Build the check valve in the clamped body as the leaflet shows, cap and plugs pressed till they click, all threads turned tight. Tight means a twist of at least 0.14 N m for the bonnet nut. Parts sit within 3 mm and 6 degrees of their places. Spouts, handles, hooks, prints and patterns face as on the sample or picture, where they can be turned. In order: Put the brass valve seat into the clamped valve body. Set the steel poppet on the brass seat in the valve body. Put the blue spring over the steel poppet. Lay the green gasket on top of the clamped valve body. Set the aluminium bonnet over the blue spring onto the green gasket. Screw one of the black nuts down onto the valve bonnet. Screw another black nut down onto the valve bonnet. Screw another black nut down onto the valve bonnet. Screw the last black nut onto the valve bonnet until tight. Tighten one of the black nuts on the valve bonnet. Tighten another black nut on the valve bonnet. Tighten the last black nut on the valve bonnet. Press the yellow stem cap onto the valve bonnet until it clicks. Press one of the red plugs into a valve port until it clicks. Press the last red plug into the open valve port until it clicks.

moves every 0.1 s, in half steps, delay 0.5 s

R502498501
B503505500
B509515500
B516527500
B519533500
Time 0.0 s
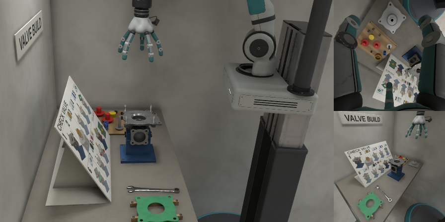C525 R477598603500600500497500400158t500410647i585472647m553573647r447573647l415472647e565489580

B517529500
B510516500
R508498509
hold
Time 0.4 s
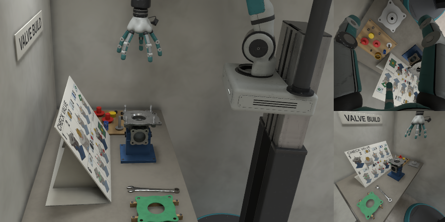C525 R474598599500600500497500400158t500410647i585472647m553573647r447573647l415472647e561489575

hold
hold
hold
hold
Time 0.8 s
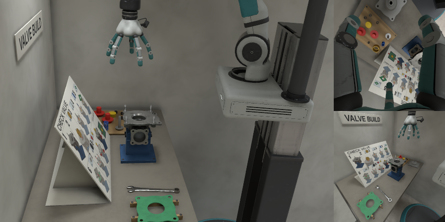C525 R468598589501600501497501400158t500410647i585472647m553573647r447573647l415472647e556489567

hold
hold
R496498499t500501500i499500500l501500500
R485500496t500504500i496501500m498497500r502497500l504501500
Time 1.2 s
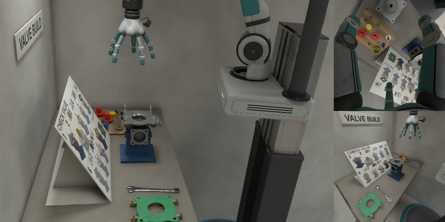C525 R469598590500600500497500400158t500410647i585472647m553573647r447573647l415472647e556489567

R476500492500498500500t500507500i493502500m496494500r504494500l507502500
R467502490500496500500t500509500i491503500m494492500r506492500l509503500
R457504487500496500500t500510500i491503500m494492500r506492500l509503500
R448510486500496500500t500508500i491503500m494492500r506492500l509503500
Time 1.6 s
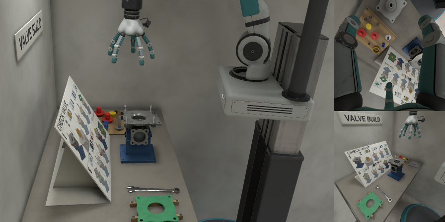C525 R468598590500600500497500400158t500410647i585472647m553573647r447573647l415472647e556489567

R442516481499494502500t500506500i490503500m494492500r506492500l510503500
R439520481499494502500t500505500i490504500m494491500r506491500l510504500
R441526482499494502500t500506500i490504500m494491500r506491500l510504500
R443532482t500507500i490503500m494491500r506491500l510503500
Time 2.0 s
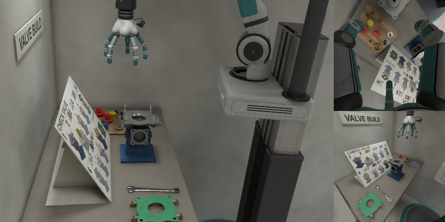C525 R461599587501600500499500400142t500421647i575475647m546564647r454564647l425476647e550492568

R449538484502496501500t500508500i489503500m493491500r507491500l511503500
R455542486502494501500t500508500i489503500m493491500r507491500l511503500
R466542489t500508500i489504500m493491500r507491500l511504500
R475540493499496502500t500508500i489504500m493491500r507491500l511504500
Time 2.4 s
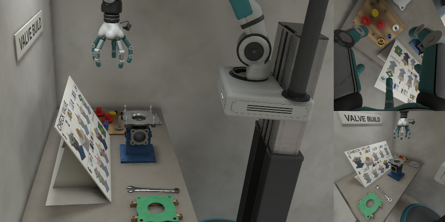C525 R447604583501600500504500400119t500429647i563480647m539553647r461553647l437480647e538497568

R482538497t500508500i489504500m493491500r507491500l511504500
R490540497499496502500t500509500i490503500m493491500r507491500l510503500
R492548497t500510500i494502500m497495500r503495500l506502500
R491554498500496503500t500511500i496501500m498496500r502496500l504501500
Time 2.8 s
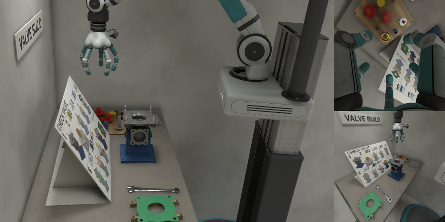C525 R437613580501600500507500400094t500439647i550484647m531543647r469543647l450484647e527504568

R493554500t500511500
R497550500500498500500t500511496i484505494m490486494r510486494l516505494
R498548499t500502500i499500500m499500500r501500500l501500500
R500548500t500502500i499501500m499499500r501499500l501501500
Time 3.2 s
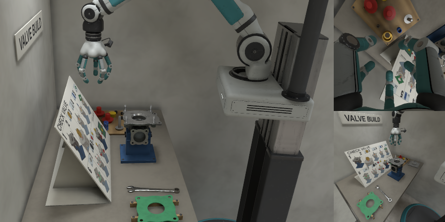C525 R434622579500600500509500400070t500451647i538488647m523533647r477533647l462488647e522509568

R500548500t500499501i507498502m504506502r496506502l493498502
R502548501
R502548501
R502546501
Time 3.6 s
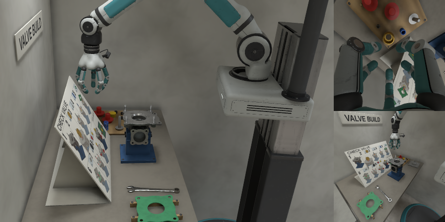C525 R432634579500600500511500401049t500463645i529490645m518525645r482525645l471490645e517515568

R502542501
R504536501
R504526501
R502516501
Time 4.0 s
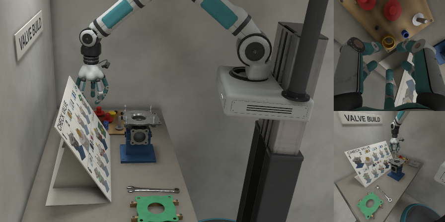C525 R432645579500600500511500401059t500462646i535489646m522530646r478530646l465489646e512520569

R502508501
hold
hold
R502496501
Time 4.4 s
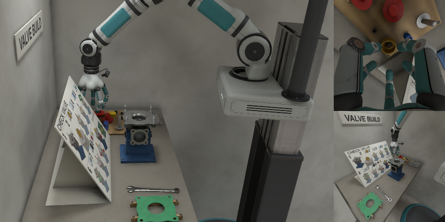C525 R432653578500600500511500401059t500462646i536489646m522530646r478530646l464489646e509524569

hold
hold
R502496501
R503496502
hold
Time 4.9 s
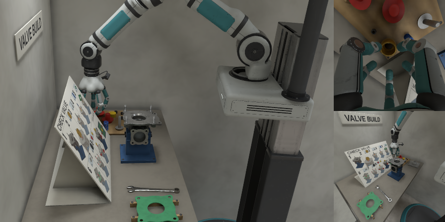C525 R432654579500600500511500401059t500462646i536489646m522530646r478530646l464489646e509525569

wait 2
R500510500
R500526500
R498540499
R497548498
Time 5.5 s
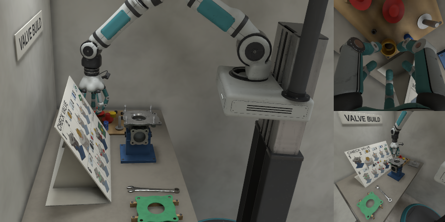C525 R432654579500600500511500401059t500462646i536489646m522530646r478530646l464489646e509524569

R498546499
R502540501
R502530501
R503520500t500501500i499500500m499499500r501499500l501500500
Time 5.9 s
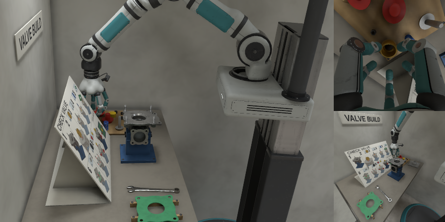C525 R432659578500600500511500401059t500462646i536489646m522530646r478530646l464489646e507528569

R503510500t500504500i496501500m497496500r503496500l504501500
hold
Rt500504500i496501500m497496500r503496500l504501500
Rt500504500i496501500m497496500r503496500l504501500
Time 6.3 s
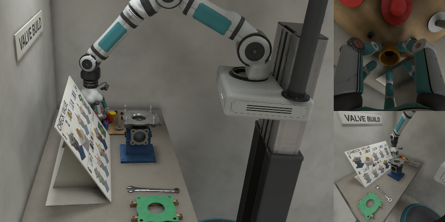C525 R431668578500600500511500401059t500462646i536489646m522530646r478530646l464489646e504534570

Rt500504500i496501500m497496500r503496500l504501500
Rt500504500i496502500m497496500r499500500l504502500
Rt500499500i496502500m500501500r499501500l500501500
Rt500503499i495502498m496495498r504494498l506502498
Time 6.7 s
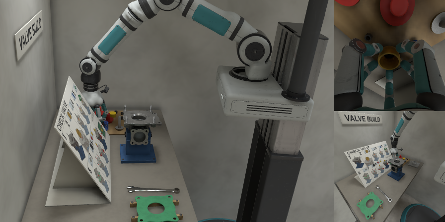C525 R431670578500600500511500401050t500466646i532490646m519526646r481527646l468490646e503535570

Rt500512495i485505493m489485492r512484492l517505492
Rt500519491i475508485m483477485r517476485l527509485
Rt500521490i472509483m482475483r518475483l529510483
R502494501t500520490i473509484
R502478501m483477484l529509484
R502460501
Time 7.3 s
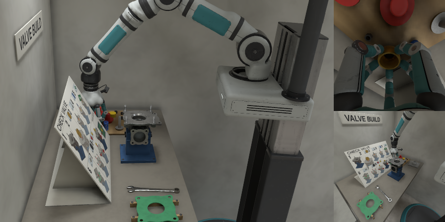C525 R431670578500600500511500401043t500470646i527491646m517523647r482524646l471490646e503535570

R502436501
R503418502
R502404501
R502400501
R502398501
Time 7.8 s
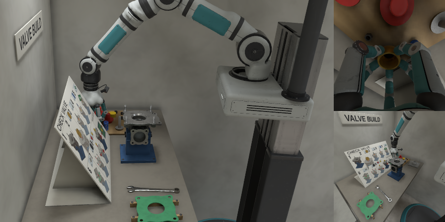C525 R431667578500600500511500401042t500471646i527491646m517523646r483524646l471491646e505532570

R504400501
R511406496
R521414486
R544420465
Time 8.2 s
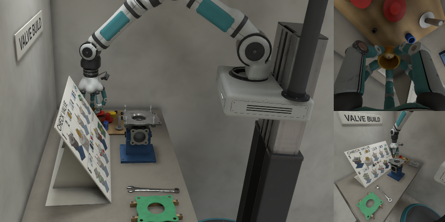C525 R431650578500600500511500401042t500471646i527491646m517523646r483524646l471491646e511521569

R567428448
R586440433
R597454425
R602474422
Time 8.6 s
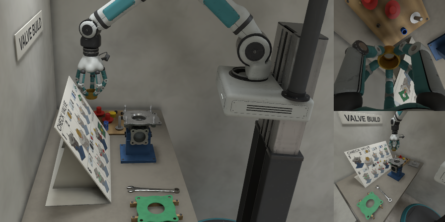C525 R433629577500600500511500401042t500471646i527491646m517523646r483524646l471491646e520511567

R602490422i474509485l529508484
R601510421
R598528424
R589546432
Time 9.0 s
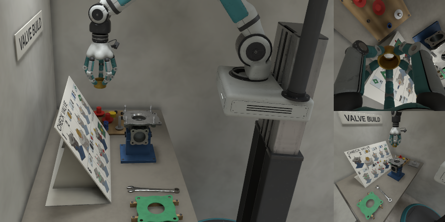C525 R448616565500600500511500401042t500471646i527491646m517523646r483524646l471491646e537497561

R575554444
R555548461
R534534478
R516516492
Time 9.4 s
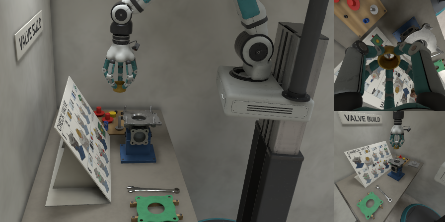C525 R469615548500600501511501401042t500471646i527491646m516523646r483524646l471491646e551491556

hold
hold
R502506501
R503514500499500502500
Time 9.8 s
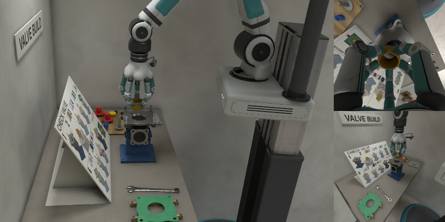C525 R483626537500600501511501401042t500471646i527491646m516523646r483524646l471491646e552491553

R503518500
R502518501
R502518501
R502514501
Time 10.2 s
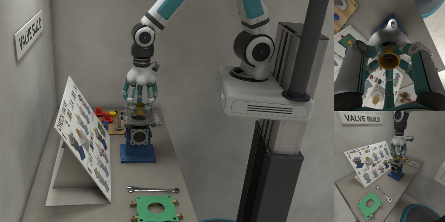C525 R484628536500600500511500401042t500471646i527491646m516523646r483524646l471491646e551491553

R503508502
hold
hold
R502498501
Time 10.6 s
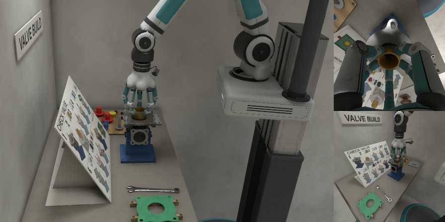C525 R484633536500600500511500401042t500471646i527491646m516523646r483524646l471491646e548492552

hold
hold
Rt500520490i474508486l529507484
hold
hold
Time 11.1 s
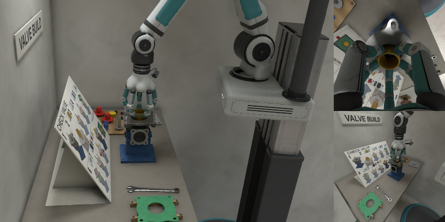C525 R484634536500600500511500401042t500471646i527491645m516523646r483523646l471491646e547493552

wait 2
Rt500515493i481506491m488483490r512482490l521506490
Rt500504498i494502498m496495498r504494498l507502498
Rt500499500i501500500m500501500r500501500l500499500
hold
Rm500500499r500500499l500500499
Rt500499500i500500499m500500499r500500499l500500499
Ri501500500m501501500r499501500l499500500
Rt500499500r499501500l499500500
R503496502l499500500
R502488504
R504480505i501499500m501501500r499501500
R504476505i502499500m501502500
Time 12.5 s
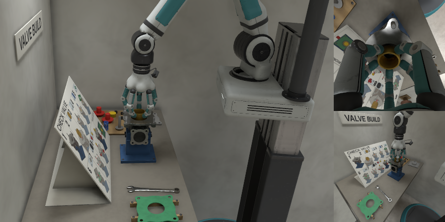C525 R484634535500600500511500401048t500467646i530490646m518525646r481526646l469489646e547493552

R502478504t500499500m501502500
R500486503m501502500r500501500l499500500
Ri501500500
hold
Rt500501500i499500500m499499500r501499500l501501500
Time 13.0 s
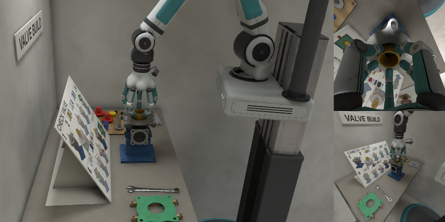C525 R484631536500600500511500401049t500467646i530490646m519526646r480527646l468489646e550491552

Rt500505500i496502500m497496500r503496500l505502500
Rt500508500i492503500m495493500r505493500l508503500
Rt500510500i491503500m494492500r506492500l510503500
Rt500505498i492502497m495493497r505493497l508503497
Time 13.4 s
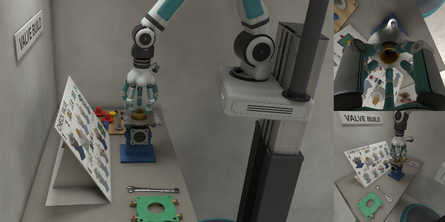C525 R484629536500600500511500401052t500466646i532489646m520528646r480528646l467489646e551491553

Rt500519490i473508484m483477484r517477484l527509484
Rt500501501i500500501m500499501r500499501l501500501
Rt500503500i496502499m497496499r503496499l505501499
Rt500515491i481507487m487483486r512483486l520507486
Rt500501500i499501500m499498500r501499500l501501500
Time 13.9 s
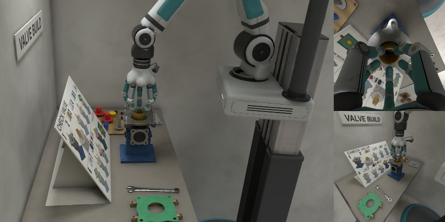C525 R484629536500600500511500401034t500476646i524492646m515521646r485520646l476492646e551491553

R503500502t500490505i512497507m507510506r493510506l487497507
R503508502t500490505l487497507
R502516501m505507504r495507504
R502520501
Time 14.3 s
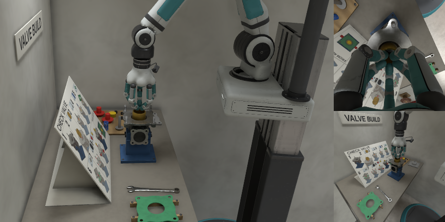C525 R484629536500600500511500401013t500483643i514496642m508511642r492511642l487495642e551491553

R502520501i502499501
R503526502i503499501m502502501l496499501
R502528501t500500501i503498502m502503502r497503502l496499502
R502528501i504498502m503504502l495499502
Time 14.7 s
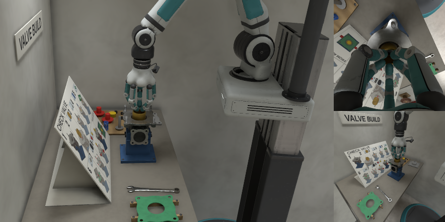C525 R484630536499600500511500401025t500478646i520494646m512516645r488516645l481494646e550492552

R502528501r496504502
R503534502i505497503m503505503l494498503
R504538501r496504502l494497503
R503538500t500498502i507496504m504505503r495504503
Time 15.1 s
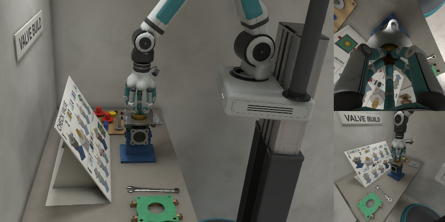C525 R484633536499600500511500401025t500478646i519494645m512516645r489516645l481494645e547493552

Rt500497502i508495504m505506503l493496504
Rm506506503l492495504
Ri509494505m506507504r494505504
R503534500t500497503i510494505m507507504l491494505
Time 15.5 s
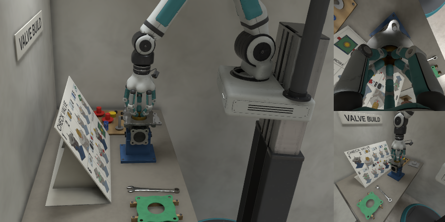C525 R484634536498600500511501401025t500479646i518495645m511516645r489517645l481495645e546493551

R503520500t500496503m507508504r493505504l490494505
R503500502i511493506r493506504
R502474504i512494505m507508504r493506504l489494505
R499452512498502499500t500502500i504498503m502502502r499501502l498499502
R491442528498504499500t500505498i494504497m497496498r504496498l506503497
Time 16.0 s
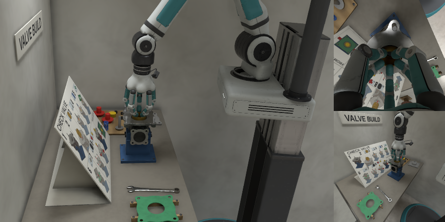C525 R484634536498600501511501401025t500479646i518495645m511516645r489517645l481495645e546493551

R480452550498506499500t500520489i469512482m482476484r519476483l530511482
R463478575500508500500t500503499i494503498m497496499r504496498l506503498
R453508595500510500500t500502499i495502498m497496498r504496498l504502498
R450534602500512500500t500510494i486505490m491488490r509487490l514505490
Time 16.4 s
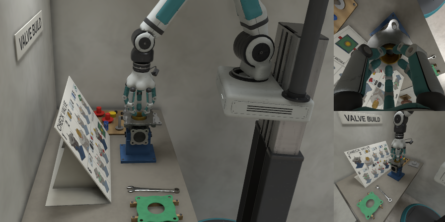C525 R483629537500600500510500401037t500476648i527489650m517523649r483521649l473490650e551491553

R451550601502512501500t500496502i505498503m502503503r497505503l495498503
R454564593502512501500
R459570587502512501500l492498505
R464572578502510501500m502503501r497503502
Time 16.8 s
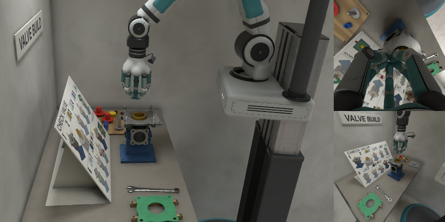C525 R476624551500600499505499400013t500485644i513496644m509512644r492511644l487496644e550491558

R470568563502508501500
R480554543502506501500i501500500
R491536526502504501500
R496516512
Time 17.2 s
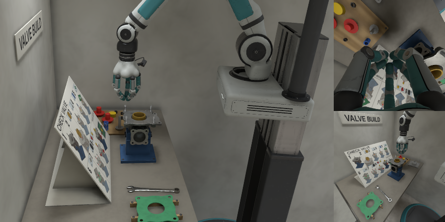C525 R466637571500600499496499400019t500482646i516494646m510514646r490514646l484494646e534499565

hold
hold
hold
hold
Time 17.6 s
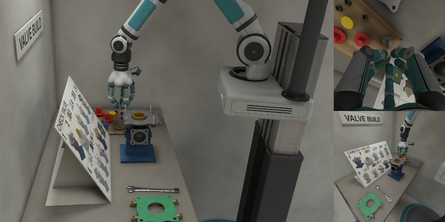C525 R461649581501600500491500400022t500481646i518494647m511515646r489515647l482494647e524507571

R503520500
R503542500
R501554498
R503554500
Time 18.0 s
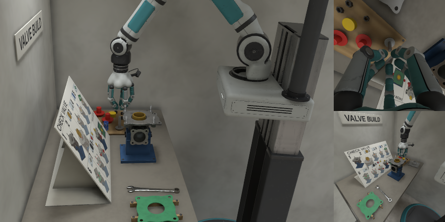C525 R460649582500600500491500400022t500481646i518494646m511515646r489515647l482494647e524508571

R503546500
R502534501t500501500i499501500m499499500r501498500l502501500
R502516501t500505500i495502500m497496500r503496500l505502500
hold
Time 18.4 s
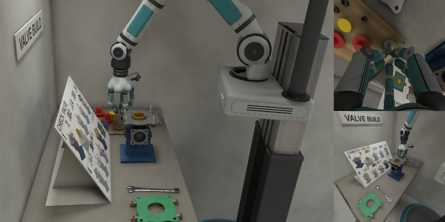C525 R460657582500600500491500400022t500481646i518494646m511515646r489515647l482494647e520512571

Rt500505500i495501500m497496500r504495500l505502500
Rt500505500i495501500m497496500r504495500l505502500
Rt500505500i495501500m497496500r504495500l506502500
Rt500500499i499500500r501499499l501500499
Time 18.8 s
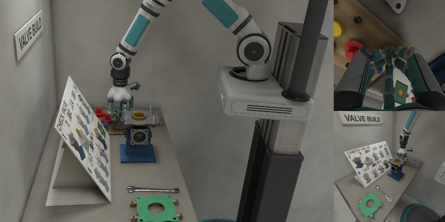C525 R460665581500600500491500400019t500483646i517495647m510514647r490513647l484495647e515517572

Rt500505497i492503495m495494495r506492494l508502495
Rt500510494i485505490m491488491r510486489l515505490
Rt500514492i481506487m489485488r512483487l520507487
R502496501i482506488l519506487
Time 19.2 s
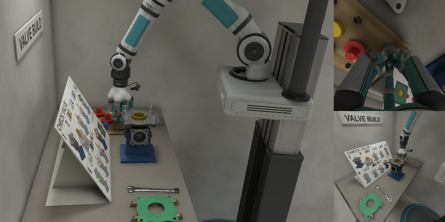C525 R460664581500600500491500400009t500488647i512496648m508511648r493510649l488496648e516516572

R502482501
R503462500t500512493l518506488
R505438496
R508420489
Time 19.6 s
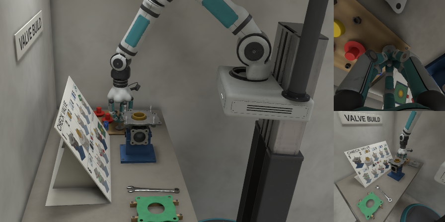C525 R460665581500600500491500400007t500489646i511496647m507509646r494509647l489497647e516517572

R515402476
R519388465
R526386452
R532392441
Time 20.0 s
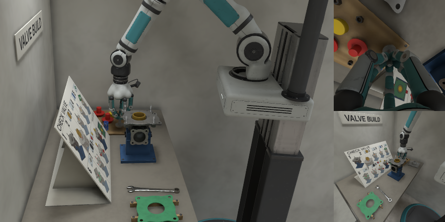C525 R461657581500600500491500400006t500489646i511496646m507509646r494509647l490497647e520512571

R539404429
R545416418
R550434408498500499500
R553456400
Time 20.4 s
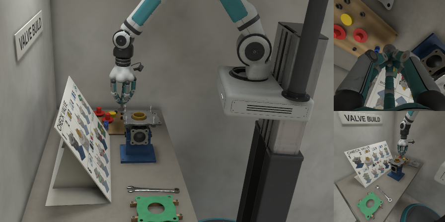C525 R464635574500600500490500400006t500489646i511496646m507509646r494509647l490497647e535499566

R552488402
R547516412
R533528437
R521526463
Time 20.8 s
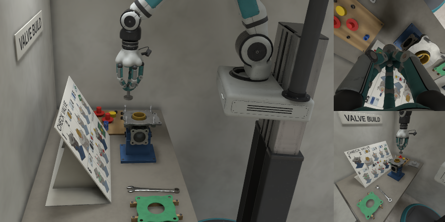C525 R473617556499600500490500400006t500489646i511496646m507509646r494509647l490497647e553490559

R511516486
hold
hold
hold
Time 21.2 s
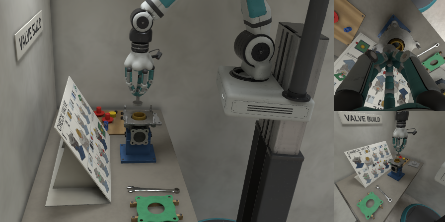C525 R483618538500600501490501400006t500489646i511496646m507509646r494509647l490497647e558489555

R500500500
R499504502m489486488r510483487l518505488
R499508502
R500510503
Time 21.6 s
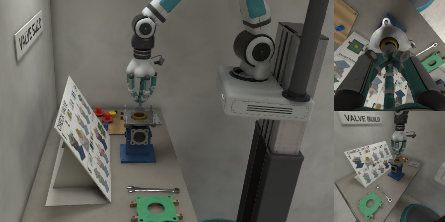C525 R484621536500600500490500400006t500489646i511496646m507509646r494509647l490497647e557489554

R503510502
R503510502
R503510502
R502514501
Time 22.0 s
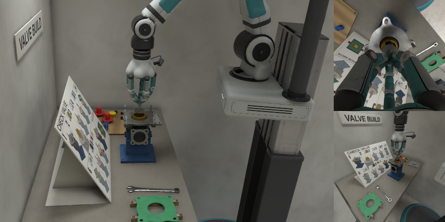C525 R483622536500600500490500400006t500489646i511496646m507509646r494509647l490496647e556489554

R502520501
R502524501
R503522502
R503518502
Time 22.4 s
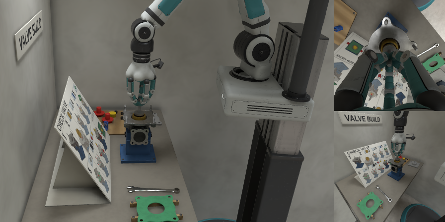C525 R483624536500600500490500400006t500489646i511496646m507509646r494509647l490496647e554490553

hold
hold
hold
R503500502t500509495i487505492m492489492r508488492l513504492
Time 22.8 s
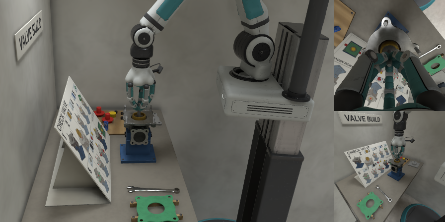C525 R483630536500600500490500400006t500489646i511496646m507509646r494509647l490496647e550491552

Rt500503498i495502497m497496497r503496497l505501497
Rt500499500i501500500m500501500r499500500l499500500
hold
Rt500499500m500500499r500500499
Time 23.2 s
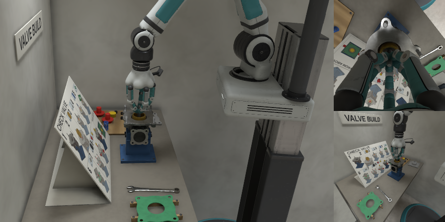C525 R483631536500600500490500400006t500489646i511496646m507509646r494509647l490497647e549492552

Ri500500499m500500499r500500499l500500499
Rt500497499i502499499m502502499r499502499l498499499
Ri503499500m502502500
Rt500498500r499502500l498499500
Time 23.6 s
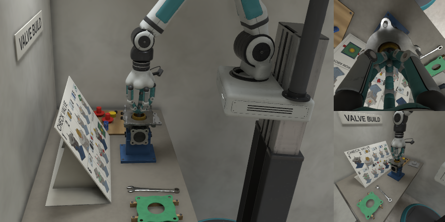C525 R483631536500600500490500400010t500487647i513496647m508511647r492510647l488496647e549492552

Rr499502500l498499500
R500494503
R500478503l499500500
R500462503t500498500i502499500m501502500r498502500l497499500
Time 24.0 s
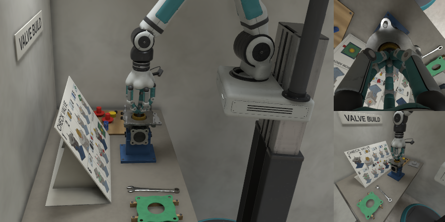C525 R483631536500600500490500400014t500485646i514495646m509512646r492511646l487495646e549492552

R496448509499502502500t500494500i505498500m503505500r496505500l494498500
R486444522t500493501i507498500m504506501r496506501l493498501
R465458546500504500500
R445482566501506498500t500498500i503499500r498502500
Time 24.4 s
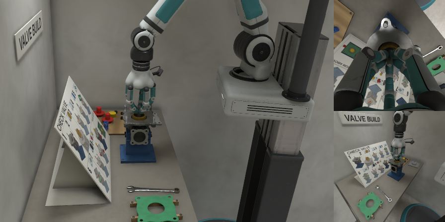C525 R483629536500600500490500400016t500484646i515495647m510513646r491513646l485495646e550491552

R431514581501506498500r499501500l499500500
R425538586500506500500
R427556586500508500500
R434568580500508503500
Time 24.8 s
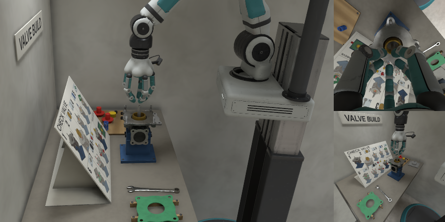C525 R479619540499600499489499401029t500477647i521493646m513518647r487518647l479493647e555489555

R439580574500506503500
R442584569502506501500
R451586561502506501500
R460582550500506503500
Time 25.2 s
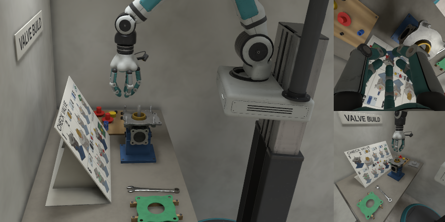C525 R464626558501600499484499401030t500477647i522493646m514519647r486519647l478493647e540496560

R473566532500504503500
R485544519502504501500
R496520509502502501500
hold
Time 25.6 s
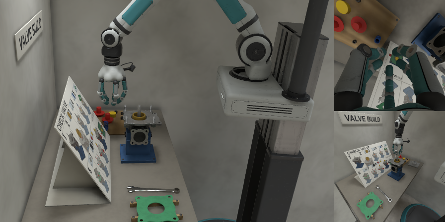C525 R451644572501600499479499402031t500477647i522493646m514519647r486519647l478493647e522509566

R503498500
hold
hold
hold
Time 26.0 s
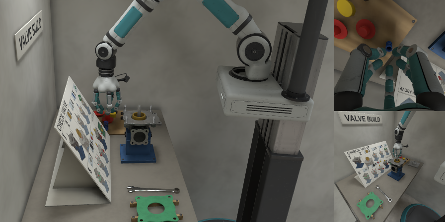C525 R447654577500600500476500403031t500477647i522493646m514519647r486519647l478493647e515516569

R502516501
R502536501
R502550501
R504550501
R504542501
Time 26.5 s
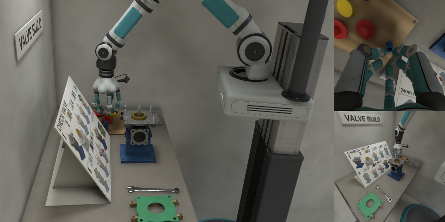C525 R447654577500600500476500403031t500477647i522493646m514519647r486519647l478493647e515516569

R502530501t500502500i499501500m499498500r501498500l502501500
R502514501t500505500i496502500m497496500r503496500l505502500
Rm497496500r503496500
Rt500505500i495501500m497495500r503495500l506502500
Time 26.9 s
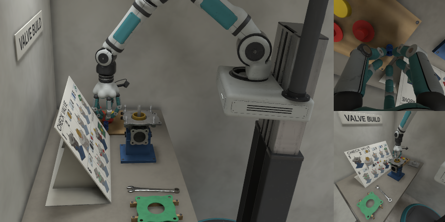C525 R447662577500600500476500403031t500477647i522493646m514519647r486519647l478493647e511522569

Rt500505500i495501500m497495500r503495500l506502500
Rt500505500i495501500m496495500r504495500l506502500
Rt500500499i495502500m499499499r501499499l501500499
Rt500503498i497501498m496496497r503496497l505501497
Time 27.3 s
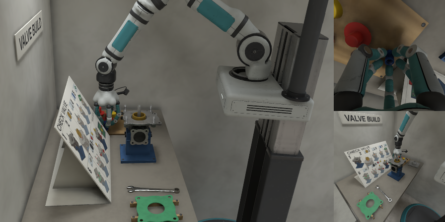C525 R447668577500600500476500403025t500480647i520494647m512516647r488517647l480494647e509525570

R502500501t500507496i492503495m493491494r506491494l511503494
Rt500511495i487504492m490486491r510487492l517505491
R502496501t500512494i486505491m489485490r510486490l517506490
R502480501i486505491m489486490r510487491
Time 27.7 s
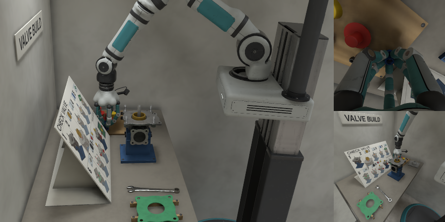C525 R447668577500600500476500403017t500484647i516495647m510513648r490513648l484495648e509524570

R503462500
R506438495t500511494
R511418488
R523400480
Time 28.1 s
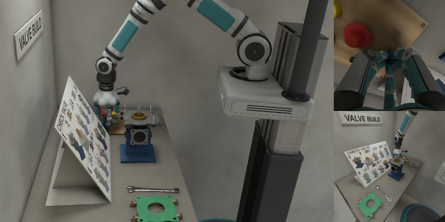C525 R447668577500600500476500403015t500485646i515495646m510512647r491512647l485495647e509525570

R533390467
R542388454
R551396446
R561408436
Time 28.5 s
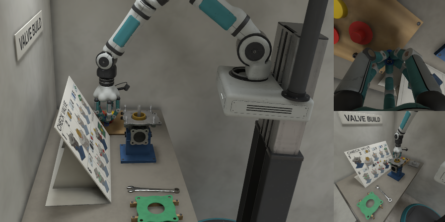C525 R447658576500600500476500403015t500485646i514495646m509512647r491512647l485496647e515516568

R567418428
R573432420
R577446415
R576464417i487505492r509487491l517504490
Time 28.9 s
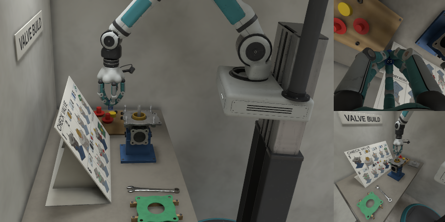C525 R455636568499600500476500403015t500485646i514495646m509512647r491512647l485496647e532501563

R571480423
R555494441
R536500462
R519502485
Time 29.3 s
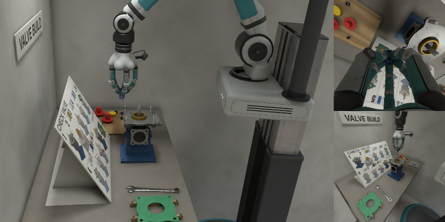C525 R469619552499600500476500403015t500485646i514495646m509512647r491512647l485496647e550491557

hold
hold
hold
R502502501499500502500
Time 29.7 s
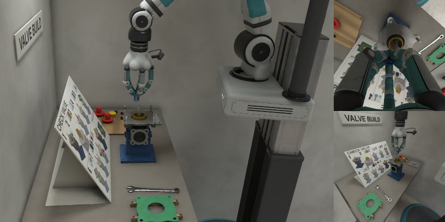C525 R482616537499600500476500403015t500485646i514495646m509512647r491512647l485495647e560488555

R503504502499500504500
R503508502
R503510502
R502516501
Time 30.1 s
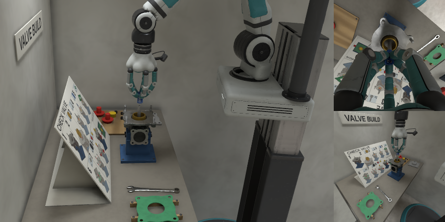C525 R484616536500600500476500403015t500485646i514495646m509512647r491512647l485495647e560488555

R500520503
R502528504
R503536502
R502540501
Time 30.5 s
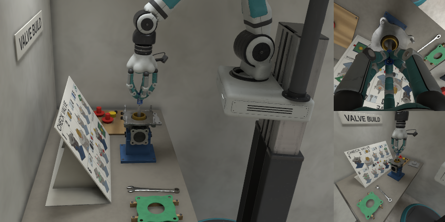C525 R484618536498600500476499403015t500485646i514495646m509512647r491512647l485495647e559488555

R502540501
R503532502
R503524502
R503512502
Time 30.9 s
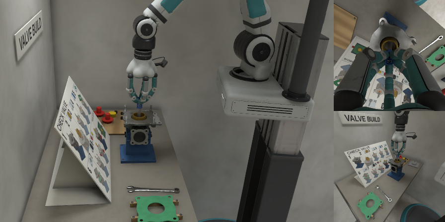C525 R484623536498600500476499403015t500485646i514495646m509512647r491512647l485495647e555490554

hold
hold
hold
Rt500506497i493502497m495493496r505493496l509503496
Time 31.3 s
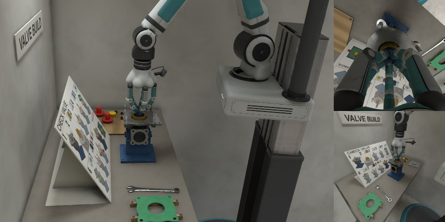C525 R484631536498600500476499403015t500485646i514495646m509512647r491512647l485495647e549492552

Rt500501500i499500500m500499500r500499500l501500500
Rt500499500i501500500m500501500r500501500l499500500
Rr500500499
Rt500499499i501500499m500501499r500500499l500500499
Rm501501499r499501499l499500499
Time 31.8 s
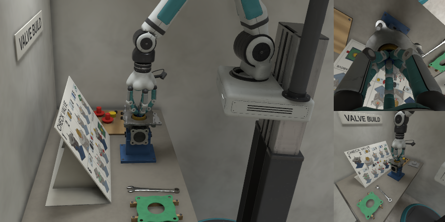C525 R484632536498600500476499403015t500485646i514495646m509512647r491512647l485495647e549492552

Rt500495500i505498500m503504500r497504500l495498500
Rm503504500r497505500l494498499
Rt500497500i503499500m502503500r498503500l497499500
Rr500501500
R500494503t500497500i503500500m501502500r499502500l498499500
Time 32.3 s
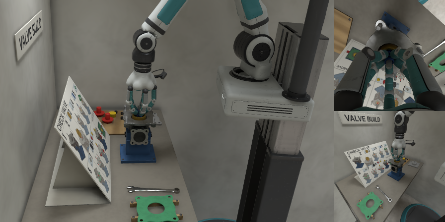C525 R484632536498600500476499403019t500483646i516494646m510514647r489514647l483495647e549492552

R500486503t500494500i506498501m503505500r497505500l495498500
R503476502t500491500i509497501m505507500r495507500l492497500
R503468502t500490500i510497500m506509500r494509500l490497500
R503464500t500489500i511497500m507509500r493510500l489496500
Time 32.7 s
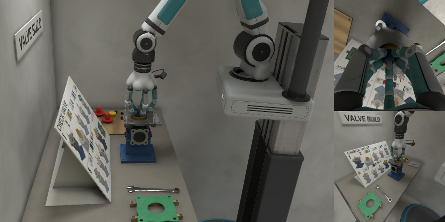C525 R484632536498600500476499403028t500478646i520493646m513518647r487518647l479493647e549492552

R504464495500498500500t500489500i511496500m507510500r493510500l489496500
R506468485500496500500t500489500i512496500m507510500r493510500l488496500
R508472476500496500500t500489500i511496500m507510500r493509500l489497500
R512480464500494500500t500489500i511496500m507509500r493509500l489497500
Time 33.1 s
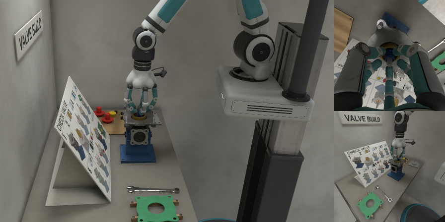C525 R484629536498600500476499403041t500471646i527491647m517523647r483523647l473491647e552490553

R515486451498494499500t500489500i511497500m507509500r493509500l489497500
R518494441498492499500t500489500i511497500m507509500r493510500l489496500
R520502435500492500500t500489500i511497500m507510500r493510500l489496500
R519508432500492500500t500489500i511496500m507510500r493510500l489496500
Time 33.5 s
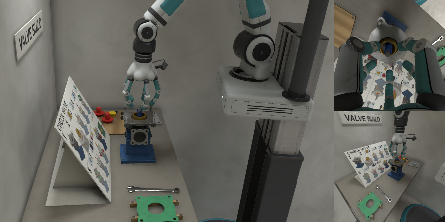C525 R484622533498600500478499402070t500457647i540487647m525535647r475535647l460487647e557489553

R518512433498492499500t500489500i511496500m507509500r493509500l489496500
R520518435498490499500t500489500i511496500m507509500r493509500l489496500
R520522435500490500500t500490500i511496500m507509500r493509500l489497500
R520524435500492500500t500491500i510497500m506508500r494508500l490497500
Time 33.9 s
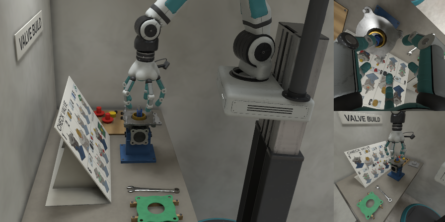C525 R487620522498600500483499401098t500443647i553483647m533546647r467546647l447483647e558489550

R518526436498492499500m503505499
R517528438497492500500l497499499
R517528438497492500500
R519530439498490499500
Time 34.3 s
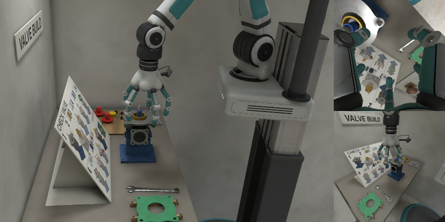C525 R491623507499600500490500401126t500428647i567478647m542557647r458557647l433478647e555491544

R519532439500490500500
R518534441500492500500
R518536441498492499500
R516538442498492499500
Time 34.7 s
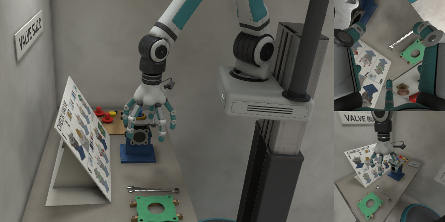C525 R495630493499600500496500400141t500421647i575476647m546563647r454563647l425476647e551494535

R518538443499490502500
R517540445499490502500
R516542446498492499500
R515544451498492499500
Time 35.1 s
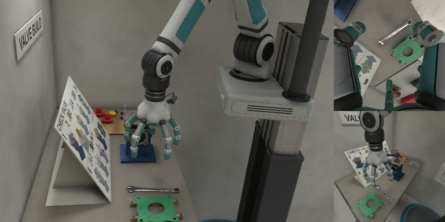C525 R498637479499600500502500400141t500421647i575476647m546564646r454564647l425476646e548500526

R514542455500492500500
R512536461499494502500
R509530472497496500500
R507524480498496499500
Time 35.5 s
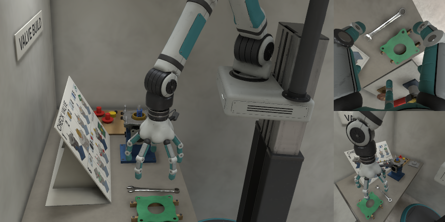C525 R501646466499600500509500400141t500421647i575476647m546564646r454564647l425476646e545507516

R505516486500496500500
R505510494
hold
hold
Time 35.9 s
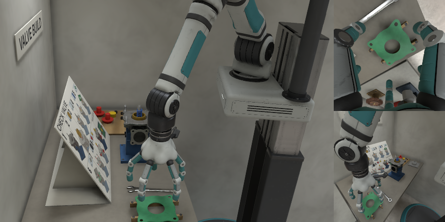C525 R504655457500600500514500401141t500421647i575476647m546564646r454564647l425476646e543514508

hold
R500516503
R500538503
R502554504
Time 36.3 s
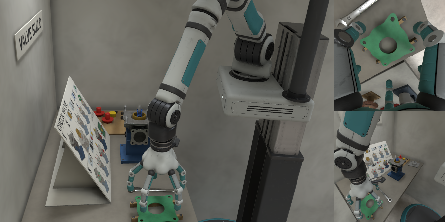C525 R505659454500600500516500401141t500421647i575476647m546564646r454564647l425476646e542516506

R503556502
R503546502
R503530502t500502500m499498500l502501500
R502514504t500506500i497501499m497496500r502497499l505502500
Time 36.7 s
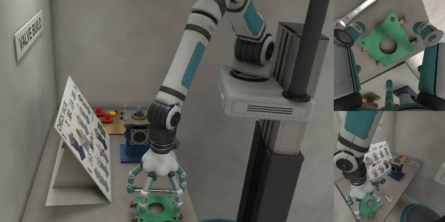C525 R504663454500600500516500401141t500421647i575476647m546564646r454564647l425476646e541519504

Rt500505500m497496500l505502500
Ri496501500m497495500r503497500l506502500
Rt500502500i495502500m497495500r503496500l506502500
Ri495502500m497495500r503496500l506502500
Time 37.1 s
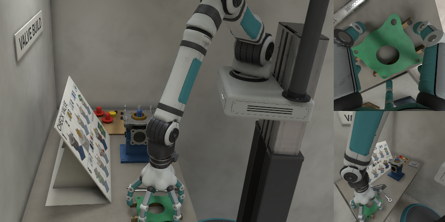C525 R505673454500600500516500401141t500421647i575476647m546563646r454564647l426476646e538525500

Rt500502500i495501500m497495500r503496500l506502500
Rt500498500i495501500m499499500r500499500l506502500
Ri495502500l506502500
Ri495502500l501500500
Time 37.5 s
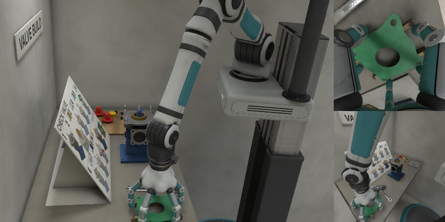C525 R505674454500600500516500401130t500427647i570477647m542558646r457560647l433478646e538526500

Ri495502500
Rt500507500m497495500r503495500l505502500
Rt500511500i491503500m493490500r507491500l511504500
Rt500513500i486504500m491487500r509487500l516505499
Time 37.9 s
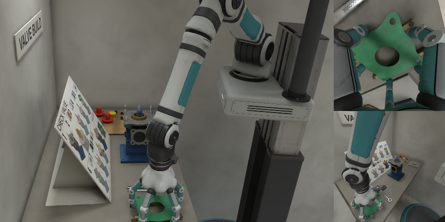C525 R505674454500600500516500401127t500425647i564479647m540555646r458558646l439480646e538526500

R502494501r506488501l515504500
R502480501i484503500m500494501r502489501l515504500
R501460506m502493501r498492501
R498438516m503492500r495496500l513503499
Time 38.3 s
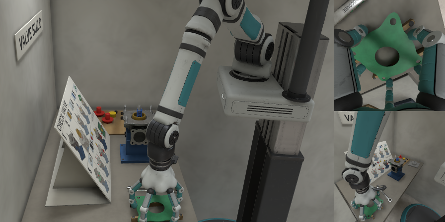C525 R505674454500600500516500401122t500428647i562480646m538554646r461556646l439481646e538526500

R495420529t500511499i489504498m492489498r508491498l512504498
R490404550t500511499i491504498m490490498r510490498l511504498
R489416554t500499500i500501501m498501500r502501500l500500501
R493456532t500498501i500500502m501502501r499503501l499500502
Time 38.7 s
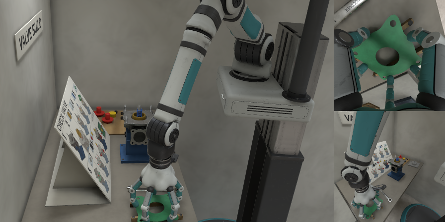C525 R504670455500600500516500401102t500437647i551483647m533546647r466546647l451484646e539523502

Rt500501501i497501501m500500501r500500501l502501502
Rt500505500m497497500r503496500
R502498501t500505500i495502500m497496500r503496500l505502500
Rt500505500i495502500m497496500r503496500l506502500
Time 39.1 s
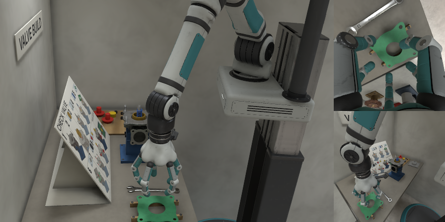C525 R502652463500600500516500401082t500446646i542486645m527537646r471539646l461487645e543509513

Rt500505500i495502500m497496500r503496500l506502500
Rt500505500i495502500m497496500r503496500l505502500
Rt500505500i495501500m497496500r503496500l506502500
Rt500505500i495501500m497496500r503496500l506502500
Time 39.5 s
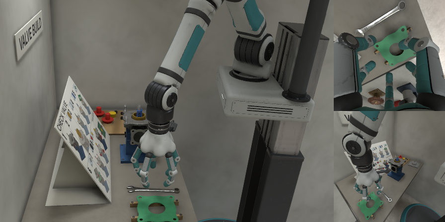C525 R502651464500600500516500401080t500448647i539487647m526536647r472539647l463488647e543509514

Rt500506500i495501500m497496500r503496500l506502500
Rt500506500i495502500m497496500r503496500l506502500
Rt500506500i495502500m497496500r503496500l506502500
Rt500506500i495502500m497496500r503496500l506502500
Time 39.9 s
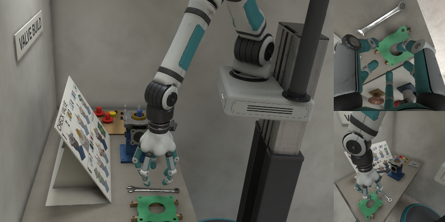C525 R502651464500600500516500401069t500454647i533489647m523532646r475534647l469490647e543509514

Rt500506500i495502500m497496500r503496500l506502499
Rt500506500i495502500m497496500r503496500l506502499
Rt500506500i495502500m497496500r503496500l506502500
Rt500506500i495502500m497496500r503496500l505501500
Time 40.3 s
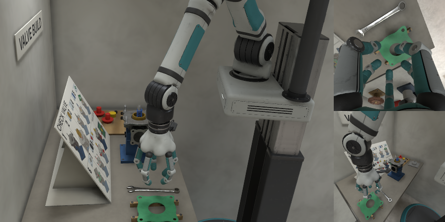C525 R502651464500600500516500401056t500462647i528491647m520527647r479529647l477493647e543509514

Rt500506500i494502500m497496500r503496500l505501500
Rt500506500i494501500m497496500r503496500l506502500
Rt500506500i494502500m497496500r503496500l505502500
Rt500506500i494502500m497496500r503495500l506502500
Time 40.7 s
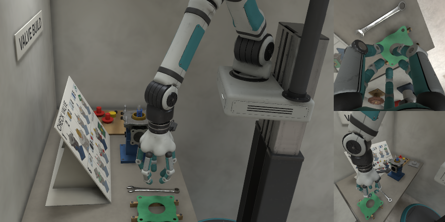C525 R502651464500600500516500401043t500469647i522493647m516522647r482524647l483495647e543509514

Rt500506500i494502500m497496500r503495500l507502502
Rt500506500i494502500m497496500r504495500l506502502
Rt500506500i493502500m497495500r504495500l505502500
Rt500506499i492502501m497495499r504495499
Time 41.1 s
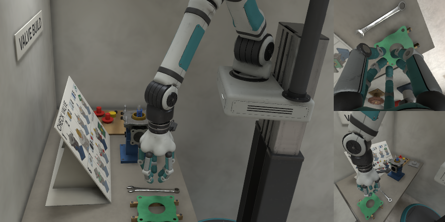C525 R502651464500600500516500401030t500477647i515495647m513518647r485520647l489497647e543509514

Rt500506500i494502501m496495500r504495500
Rt500506499m496495499r504495499
Rt500500499i499500498m500499499r501498499l498499499
Rt500496498i509497496m503503498r499501498l489496497
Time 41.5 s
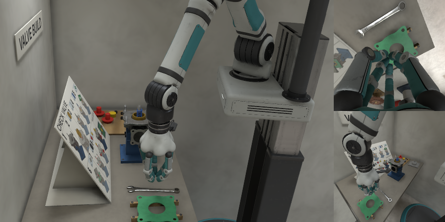C525 R502651464500600500516500401017t500485647i509497648m510513647r489514647l494498650e543509514

R503498500t500493499i512496496m505506499r496504499l487495497
Rt500491499i514495497m506508500r495507499l485494498
R503498500t500490500i514496500m507509501r493509500l486495500
R503498500t500489500i513496500m507509500r493510500l487496500
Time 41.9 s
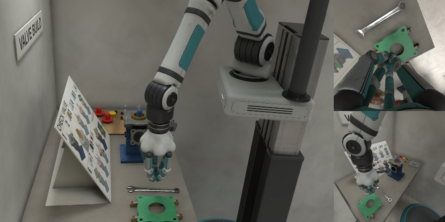C525 R502651464500600500516500401011t500487648i507498651m507511648r492512648l494499650e543509514

R504498498t500489500i512496500m507509500r493510500l488496500
R504498498t500489500i511496500m507509500r493510500l488496500
R502498497t500489500i511496500m507510500r493509500l488496500
R502500497500502500500t500489500i511496500m507510500r493509500l489496500
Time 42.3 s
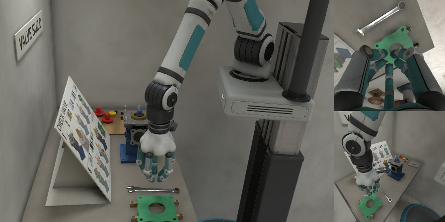C525 R502651464500600500516500401029t500477646i520493646m513518647r487518646l480493647e544509514

R502500497t500489500i511496500m507510500r493509500l489496500
R504500498t500489500i511497500m507509500r493510500l489497500
R505500496t500489500i511497500m507509500r493510500l489497500
R504500495t500489500i511497500m507509500r493510500l489497500
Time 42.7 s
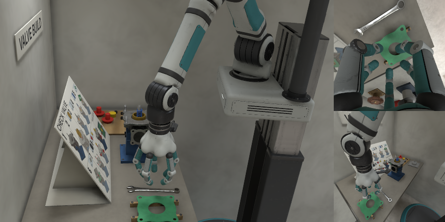C525 R502651463500600500516500401057t500463647i534489646m521529647r479529646l465489647e544509513

R504500495t500489500i512496500m507510500r493509500l489496500
R504502495500502500500t500489500i512496500m507510500r493509500l489496500
R504502495t500490500i511496500m507510500r493509500l489496500
R504502495t500490500i511496500m507509500r493510500l489496500
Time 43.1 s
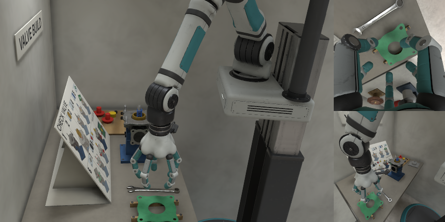C525 R503651462500600500515500401085t500449647i547485646m530540647r470541646l452485647e544510512

R504504495t500489500i511496500m506509500r493510500l489496500
R505504494499502502500t500489500i510497500m506509500r494509500l489497500
R505504494t500493500
R505504494
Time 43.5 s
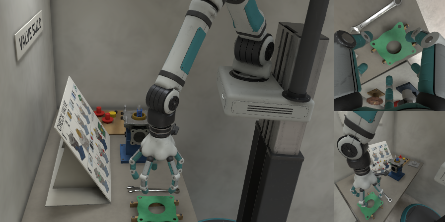C525 R503652460500600500514500401114t500435647i562480647m538552647r462552647l439480647e544511511

R504504495
R504504495498502499500
R504504495
R504506495
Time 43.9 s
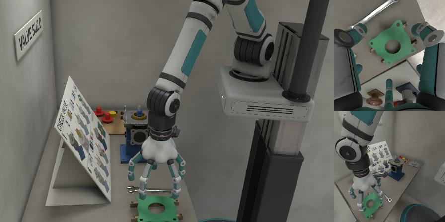C525 R504653459499600500514500401140t500422647i574476647m546563647r454563647l426476647e544511510

R505506496
R504504498
R502502497500502500500
R502502497
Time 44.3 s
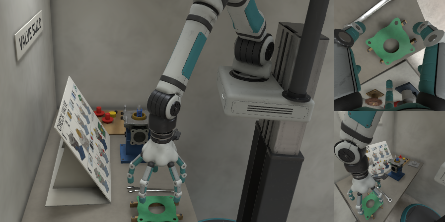C525 R504655457500600500513500401142t500421647i574476647m546564647r454564647l425476647e543513509

R502504497
R503504500
R503504500
R503502500
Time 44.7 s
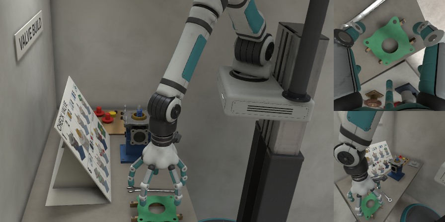C525 R505656456500600500512500401142t500421647i574476647m546564647r454564647l425476647e543514508

R503502500500502500500
R503502500
R503502500
hold
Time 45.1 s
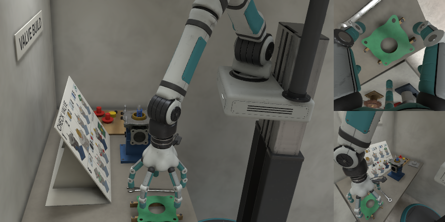C525 R505657455500600500512500401142t500421647i574476647m546564647r454564647l425476647e543515507

R502500501
R502500501
R502500501
R502500501
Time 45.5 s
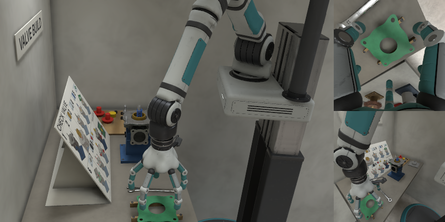C525 R505658455500600500511500401142t500421647i574476647m546564647r454564647l425476647e543516506

hold
hold
R502502501
R503518500
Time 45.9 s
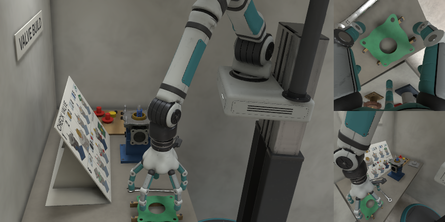C525 R505659455500600500511500401142t500421647i574476647m546564647r454564647l425476647e542516506

R503536500
R503552500500498500500
R502556501
R502546501
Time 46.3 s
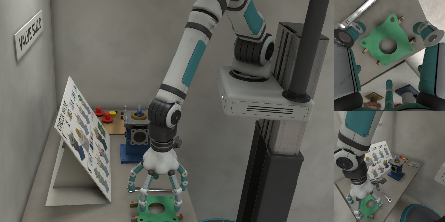C525 R505659454500600500511500401142t500421647i574476647m546564647r454564647l425476647e542516506

R502530501t500503500i499500500m500499500r501499500l501500500
R503514502t500506500i496501500m498497500r503496500l504501500
hold
Ri496501500m498497500r503496500l504501500
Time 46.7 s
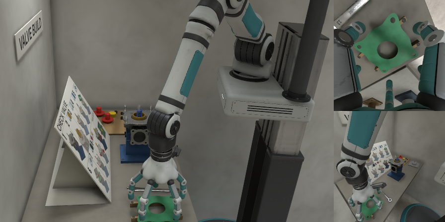C525 R505670454501600500512500401142t500421647i574476647m546564647r454564647l425476647e539523501

Ri496501500m498497500r503496500l504501500
Rt500501500i496502500m498497500r503496500l504501500
Rt500502500i496502500m498497500r503496500l504501500
Rt500503500i496502500m497497500r503496500l504501500
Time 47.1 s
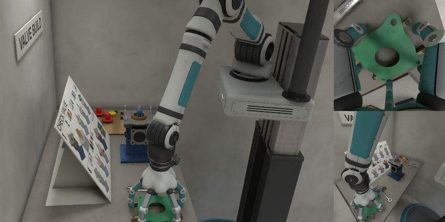C525 R505674454500600500512500401133t500426647i571477647m545561647r456560647l428477647e538526500

Rt500498500i496501500m500501500r500499500l504501500
Ri496501500m501501500r499500500l504501500
Ri496501500l504502500
Ri495501500l504502500
Ri495501500l504502500
Rt500506500i497501500m498497500r503497500l503501500
Rt500510500i492503500m495492501r506492500l508502500
Rt500513500i487504500m492488501r509488500l513504500
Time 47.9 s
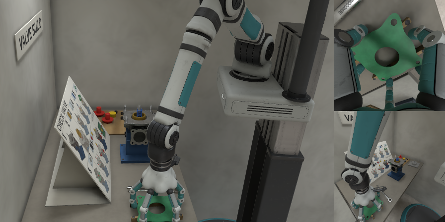C525 R505674454500600500512500401129t500425647i562480647m543559647r459556647l437480647e538526500

R502496501i486504500l514504500
R500480503i486503499m496489500r501492500l514504499
R501460506i486503499m500490500r497494500l515502499
R498436516m501490500
R495418529m502490500r496494500l513501499
R490404550500498500500
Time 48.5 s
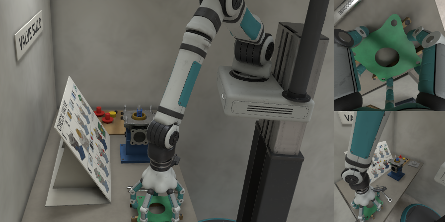C525 R505674454500600500512500401116t500430646i560481647m537557647r467550647l438481647e538526500

R484398571m503489500r496494500l514502499
R480400585502498501500
R476408595502498501500t500511501i486503499m504489500r495494500
R475418602
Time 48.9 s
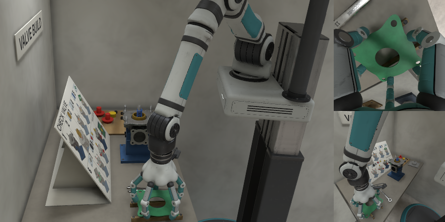C525 R505664456500600500512500401115t500430646i560481647m536556647r467550647l439481647e541517506

R473426608501498498500
R472434612
R472440617503498500500t500510500m504490500r494494500l514501500
R469450620502498501500
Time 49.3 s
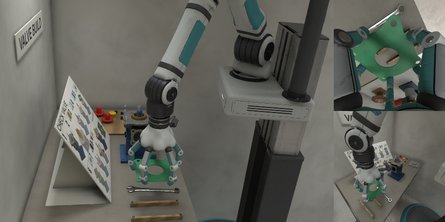C525 R501643471500600500513500401115t500430646i560481647m537555647r467550647l438481646e547501523

R470458623502498501500
R467470626
R468486624503498500500t500511501l516501500
R474512603
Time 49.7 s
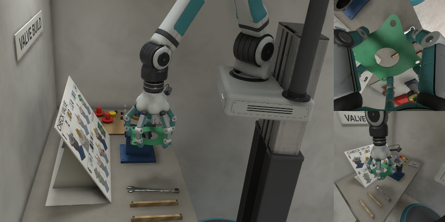C525 R495628494500600499515499401115t500429647i559480647m537555647r467550647l438481646e553492540

R482534577502498501500
R489542544
R497536518
R501522506
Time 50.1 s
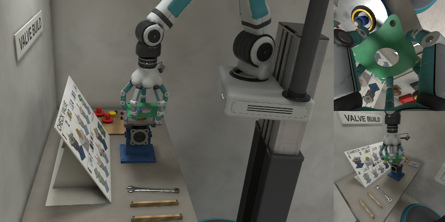C525 R488620520500600499516499401115t500429646i559480647m537555647r466549647l438480647e558489551

R502506501500500500500
Ri486503499m505491500r494495500l515501499
hold
hold
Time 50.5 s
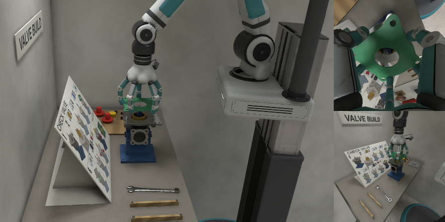C525 R484627534500600500517500401115t500429647i559480647m537555647r466549647l438480647e552491552

R503502502
R505504504498502499500
R503506502
R503506502
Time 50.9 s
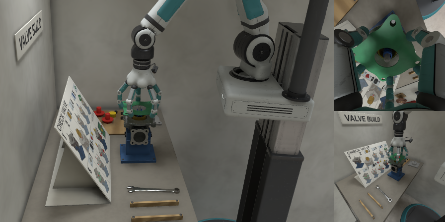C525 R484629534500600500517500401116t500429647i559480647m537555647r466549647l438479647e551491552

R502510501
R502514501
R503518502
R503522502
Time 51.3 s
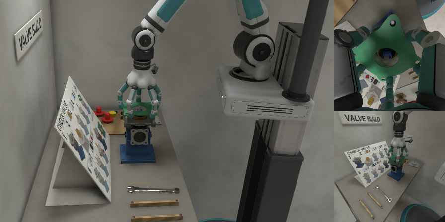C525 R484630534501600499516499401116t500429647i559480647m538555647r466549647l438479647e550492552

R503522502i486502500m505492500r494496500l515501500
R502516501
R502508501
hold
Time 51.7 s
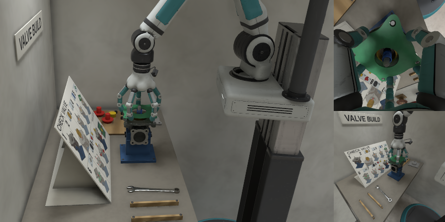C525 R484634534501600499516499401116t500429647i559480647m538555647r466549647l438479647e548493551

R503500502i487502499r494495500
hold
Rt500508500i490502499m501495500r498498500l511501500
Rt500503500i497501500m501498500r499499500l504500500
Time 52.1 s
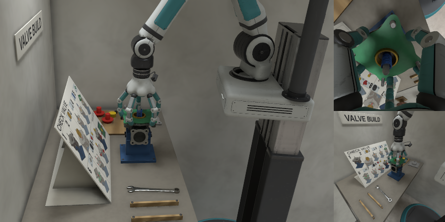C525 R484637534501600499516499401116t500429647i559479647m538555647r466550647l438479647e545494550

Rt500499500i500500501m501500500r499500500l499500500
Ri501500500m501501500r499500500
Rt500499500r498501500
Ri501500500m502501500l500499500
Rt500497500i503499500m503503500r497503500l498499500
Rt500495500i508497500m507506500r492508500l493498500
Rt500495500i510497500m508507499r489512499l490497500
Rt500498500i508498500m505504499r492508499l494499500
Rt500501500l498500500
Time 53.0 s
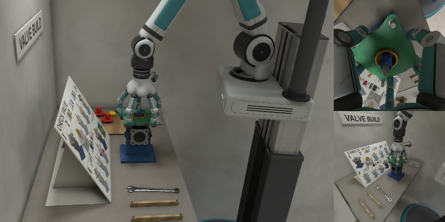C525 R484637534500600499516499401119t500427646i561479647m538557647r466550647l436479647e545494550

Rm500499500r499501500
R500496503i501501500m499498500
R502480504
R502460507t500503500i500501500r501498500l501501500
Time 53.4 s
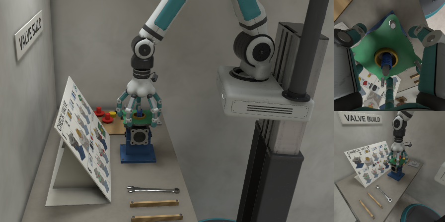C525 R484637534501600499516499401136t500422647i569476647m545563647r457560647l428476647e545494550

R504440521500508500500t500506500i496501500m497497500r504495500l505502500
R505430544500518500500t500509500i493502500m496494500r505493500l508502500
R506442578500524500500t500510500i490503500m494492500r506492500l510503500
R506466605500526500500i490503500m494491500r506491500l510503500
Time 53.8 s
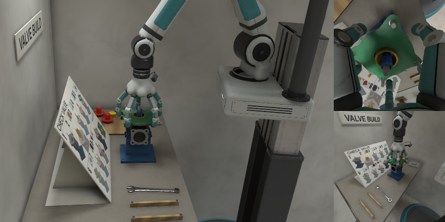C525 R484636534501600499516499401137t500424647i572477647m545562647r455562647l427476647e546493551

R506494620500528500500t500505500i490503500m493491500r507491500l511503500
R506518625502530501500t500504500i490503500m493491500r507491500l511504500
R507538623503530500500t500505500i489504500m493491500r507491500l511504500
R506548620503530500500t500507500i489504500m493490500r507491500l511504500
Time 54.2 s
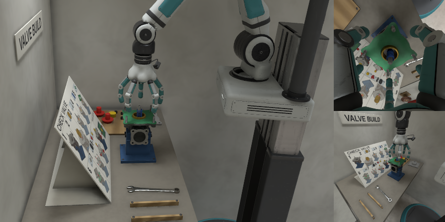C525 R485623543500600499505499400121t500433647i565479647m541557646r460555646l435479647e556489556

R506556618503530500500t500508500i489504500m493490500r503495500l510503500
R507564613502528501500t500509500i495501500m497496500r503496500l505501500
R508572609502528501500t500509500i496501500m498496500r503496500l504501500
R507576603503530500500t500505500m499498500r502497500
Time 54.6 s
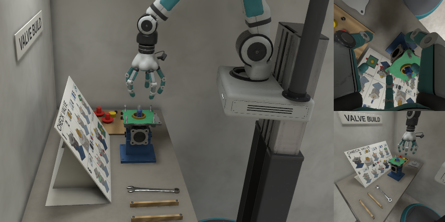C525 R486626569500600499484499401098t500439647i553483647m533546646r468544646l448483647e556489563

R504578594503528500500t500505500
R505574579502524501500i495502498m497497499r502497499l504502499
R505560556502518501500t500506499i491503498m494492498r506492498l509503498
R505540536503512500500t500501500i499500500m500499500r500499500l501500500
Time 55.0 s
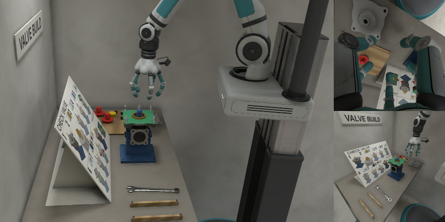C525 R487641596500600499461499408078t500451647i544486647m527537647r473537647l457486647e545494574

R502520517503506500500i504499501m502503501r498503501l496499501
Rm503504501r497504501
Rl497499500
hold
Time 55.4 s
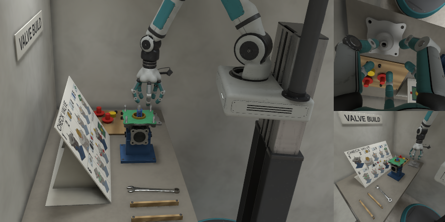C525 R488654610500600499447499415069t500456646i539487646m524533646r476533646l461487646e534504586

hold
hold
R501500498
hold
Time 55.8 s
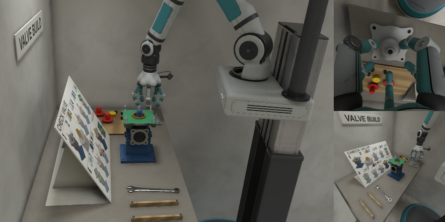C525 R488657612500600500445500417072t500456647i542486647m526535646r474535646l458486647e532506588

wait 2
R503512500
R503528500
R501542498
R501550498
R503548500
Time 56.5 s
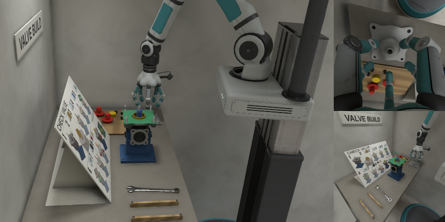C525 R488657612500600500445501416072t500456647i542486647m526536646r474536646l458486646e532506587

R503540500
R503530500
R502522501t500502500i498500500m499499500r501499500l501500500
R503512500t500505500i495501500m497496500r503496500l504501500
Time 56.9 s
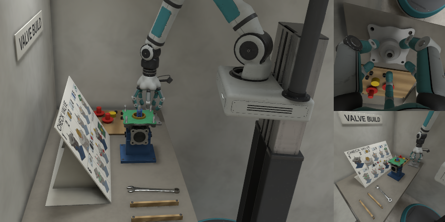C525 R488664611500600500445501416072t500456647i542486647m526536646r474536646l458486646e527511590

Rt500505500
Rt500505500i495502500m497496500r503496500l504502500
Rt500505500i495502500m497496500r503496500l504502500
Rt500505500i495502500m497496500l504501500
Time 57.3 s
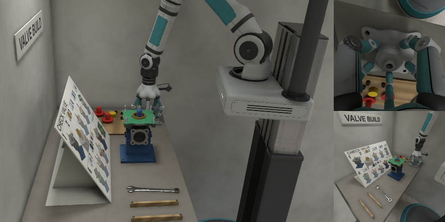C525 R488672611500600500445500416072t500456647i542486647m526536646r474536646l458486646e523516592

Rt500505500i495502500m497496500r503496500l504501500
Rt500501500i499500500m497496500r500501500l504501500
Rm500501500r500501500l504501500
Rt500510496i486505495m492489495r509488495l512504496
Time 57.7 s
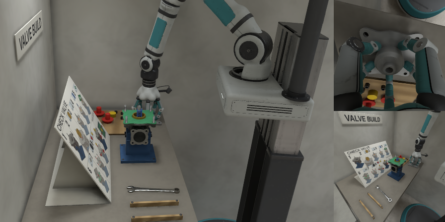C525 R488673611500600500445500416061t500462647i537488647m523531646r477531646l462488646e523517593

Rt500521491i472509487m484477487r517476487l525508488
Rt500528486i463512478m478469478r522469479l535511479
R502494501m479470479l534511480
R500480500t500526487i465512479r521470480
R501462498499502502500
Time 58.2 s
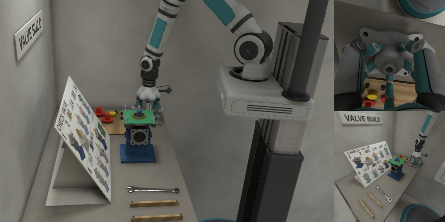C525 R488673611500600500445500416055t500465647i534489647m521529647r479530647l466489647e523517593

R502438491
R502418481500502500500
R501400463500502500500
R497392448500504500500
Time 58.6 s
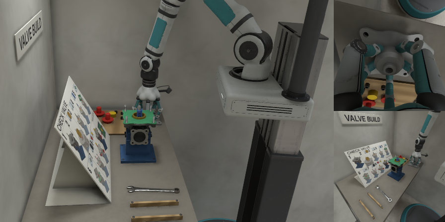C525 R488672611501600500445501416052t500467646i532489646m520528646r480529646l467489646e523516592

R496392432500504500500
R496400419500504500500
R498408410
R497414405498504499500
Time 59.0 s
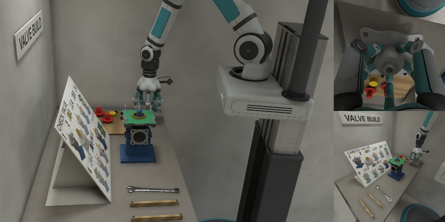C525 R488656607500600500444500417052t500467646i532490646m519528646r479529646l467489646e533505585

R495422398
R494430395497504500500m480469480l533512481
R494438390
R494446385500504500500
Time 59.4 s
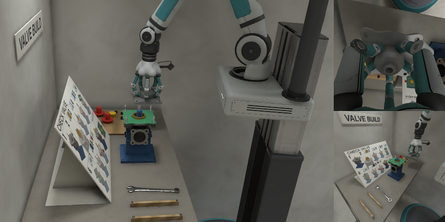C525 R487635591500600501441500419052t500467646i532490646m519528646r479529646l467489646e548493571

R495458381500504500500
R495470381497504500500
R494490395
R496508416497502500500
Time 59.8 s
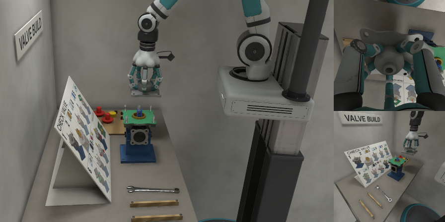C525 R486620568500600500439500421052t500467646i532490646m520528646r479529646l467489646e560488562

R497526448
R498536476
R499538492
R501532498
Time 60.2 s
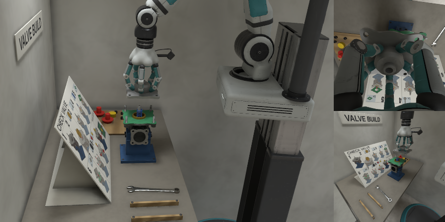C525 R484615543500600501437500422052t500467646i532490646m520528646r480529646l467489646e562487557

R502516501
R503502502m481469480l533513481
hold
hold
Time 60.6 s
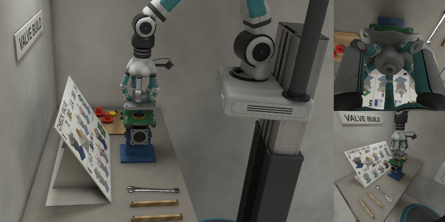C525 R484622536500600500437500423052t500467646i532490646m520528646r480529646l467489646e556489554

hold
hold
hold
R502496504
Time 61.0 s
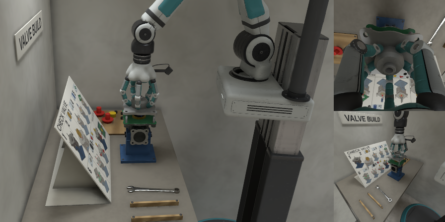C525 R484625536500600500437500423052t500467646i532489646m520527646r480529646l467489646e554490553

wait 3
R503498502501500498500
R503502502
R503504502
R503506502
R503508502
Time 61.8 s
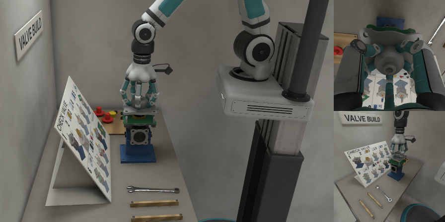C525 R484625536500600500437500423052t500467646i532489646m520527646r480529646l467489646e554490553

R503512502
R502516501
R502520501
R502520501
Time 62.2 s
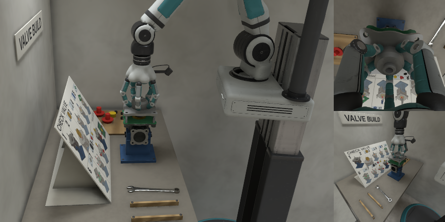C525 R484626536501600501437501423052t500467646i532489646m520527646r480529646l467489646e553490553

R503514502
R503506502
hold
hold
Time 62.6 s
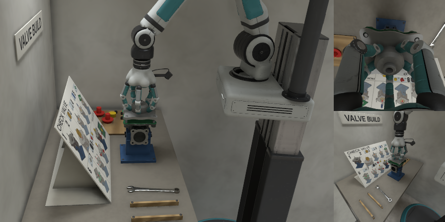C525 R484631536501600501437501423052t500467646i532489646m520527646r480529646l467489646e549492552

R503500502t500513495i481507492m490483492r511484493l518506492
Rt500499500i499500500m500499500r500499500l501500500
Ri501500500m500501500r500501500l499500500
hold
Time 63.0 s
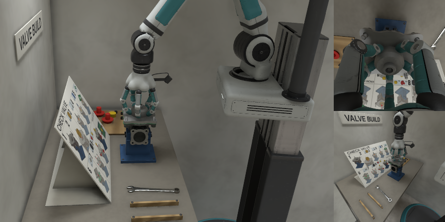C525 R484633536500600500437501423052t500467646i532489646m520528646r480529646l467489646e548492552

Rt500500499m500500499r500500499
Rt500499500i500500499l499500500
Rt500495500i504498500m503503500r497503500l496499500
Rt500493500i506498500m504504500r496504500l494498500
Rt500495500i507498500l494498500
Ri506498500m502503500r497503500l497499500
R500488503m501501501r498502501
R500468503i503499501m500501501r499501501
R496454509t500502501i498501501m498498501r502498501l502501501
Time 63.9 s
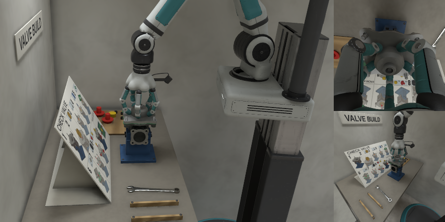C525 R484633536500600500437501423061t500462646i536488646m522531646r477532646l463488646e548492552

R487448518t500506500i493502500m496495500r504494500l506502500
R467460537500502500500t500509500i489504500m495492500r506492500l509503500
R440480562t500510500i488504500m494491500r507491500l510503500
R423506582t500511500i489504500m493491500r507491500l511503500
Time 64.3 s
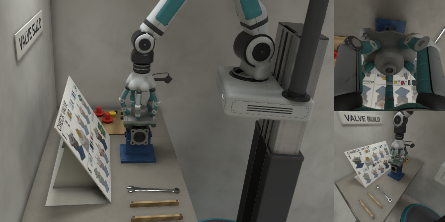C525 R484632536500600500437501423069t500458646i542486646m525534646r474536646l459487646e550492552

R414526590500502500500t500511500i489504500m493491500r507490500l511503500
R414540590t500511500i489504500m493491500r507490500l511504500
R417550590t500505500i494502500m496495500r504495500l505502500
R419556587t500504500i494502499m497496499r503495499l505502500
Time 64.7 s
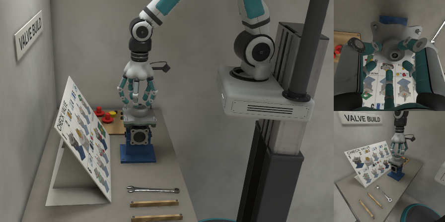C525 R479623542500600500436500423055t500466646i535489647m521528647r478530647l466489646e550491555

R420562585500502503500t500504498i494502497m496494497r504494497l506502497
R421568583t500512494i483505491m490486491r510485491l517505491
R423572582t500501499i498500499m499498499r501498499l502501499
R428574576502502501500t500505498i492502496m495493496r505493496l508503496
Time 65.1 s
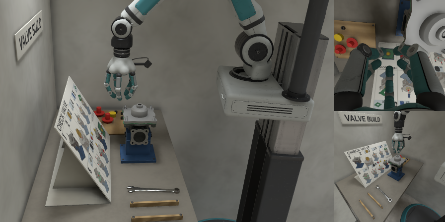C525 R460629560501600500435501424028t500479647i522493647m513518647r487519647l478493647e533500561

R435574569t500494503i507498504m504506504r496506504l494498504
R449564554500502503500
R467548537
R481528521
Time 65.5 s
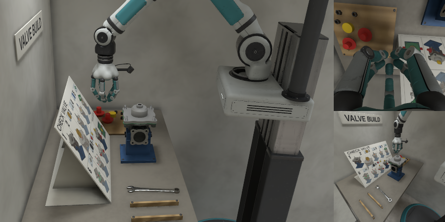C525 R443643578501600500435500424007t500487643i511496643m507509643r493509643l489496642e516515570

hold
hold
R501498498
hold
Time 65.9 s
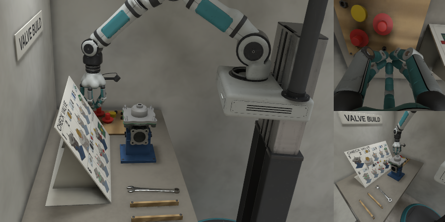C525 R430657591501600499434500425018t500482646i516495646m510514646r490514646l484495646e506531576

R500508500
R501526498
R502542497
R502552497
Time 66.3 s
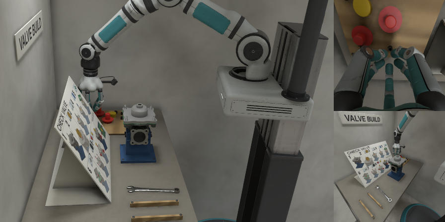C525 R428660593500600500434500425021t500481646i518494647m511515647r489515647l483494646e505533577

R501550498
R500538500
R502520501t500503500i497501500m498497500r502497500l503501500
R503506500t500505500i495502500m497496500r503496500l504502500
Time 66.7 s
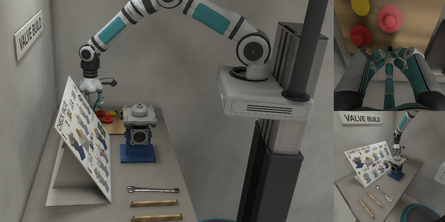C525 R428664593500600500434500425021t500481646i518494647m511515647r489515647l483494646e504536577

R503500500m497496500r503496500l505502500
Rt500505500i495502500m497496500r503496500l505502500
Rt500505500i495502500m497495500r503496500l505502500
Rt500502499i496501498m497497498r503497498l504501498
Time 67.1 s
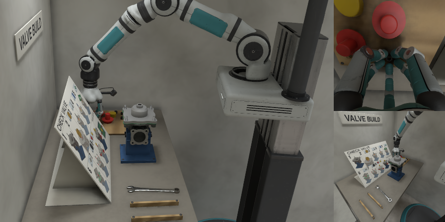C525 R427674592500600500434500425021t500481646i518494647m511515647r489515647l483494646e501542577

Rt500505496i491503494m494492494r506492494l509503494
Rt500509494i486505490m491487490r509488490l514505490
R503492502t500510494i485505490m491487490r509488490l515505490
R503474502l514505491
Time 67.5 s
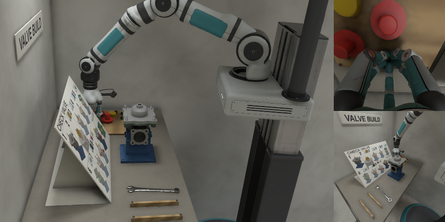C525 R427674592500600500434500425012t500486647i513496647m508511648r492511647l487496647e501542577

R507452498502488501500i486506491
R517432491500468500500r508489492
R532416481500446500500
R550406470500430500500
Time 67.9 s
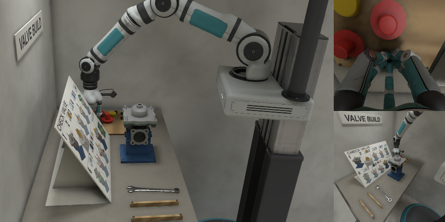C525 R427674592500600500434500425009t500487646i512495646m507510647r493510646l488496646e501542577

R567404458501422498500
R576410450501420498500
R584420446498418499500
R588428444498418499500
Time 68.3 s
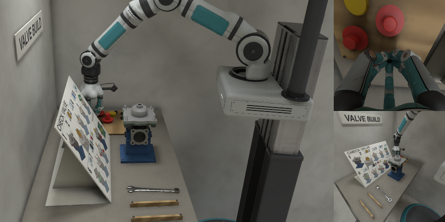C525 R430663591500600500446500416009t500487646i512495646m507510646r493509646l489496646e507530575

R593436440501420498500
R597442438501420498500
R600450438500418497500
R601456436500418497500
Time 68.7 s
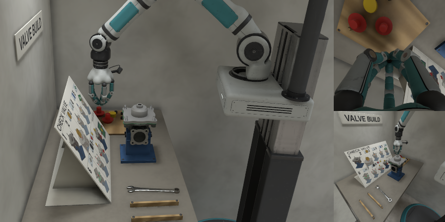C525 R444643582499600501501501400009t500487646i512495646m507510646r493509646l489496646e521510569

R601464436500420497500
R601472436498422499500
R591484443498432499500
R571498456498446499500
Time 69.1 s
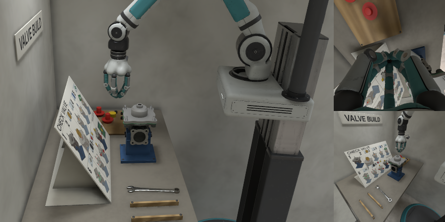C525 R464630569499600501558501418009t500487646i512495646m507510646r493509646l489496646e540496563

R546512472500464497500
R522524487500480497500
R508522496498492499500
Ri486507491r509490493
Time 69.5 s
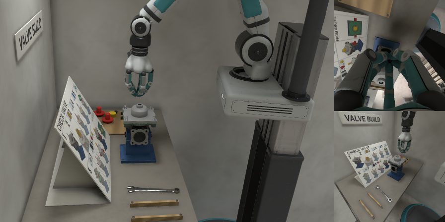C525 R485623555499600500593501464009t500487646i512495646m507510646r493509646l489496646e559488559

hold
hold
R502502504
R501506506
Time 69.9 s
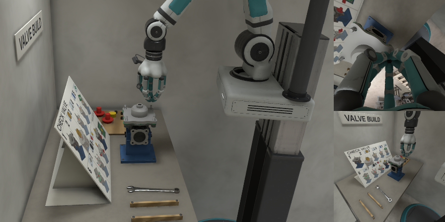C525 R494627549500600501599500487009t500487646i512495646m507510646r493509646l489496646e560488558

R502506504
R502506504
R503510502
R502512501
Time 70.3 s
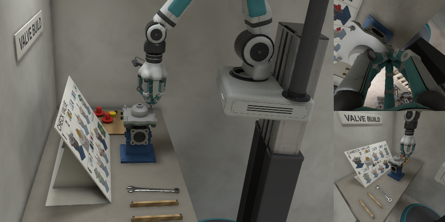C525 R494627549500600500599500487009t500488646i512496646m507510646r493510646l489496646e560488558

R502508501
hold
hold
hold
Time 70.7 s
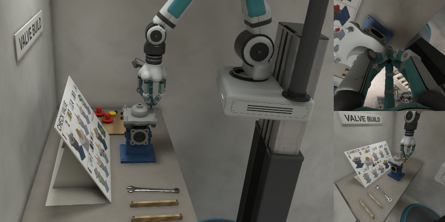C525 R494629550500600500599500487009t500488646i512496646m507510646r493510646l489496646e558488557

R500506503
R500512503500506500500
R500508503500544500500
R502502501500584500500
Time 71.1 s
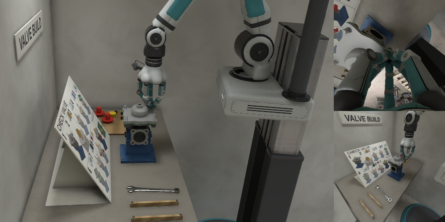C525 R494631550500600500599500487009t500488646i512496646m507510646r493510646l489496646e557489557

R502500501499602502500
R500500503500606500500
R500500503500606500500
R502500501500606500500
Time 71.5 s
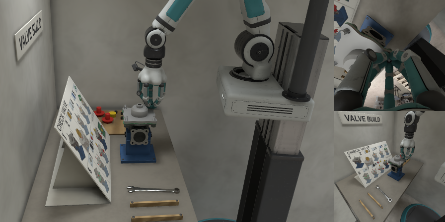C525 R493632550500600500598500481009t500488646i512496646m507510646r493510646l488497646e555489557

R503500502500606500500
R500500503500606500500
R500500503500606500500
R502500501500608500500
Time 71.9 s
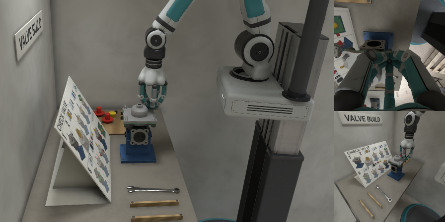C525 R493632550500600500559500420009t500488646i512496646m508510647r493510646l489497646e555489557

R500500503499608502500
R502500504499606502500
R502500501500606500500t501508495m490487490r508489491l513504492
R502500501500606500500
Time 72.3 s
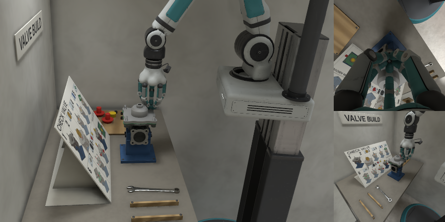C525 R493632550500600500485500401009t500488646i512496646m508510646r493510646l489497646e555489557

R500500503500606500500
R502500504498606499500
R502500504497606500500
R503500502499606502500
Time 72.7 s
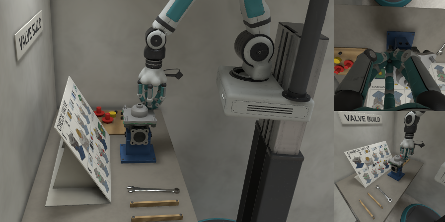C525 R493632550499600500419500441009t500488646i512496646m508510646r493510646l489497646e555489557

R502500501500606500500
R502500501500606500500
R502500501500606500500
R502500501500606500500
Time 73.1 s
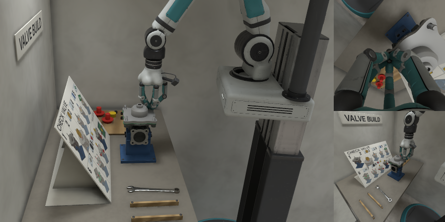C525 R493633550500600500401500516009t500488646i512496646m507510646r493510646l489496646e555489557

R500500503500608500500
R500500503499608502500
R502500501499606502500
R502500501500606500500
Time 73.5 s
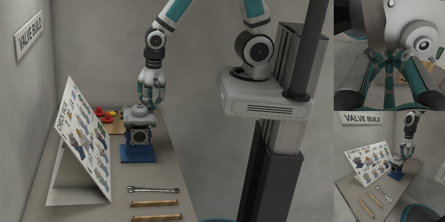C525 R493633550500600500441500581009t500488645i512496646m507510646r493510646l488497646e555489557

R502500501500606500500
R502500501500606500500i485507490r509490493
R500500503499606502500
R500500503499578502500
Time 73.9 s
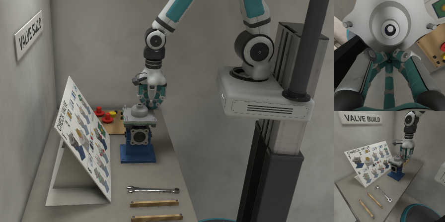C525 R493633550500600500517500599009t500488645i512496646m507510646r493510646l488496646e555489557

R502500501500536500500
R502500501500510500500
hold
Rt501507496i486506491m492487491l512504493
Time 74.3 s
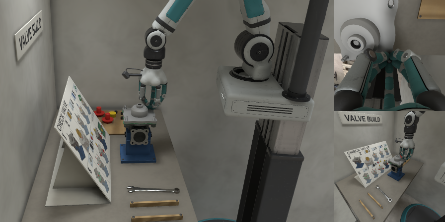C525 R493633550500600500581500558009t500488645i512496646m507510646r493510646l488497646e555489557

Rt500504498i493503496m496493496r504495497l506502497
Rt500500499i500501500m499500500r500500501l501500500
Rt500499500i501500500m500501500r500501500l499500500
hold
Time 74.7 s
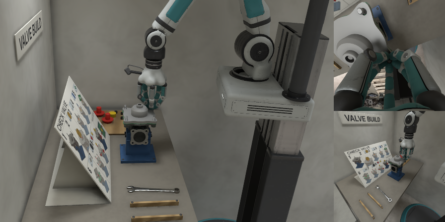C525 R493633550500600500594500535009t500488645i512496646m507510646r493510646l488497646e555489557

Rt500499500i500500499m500500499r500501499l499500499
Ri500500499m500500499r499501499
R502496504500472500500
R502492504500428500500
R502490501500402500500
R502490501500394500500
R500494503500392500500t500501500
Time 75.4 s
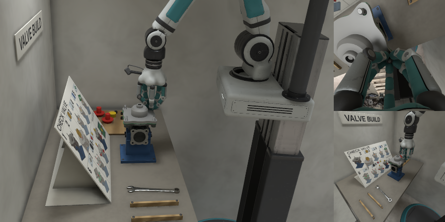C525 R493633550500600500594500535013t500486646i514496646m508512646r492512646l486496646e555489557

R500496503500392500500t500499500i501499500m501501500l499499500
R503498502500392500500t500499501i502499501
R503498502500392500500t500498501r499501501
R502500501500394500500m501501501
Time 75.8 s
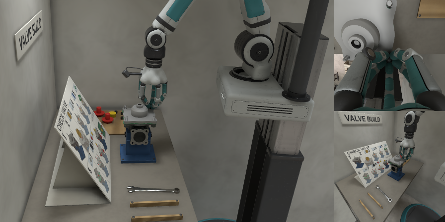C525 R493631550500600500555500584014t500485646i514496646m508512646r491513646l486496646e557489557

R500500503500394500500
R500498503500392500500
R502498501500392500500l499500501
R502498501500392500500
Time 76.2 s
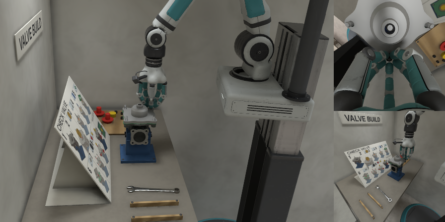C525 R494631550500600500478500598015t500484646i515495646m509513646r491513646l485495646e557489557

R503498502500392500500
R503498502500392500500
R503500502500392500500
R500500503500394500500
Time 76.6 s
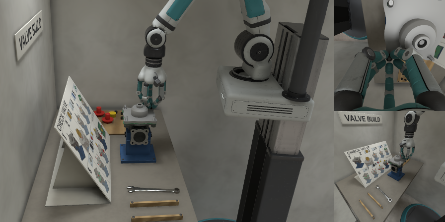C525 R493631550500600500415500553017t500484647i515495647m510514647r490513647l485495646e557489557

R500498503500394500500
R502498501500392500500
R502498501502392501500
R502498501502392501500
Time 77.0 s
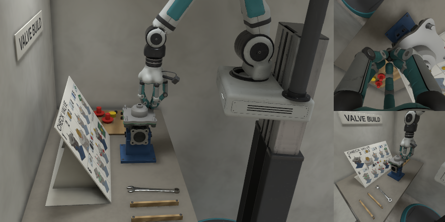C525 R494631550500600500403500475017t500484647i515495647m510514647r490513647l484495647e557489557

R503500502500392500500
R503502502500392500500
R500504503500394500500
R502506501500394500500
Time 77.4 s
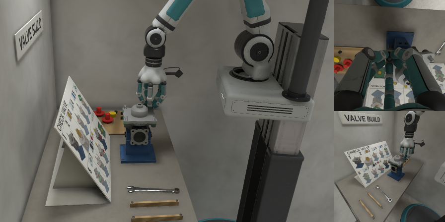C525 R493631550500600500450500414017t500484647i515495647m510514647r490513647l484495647e557489557

R502508501500412500500t500503500i497501500m498497500r502497500l504501500
R503504502500454500500t500505500i495502500m497495500r503496500l506502500
Rt500505500m497495500r503495500
Rt500500499i500500499r504495499l506502499
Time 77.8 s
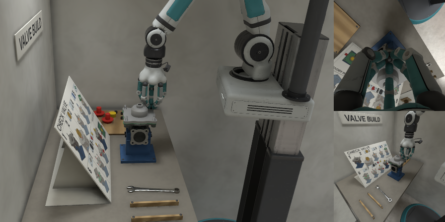C525 R493632550500600500527500404017t500484647i515495647m510514647r490513647l484495647e556489557

R503500502500500500500t500504497i494502496m496494496r504495496l506502496
Rt500508495i488504493m493490492r507491492l511503492
Rt500512494i483505490m490486489r509487490l516505489
Rt500508496i488503494m493491493r506492494l511504493
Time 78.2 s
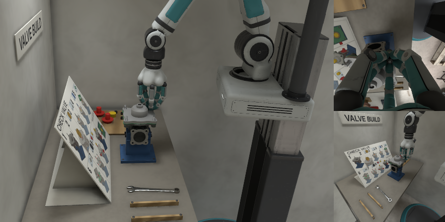C525 R493633550500600500562500422011t500487647i514496648m508511648r492511648l487496648e555489557

R502498504500520500500i489503494m494491494l511503494
R502498501500562500500r507492494
R502498501499594502500
R503498502499606502500t500509496i488504493m493489493r508490493l513503493
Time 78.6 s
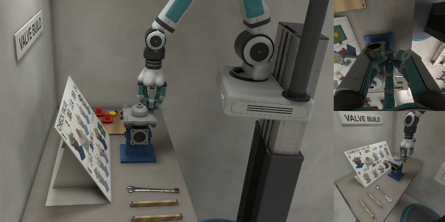C525 R493633550500600500562500422009t500487646i512496646m507510647r493509646l489497646e555489557

R503498502500608500500t500510495i486504492m492487491r509489492l515504491
R502498501500608500500t500511494i485504491m491487490r509488491l516504490
R502498501500608500500
R503498502500608500500
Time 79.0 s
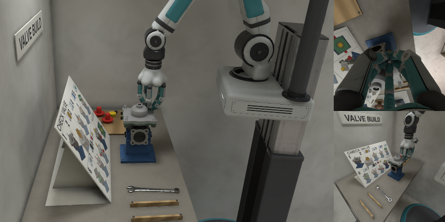C525 R493633550500600500527500404009t500487646i513496646m507510647r493510646l488497647e555489557

R502498501499606502500
R502498501499606502500
R502498501497608500500
R502498501498608499500
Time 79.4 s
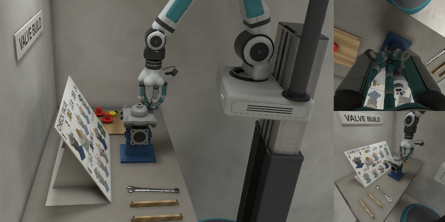C525 R493633550500600500450500413009t500488646i512496646m507510647r493510646l489497647e555489557

R502498501500608500500
R502498501500608500500
R502498501499608502500
R500498503499608502500m492487491l515502491
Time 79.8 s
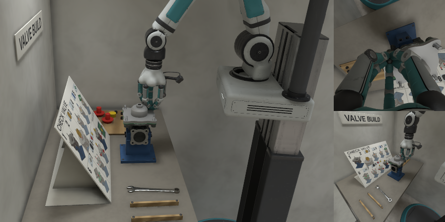C525 R493633550500600500403500475009t500488646i512496646m507510646r493510646l489497646e555489557

R500498503500608500500
R500498503500608500500
R500498503500608500500
R500498503499608502500
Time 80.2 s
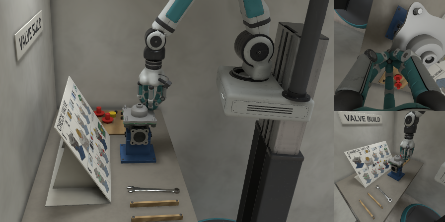C525 R494633550500600500414500552009t500488646i512496646m507510646r493510646l489497646e555489557

R500498503499608502500
R500498503500608500500
R500498503500608500500
R500498503500606500500
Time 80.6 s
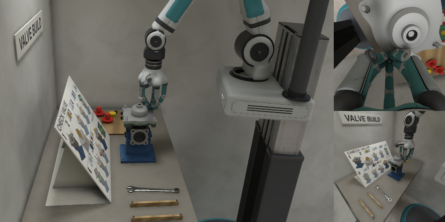C525 R494633550500600500478500597009t500487646i512496646m507510646r493510646l489497646e555489557

R500498503500606500500
R500498503500594500500
R500498503500556500500
hold
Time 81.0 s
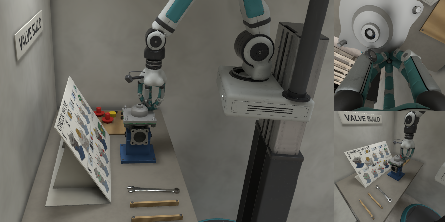C525 R494633550500600500554500584009t500488646i512496646m507510646r493510646l489497647e555489557

hold
Rt500510494i486504492m492489492r508489492l515501492
Rt500505498i494502497m496495497r504495497l507500497
Rt500499500i501500500m501500500r500501500l499500500
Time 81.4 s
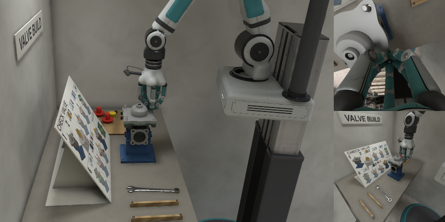C525 R493633549500600500593500536009t500488646i512496646m508510646r493510646l489497646e555489557

hold
Rm501500500r500500499
Rt500499499i501499499m501500499r500500499l499500499
R503500502t500498499i502499499m501501499r499501499l498499499
Rt500498500i502499500m501501499l498499500
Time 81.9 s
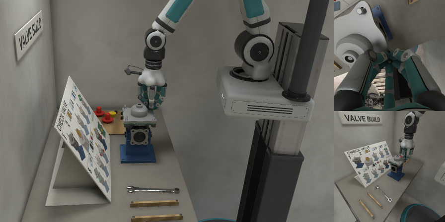C525 R493633550500600500594500535010t500487647i513496647m507511647r493510647l488497647e555489557

hold
R502494501500468500500
R502490501500426500500
R503490502500400500500l499499500
R503492502500394500500
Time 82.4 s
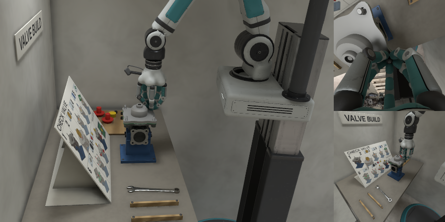C525 R493633550500600500594500535015t500484646i515495646m509512646r491512646l485496646e555489557

R500496503500392500500m500501501r499501501
R500498503500392500500
R502498501500392500500
R503498502500392500500
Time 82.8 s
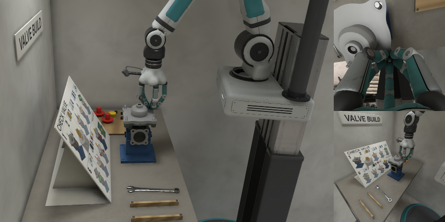C525 R493632550500600500569500573016t500484647i516495646m509513646r491513646l485496647e556489557

R503498502500392500500
R500498503500394500500
R500498503500394500500
R502498501500392500500
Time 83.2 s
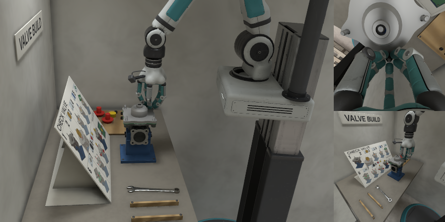C525 R493631550500600500496500600017t500484647i516495646m510514647r490513647l484495646e556489557

R503498502500392500500
R503500502500392500500
R502500501500392500500
R502498501500392500500
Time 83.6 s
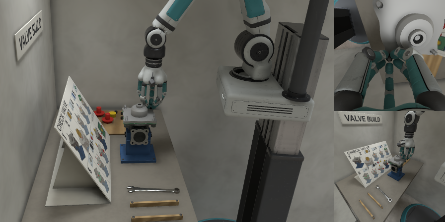C525 R493631550500600500426500567017t500484647i516495646m510514647r490513647l484495646e556489557

R500498503500394500500
R502498504500394500500
R503498502500392500500
R502498501500392500500
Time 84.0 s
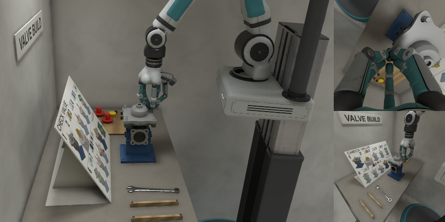C525 R494632550500600500400500493017t500484647i516495646m510514647r490513647l484495646e556489557

R502500501500392500500
R502500501500392500500
R502500501502392501500
R500504503502392501500
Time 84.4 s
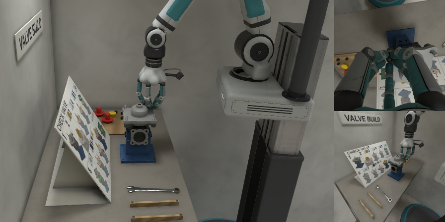C525 R493631550500600500435500424017t500484647i516495646m510514647r490513647l484495646e557489557

R503508502500394500500
R503508502500418500500t500504500i497501500m498496500r502497500l503501500
R503504502500458500500t500505500i496502500m497495500r503496500l505501500
Rt500505500i495502500m496495500r503496500
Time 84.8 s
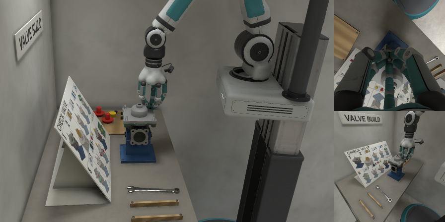C525 R493632550500600500509500400017t500484647i516495646m510514647r490513647l484495646e556489557

Rt500500499i495502500r501499500l505501500
Rt500504497i496501497m496495496r503496497l505501497
Rt500509495i491503493m493490492r507491493l510503493
Rt500512494i486505490m490486489r510487490l515505490
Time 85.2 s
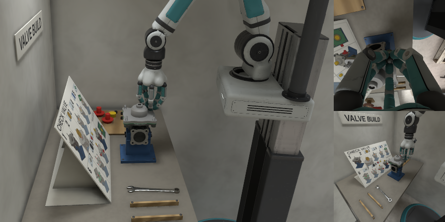C525 R493633550500600500563500422012t500486647i514496647m508511648r492511647l487496647e555489557

hold
R500498503500524500500t500511494i486504492
R500498503500566500500
R500498503500598500500i487504492r508487491l515503491
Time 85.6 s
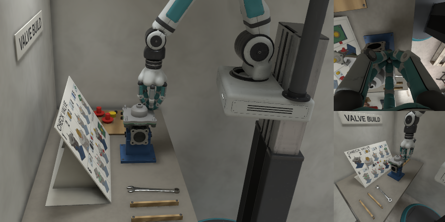C525 R493633550500600500563500422010t500487646i512496646m507510647r492510647l487496647e555489557

R500498503500608500500
R502498504499608502500
R503498502499606502500
R502498501500608500500
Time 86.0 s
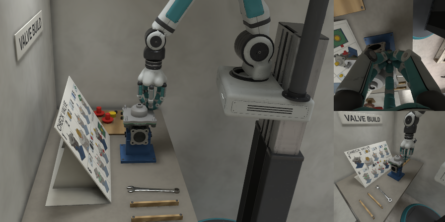C525 R493633550500600500544500410009t500488646i511496646m508509647r494511646l488497646e555489557

R500498503500608500500i487505492m488488490r506486491l515501491
R502498504500608500500
R502498504500608500500m486490490
R502498504500608500500
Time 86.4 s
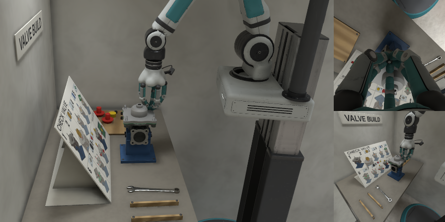C525 R493633550500600500467500406009t500488646i511496646m508509647r494511646l488497646e555489557

R502500504499608502500
R502498504499608502500i488506492m486492491r506486491l516502491
R503498502500608500500
R503498502500608500500
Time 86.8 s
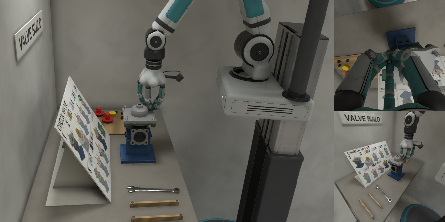C525 R493633549500600500409500458009t500487646i511496646m509508646r493510646l487497646e555489557

R502498504500608500500
R502498504499608502500
R503498502499608502500
R503498502498606499500
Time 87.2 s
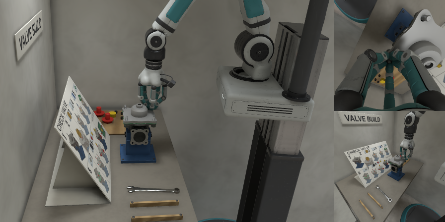C525 R493633550500600500407500536008t500487646i511496646m508508646r493510646l487497646e555489557

R503498502498606499500i488504493m487492492l517502490
R502498501500608500500
R503498502500608500500
R503498502500608500500
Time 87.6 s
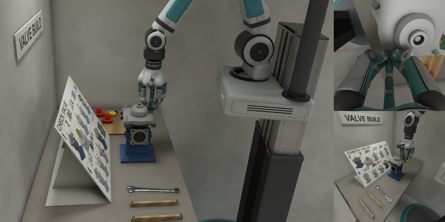C525 R493633550500600500461500592008t500487647i512497646m507509646r493510646l487496646e555489557

R503498502500608500500i488502493l516503490
R503498502500608500500
R502498501500592500500
R502498501500552500500
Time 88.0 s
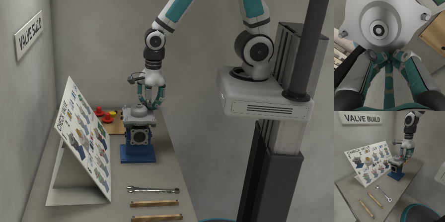C525 R493633550500600500538500593008t500487646i512497646m507509646r492510646l488496646e555489557

hold
hold
Rt500509495i489501494m490491493r507488492l514503492
Rt500504498i495501498m495497497r503495497l506501497
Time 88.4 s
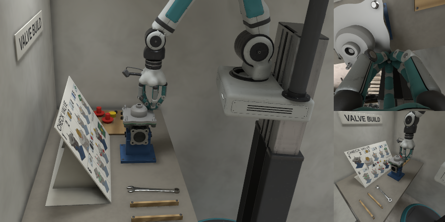C525 R493633550500600500591500542009t500487646i512497646m507510647r492510646l487496647e555489557

Rt500499500i500501500m501500500r499500500l499500500
Ri501500500
Rt500499500m501500500r500500499
Ri501499499m500501499r500500499l499499499
Rt500498499i501499499m501502499r499501499l498499499
Rt500498500i502499500r499501500l498499500
R503500502500496500500t500498500i501500500r499501500l499500501
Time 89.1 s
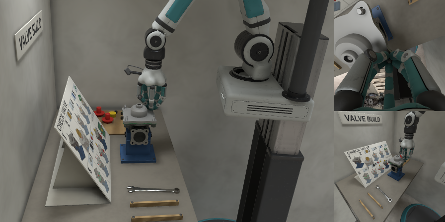C525 R493633550500600500594500535012t500486647i513497647m508511647r491511647l486496647e555489557

R502496504500464500500m501501500
R502490504500422500500
R502488501500400500500i500499500
R502492501500394500500r500501500
R502496501500392500500i501499500
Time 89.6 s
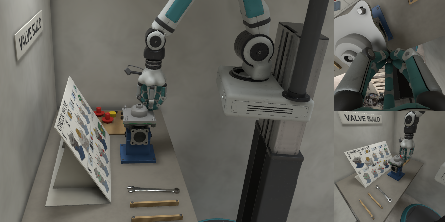C525 R493633550500600500593500536015t500484646i515496646m509513646r490512646l484495646e555489557

R500498503500392500500
R502498501499392502500
R503498502499392502500
R503498502500394500500
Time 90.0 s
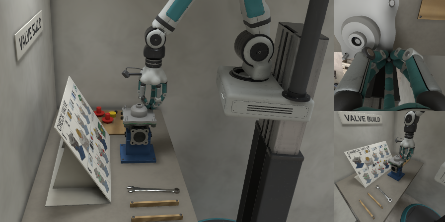C525 R493632550500600500551500586017t500483646i515495646m510513646r490513646l484495647e556489557

R500498503500394500500
R500498503500392500500
R503498502500392500500
R503500502500392500500
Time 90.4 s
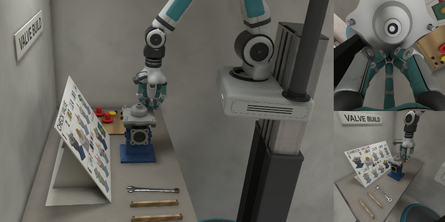C525 R493631550500600500474500597017t500483646i516495646m510513646r490513646l484495647e557489557

R502500501500392500500
R500498503500392500500
R502498501500392500500
R502498501500394500500
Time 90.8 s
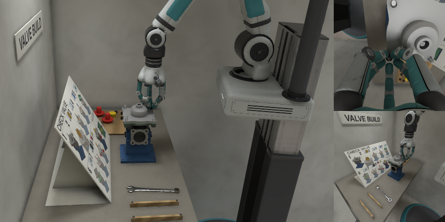C525 R493631550500600500413500549017t500483646i516495646m510513646r490513646l484495647e557489557

R502498501502394501500
R502498504500392500500
R503498502500392500500
R502500501500392500500
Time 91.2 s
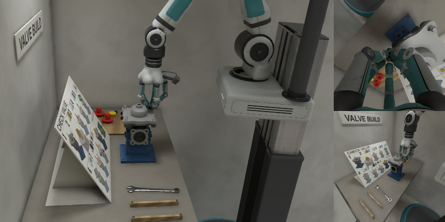C525 R493631550500600500404500472017t500483646i516495646m510513646r490513646l484495647e556489557

R502500501500392500500
R500502503500392500500
R502504504500394500500
R503508502500394500500i501500500l501500499
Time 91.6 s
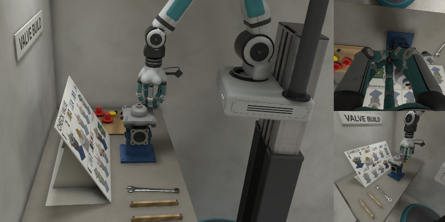C525 R493631550500600500453500412017t500483646i516495646m510513646r490513646l484495647e556489557

R503508502500420500500t500504500i498501500m498497500r502498500l504501499
R502502501500462500500t500505500i496501500m497496500r503497500l505501500
Rt500505500r503497500
Rt500505500i496501500m499500500r500500501l499500500
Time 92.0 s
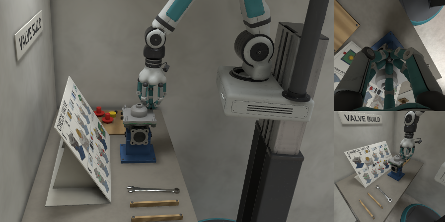C525 R493632550500600500530500405017t500483646i516495646m510513646r490513646l484495647e556489557

R503500502t500501499i499500500m498498499r501499499l502501499
Rt500505497i494502497m495493496r505493496l508503496
Rt500509494i489504493m492488492r508488492l514505492
Rt500511493i486505491m490486490r510486490l516505490
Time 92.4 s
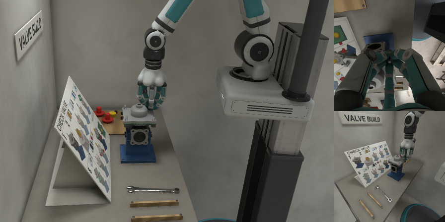C525 R493633550500600500563500422012t500487647i513496646m509511647r492512647l487496647e555489557

R503500502499528502500
R503498502499570502500i487504492m490488491r509488491
R503498502500596500500
R502498501500604500500i488505492m489489491r508487491
R502498501500606500500
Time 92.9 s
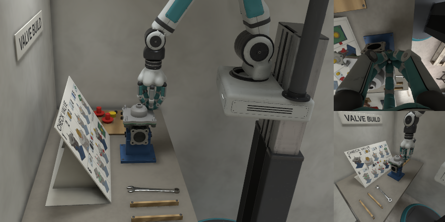C525 R493633550500600500562500422009t500488646i512496646m508510647r492511646l488496646e555489557

R502498501500606500500
R502498501500606500500
R502498501499606502500
R502498501499606502500i489508492m485492490r507486491l515504491
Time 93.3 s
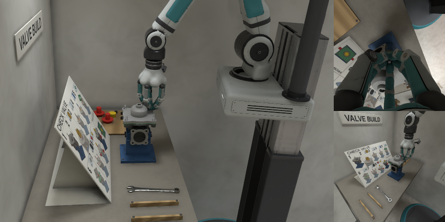C525 R493633550500600500505500400009t500488646i511495646m509509646r493511646l489496646e555489557

R500498503500606500500m482494490l515503491
R500498503500606500500m484494491
R500498503500606500500
R500498503499606502500m484494492l515503491
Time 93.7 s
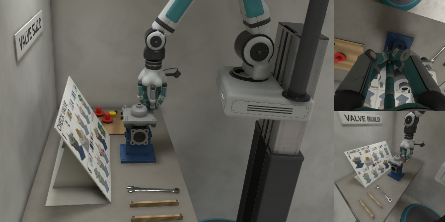C525 R494633550500600500433500426010t500488646i511495645m512507646r493511646l488497646e555489557

R500498503499606502500
R500498503498606499500
R500498503498606499500
R500498503500606500500t500510495i489506493m484494491r507486491l516502491
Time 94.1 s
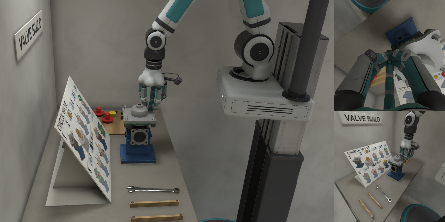C525 R494633550500600501400500495009t500489646i511496645m510507646r493511646l489496646e555489557

R500498503499606502500
R502498504499606502500m484495492
R502498504500606500500
R502498504500606500500t500510494r509486490l516504491
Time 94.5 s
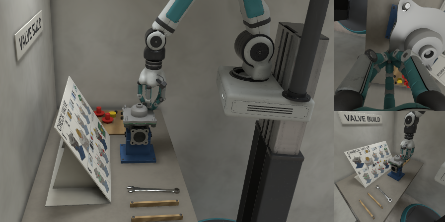C525 R494633549500600500426500567009t500488646i511496645m509508646r493511646l489496646e555489557

R502498504500606500500
R503498502500606500500
R503498502500606500500
R503498502500588500500
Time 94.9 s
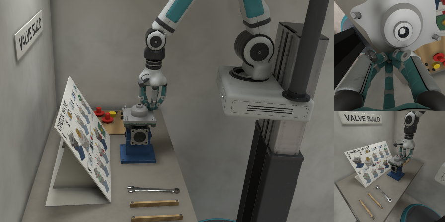C525 R493633549500600500504500600009t500488646i511496645m507509646r492511646l489495646e555489557

R503498502500546500500i491508493m483493491r508485490l517501490
R503498502500514500500
hold
Ri491510493r506485491l517499490
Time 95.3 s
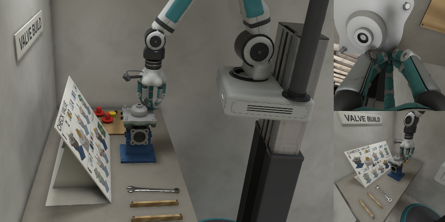C525 R493633549500600500566500575009t500489646i510494645m509509646r493511646l488497647e555489557

Rt500506497i494505496m492495495r504492495l510500495
Rt500501500i499500500m499500500r501499500l501500500
Rt500499500i500499500m501500500r500501500l499500500
R502500504
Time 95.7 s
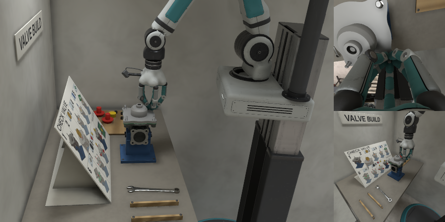C525 R493633549500600500580500560009t500488646i511494646m509509647r493510646l489497646e555489557

Rt500499499i500500499m501500499r499501499l499500499
Ri501500499
Rt500498500i502500500m502502500r498502500l497499500
Rt500498500i501500500
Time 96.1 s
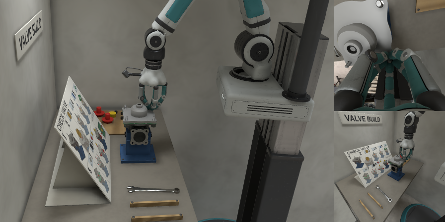C525 R494633549500600500580500560012t500486647i512493646m510511647r493512647l487497647e555489557

R500492503t500497500m501501500r499501500l498499500
R499476504499498502500
R495468514499490502500t500498500i502500500m500502500r499501500l498499500
R489472527500476500500i503501500l498499500
R477486543500460500500
R466502562500442500500i502501501m500501500r499501501l499499500
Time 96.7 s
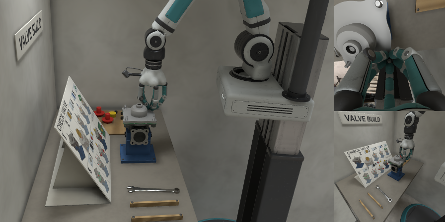C525 R493633550500600500580500559017t500484646i514493646m511513647r491513646l484496647e555489557

R458516576500428500500l500499500
R454528583502420501500
R452536586502418501500
R452540586502416501500
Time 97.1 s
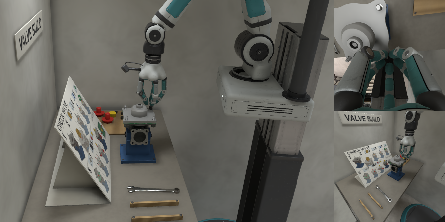C525 R491628553500600500572500569020t500482646i516493646m511514647r490514646l483495646e558488559

R451546584502414501500
R453550582502412501500
R455554582502412501500
R457556580502412501500
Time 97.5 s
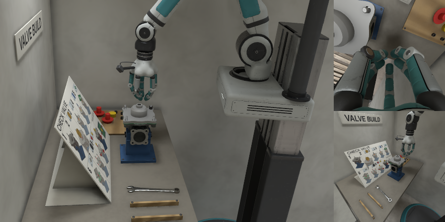C525 R482632569500600499527500596021t500482646i517494647m511515647r489515647l482494646e546493564

R459558574502414501500
R463558565502420501500
R470554553502432501500
R481540535502452501500
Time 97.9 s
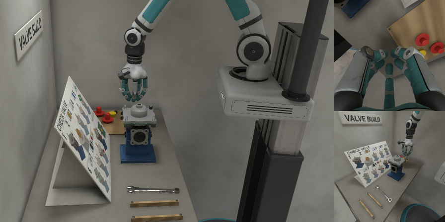C525 R471643587500600500464501593021t500482646i517494647m511515647r489515647l482494646e532502574

R490524520502470501500
R497508508
R500500503
hold
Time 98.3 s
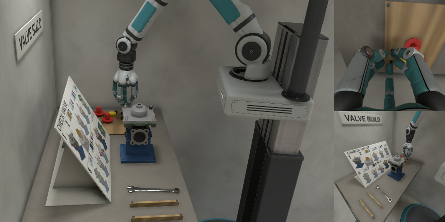C525 R462656602500600500417500556021t500482646i517494647m511515647r489515647l482494646e521514582

hold
hold
hold
R502498497
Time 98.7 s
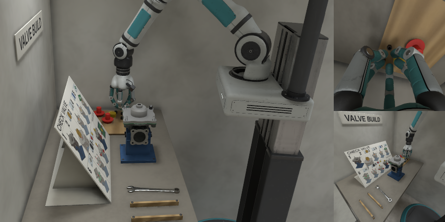C525 R460660606500600500408500540021t500482646i517494647m511515647r489515647l482494646e519517584

hold
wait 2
R503516500
R503536500
R503550500
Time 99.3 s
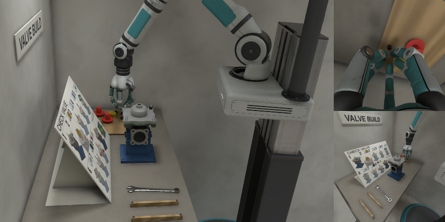C525 R460660606500600501408500540021t500482646i517494647m511515647r489515647l482494646e519517584

R502550501
R503542500
R503528500t500501500i498501500m498499500r501498500l501500500
R503514500t500504500i495502500m496496500r503495500l504501500
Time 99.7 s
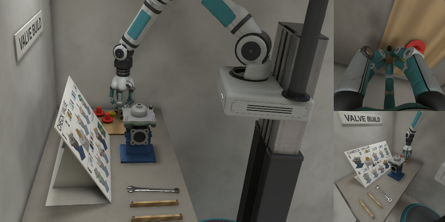C525 R460664606500600500408500540021t500482646i517494647m511515647r489515647l482494646e517519585

Rt500504500i495502500
Rt500504500i495502500m497495500r503495500l505502500
Rt500504500i495502499m497495499r504495499l505502500
Rt500499500i499501499m499499499r501499499l505502500
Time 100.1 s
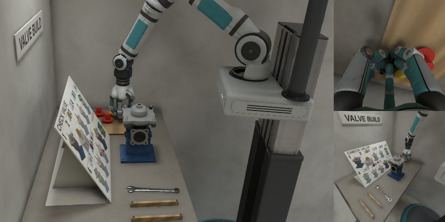C525 R460673606500600500408500540020t500482646i517494647m511515647r490515647l483494646e513525586

R503502500t500504498i494503496m496495496r504495496l505502497
Rt500508496i488504493m493490493r507490493l510503493
R503500500t500511494i483506490m490486490r510486490l514504490
R503482500
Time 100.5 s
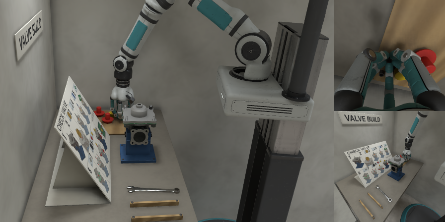C525 R460674606500600501408499540011t500486647i513495648m508511648r492511648l487496647e513526586

R504464498499494502500
R503446492499472502500i484505490
R505438484500446500500r510488491
R506428469501426498500
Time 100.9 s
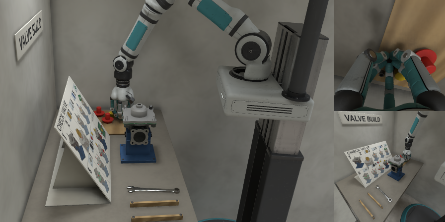C525 R460674606500600501408500540009t500487646i512496647m507510647r493509647l488496646e512526586

R508424456501414498500
R511424446500408500500
R513430440498408499500
R512434434498408499500
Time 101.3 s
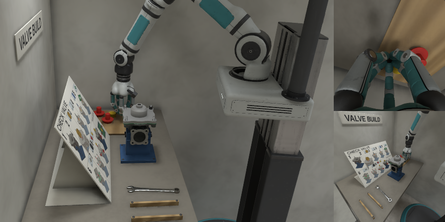C525 R460664604499600500402499521008t500487646i512496647m507510646r493509646l489496646e517518584

R513440430500408500500
R513444427500408500500
R514448425501406498500
R515452424500406500500t500510494m492486491
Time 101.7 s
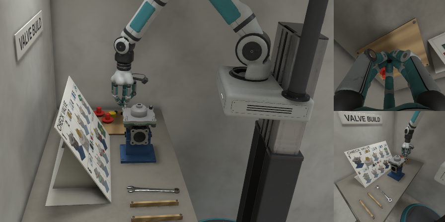C525 R462648593499600500410500456008t500487646i512496647m507510646r493509646l489496646e526507576

R516454419498408499500
R516458419498408499500
R515462418500408500500
R516466416500408500500
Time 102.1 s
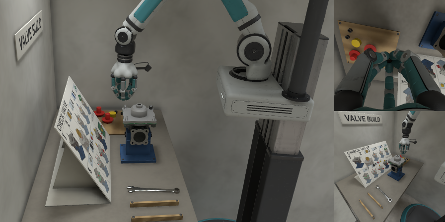C525 R465636577500600501459500409008t500487646i512496647m507510646r493509646l489496646e534499567

R517468415498408499500
R517474415498408499500
R517478415500408500500
R517484412500408500500
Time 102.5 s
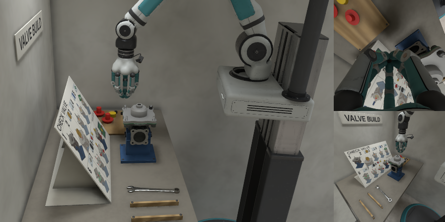C525 R468627559500600500526501404008t500487646i512496647m507510647r493509646l489496646e542495560

R517492412498410499500
R515508424498418499500
R512520441497430500500i483506489m492486490r510489491l512503492
R508528466497454500500
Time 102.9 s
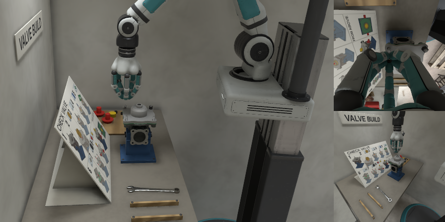C525 R471622541500600501582501442008t500487646i512496647m507510647r493509646l489496646e547493554

R504528488499478502500
R503518500
hold
R503498502498500499500
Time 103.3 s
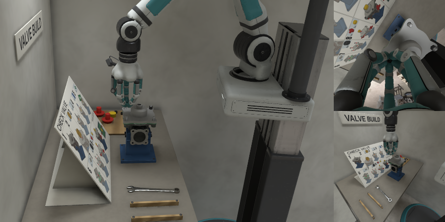C525 R474623524500600501600500499008t500487646i512496647m507510647r493509646l489496646e547493548

hold
hold
hold
hold
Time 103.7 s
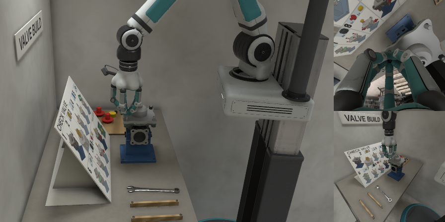C525 R474627522499600500600500509008t500487646i512496647m507510646r493509646l488496645e544495547

R502498504t501510494m493486491r509490492l512503493
R504498505
hold
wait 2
R500500503
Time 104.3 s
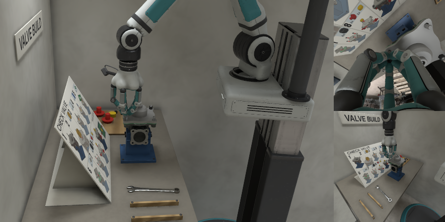C525 R474627522500600500600500510008t500487646i512496647m507510646r493509646l488496645e544495547

R499504502
R502506501
R502506501t501510494l511502494
R503510502
R502512501
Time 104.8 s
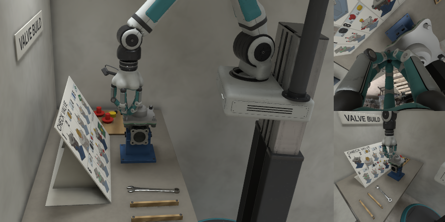C525 R474628522500600500600500510008t500487646i512496647m507510646r493509646l488496646e544495547

hold
hold
R502498504
hold
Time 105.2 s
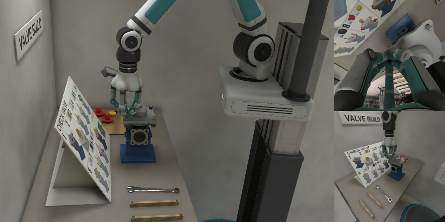C525 R474629522500600500600500510008t500487646i512496647m507510646r493509646l488496646e543496546

R503500502t501511494i482505489m492486491r509490493
R502506501
R502510501500508500500
R502508501500546500500
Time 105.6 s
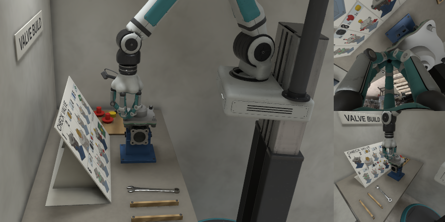C525 R474631522500600500600500510008t500487646i512496647m507510646r493509646l488496646e542496546

R502502501500584500500
R500500503500604500500
R500500503500608500500
R500500503499608502500
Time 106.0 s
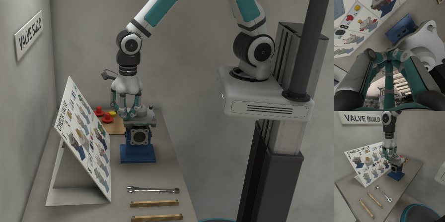C525 R474632522500600500600500507009t500487646i512495647m507510647r493510647l488496646e541497546

R500500503499608502500
R500500503500608500500t501511494i483507489r508489492l512501494
R500500503500608500500
R500500503500608500500t501511494m491487491
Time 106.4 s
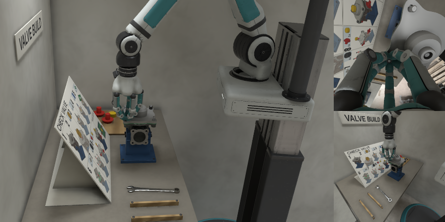C525 R474632522500600500582500442009t500487646i512495647m507509647r493510647l488496646e541497546

R502500504500610500500t501511493
R502500504500610500500t501511493l512500493
R502500504500608500500t501511493
R502500504500608500500t501510494
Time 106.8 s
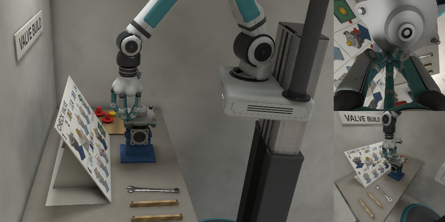C525 R474632522500600500516500401009t500487646i512496647m508509647r494510647l488496646e541497546

R502500504500608500500t501510494
R502500504500608500500t501510494r507489492l511500494
R502500504500608500500t501510494i482507488
R503500502500608500500t501511494
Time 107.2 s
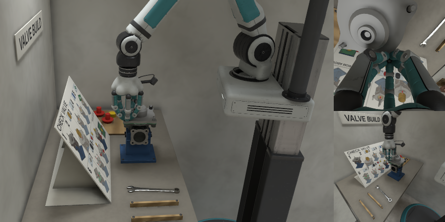C525 R474632522500600500441500420009t500487646i512496647m507510647r493510647l488496646e541497546

R503500502500608500500t501511494l511501494
R502500504500608500500t501511494
R502500504499608502500t501511494r508490493
R503500502499608502500t501511494i482506488
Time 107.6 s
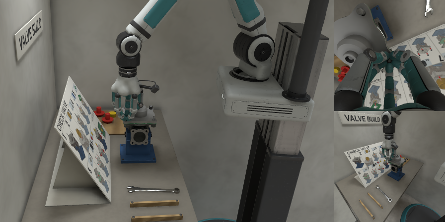C525 R474632522500600500401500486008t500487646i512496647m507509647r493509646l488496646e541497546

R503500502500608500500t501511494
R503500502500608500500t501511494
R503500502500608500500t501511494
R503500502500606500500t501511494
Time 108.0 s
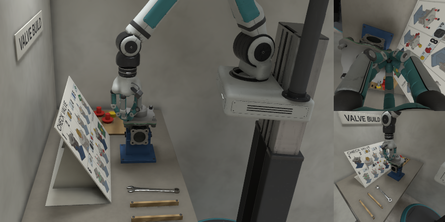C525 R473632522500600500421500561008t500487646i512496647m507509646r493509646l488496646e541497546

R503500502500606500500t501511494
R503500502499606502500t501511494
R503500502499576502500t501511494
R502500501500534500500t501511494
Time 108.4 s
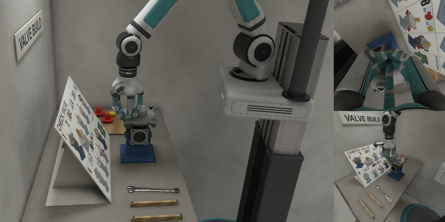C525 R474633522500600500489500599009t500487646i512496646m507509646r493510646l488496646e541497546

R502500501t501511494
Rt501511494
Rt501510494i484506490m493488492r507491494l511501494
Rt501505498i493503496m497494497r503496498l505500498
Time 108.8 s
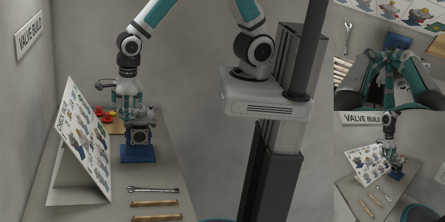C525 R474633522499600500556500583009t500487646i511496646m507509646r493509646l488496646e541497546

Rt500499500i499500500m500501500r500500499l499500500
Ri501500500r500501500
Rm500500499
Rt500499500m501500500r500501500l499499500
Rt500498500i501500500m501501500r499501500
Ri501499499r499501499
hold
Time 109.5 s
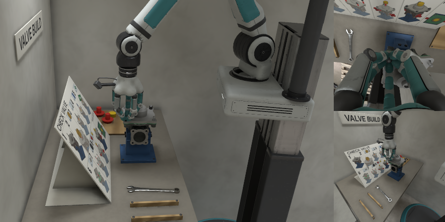C525 R474633522500600501559500581012t500485646i513495647m507511647r492511647l486496646e541497546

R503494502500468500500t500501500
R503490502500424500500i501500501m501501500
R502488501500400500500r499501501
R502490501500394500500i501500500l499500500
R502494501500392500500t500499500
R503498502500392500500
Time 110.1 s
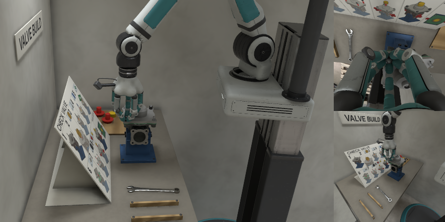C525 R474633522500600500556500583015t500483646i514495646m508512647r491512646l485495646e541497546

R502500504500392500500
R502498504500392500500
R502498501500392500500
R502498501500394500500
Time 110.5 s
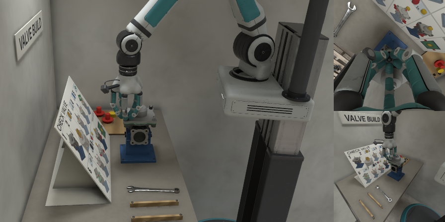C525 R474631522500600500487499599016t500485646i515494647m509513647r490513647l485495646e542496546

R502498501500394500500
R503498502500392500500
R503498502500392500500
R503498502500392500500
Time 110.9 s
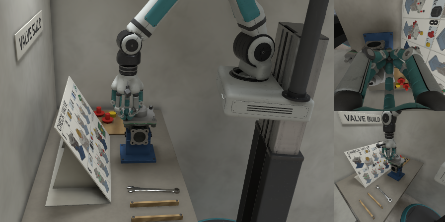C525 R474631522500600500420499560016t500484646i515494646m509513647r490513647l485495646e542496546

R500498503500392500500
R500498503502392501500
R502498501502394501500
R504498501500394500500
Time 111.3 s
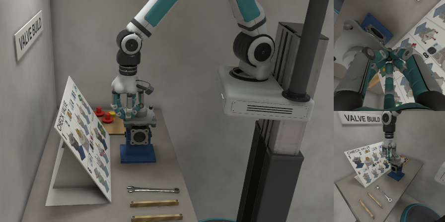C525 R474631522500600500401500484016t500484646i515494646m509513647r490513647l485495646e542496546

R503498502500392500500
R502498504500392500500
R502498501500392500500
R502500501500392500500
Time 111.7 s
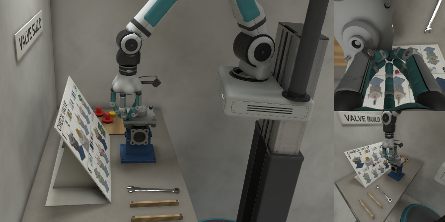C525 R474631522500600500442500418016t500484646i515494646m509513647r490513647l485495646e542496546

R503502502502392501500
R503504502502392501500
R502506501500394500500
R502506501500418500500t500503500i497502500m498497500r503497500l503501500
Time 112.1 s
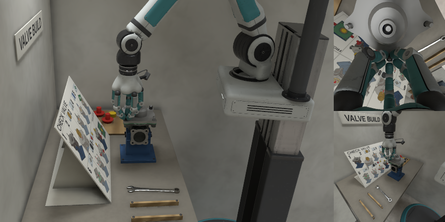C525 R474631522500600500518500402016t500484646i515494646m509513647r490513647l485495646e542496546

R500502503500458500500t500505500i496502500m497495500r503495500l504502500
Ri496502500r504495499l505502500
R503498502t500499500i495502500m499499499r501499499l501500500
Rt500503498i496501497m496495496r504495496l505501497
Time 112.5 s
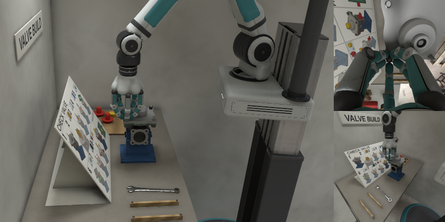C525 R474632522500600500583500444016t500484646i515494646m509513647r490513647l485495646e541497546

Rt500508496i491503494m493490493r507490493l511503493
Rt500512494i486504490m490486490r510486490l516505490
Rt500511494
R500498503499524502500
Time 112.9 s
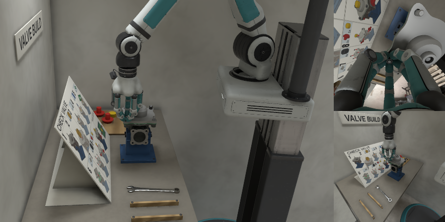C525 R474633522500600500595500470011t500486647i513496647m508511648r492511648l487496648e541497546

R500498503499566502500
R502496501500596500500
R502496501500606500500
R500498503500608500500
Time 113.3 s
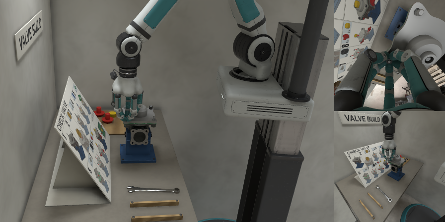C525 R474633522500600500595500470008t500487647i512496646m507510647r493510647l488496646e541497546

R500498503499608502500
R500496503500608500500r507486491
R502496504500608500500
R502498504500608500500
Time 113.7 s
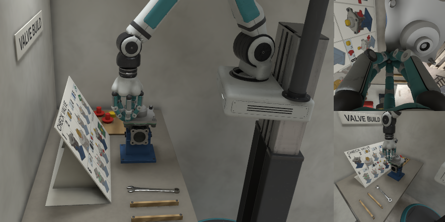C525 R474633522500600500561500420008t500487646i511496646m507509647r494510647l487496646e541497546

R502498504499608502500m490488491l516503491
R502498504499608502500
R502498504500608500500
R502498504498608499500
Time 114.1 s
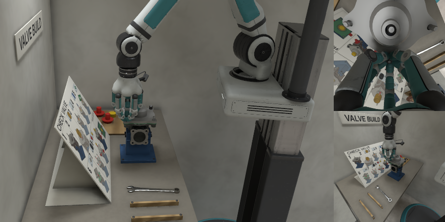C525 R474633522500600500485500401008t500487646i512496646m507509647r494510647l488497646e541497546

R502498504498606499500
R502498504500606500500r506486491l516503490
R503498502500608500500
R503498502500608500500
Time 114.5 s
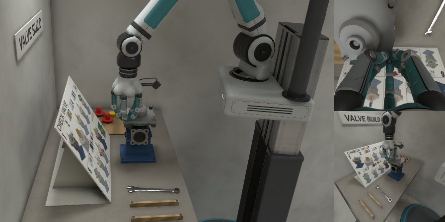C525 R474633522500600500419500442008t500487646i512496646m507509647r494510646l488496646e541497546

R502498504500608500500
R503498502500608500500
R503498502499608502500
R503498502499608502500
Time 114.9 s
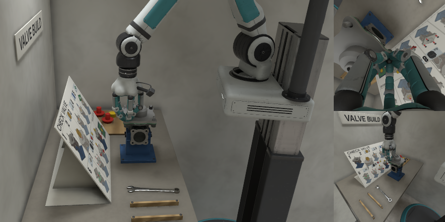C525 R474633522500600500401500517008t500487646i512496646m507509647r493510646l488496646e541497546

R503498502500608500500t500512493i487505492m490489492r505486492l516503490
R503498502500608500500
R503498502500608500500
R503498502498608499500
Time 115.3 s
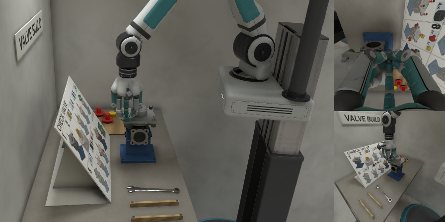C525 R474633522500600500444500583008t500487647i512496646m507509646r493510646l488496646e541497546

R502498501497590500500
R502498501499550502500
hold
hold
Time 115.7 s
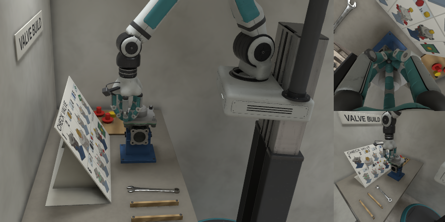C525 R474633522500600501520500598008t500487647i512496646m507509647r493509646l488496646e541497546

R502498501500500500500
hold
Rt500507496i492503495m494493495r503492495l510502494
Rt500501499i499500499m499499499r501499499l502500499
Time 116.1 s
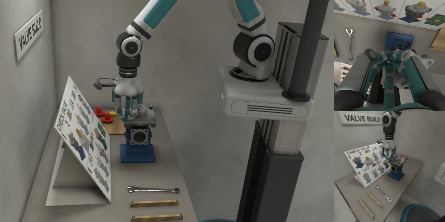C525 R474633522500600500558500581008t500487646i512496646m507509647r493509647l488496647e541497546

Rt500499500i501500500m501500500r500501500l499500500
Rm501500500
Rt500499500m500501500r499500500
Ri501500500m500501500r499500500l499499500
Rt500498500i502499500m501502500r498501500l498499500
Rm501502499r498501499
Rt500499500i500499500l499500500
hold
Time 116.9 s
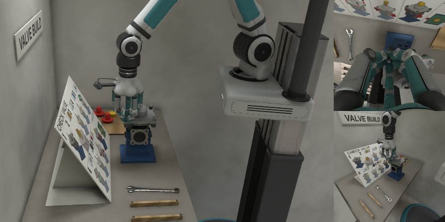C525 R474633522500600500558500581013t500484647i514496646m508511647r492512647l485495647e541497546

R503496502500484500500i500500499m501501501r500501501
R503492502500442500500i501500500
R503488502500408500500
R500490503500394500500
R500494503500392500500
R503496502500392500500
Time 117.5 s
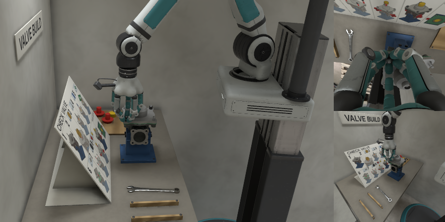C525 R474633522500600500555500584016t500483647i514495646m509513646r490513646l484495647e541497546

R503498502500394500500
R503498502500394500500
R502498501500392500500
R502498501500392500500
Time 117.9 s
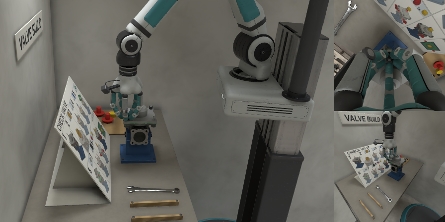C525 R474631522500600500485500599017t500483647i515495646m510513647r490513647l484495647e541496546

R502498501500392500500
R503498502500392500500
R502498504500392500500
R502498504500392500500
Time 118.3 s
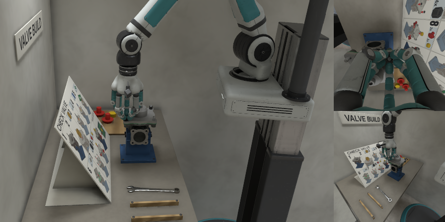C525 R474631522500600500419500558017t500483647i515495646m510513647r490513647l484495647e542496546

R502498501500394500500
R502498501500394500500
R502498501500392500500
R503498502500392500500
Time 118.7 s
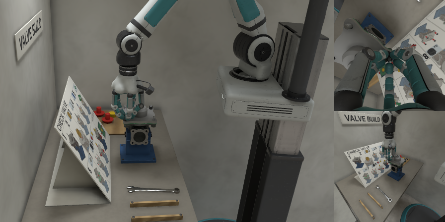C525 R474631522500600500402500482017t500483647i515495646m510513647r490513647l484495647e542496546

R503498502500392500500
R503498502502392501500
R502498501502392501500
R502500501500392500500
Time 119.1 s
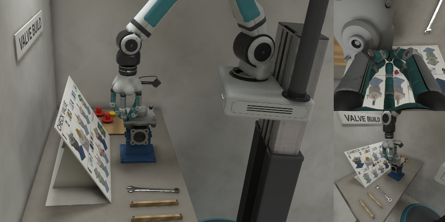C525 R474631522500600500444500417017t500483647i515495646m510513647r490513647l484495647e541496546

R502500501500394500500
R502502504500394500500
R503506502500392500500
R503508502500402500500t500503500i499501501m498497500r502498500l503501500
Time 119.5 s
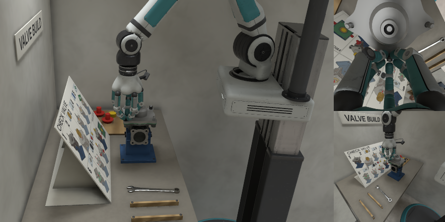C525 R474631522500600501530501405017t500483647i515495646m510513647r490513647l484495647e542496546

R502504501500440500500t500506500i496502501m497495500r504495500l505502500
Rm496495499l506502499
Ri494502499m499499499r501498499l501501499
Ri497501499m498498499r502497498l503501499
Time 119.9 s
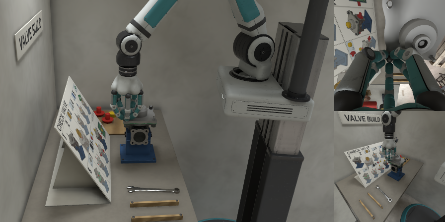C525 R474632522500600500584500446017t500483647i515495646m510513647r490513647l484495647e541497546

Rt500506496i493502495m495493495r506491494l509503495
Rt500510494i488503492m491487492r510486491l515505492
Rt500512493i484505490m489485489r512483488l518506489
R503498502499510502500r511484489
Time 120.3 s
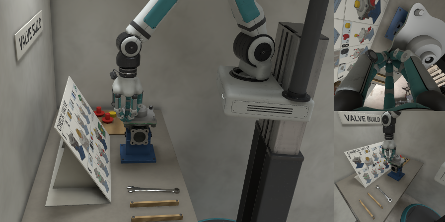C525 R474633522500600501595500470011t500487648i512496648m508511647r492512648l486495648e541497546

R503498502499548502500r510484489
R500498503500588500500i485505491m489487490
R500498503500606500500
R500498503500608500500
R500498503500608500500
R500498503500608500500r508483489l519500489
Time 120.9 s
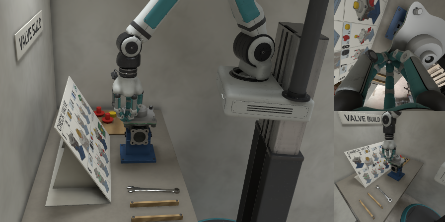C525 R474633522500600500590500456008t500488647i511496646m507509647r494511647l487496647e541497546

R500498503500608500500m488488490l521495489
R502500504500608500500
R502498504500608500500i486507491m488489491r505481489l518495491
R502498504500608500500r502479489l519495490
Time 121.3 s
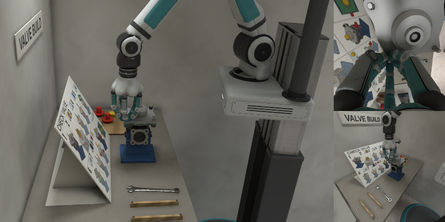C525 R474633522500600500532500405008t500488647i511496647m508509647r494511647l486501647e541497546

R501498506500608500500i487507491m490489491r499478490
R502500504500608500500t500513493r498481492
R502500504499608502500
R504500505499608502500
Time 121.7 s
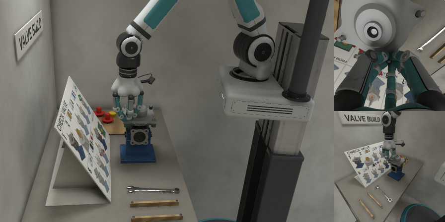C525 R474633522500600500455500411009t500488647i511497647m506509647r499514647l487500647e541497546

R504500505500608500500m491489491l520495489
R504500505498608499500
R505500504500608500500
R505500504500608500500m492490492r501483491l520495489
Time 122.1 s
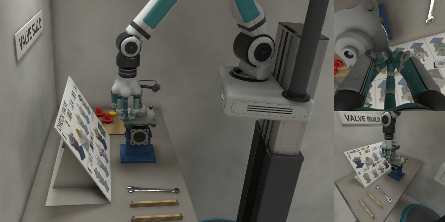C525 R474633522500600500405500470007t500487647i511497647m506509647r496510647l487498647e541497546

R505500504500608500500
R505500504499608502500
R506500502499606502500t500515491i486505491m493490493r502485491
R504500501500606500500
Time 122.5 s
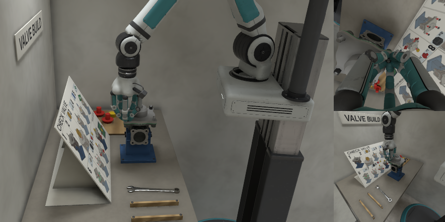C525 R473633522500600500412500548007t500486648i511498646m505509646r494509647l487498647e540497546

R503498500500608500500i485501491m495489493r505487492l518499489
R502498501499608502500i484496492m497486493r509493495l514506491
R502498501499604502500i483494492m499485493r511495495l512510492
R502498501499568502500i483493492m500485493r511495495l512511492
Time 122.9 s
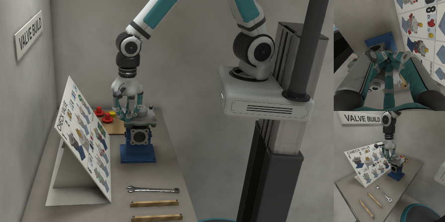C525 R474633522500600500472500596007t500486648i512500646m504510646r492507647l489495647e541497546

R499498502500526500500i482493491m500484493
Ri481492490m499484492r511495494l513511491
hold
R502498501500500500500m499484492r512495494l512512491
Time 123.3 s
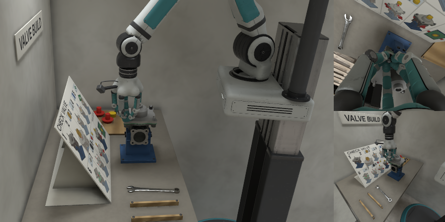C525 R474633522500600500549500587007t500487647i512502646m503511646r490504646l491491646e541497546

hold
Rt500515491m499483491r512495494l512512491
hold
R502498501500500500500
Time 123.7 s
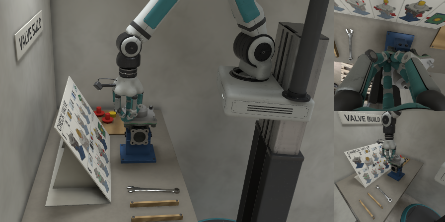C525 R474633522500600500559499581007t500487647i512501646m504510647r491506646l490492646e540497546

Rl512507492
Rm495484491l512504493
Rm494484491r510493494l511503493
Rr511494494l511502493
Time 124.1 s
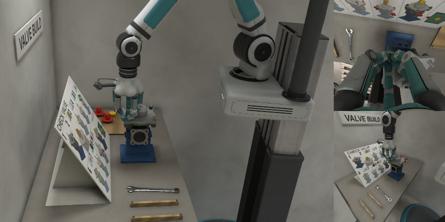C525 R474633522501600501559499581007t500487647i513499647m507509647r493508647l489498646e540497545

Rt500508496i491500495m497492496r507497497l504501497
Rt500501500i501500500m499500500r502500500l498500500
Rt500499500i501500500r501500500l497500500
Ri501499500m500501500r500500499
Rt500500499i501499500m501500499r500500499l498500500
Rt500499499m502501499r500500499l498500500
Rt500497499i503499499m504502499r498502499l497499500
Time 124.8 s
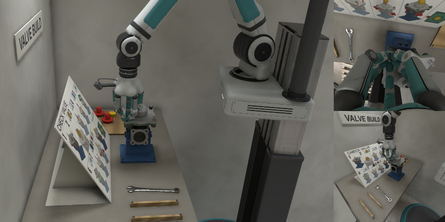C525 R474633522501600501559499580009t500486648i515499647m507510648r495510648l488498646e541497545

Ri502499500m504502500
Rm502502500r497502499
Ri500499500
R503496502499478502500t500501500i499499500m499500500l500499501
R502492504499442502500i499498500r500501501l500498501
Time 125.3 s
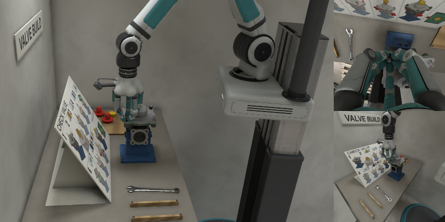C525 R474633522501600501559499581013t500484647i516498647m509512647r493511647l485498646e540497545

R500490503499418502500i499498500
R500490503500404500500r500500501l501499500
R500494503500396500500r499500500
R500496503500394500500
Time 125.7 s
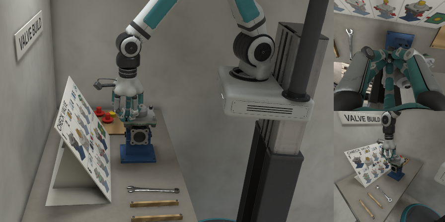C525 R474633522500600500554499584018t500482647i517497647m511514647r491513646l483497646e541497546

R502498501500392500500i499500500
R503498502500392500500
R503498502500392500500
R503498502500392500500
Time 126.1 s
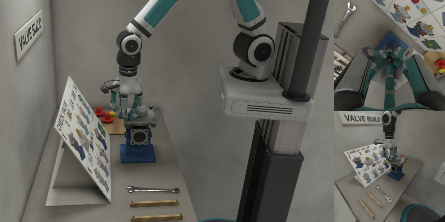C525 R474631522500600500489500599017t500483647i517495647m510513647r491514647l484495647e542496546

R502498501500392500500
R502498501500394500500
R502498501500394500500
R503498502500392500500
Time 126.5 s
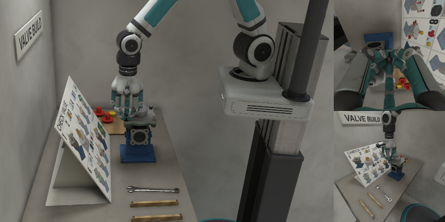C525 R474631522500600500421500561018t500483647i516495647m510513647r490514647l484495647e542496546

R503498502500392500500
R502498504500392500500
R500498503500392500500
R502498501500392500500
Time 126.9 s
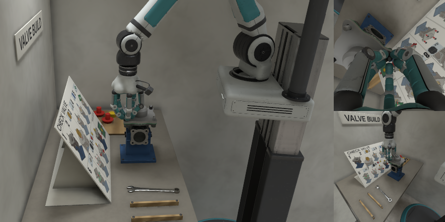C525 R474631522500600500401500487018t500483647i516495647m510513647r490514647l484495647e542496546

R502498501502394501500
R503498502502394501500
R503498502500392500500
R503498502500392500500
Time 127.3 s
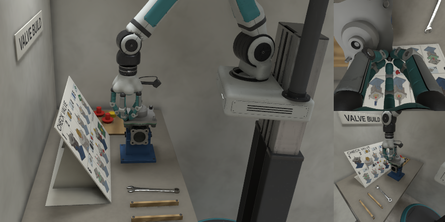C525 R474631522500600500441500419018t500483647i516495647m510513647r490514647l484495647e541496546

R502500501500392500500
R502502501500392500500
R502506501500392500500
R503508502500398500500t500502500i498501500m499499500r501499500l502500500
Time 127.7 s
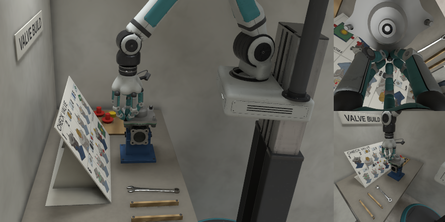C525 R474631522500600500516500401018t500483647i516495647m510513647r490514647l484495647e542496546

R503504502500434500500t500505500i494502500m497496500r503496500l505501500
R503500502499474502500t500505500
Rt500506500i494502500m496495500r503495500l501500500
Rt500502499i497500499m498498499r501498499l502501499
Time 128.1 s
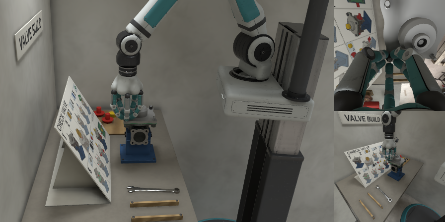C525 R474632522500600500582500443018t500483647i516495647m510513647r490514647l484495647e541497546

Rt500505496i492502495m496494495r505494495l509503495
R502502501t500509494i487504492m493490492r508489492l515505492
Rt500511494i486505491m492489492r509488491l516505491
R502500501500506500500t500511494i485505490m492488491r509487491l516505490
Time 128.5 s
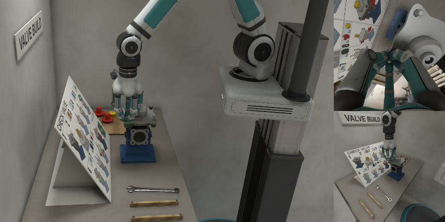C525 R474633522500600500595500470011t500487648i512497648m508511648r492511648l486495648e541497546

R502500501500540500500i484505490m491487491l517505490
R502498501500578500500i484504490r509486490
R502498501500600500500l517504490
R502498501500604500500
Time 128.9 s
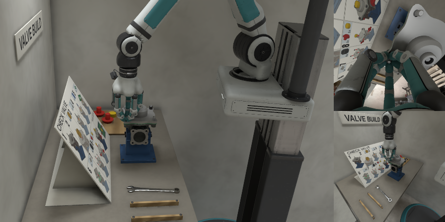C525 R474633522500600500595500470009t500487647i511497647m507510647r492511647l487496647e541497546

R502498501499604502500
R500498503499606502500
R500498503498606499500i485506490m490489491r507485491l517504490
R500498503498604499500
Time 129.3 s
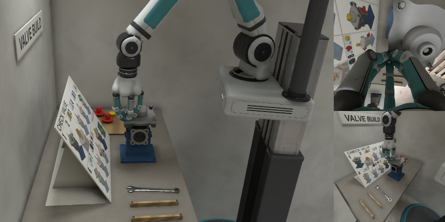C525 R474633522500600500570500429008t500488646i511496647m508509646r494511647l487496647e541497546

R500498503500604500500
R500498503500604500500
R500498503499604502500
R500498503499606502500m489490491r506485490l517503490
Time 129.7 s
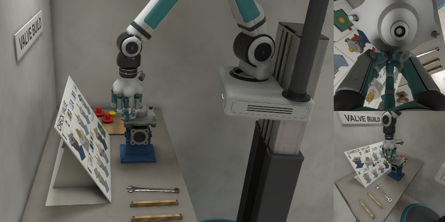C525 R474633522500600500500500400008t500488646i511496647m508509646r494511647l487496647e540497546

R500498503500606500500
R500498503500604500500
R502498504500604500500
R502498504500604500500
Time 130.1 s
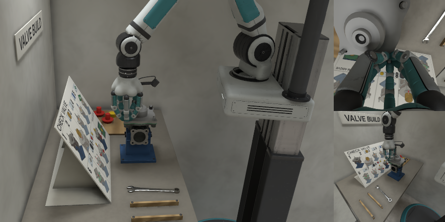C525 R474633522500600500431500428008t500488647i511496647m508509646r494511647l487496647e540497546

R502498504500606500500
R502498504499606502500
R502498504499604502500i485507490r505485491l517502490
R502498504500604500500
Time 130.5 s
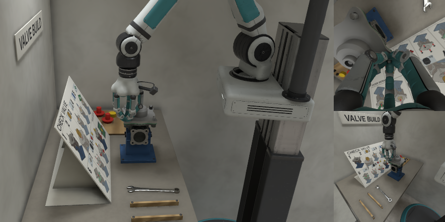C525 R474633522500600500400500497008t500488647i511496647m508509646r493511646l487496647e540497546

R502498504500606500500
R503498502500606500500i485508490m488491492r505484491l518501490
R503498502500604500500
R503498502500604500500t500511494i487511490m487493492r504483490l517502490
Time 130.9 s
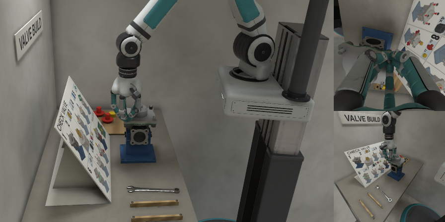C525 R474633522500600500427500568008t500488647i511496647m508509646r493511646l487496647e541497546

R503498502499606502500
R503498502499606502500i488512491m486493492r502482490
R503498502500582500500
R502498504500542500500i488514491m482494491r506485491l517500491
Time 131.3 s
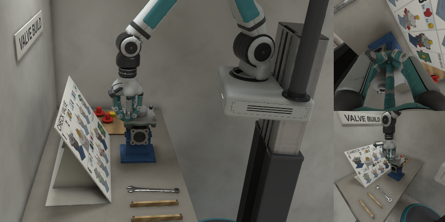C525 R474633522500600500495500600008t500488646i510494646m509507646r495512647l489495646e540497546

hold
Ri488515490m481495490l517498490
hold
Rt500505497i493506495m492495495r504492495l509499495
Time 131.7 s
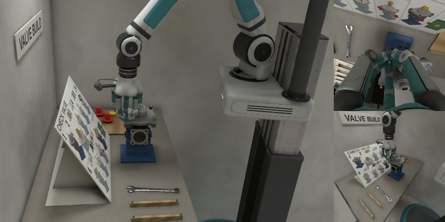C525 R474633522500600500561500579009t500488646i509493646m511507646r491510646l488497646e540497546

Rt500499500i499499500m501499500r501500500l500501500
Ri500499500m501500500r500501500l499500500
Rr499501500
Rt500500499i500500499
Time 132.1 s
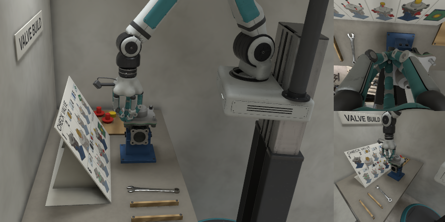C525 R473633522500600500566500576009t500488646i510495647m510508647r491510647l488497647e541497546

Rt500500499i501500499m500501500r499501500l499500500
Rt500498500i502500500m502503500r497503500l497499500
Rt500498500i502500500m502504500r497504500l497499500
Rr498503500
Rm501502500r500501500
R503488502
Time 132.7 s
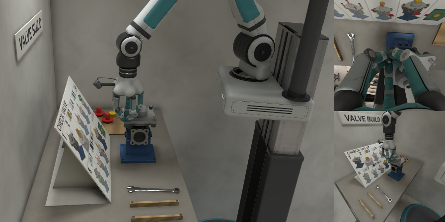C525 R474633522500600500566500575013t500485647i513493647m512508647r491511647l486496647e541497546

R502472504500498500500
R498454519500488500500t500498500i503500500m500502500r500501500l499499500
R496440542500472500500m498502500
R492446574500458500500i503501499m498502500
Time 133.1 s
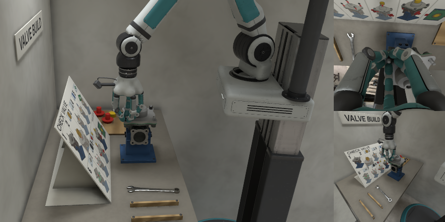C525 R474633522500600500566500576019t500483647i514493647m514511646r488514646l483495647e541497546

R486466605500448500500m498502500
R481492624500444500500
R482514629500442500500
R483528628503442500500r501500500
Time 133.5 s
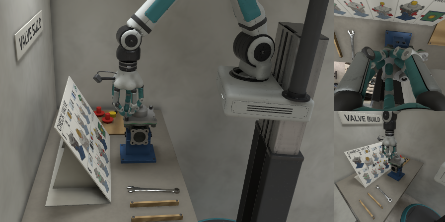C525 R473625526500600500558500582021t500482647i516493647m513513646r489515646l482495647e546494549

R481538624502440501500
R482546622502440501500
R482552622502442501500
R482556619502442501500
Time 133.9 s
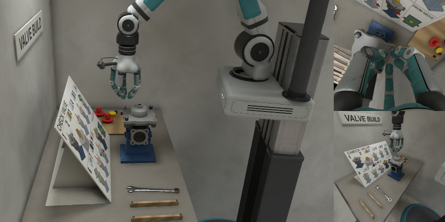C525 R469622550500600499521501598021t500481647i518494646m511515646r489515647l482494647e546493557

R484560616502440501500
R485564612502440501500
R485568609502440501500
R484572604502442501500
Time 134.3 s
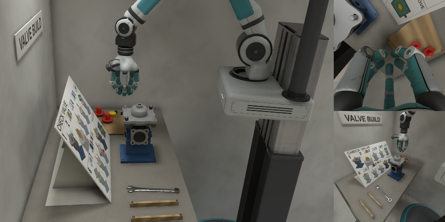C525 R465631577500600499478501598021t500481647i518494646m511515646r489515647l482494647e537498567

R487572593502446501500
R490562576502456501500
R494546551502468501500
R498526526502482501500
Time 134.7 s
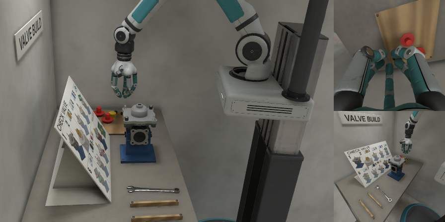C525 R461645601500600499439501579021t500481647i518494646m511515646r489515646l482494647e526508579

R500510507
R500500500
R501496498502500501500
hold
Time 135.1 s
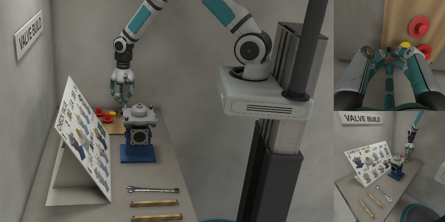C525 R458659618500600499416501555021t500481647i518494646m511515646r489515646l482494647e519519590

hold
hold
hold
R500498497
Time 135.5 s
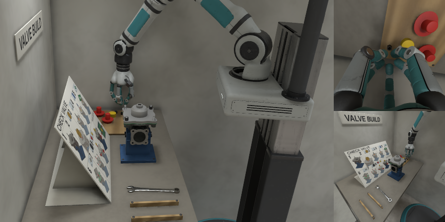C525 R458660619500600500415500552021t500481647i518494646m511515646r489515646l482494647e519520591

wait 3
R503518500
R504536498
R504550498
R503552500
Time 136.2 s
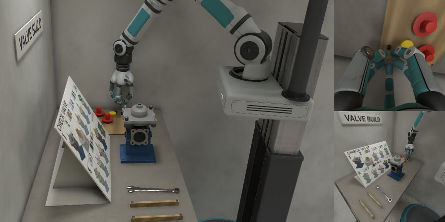C525 R458660618500600500415500552021t500481647i518494646m511515646r489515646l482494647e518520590

R504544501
R503528500t500502500i499501500m499499500r501499500l503501499
R503512500t500505500i496502500m497497500r503496500l506502499
Rt500505500
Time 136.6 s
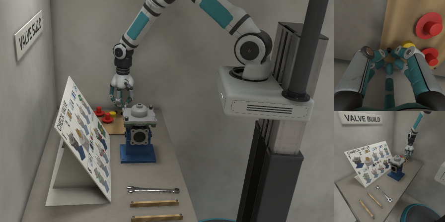C525 R458667618500600500415500552021t500481647i518494646m511515646r489515646l482494647e516524592

Rt500505500i496501500m497496500r503496500l505501500
Rt500505500i496501500m497496500r503496500l504501500
Rt500500499i495501500m500499500r500499500l500499500
Rt500503498i497501498m497496498r502496498l504501498
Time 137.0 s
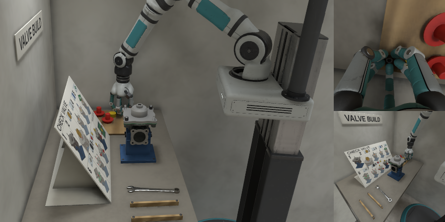C525 R458674618500600500415500552018t500484647i517494646m510514647r490514647l485495646e513529593

Rt500508495i492503494m494492494r506492494l510503494
R503502500t500512494i487505491m491488491r509488491l515505491
Ri486505491m491488490r510487490l515505490
R503498500t500511494i487504492m491488491
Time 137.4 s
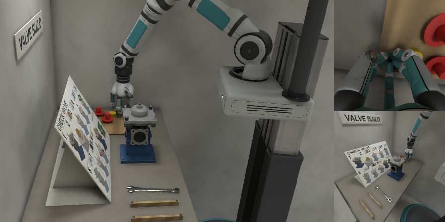C525 R458674618500600500415500552012t500487648i513495647m509512648r492511648l487496647e513529593

R501482498r509487491
R502464497500494500500
R503450492500472500500
R505444486500448500500
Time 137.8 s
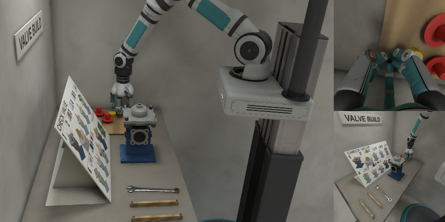C525 R458674618500600500415500552009t500488646i512496646m508510646r493510646l489496646e513529593

R507436475500428500500
R507430465500416500500m490489492
R508430456501410498500
R509434449501408498500
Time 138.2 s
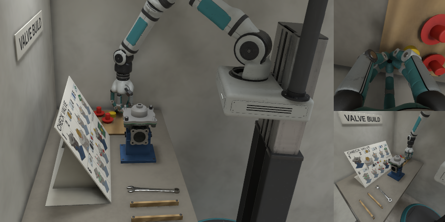C525 R459668618500600500411500545009t500488646i512496646m508510646r493511646l489497646e516524591

R510438444500408500500
R510442440500408500500
R513448437500408500500
R512452434498408499500
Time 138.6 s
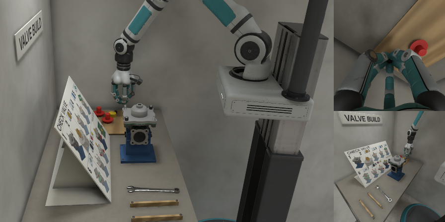C525 R460654610500600500401500487009t500488646i512496646m508510646r493511646l489497646e522514585

R514454432498410499500m489490492r508486491l515504491
R513456430500410500500
R513460430500408500500
R513464427498408499500
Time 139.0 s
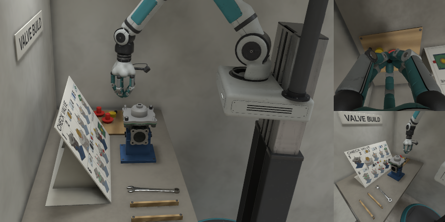C525 R462641598499600501432500427009t500488646i512496646m508510646r493511646l489497646e529505577

R513466427498408499500
R513468427500408500500
R514472425500408500500
R515476424500410500500
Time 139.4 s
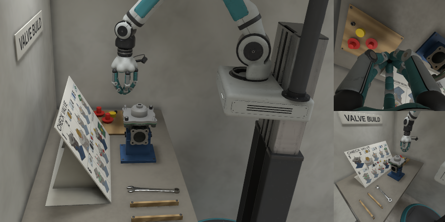C525 R464632583500600501493500400009t500488646i512496646m507511646r492510647l489496646e536498569

R514480422498410499500
R515486424498412499500
R512496434498422499500
R512506448499436502500
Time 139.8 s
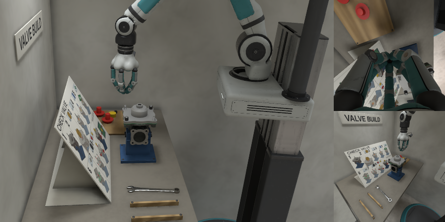C525 R467626566500600501558501418009t500488646i512496646m507511646r492510647l489496646e542495562

R507518470499460502500i488504493r509486490
R506524489498480499500
R503516500498492499500
hold
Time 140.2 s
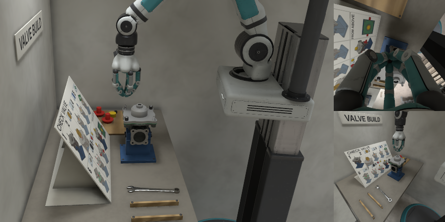C525 R469623548500600501597500474009t500488646i512496646m507511646r492510647l489496646e545493557

R503498502
hold
hold
hold
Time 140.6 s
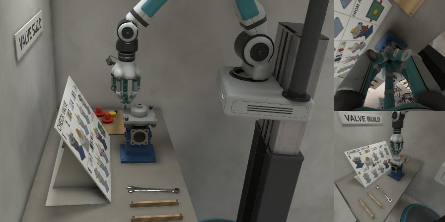C525 R470627545500600500599500489009t500488646i512496646m507511646r492510646l489496646e543494555

hold
R502498504
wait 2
Rt499511494i488503493m490489491l515505490
hold
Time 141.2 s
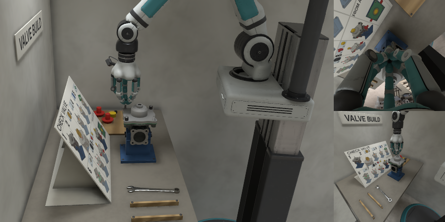C525 R470627546500600500599500488009t500488646i512496646m507511646r492510646l489496646e543494555

R502500501
R502504501
R502506501
R502506501
R502508501
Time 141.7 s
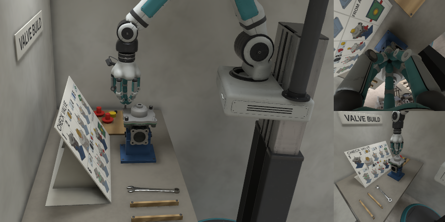C525 R470627546500600500599500488009t500488646i512496646m507511646r492510646l489496646e543494555

R500510503
R502510504
R503504502
hold
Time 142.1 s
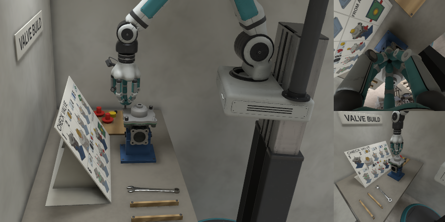C525 R470629546500600500599500488009t500488646i512496646m507511646r492510646l489496646e542495555

hold
R503504502
R503510502500508500500t499511494i489502494m491489492l515506491
R503510502500544500500
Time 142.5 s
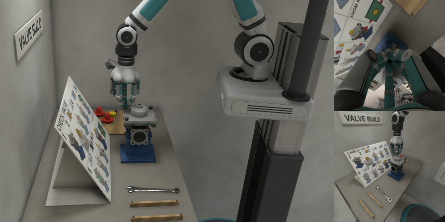C525 R470631546500600500599500488009t500488646i512496646m507511646r492510646l489496646e541496555

R503504502500582500500
R505500504500600500500
R503500502500604500500
R503500502500604500500
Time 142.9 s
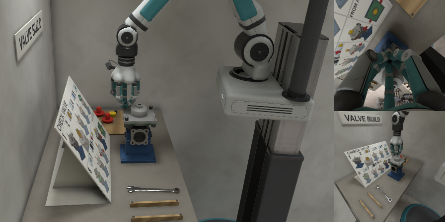C525 R470632546500600500599500488009t500488646i512496646m507511646r492510646l489496646e540496555

R503500502500604500500t499511494i489504494m490490492r509486490l516504490
R503500502500606500500
R503500502500606500500
R503500502500604500500
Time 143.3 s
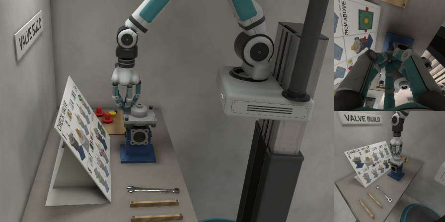C525 R470632546500600500576500435009t500488647i512495646m508510646r493510646l488497646e540496555

R503500502500604500500
R503500502498604499500
R503500502497604500500
R503500502500604500500t499511494i490504494m489491492
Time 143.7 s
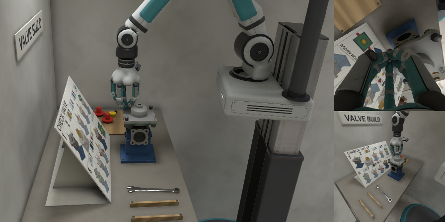C525 R470632546500600500508500400009t500488647i512495646m508510646r493510646l489496646e540496555

R504500501500604500500
R502500501500604500500
R502500501500604500500
R502500501499604502500
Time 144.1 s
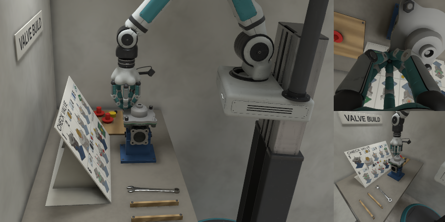C525 R470632546500600500436500423009t500488647i512495646m508510646r493510646l489496646e540496555

R502500501499604502500
R502500501499604502500
R502500501500604500500
R502500501500606500500
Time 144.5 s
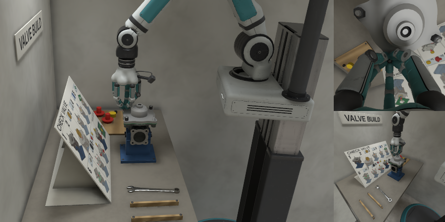C525 R470632546500600500401500489009t500488647i512496646m508510646r493510646l489496646e540496555

R500500503499606502500
R500500503499604502500
R500500503499604502500
R500500503500604500500t499511493
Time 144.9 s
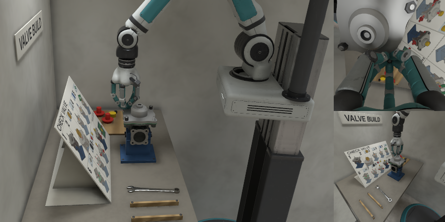C525 R470633546500600500421500562009t500488647i512496646m508510646r493510646l489496646e540496555

R500500503500604500500
R500500503499604502500
R502500504499604502500
R502500504500586500500
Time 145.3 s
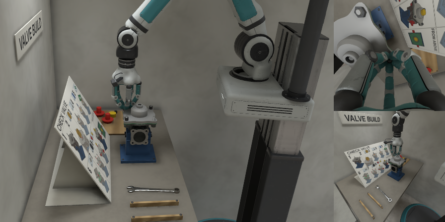C525 R470633546500600500487500599009t500488647i512496646m508510646r493510646l489496646e540496555

R502500504500544500500
R502500504500512500500
hold
hold
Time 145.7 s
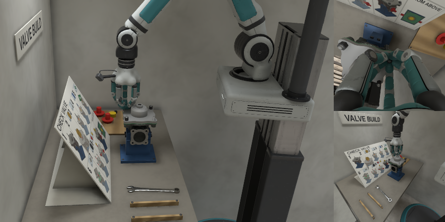C525 R470633546500600500560500580009t500488646i512496646m508510646r493510646l489496646e540496555

R503498502500500500500t499511494m490491493
hold
hold
hold
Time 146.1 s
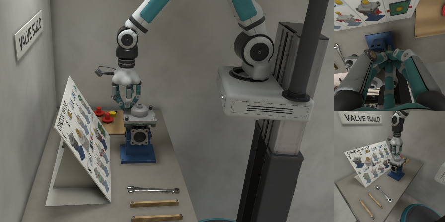C525 R470633546500600500581500559009t500488646i512496646m508510646r493510646l489496646e540496555

R503498502500500500500
hold
Rt499511493i491505494r509485489
Rt499511494l516505490
Rt499509496i493504496m492494495r507489493l512504493
Rt500503499i497501499m497498499r502496498l504501498
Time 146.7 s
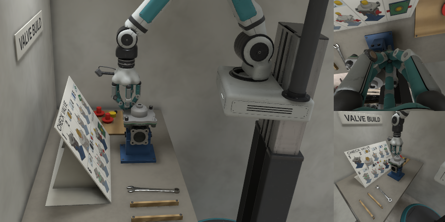C525 R470633545501600500581500558009t500488646i512495646m508510646r493510646l489496646e540496555

Rt500500499i500499500m500501500r500501500l499500500
Rt500499500
Rt500499499i501500499m500501499r500501499
Rr499501499l499500499
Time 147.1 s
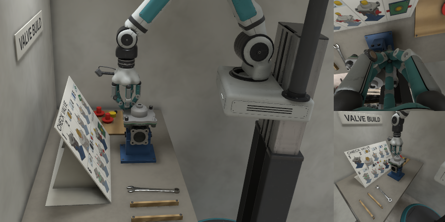C525 R470632545501600500581499558010t500487647i513495646m508511647r493510646l488496646e540496555

Rt500499500i502500500m501502500r499501500
Rt500499500l498499500
R502498501499492502500i501500500m501501500l499500500
R500494503499458502500i499500500
R500492503502422501500
R502492504502402501500i500501500r499501500l499500500
R503494502500396500500t500499500
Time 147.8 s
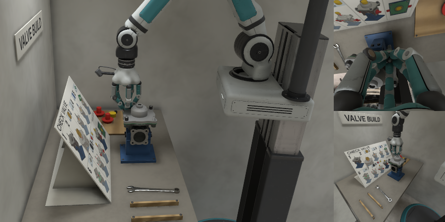C525 R470633546501600500581499559015t500485647i515494646m510513646r491512646l486495646e540496555

R500494503500394500500
R500496503500392500500
R502498501500392500500
R503498502500392500500
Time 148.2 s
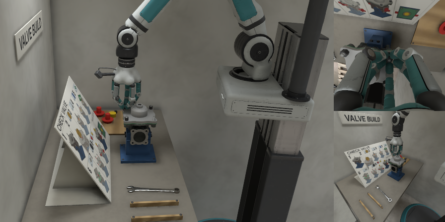C525 R470632546500600500544500590016t500484647i515494646m510513646r491513646l485495646e540496555

R503498502500392500500
R502498501500392500500
R502498501500394500500
R502498501500394500500
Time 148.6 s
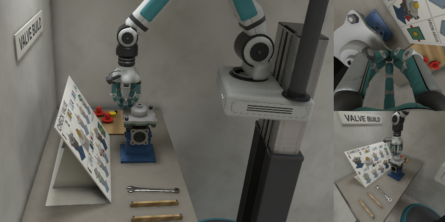C525 R470631546500600500467500594017t500483647i515495646m510513646r491513646l485495646e541496555

R503498502500392500500
R503498502500392500500
R502498501500392500500
R500498503500392500500
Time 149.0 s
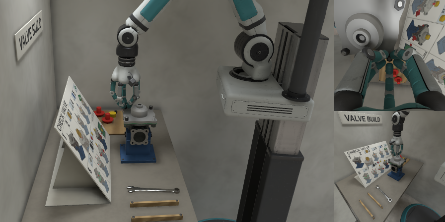C525 R470631546500600500409500542017t500483647i515495646m510513646r490513646l485495646e541495555

R500500503500392500500
R503500502500394500500
R503498502500394500500
R503498502502392501500
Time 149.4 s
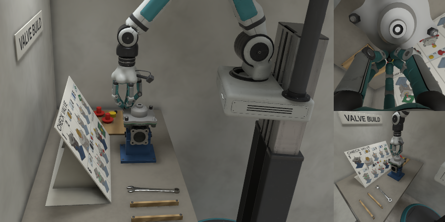C525 R470631546500600500407500464017t500483647i515495646m510513646r490513646l485495646e541495555

R502498501502392501500
R502500501500392500500
R502500501500392500500
R503504502500392500500
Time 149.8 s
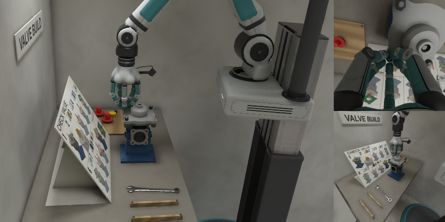C525 R470631546500600500460500408017t500483647i515495646m510513646r490513646l485495646e541496555

R503508502500394500500m500501500
R503508502500420500500t500504500i497501500m498498500r502497500l503501500
R502502501500462500500t500505500m497497500r502496500l504501500
Rt500505500i496501500r503496500
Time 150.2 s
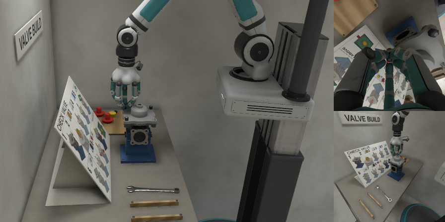C525 R470631546500600500538500407017t500483647i515495646m510513646r490513646l485495646e540496555

Rt500501500i498501500m497496500r500499500l502501500
Rt500504497i496501497m497496497r503496497l504502497
Rt500508495i490503494m494492494r507491493l510503494
Rt500512493i486505490m491488490r510487490l515505490
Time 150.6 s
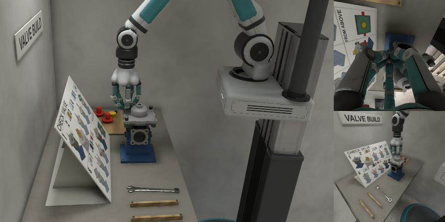C525 R470633546500600500581500442013t500486647i513496646m509512646r491512647l486496646e539496555

Rt500511494i486505491r509488491l514505491
R503496502499528502500t500510494i487504492l513505492
R503496502499570502500
R503496502500598500500l513504492
R503496502500608500500
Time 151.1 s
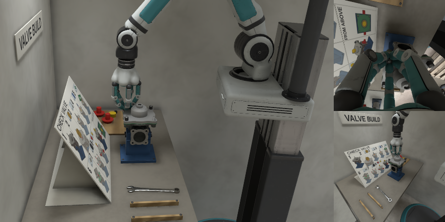C525 R470633546500600500581500442010t500488646i512496646m508510646r492511646l488496646e539496555

R503496502500608500500
R503496502500608500500
R502498501498608499500
R503496502498608499500
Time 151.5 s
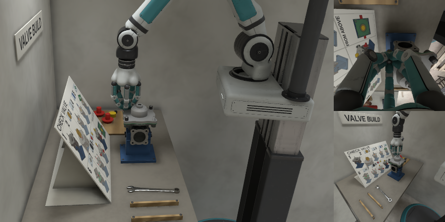C525 R470633546500600500558500418009t500488646i512496645m508510646r492510646l488496646e540496555

R503496502500608500500
R503498502500608500500
R503496502500606500500
R503496502500606500500
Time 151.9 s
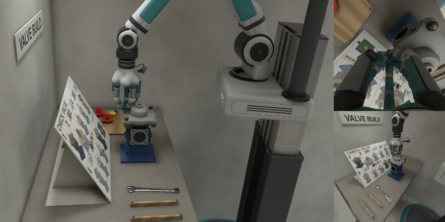C525 R470633546500600500472500404009t500488646i512496645m508510646r492510646l488496646e539496555

R503498502500608500500
R503496502499608502500
R503496502499608502500
R503498502500608500500
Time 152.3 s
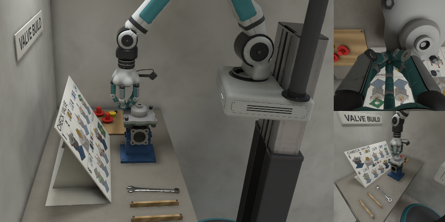C525 R470633546500600500417500445009t500488646i512496645m508510646r492511646l488496646e539496555

R502498501500608500500
R502496501500608500500i488505492m490490491
R503496502499608502500
R503498502499608502500
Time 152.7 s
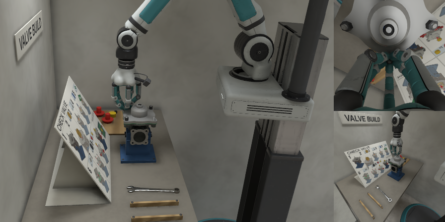C525 R470633546500600500402500521009t500488646i512496645m508510646r492510646l488496646e540496555

R502498504500608500500
R502496504500606500500
R503498502500606500500
R503496502499608502500
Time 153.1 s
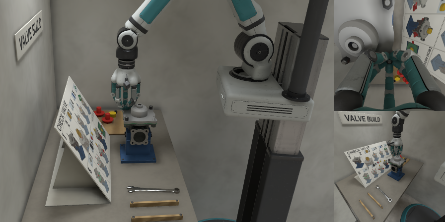C525 R470633546500600500447500585009t500488646i512496645m508510646r492511646l488496645e539496555

R503496502499608502500
R503496502500588500500
R503496502500546500500
hold
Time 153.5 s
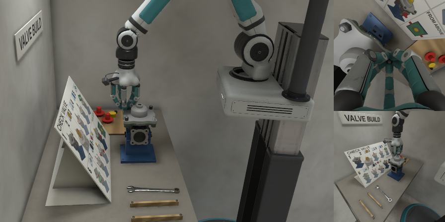C525 R470633546500600500523500597009t500488646i512496645m508510646r493510646l488496645e539496555

hold
R503498502500500500500t500508496i490505494m492492494r506490493l510503494
Rt500503499i496502498m497497498r502496498l504501498
Rt500500499i501500500m500501500r500501500l499500500
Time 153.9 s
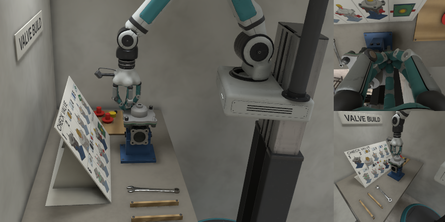C525 R470633546500600500579500561009t500488646i512496645m508510645r493511646l489496645e539496555

Rt500500499r500501500
Rt500499500m500501500r500501500
Rt500499500i501500500m500501500r500501500l499500500
R500498503500496500500
R500494503500460500500i500500499r500501500
R502488501500418500500m500500499l500500499
R502488501500398500500m500499500
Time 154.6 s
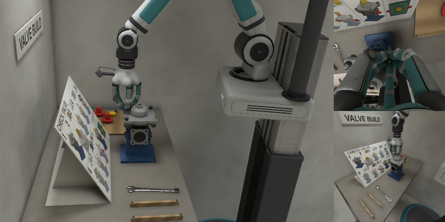C525 R470633546500600500580500559013t500486646i514495646m509512646r492512646l487496646e539496555

R503492502500394500500m500499500
R503496502500392500500
R502498501500392500500t500499500i500500501r499500500l499500501
R502498501500392500500i501500501m501501500r499501500
R500498503500392500500i501500501l499500501
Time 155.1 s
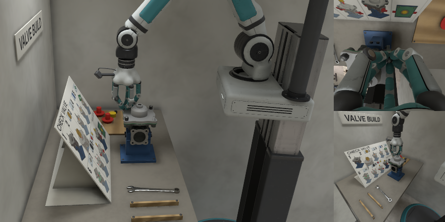C525 R470632546500600500551500586014t500485646i514495645m509512646r492513646l486495646e540496555

R502498504500392500500m501501501r499501501l499500501
R503498502500392500500
R503498502500394500500t500499500i501500500
R502498501500394500500m500501500
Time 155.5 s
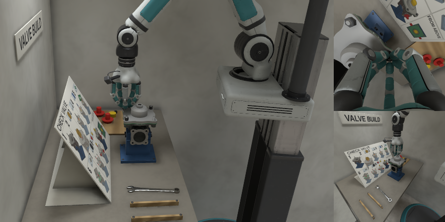C525 R470631546500600501475499597014t500485646i514495646m509512646r492512646l486495646e540496555

R502498501500392500500
R502498501500392500500
R502498501500392500500
R503498502500392500500
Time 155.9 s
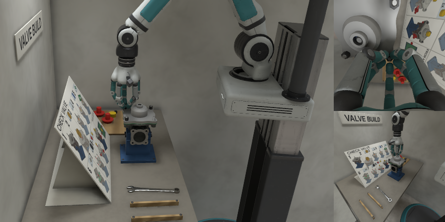C525 R470631546500600501413500549016t500484646i515495646m510513647r491514647l485495647e541496555

R503498502500392500500
R502498501500394500500
R500498503500394500500
R503500502500392500500
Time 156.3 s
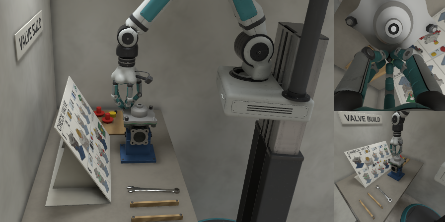C525 R470631546500600500404500472017t500483646i515495646m510514647r491514647l484495647e541496555

R503500502500392500500
R502500501500392500500
R502500501502392501500
R503504502502392501500
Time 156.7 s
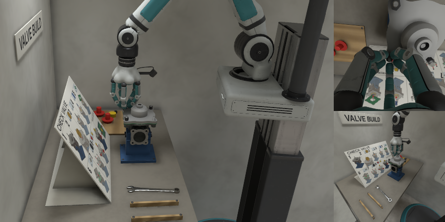C525 R470631546500600500453500412017t500483646i515495646m510514647r491514647l484495647e541496555

R503508502500394500500m500499500r500499500l501500500
R503506502500424500500t500504500i497501500m498497500r502496500l504501500
R500502503500468500500i496501500m497496500r503495500l505502500
Rt500505500i496501500m497496500r503496500l506502500
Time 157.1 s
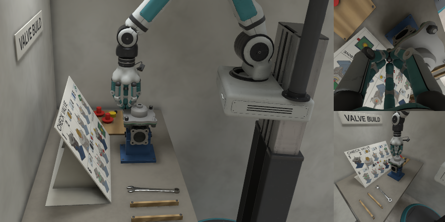C525 R470632546500600500530500405017t500483646i515495646m510514647r491514647l484495647e540496555

R503500502500500500500t500501500i499500500m499499499r501499499l502501499
Rt500504497i494502496m496494495r504494495l507502495
Rt500508495i488504492m492489492r508489492l513504491
Rt500509495i487504492m492488492r508488492l514504491
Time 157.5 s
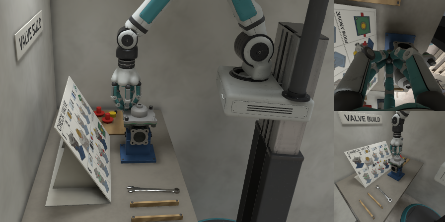C525 R470633546500600500581500441013t500485646i514495646m509512647r492512647l486496647e539496555

R503498502500502500500t500509494i486505491m491488491r509488491l516505490
R503498502500532500500
R502498504500574500500t500509495i487505492m492489492r508489492
R502498504500600500500t500506497i490504494m494491494r506491494l513503493
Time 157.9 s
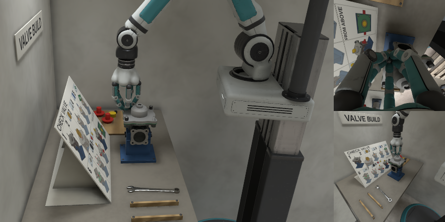C525 R470633546500600500582500442010t500487646i513496646m508511646r493510646l488496647e539496555

R503498502500608500500t500507496i488504493m493490493r507490493l515500491
R503498502500608500500t500509495i486505491m492488492r508488492l519497490
R502498504500608500500i486506491m492489492r508489492l520493490
R503498502498608499500l517498490
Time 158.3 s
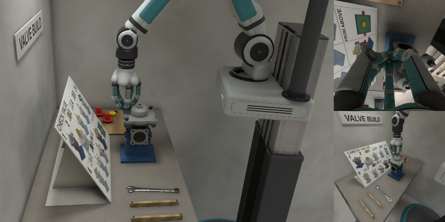C525 R470633546500600500571500429009t500487645i513496646m507510646r493509646l487498647e539496555

R505498504498608499500t500510495l516499491
R505498504500608500500
R503498502500608500500
R503498502500608500500
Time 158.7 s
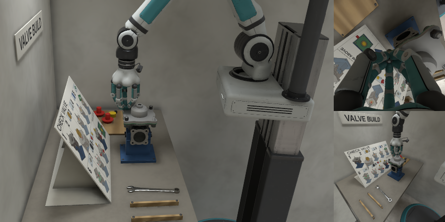C525 R470633546500600500500500400008t500487646i513495646m507510646r493509646l488498646e539496555

R503498502498608499500
R503498502498608499500
R504498501500608500500
R504498501500608500500
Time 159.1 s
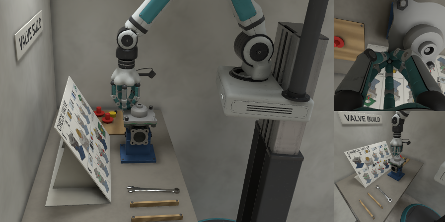C525 R470633546500600500428500430008t500487646i513496646m507510646r493509646l489497646e539496555

R504498501499608502500
R502498501499608502500
R502498501500606500500m493487492l515500492
R502498501500606500500
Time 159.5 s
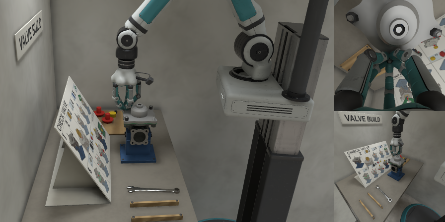C525 R470633546500600500400500503008t500488646i513496646m507510646r493509646l489497646e539496555

R502498501500608500500
R502498501499608502500
R502498501499608502500
R502498501500608500500
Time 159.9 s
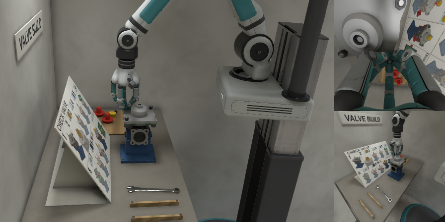C525 R470633546500600500432500574008t500488646i513496646m507510646r493509646l489496646e539496555

R502498501500608500500
R500498503500608500500
R500498503500584500500
R500498503502542501500
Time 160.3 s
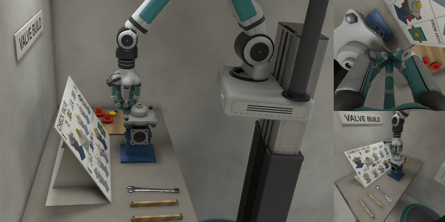C525 R470633546500600500505500600008t500488646i513496646m508510646r493509646l490497646e539496555

Rt500509494i487507492m494490493r507492494l512497493
Rt500510494i486507491m493488492r508491493l514497493
Ri484508490r508490493
Ri484507490
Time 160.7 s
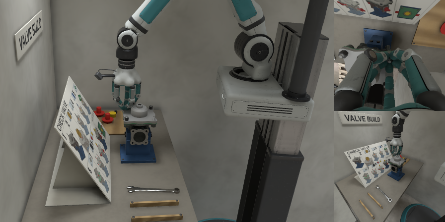C525 R470633546501600500574500567008t500487646i513495646m508510646r493509646l489497646e539496555

Rt500505497i492504495m496494496r504495496l507499496
Rt500500499i500499500m500499500r501500500l501500500
Rt500499500i501500500m500501500r500501500l499500500
Ri501500500m501501500r500501500
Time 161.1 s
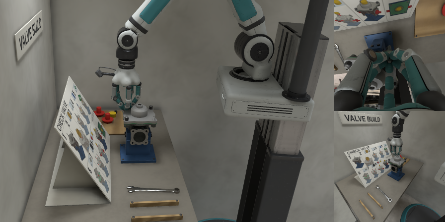C525 R470633546500600500581500559008t500487646i513496646m508510646r493509646l489497646e539496555

Rt500499500r500501500l499499500
Ri501500500r500501500
R503496502500476500500m501500499r500501499
R503492502500434500500l500499499
R502490501500404500500i500500499r500500499
R502490501500394500500
R503494502500392500500
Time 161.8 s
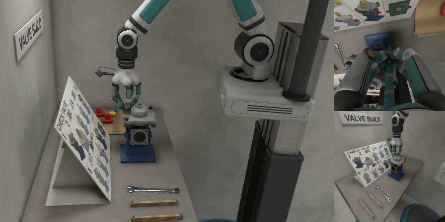C525 R470633546500600500581500559013t500485646i515495646m509512647r492511647l487496646e539496555

R503496502500392500500r499501500l499500500
R503498502500392500500t500499500i500500501m500501501r499501501l498500501
R502498501500392500500
R500498503500392500500i500500501r499501501
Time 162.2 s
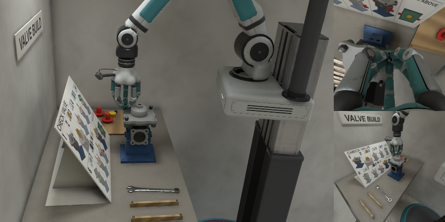C525 R470632546500600500532500595014t500485646i515495646m510512646r492512646l487495646e540496555

R500498503500392500500
R503500502500392500500
R503500502500392500500
R503498502500394500500
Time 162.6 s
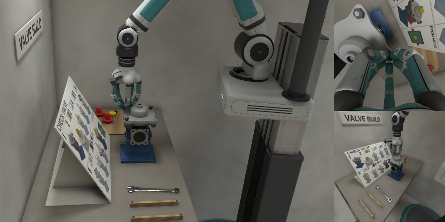C525 R470631546500600500445499584016t500484646i515495647m510513647r491513646l485495646e541496555

R502498501500394500500
R502498501500392500500
R502498501500392500500
R503498502500392500500
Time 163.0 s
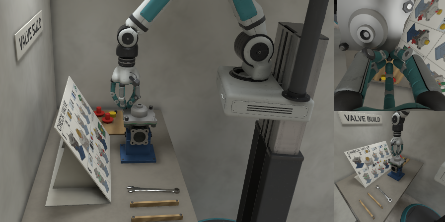C525 R470632546500600500402500519016t500484646i515495647m510513647r491513647l485495646e541496555

R503498502500392500500
R503498502500392500500
R502498501502394501500
R502498501502394501500
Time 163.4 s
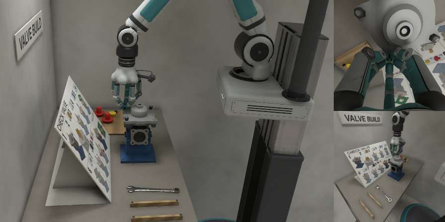C525 R470631546500600500418500443016t500484646i515495647m510513647r491513647l485495646e541496555

R502498501500392500500
R502500504500392500500
R502504504500392500500
R503508502500392500500
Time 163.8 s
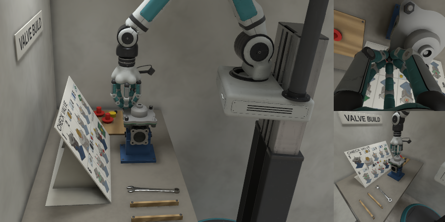C525 R470631546500600500473500404016t500484646i515495647m510513647r491513647l485495646e541496555

R502508501500410500500t500502500i497501500m498498500r501498500l502500500
R502504501500450500500t500504500i495502500m497496500r503496500l504501500
Ri495502500m497496500r503496500l505501500
Rt500499500i499500499r503496500l503501500
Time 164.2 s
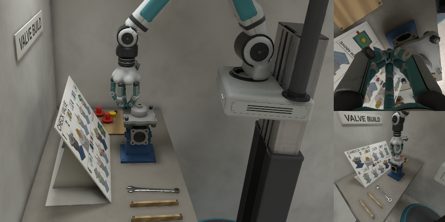C525 R470632546500600500550500414016t500484646i515495647m510513647r491513647l485495646e540496555

Rt500503498i494502496m497496497r503496497l505502497
Rt500507496i488504493m494491493r506492493l510503493
Rt500511494i483505490m491487490r509488490l515505490
hold
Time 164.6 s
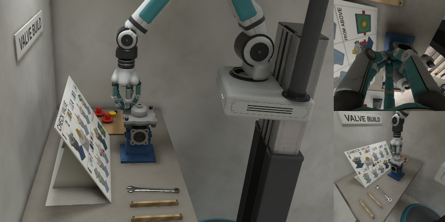C525 R470633546500600500582500442011t500486647i513496648m508511647r492511647l487496647e539496555

R503498502500516500500
R503498502500556500500
R503498502500592500500l515503491
R503498502500606500500
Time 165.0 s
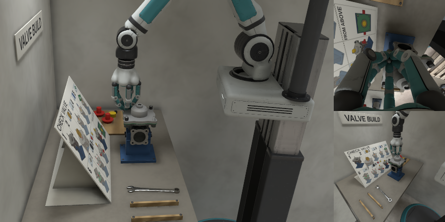C525 R470633546500600500581500442009t500487646i512497647m507510646r493510646l488496646e539496555

R503498502500608500500m491489492r506487492l515500492
R502498504500608500500
R502498504500608500500
R503498502500608500500l516499491
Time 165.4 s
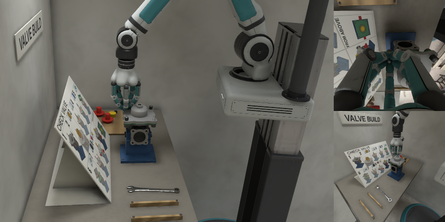C525 R470633546500600500554500416009t500487646i512496647m507509646r494510646l488498646e539496555

R503498502500606500500
R502498504500606500500i486507491
R502498504500608500500
R503498502499608502500
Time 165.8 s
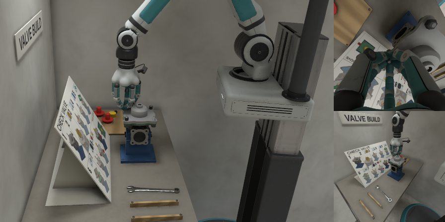C525 R470633546500600500478500402009t500487646i511495647m507509646r494510646l488498646e539496555

R503498502499608502500m491489491l516498490
R503498502500608500500
R503498502500608500500
R503498502500608500500
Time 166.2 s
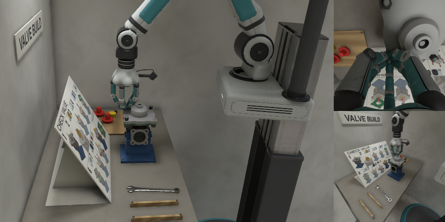C525 R470633546500600500410500456009t500487646i511496646m507509646r493510646l488497646e539496555

R503498502500608500500
R503498502500608500500
R503498502500606500500
R503498502500606500500i487506492r506487491l517498491
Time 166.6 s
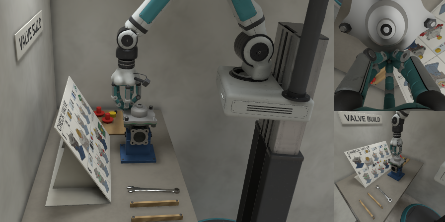C525 R470633546500600500403500524008t500487646i511496646m507509646r493510646l487496646e539496555

R503498502500608500500
R503498502500608500500
R504498501500608500500
R504498501500608500500
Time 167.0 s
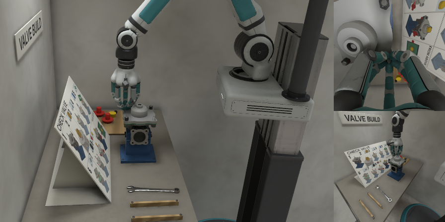C525 R470633546500600500449500586008t500487646i511496646m507509646r493510646l487496646e539496555

R503498502500608500500
R502498501500598500500i488508492m490491492r504486492
R503498500500560500500i489509492m489492492r503485491l515504491
Rt500509495i490510493m488492492r502483491l512508492
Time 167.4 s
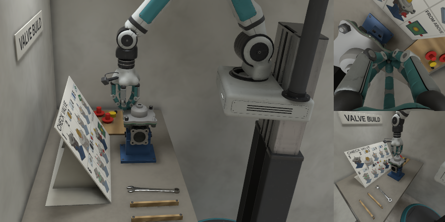C525 R470633546500600500526500597008t500487646i511496646m507509646r493510646l487496646e539496555

hold
hold
Rt500506497i492506495m492494495r502488494l509505494
Rt500502499i498502499m497498499r500496499l503501499
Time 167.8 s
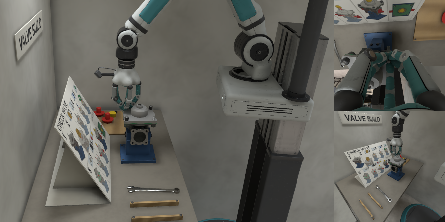C525 R470633546500600500579500561008t500488645i510494646m509507646r495512646l490491645e539496555

R503498502t500499500i501500500m500501500r499500500l499500500
Rr499500500
Rt500499499m500501499r499500499l499500499
Ri501500499r499500499
Rt500499500m500501500r499501500l499499500
Rm500501500r499501500
R502494501
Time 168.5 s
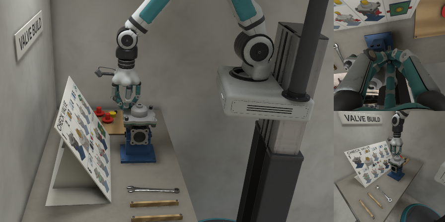C525 R470633546500600500580500560012t500486645i512493646m510509646r494513646l488492646e539496555

R502480504t500501500
R500466510500496500500t500499500i501500500m501501500r499501500l499500500
R495460526500488500500t500498500i503500500m501503500r498501500l498501500
R491466548500476500500i504500500m501504500r497501500l497502500
R482484579500464500500t500498501i504501501r497500501
R475504602500456500500m500503501l498502501
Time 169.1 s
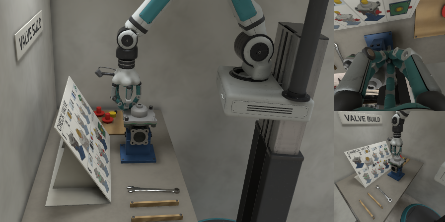C525 R470633546500600500580500560014t500485646i513493646m511510646r493514646l487491646e540496555

R473524615500454500500
R473536615500452500500t500499500l499501500
R474544613502450501500
R475548612502448501500
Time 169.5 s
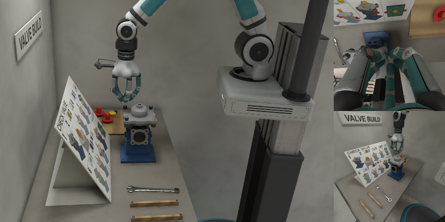C525 R468626553500600500571500570018t500483646i516493646m511513646r491515646l485493646e543494559

R478554609502448501500
R477558606502450501500
R477564603502450501500
R476566597502450501500
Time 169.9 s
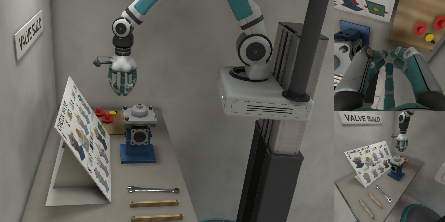C525 R462631577501600499543500590021t500482646i517494647m511515647r490515647l483494646e534500568

R479566590502452501500
R483560575502458501500
R490546553502470501500
R493528532502482501500
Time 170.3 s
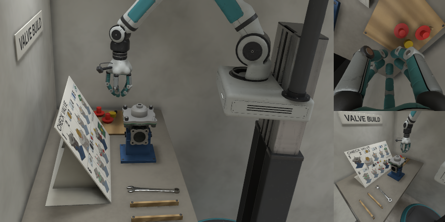C525 R456644600500600500507500600021t500481646i517494647m511515647r490515647l483494646e524510580

R498512513500492500500
R500502503
hold
hold
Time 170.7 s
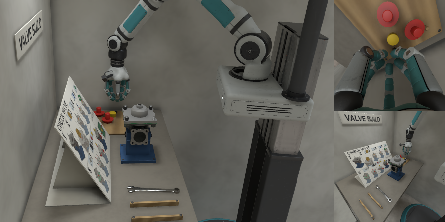C525 R452658618500600500474500597021t500481646i517494647m511515647r490515647l483494646e516522590

hold
hold
R501498498
R502498497
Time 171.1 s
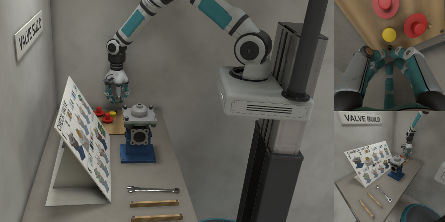C525 R451660621501600500469500595021t500481646i517494647m511515647r490515647l483494646e515525591

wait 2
R502500501
R500516500
R500534500
R500548500500498503500
R502552501
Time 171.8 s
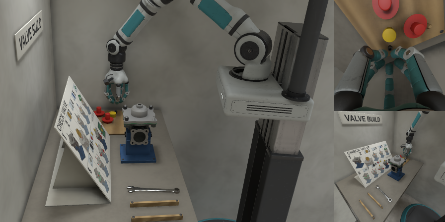C525 R451660621501600500469500595021t500481646i517494647m511515647r490515647l483494646e515524591

R503542500500500500500
R501528498t500501500i498501500m498498500r501498500l501500500
R500512500t500505500i495502500m497496500r503495500l504501500
Rm496496500
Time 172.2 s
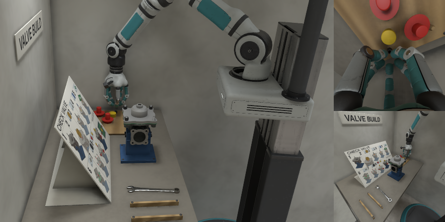C525 R451667621500600500468500595021t500481646i517494647m511515647r490515647l483494646e513529592

R503500500t500505500i495502500m497495500r503495500l504502500
Rt500505500i495502500m496495500r504495500l504502500
Rt500501500i498500499m499498499r501498499l501500500
Rt500504497i493502495m496494495r505494495l506502496
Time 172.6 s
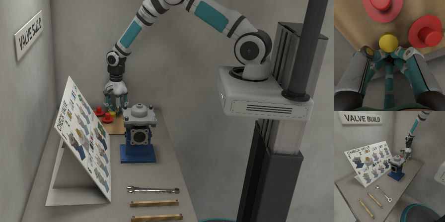C525 R450674621500600500468500595017t500483646i516495647m510513647r490513647l484495646e511533593

Rt500509494i488504491m492490491r508489491l512504492
R504498498t500511493i485505490m490487490r510486489l515505490
R504482498m491488491
R502464497500496500500i486505492
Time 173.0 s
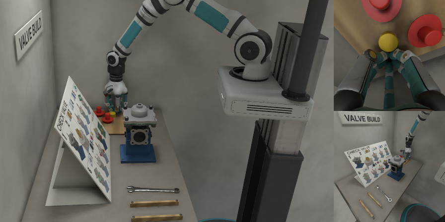C525 R450673621500600500468500595011t500486648i513496648m508510648r492511648l486495647e511533593

R505450494500474500500
R509444484500450500500
R516436472500430500500
R520430460500418500500
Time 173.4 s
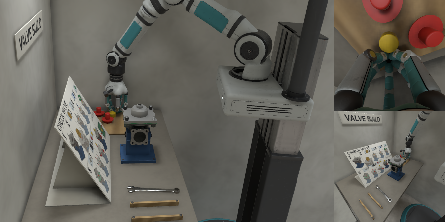C525 R451673621500600500468500595008t500487646i511496646m507509646r493510647l487495646e511532593

R525430451500412500500
R528436446500410500500
R531440443500410500500
R530444440500410500500
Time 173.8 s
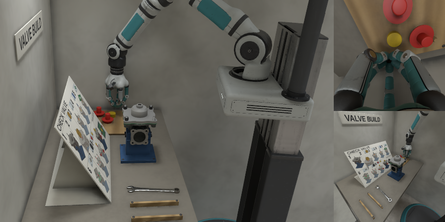C525 R452661617500600500439500579008t500487646i511496646m507509646r493510647l487495646e516523590

R532448439500410497500r508486491l514506492
R534452435500410497500
R535454434500410500500
R535456434500410500500
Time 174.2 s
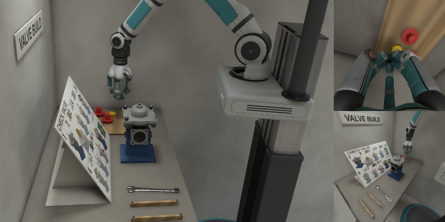C525 R458647606499600500403499525008t500487646i511496646m507509646r493510647l487495646e524510582

R536458432498410499500
R535460431498410499500
R536464429500410500500
R537466428500410500500
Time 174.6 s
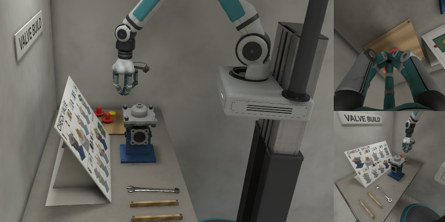C525 R465637592499600500409500460008t500487646i511496646m507509646r493510647l487495646e534501573

R539468429500412500500
R539470429498412499500
R537474428498410499500i487504492m492489492r508485490l515506490
R537476428500410500500
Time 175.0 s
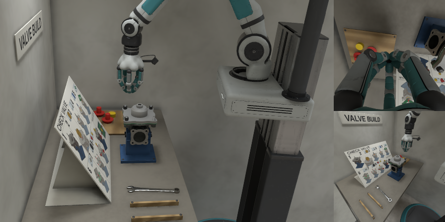C525 R472629577499600500454500411008t500487646i511496646m507509646r493510647l487495646e544494566

R538478426500410500500
R540480425498410499500
R540486425498410499500
R541492426500412500500
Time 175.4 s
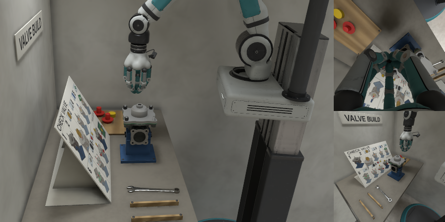C525 R480622561500600500518500402008t500487646i511496646m507509646r493510647l487496646e554490561

R540498425500412500500
R539508429498412499500
R532522441498420499500
R524534455498432499500
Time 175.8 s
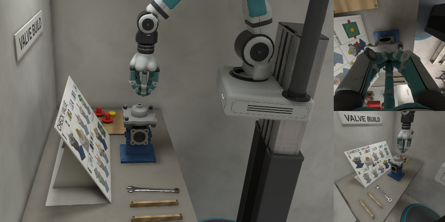C525 R488619545500600500576500435008t500487646i511496646m507509646r492510647l487496646e562487557

R514536475498456499500
R506530492500478500500
R502518501
hold
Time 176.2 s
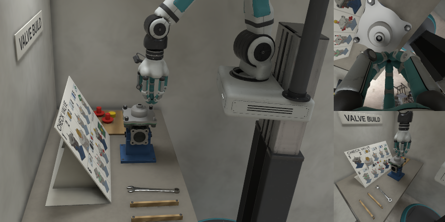C525 R496621529500600501600500493008t500487646i511496646m507509646r492510647l487496646e565487554

R502498504
hold
hold
hold
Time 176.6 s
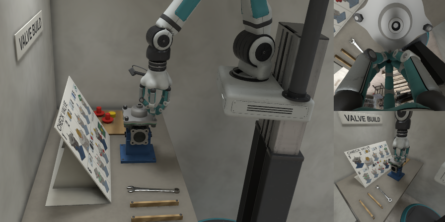C525 R497627526500600501599500514008t500487646i511496646m507509646r492510647l487496646e560488551

hold
R502498504
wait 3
R500502503
R502504504
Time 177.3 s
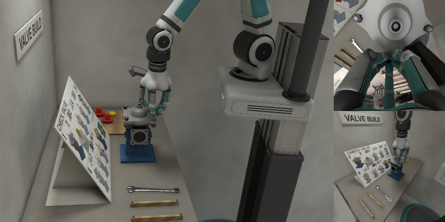C525 R497627526500600501599500514008t500487646i511496646m507509646r492510647l487496646e560488551

R502506504
R503508502
R502510501t499510494m492490493r509485489l515507490
R502512501497500500500
hold
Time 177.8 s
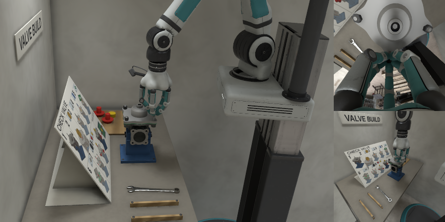C525 R497628526500600501599500514008t500487646i511496646m507509646r492510647l487496646e560488551

R502502504500500500500
hold
hold
R502506501
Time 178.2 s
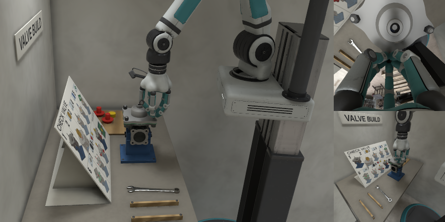C525 R497630526500600501599500514008t500487646i511496646m507510646r492510647l487496646e558489550

R500510500500510500500
R500508500500546500500
R502502501499582502500
R502500501499602502500t499509495i488504492l515506490
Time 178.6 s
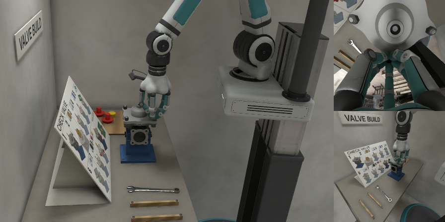C525 R497631526500600500599500514008t500488646i511496646m507510646r493510647l487496646e557489550

R500500503500606500500
R500500503500606500500
R500500503500606500500
R500500503500606500500
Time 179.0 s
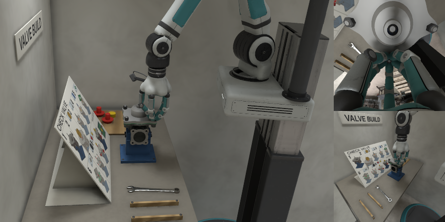C525 R497632526500600500600500492009t500488646i511496646m507510646r493510647l487496646e556490550

R500500503500604500500
R500500503499604502500
R500500503499606502500
R500500503500606500500
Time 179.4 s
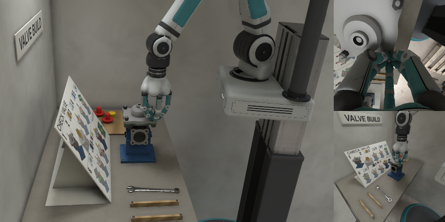C525 R497632526500600500565500424009t500488646i511496646m507510646r493510647l488496646e556490550

R500500503498606499500
R500500503498606499500
R502500504500606500500
R502500504500604500500t499509495i488505493m491490492l515505490
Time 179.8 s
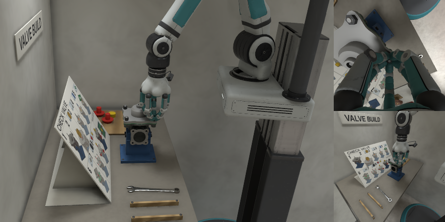C525 R497632526499600500493500400009t500488646i511496646m507510646r493510647l488496646e556490550

R503500502500604500500
R503500502500606500500
R502500501500606500500
R503500502500606500500
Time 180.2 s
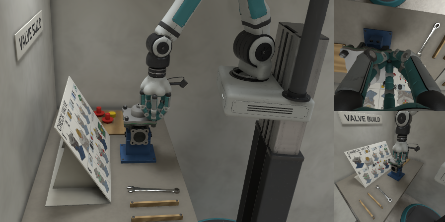C525 R497632526500600500425500434009t500488646i512496646m507510646r493510646l488496646e556490550

R502500504500604500500
R503500502499604502500
R502500501499606502500
R502500501498606499500
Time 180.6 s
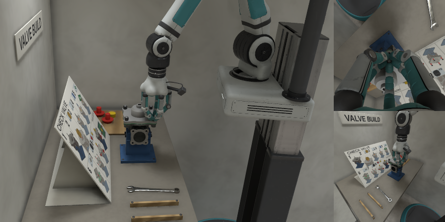C525 R497633526500600500401500516009t500488646i512496646m507510646r493510646l488496646e556490550

R502500501498606499500
R502500501500606500500
R502500501499604502500
R502500501499578502500
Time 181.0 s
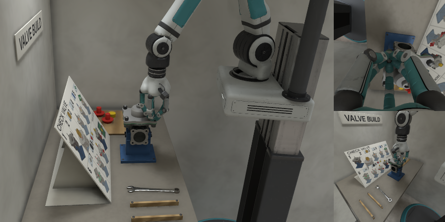C525 R497633526499600500433499574009t500488646i512496646m507510646r493510646l488496645e556490550

R502500501500536500500
R502500501500508500500
hold
Rt499509495i489505494m491490493l514506492
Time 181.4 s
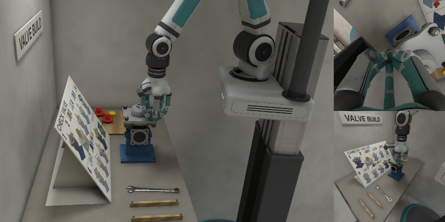C525 R497633526500600500505500600009t500488646i512496646m507510646r493510646l488496645e556490550

Rt500504498i494502497m496495497r504493496l507503496
Rt500499500i499500500m500499500r500500501l501500500
Ri501500500m500501500r500501500l500499500
Rm500501499r500500499l500500499
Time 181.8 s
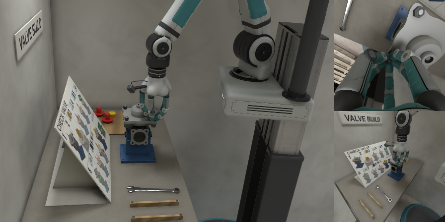C525 R497633526500600500531500595009t500488646i512496646m507510646r493510646l488496645e556490550

Rt500499500i501500499m500501499r499500499l499500499
Rm501501499r499500499
Rt500499500l499500500
hold
R500496503500472500500
R500490503500430500500
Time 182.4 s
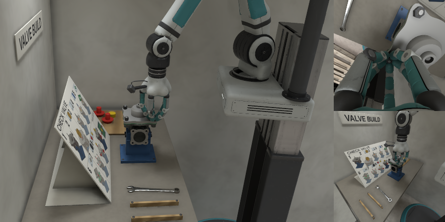C525 R497633526500600500530500595013t500485646i514496646m509512646r491512647l486495645e556490550

R502488501500402500500
R502492501500394500500
R502496501500392500500i501499500m500501500r499501500
R502498501500392500500t500499500
R503498502500392500500i502499501m501501501l500500501
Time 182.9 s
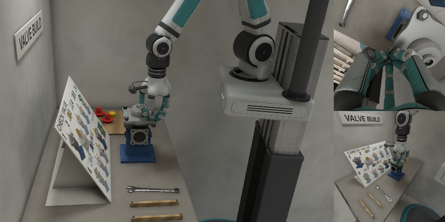C525 R497632526500600500507500600014t500485646i514496646m509512646r491512646l485495646e556490550

R502498504500392500500l499500501
R500498503500392500500
R502498501500394500500
R502498501500394500500
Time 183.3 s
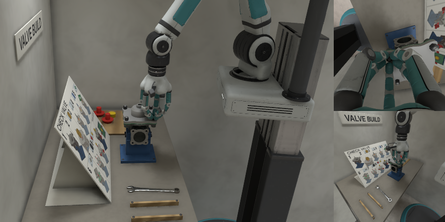C525 R497631526500600500434500575015t500485646i514495646m509513646r491513646l485495646e557489550

R503498502500392500500
R502500504500392500500
R502500501500392500500
R502498501500392500500
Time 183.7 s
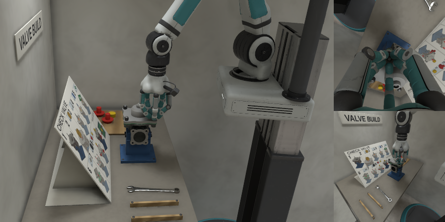C525 R497631526500600500400500505017t500484646i515495647m510513647r490513646l485495647e557489550

R502498501500392500500
R502498504500394500500
R500498503500394500500
R502498501499392502500
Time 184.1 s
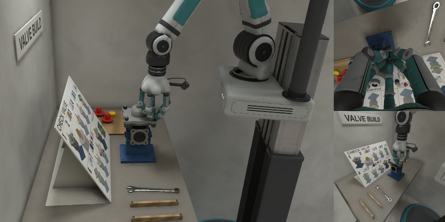C525 R497631526500600500427500432017t500484646i515495647m510513647r490513646l485495647e557489550

R502498501499392502500
R503498502502392501500
R503500502502392501500
R502502501500392500500
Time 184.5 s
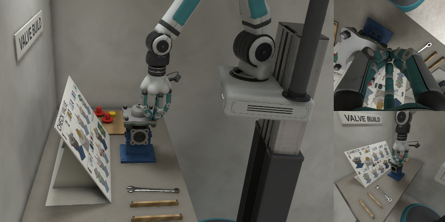C525 R497631526500600500497500400017t500484646i515495647m510513647r490513646l485495647e557489550

R500504503500392500500
R500508503500394500500
R503508502500414500500t500502500i497501500m498497500r502498500l503501500
R502502501500454500500t500504500i495502500m497496500r503497500l505501500
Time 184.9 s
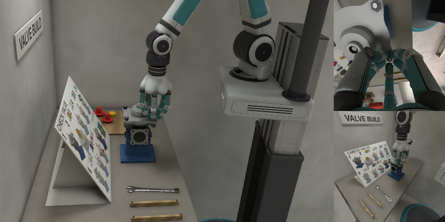C525 R497631526500600500570500429017t500484646i515495647m510513647r490513646l485495647e557489550

Ri495502500m496496500r503496501l505502500
Rt500504501i494502500m499499500r500499500l505502500
Rt500501500i496501498m497496498r502497498l504501498
Rt500505497i490503494m493491494r506492494l509503494
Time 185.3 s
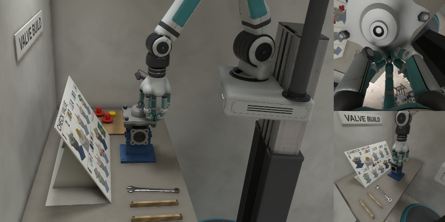C525 R497633526500600500600500494016t500484646i515495647m510513647r491513646l485495647e556490549

Rt500509494i485505490m490486490r510487491l515505490
Rt500510493i484505489m489486489r510487490l516505489
R503498502499520502500t500509494l515505490
R503498502499562502500
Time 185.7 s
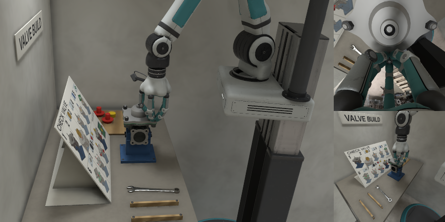C525 R497633526500600500600500500012t500487647i512496648m509512648r491512647l488496648e556490549

R502498501500594500500r510489491
R502498501500606500500i485506490
R502498501500608500500
R502498501500608500500
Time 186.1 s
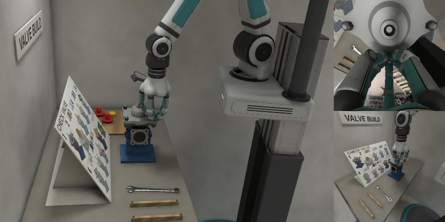C525 R497633526500600500600500495009t500488646i511496647m508510647r492510646l489496646e556490549

R500498503500606500500
R500498503499606502500
R502498501499608502500
R502498501500608500500
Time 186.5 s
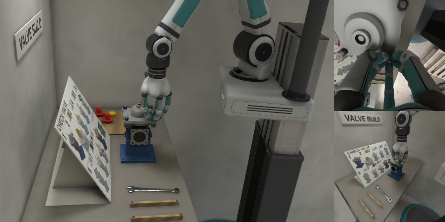C525 R497633526500600500570500429009t500488646i511496647m508510647r492510646l489496646e555490549

R502498501498608499500
R500498503499608502500
R500498503499608502500m488489491r511490492
R502498501500608500500
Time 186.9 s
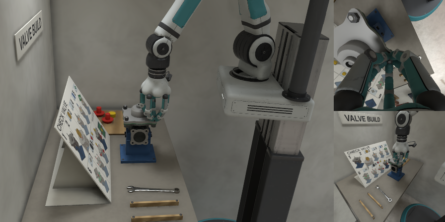C525 R497633526500600500499500400009t500488646i511496647m508509647r492510646l489496646e556490549

R500498503500608500500
R500498503500608500500
R502498501500608500500
R500498503499608502500
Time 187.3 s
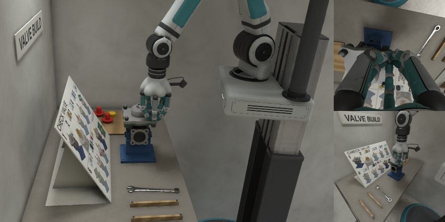C525 R497633526500600500427500431009t500488646i511495647m508510647r492510646l489496646e555490549

R500498503499606502500i486508491m488488490r510489491
R500498503498606499500
R500498503498608499500
R500498503500608500500
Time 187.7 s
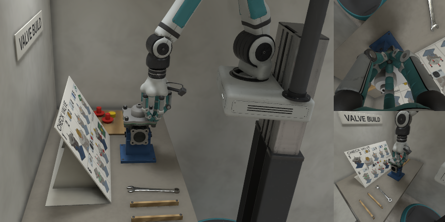C525 R497633526500600500400500504009t500488646i511495646m508510647r493510646l489496646e555490549

R500498503500608500500
R500498503500608500500
R500498503500608500500
R502498501500594500500
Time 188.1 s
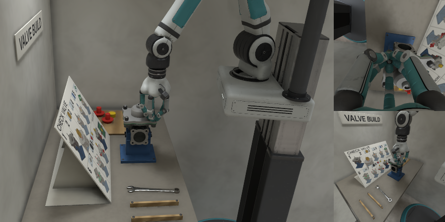C525 R497633526500600500433500574009t500488646i511496647m509509647r492510646l489496646e555490549

R502498504500554500500i485507490m487490491
R502498504500518500500
hold
hold
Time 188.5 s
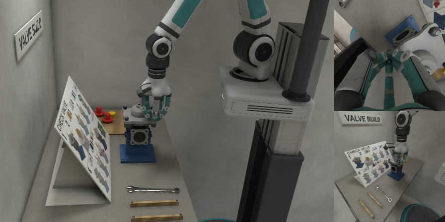C525 R497633526500600500507500600009t500488646i511496647m509509647r492510646l489496646e555490549

Rt500506497i491505494m491493494r507492494l510503494
Rt500501499i498501499m498498499r502498499l502501499
Rt500499500i501500500m500501500r500501500l499500500
Rm501501500r500501500
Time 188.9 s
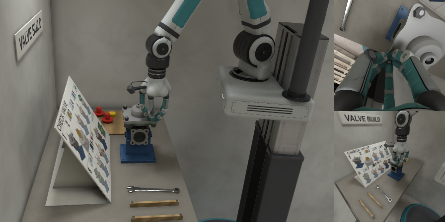C525 R497633526500600500531500595009t500488646i511496647m509509647r492510646l489496646e555490549

R502500501i501500500
Rt500499499r500501499l500500499
Ri502499499m501501499r499501499l499500499
Rt500498500i502499500r499502500
R502498501499488502500t500499500m501501500r499501500
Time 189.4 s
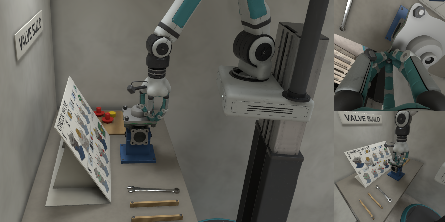C525 R497633526500600500530500595013t500486646i513495647m509511647r491512647l487495647e555490549

R503492502499448502500t500501500
R503488502500410500500t500501500l499500500
R502490504500394500500i501500500m500501500
R500494503500392500500
R502496501500392500500t500499500
R502498501500392500500
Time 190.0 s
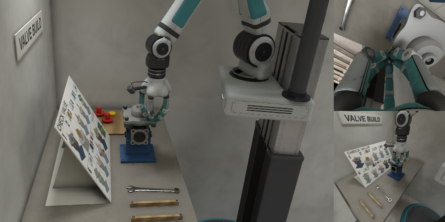C525 R497633526500600500522500597016t500485646i514495647m510512646r490513646l486495646e556490550

R502498501500394500500t500499501
R500498503500394500500t500499501m499501500
R502498501500392500500
R503500502500392500500
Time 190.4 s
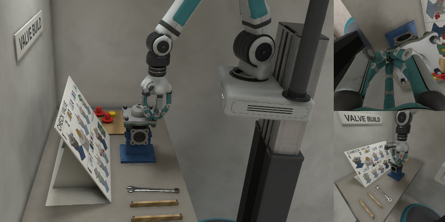C525 R497631526500600500448500585016t500485646i515494647m510512646r490513646l485495646e557489550

R503500502502392501500
R500498503502392501500
R502498501500392500500
R502498501500394500500
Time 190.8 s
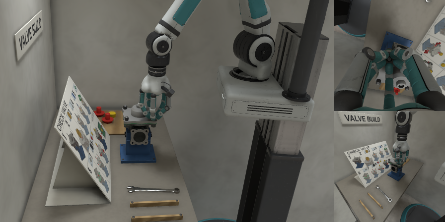C525 R497631526500600500403500523017t500484646i515494647m510513646r490513646l485495646e557489550

R502498501500394500500
R500498503500392500500
R502500504500392500500
R503500502500392500500
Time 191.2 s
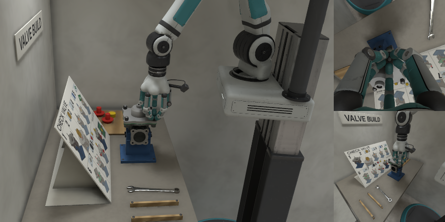C525 R497631526500600500416500446017t500484646i515494647m509513646r490513646l485495646e557489550

R502498501500392500500
R502498501500392500500
R502498501500392500500
R503500502500394500500
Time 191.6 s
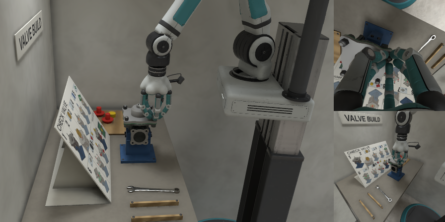C525 R497631526500600500480500402017t500484646i515494647m509513646r490513646l485495646e557489550

R500502503500394500500
R500506503499392502500
R502508501499400502500t500501500i499501500m499499500r501499500l501500500
R503504502500436500500t500505500i495502500m498496500r503497500l504501500
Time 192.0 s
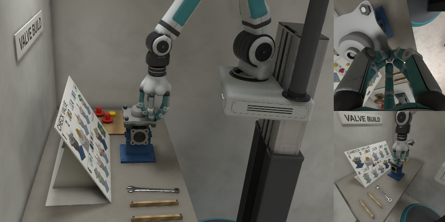C525 R497631526500600500556500417017t500484646i515494647m509513646r490513646l485495646e557489550

hold
Rt500505500i495502500m497496500r503496500l504502500
Rt500502499i497501498m498497498r501498499l502501499
Rt500506496i491503494m495493494r505493495l508502495
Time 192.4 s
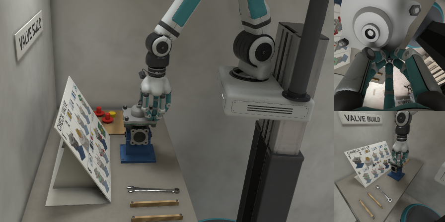C525 R497633526500600500598500482017t500484646i515494647m509513646r490513646l485495646e556490550

Rt500510493i486505490m492488491r508489491l513504491
R502500501t500511493i484505490m491487491r509488491l514505491
R502498501499506502500
R503498502499544502500i485505491l513504492
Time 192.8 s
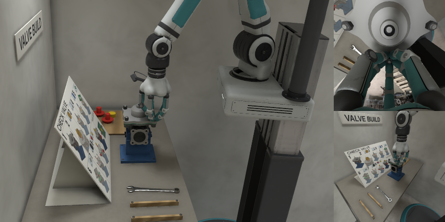C525 R497633526500600500600500501011t500487648i513496648m508511648r492511647l487496647e555490550

R503498502500584500500l513503492
R502498501500604500500
R502498501500608500500
R502498501500608500500
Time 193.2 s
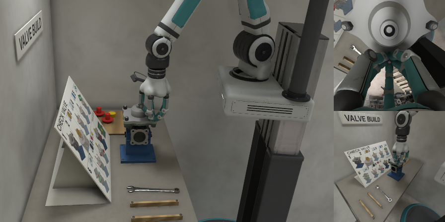C525 R497633526500600500600500499009t500488646i512496646m507511646r493510646l489497646e555490549

R502498501500608500500
R502498501500608500500
R502498501499608502500
R502498501499606502500
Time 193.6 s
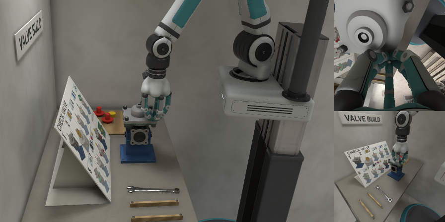C525 R497633526500600500576500435009t500488646i512495646m507511646r493510646l489496646e555490549

R502498501497606500500i486508491m493487491
R500498503498608499500
R500498503500608500500
R502498501500608500500
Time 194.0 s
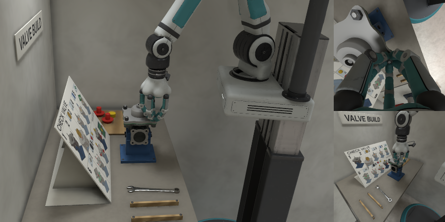C525 R497633526500600501506501400009t500488646i511495646m507511646r493510646l489496646e555490549

R502498501499608502500
R500498503499608502500
R500498503500608500500
R500498503500608500500
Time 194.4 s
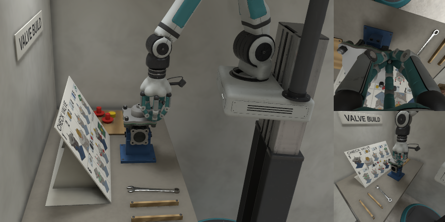C525 R497633526500600500433500426009t500488646i511495646m508511646r493510646l489496646e555490549

R500498503500608500500
R500498503499608502500
R500496503499608502500
R500496503500608500500
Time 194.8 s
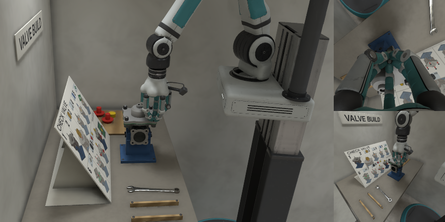C525 R497633526500600500400500496009t500488646i512495647m508510646r493510646l489496646e555490549

R502498501500608500500i486508490r508490492l513502492
R502498501500606500500
R500498503500606500500
R500496503500606500500
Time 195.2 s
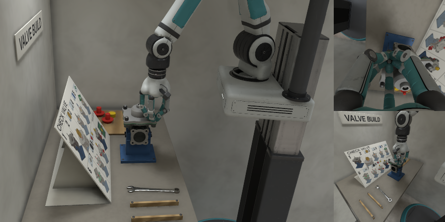C525 R497633526500600500428500569009t500488646i512495647m508510646r493510646l489496646e555490549

R502496504499572502500
R502498504499530502500
hold
hold
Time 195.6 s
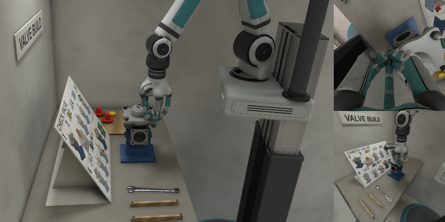C525 R497633526500600500498500600009t500488646i512496646m508510646r492510646l489496646e555490549

Rt500509495i489507493m493489493r508491493l512502493
Rt500504498i495503497m497496497r503496497l505501497
Rt500499500i501500500m500501500r500501500l499500500
hold
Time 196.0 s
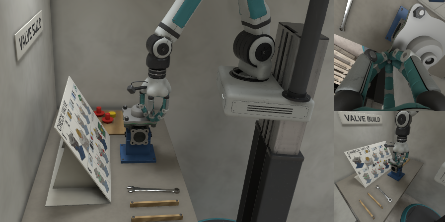C525 R497633526500600500531500595009t500488646i511495646m508510646r492510646l488496646e555490549

R502498501m501500500r500501500
Rt500500499i501500500m501500500r500501500l499500500
Rt500499499m501501499r499501499
hold
R503498502500496500500t500499500i501500499
R503494502500464500500
R503490502500422500500m500499501r500499501
R500490503500400500500i501500501m500500501r500500501
R500492503500394500500l499500500
R502494501500392500500t500499501i501500501r500501500
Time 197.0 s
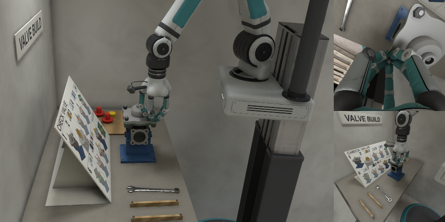C525 R497633526500600500530500595014t500485646i513495646m509512645r491512645l486495646e555490549

R502498501500392500500m500501500
R502500501500392500500l499500500
R500498503500392500500
R502498504500392500500
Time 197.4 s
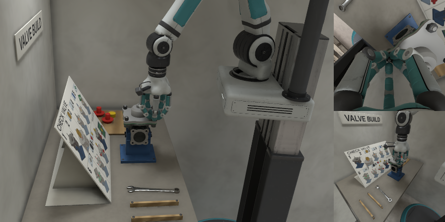C525 R497632526500600500474500597015t500485646i515494646m509512646r490512646l486495646e557489550

R503498502500394500500
R502498501500394500500
R502498501502392501500
R502500501502392501500
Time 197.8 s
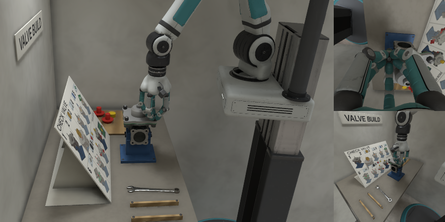C525 R497631526500600500412500548016t500484647i515494647m509513646r490513646l485495646e557489550

R502498501500392500500
R500498503500392500500
R502498504500392500500
R503500502500392500500
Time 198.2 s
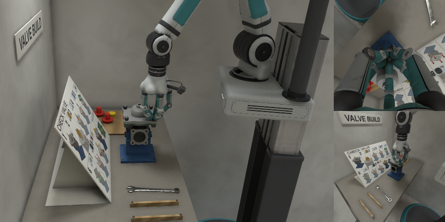C525 R497631526500600500407500462016t500484647i515494647m509513646r490513646l485495646e557489550

R502498501500394500500
R502498501500394500500
R502498501500392500500
R503498502500392500500
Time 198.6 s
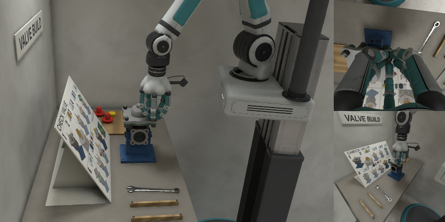C525 R497631526500600500454500411016t500484647i515494647m509513646r490513646l485495646e557489550

R503500502500392500500
R502502501500392500500
R500504503499392502500
R500508503499394502500t500501500i500501500
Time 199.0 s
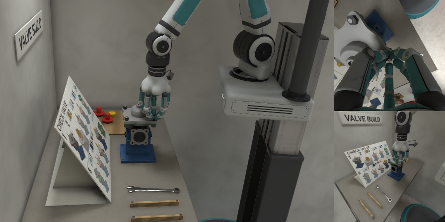C525 R497631526500600500531500405016t500484647i515494647m509513646r490513646l485495646e557489550

R503506502502420501500t500504500i497502500m498497500r502498500l503501500
R502502501502462501500t500506500i495502500m498496500r503497500l504501500
Rt500505500m498496500l504501500
Rt500500499i500500499m500499500l504501500
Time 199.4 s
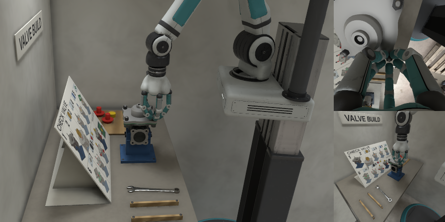C525 R497632526500600500590500456017t500484647i515495647m509513646r490513646l485495646e556490550

Rt500504497i495501497m497496497r502496498l504501498
Rt500509495i489503494m494491494r506492494l509503494
Rt500511494i485504492m492488492r508489492l512504492
Rt500509496i488503494m493490494r506492495l510503494
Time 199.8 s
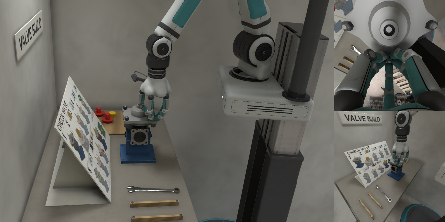C525 R497633526500600500600500501012t500487647i513496647m508512647r492512647l487496647e556490549

R503498502498528499500i489503494r506492495
R503498502498570499500m493490493
R503500502500598500500t500509495i488504493r506491494
R503500502500606500500t500510494i487504492m493489492r507490493l512503493
R503500502500606500500t500511493i485505490m491487491r508488491l514503491
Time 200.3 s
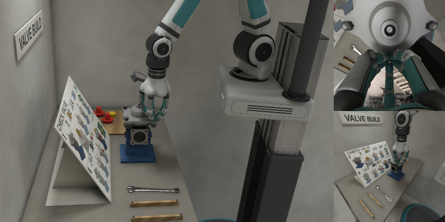C525 R497633526500600500600500501010t500488647i512496647m508511647r492510646l488496646e555490549

R503498502500606500500
R502498501500606500500i485505491
R502498501499606502500
R502498501499608502500
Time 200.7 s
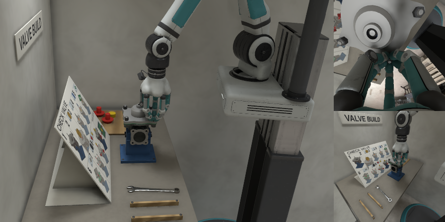C525 R497633526500600500587500450009t500488647i512496647m507511646r493511646l488497646e555490549

R502498501498608499500
R502498501498606499500
R502498501500606500500
R502498501499606502500
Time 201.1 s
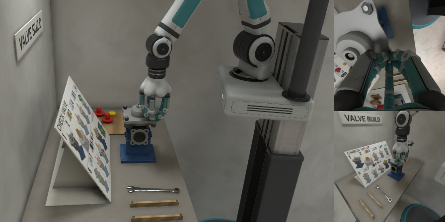C525 R497633526500600500526500403009t500488646i512497646m507510646r493510646l488497646e555490549

R502498501499606502500
R500498503500608500500
R500498503500608500500
R500498503500606500500
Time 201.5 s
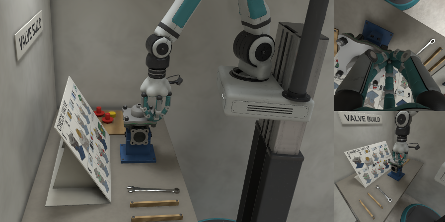C525 R497633526500600500449500414009t500488646i512496646m507510646r493510646l488497646e555490549

R500498503499606502500t500512494m492488491r508489492l514502491
R500498503499606502500
R500498503500606500500
R500498503500606500500
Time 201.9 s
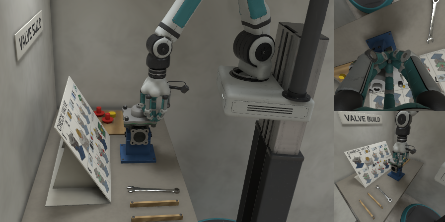C525 R497633526500600500403500476009t500488647i512496646m507510646r493510646l488496646e555490549

R500498503500606500500
R500498503500608500500
R500498503500608500500
R500498503499606502500m491490492r506488492l515501491
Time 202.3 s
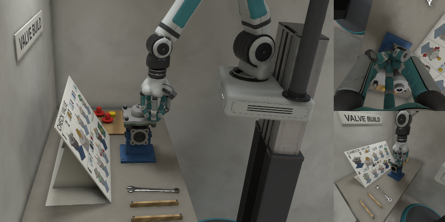C525 R497633526500600500414500551009t500488647i512497647m508510646r493510646l488496646e555490549

R502496501499606502500t500512493i487507491m489492492r504486492l516499491
R503496502500606500500
R502496504500590500500i489512491m487494492r500483491l514501492
R502498504500552500500
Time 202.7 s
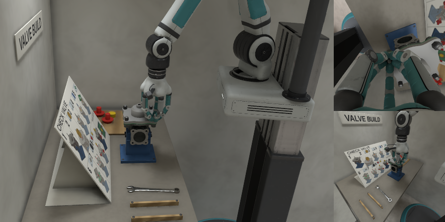C525 R497633526500600500476500597008t500488647i511495646m509508646r494511646l487497646e555490549

Ri491512493m485495493r499482492
Ri492513493m485496493r499481492l515499492
hold
Rt500507496i495508496m491497496r503490495l509499495
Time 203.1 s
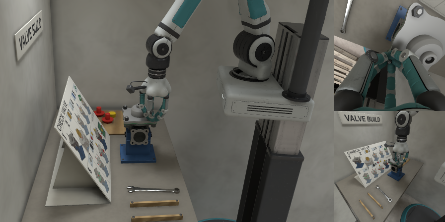C525 R497633526500600500550500586009t500489647i509493645m510507645r497513646l489496645e555490549

Rt500501499i499501499m499499499r500498499l502500499
Rt500499500i500499500m501500500r500501500l500500499
R503498502i501500500m500501500l500500499
R503498502m500501500r499500500l500500499
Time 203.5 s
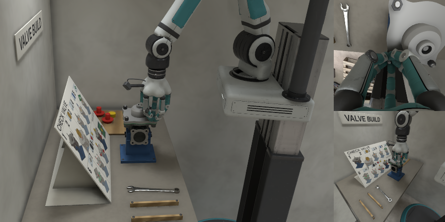C525 R497633526500600500562500578009t500489647i509493645m510507645r496513646l488496645e555490549

Rt500500499i501500499m500502499r499501499l499500499
Rt500499499i501500499m501502499r498502499l498499500
Rm501502500
R502496501500484500500r499500501
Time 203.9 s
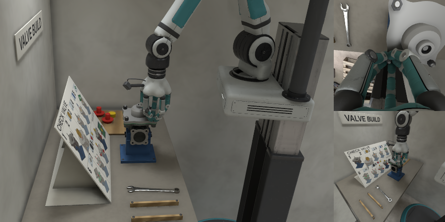C525 R497633526500600500562500578012t500486647i510492646m512507646r496515646l487496646e555490549

R502492501500444500500t500499500i501501500m498502501r498498501l500500501
R502488501500412500500i502502501m498503501r497497501
R502490501500398500500t500499500i502502501m498502501l500500501
R500494503500396500500i502501501m499502501
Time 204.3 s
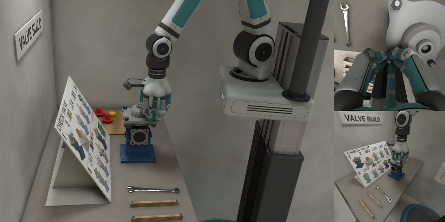C525 R497633526500600500562500578016t500485647i512492646m513509645r495516645l485495645e555490549

R500498503500396500500r499499500
R503502502500396500500m499501500
R503506502500396500500
R502508501500402500500
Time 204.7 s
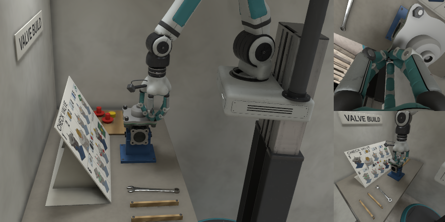C525 R497632526500600500512500599016t500484647i514494646m511512646r492514646l485495646e557489550

R500506503500436500500i501501500
R500502503500474500500
hold
R503498502
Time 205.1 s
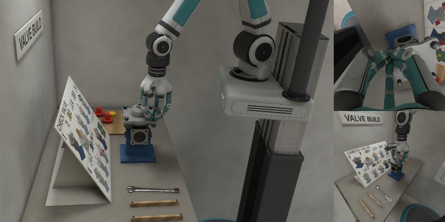C525 R497632526500600500439500579017t500484647i515494646m510513647r491513646l484495647e556490550

hold
hold
Rt500501500i499500500m500499500l501500500
R503498502t500505500i495501500m497496500r502497500l505501500
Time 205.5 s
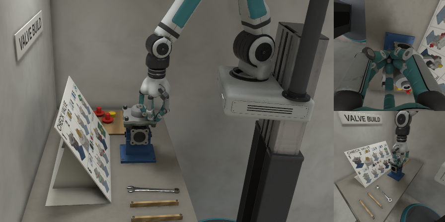C525 R497633526500600500419500558016t500484647i516495647m509513646r491513646l484495647e555490549

hold
Rt500505500i495501500m497496500r503496500l505502500
Rt500502499i498500499m499499499r500499500l502501499
R502500501t500507496i490503494m494492494r505493495l510503494
Rt500514491i482506487m489484487r510485488l518506487
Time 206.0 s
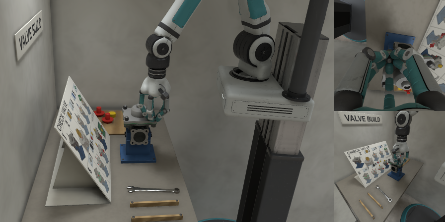C525 R497633526500600500419500558013t500486647i514496647m508512647r491512646l486496647e555490549

Rt500518488i476508483m485479483r514480483l524507482
R502498501499502502500t500517489i477507484m486480484
R502498501499516502500r513481485
R503498502499532502500l524507483
R503498502500540500500i478507485m485482484
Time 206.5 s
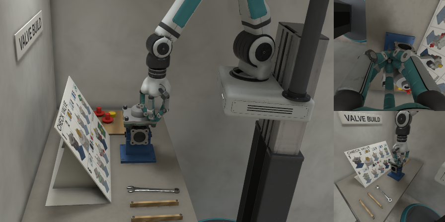C525 R497633526500600500419500558010t500488647i512496647m508511647r492511646l488496647e555490549

R503496502500542500500
R503496502500542500500
R503496502500542500500i480510485m482483484r510479484l522505485
R500496503500542500500
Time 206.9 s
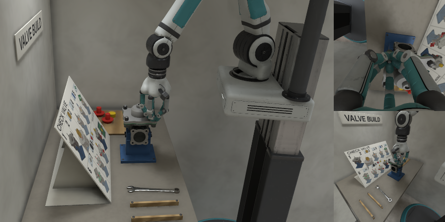C525 R497633526500600500424500565008t500489646i511496646m508509646r494511646l489496646e556490549

R500496503499542502500i480513484m480485484l522503485
R500496503499542502500m479486484r510480485
R500496503500542500500i481515485m477487484l522501486
R500496503500542500500m476488484l522499486
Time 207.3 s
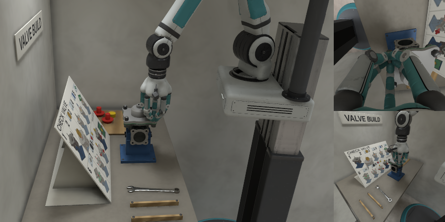C525 R498633526500600501447500585008t500489646i510494646m510508646r495512646l489498646e555490549

R500496503500542500500i482517485m475488484l522497486
R502498504499544502500
R502498504499542502500i483519485m474489483r508479485l523495486
R502498504500532500500t501516490r507478485l523493486
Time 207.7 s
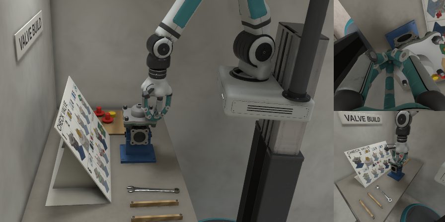C525 R498633526500600500476500597008t500489646i509493646m512507646r494510645l490500645e555490549

R500498503498522499500t501516490i482521484m479485483r506478486l523492486
R503498502498516499500i480515483r506479486l525492485
R502496501500514500500t501518489i480503487m493479486r510483487l524497485
R498498503502514501500i484493491m500483491r515494490l518514486
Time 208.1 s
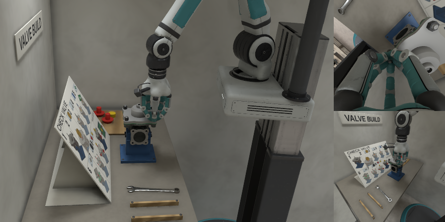C525 R498633526499600500507500600008t500488646i509492646m510508646r496511645l489500645e556490549

R498498503500516500500t500516491i486493493m502485493r515496493l516514488
R498498503500524500500t500499500i504487506m513501506r503512506l495506502
R498500503499536502500t500500499i500488505m511497505r506508505
R499500502499542502500t500502499i498490504m508495504
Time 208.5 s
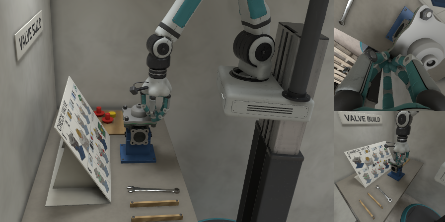C525 R498633526500600500523500597006t500488646i506510640m493509640r490498641l493490645e556490550

R498502499500540500500i496492504m504497500r503504500
R498504499500526500500i493494503m501496498r503500498l502503498
Rt500510495i489495494m494487492r509491493l512504493
Rt500515491i478499483m489480486r515482487l521506487
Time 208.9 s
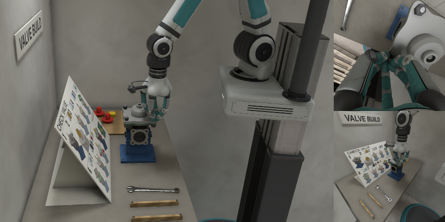C525 R498633526500600500538500593009t500485648i509507644m499512645r489504645l489491647e556490550

Rt500518488i473501477m486476481r518479482l527507482
R502498501500500500500t500518489i473502478r517480483l525507483
Ri475500481r517481483l524506483
Ri476500483m489478483l524506484
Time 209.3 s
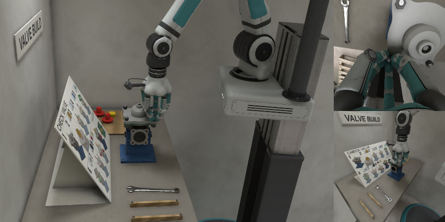C525 R497632526500600500559500581011t500485648i509505649m505512648r491510647l486496647e556490550

Rt500518489i478499485r517485485l522510485
Rm495480487l521511485
Ri478498485
Rt500509495i489500493m498490494r510494494l510506493
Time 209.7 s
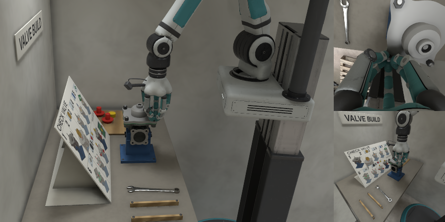C525 R498632526500600500559500581007t500486647i507506644m500510645r490505646l488494647e556490550

Rt500499500i501500500m501500500r502501500l499500500
Rt500498500i504497501m506502501r502505501l496500500
R500504503t500495500i509494501m510506502r502511502l492501500
Rt500498499i507492501m510505502r503511502l492502500
Ri504493501m508503502
Rt500501500i501495501m505500501r504506501
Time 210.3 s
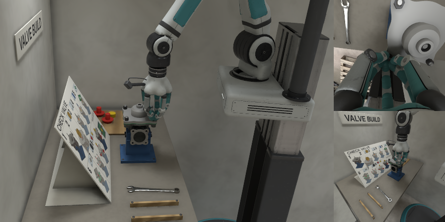C525 R498632526500600500559500581007t500486647i508507645m496509644r489499644l490492646e556489550

Rr502504500l499500501
R502496501500478500500i501497501m501499500r500501500l501500501
R502494501500442500500
R502492501500416500500r498499500l502500500
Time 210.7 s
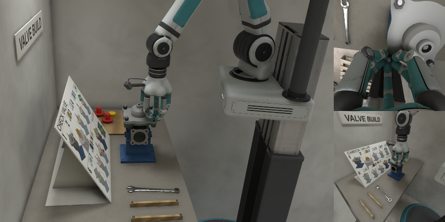C525 R498633526500600500559500581015t500482647i516500646m507514646r491510646l482494646e556490550

R502494501500404500500r499500500
R502496501500396500500m501500500r499501500l501501500
R502498501500394500500
R502502501500394500500
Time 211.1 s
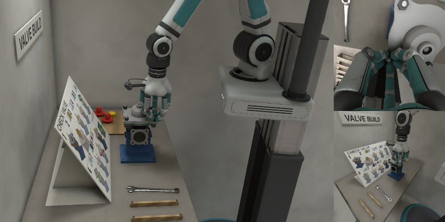C525 R498632526500600500542500591016t500483647i516496647m509513646r492512646l482494647e556490550

R502506501500394500500i500499500
R502508501500406500500l501500500
R503506502500446500500
hold
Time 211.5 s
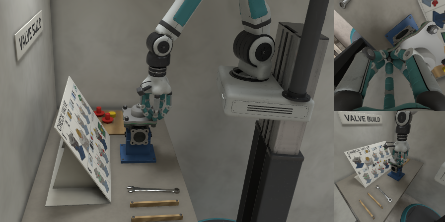C525 R498631526500600500469499595016t500483647i516496647m510513646r491513646l483495647e557489550

hold
R500498503
R499498504t500502500i498501500m499499501r500499501l502501500
Rt500506500i495502500m497497501r502496501l506502500
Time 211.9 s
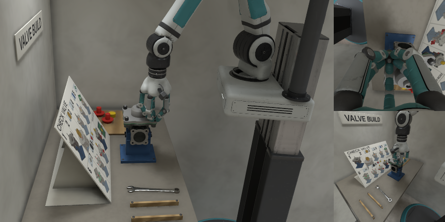C525 R498633526500600500419500559017t500483647i516495647m510513646r491513646l484495647e556490549

Rm497496500r503496500
Rt500501499i499500499m496495499r504495499l506502499
Rt500502499i497501499m499498499r502498499l503501499
Rt500509495i488503494m494491494r506491494l511503493
R502500501t500516492i480506488m489485488r511485488l519506487
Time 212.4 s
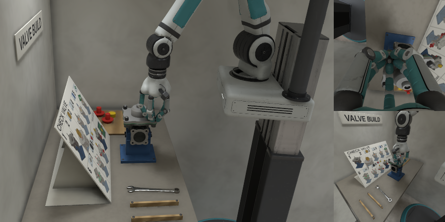C525 R497633526500600500419499559015t500484647i515495647m509513647r491512647l485495647e556490549

Rt500520488i474508482m485480483r514480483l525508482
R500498500500502500500t500518489l525508482
R500498500500516500500t500515491i478506486m488482487r512483487l522506485
R499498502499532502500t500513492i480504487m490484488r510485488l520505486
R500498503499542502500t500515491i478504486m488483487r511483487l522505485
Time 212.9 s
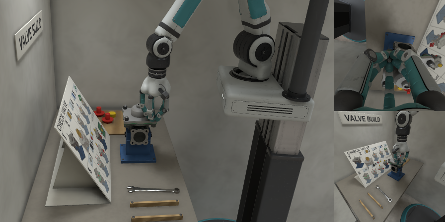C525 R497633526500600500419500559008t500487647i513496647m507510647r493509647l488497647e556490549

R502498501499544502500t500517489i476506483m486481484r512481485l525505482
R500498500499544502500t500518489i475507483l527504482
R499498502499540502500i476508483m484482484r510479485l527501482
R499498502500530500500i476510483l528499482
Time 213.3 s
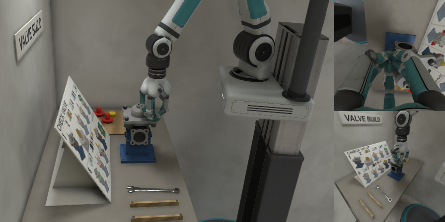C525 R497633526500600501426500568008t500487647i513497647m507510647r494509646l488498647e555490549

R500498500500520500500i477510483m483484484r508478485l529497481
R502498501499516502500
R502498501498516503500i478511484m482485485l530494481
R503498502500500500500t500518489i479512484m481486485r507477485l531492481
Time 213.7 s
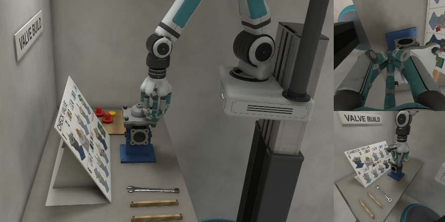C525 R497633526500600500451500587008t500487647i512495647m509508646r496510646l487501647e555490549

Ri479513484r506477485l531491481
Rm480487485r505477485l531490480
Ri479514484l532489480
hold
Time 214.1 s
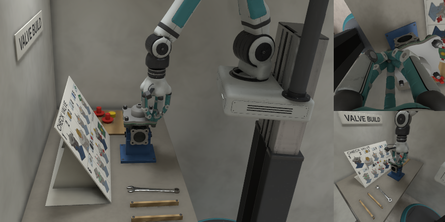C525 R497633526500600500463500593007t500487647i511494647m509507646r497510646l486502647e555490549

Rt500517490i480510486m485486487r508480486l531492481
Rt500508496i491506494m492494495r503491495l514499493
Rt500499500i500499500m500501500r499500500l499500500
Rr499500500
Ri501500500m500501500r499500500l499499500
Rt500499499i501500499m500500499l499499500
Rt500498499i501500499m500501499r499500499l498499500
Rt500496500i503499500m501503499r497502499l496499500
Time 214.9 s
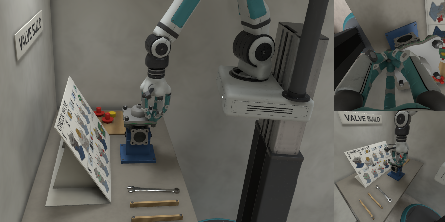C525 R497633526501600501460500592008t500487647i511494647m509507646r497511646l486502648e555490549

Rt500497500i503499500
Rt500499500i502499500m501504500
Rr500501500
R498486503500496500500m501504501
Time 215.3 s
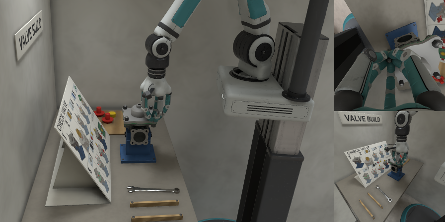C525 R497633526501600501460500592012t500485647i513493647m511509647r496512647l485501648e555490549

R496470505500492500500i499500500
R488454513499476502500
R475446523499456502500i500501500m500500501r498500501l501498500
R451450538500438500500t500501500i500502500m499500501l502496499
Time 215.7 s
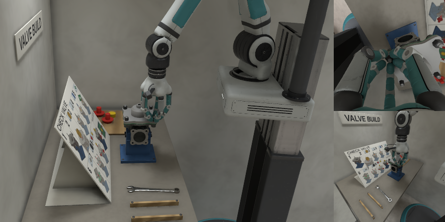C525 R498633526501600501460500592016t500482647i516492647m511510645r493514646l481500648e555490549

R430460552500426500500r497499500
R420480559500420500500
R418504561500418500500i500501500m499500500r499500500l501499500
R426528554502420501500
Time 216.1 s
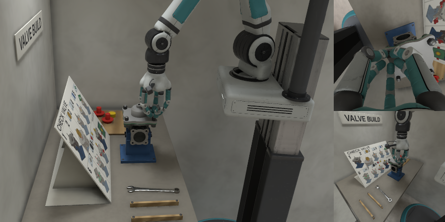C525 R495626528500600500448500586018t500482647i515492647m512513646r493514646l481500648e561488552

R447548540500428503500
R472556524500444503500l500499500
R490548513500470503500
R499532504
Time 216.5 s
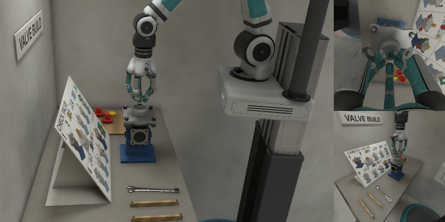C525 R480620538500600500411500546018t500483647i516494647m511513647r490513646l483496647e553490555

R502516501500498500500
hold
hold
R504500501
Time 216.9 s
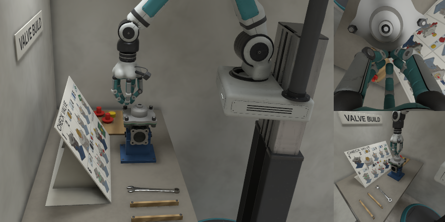C525 R470630546500600499400500501018t500483647i516495647m510513647r490514646l484495647e541495555

Rt500502500i498501500m498499500r501499500l502501500
Rt500505500i495502500m497496500r503496500l505502500
Rt500505500m497496500l505502500
Rt500505500i495502500m497495500r503496500l506502500
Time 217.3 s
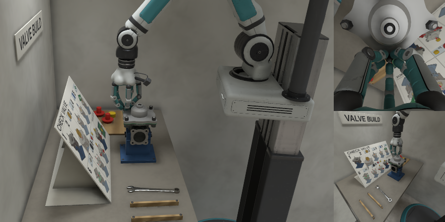C525 R470633546500600500400500499018t500483647i516495647m510513647r490514646l484495647e539496555

Rt500502499i498501499m498498499r501498499l503501498
Rt500507495i489503493m493491493r506490493l512504492
Rt500514491i481506487m488484487r511483487l520506486
Rt500517489i477507483m485480483r514480483l525508483
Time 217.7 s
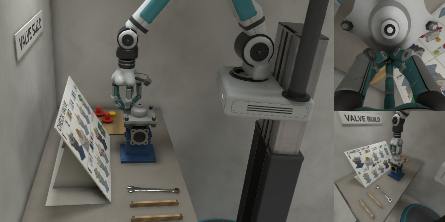C525 R470633546500600500400500499012t500487647i513496647m508511647r492512647l486496648e540496555

R503498502500504500500i478507484l524508483
R503498502500518500500r513481485
R503498502500532500500
R503498502500540500500i479507485
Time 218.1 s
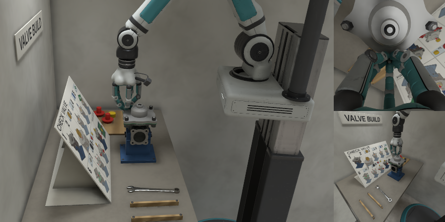C525 R470633546500600500400500499009t500488646i511496646m507510647r493510646l487496647e540496555

R503498502500542500500t500513492i483507488m486484486r509483488l521507486
R503498502500542500500t500515491i481508486m484483484r510480486l523507484
R503498502500542500500i480510485m483484484r509478485l525505483
R503498502498542499500t500514492i482510487m483487486r506479487l523503485
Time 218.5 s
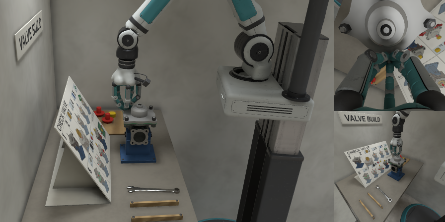C525 R470633546499600499401499512008t500488646i510496646m508509647r494511646l488496647e540496555

R502498504498542499500t500515491i481511485m481486485r506476485l525502483
R500498503500542500500t500515490i481512485m480487484l525501483
R502498501500542500500i481514485m478488484l524500484
R502498501499544502500i482515485r505475484l523499485
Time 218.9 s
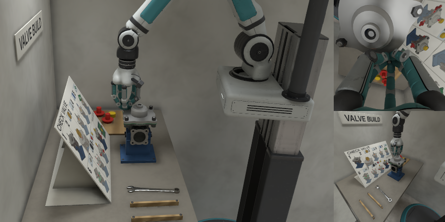C525 R470633546499600500409499542008t500489646i510494646m510507646r497513646l487499647e540496555

R500498503499544502500i482516485m476490484
R500498503499542502500i483517485m475491484l523497485
R500498503498540499500
R500498503498532499500t501515490i484518485m473493484l524494484
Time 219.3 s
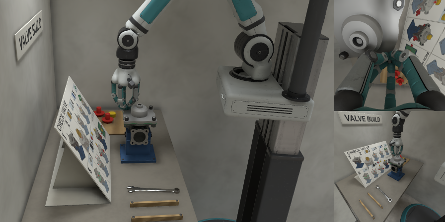C525 R470633546500600500426500567008t500489646i509493645m512505646r495512646l489499645e540496555

R503498502500488500500i484519485l525492484
Ri480511484m474495486r508477484l526492484
Ri479504486m480490487r508478485
Rt500517489i478500486m492479486r508481487l526498484
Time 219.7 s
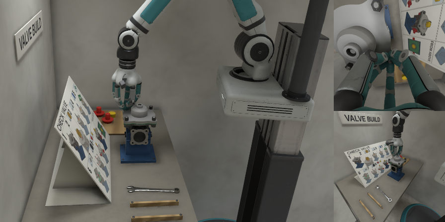C525 R470633545500600500450500587008t500489646i509492645m512504645r495512646l489500645e540496555

Rt500518489i476500485r515483485l525500484
Rt500510495i486501492m499492495r510495494l512504493
Rt500501500i498500499m504501502r503506502l499503500
Rt500499500i500499500m505502502r502508503l497503501
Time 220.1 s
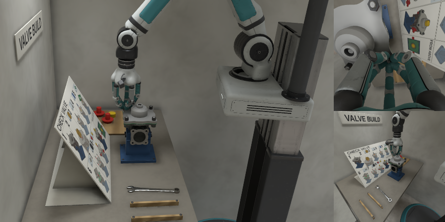C525 R470633546499600500445500584009t500487646i511500645m499512644r492508646l488496646e540496555

Rt500498500i500499500m504502502r502507503
Ri499498499m504501501r500505501l498501500
Rt500498500i500499499m504501501r501504500l498500500
Ri500499499m504501501l498500500
Rt500498500i500499499l498500500
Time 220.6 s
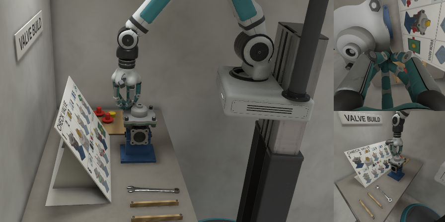C525 R470633545500600500446500584009t500487647i513501646m495512642r488502644l489494646e540496555

R502496501500482500500m503499500r500501500l498500500
R503492502502448501500i499499499m500499499r501501500l498500500
R503490502502420501500i499500500l499500500
R503492502500412500500r501500500
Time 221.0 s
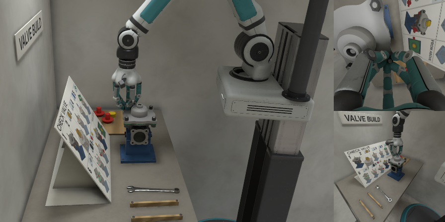C525 R470633546500600500446500584014t500485646i515500646m499515644r488509646l487494646e540496555

R500498503500410500500
R500504503500410500500i501499500m502499500r501501500
R502508501500428500500i501497501m503499501r501502500
R503504502500462500500m503499501
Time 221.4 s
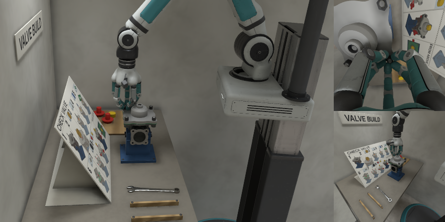C525 R470632546499600500426499568016t500484646i515499645m502516645r488510646l485494646e541496555

R503500502m504499501r501502500
Rm504498501r501501500
hold
Rm501499500
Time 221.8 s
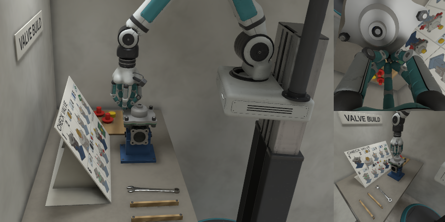C525 R470633546500600500400500509016t500484646i514499645m503515645r489511646l485494646e540496555

R500498503m499500500
R499498502t500502500i497500500m500497500r502499500l502501500
Rt500504500i496500500m499496500r503497500l504502500
Rt500504500i495501500m498496500
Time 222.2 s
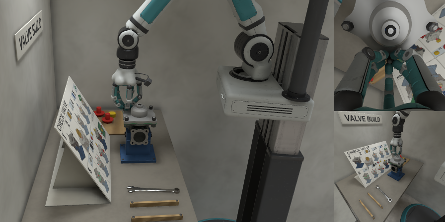C525 R470633546500600500400500499016t500484646i515496646m508514646r490513646l485494646e540496555

Rt500499500i497500500m497496500r503496500l500501500
Rt500503498i496501497m498496497r503497497l505502497
Rt500510495i487504492m493489492r508489492l514504492
Rt500513493i484506489m491487489r510487489l518506489
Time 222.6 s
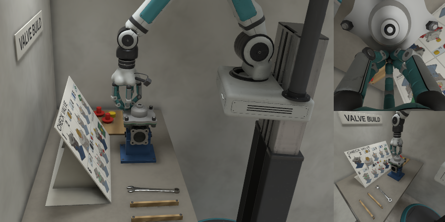C525 R470633546500600500400500499013t500485646i513496647m508512646r491512646l486495647e539496555

Ri484505490
R503498502500508500500
R503498502500524500500r508487491l516505490
R503498502500536500500t500510494m490488491
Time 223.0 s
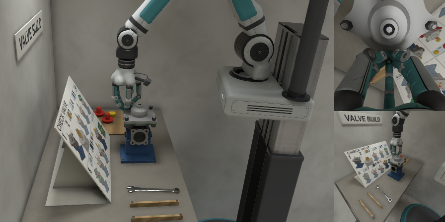C525 R470633546500600500400500499009t500487646i512496646m507510646r493510646l487495646e539496555

R503498502500542500500
R503498502500542500500t500511494i484506490m488488490r507485490l518504489
R503498502500542500500t500510494i485507490m488489490r506485490l517503490
R503498502499542502500i486508490r505484490
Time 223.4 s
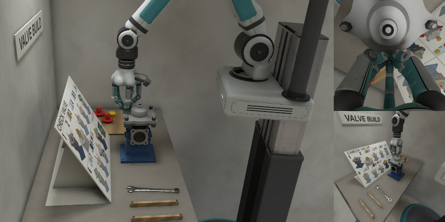C525 R470633546500600500400500507008t500488646i511497646m507509646r494511646l487496646e539496555

R503498502499542502500t500511493i484509488m485488488r506482488l518503488
R503498502500542500500t500513492i482511486m483487486r507479486l520503487
R502498501500542500500t500514491i481513484m480486484r508477484l522502485
R500498503500542500500m479487484r510480485l521501486
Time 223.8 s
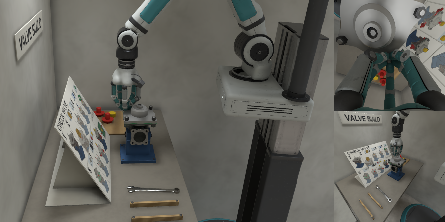C525 R470633546500600500407500537008t500488646i510495646m509508646r495512646l488497646e539496555

R500496503500544500500i482515485r511481485l522499486
R500496503500544500500i483516486m477489485l522497487
R500496503499542502500i483517485m476490484r510480485l522496486
R502498504499538502500i483518485m475490484r509479485l523495486
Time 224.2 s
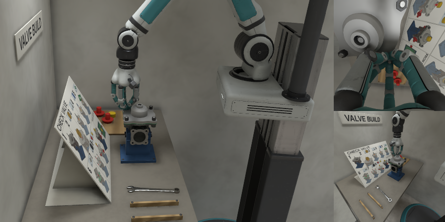C525 R470633546500600500423500564008t500489645i509493645m511506645r492510645l489499645e539496555

R502496504500528500500
R502496504500518500500
R502498504500514500500i483517485m475490484r512480485
R502498504500514500500t500515491l523497486
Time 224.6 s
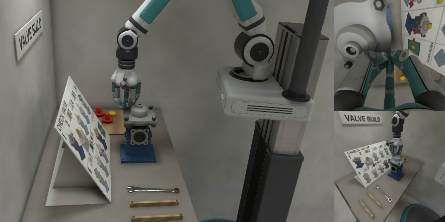C525 R470633545500600500446500584008t500488645i509494645m511506645r493510645l489498645e539496555

R502498504500514500500t500514491r513481485
R502498504499520502500
R502498504499532502500i483517485m475489483r513481484
R502498504500540500500r513481484
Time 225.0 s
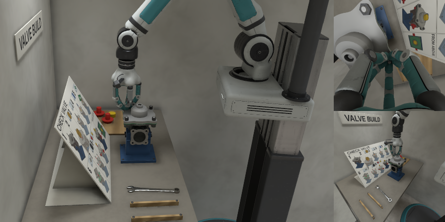C525 R470633545500600500461500592008t500488645i510495645m510508646r491509645l489496645e539496555

R502498504500542500500
R500498503500536500500t500515490i482519484m495478486r511482486l521500486
Rt500514491i480514485m501481491r517489488l519511486
Rm502482492
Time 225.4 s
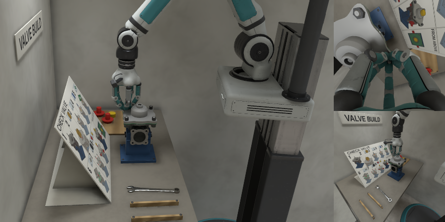C525 R470633545499600500475500597008t500488645i510495646m509509646r492509646l489495646e540496555

Ri480505486
hold
R502498501500500500500
Rl519511485
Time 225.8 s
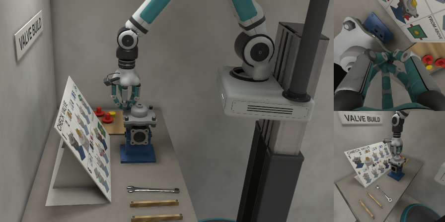C525 R470633545500600500499500600008t500489645i512504645m493509640r488500642l491493645e539496555

hold
R502500504
R502498501500500500500
Ri481502488
Rr517492488
Rm502482490l520510485
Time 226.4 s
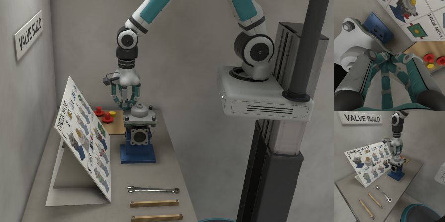C525 R470633545500600500499500600008t500489645i512505645m493510641r487501643l491493645e539496555

Rt500513491m503481490r516491488
Rm503481490l521511485
Ri483499490m503481490r515490489l521511486
Rt500512491r514490489l520511486
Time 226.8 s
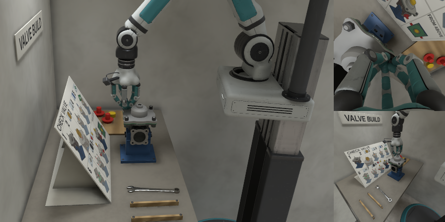C525 R470633545500600501499499600008t500489645i511508643m493511641r487502643l491493645e539496554

Rt500510492i486501491m503483491r510491490l517510488
Rt500503497i493500497m503493497r501496497l507505496
R504498501500498500500t500498500i500500499m504500500r494500500l500501500
R503496502499468502500t500497500i501500500m504500500r494500500l499501500
R502494504499432502500t500498499i501499500m504500500l499502500
R501494506500410500500t500499499i501499500m504500500r497499499l500502499
R502494504500400500500m502500501r499498499
R502496504500396500500t500499500i502496501m505501502r498499500l497502500
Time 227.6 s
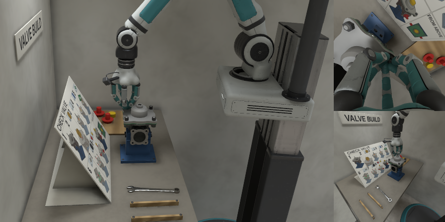C525 R470632545500600501499499600012t500487644i510509643m496512641r485504643l490493646e540496554

R503498502500394500500t500498501i503496502m508501504r502504502l496503500
R502504501500394500500t500498502i504496502m511500504r502505502
R502508501500394500500i503496502m508501504l497503501
R502508501500418500500i501496501m507500502r501502501
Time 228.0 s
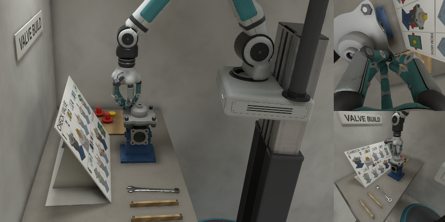C525 R470632545500600500442500581017t500484644i513508643m499513641r480505644l488493646e540496555

R503502502500460500500i500497501
Ri498494500
Rt500503498i491497496m497495496r508498496l508503496
Rt500509495i483502491m491487491r514491491l516505490
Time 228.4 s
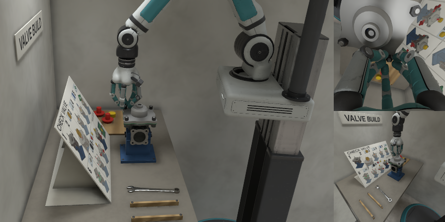C525 R470633545500600500401500517021t500482646i517502646m508514645r481510646l485495647e540496555

Rt500515491i478506485m486482486r517485485l522507484
R500498503t500511494i481506487m488485489r513486489l521507486
Rr511489491l521507486
Ri482507487
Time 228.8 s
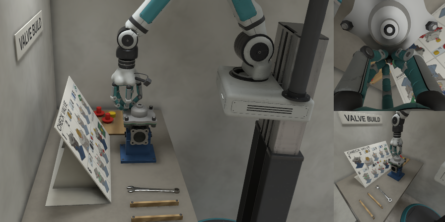C525 R470633546500600500400500499020t500483645i514496646m512513645r483511646l485497647e540496555

R500498503500508500500i482508487m488487489
R500500503500526500500r511489491
R500500503500538500500
R500498503500542500500i483509487m487488488
R502500501499542502500i483510487m486488488l520505485
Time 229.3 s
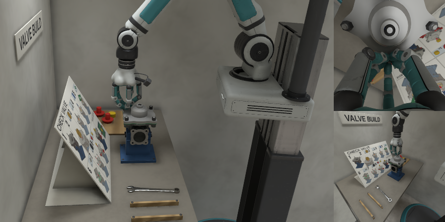C525 R470633546500600500400500499007t500489642i510495644m509508643r490507642l489496645e539496555

R502500501499544502500i483512487m485488488l521503486
R500500503500544500500
R503504502500544500500t500504498i487507491m490492493r507492493l516503490
R503508502500544500500t500504498i486506490m490491492r507491492l516503489
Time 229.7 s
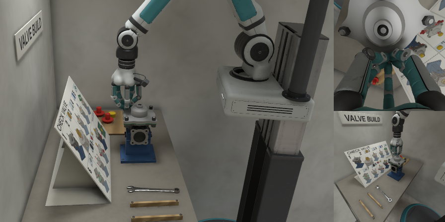C525 R470633546500600500402500519007t500489642i510494644m510507643r492508643l489498645e539496555

R503508502500544500500t500505497i485506489m491490491r507489491l517503488
R503508500500542500500i483506488m490490490l518504487
R503508500498542499500
R503508500498544499500
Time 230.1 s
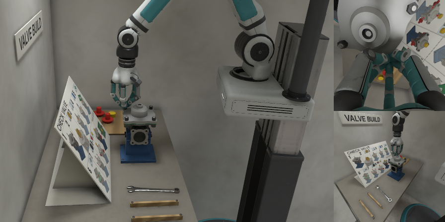C525 R470632546499600500412499548002t500491641i509496643m507506642r495508642l490499644e540496555

R504508501500544500500i484507489
R504508501500544500500
R503508500500544500500m490489490
R503508500498544499500
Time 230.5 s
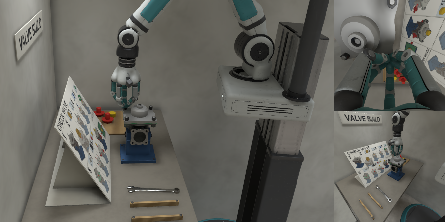C525 R470632546499600500431499573003t500491641i509495643m507506642r496509642l490499644e540496555

R502508501498542499500l518502488
R502508501500542500500
R502508501500544500500
R502508501500534500500
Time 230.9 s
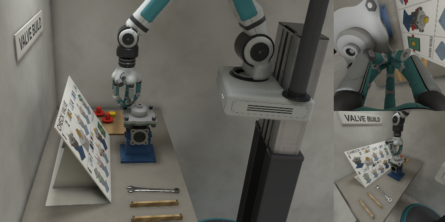C525 R470632546499600500457500591003t500491641i509495643m507506642r497509642l490500643e540496555

R502508501500518500500
hold
hold
R500500503
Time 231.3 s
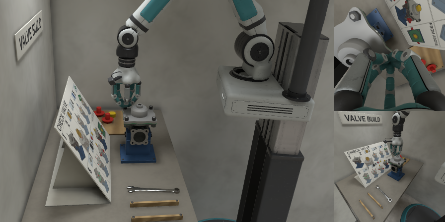C525 R470632546499600500487500599003t500492641i509495643m508506642r497509642l490500644e540496555

hold
hold
hold
R502498501
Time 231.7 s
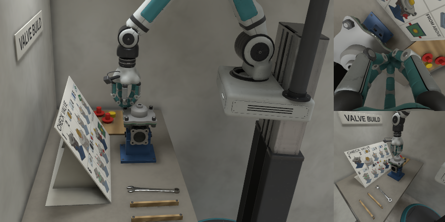C525 R470632546499600500499500600003t500492641i509495643m508506642r497509642l490500644e540496555

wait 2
Rt500504497i484508488m488490490l517505488
Rr505489492l516506488
R503498502i485508488m487490490r504489492
Rl516506488
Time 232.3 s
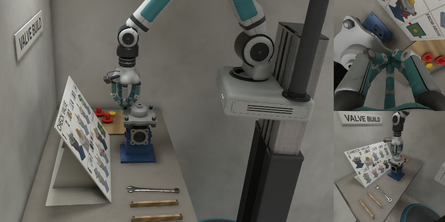C525 R470632546499600500499500600001t500492641i510495644m508506642r497507641l491498644e541496555

Rt500504497i486508489
Rm486489490r503489492l515506488
Rt500502498i488507491m488491492r503491494l514505490
Rt500489506i508500504m501507504r492507506l494498503
R502500501500494500500t500490505i505501502m499505502r493505504l496499502
R502500501500492500500t500495502i498503498m497500499r498500500l503501498
Rt500502499i494502496m497496497r503496497
Rt500504498i493502496m497495497r504495497l506502496
Rt500501500i497501499m499498499r502498499l503501499
R502504501498504499500m498498499
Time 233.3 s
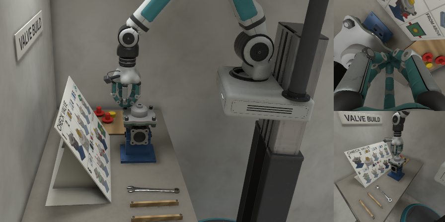C525 R470632546499600500497500600012t500484644i514496646m507510645r491511645l487497645e541495555

R502508501498498499500t500501500m497498499r501498499l503502499
R500504503500458500500t500501500i499500499r501498499l502501499
R500500503500416500500i499501499m496498499r502497499l503502499
R502498501500396500500t500502499i497501498m496496498r503496498l505503498
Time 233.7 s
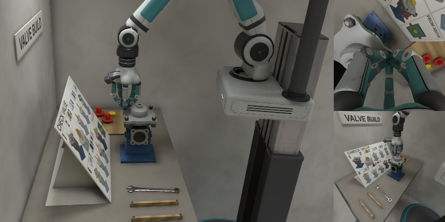C525 R470632546499600500495500600008t500486643i510497643m506508643r492510643l491497643e541495555

R503498502500394500500t500503499i497502498m495495497r504495497l506503497
R503500502500392500500t500498501i503500501m499500500r500501500l500501500
R502502501500394500500t500497502i510497504m502505502r498504502l493499502
R503508500500394500500t500498502r498503502
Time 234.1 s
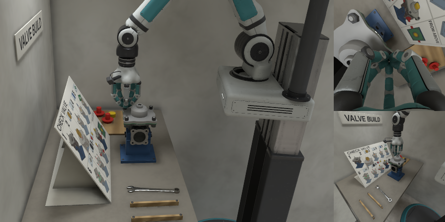C525 R470632546500600500467500594009t500485644i510497643m505508644r492510644l491496644e540496555

R503510502500404500500r499502502l494499502
R503506502500442500500t500500501i502500501m502502501
Rm503501501
Ri499500500m503501500
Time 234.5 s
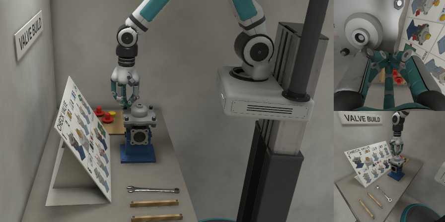C525 R470632546500600500410500543011t500484645i512497644m505509645r491511645l490496645e540496555

Ri498499500m502500500r501500500
Rt500501500m498497500r502498500l502500500
Rt500504500i496501500m497495500r504496500l505501500
Rm497495500r503496500
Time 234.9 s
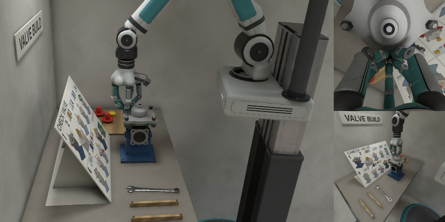C525 R470633546500600500400500499016t500484646i518496646m507513647r489513647l484495646e539496555

Rt500505500i496501500m500499499r504495499l505502500
Rt500499500i495501500r501499499l500500499
Rt500501500i499500500m499497499r502498499l502501499
Rt500507496i491503494m492488493r508490493l511503494
Rt500515492i483506489m487482488r513482487l520506488
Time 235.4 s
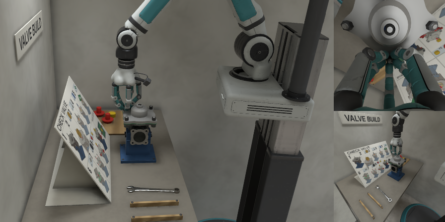C525 R470633546500600500400500499012t500486647i515495647m508512648r491511647l487496647e539496555

R503500502499504502500t500518489i478508484m484478482r516478482l525508483
R503500502499518502500l523509483
R503498502500534500500
R502498501500498500500l522508484
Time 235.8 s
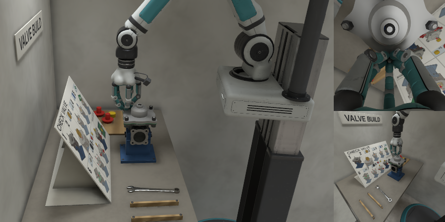C525 R470633546501600500400500500010t500487647i513496647m508511647r492511648l488496647e539496555

Rm482479482r514478482l522506484
hold
hold
hold
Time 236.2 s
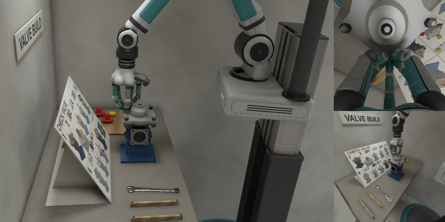C525 R470633546500600499401500513008t500489646i512495646m509510647r494510647l490497646e539496555

R502498501500514500500i479510484l522508484
R503498502500528500500
R502498501500532500500
R502498501498530499500
R502498501498520499500i480512485m481480482r513478483l522505485
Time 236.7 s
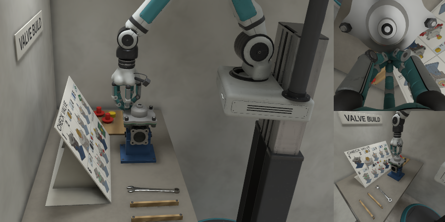C525 R470633546500600499400500504008t500488646i512495646m508510647r493510647l490496646e539496555

hold
R502498501500502500500i480513484m480480481r511477482l522503485
hold
R502498501500502500500
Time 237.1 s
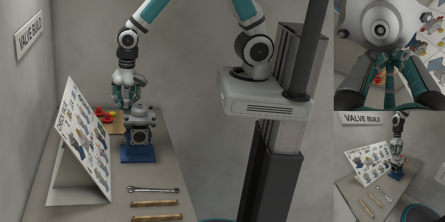C525 R470633546499600500403500522009t500489646i512495646m509510648r494510647l489498646e540496555

R502498501500514500500i480513484m479481481r511477483l522502485
R502498501500526500500
R502498501500532500500i480514484l522501486
R502498501500532500500
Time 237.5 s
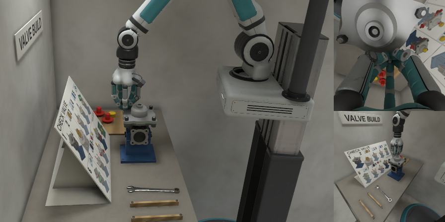C525 R470633546499600499404500528009t500488646i512495646m509510648r495510647l490498646e540496555

R502498501501522498500t501517489m478481480r510477483l523499486
hold
R502500501498502499500t501517489i479506486m478481480r508477484l523497486
hold
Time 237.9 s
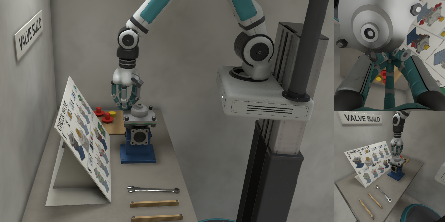C525 R470633546499600499409500543009t500488646i512495646m509510648r495510647l489499646e540496555

hold
Rt501514492i484504490m482486486r508484489l518498490
Rt500505498i494502497m494495496r502494497l506500497
Rt500499500i500501500m501500500r500501500l499500500
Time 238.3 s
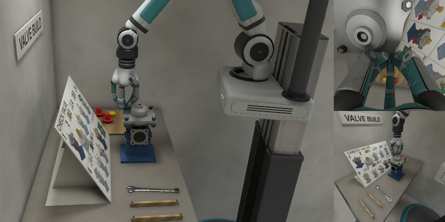C525 R470633546500600499414500551008t500487647i513501645m509510648r496510646l489499646e539496555

Ri501500500m501501500r499500500
Rt500499500r499500500
Ri501500499r499500499l500499499
Rt500497500i502499499m502502500r498501499l498498499
Rr498501499
Rt500496500i499500500
Ri499501500r500501500
R503498502500494500500
R503492502502470501500
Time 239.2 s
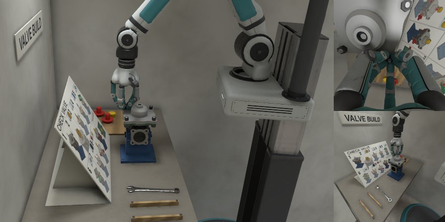C525 R470633546500600499414500551013t500486647i515500646m510511648r494512647l487499647e539496555

R503490502502444501500
R503496502500430500500t500501500i500498500m500500499r498501500l499499500
R502504501500432500500t500502500i500497501m499500499
R502506501500458500500i500497501r498500501l499498501
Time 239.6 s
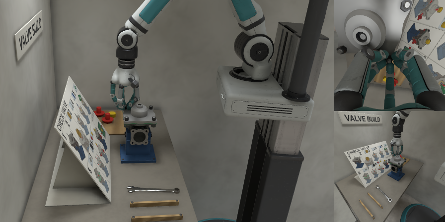C525 R470633546500600499414500551017t500483646i516499646m511513648r493513646l485497646e539496555

R502502501500484500500i500498501
hold
Ri500499500
hold
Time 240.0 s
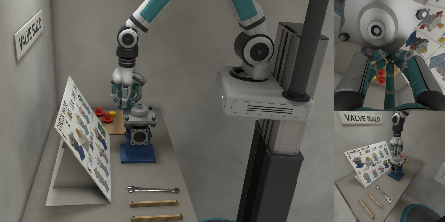C525 R470632546500600500401500512018t500482647i516498646m511513647r493514646l485497646e540496555

Ri500498500
Rt500501500i498499500m498498499r501497499l502501499
Rt500505500i495501500m496496499r503495499l505502499
Rm496496500r503495500l505501500
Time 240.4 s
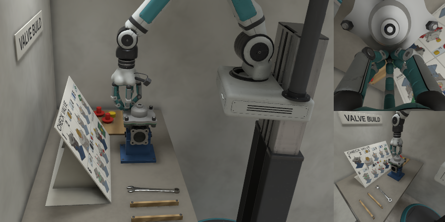C525 R470633546500600500400500499017t500484646i515495646m510513647r491514647l484495647e539496555

Rt500505500i495502500m499500500r500499500l504501500
Rt500501499i498501498m498498498r502498498l501500499
Rt500507495i489504493m493490493r508490492l510503493
Rt500513491i481506487m488483487r513483486l518506487
Rt500517490i477508484m485479484r515479483l522507485
R503498502500504500500t500516490r515480484
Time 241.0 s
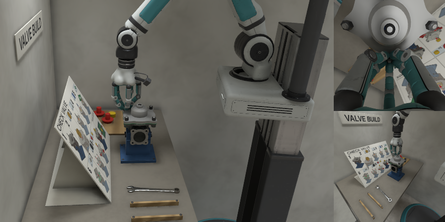C525 R470633546500600500400500499012t500487647i513495648m508512648r492511648l487496647e539496555

R503498502500518500500r515481484
R503500502500532500500
R503498502500540500500m485481483
R502498501500540500500
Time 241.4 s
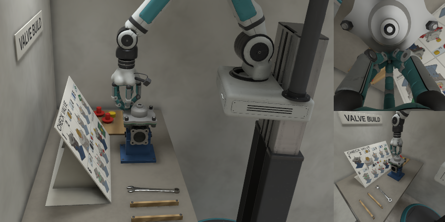C525 R470633546500600500400500499009t500488646i511496646m508510646r492509646l489496645e539496555

R502500501501532498500
R502500501501522498500i479512484m481483483r512481485l520504487
R502500501500516500500
R502498501500494500500i479513484m479484483r510480485l520501487
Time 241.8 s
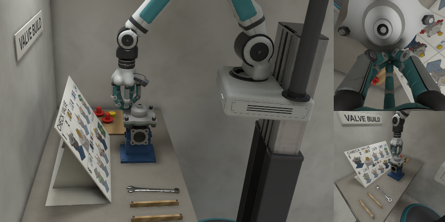C525 R470633546500600499402500519009t500488646i511494646m510509647r494510646l489498645e540496555

hold
hold
Ri479514484m478484483l521500487
hold
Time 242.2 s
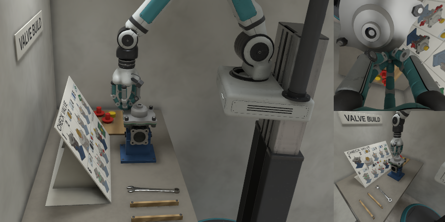C525 R470633546499600499407500537009t500488646i511494646m512509647r495511646l489499645e540496555

Rt500508496i489507493m489491493r506489494l511500494
Rt500499500i499500500m500499500r501500500l500501500
Ri500499500m500501500r500500499l499500500
Ri500500499m501501499r499500499
Rt500500499i501500499m501501499r499500499l500500499
Rm501501500l500499499
Rt500498499i502500499m502502500r499501499l499499499
Ri501500500
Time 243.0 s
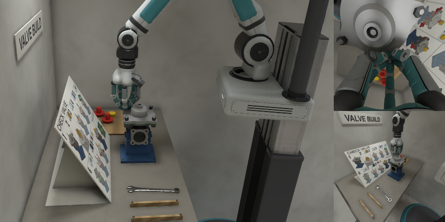C525 R470633546500600500405500531011t500486647i512493647m511509647r494512647l488498646e540496555

R503488502500498500500m501501500r499501500l499499500
R503472500500494500500
R505458486500484500500t500500501i501501500m499501500r499501501
R508452466500470500500m498501500r498501501l499499501
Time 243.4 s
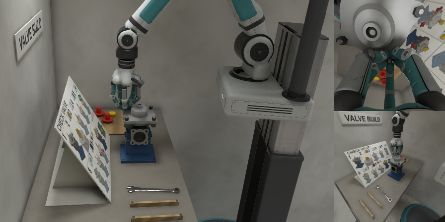C525 R470633546500600500405500532015t500485646i514493646m512511646r493512646l486498645e539496555

R512462438500454500500t500500501i501501500m497501500l498498501
R516480409500440500500t500499500i501501500m498501500
R516506406500438500500r499500500
R513534430500446500500
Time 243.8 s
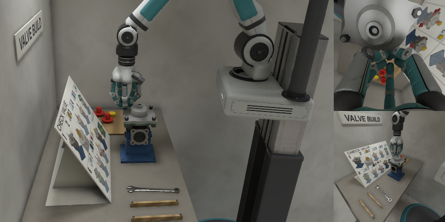C525 R470628544500600500403500526017t500484646i515493646m513512646r492513646l486497645e543494555

R509546462498462499500
R505542486498482499500
R503526500
R503510502
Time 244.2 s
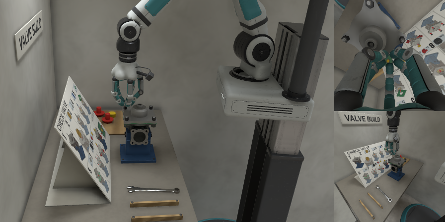C525 R473624527500600501401500487018t500483646i516494646m511513646r491514646l484495646e546494549

R503500502499500502500
hold
hold
R500498503500500500500t500503500i498501500m498498500r502498500l503501500
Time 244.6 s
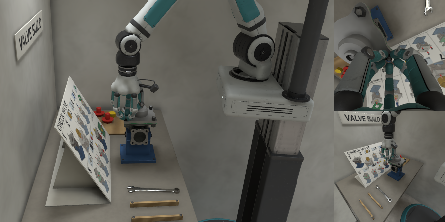C525 R474633522501600500405501469018t500483646i516494646m510513646r490514646l484495646e540497546

Rt500504500i496502500m497497500r502496500l504501500
Rt500504500m497497500r502496500l504501500
Rt500504500i496502500m497496500r503496500l505501500
Rt500499500i501500500m500500499r501499500l505501500
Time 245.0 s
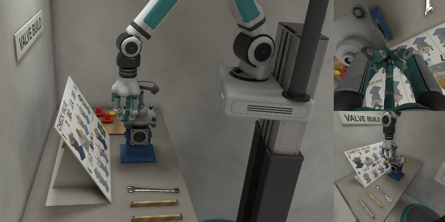C525 R474633522500600500405500469018t500483646i516494646m510513646r490514646l484495646e540497546

Rt500503498i495502497m496495497r503496497l505501497
Rt500510494i485505491m491488491r509488491l513504491
Rt500516491i477507485m486481485r513482485l520507485
R502500501500510500500t500516490i477508483m486480483r514481484l521508484
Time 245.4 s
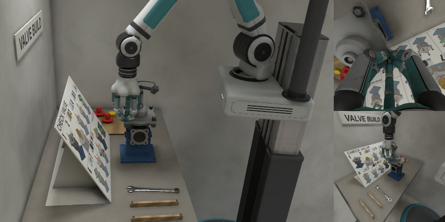C525 R474633522500600500405500469012t500486647i514495647m508511647r492511647l487496647e540497546

R502498501500526500500i478508484
R502498501500538500500m487480484
R502498501500542500500i479509485l520506486
R502498501500542500500i479510485
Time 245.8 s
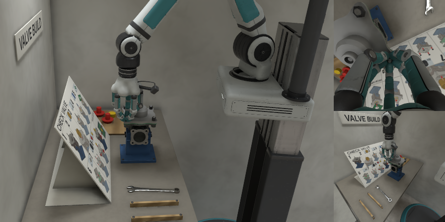C525 R474633522500600500405500469009t500488646i512495646m508511646r493509646l489496646e540497546

R502498501499542502500
R502498501499536502500i479513484r511481485l520502486
R500498500500526500500
R500498500500518500500i480515485m484483485r508479486l520499487
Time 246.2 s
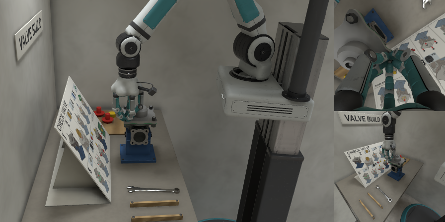C525 R474633522501600500400501493008t500488646i511494646m508510646r494509646l490498645e540497546

R503498502499496502500
Ri480515484l521497487
hold
Ri480516484m484483485r508478485l522496487
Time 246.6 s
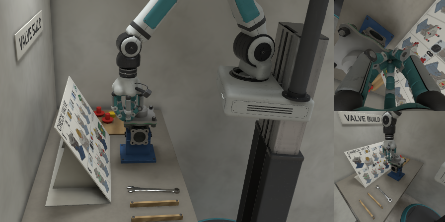C525 R474633522501600500402501518008t500488646i511493646m509509646r496511646l490500645e540497546

hold
R502498501500504500500
R502498501500516500500t501516490i481517484r507478485l522496486
R502496501500528500500
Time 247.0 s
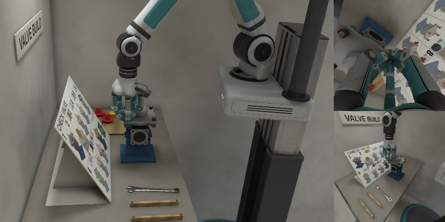C525 R474633522500600499401500516008t500488646i511493646m509509646r496510646l489499645e541497546

R502496501500532500500t501516490i481518484m483484485r506478485l523494486
R502496501500530500500t501517490i480510485
R503496500500518500500i478497487m489483487r508482487l521499486
Rt501516490i483493491m498483490r515491489l516513486
Ri483494491l517515486
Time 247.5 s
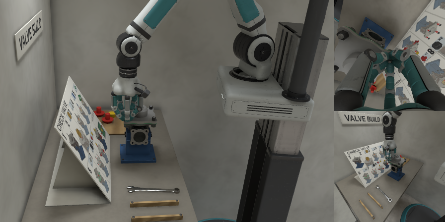C525 R474633522500600499403500526008t500487646i512499646m508509646r495510646l489498645e540497546

R501500498t500499500i505487506m513503506r503512505l495506502
R502498501i502488506m510499506r505508505
Ri499490505m508496504r506506504
Rr502504501
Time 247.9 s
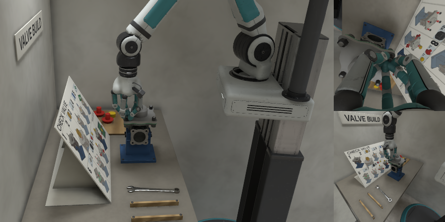C525 R474633523500600500408500539005t500487646i507509641m495507641r490498642l493490645e541497546

Rt500504498i493498496m498493497r505497497l504503498
Rt500510495i483505488m491486490r510487490l513505492
Rt500516491i476507482m486480483r515481485l521507486
R503498502t500517490i473508480m484478481r516480483l523507484
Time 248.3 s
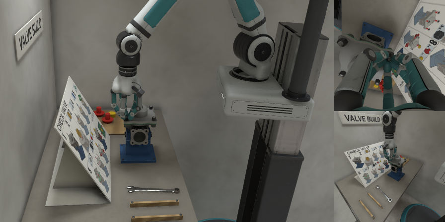C525 R473632522500600500408500539010t500485647i513501648m505511648r491508648l488494647e541497546

hold
Rt500517490i474506481m486479482r514481484l521506486
Rm485479481r513481484l520505486
Rt500513493i481504487m488483487r510486489l515504490
Rt500504498i495501496m495494496r502495497l505501497
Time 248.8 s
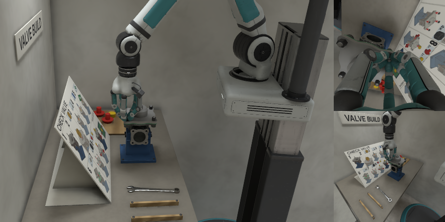C525 R473633522500600500408500539007t500486646i513501647m505510647r494508647l489496646e541497546

Rt500500499i505497502m501499501r498501500l499500500
Rt500500499i506497502m503500500r497502500l497500500
Rt500500499i505497502m503499500l497500500
R502500501t500499500i503498501m502499499r498501500l497500500
Rt500497500i503498500m502500499r498502500l497499500
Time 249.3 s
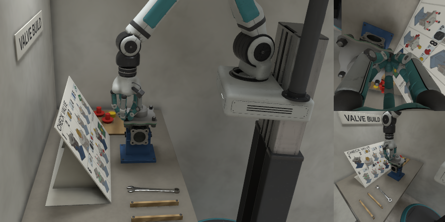C525 R473632523500600500408500539007t500486647i510505644m501510647r493507646l490496645e541497546

Rt500497500i502499500m502501499
R503498502500494500500i500499500
R503494502500460500500t500501500
R503494502502424501500t500502500i499500500r501500500
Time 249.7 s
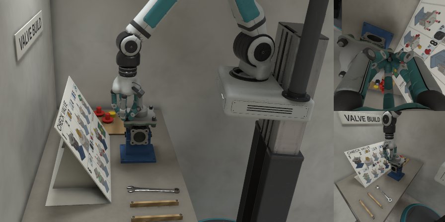C525 R474633522500600500408500539012t500485646i517502647m505512648r490509647l487495646e541497546

R503500502502406501500l499500501
R503506502500410500500i500499500r501501500
R502506501500444500500
R502500501500480500500m501499500
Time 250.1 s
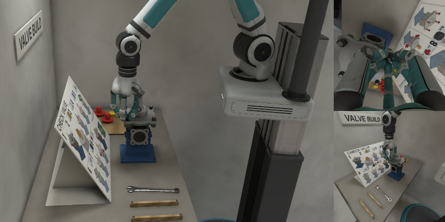C525 R474632522500600500406501534016t500482646i518501647m507513647r489510647l487495645e541497546

Rr501500500
Ri499500500l501500500
Rr501500500
R502500501
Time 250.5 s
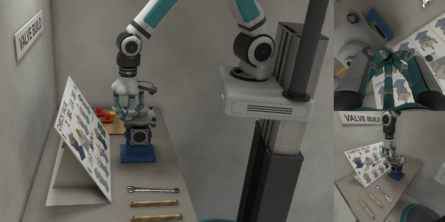C525 R474633522500600500404500472015t500484646i518500647m507514647r490511647l485494646e540497546

R503500500t500501500i496496500m499497499r502499500l500501501
Rt500505500i493497500m497494499r504497500l503502501
Rr504496500l504502500
R503500502t500505500i494501500m500499499r501500499l505502500
Rt500505496i491502494m494491494r506492494l508503495
Rt500511492i482505487m489484487r512484487l517506488
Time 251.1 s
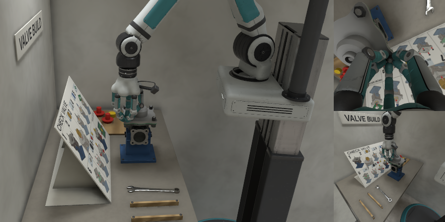C525 R474633522500600501405500469015t500484646i517500647m508513647r491511647l486495646e540497546

R502502501500502500500t500516489i475507481m484478482r516478482l523507483
R503500502500516500500m485479483r515480483
R503500502500532500500t500515491i476509482l522509484
R503500502500542500500r513480484
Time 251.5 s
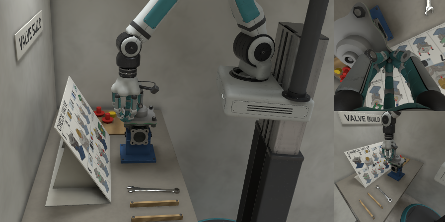C525 R474633522500600501405500469011t500487647i513497648m508511648r492511648l487496648e540497546

R503498502500500500500i476511482m484481483
hold
Ri477512481m484483484l522507484
Rr511478483
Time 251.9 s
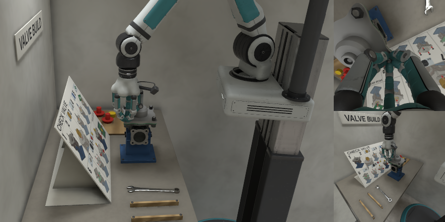C525 R474633522500600500403500477008t500488646i512495647m508510647r494510646l488495646e540497546

hold
hold
R500498503500508500500
R500498503500522500500i477513481
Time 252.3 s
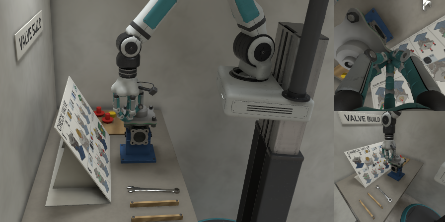C525 R474633522500600500402500480008t500488646i512495647m507509646r494511646l488496646e540497546

R500498503500532500500
R500498503502534501500i477515481m483484484r511477483
R500498503502526501500
Ri477516481m482485485r510477484l522505485
hold
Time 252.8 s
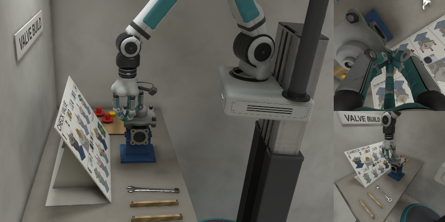C525 R474633522501600500401501487008t500488646i512495647m508508646r494511647l488496646e540497546

Rm481486485r511477483l523503485
hold
R500498503499510502500i477517480m480486484r513479483
R500498503499522502500
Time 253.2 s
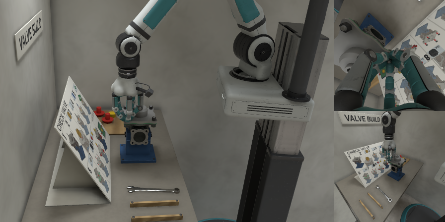C525 R474633522501600500400501505008t500488646i512494647m509508646r493510647l488497646e540497546

R500498503502530501500
R500498503502534501500t501514491m479487484
R500498503500526500500
Rt501514491i477517480m478487484l522502485
hold
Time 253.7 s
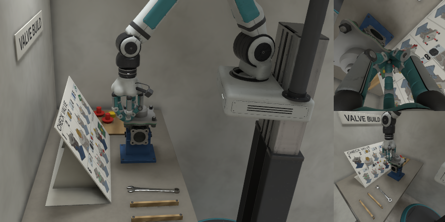C525 R474633522500600499400500509008t500488646i512495647m509508646r492509646l489495646e540497546

R500498503502502501500
hold
Ri473507480m494478485r512483486l520502486
R502498501500500500500t501514491i472504480m499481489r518487486l519504487
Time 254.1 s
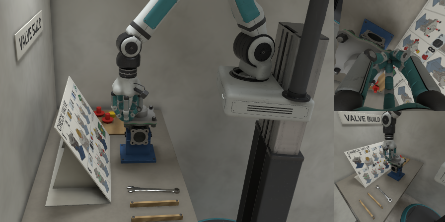C525 R474633522500600500404500528008t500488646i513497647m509508646r493509646l489497646e540497546

Ri473503481l519510486
Rt500515491i473499483
hold
hold
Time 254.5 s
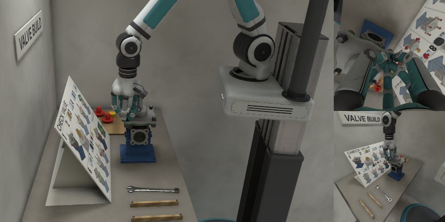C525 R474633522500600500404500529007t500488645i515505647m494509641r489502644l491494645e540497546

Ri473500483
hold
Rr519488486
Rm499482490r518488486l518511486
Rt500509494i482502489m499489493r509491491l511508491
Rt500502499i496500498m502497499r502498498l501502498
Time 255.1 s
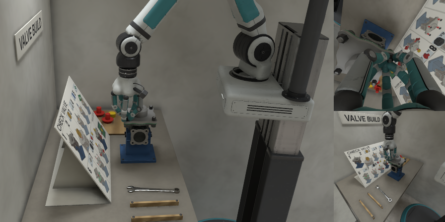C525 R474633522500600500404500529008t500487646i515504647m495509642r487502645l490493645e540497546

Rt500499500i501500500m503500500r499500500l497500500
R503498502t500498500m504500500r501500500l496500500
Ri502500500m504500500r501500499
Rt500499499i502499500r501500499l496500500
R503498502500490500500i502499500m503500500r501500499
R503494502499460502500m502499500
R502492501499432502500t500501500m500499500l496500502
R502498501500420500500
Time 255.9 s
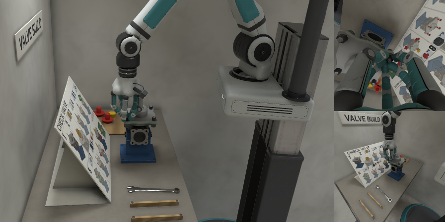C525 R474633522500600500404500529013t500484646i516504647m497512642r485505646l489492645e540497546

R502504501500428500500
R502504501500458500500i500496500m505501502r502503500l498502500
Rm506502503l499502500
hold
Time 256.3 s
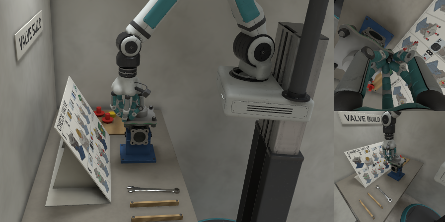C525 R474632522500600500400500502013t500484646i518503647m500512642r486506645l487492644e541497546

Rm503500502
Rr500501500l501500500
R503500502
Rt500501501i496496500m504498502r504503502l499502501
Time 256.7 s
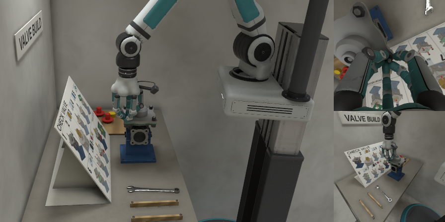C525 R473633522500600500405500469013t500485646i518500647m502513643r487508645l484492646e540497546

R503500502t500503501i493497500m505499501r505501501l501503501
Rt500503501r505499501l502503501
Rt500504500i494501500m501500500r502500500l504502500
Rt500499500i499500499r501500499l505502500
Rt500499500i499500499l505501500
Rt500503498i494502497m498498498r504496497l503501498
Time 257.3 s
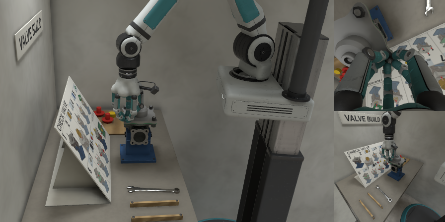C525 R474633522500600500405500469014t500485646i516497647m507513647r489511647l484494646e540497546

R502502501499500502500t500510495i485505492m492490493r509488492l511504492
Rt500516491i476507485m488483487r514482486l519506486
Rt500517490i473508481m487482486r516479483l523507484
R500500503500506500500
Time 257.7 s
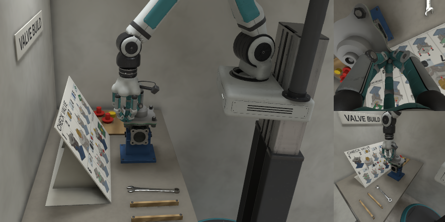C525 R474633522500600500405500469014t500487647i513496648m510513647r491512647l487496647e540497546

R500500503500520500500l522508484
R502500501499534502500
R502500501500542503500
R500500503502544501500
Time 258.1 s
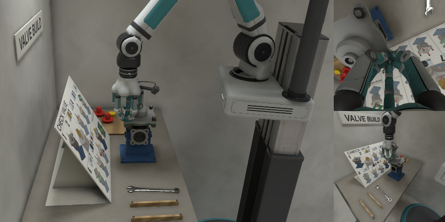C525 R474633522500600500405500469009t500489646i512496647m507510645r491510646l489496646e540497546

R499500502502542501500i474512481m486485487l521506485
R499500502500542500500
R499500502500544500500i475515481m484487487r514478482l521505486
R499500502502544501500i476517480m482487487r513477482l521503486
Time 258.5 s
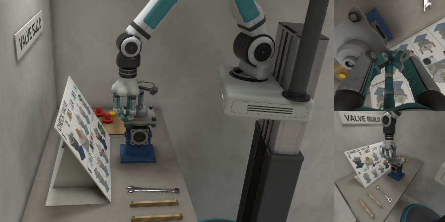C525 R474633522500600499401500486008t500490646i512495647m508509645r491510646l489497646e541497546

R499500502502544501500
R499500502500540503500i477520480m480489487r511475482l521499487
R499500502500530503500i477522480m478490486r510475482l521497487
R500498503500486500500i477523479m477491486r508474482l521495487
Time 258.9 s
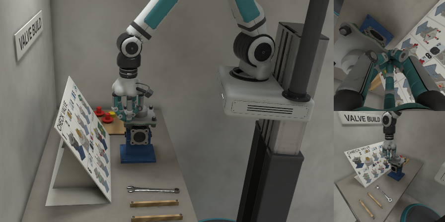C525 R474633522500600500401501517008t500490646i511491648m511508645r494512646l489498645e540497546

Ri478524479m476492486l521493487
Ri477524479l521493488
Ri477525478m475492486r508474482
Rm475493486l520494488
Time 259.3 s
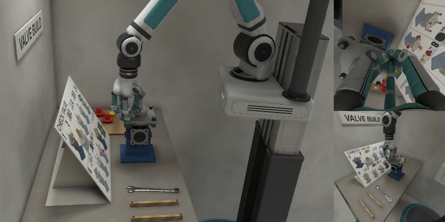C525 R474633522500600500411500546009t500490645i510490647m513506645r496513646l490500645e541497546

Rt500507496i487513491m488495494r506487493l510499495
Rt500499500i500499500m500499500r501500500l500501500
Ri501500500m501500500r501501500l499500500
Rm500501500r500501500
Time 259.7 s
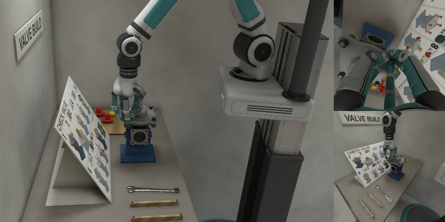C525 R474633522501600500407501536008t500491645i511491648m513507645r493511646l490498645e540497546

Rt500500499i500500499r499501499l499499499
Rt500500499i500500499m499502499r499501499
Rt500498499i501500499m500503499r498503499l497498499
Rt500498499m501504499r498502500l497498500
Rt500498500m501502501r499501501l497498501
Rm500500501l496498501
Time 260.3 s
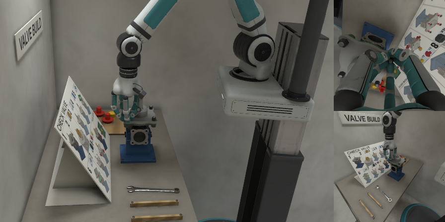C525 R474633522501600500407501536012t500488646i514490649m515507646r494513647l489498645e540497546

R505490504m499498500
R506474505t500501500
R512456514500498500500m499498500l497499502
R521444529500496500500t500499501i502501500m498500501
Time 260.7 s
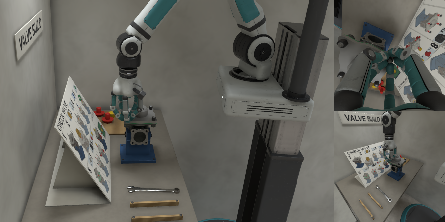C525 R474633522500600500407500536017t500486645i515490648m515510644r492515646l488497644e540497546

R537444551500496500500t500498501i502503499m497502501r499499500
R556454575500494500500t500498501i501503499m497504501l500499501
R567478591500492500500i500503500r499499500
R567508594500492500500i500502500
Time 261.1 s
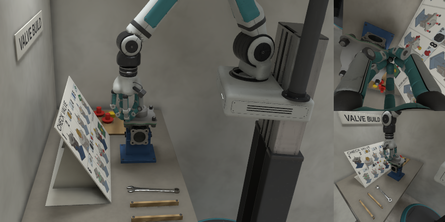C525 R475630523500600500407500536016t500486645i515490648m514509645r492515647l485496645e544495547

R555534577502494501500t500499500m499502500
R537554551502496501500
R518556526
R507546510501498498500
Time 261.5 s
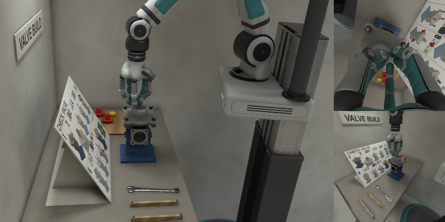C525 R483620535500600500405500532016t500484646i516493647m511512646r491514647l484495646e559488555

R502528504
hold
hold
hold
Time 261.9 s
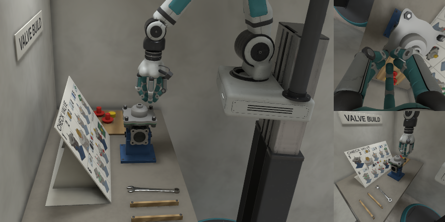C525 R494628549499600500404499529018t500483646i516494647m510514646r491514647l484495647e559488557

R500500503
Rt500501500i498501500m499499500r501498500l502500500
Rt500504500i495502500m498496500r503495500l505501500
R502500504t500504500
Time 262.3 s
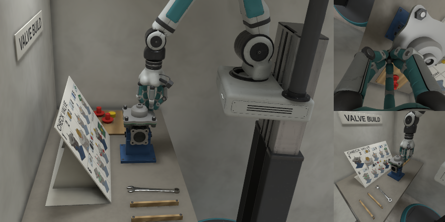C525 R494633549500600500404500528018t500483646i516494647m510514646r491514647l484495647e555489557

Rt500505500i495502500m497496500r503495499l505502500
Rt500499500i500500499m498498500r500499499l500500499
Rt500506496i490503494m494493495r506491494l510503494
Rt500513492i482506488m490486488r512483487l518506488
Rt500517489i476508483m486481483r515479482l524508483
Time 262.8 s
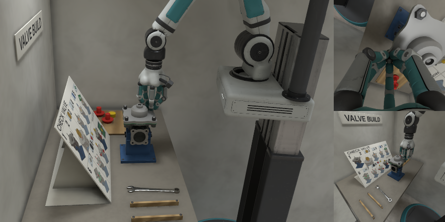C525 R494633549500600500404500528012t500486647i513496647m509512647r492511648l487495647e555489557

R503500502500504500500m487482485r515479483l522508484
R502500501500518500500t500516490l522507485
R502500501500532500500
R502500501498540499500i477507484l522506485
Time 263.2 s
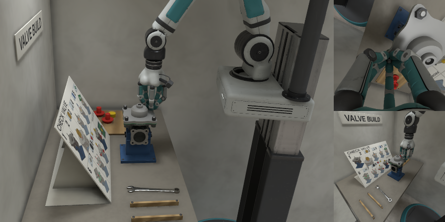C525 R493633550500600500404500528009t500487646i512496646m507510646r493510647l488496646e555489557

R502500501497542500500
R502500501499542502500i477508484r512478483l522503485
R502500501500540500500
R502500501498532499500i478510484m484486486r509476483l523500485
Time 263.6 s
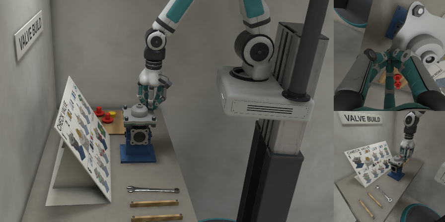C525 R493633550500600501408499540008t500487646i512496646m508509646r494511647l489497646e555489557

R503500502498520499500
R503500502497516500500i480512484m483488487r507474483l524498485
R504500501497514500500i480513484r506474483l524497485
R504500501498514499500i480514484m482489487r505473483l525496485
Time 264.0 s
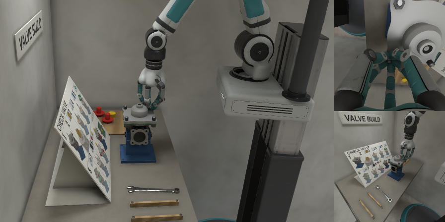C525 R493633550499600501424499565009t500487646i511494646m509507645r497512647l488499646e555489557

R502498501498516499500m482489486r504476485l525495484
R502498501500526500500
R503500502499536502500i481515484m481489486r503475485l526494484
R503500502499542502500
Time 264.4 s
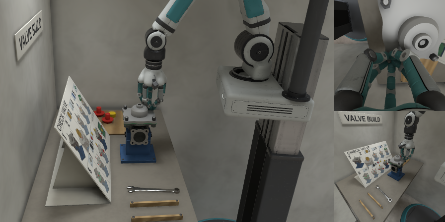C525 R493633550499600501434499575007t500488646i510494646m509506645r498511646l488499646e555489557

R503498502500542500500t501515490i483516485m481490487r501473484l522506485
R506498505500532500500t500515491i486515488m484490488l518516486
R512500507498520499500m486491489r502472483l518516485
R512500507498516499500i483506488m489492491r503473484l518517485
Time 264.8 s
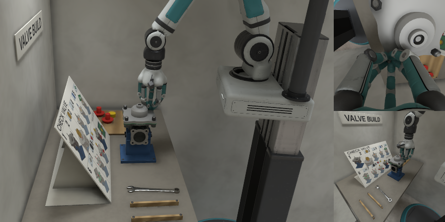C525 R493633549500600500448499586007t500488645i509494645m509506645r498511646l491491645e555489557

R512500507500514497500
R512500507501514498500m489485487l517518485
R512500504501516498500r502473484
R512500504500526497500
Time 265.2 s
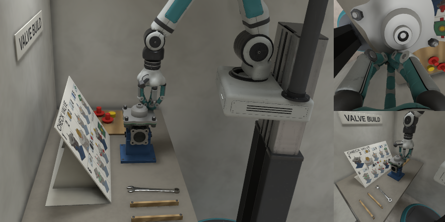C525 R492633549499600500470499595004t500489645i507498643m505506644r497511646l493489645e555489557

R512500504498536499500l517519485
R512500504498540499500
R512500504500542497500r501473484
R512500504500544497500l518519484
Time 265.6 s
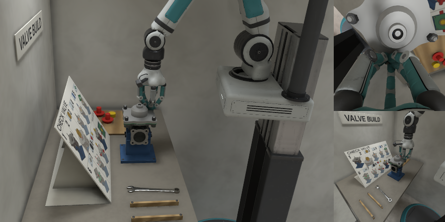C525 R492633549499600500481499598005t500489645i507497643m505507644r498511646l493489645e555489557

R513500502501540498500
R513500502501526498500
R512500501r499473485l518520484
R503498502500498500500
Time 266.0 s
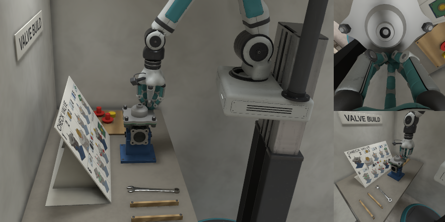C525 R492633550499600500509500600005t500489645i507497644m506507644r498511646l492489645e555489557

hold
Rl519520483
Rt501513491r498473485l520519483
Rt500512492
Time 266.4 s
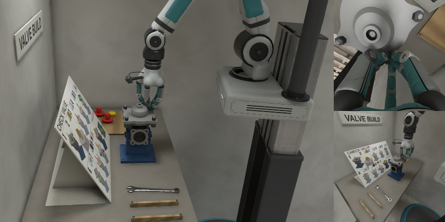C525 R492633550499600501528500596005t500489645i507497644m506507644r500511645l492489645e555489557

R503498502500500500500r498473486
Rt501513491l520519482
Rt500512492
hold
R502498501t501513491
Rt500512492r498474486
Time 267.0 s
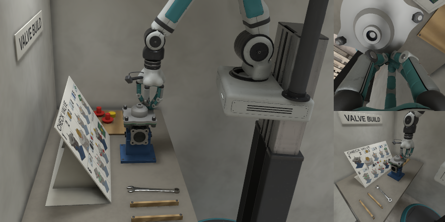C525 R492633550499600501526500596004t500491644i505496643m506507644r499511645l491490645e555489557

Ri485507488m489485486
Rt500511492i485508488m490485486r497474486l519519482
Rt500510492i487508488m491485487r498475486l519517482
Rt500504496i495505495m497493494r499488494l508509493
R503498502t500498500i503502500m503500500r497500500l497501501
Rt500497500i504502501m504500500r495500500l496501501
Rt500497500i504503501m505500500r494500500l496501501
R506496502498476499500t500497500i503502500r495499500l496501500
R510492503500440497500t500497500i503502500m503500499r496500500l497501500
R513490502500414497500t500498500l498500500
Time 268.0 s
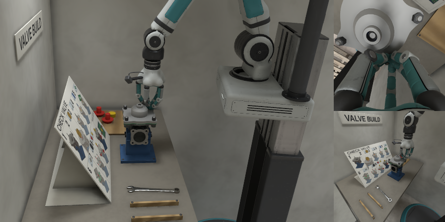C525 R492633550499600501526500597006t500490643i506496643m507509644r499513645l490490645e554490557

R509492502498402499500t500494502i507500503m503504501r495499501l497504501
R503496502498398499500t500500499i497502498m496496497r500491496l505508496
R500500503500396500500t500495502i505499502m501504501r496500501l496504501
R500502503500394500500t500500502i503498502m499501502l498501502
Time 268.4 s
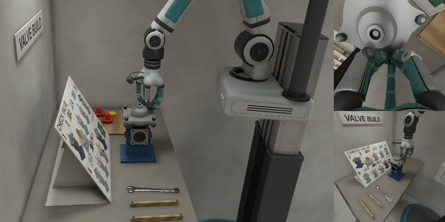C525 R493632550500600500506500600014t500486644i511497644m512511645r494514646l485490646e555489557

R503506502500394500500t500501499i497501498m497498498r502498498l503501498
R503508502499410502500t500509495i485504491m490489492r510488491l515505491
R502504501499450502500t500500501i501499501m499501501r500502501l500500501
Rt500498501i498500499m500500501r500501500l500500501
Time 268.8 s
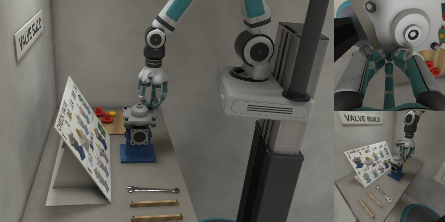C525 R494632550500600500437500577016t500483644i513498644m512512645r491510644l485496645e556489557

Rt500504498i489503494m495493495r506493495l509503495
Rt500512493i481505487m489485488r512485488l518506487
R503500502t500511493i481505487m490486488r512485488l518506487
Rt500508495m490487490
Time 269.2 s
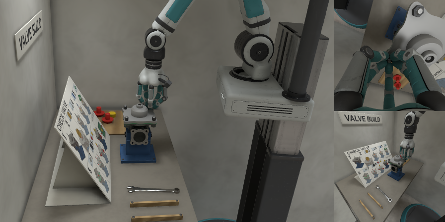C525 R493633550500600500404500527011t500486643i513497645m508511644r492509644l488496644e555489557

hold
hold
hold
hold
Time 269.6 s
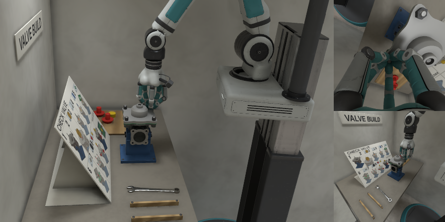C525 R493633550500600500404500527008t500488642i512497644m507509643r492509643l489496644e555489557

R503500502500514500500
R503500502500532500500
R503500502500540500500
R503500502500542500500
R503500502500542500500i482508487m489489490l516505489
R503502502498544499500t500505497i485505490m492492493r508490492l512503492
R504506501500544497500i487505492r506491493
R504506501501544498500t500503498i486505491m492492493r506490492l513503492
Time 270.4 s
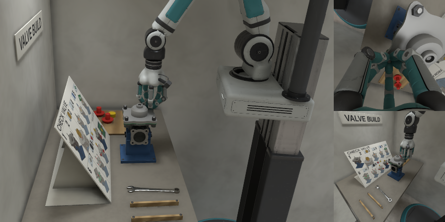C525 R493633550500600500409500541008t500488642i512496644m508509643r493509643l489496643e555489557

R504506501500542500500t500504498i485506490m491491492r507488491l514503491
R504506501500542500500l515502490
R504506501500544500500
R504508501500544500500
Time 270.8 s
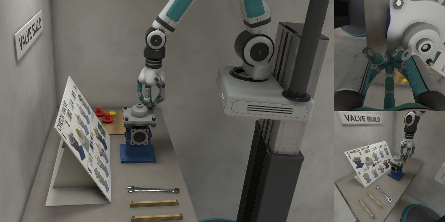C525 R493632550500600499426500567002t500491641i510496643m507506642r496508642l490498642e555489557

R503508500498544499500t500505497m490491491
R503508500498544499500
R503508500501544498500r505486490
R504508501501544498500
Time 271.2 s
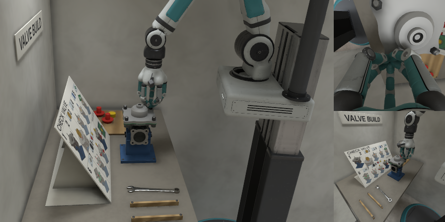C525 R493632550500600500449500586003t500491641i509495643m508506642r497509642l490500642e556489557

R504508501498544499500
R504508501498544499500i485508489
R502508501500544500500
R502508501500542500500
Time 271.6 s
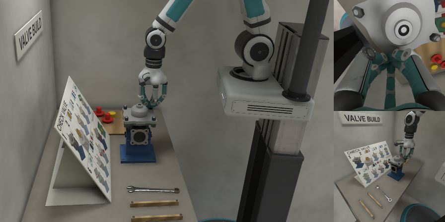C525 R493632550500600500479500598003t500491640i509494643m508505642r498510642l489501642e555489557

R502508501500528500500r505487491
R502508501
hold
R502508501500502497500
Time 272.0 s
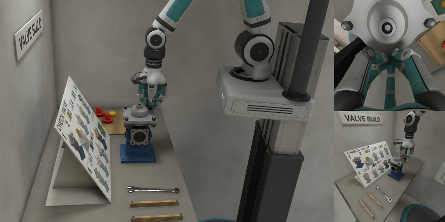C525 R494632550500600500514500599003t500491641i510495643m509505642r498509642l490501642e556489557

hold
hold
R500500503500500500500
hold
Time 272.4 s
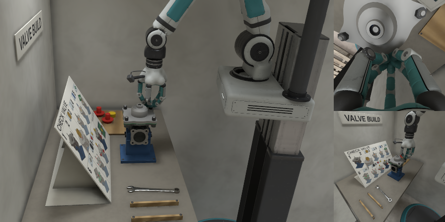C525 R494632550499600500526500597003t500491641i510494643m509505642r498509641l490501642e556489557

hold
hold
R502498501
hold
hold
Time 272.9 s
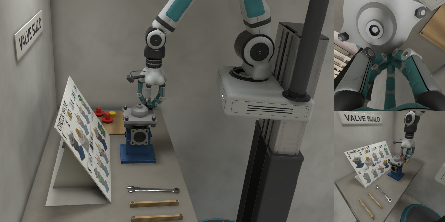C525 R494632550500600500526500596003t500491641i509494643m508505641r498509642l490500642e556489557

Rt500504497i486508489m490492491
Rr504487491
hold
Rt500490506i506502503m502508505r493504505l494496504
Rt500495503i497504498m497501500r498497500l503498499
Rt500501500i492506494m493496496r502492495l509501495
R502500504500480500500t500502499i495503497m496497497r503495497l506502497
R503500502500440500500t500500501i498502500m498500500r501499500l501501500
R503500502500444500500t500500501i497502499m499499500r502499500l502501499
R503500502500474500500t500496503i506498504m503505504r496506504l493498504
Rt500498501i501500501m501501501r499502501l498500501
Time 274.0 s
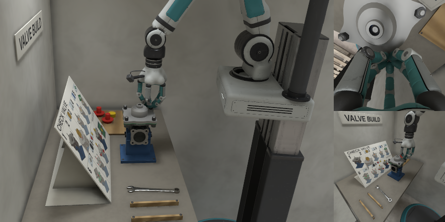C525 R494632550500600500527500596008t500486644i510495643m508509643r494509644l489496643e556489557

Rt500498501i507498503m502503502r497505502l495499502
R502498501500498500500t500500501r498503501
R502498501500490500500i506498503
R499498502499474502500i502499501
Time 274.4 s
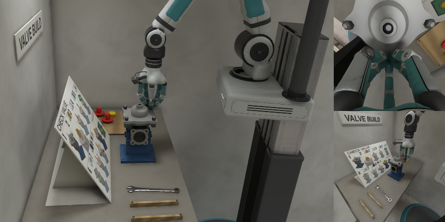C525 R494632550500600500497500600008t500486644i510497644m507510644r494508644l490496643e556489557

R499498502499442502500i499500500
R502496501500412500500
R503498502500398500500
R502502501500394500500
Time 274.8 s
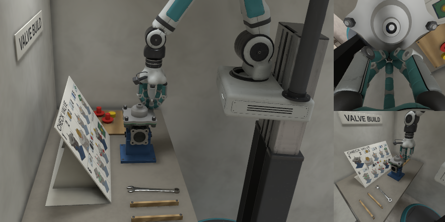C525 R494632550500600500494500600016t500484646i516495646m509513646r491513646l485495646e556489557

R502506501500394500500
R502508501500404500500
R502506504500442500500
R502502504500480500500
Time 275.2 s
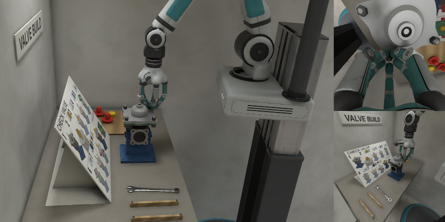C525 R493631550500600500448500585016t500484647i516494647m509513646r490513646l484495646e556489557

hold
hold
hold
Rt500502500i498501500m500499500r501499500l501500500
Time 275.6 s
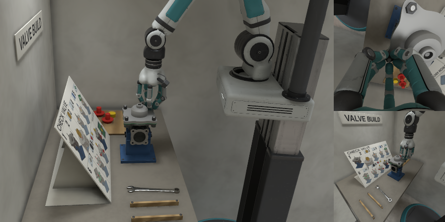C525 R493633550500600500405500530016t500484647i516495647m509513646r490513646l484495646e555489557

Rt500505500i495502500m498496500r503496500l504501500
R503500502t500505500i495502500
Ri497501500m497496500r503496500l504501500
Rt500500499i500500499m500500499r500500499l504501500
Rt500507495i490503494m494492494r506492494l508502495
R502502501t500514492i481506488m489485488r511485488l516505489
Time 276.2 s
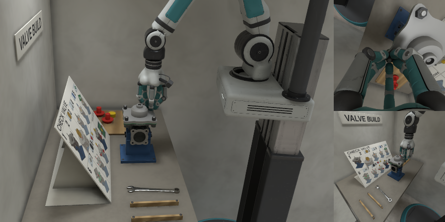C525 R493633550500600500404500527015t500485647i515495647m509513646r491513646l485495646e555489557

R502500501t500518489i475508483m485479483r515480484l522507484
Rt500517490l521507485
R502498501500506500500
R500498503500510500500i478508484m485481484l520508485
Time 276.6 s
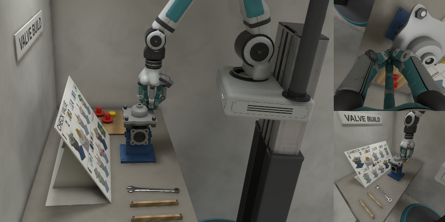C525 R493633550500600500404500527012t500487647i513496647m509511647r492511647l488496647e555489557

R500498503500514500500r516482484
R500498503500514500500
R500498503499514502500m484482484l520507485
R502498501499516502500
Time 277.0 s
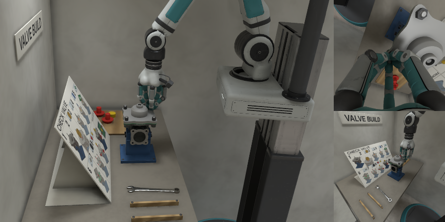C525 R494633550500600500404500527008t500489646i511496646m508509646r492509646l489496646e555489557

R502498501500498500500
Ri479510484m483483484r514481484l521505485
hold
hold
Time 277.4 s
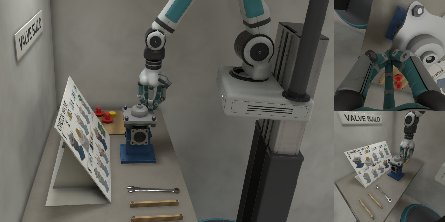C525 R494633550500600500407500537008t500489646i511495646m509509646r493510646l489497645e555489557

Ri479511484m482483484
R500498503500502500500
R500498503500514500500
R500498503500526500500
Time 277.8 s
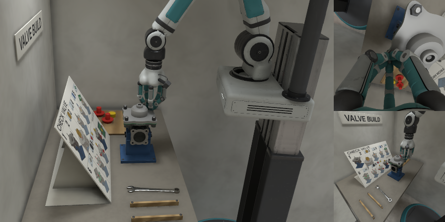C525 R494633550500600500407500537008t500489646i510495646m509509646r493510646l489497645e555489557

R500498503500532500500
R500498503500530500500i480513484m481483484l521504486
R500498503500520500500
Ri480515485m481484484r512480485l521502486
hold
Ri480516484l521500487
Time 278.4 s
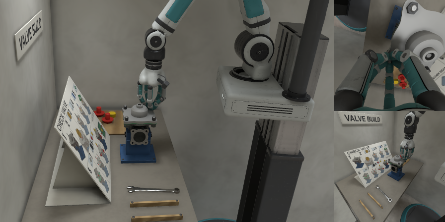C525 R494633550500600500412500548008t500489646i510495646m509509646r494510646l489497645e555489557

R499500502500502500500m485481484r511480485
R499500502500514500500m488479484
R499500502500528500500
R499500502500534500500i480518483m489479484r510479484
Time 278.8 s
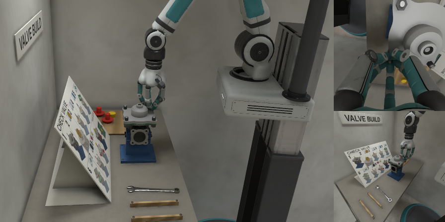C525 R494633550500600500418500558008t500489646i511494646m508510646r495511646l489498645e555489557

R499500502500532500500
R500500503500520500500i480519483m488479484r508478485l521498487
hold
Ri480520483m488479484r507478485l521497486
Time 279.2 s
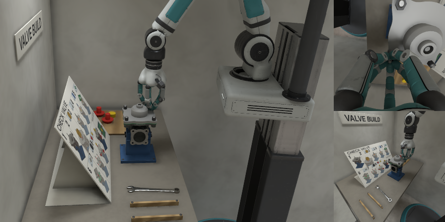C525 R494633550500600500422501563008t500489646i511494646m504512646r495511646l490498645e555489557

hold
Rt500513492i482514486m491484488r505483489l517497490
Rt500505498i494505497m497494497r502494497l506499497
Rt500499500i501500500m500501500r500501500l499500500
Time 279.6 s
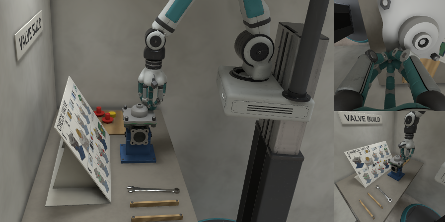C525 R494633550501600499435501576008t500488647i511494646m506511646r496511646l489499645e555489557

R500500503
Rt500500499i501501500m500501500r499500500
Rt500500499m501500499r499500499l500499499
Rt500499500i503501500m502502500r498502500l498499500
Rt500499500l498498500
R500500503500496500500i503501500m500501500r499501500
R500494503502468501500i503501500l501500500
R502490501502438501500
R502496501500422500500
R502506501500426500500t500500499l500499500
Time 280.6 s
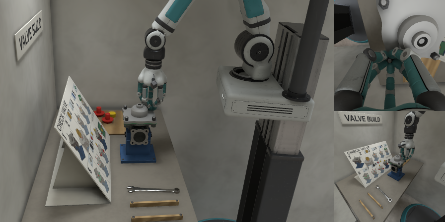C525 R494633550501600500435501576014t500485647i513492646m508513646r494513646l486498645e555489557

R502506501500454500500i500501500m501500500r499500500l499498500
R503502502500482500500l499498501
Rm501500500
hold
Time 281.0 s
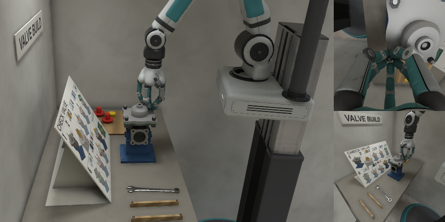C525 R493632550500600500415500553016t500484647i516493646m508514646r493514646l486498645e556489557

hold
hold
hold
R502500501t500501500i499501500m500499500r499499500l502500500
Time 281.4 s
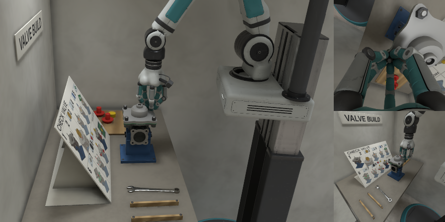C525 R493633550500600500403500526016t500484646i516494646m509514646r492514646l485496646e555489557

Rt500504500i496502500m498496500r500496500l505501500
Rt500504500
Rt500504501i496502501r502497501l505502500
R502500501t500501500i500501500m500499500r500499500l502501499
Rt500507495i491503494m494492494r505492494l511504493
Rt500513491i483506488m489484488r511485488l520506486
Rt500516489i478507484m486480483r514481484l525508482
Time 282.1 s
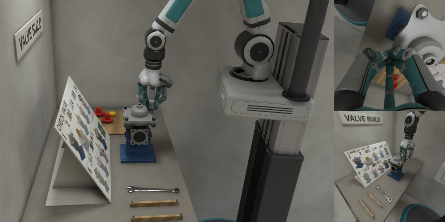C525 R493633550500600500404500526012t500486647i513495646m508512647r492512646l487496647e555489557

R502500501500504500500m486481484r513483485
R502498501500518500500
R502498501499532502500r513484486
R502498501499540502500m486482485l525506482
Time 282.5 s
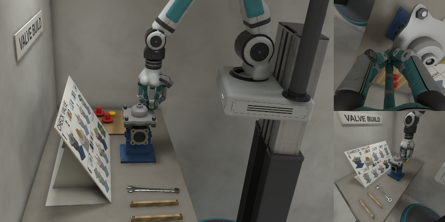C525 R494633550500600500404500526009t500488646i512496646m508511646r492510646l488496647e555489557

R502498501499542502500
R500498500497542500500i480510485l525504482
R500498500497542500500
R500498500500544500500i481513486m484483485r509483487l524502483
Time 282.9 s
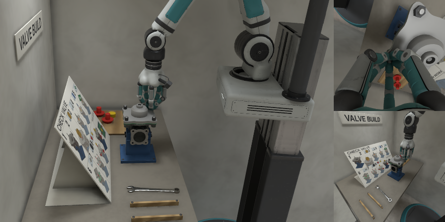C525 R494633550500600501408500538008t500489645i511495645m508510646r493510645l488498647e555489557

R500498500500544500500i482514486l524500484
R497498500499542502500
R497498500499542502500t500515491i483516486m482484485r506481488l522497486
R497498500500532500500i483518486m481485485r505480488l523496486
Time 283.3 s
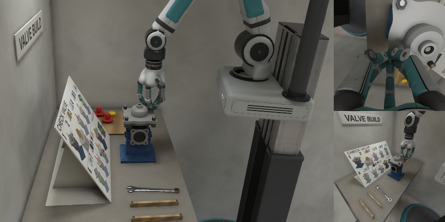C525 R494633550500600500424500565008t500489645i510492645m509510646r496510645l489499646e555489557

R499498502500522500500i483518485m481485484r504480487l524494485
R502498501500516500500m482487485l525493484
R502498501500514500500t500516490i481510486m482488486l526492484
R502498501500514500500r504480488l527491484
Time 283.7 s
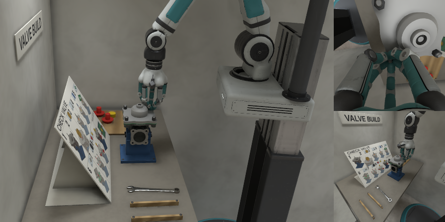C525 R494633550500600500450500586008t500488646i510492645m510508645r497511645l489501645e555489557

R502498501499516502500
R502498501499526502500m481489487r503480488l527489484
R502498501500536500500
R503498500500532500500t501516490m481490487r502480488l528487483
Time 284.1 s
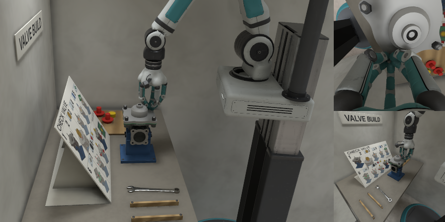C525 R493633550501600500459500591007t500488646i511497645m508507645r497510644l488501646e554490557

R503498500500522500500
R502498501500494500500t501517490m480492487r501479488
hold
Rt501517489i482513485m479493487r500478488
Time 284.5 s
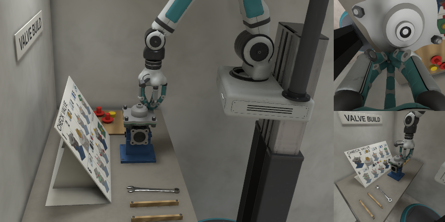C525 R493633550501600500475500597007t500487646i511496645m508507645r497510644l488501646e554490557

hold
hold
Rt501511493i488507492m487494492r502486492l521493489
Rt500503498i497502498m496499498r500496498l505498498
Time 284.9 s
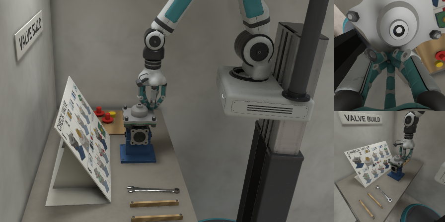C525 R493633550501600500477500597007t500487646i511496645m508506645r497510645l487500646e554490557

Rt500499500i501500500m500501500r499500500l500499500
Rm500501500r499500500l499499500
Rt500499500i501500500r499500500
Rm500501500l499498500
Rt500498499i501500499m500501499r498501499
Rt500498500l499498499
R502494504500502500500
R498480509500504500500i500501500l500499500
R490470520500510500500t500498500i503500500m502503500r498502500l497498500
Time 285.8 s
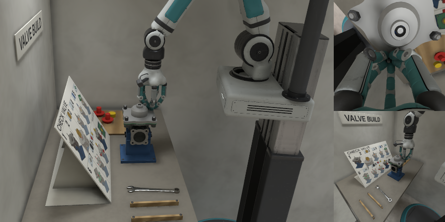C525 R493633550501600500478500597012t500485646i513494646m510508646r496513646l485501647e554490557

R475476539500518500500t500494500i507499501m504507501r494505501l494496500
R460492560500528500500t500491500i511497501m505511501r492508501l491494500
R441510584500538500500t500489501i512496502m506512502r491509502l490494501
R432524599500544500500t500492500i509497501
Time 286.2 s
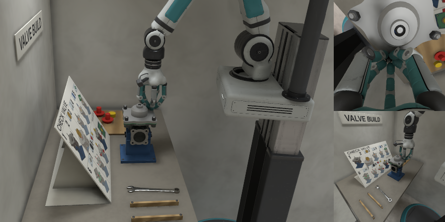C525 R493632550501600500479500598014t500483646i514494645m510509645r494514644l484499646e556489557

R427534606500548503500t500496500m503505501
R427542606500550503500l498499500
R430548602502550501500i501500500l499499500
R431552601502550501500r499500500
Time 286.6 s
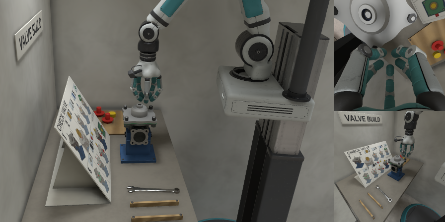C525 R484630562501600500499500600034t500474647i523492646m515519646r487521646l476493646e551491561

R432556599502550501500
R435560596502548501500
R441562588503546502500
R450560575503542502500
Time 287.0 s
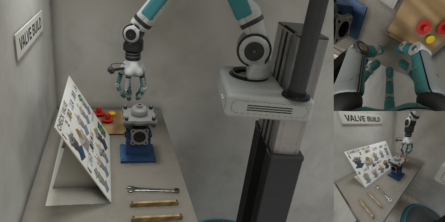C525 R469638584501600499535501594043t500470647i528491647m518524647r483524646l472491647e535500571

R466546552502530501500
R478530529502518501500
R490514513
R499504502500502503500
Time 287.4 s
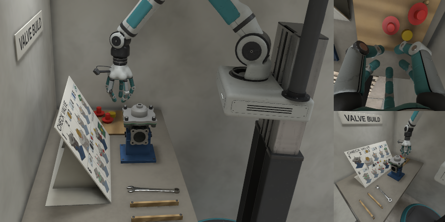C525 R454651604501600499565500576044t500470647i528491647m518524647r483524646l472491647e520514582

hold
hold
hold
hold
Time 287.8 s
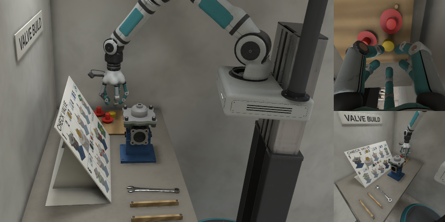C525 R449659612501600500577500564044t500470647i528491647m518524647r483524646l472491647e515523587

hold
R501498498
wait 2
R501516498
R498536496
R496550495
R498552496
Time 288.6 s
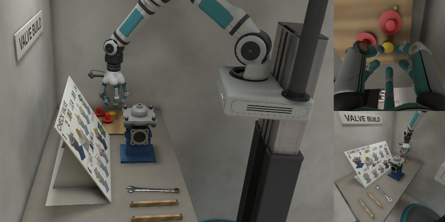C525 R449659612499600500577501564044t500470647i528491647m518524647r483524646l472491647e515522587

R501542498
R503528500t500502500i498501500m498499500r501499500l502500500
R503514500t500505500i495502500m497496500r503496500l505501500
R503504500t500505500m497496500l505502500
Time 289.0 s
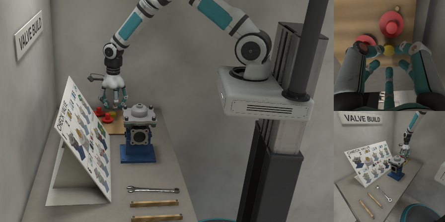C525 R448665611500600500577501564044t500470647i528491647m518524647r483524646l472491647e512527587

Rt500505500i495502500m497495500r503496500l505502500
Rt500505500i495502500m497496500r503496500l505502500
Rt500505500i495501500m497495500r503496500l505502500
Rt500501499i498500499m498498499r501499499l502501499
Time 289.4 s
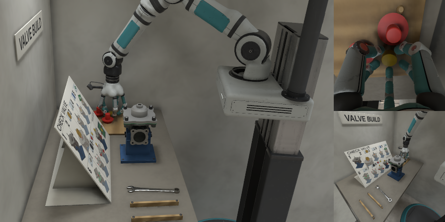C525 R448673611500600500577501564040t500472647i527491647m516523647r483523647l473491647e509532588

Rt500510494i485505492m490487491r509487492l515505492
Rt500520488i473509482m483476481r517477482l527508482
Rt500526484i466511474m479471474r521471475l534511474
R502496501i467511475r520473476
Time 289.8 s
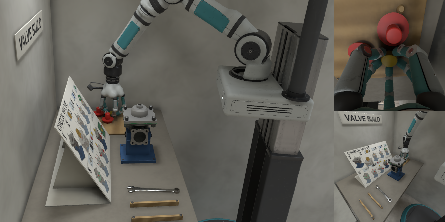C525 R448673611499600500577501564031t500477647i522493647m514519648r486519647l478493648e509532588

R503482500t500524485m479472476l533511476
R502464497i468511476l533510476
R504442491r519473477
R509424482
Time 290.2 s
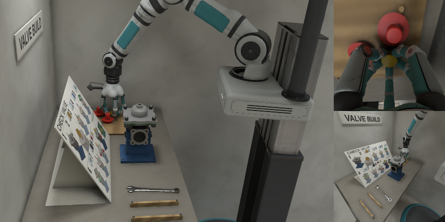C525 R448673611499600500577501564027t500478646i520493646m513517646r487517646l479493646e509532588

R519408465501500498500
R526398449
R532398434
R537406425
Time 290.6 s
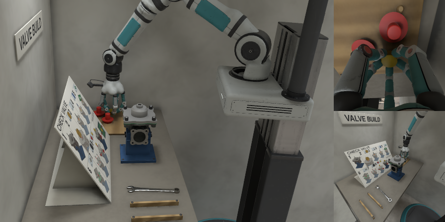C525 R448666610499600500577501564027t500479646i520493646m513517646r487517645l480493646e512527587

R541416416
R545426408
R547434402
R549442399
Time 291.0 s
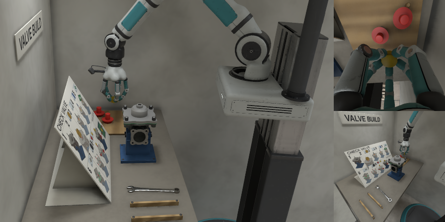C525 R454643598499600501577500564027t500479646i520493646m513517646r487517645l480493646e523511579

R551452396
R553460394
R552468392
R552476392
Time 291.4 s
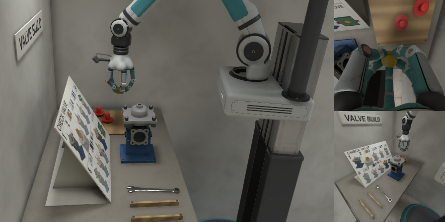C525 R462629581499600501577500564027t500479646i520493646m513517646r487517645l480493646e537498568

R550488398
R546498407
R535502431
R523504457
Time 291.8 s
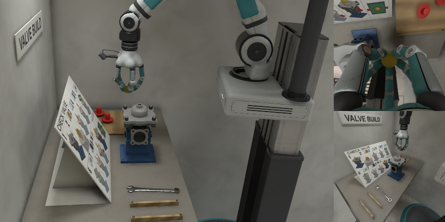C525 R473620558499600501577500564027t500479646i520493646m513517646r487517645l480493646e550491559

R512502481
hold
R502500501
hold
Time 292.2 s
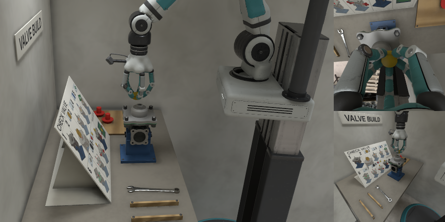C525 R482619538500600501577499564027t500479646i520493646m513517646r487517645l480493646e557489554

hold
hold
hold
R502498504
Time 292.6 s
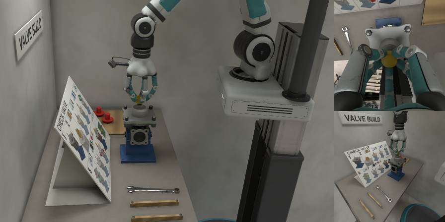C525 R483620535500600501577500564027t500479646i520493646m513517646r487517645l480493646e557489554

hold
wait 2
R505500504497500500500t500532477i459513464m475465464r525466466l541513463
R506504505t500533475i457514461m474463461r526465463l543514460
R504508505t500533475i457514460m474463460r526464462
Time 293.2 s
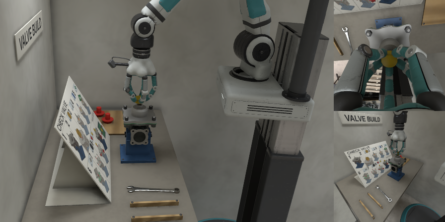C525 R483620535500600500577500564027t500479646i520493646m513517646r487517645l480493646e557489554

R502512504499500502500t500533475l543513460
R502514501
R503516502
R503518502
R502518504
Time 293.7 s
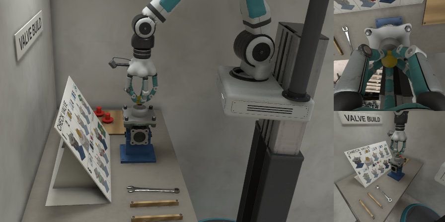C525 R484621536500600499577501564026t500479645i520494646m513517646r488518645l480494646e556489554

R502518504
R503524502
R503532502m473463460r526463461
R503536502
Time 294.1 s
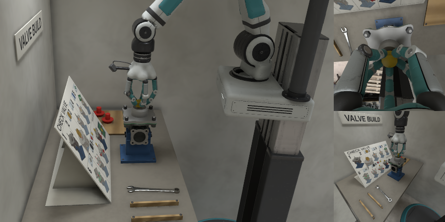C525 R484625536499600499577501564026t500479645i520494646m513517646r488518645l480494646e554490553

hold
R505532504
hold
hold
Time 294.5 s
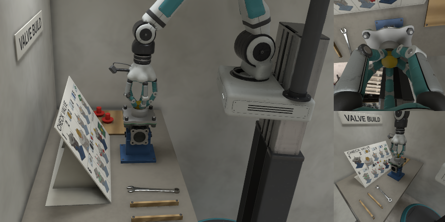C525 R483626536498600499577502564026t500480644i520494645m513517646r487518645l480495645e553490553

R503522502
R503512502
R503504502
R503498502t500526483i466512473m477471473r521470473l536510473
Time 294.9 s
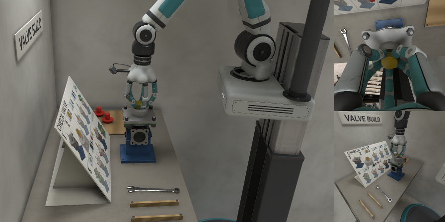C525 R483626536498600499577502564026t500480645i519494645m514516645r487518645l480495645e553490553

R503496502t500509495i486505493m491488493r508488493l514504493
Rt500499500i499500500m500499500r500499500l500501500
Ri500500499m500499500r500499500l500501500
Rm500500499r500500499l500501499
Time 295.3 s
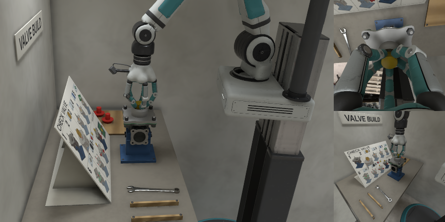C525 R484626536499600499577501564026t500480645i519493645m514516645r488518645l480495645e553490553

Rt500500499i499501499r500500499l500501499
Rt500498499i501500499m501501499r499501499l498500499
Rt500498499m501502499r498501499
Rt500498500i501500499
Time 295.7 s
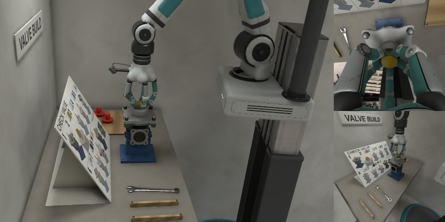C525 R484625536499600499577501564031t500477645i522492646m515518646r487520646l478494646e554490553

Rt500500501r499501500
R502496504t500501500
R502480504m500500501
R501464506t500498502i502500502m500503502r499502502l499498502
R495460516500498503500t500501502i499501502m498500502r500499502l502499502
R485466529499496504500t500502501m497498501r501498501l503500501
R471482551498492509500t500501500i499500500m499499500r501498500l501500500
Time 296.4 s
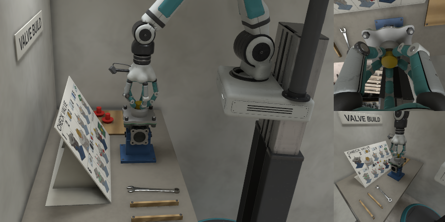C525 R484625536499600499577501564035t500475645i523492645m516520645r485521645l476494645e554490553

R459500574498490513500t500514493i481506490m488483490r512484490l520506489
R448520591496488515500t500501500i499500500m499498500r501499500l501500500
R443534598496488515500t500504498i494502497m496495497r504495497l506502497
R444544600498488516500t500494503i508498504m505507504r496506504l491497504
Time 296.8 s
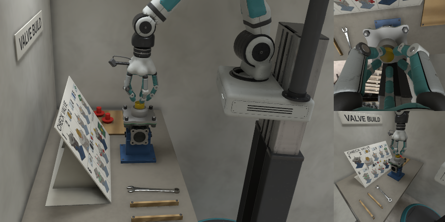C525 R482618539498600499576503565035t500476647i523492647m515521647r485521647l477492647e559488555

R445550599498486519500t500496502r497504503
R447556596498486519500l494498503
R447562593498488519500
R448568591497488518500
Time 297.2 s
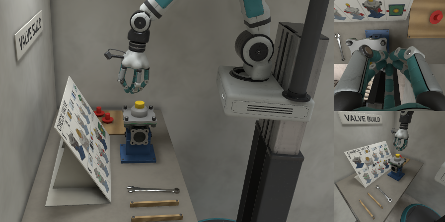C525 R471622556488599495569512571020t500481644i516495644m510514644r490515644l484495644e553490560

R451570588497486518500
R458570579497488518500
R465566566498490516500
R474552548499492512500
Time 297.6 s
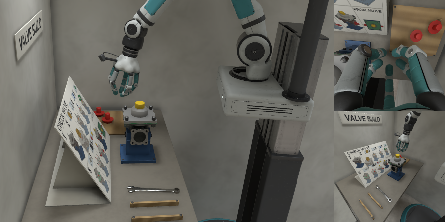C525 R458634577477597491560521577029t500477646i521493646m514519647r487518647l478493647e539497569

R484534528501494508500
R493516512
R499504502500500503500
hold
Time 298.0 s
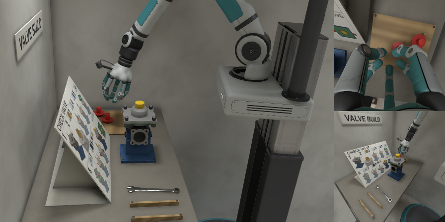C525 R448648593467593486550530581030t500477646i522493646m514519647r487518647l478493647e526508581

R503498500
R503500500
R501512498
R501526498
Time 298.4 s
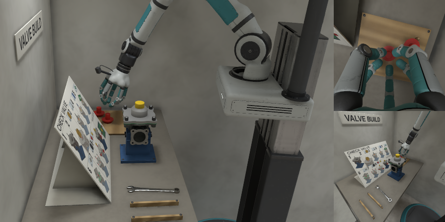C525 R446653597464592485547532583030t500477646i522493646m514519647r487518647l478493647e523512585

R501538498
R501542498
R501542498
R501538498500500500500
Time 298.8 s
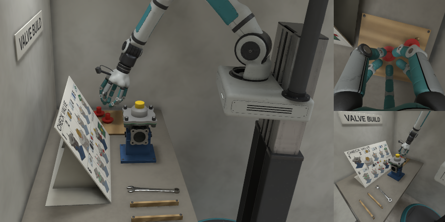C525 R446654597463592485547532583030t500477646i522493646m514519647r487518647l478493647e523513585

R503530500
R503520500t500501500i499500500m499499500r501498500l502501500
R503510500t500505500i496501500m497496500r503496500l505502500
R503502500r503496500l505502500
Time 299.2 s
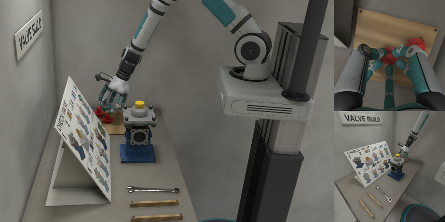C525 R446663597464592485547532583030t500477646i522493646m514519647r487518647l478493647e518519586

Rt500505500i495501500m497496500r503496500l506502500
Ri495501500m497496500r501499500l506502500
Rt500499500i500500499m497495500l506502500
Rt500506497i492503496m495493496r506492495l508503495
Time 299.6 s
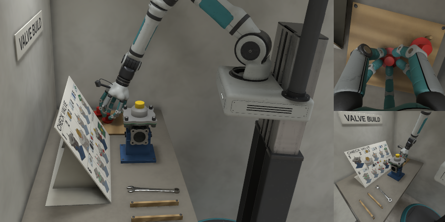C525 R446668597464592485547532583027t500479647i521494646m513518647r488517647l480493647e515522587

Rt500516491i479507486m487483486r514481486l521507485
Rt500525484i468510476m480474475r519473476l531510474
Rt500525483i466511473m479472472r520472474l533511472
R500496500i467510475
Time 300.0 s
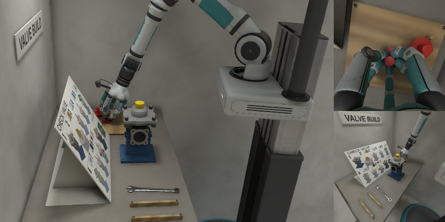C525 R446668597464592485547532583021t500481647i518494647m511514648r489516648l484495648e515522587

R500482500
R503464500
R503442500
R503426500
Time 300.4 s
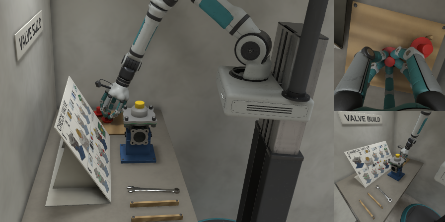C525 R446668597464592485547532583016t500484646i516495645m510513646r491513646l486495646e515522587

R503414500
R504412498498502499500
R509430492488510489500
R519452485478518476500
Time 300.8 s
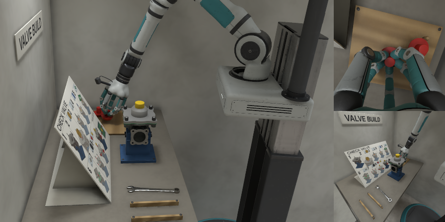C525 R446661597464592485547532583016t500484645i516495645m510513646r491513646l486495646e519517586

R531472479471526465500
R540484470467534457500
R545494467464538455500
R548500464461538455500
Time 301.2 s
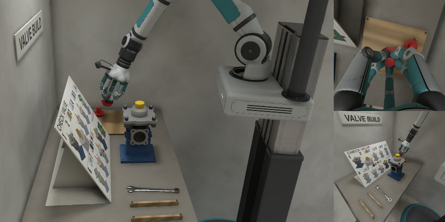C525 R447644596466592483550533580016t500484645i516495645m510513646r491513646l486495646e528507582

R548506464461536455500
R546508462461536455500
R546512462459538454500
R545516464461538455500
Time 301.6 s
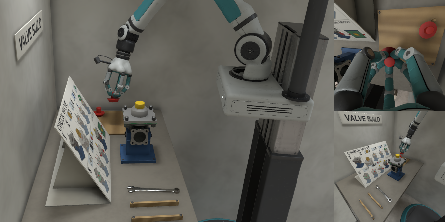C525 R455640589487593467576531558016t500484645i516495645m510513646r491513646l486495646e528508583

R545520461461536455500
R543520460461536455500
R541524459461536455500
R540526460463536457500
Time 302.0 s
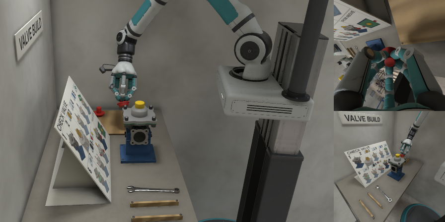C525 R465642580504581442595514527016t500484645i516495645m510513646r491513646l486495646e523514588

R535528461464534458500
R527528465468530463500
R518524473476524472500t500523485i468509476m479472472r519473476l533510472
R511516483486516482500
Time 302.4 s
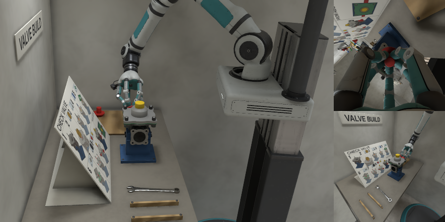C525 R474646571509559420599484500016t500484645i516495645m510513646r491513646l486495646e518524595

R504506491493508492500
hold
hold
hold
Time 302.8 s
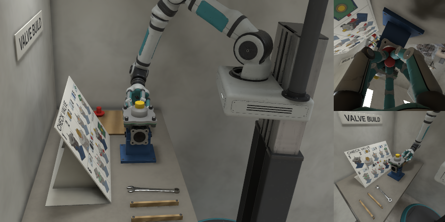C525 R479652563503537407589456485016t500484645i516495645m510513646r491513646l486495646e514535601

R503500490500498500500
R504500478498498499500
R504498475497498500500
R504498478497498500500
R506500479
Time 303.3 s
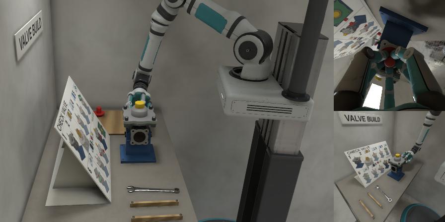C525 R480652562501534406586452484016t500484646i516495645m510513646r491513646l486495646e513537601

R506500479497498500500
R506498479
R506498479
R505498476
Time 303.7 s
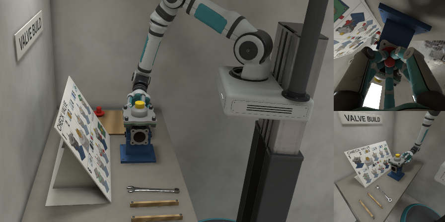C525 R480652558502533406587452486016t500484646i516495645m510513646r491513646l486495646e511537599

R509498469
R509500462t500524484i467511475m479473474r520473474l532511473
R510500457
R510500457
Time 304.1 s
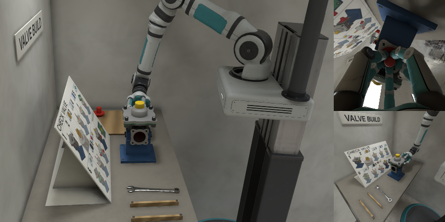C525 R481653554503532405587452487016t500484646i516495645m510512646r491512646l486495646e511537597

hold
hold
Ri466512474m478475475r518475477l530514475
R509502462498500499500
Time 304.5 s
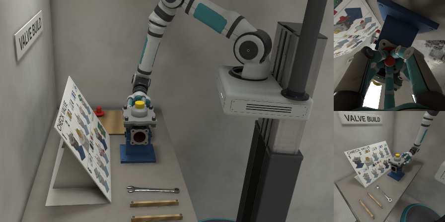C525 R481652553502532405587452486015t500483646i517493646m511511645r492511644l488494645e510536596

R506502472
R505504484
R505502494
R503502500t500520488i473510482m482480483r514480484l523510483
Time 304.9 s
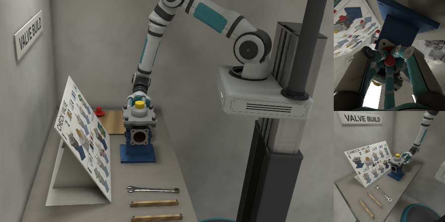C525 R481652553503532405587452486015t500483646i518493646m512510645r493511643l489493645e510536596

R503502500t500507497i490504495m494492495r505492495l509504495
Rt500499500i500499500m500499500r500500499l501500500
Ri501499500m501500500l500500499
Rt500500499r500500499l500500499
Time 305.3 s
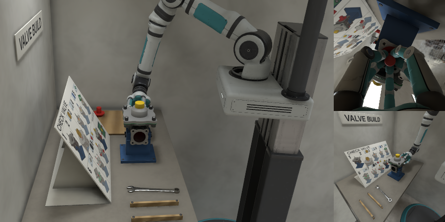C525 R481652553503532405587452487015t500483646i518493646m512511645r493511644l488494645e510537597

Rt500500499i500500499m501500499r500500499
Rt500498499i502499499m502501499r499502499l499499499
R502500501t500496499i504499499m503503499r499503499l498499499
Ri503499500r499503500l498498499
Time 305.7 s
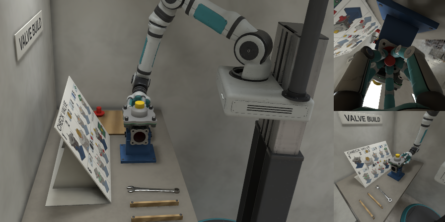C525 R481652554503531405587452487019t500481647i519492647m513512646r491513644l486493646e510537597

Rt500499500m501502500
R500498503i500500501l498500501
R498494516504502501500t500500501i500501501m499502501r498502502l496501502
R496488532510502503500m498503502r497503503l495502502
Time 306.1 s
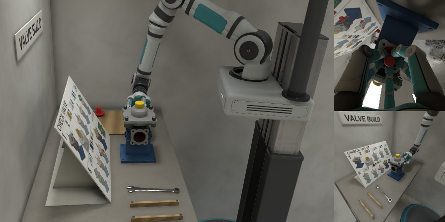C525 R481653554503531405587452487023t500478646i521492646m514513645r490514643l484493645e510537597

R490472540519494512500t500502500i497502499m497501500r499500501l501502500
R483456542526484522500t500501500i499501500m499502501r498501501l498500501
R471442548535474534500
R459436557541468539500
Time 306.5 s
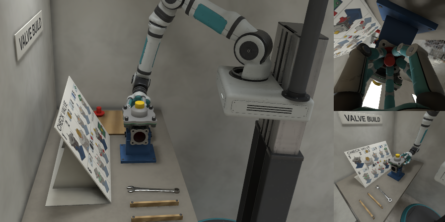C525 R480652555502532405587452486027t500477646i523491647m515516645r489517644l482492645e511537598

R449438564544466541500t500499500l499500500
R445442566546466542500
R442448566545464544500
R439454567545464544500
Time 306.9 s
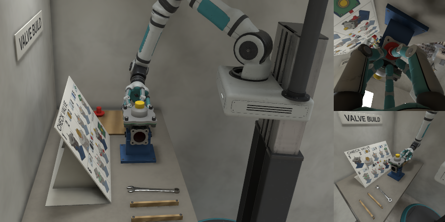C525 R476645565505550413594469488029t500478646i522493647m513518647r487518646l479493647e517525596

R436460567545466544500
R436464567546466542500
R436470567546466542500
R438476566543466543500
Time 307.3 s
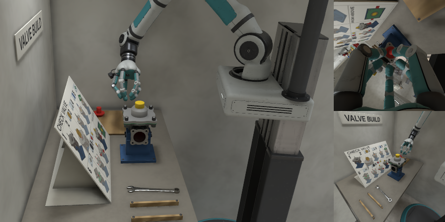C525 R464633580504577436600501508030t500477646i522493647m514519647r487518646l478493647e525512588

R445488559539470537500
R455502549535476534500
R461524541533476533500
R468544536533474533500
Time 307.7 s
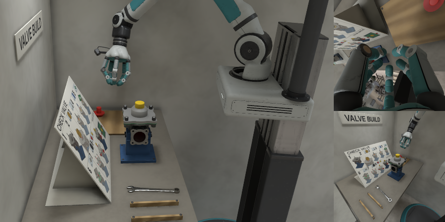C525 R450626595490593464589524538030t500477646i522493647m514519647r487518646l478493647e530506584

R477564527523484523500
R484576521510494510500
R494586511
R499584504
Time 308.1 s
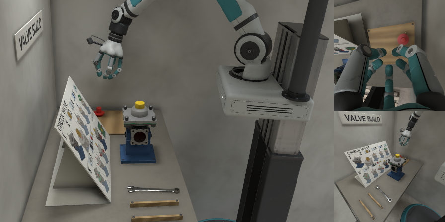C525 R438627607470594486571532562030t500477646i522493647m514519647r487518646l478493647e531505583

R503568500
R504548498
R504522498
R503506500
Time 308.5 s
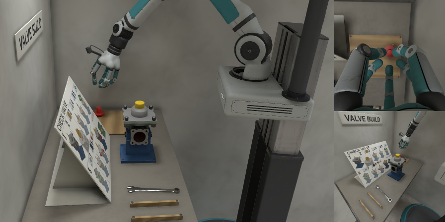C525 R433642612462592493562532571030t500477646i522493647m514519647r487518646l478493647e524513587

hold
hold
R501518498
R501540498
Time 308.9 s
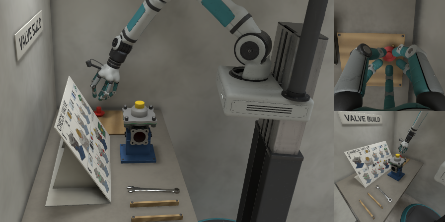C525 R433653612462592493563532571030t500477646i522493647m514519647r487518646l478493647e519519589

R501554498
R500552500
R503544500
R503532500t500501500i498501500m499498500r501499500l502501500
R503516500t500504500i495502500m497495500r503497500l505502500
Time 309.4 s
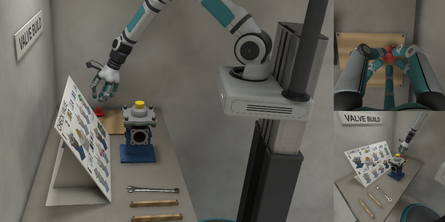C525 R433658612462592493563532571030t500477646i522493647m514519647r487518646l478493647e517522590

Rt500504500i495502500
Rt500504501i495502500m496495500r503496501l505502500
Rt500504500i494502500m496495500r503496500l505502500
Rt500501500i498501499m499498499r501499499l502500499
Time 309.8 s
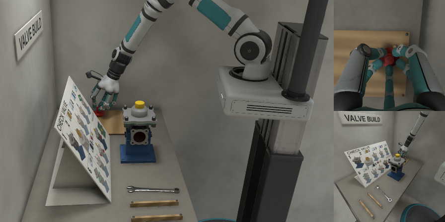C525 R433667612462592493563532571030t500477646i522493647m514519647r487518646l478493647e513528591

Rt500510494i485505491m491488491r509488491l514504491
Rt500519488i473509480m483477480r516477481l527509481
R502496501t500525483i466511472m479471471r521471473l534511472
R503480500t500523484m479472472r520472474l533511473
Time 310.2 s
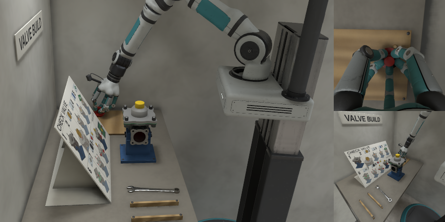C525 R433668612461592493563532571021t500481647i517495648m511514648r489516647l483495647e513528592

R502462497503500500500i468510474
R506440485510494497500m479473473
R513424472518488493500t500522485
R519420455522486491500
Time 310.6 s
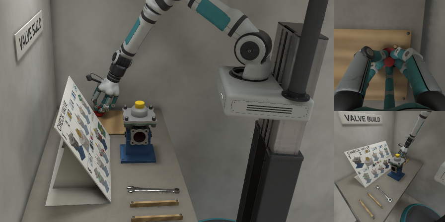C525 R433668612462592493563532571017t500484646i515495646m510512646r490514646l484495646e513528592

R524426445523486490500
R527430435523486490500
R530434427524486488500
R535438418524484488500
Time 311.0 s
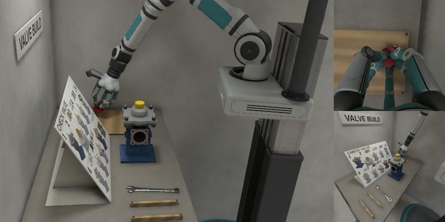C525 R434659610463593496561527574016t500484645i515496646m510512646r490514646l485495646e517519586

R539440409527482488500
R545440398531480486500
R547444392531480486500
R548452391531482486500
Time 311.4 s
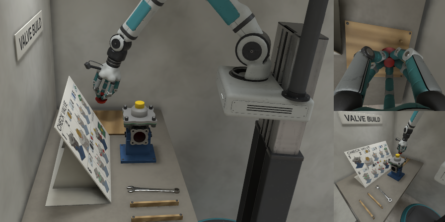C525 R439644598469595508554510584016t500484645i515496646m510512646r490514646l485495646e526507574

R549458389531482486500
R549462386531480486500
R552466386529480485500
R553472384529480485500
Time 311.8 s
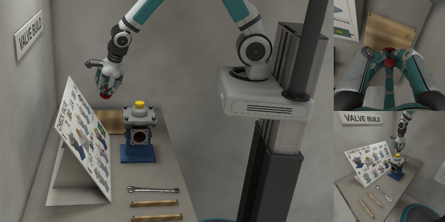C525 R448631577476594525541487590016t500484645i515496646m510512646r490514646l485495646e536498559

R553478384529480485500
R556484384531482486500
R557490385530482487500
R557496385529480485500
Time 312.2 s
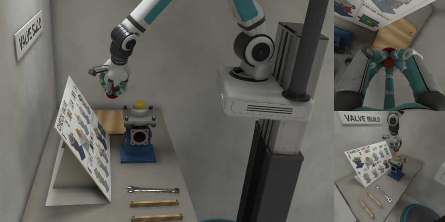C525 R458622553480588543526462589016t500484645i514496646m510512646r490514646l485495646e542496546

R560508388529480485500i468510475m478473472l533512473
R561522390531482486500
R559542406530482487500
R553564430527482488500
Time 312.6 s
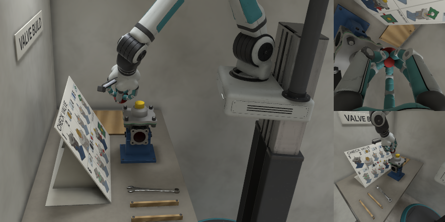C525 R470617528481578560509441580016t500484645i514496646m510512646r490514646l485495646e543499531

R542586471527482488500
R528602509527482488500
R513602540525484487500
R500592556524484488500
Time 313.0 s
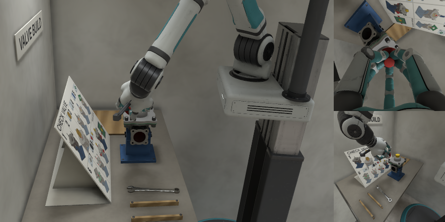C525 R482620504479565573491424564016t500484645i514496646m509512646r490514646l485495646e543510512

R497566553519486492500
R498542539512490494500
R500520520
hold
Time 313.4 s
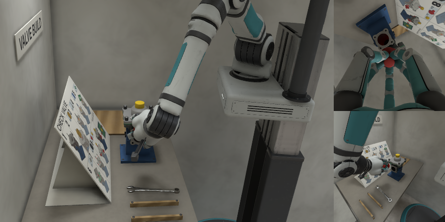C525 R489639500474550582476414545016t500484645i514496646m509512646r490514646l485495646e539527498

hold
hold
R500498513502500501500
R497498523504500501500
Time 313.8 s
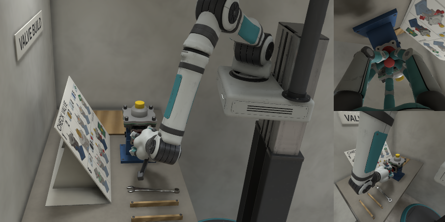C525 R488652509469541586467411531016t500484645i514496646m509512646r490514646l485495646e536536495

R498498526504502501500
R499498524504502501500
R497500523
R497500523502500501500
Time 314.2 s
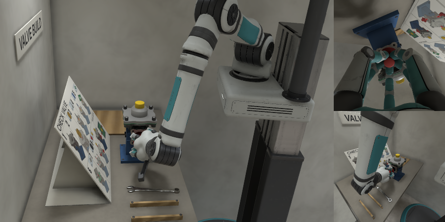C525 R488652510469541586467411531016t500484645i514496646m509512646r490514646l485495646e535536495

R499498522t500521486i469510476m477473472r520473474
R500498523
R499496527
R498496536i468511475m477474473r519474476l532513473
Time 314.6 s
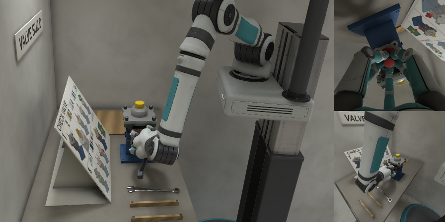C525 R487652515470538587468410528016t500484645i514496646m509512646r490514646l485495646e533536496

R499496542t500524484i467512473m479474474r519474476l532512474
R498498546501502498500
R498498546
Rr518476479l530515475
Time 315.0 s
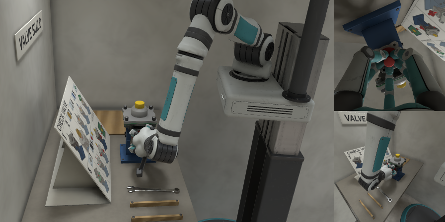C525 R487652518469538587468409528016t500483646i515494646m510511646r491513645l485494646e533536497

hold
hold
R500500530
R501502518
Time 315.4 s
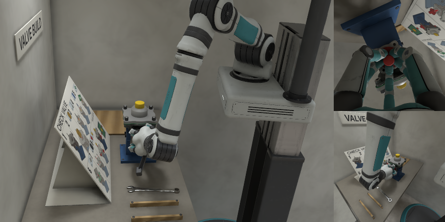C525 R487652519470538587469409529015t500480646i516491647m511508644r492511643l487491645e532535498

R502500507
R503500500t500521488i472512480m482482483r513482485l523512483
R504500501t500507497i490504495m494493495r505493495l509504495
Rt500499500i500499500m500499500r500499499l501499500
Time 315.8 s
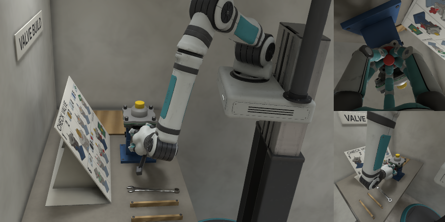C525 R487652519470538587469410529015t500480647i517491647m512507644r493510642l488491644e532534498

Rt500499500i500499500m500499500r500500499l500499500
Rt500499499i500499499m500499499
Rt500499499i500499499m500500498r499500499l500500499
Rt500497500i502499499m501501499r498502500l498499499
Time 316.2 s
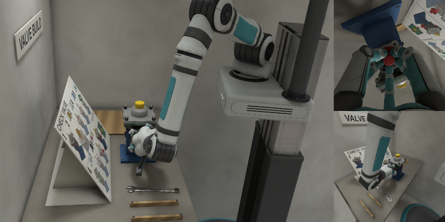C525 R487652518471537588469409528016t500480647i517492647m512509645r492511643l487491645e532536498

Rm501501499l497499499
R502498501t500499500i501499500
Rt500501500m500500499l499499500
R501498498
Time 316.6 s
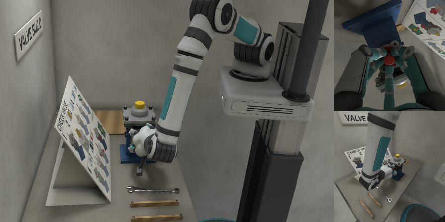C525 R487652518470538588468409528020t500478646i520491647m514510645r492512643l486490645e532536497

R504494485496498499500
R507486470490496500500t500499500i502500500m501504501r499502501l497501501
R510464460481492498500t500495500i506500500m503510502r495507502l492501502
R511442453472488497500t500492500i509500500m504513502r492511503l488500502
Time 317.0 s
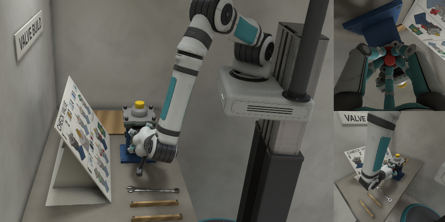C525 R487652518470538588468409528024t500476647i521490647m515511644r490514643l483490644e532536497

R513422447464484495500t500492500m504511501r492510502l489499501
R513412440458482493500i505500500
R514414432458484493500r497504501l496500501
R513424427460484493500m500502501
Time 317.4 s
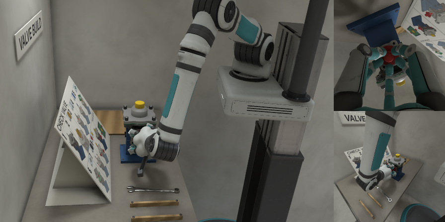C525 R488649512468544584466412534028t500475647i523490647m516515645r489516644l480490645e536531498

R511450436468486493500
R508474453478492496500
R504490475488496499500
R500496490
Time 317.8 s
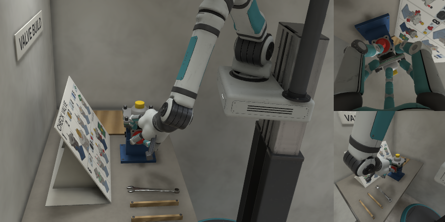C525 R490633498461567563458426553049t500467647i531490647m520525646r481526646l470489646e549509510

hold
hold
hold
hold
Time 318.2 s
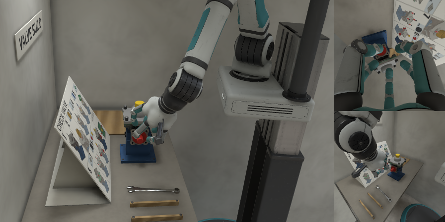C525 R492626487459578547451438561050t500467647i531490647m519527647r480527647l469490647e554502516

hold
hold
hold
hold
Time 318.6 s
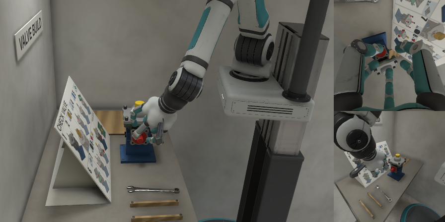C525 R492626487459578547451438561050t500467647i531490647m519527647r480527647l469490647e554502516

hold
hold
hold
hold
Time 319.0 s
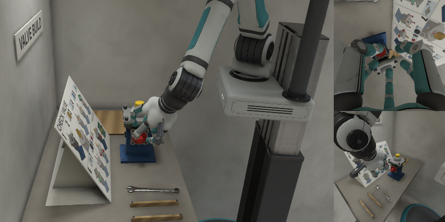C525 R492626487459578547451438561050t500467647i531490647m519527647r480527647l469490647e554502516

done
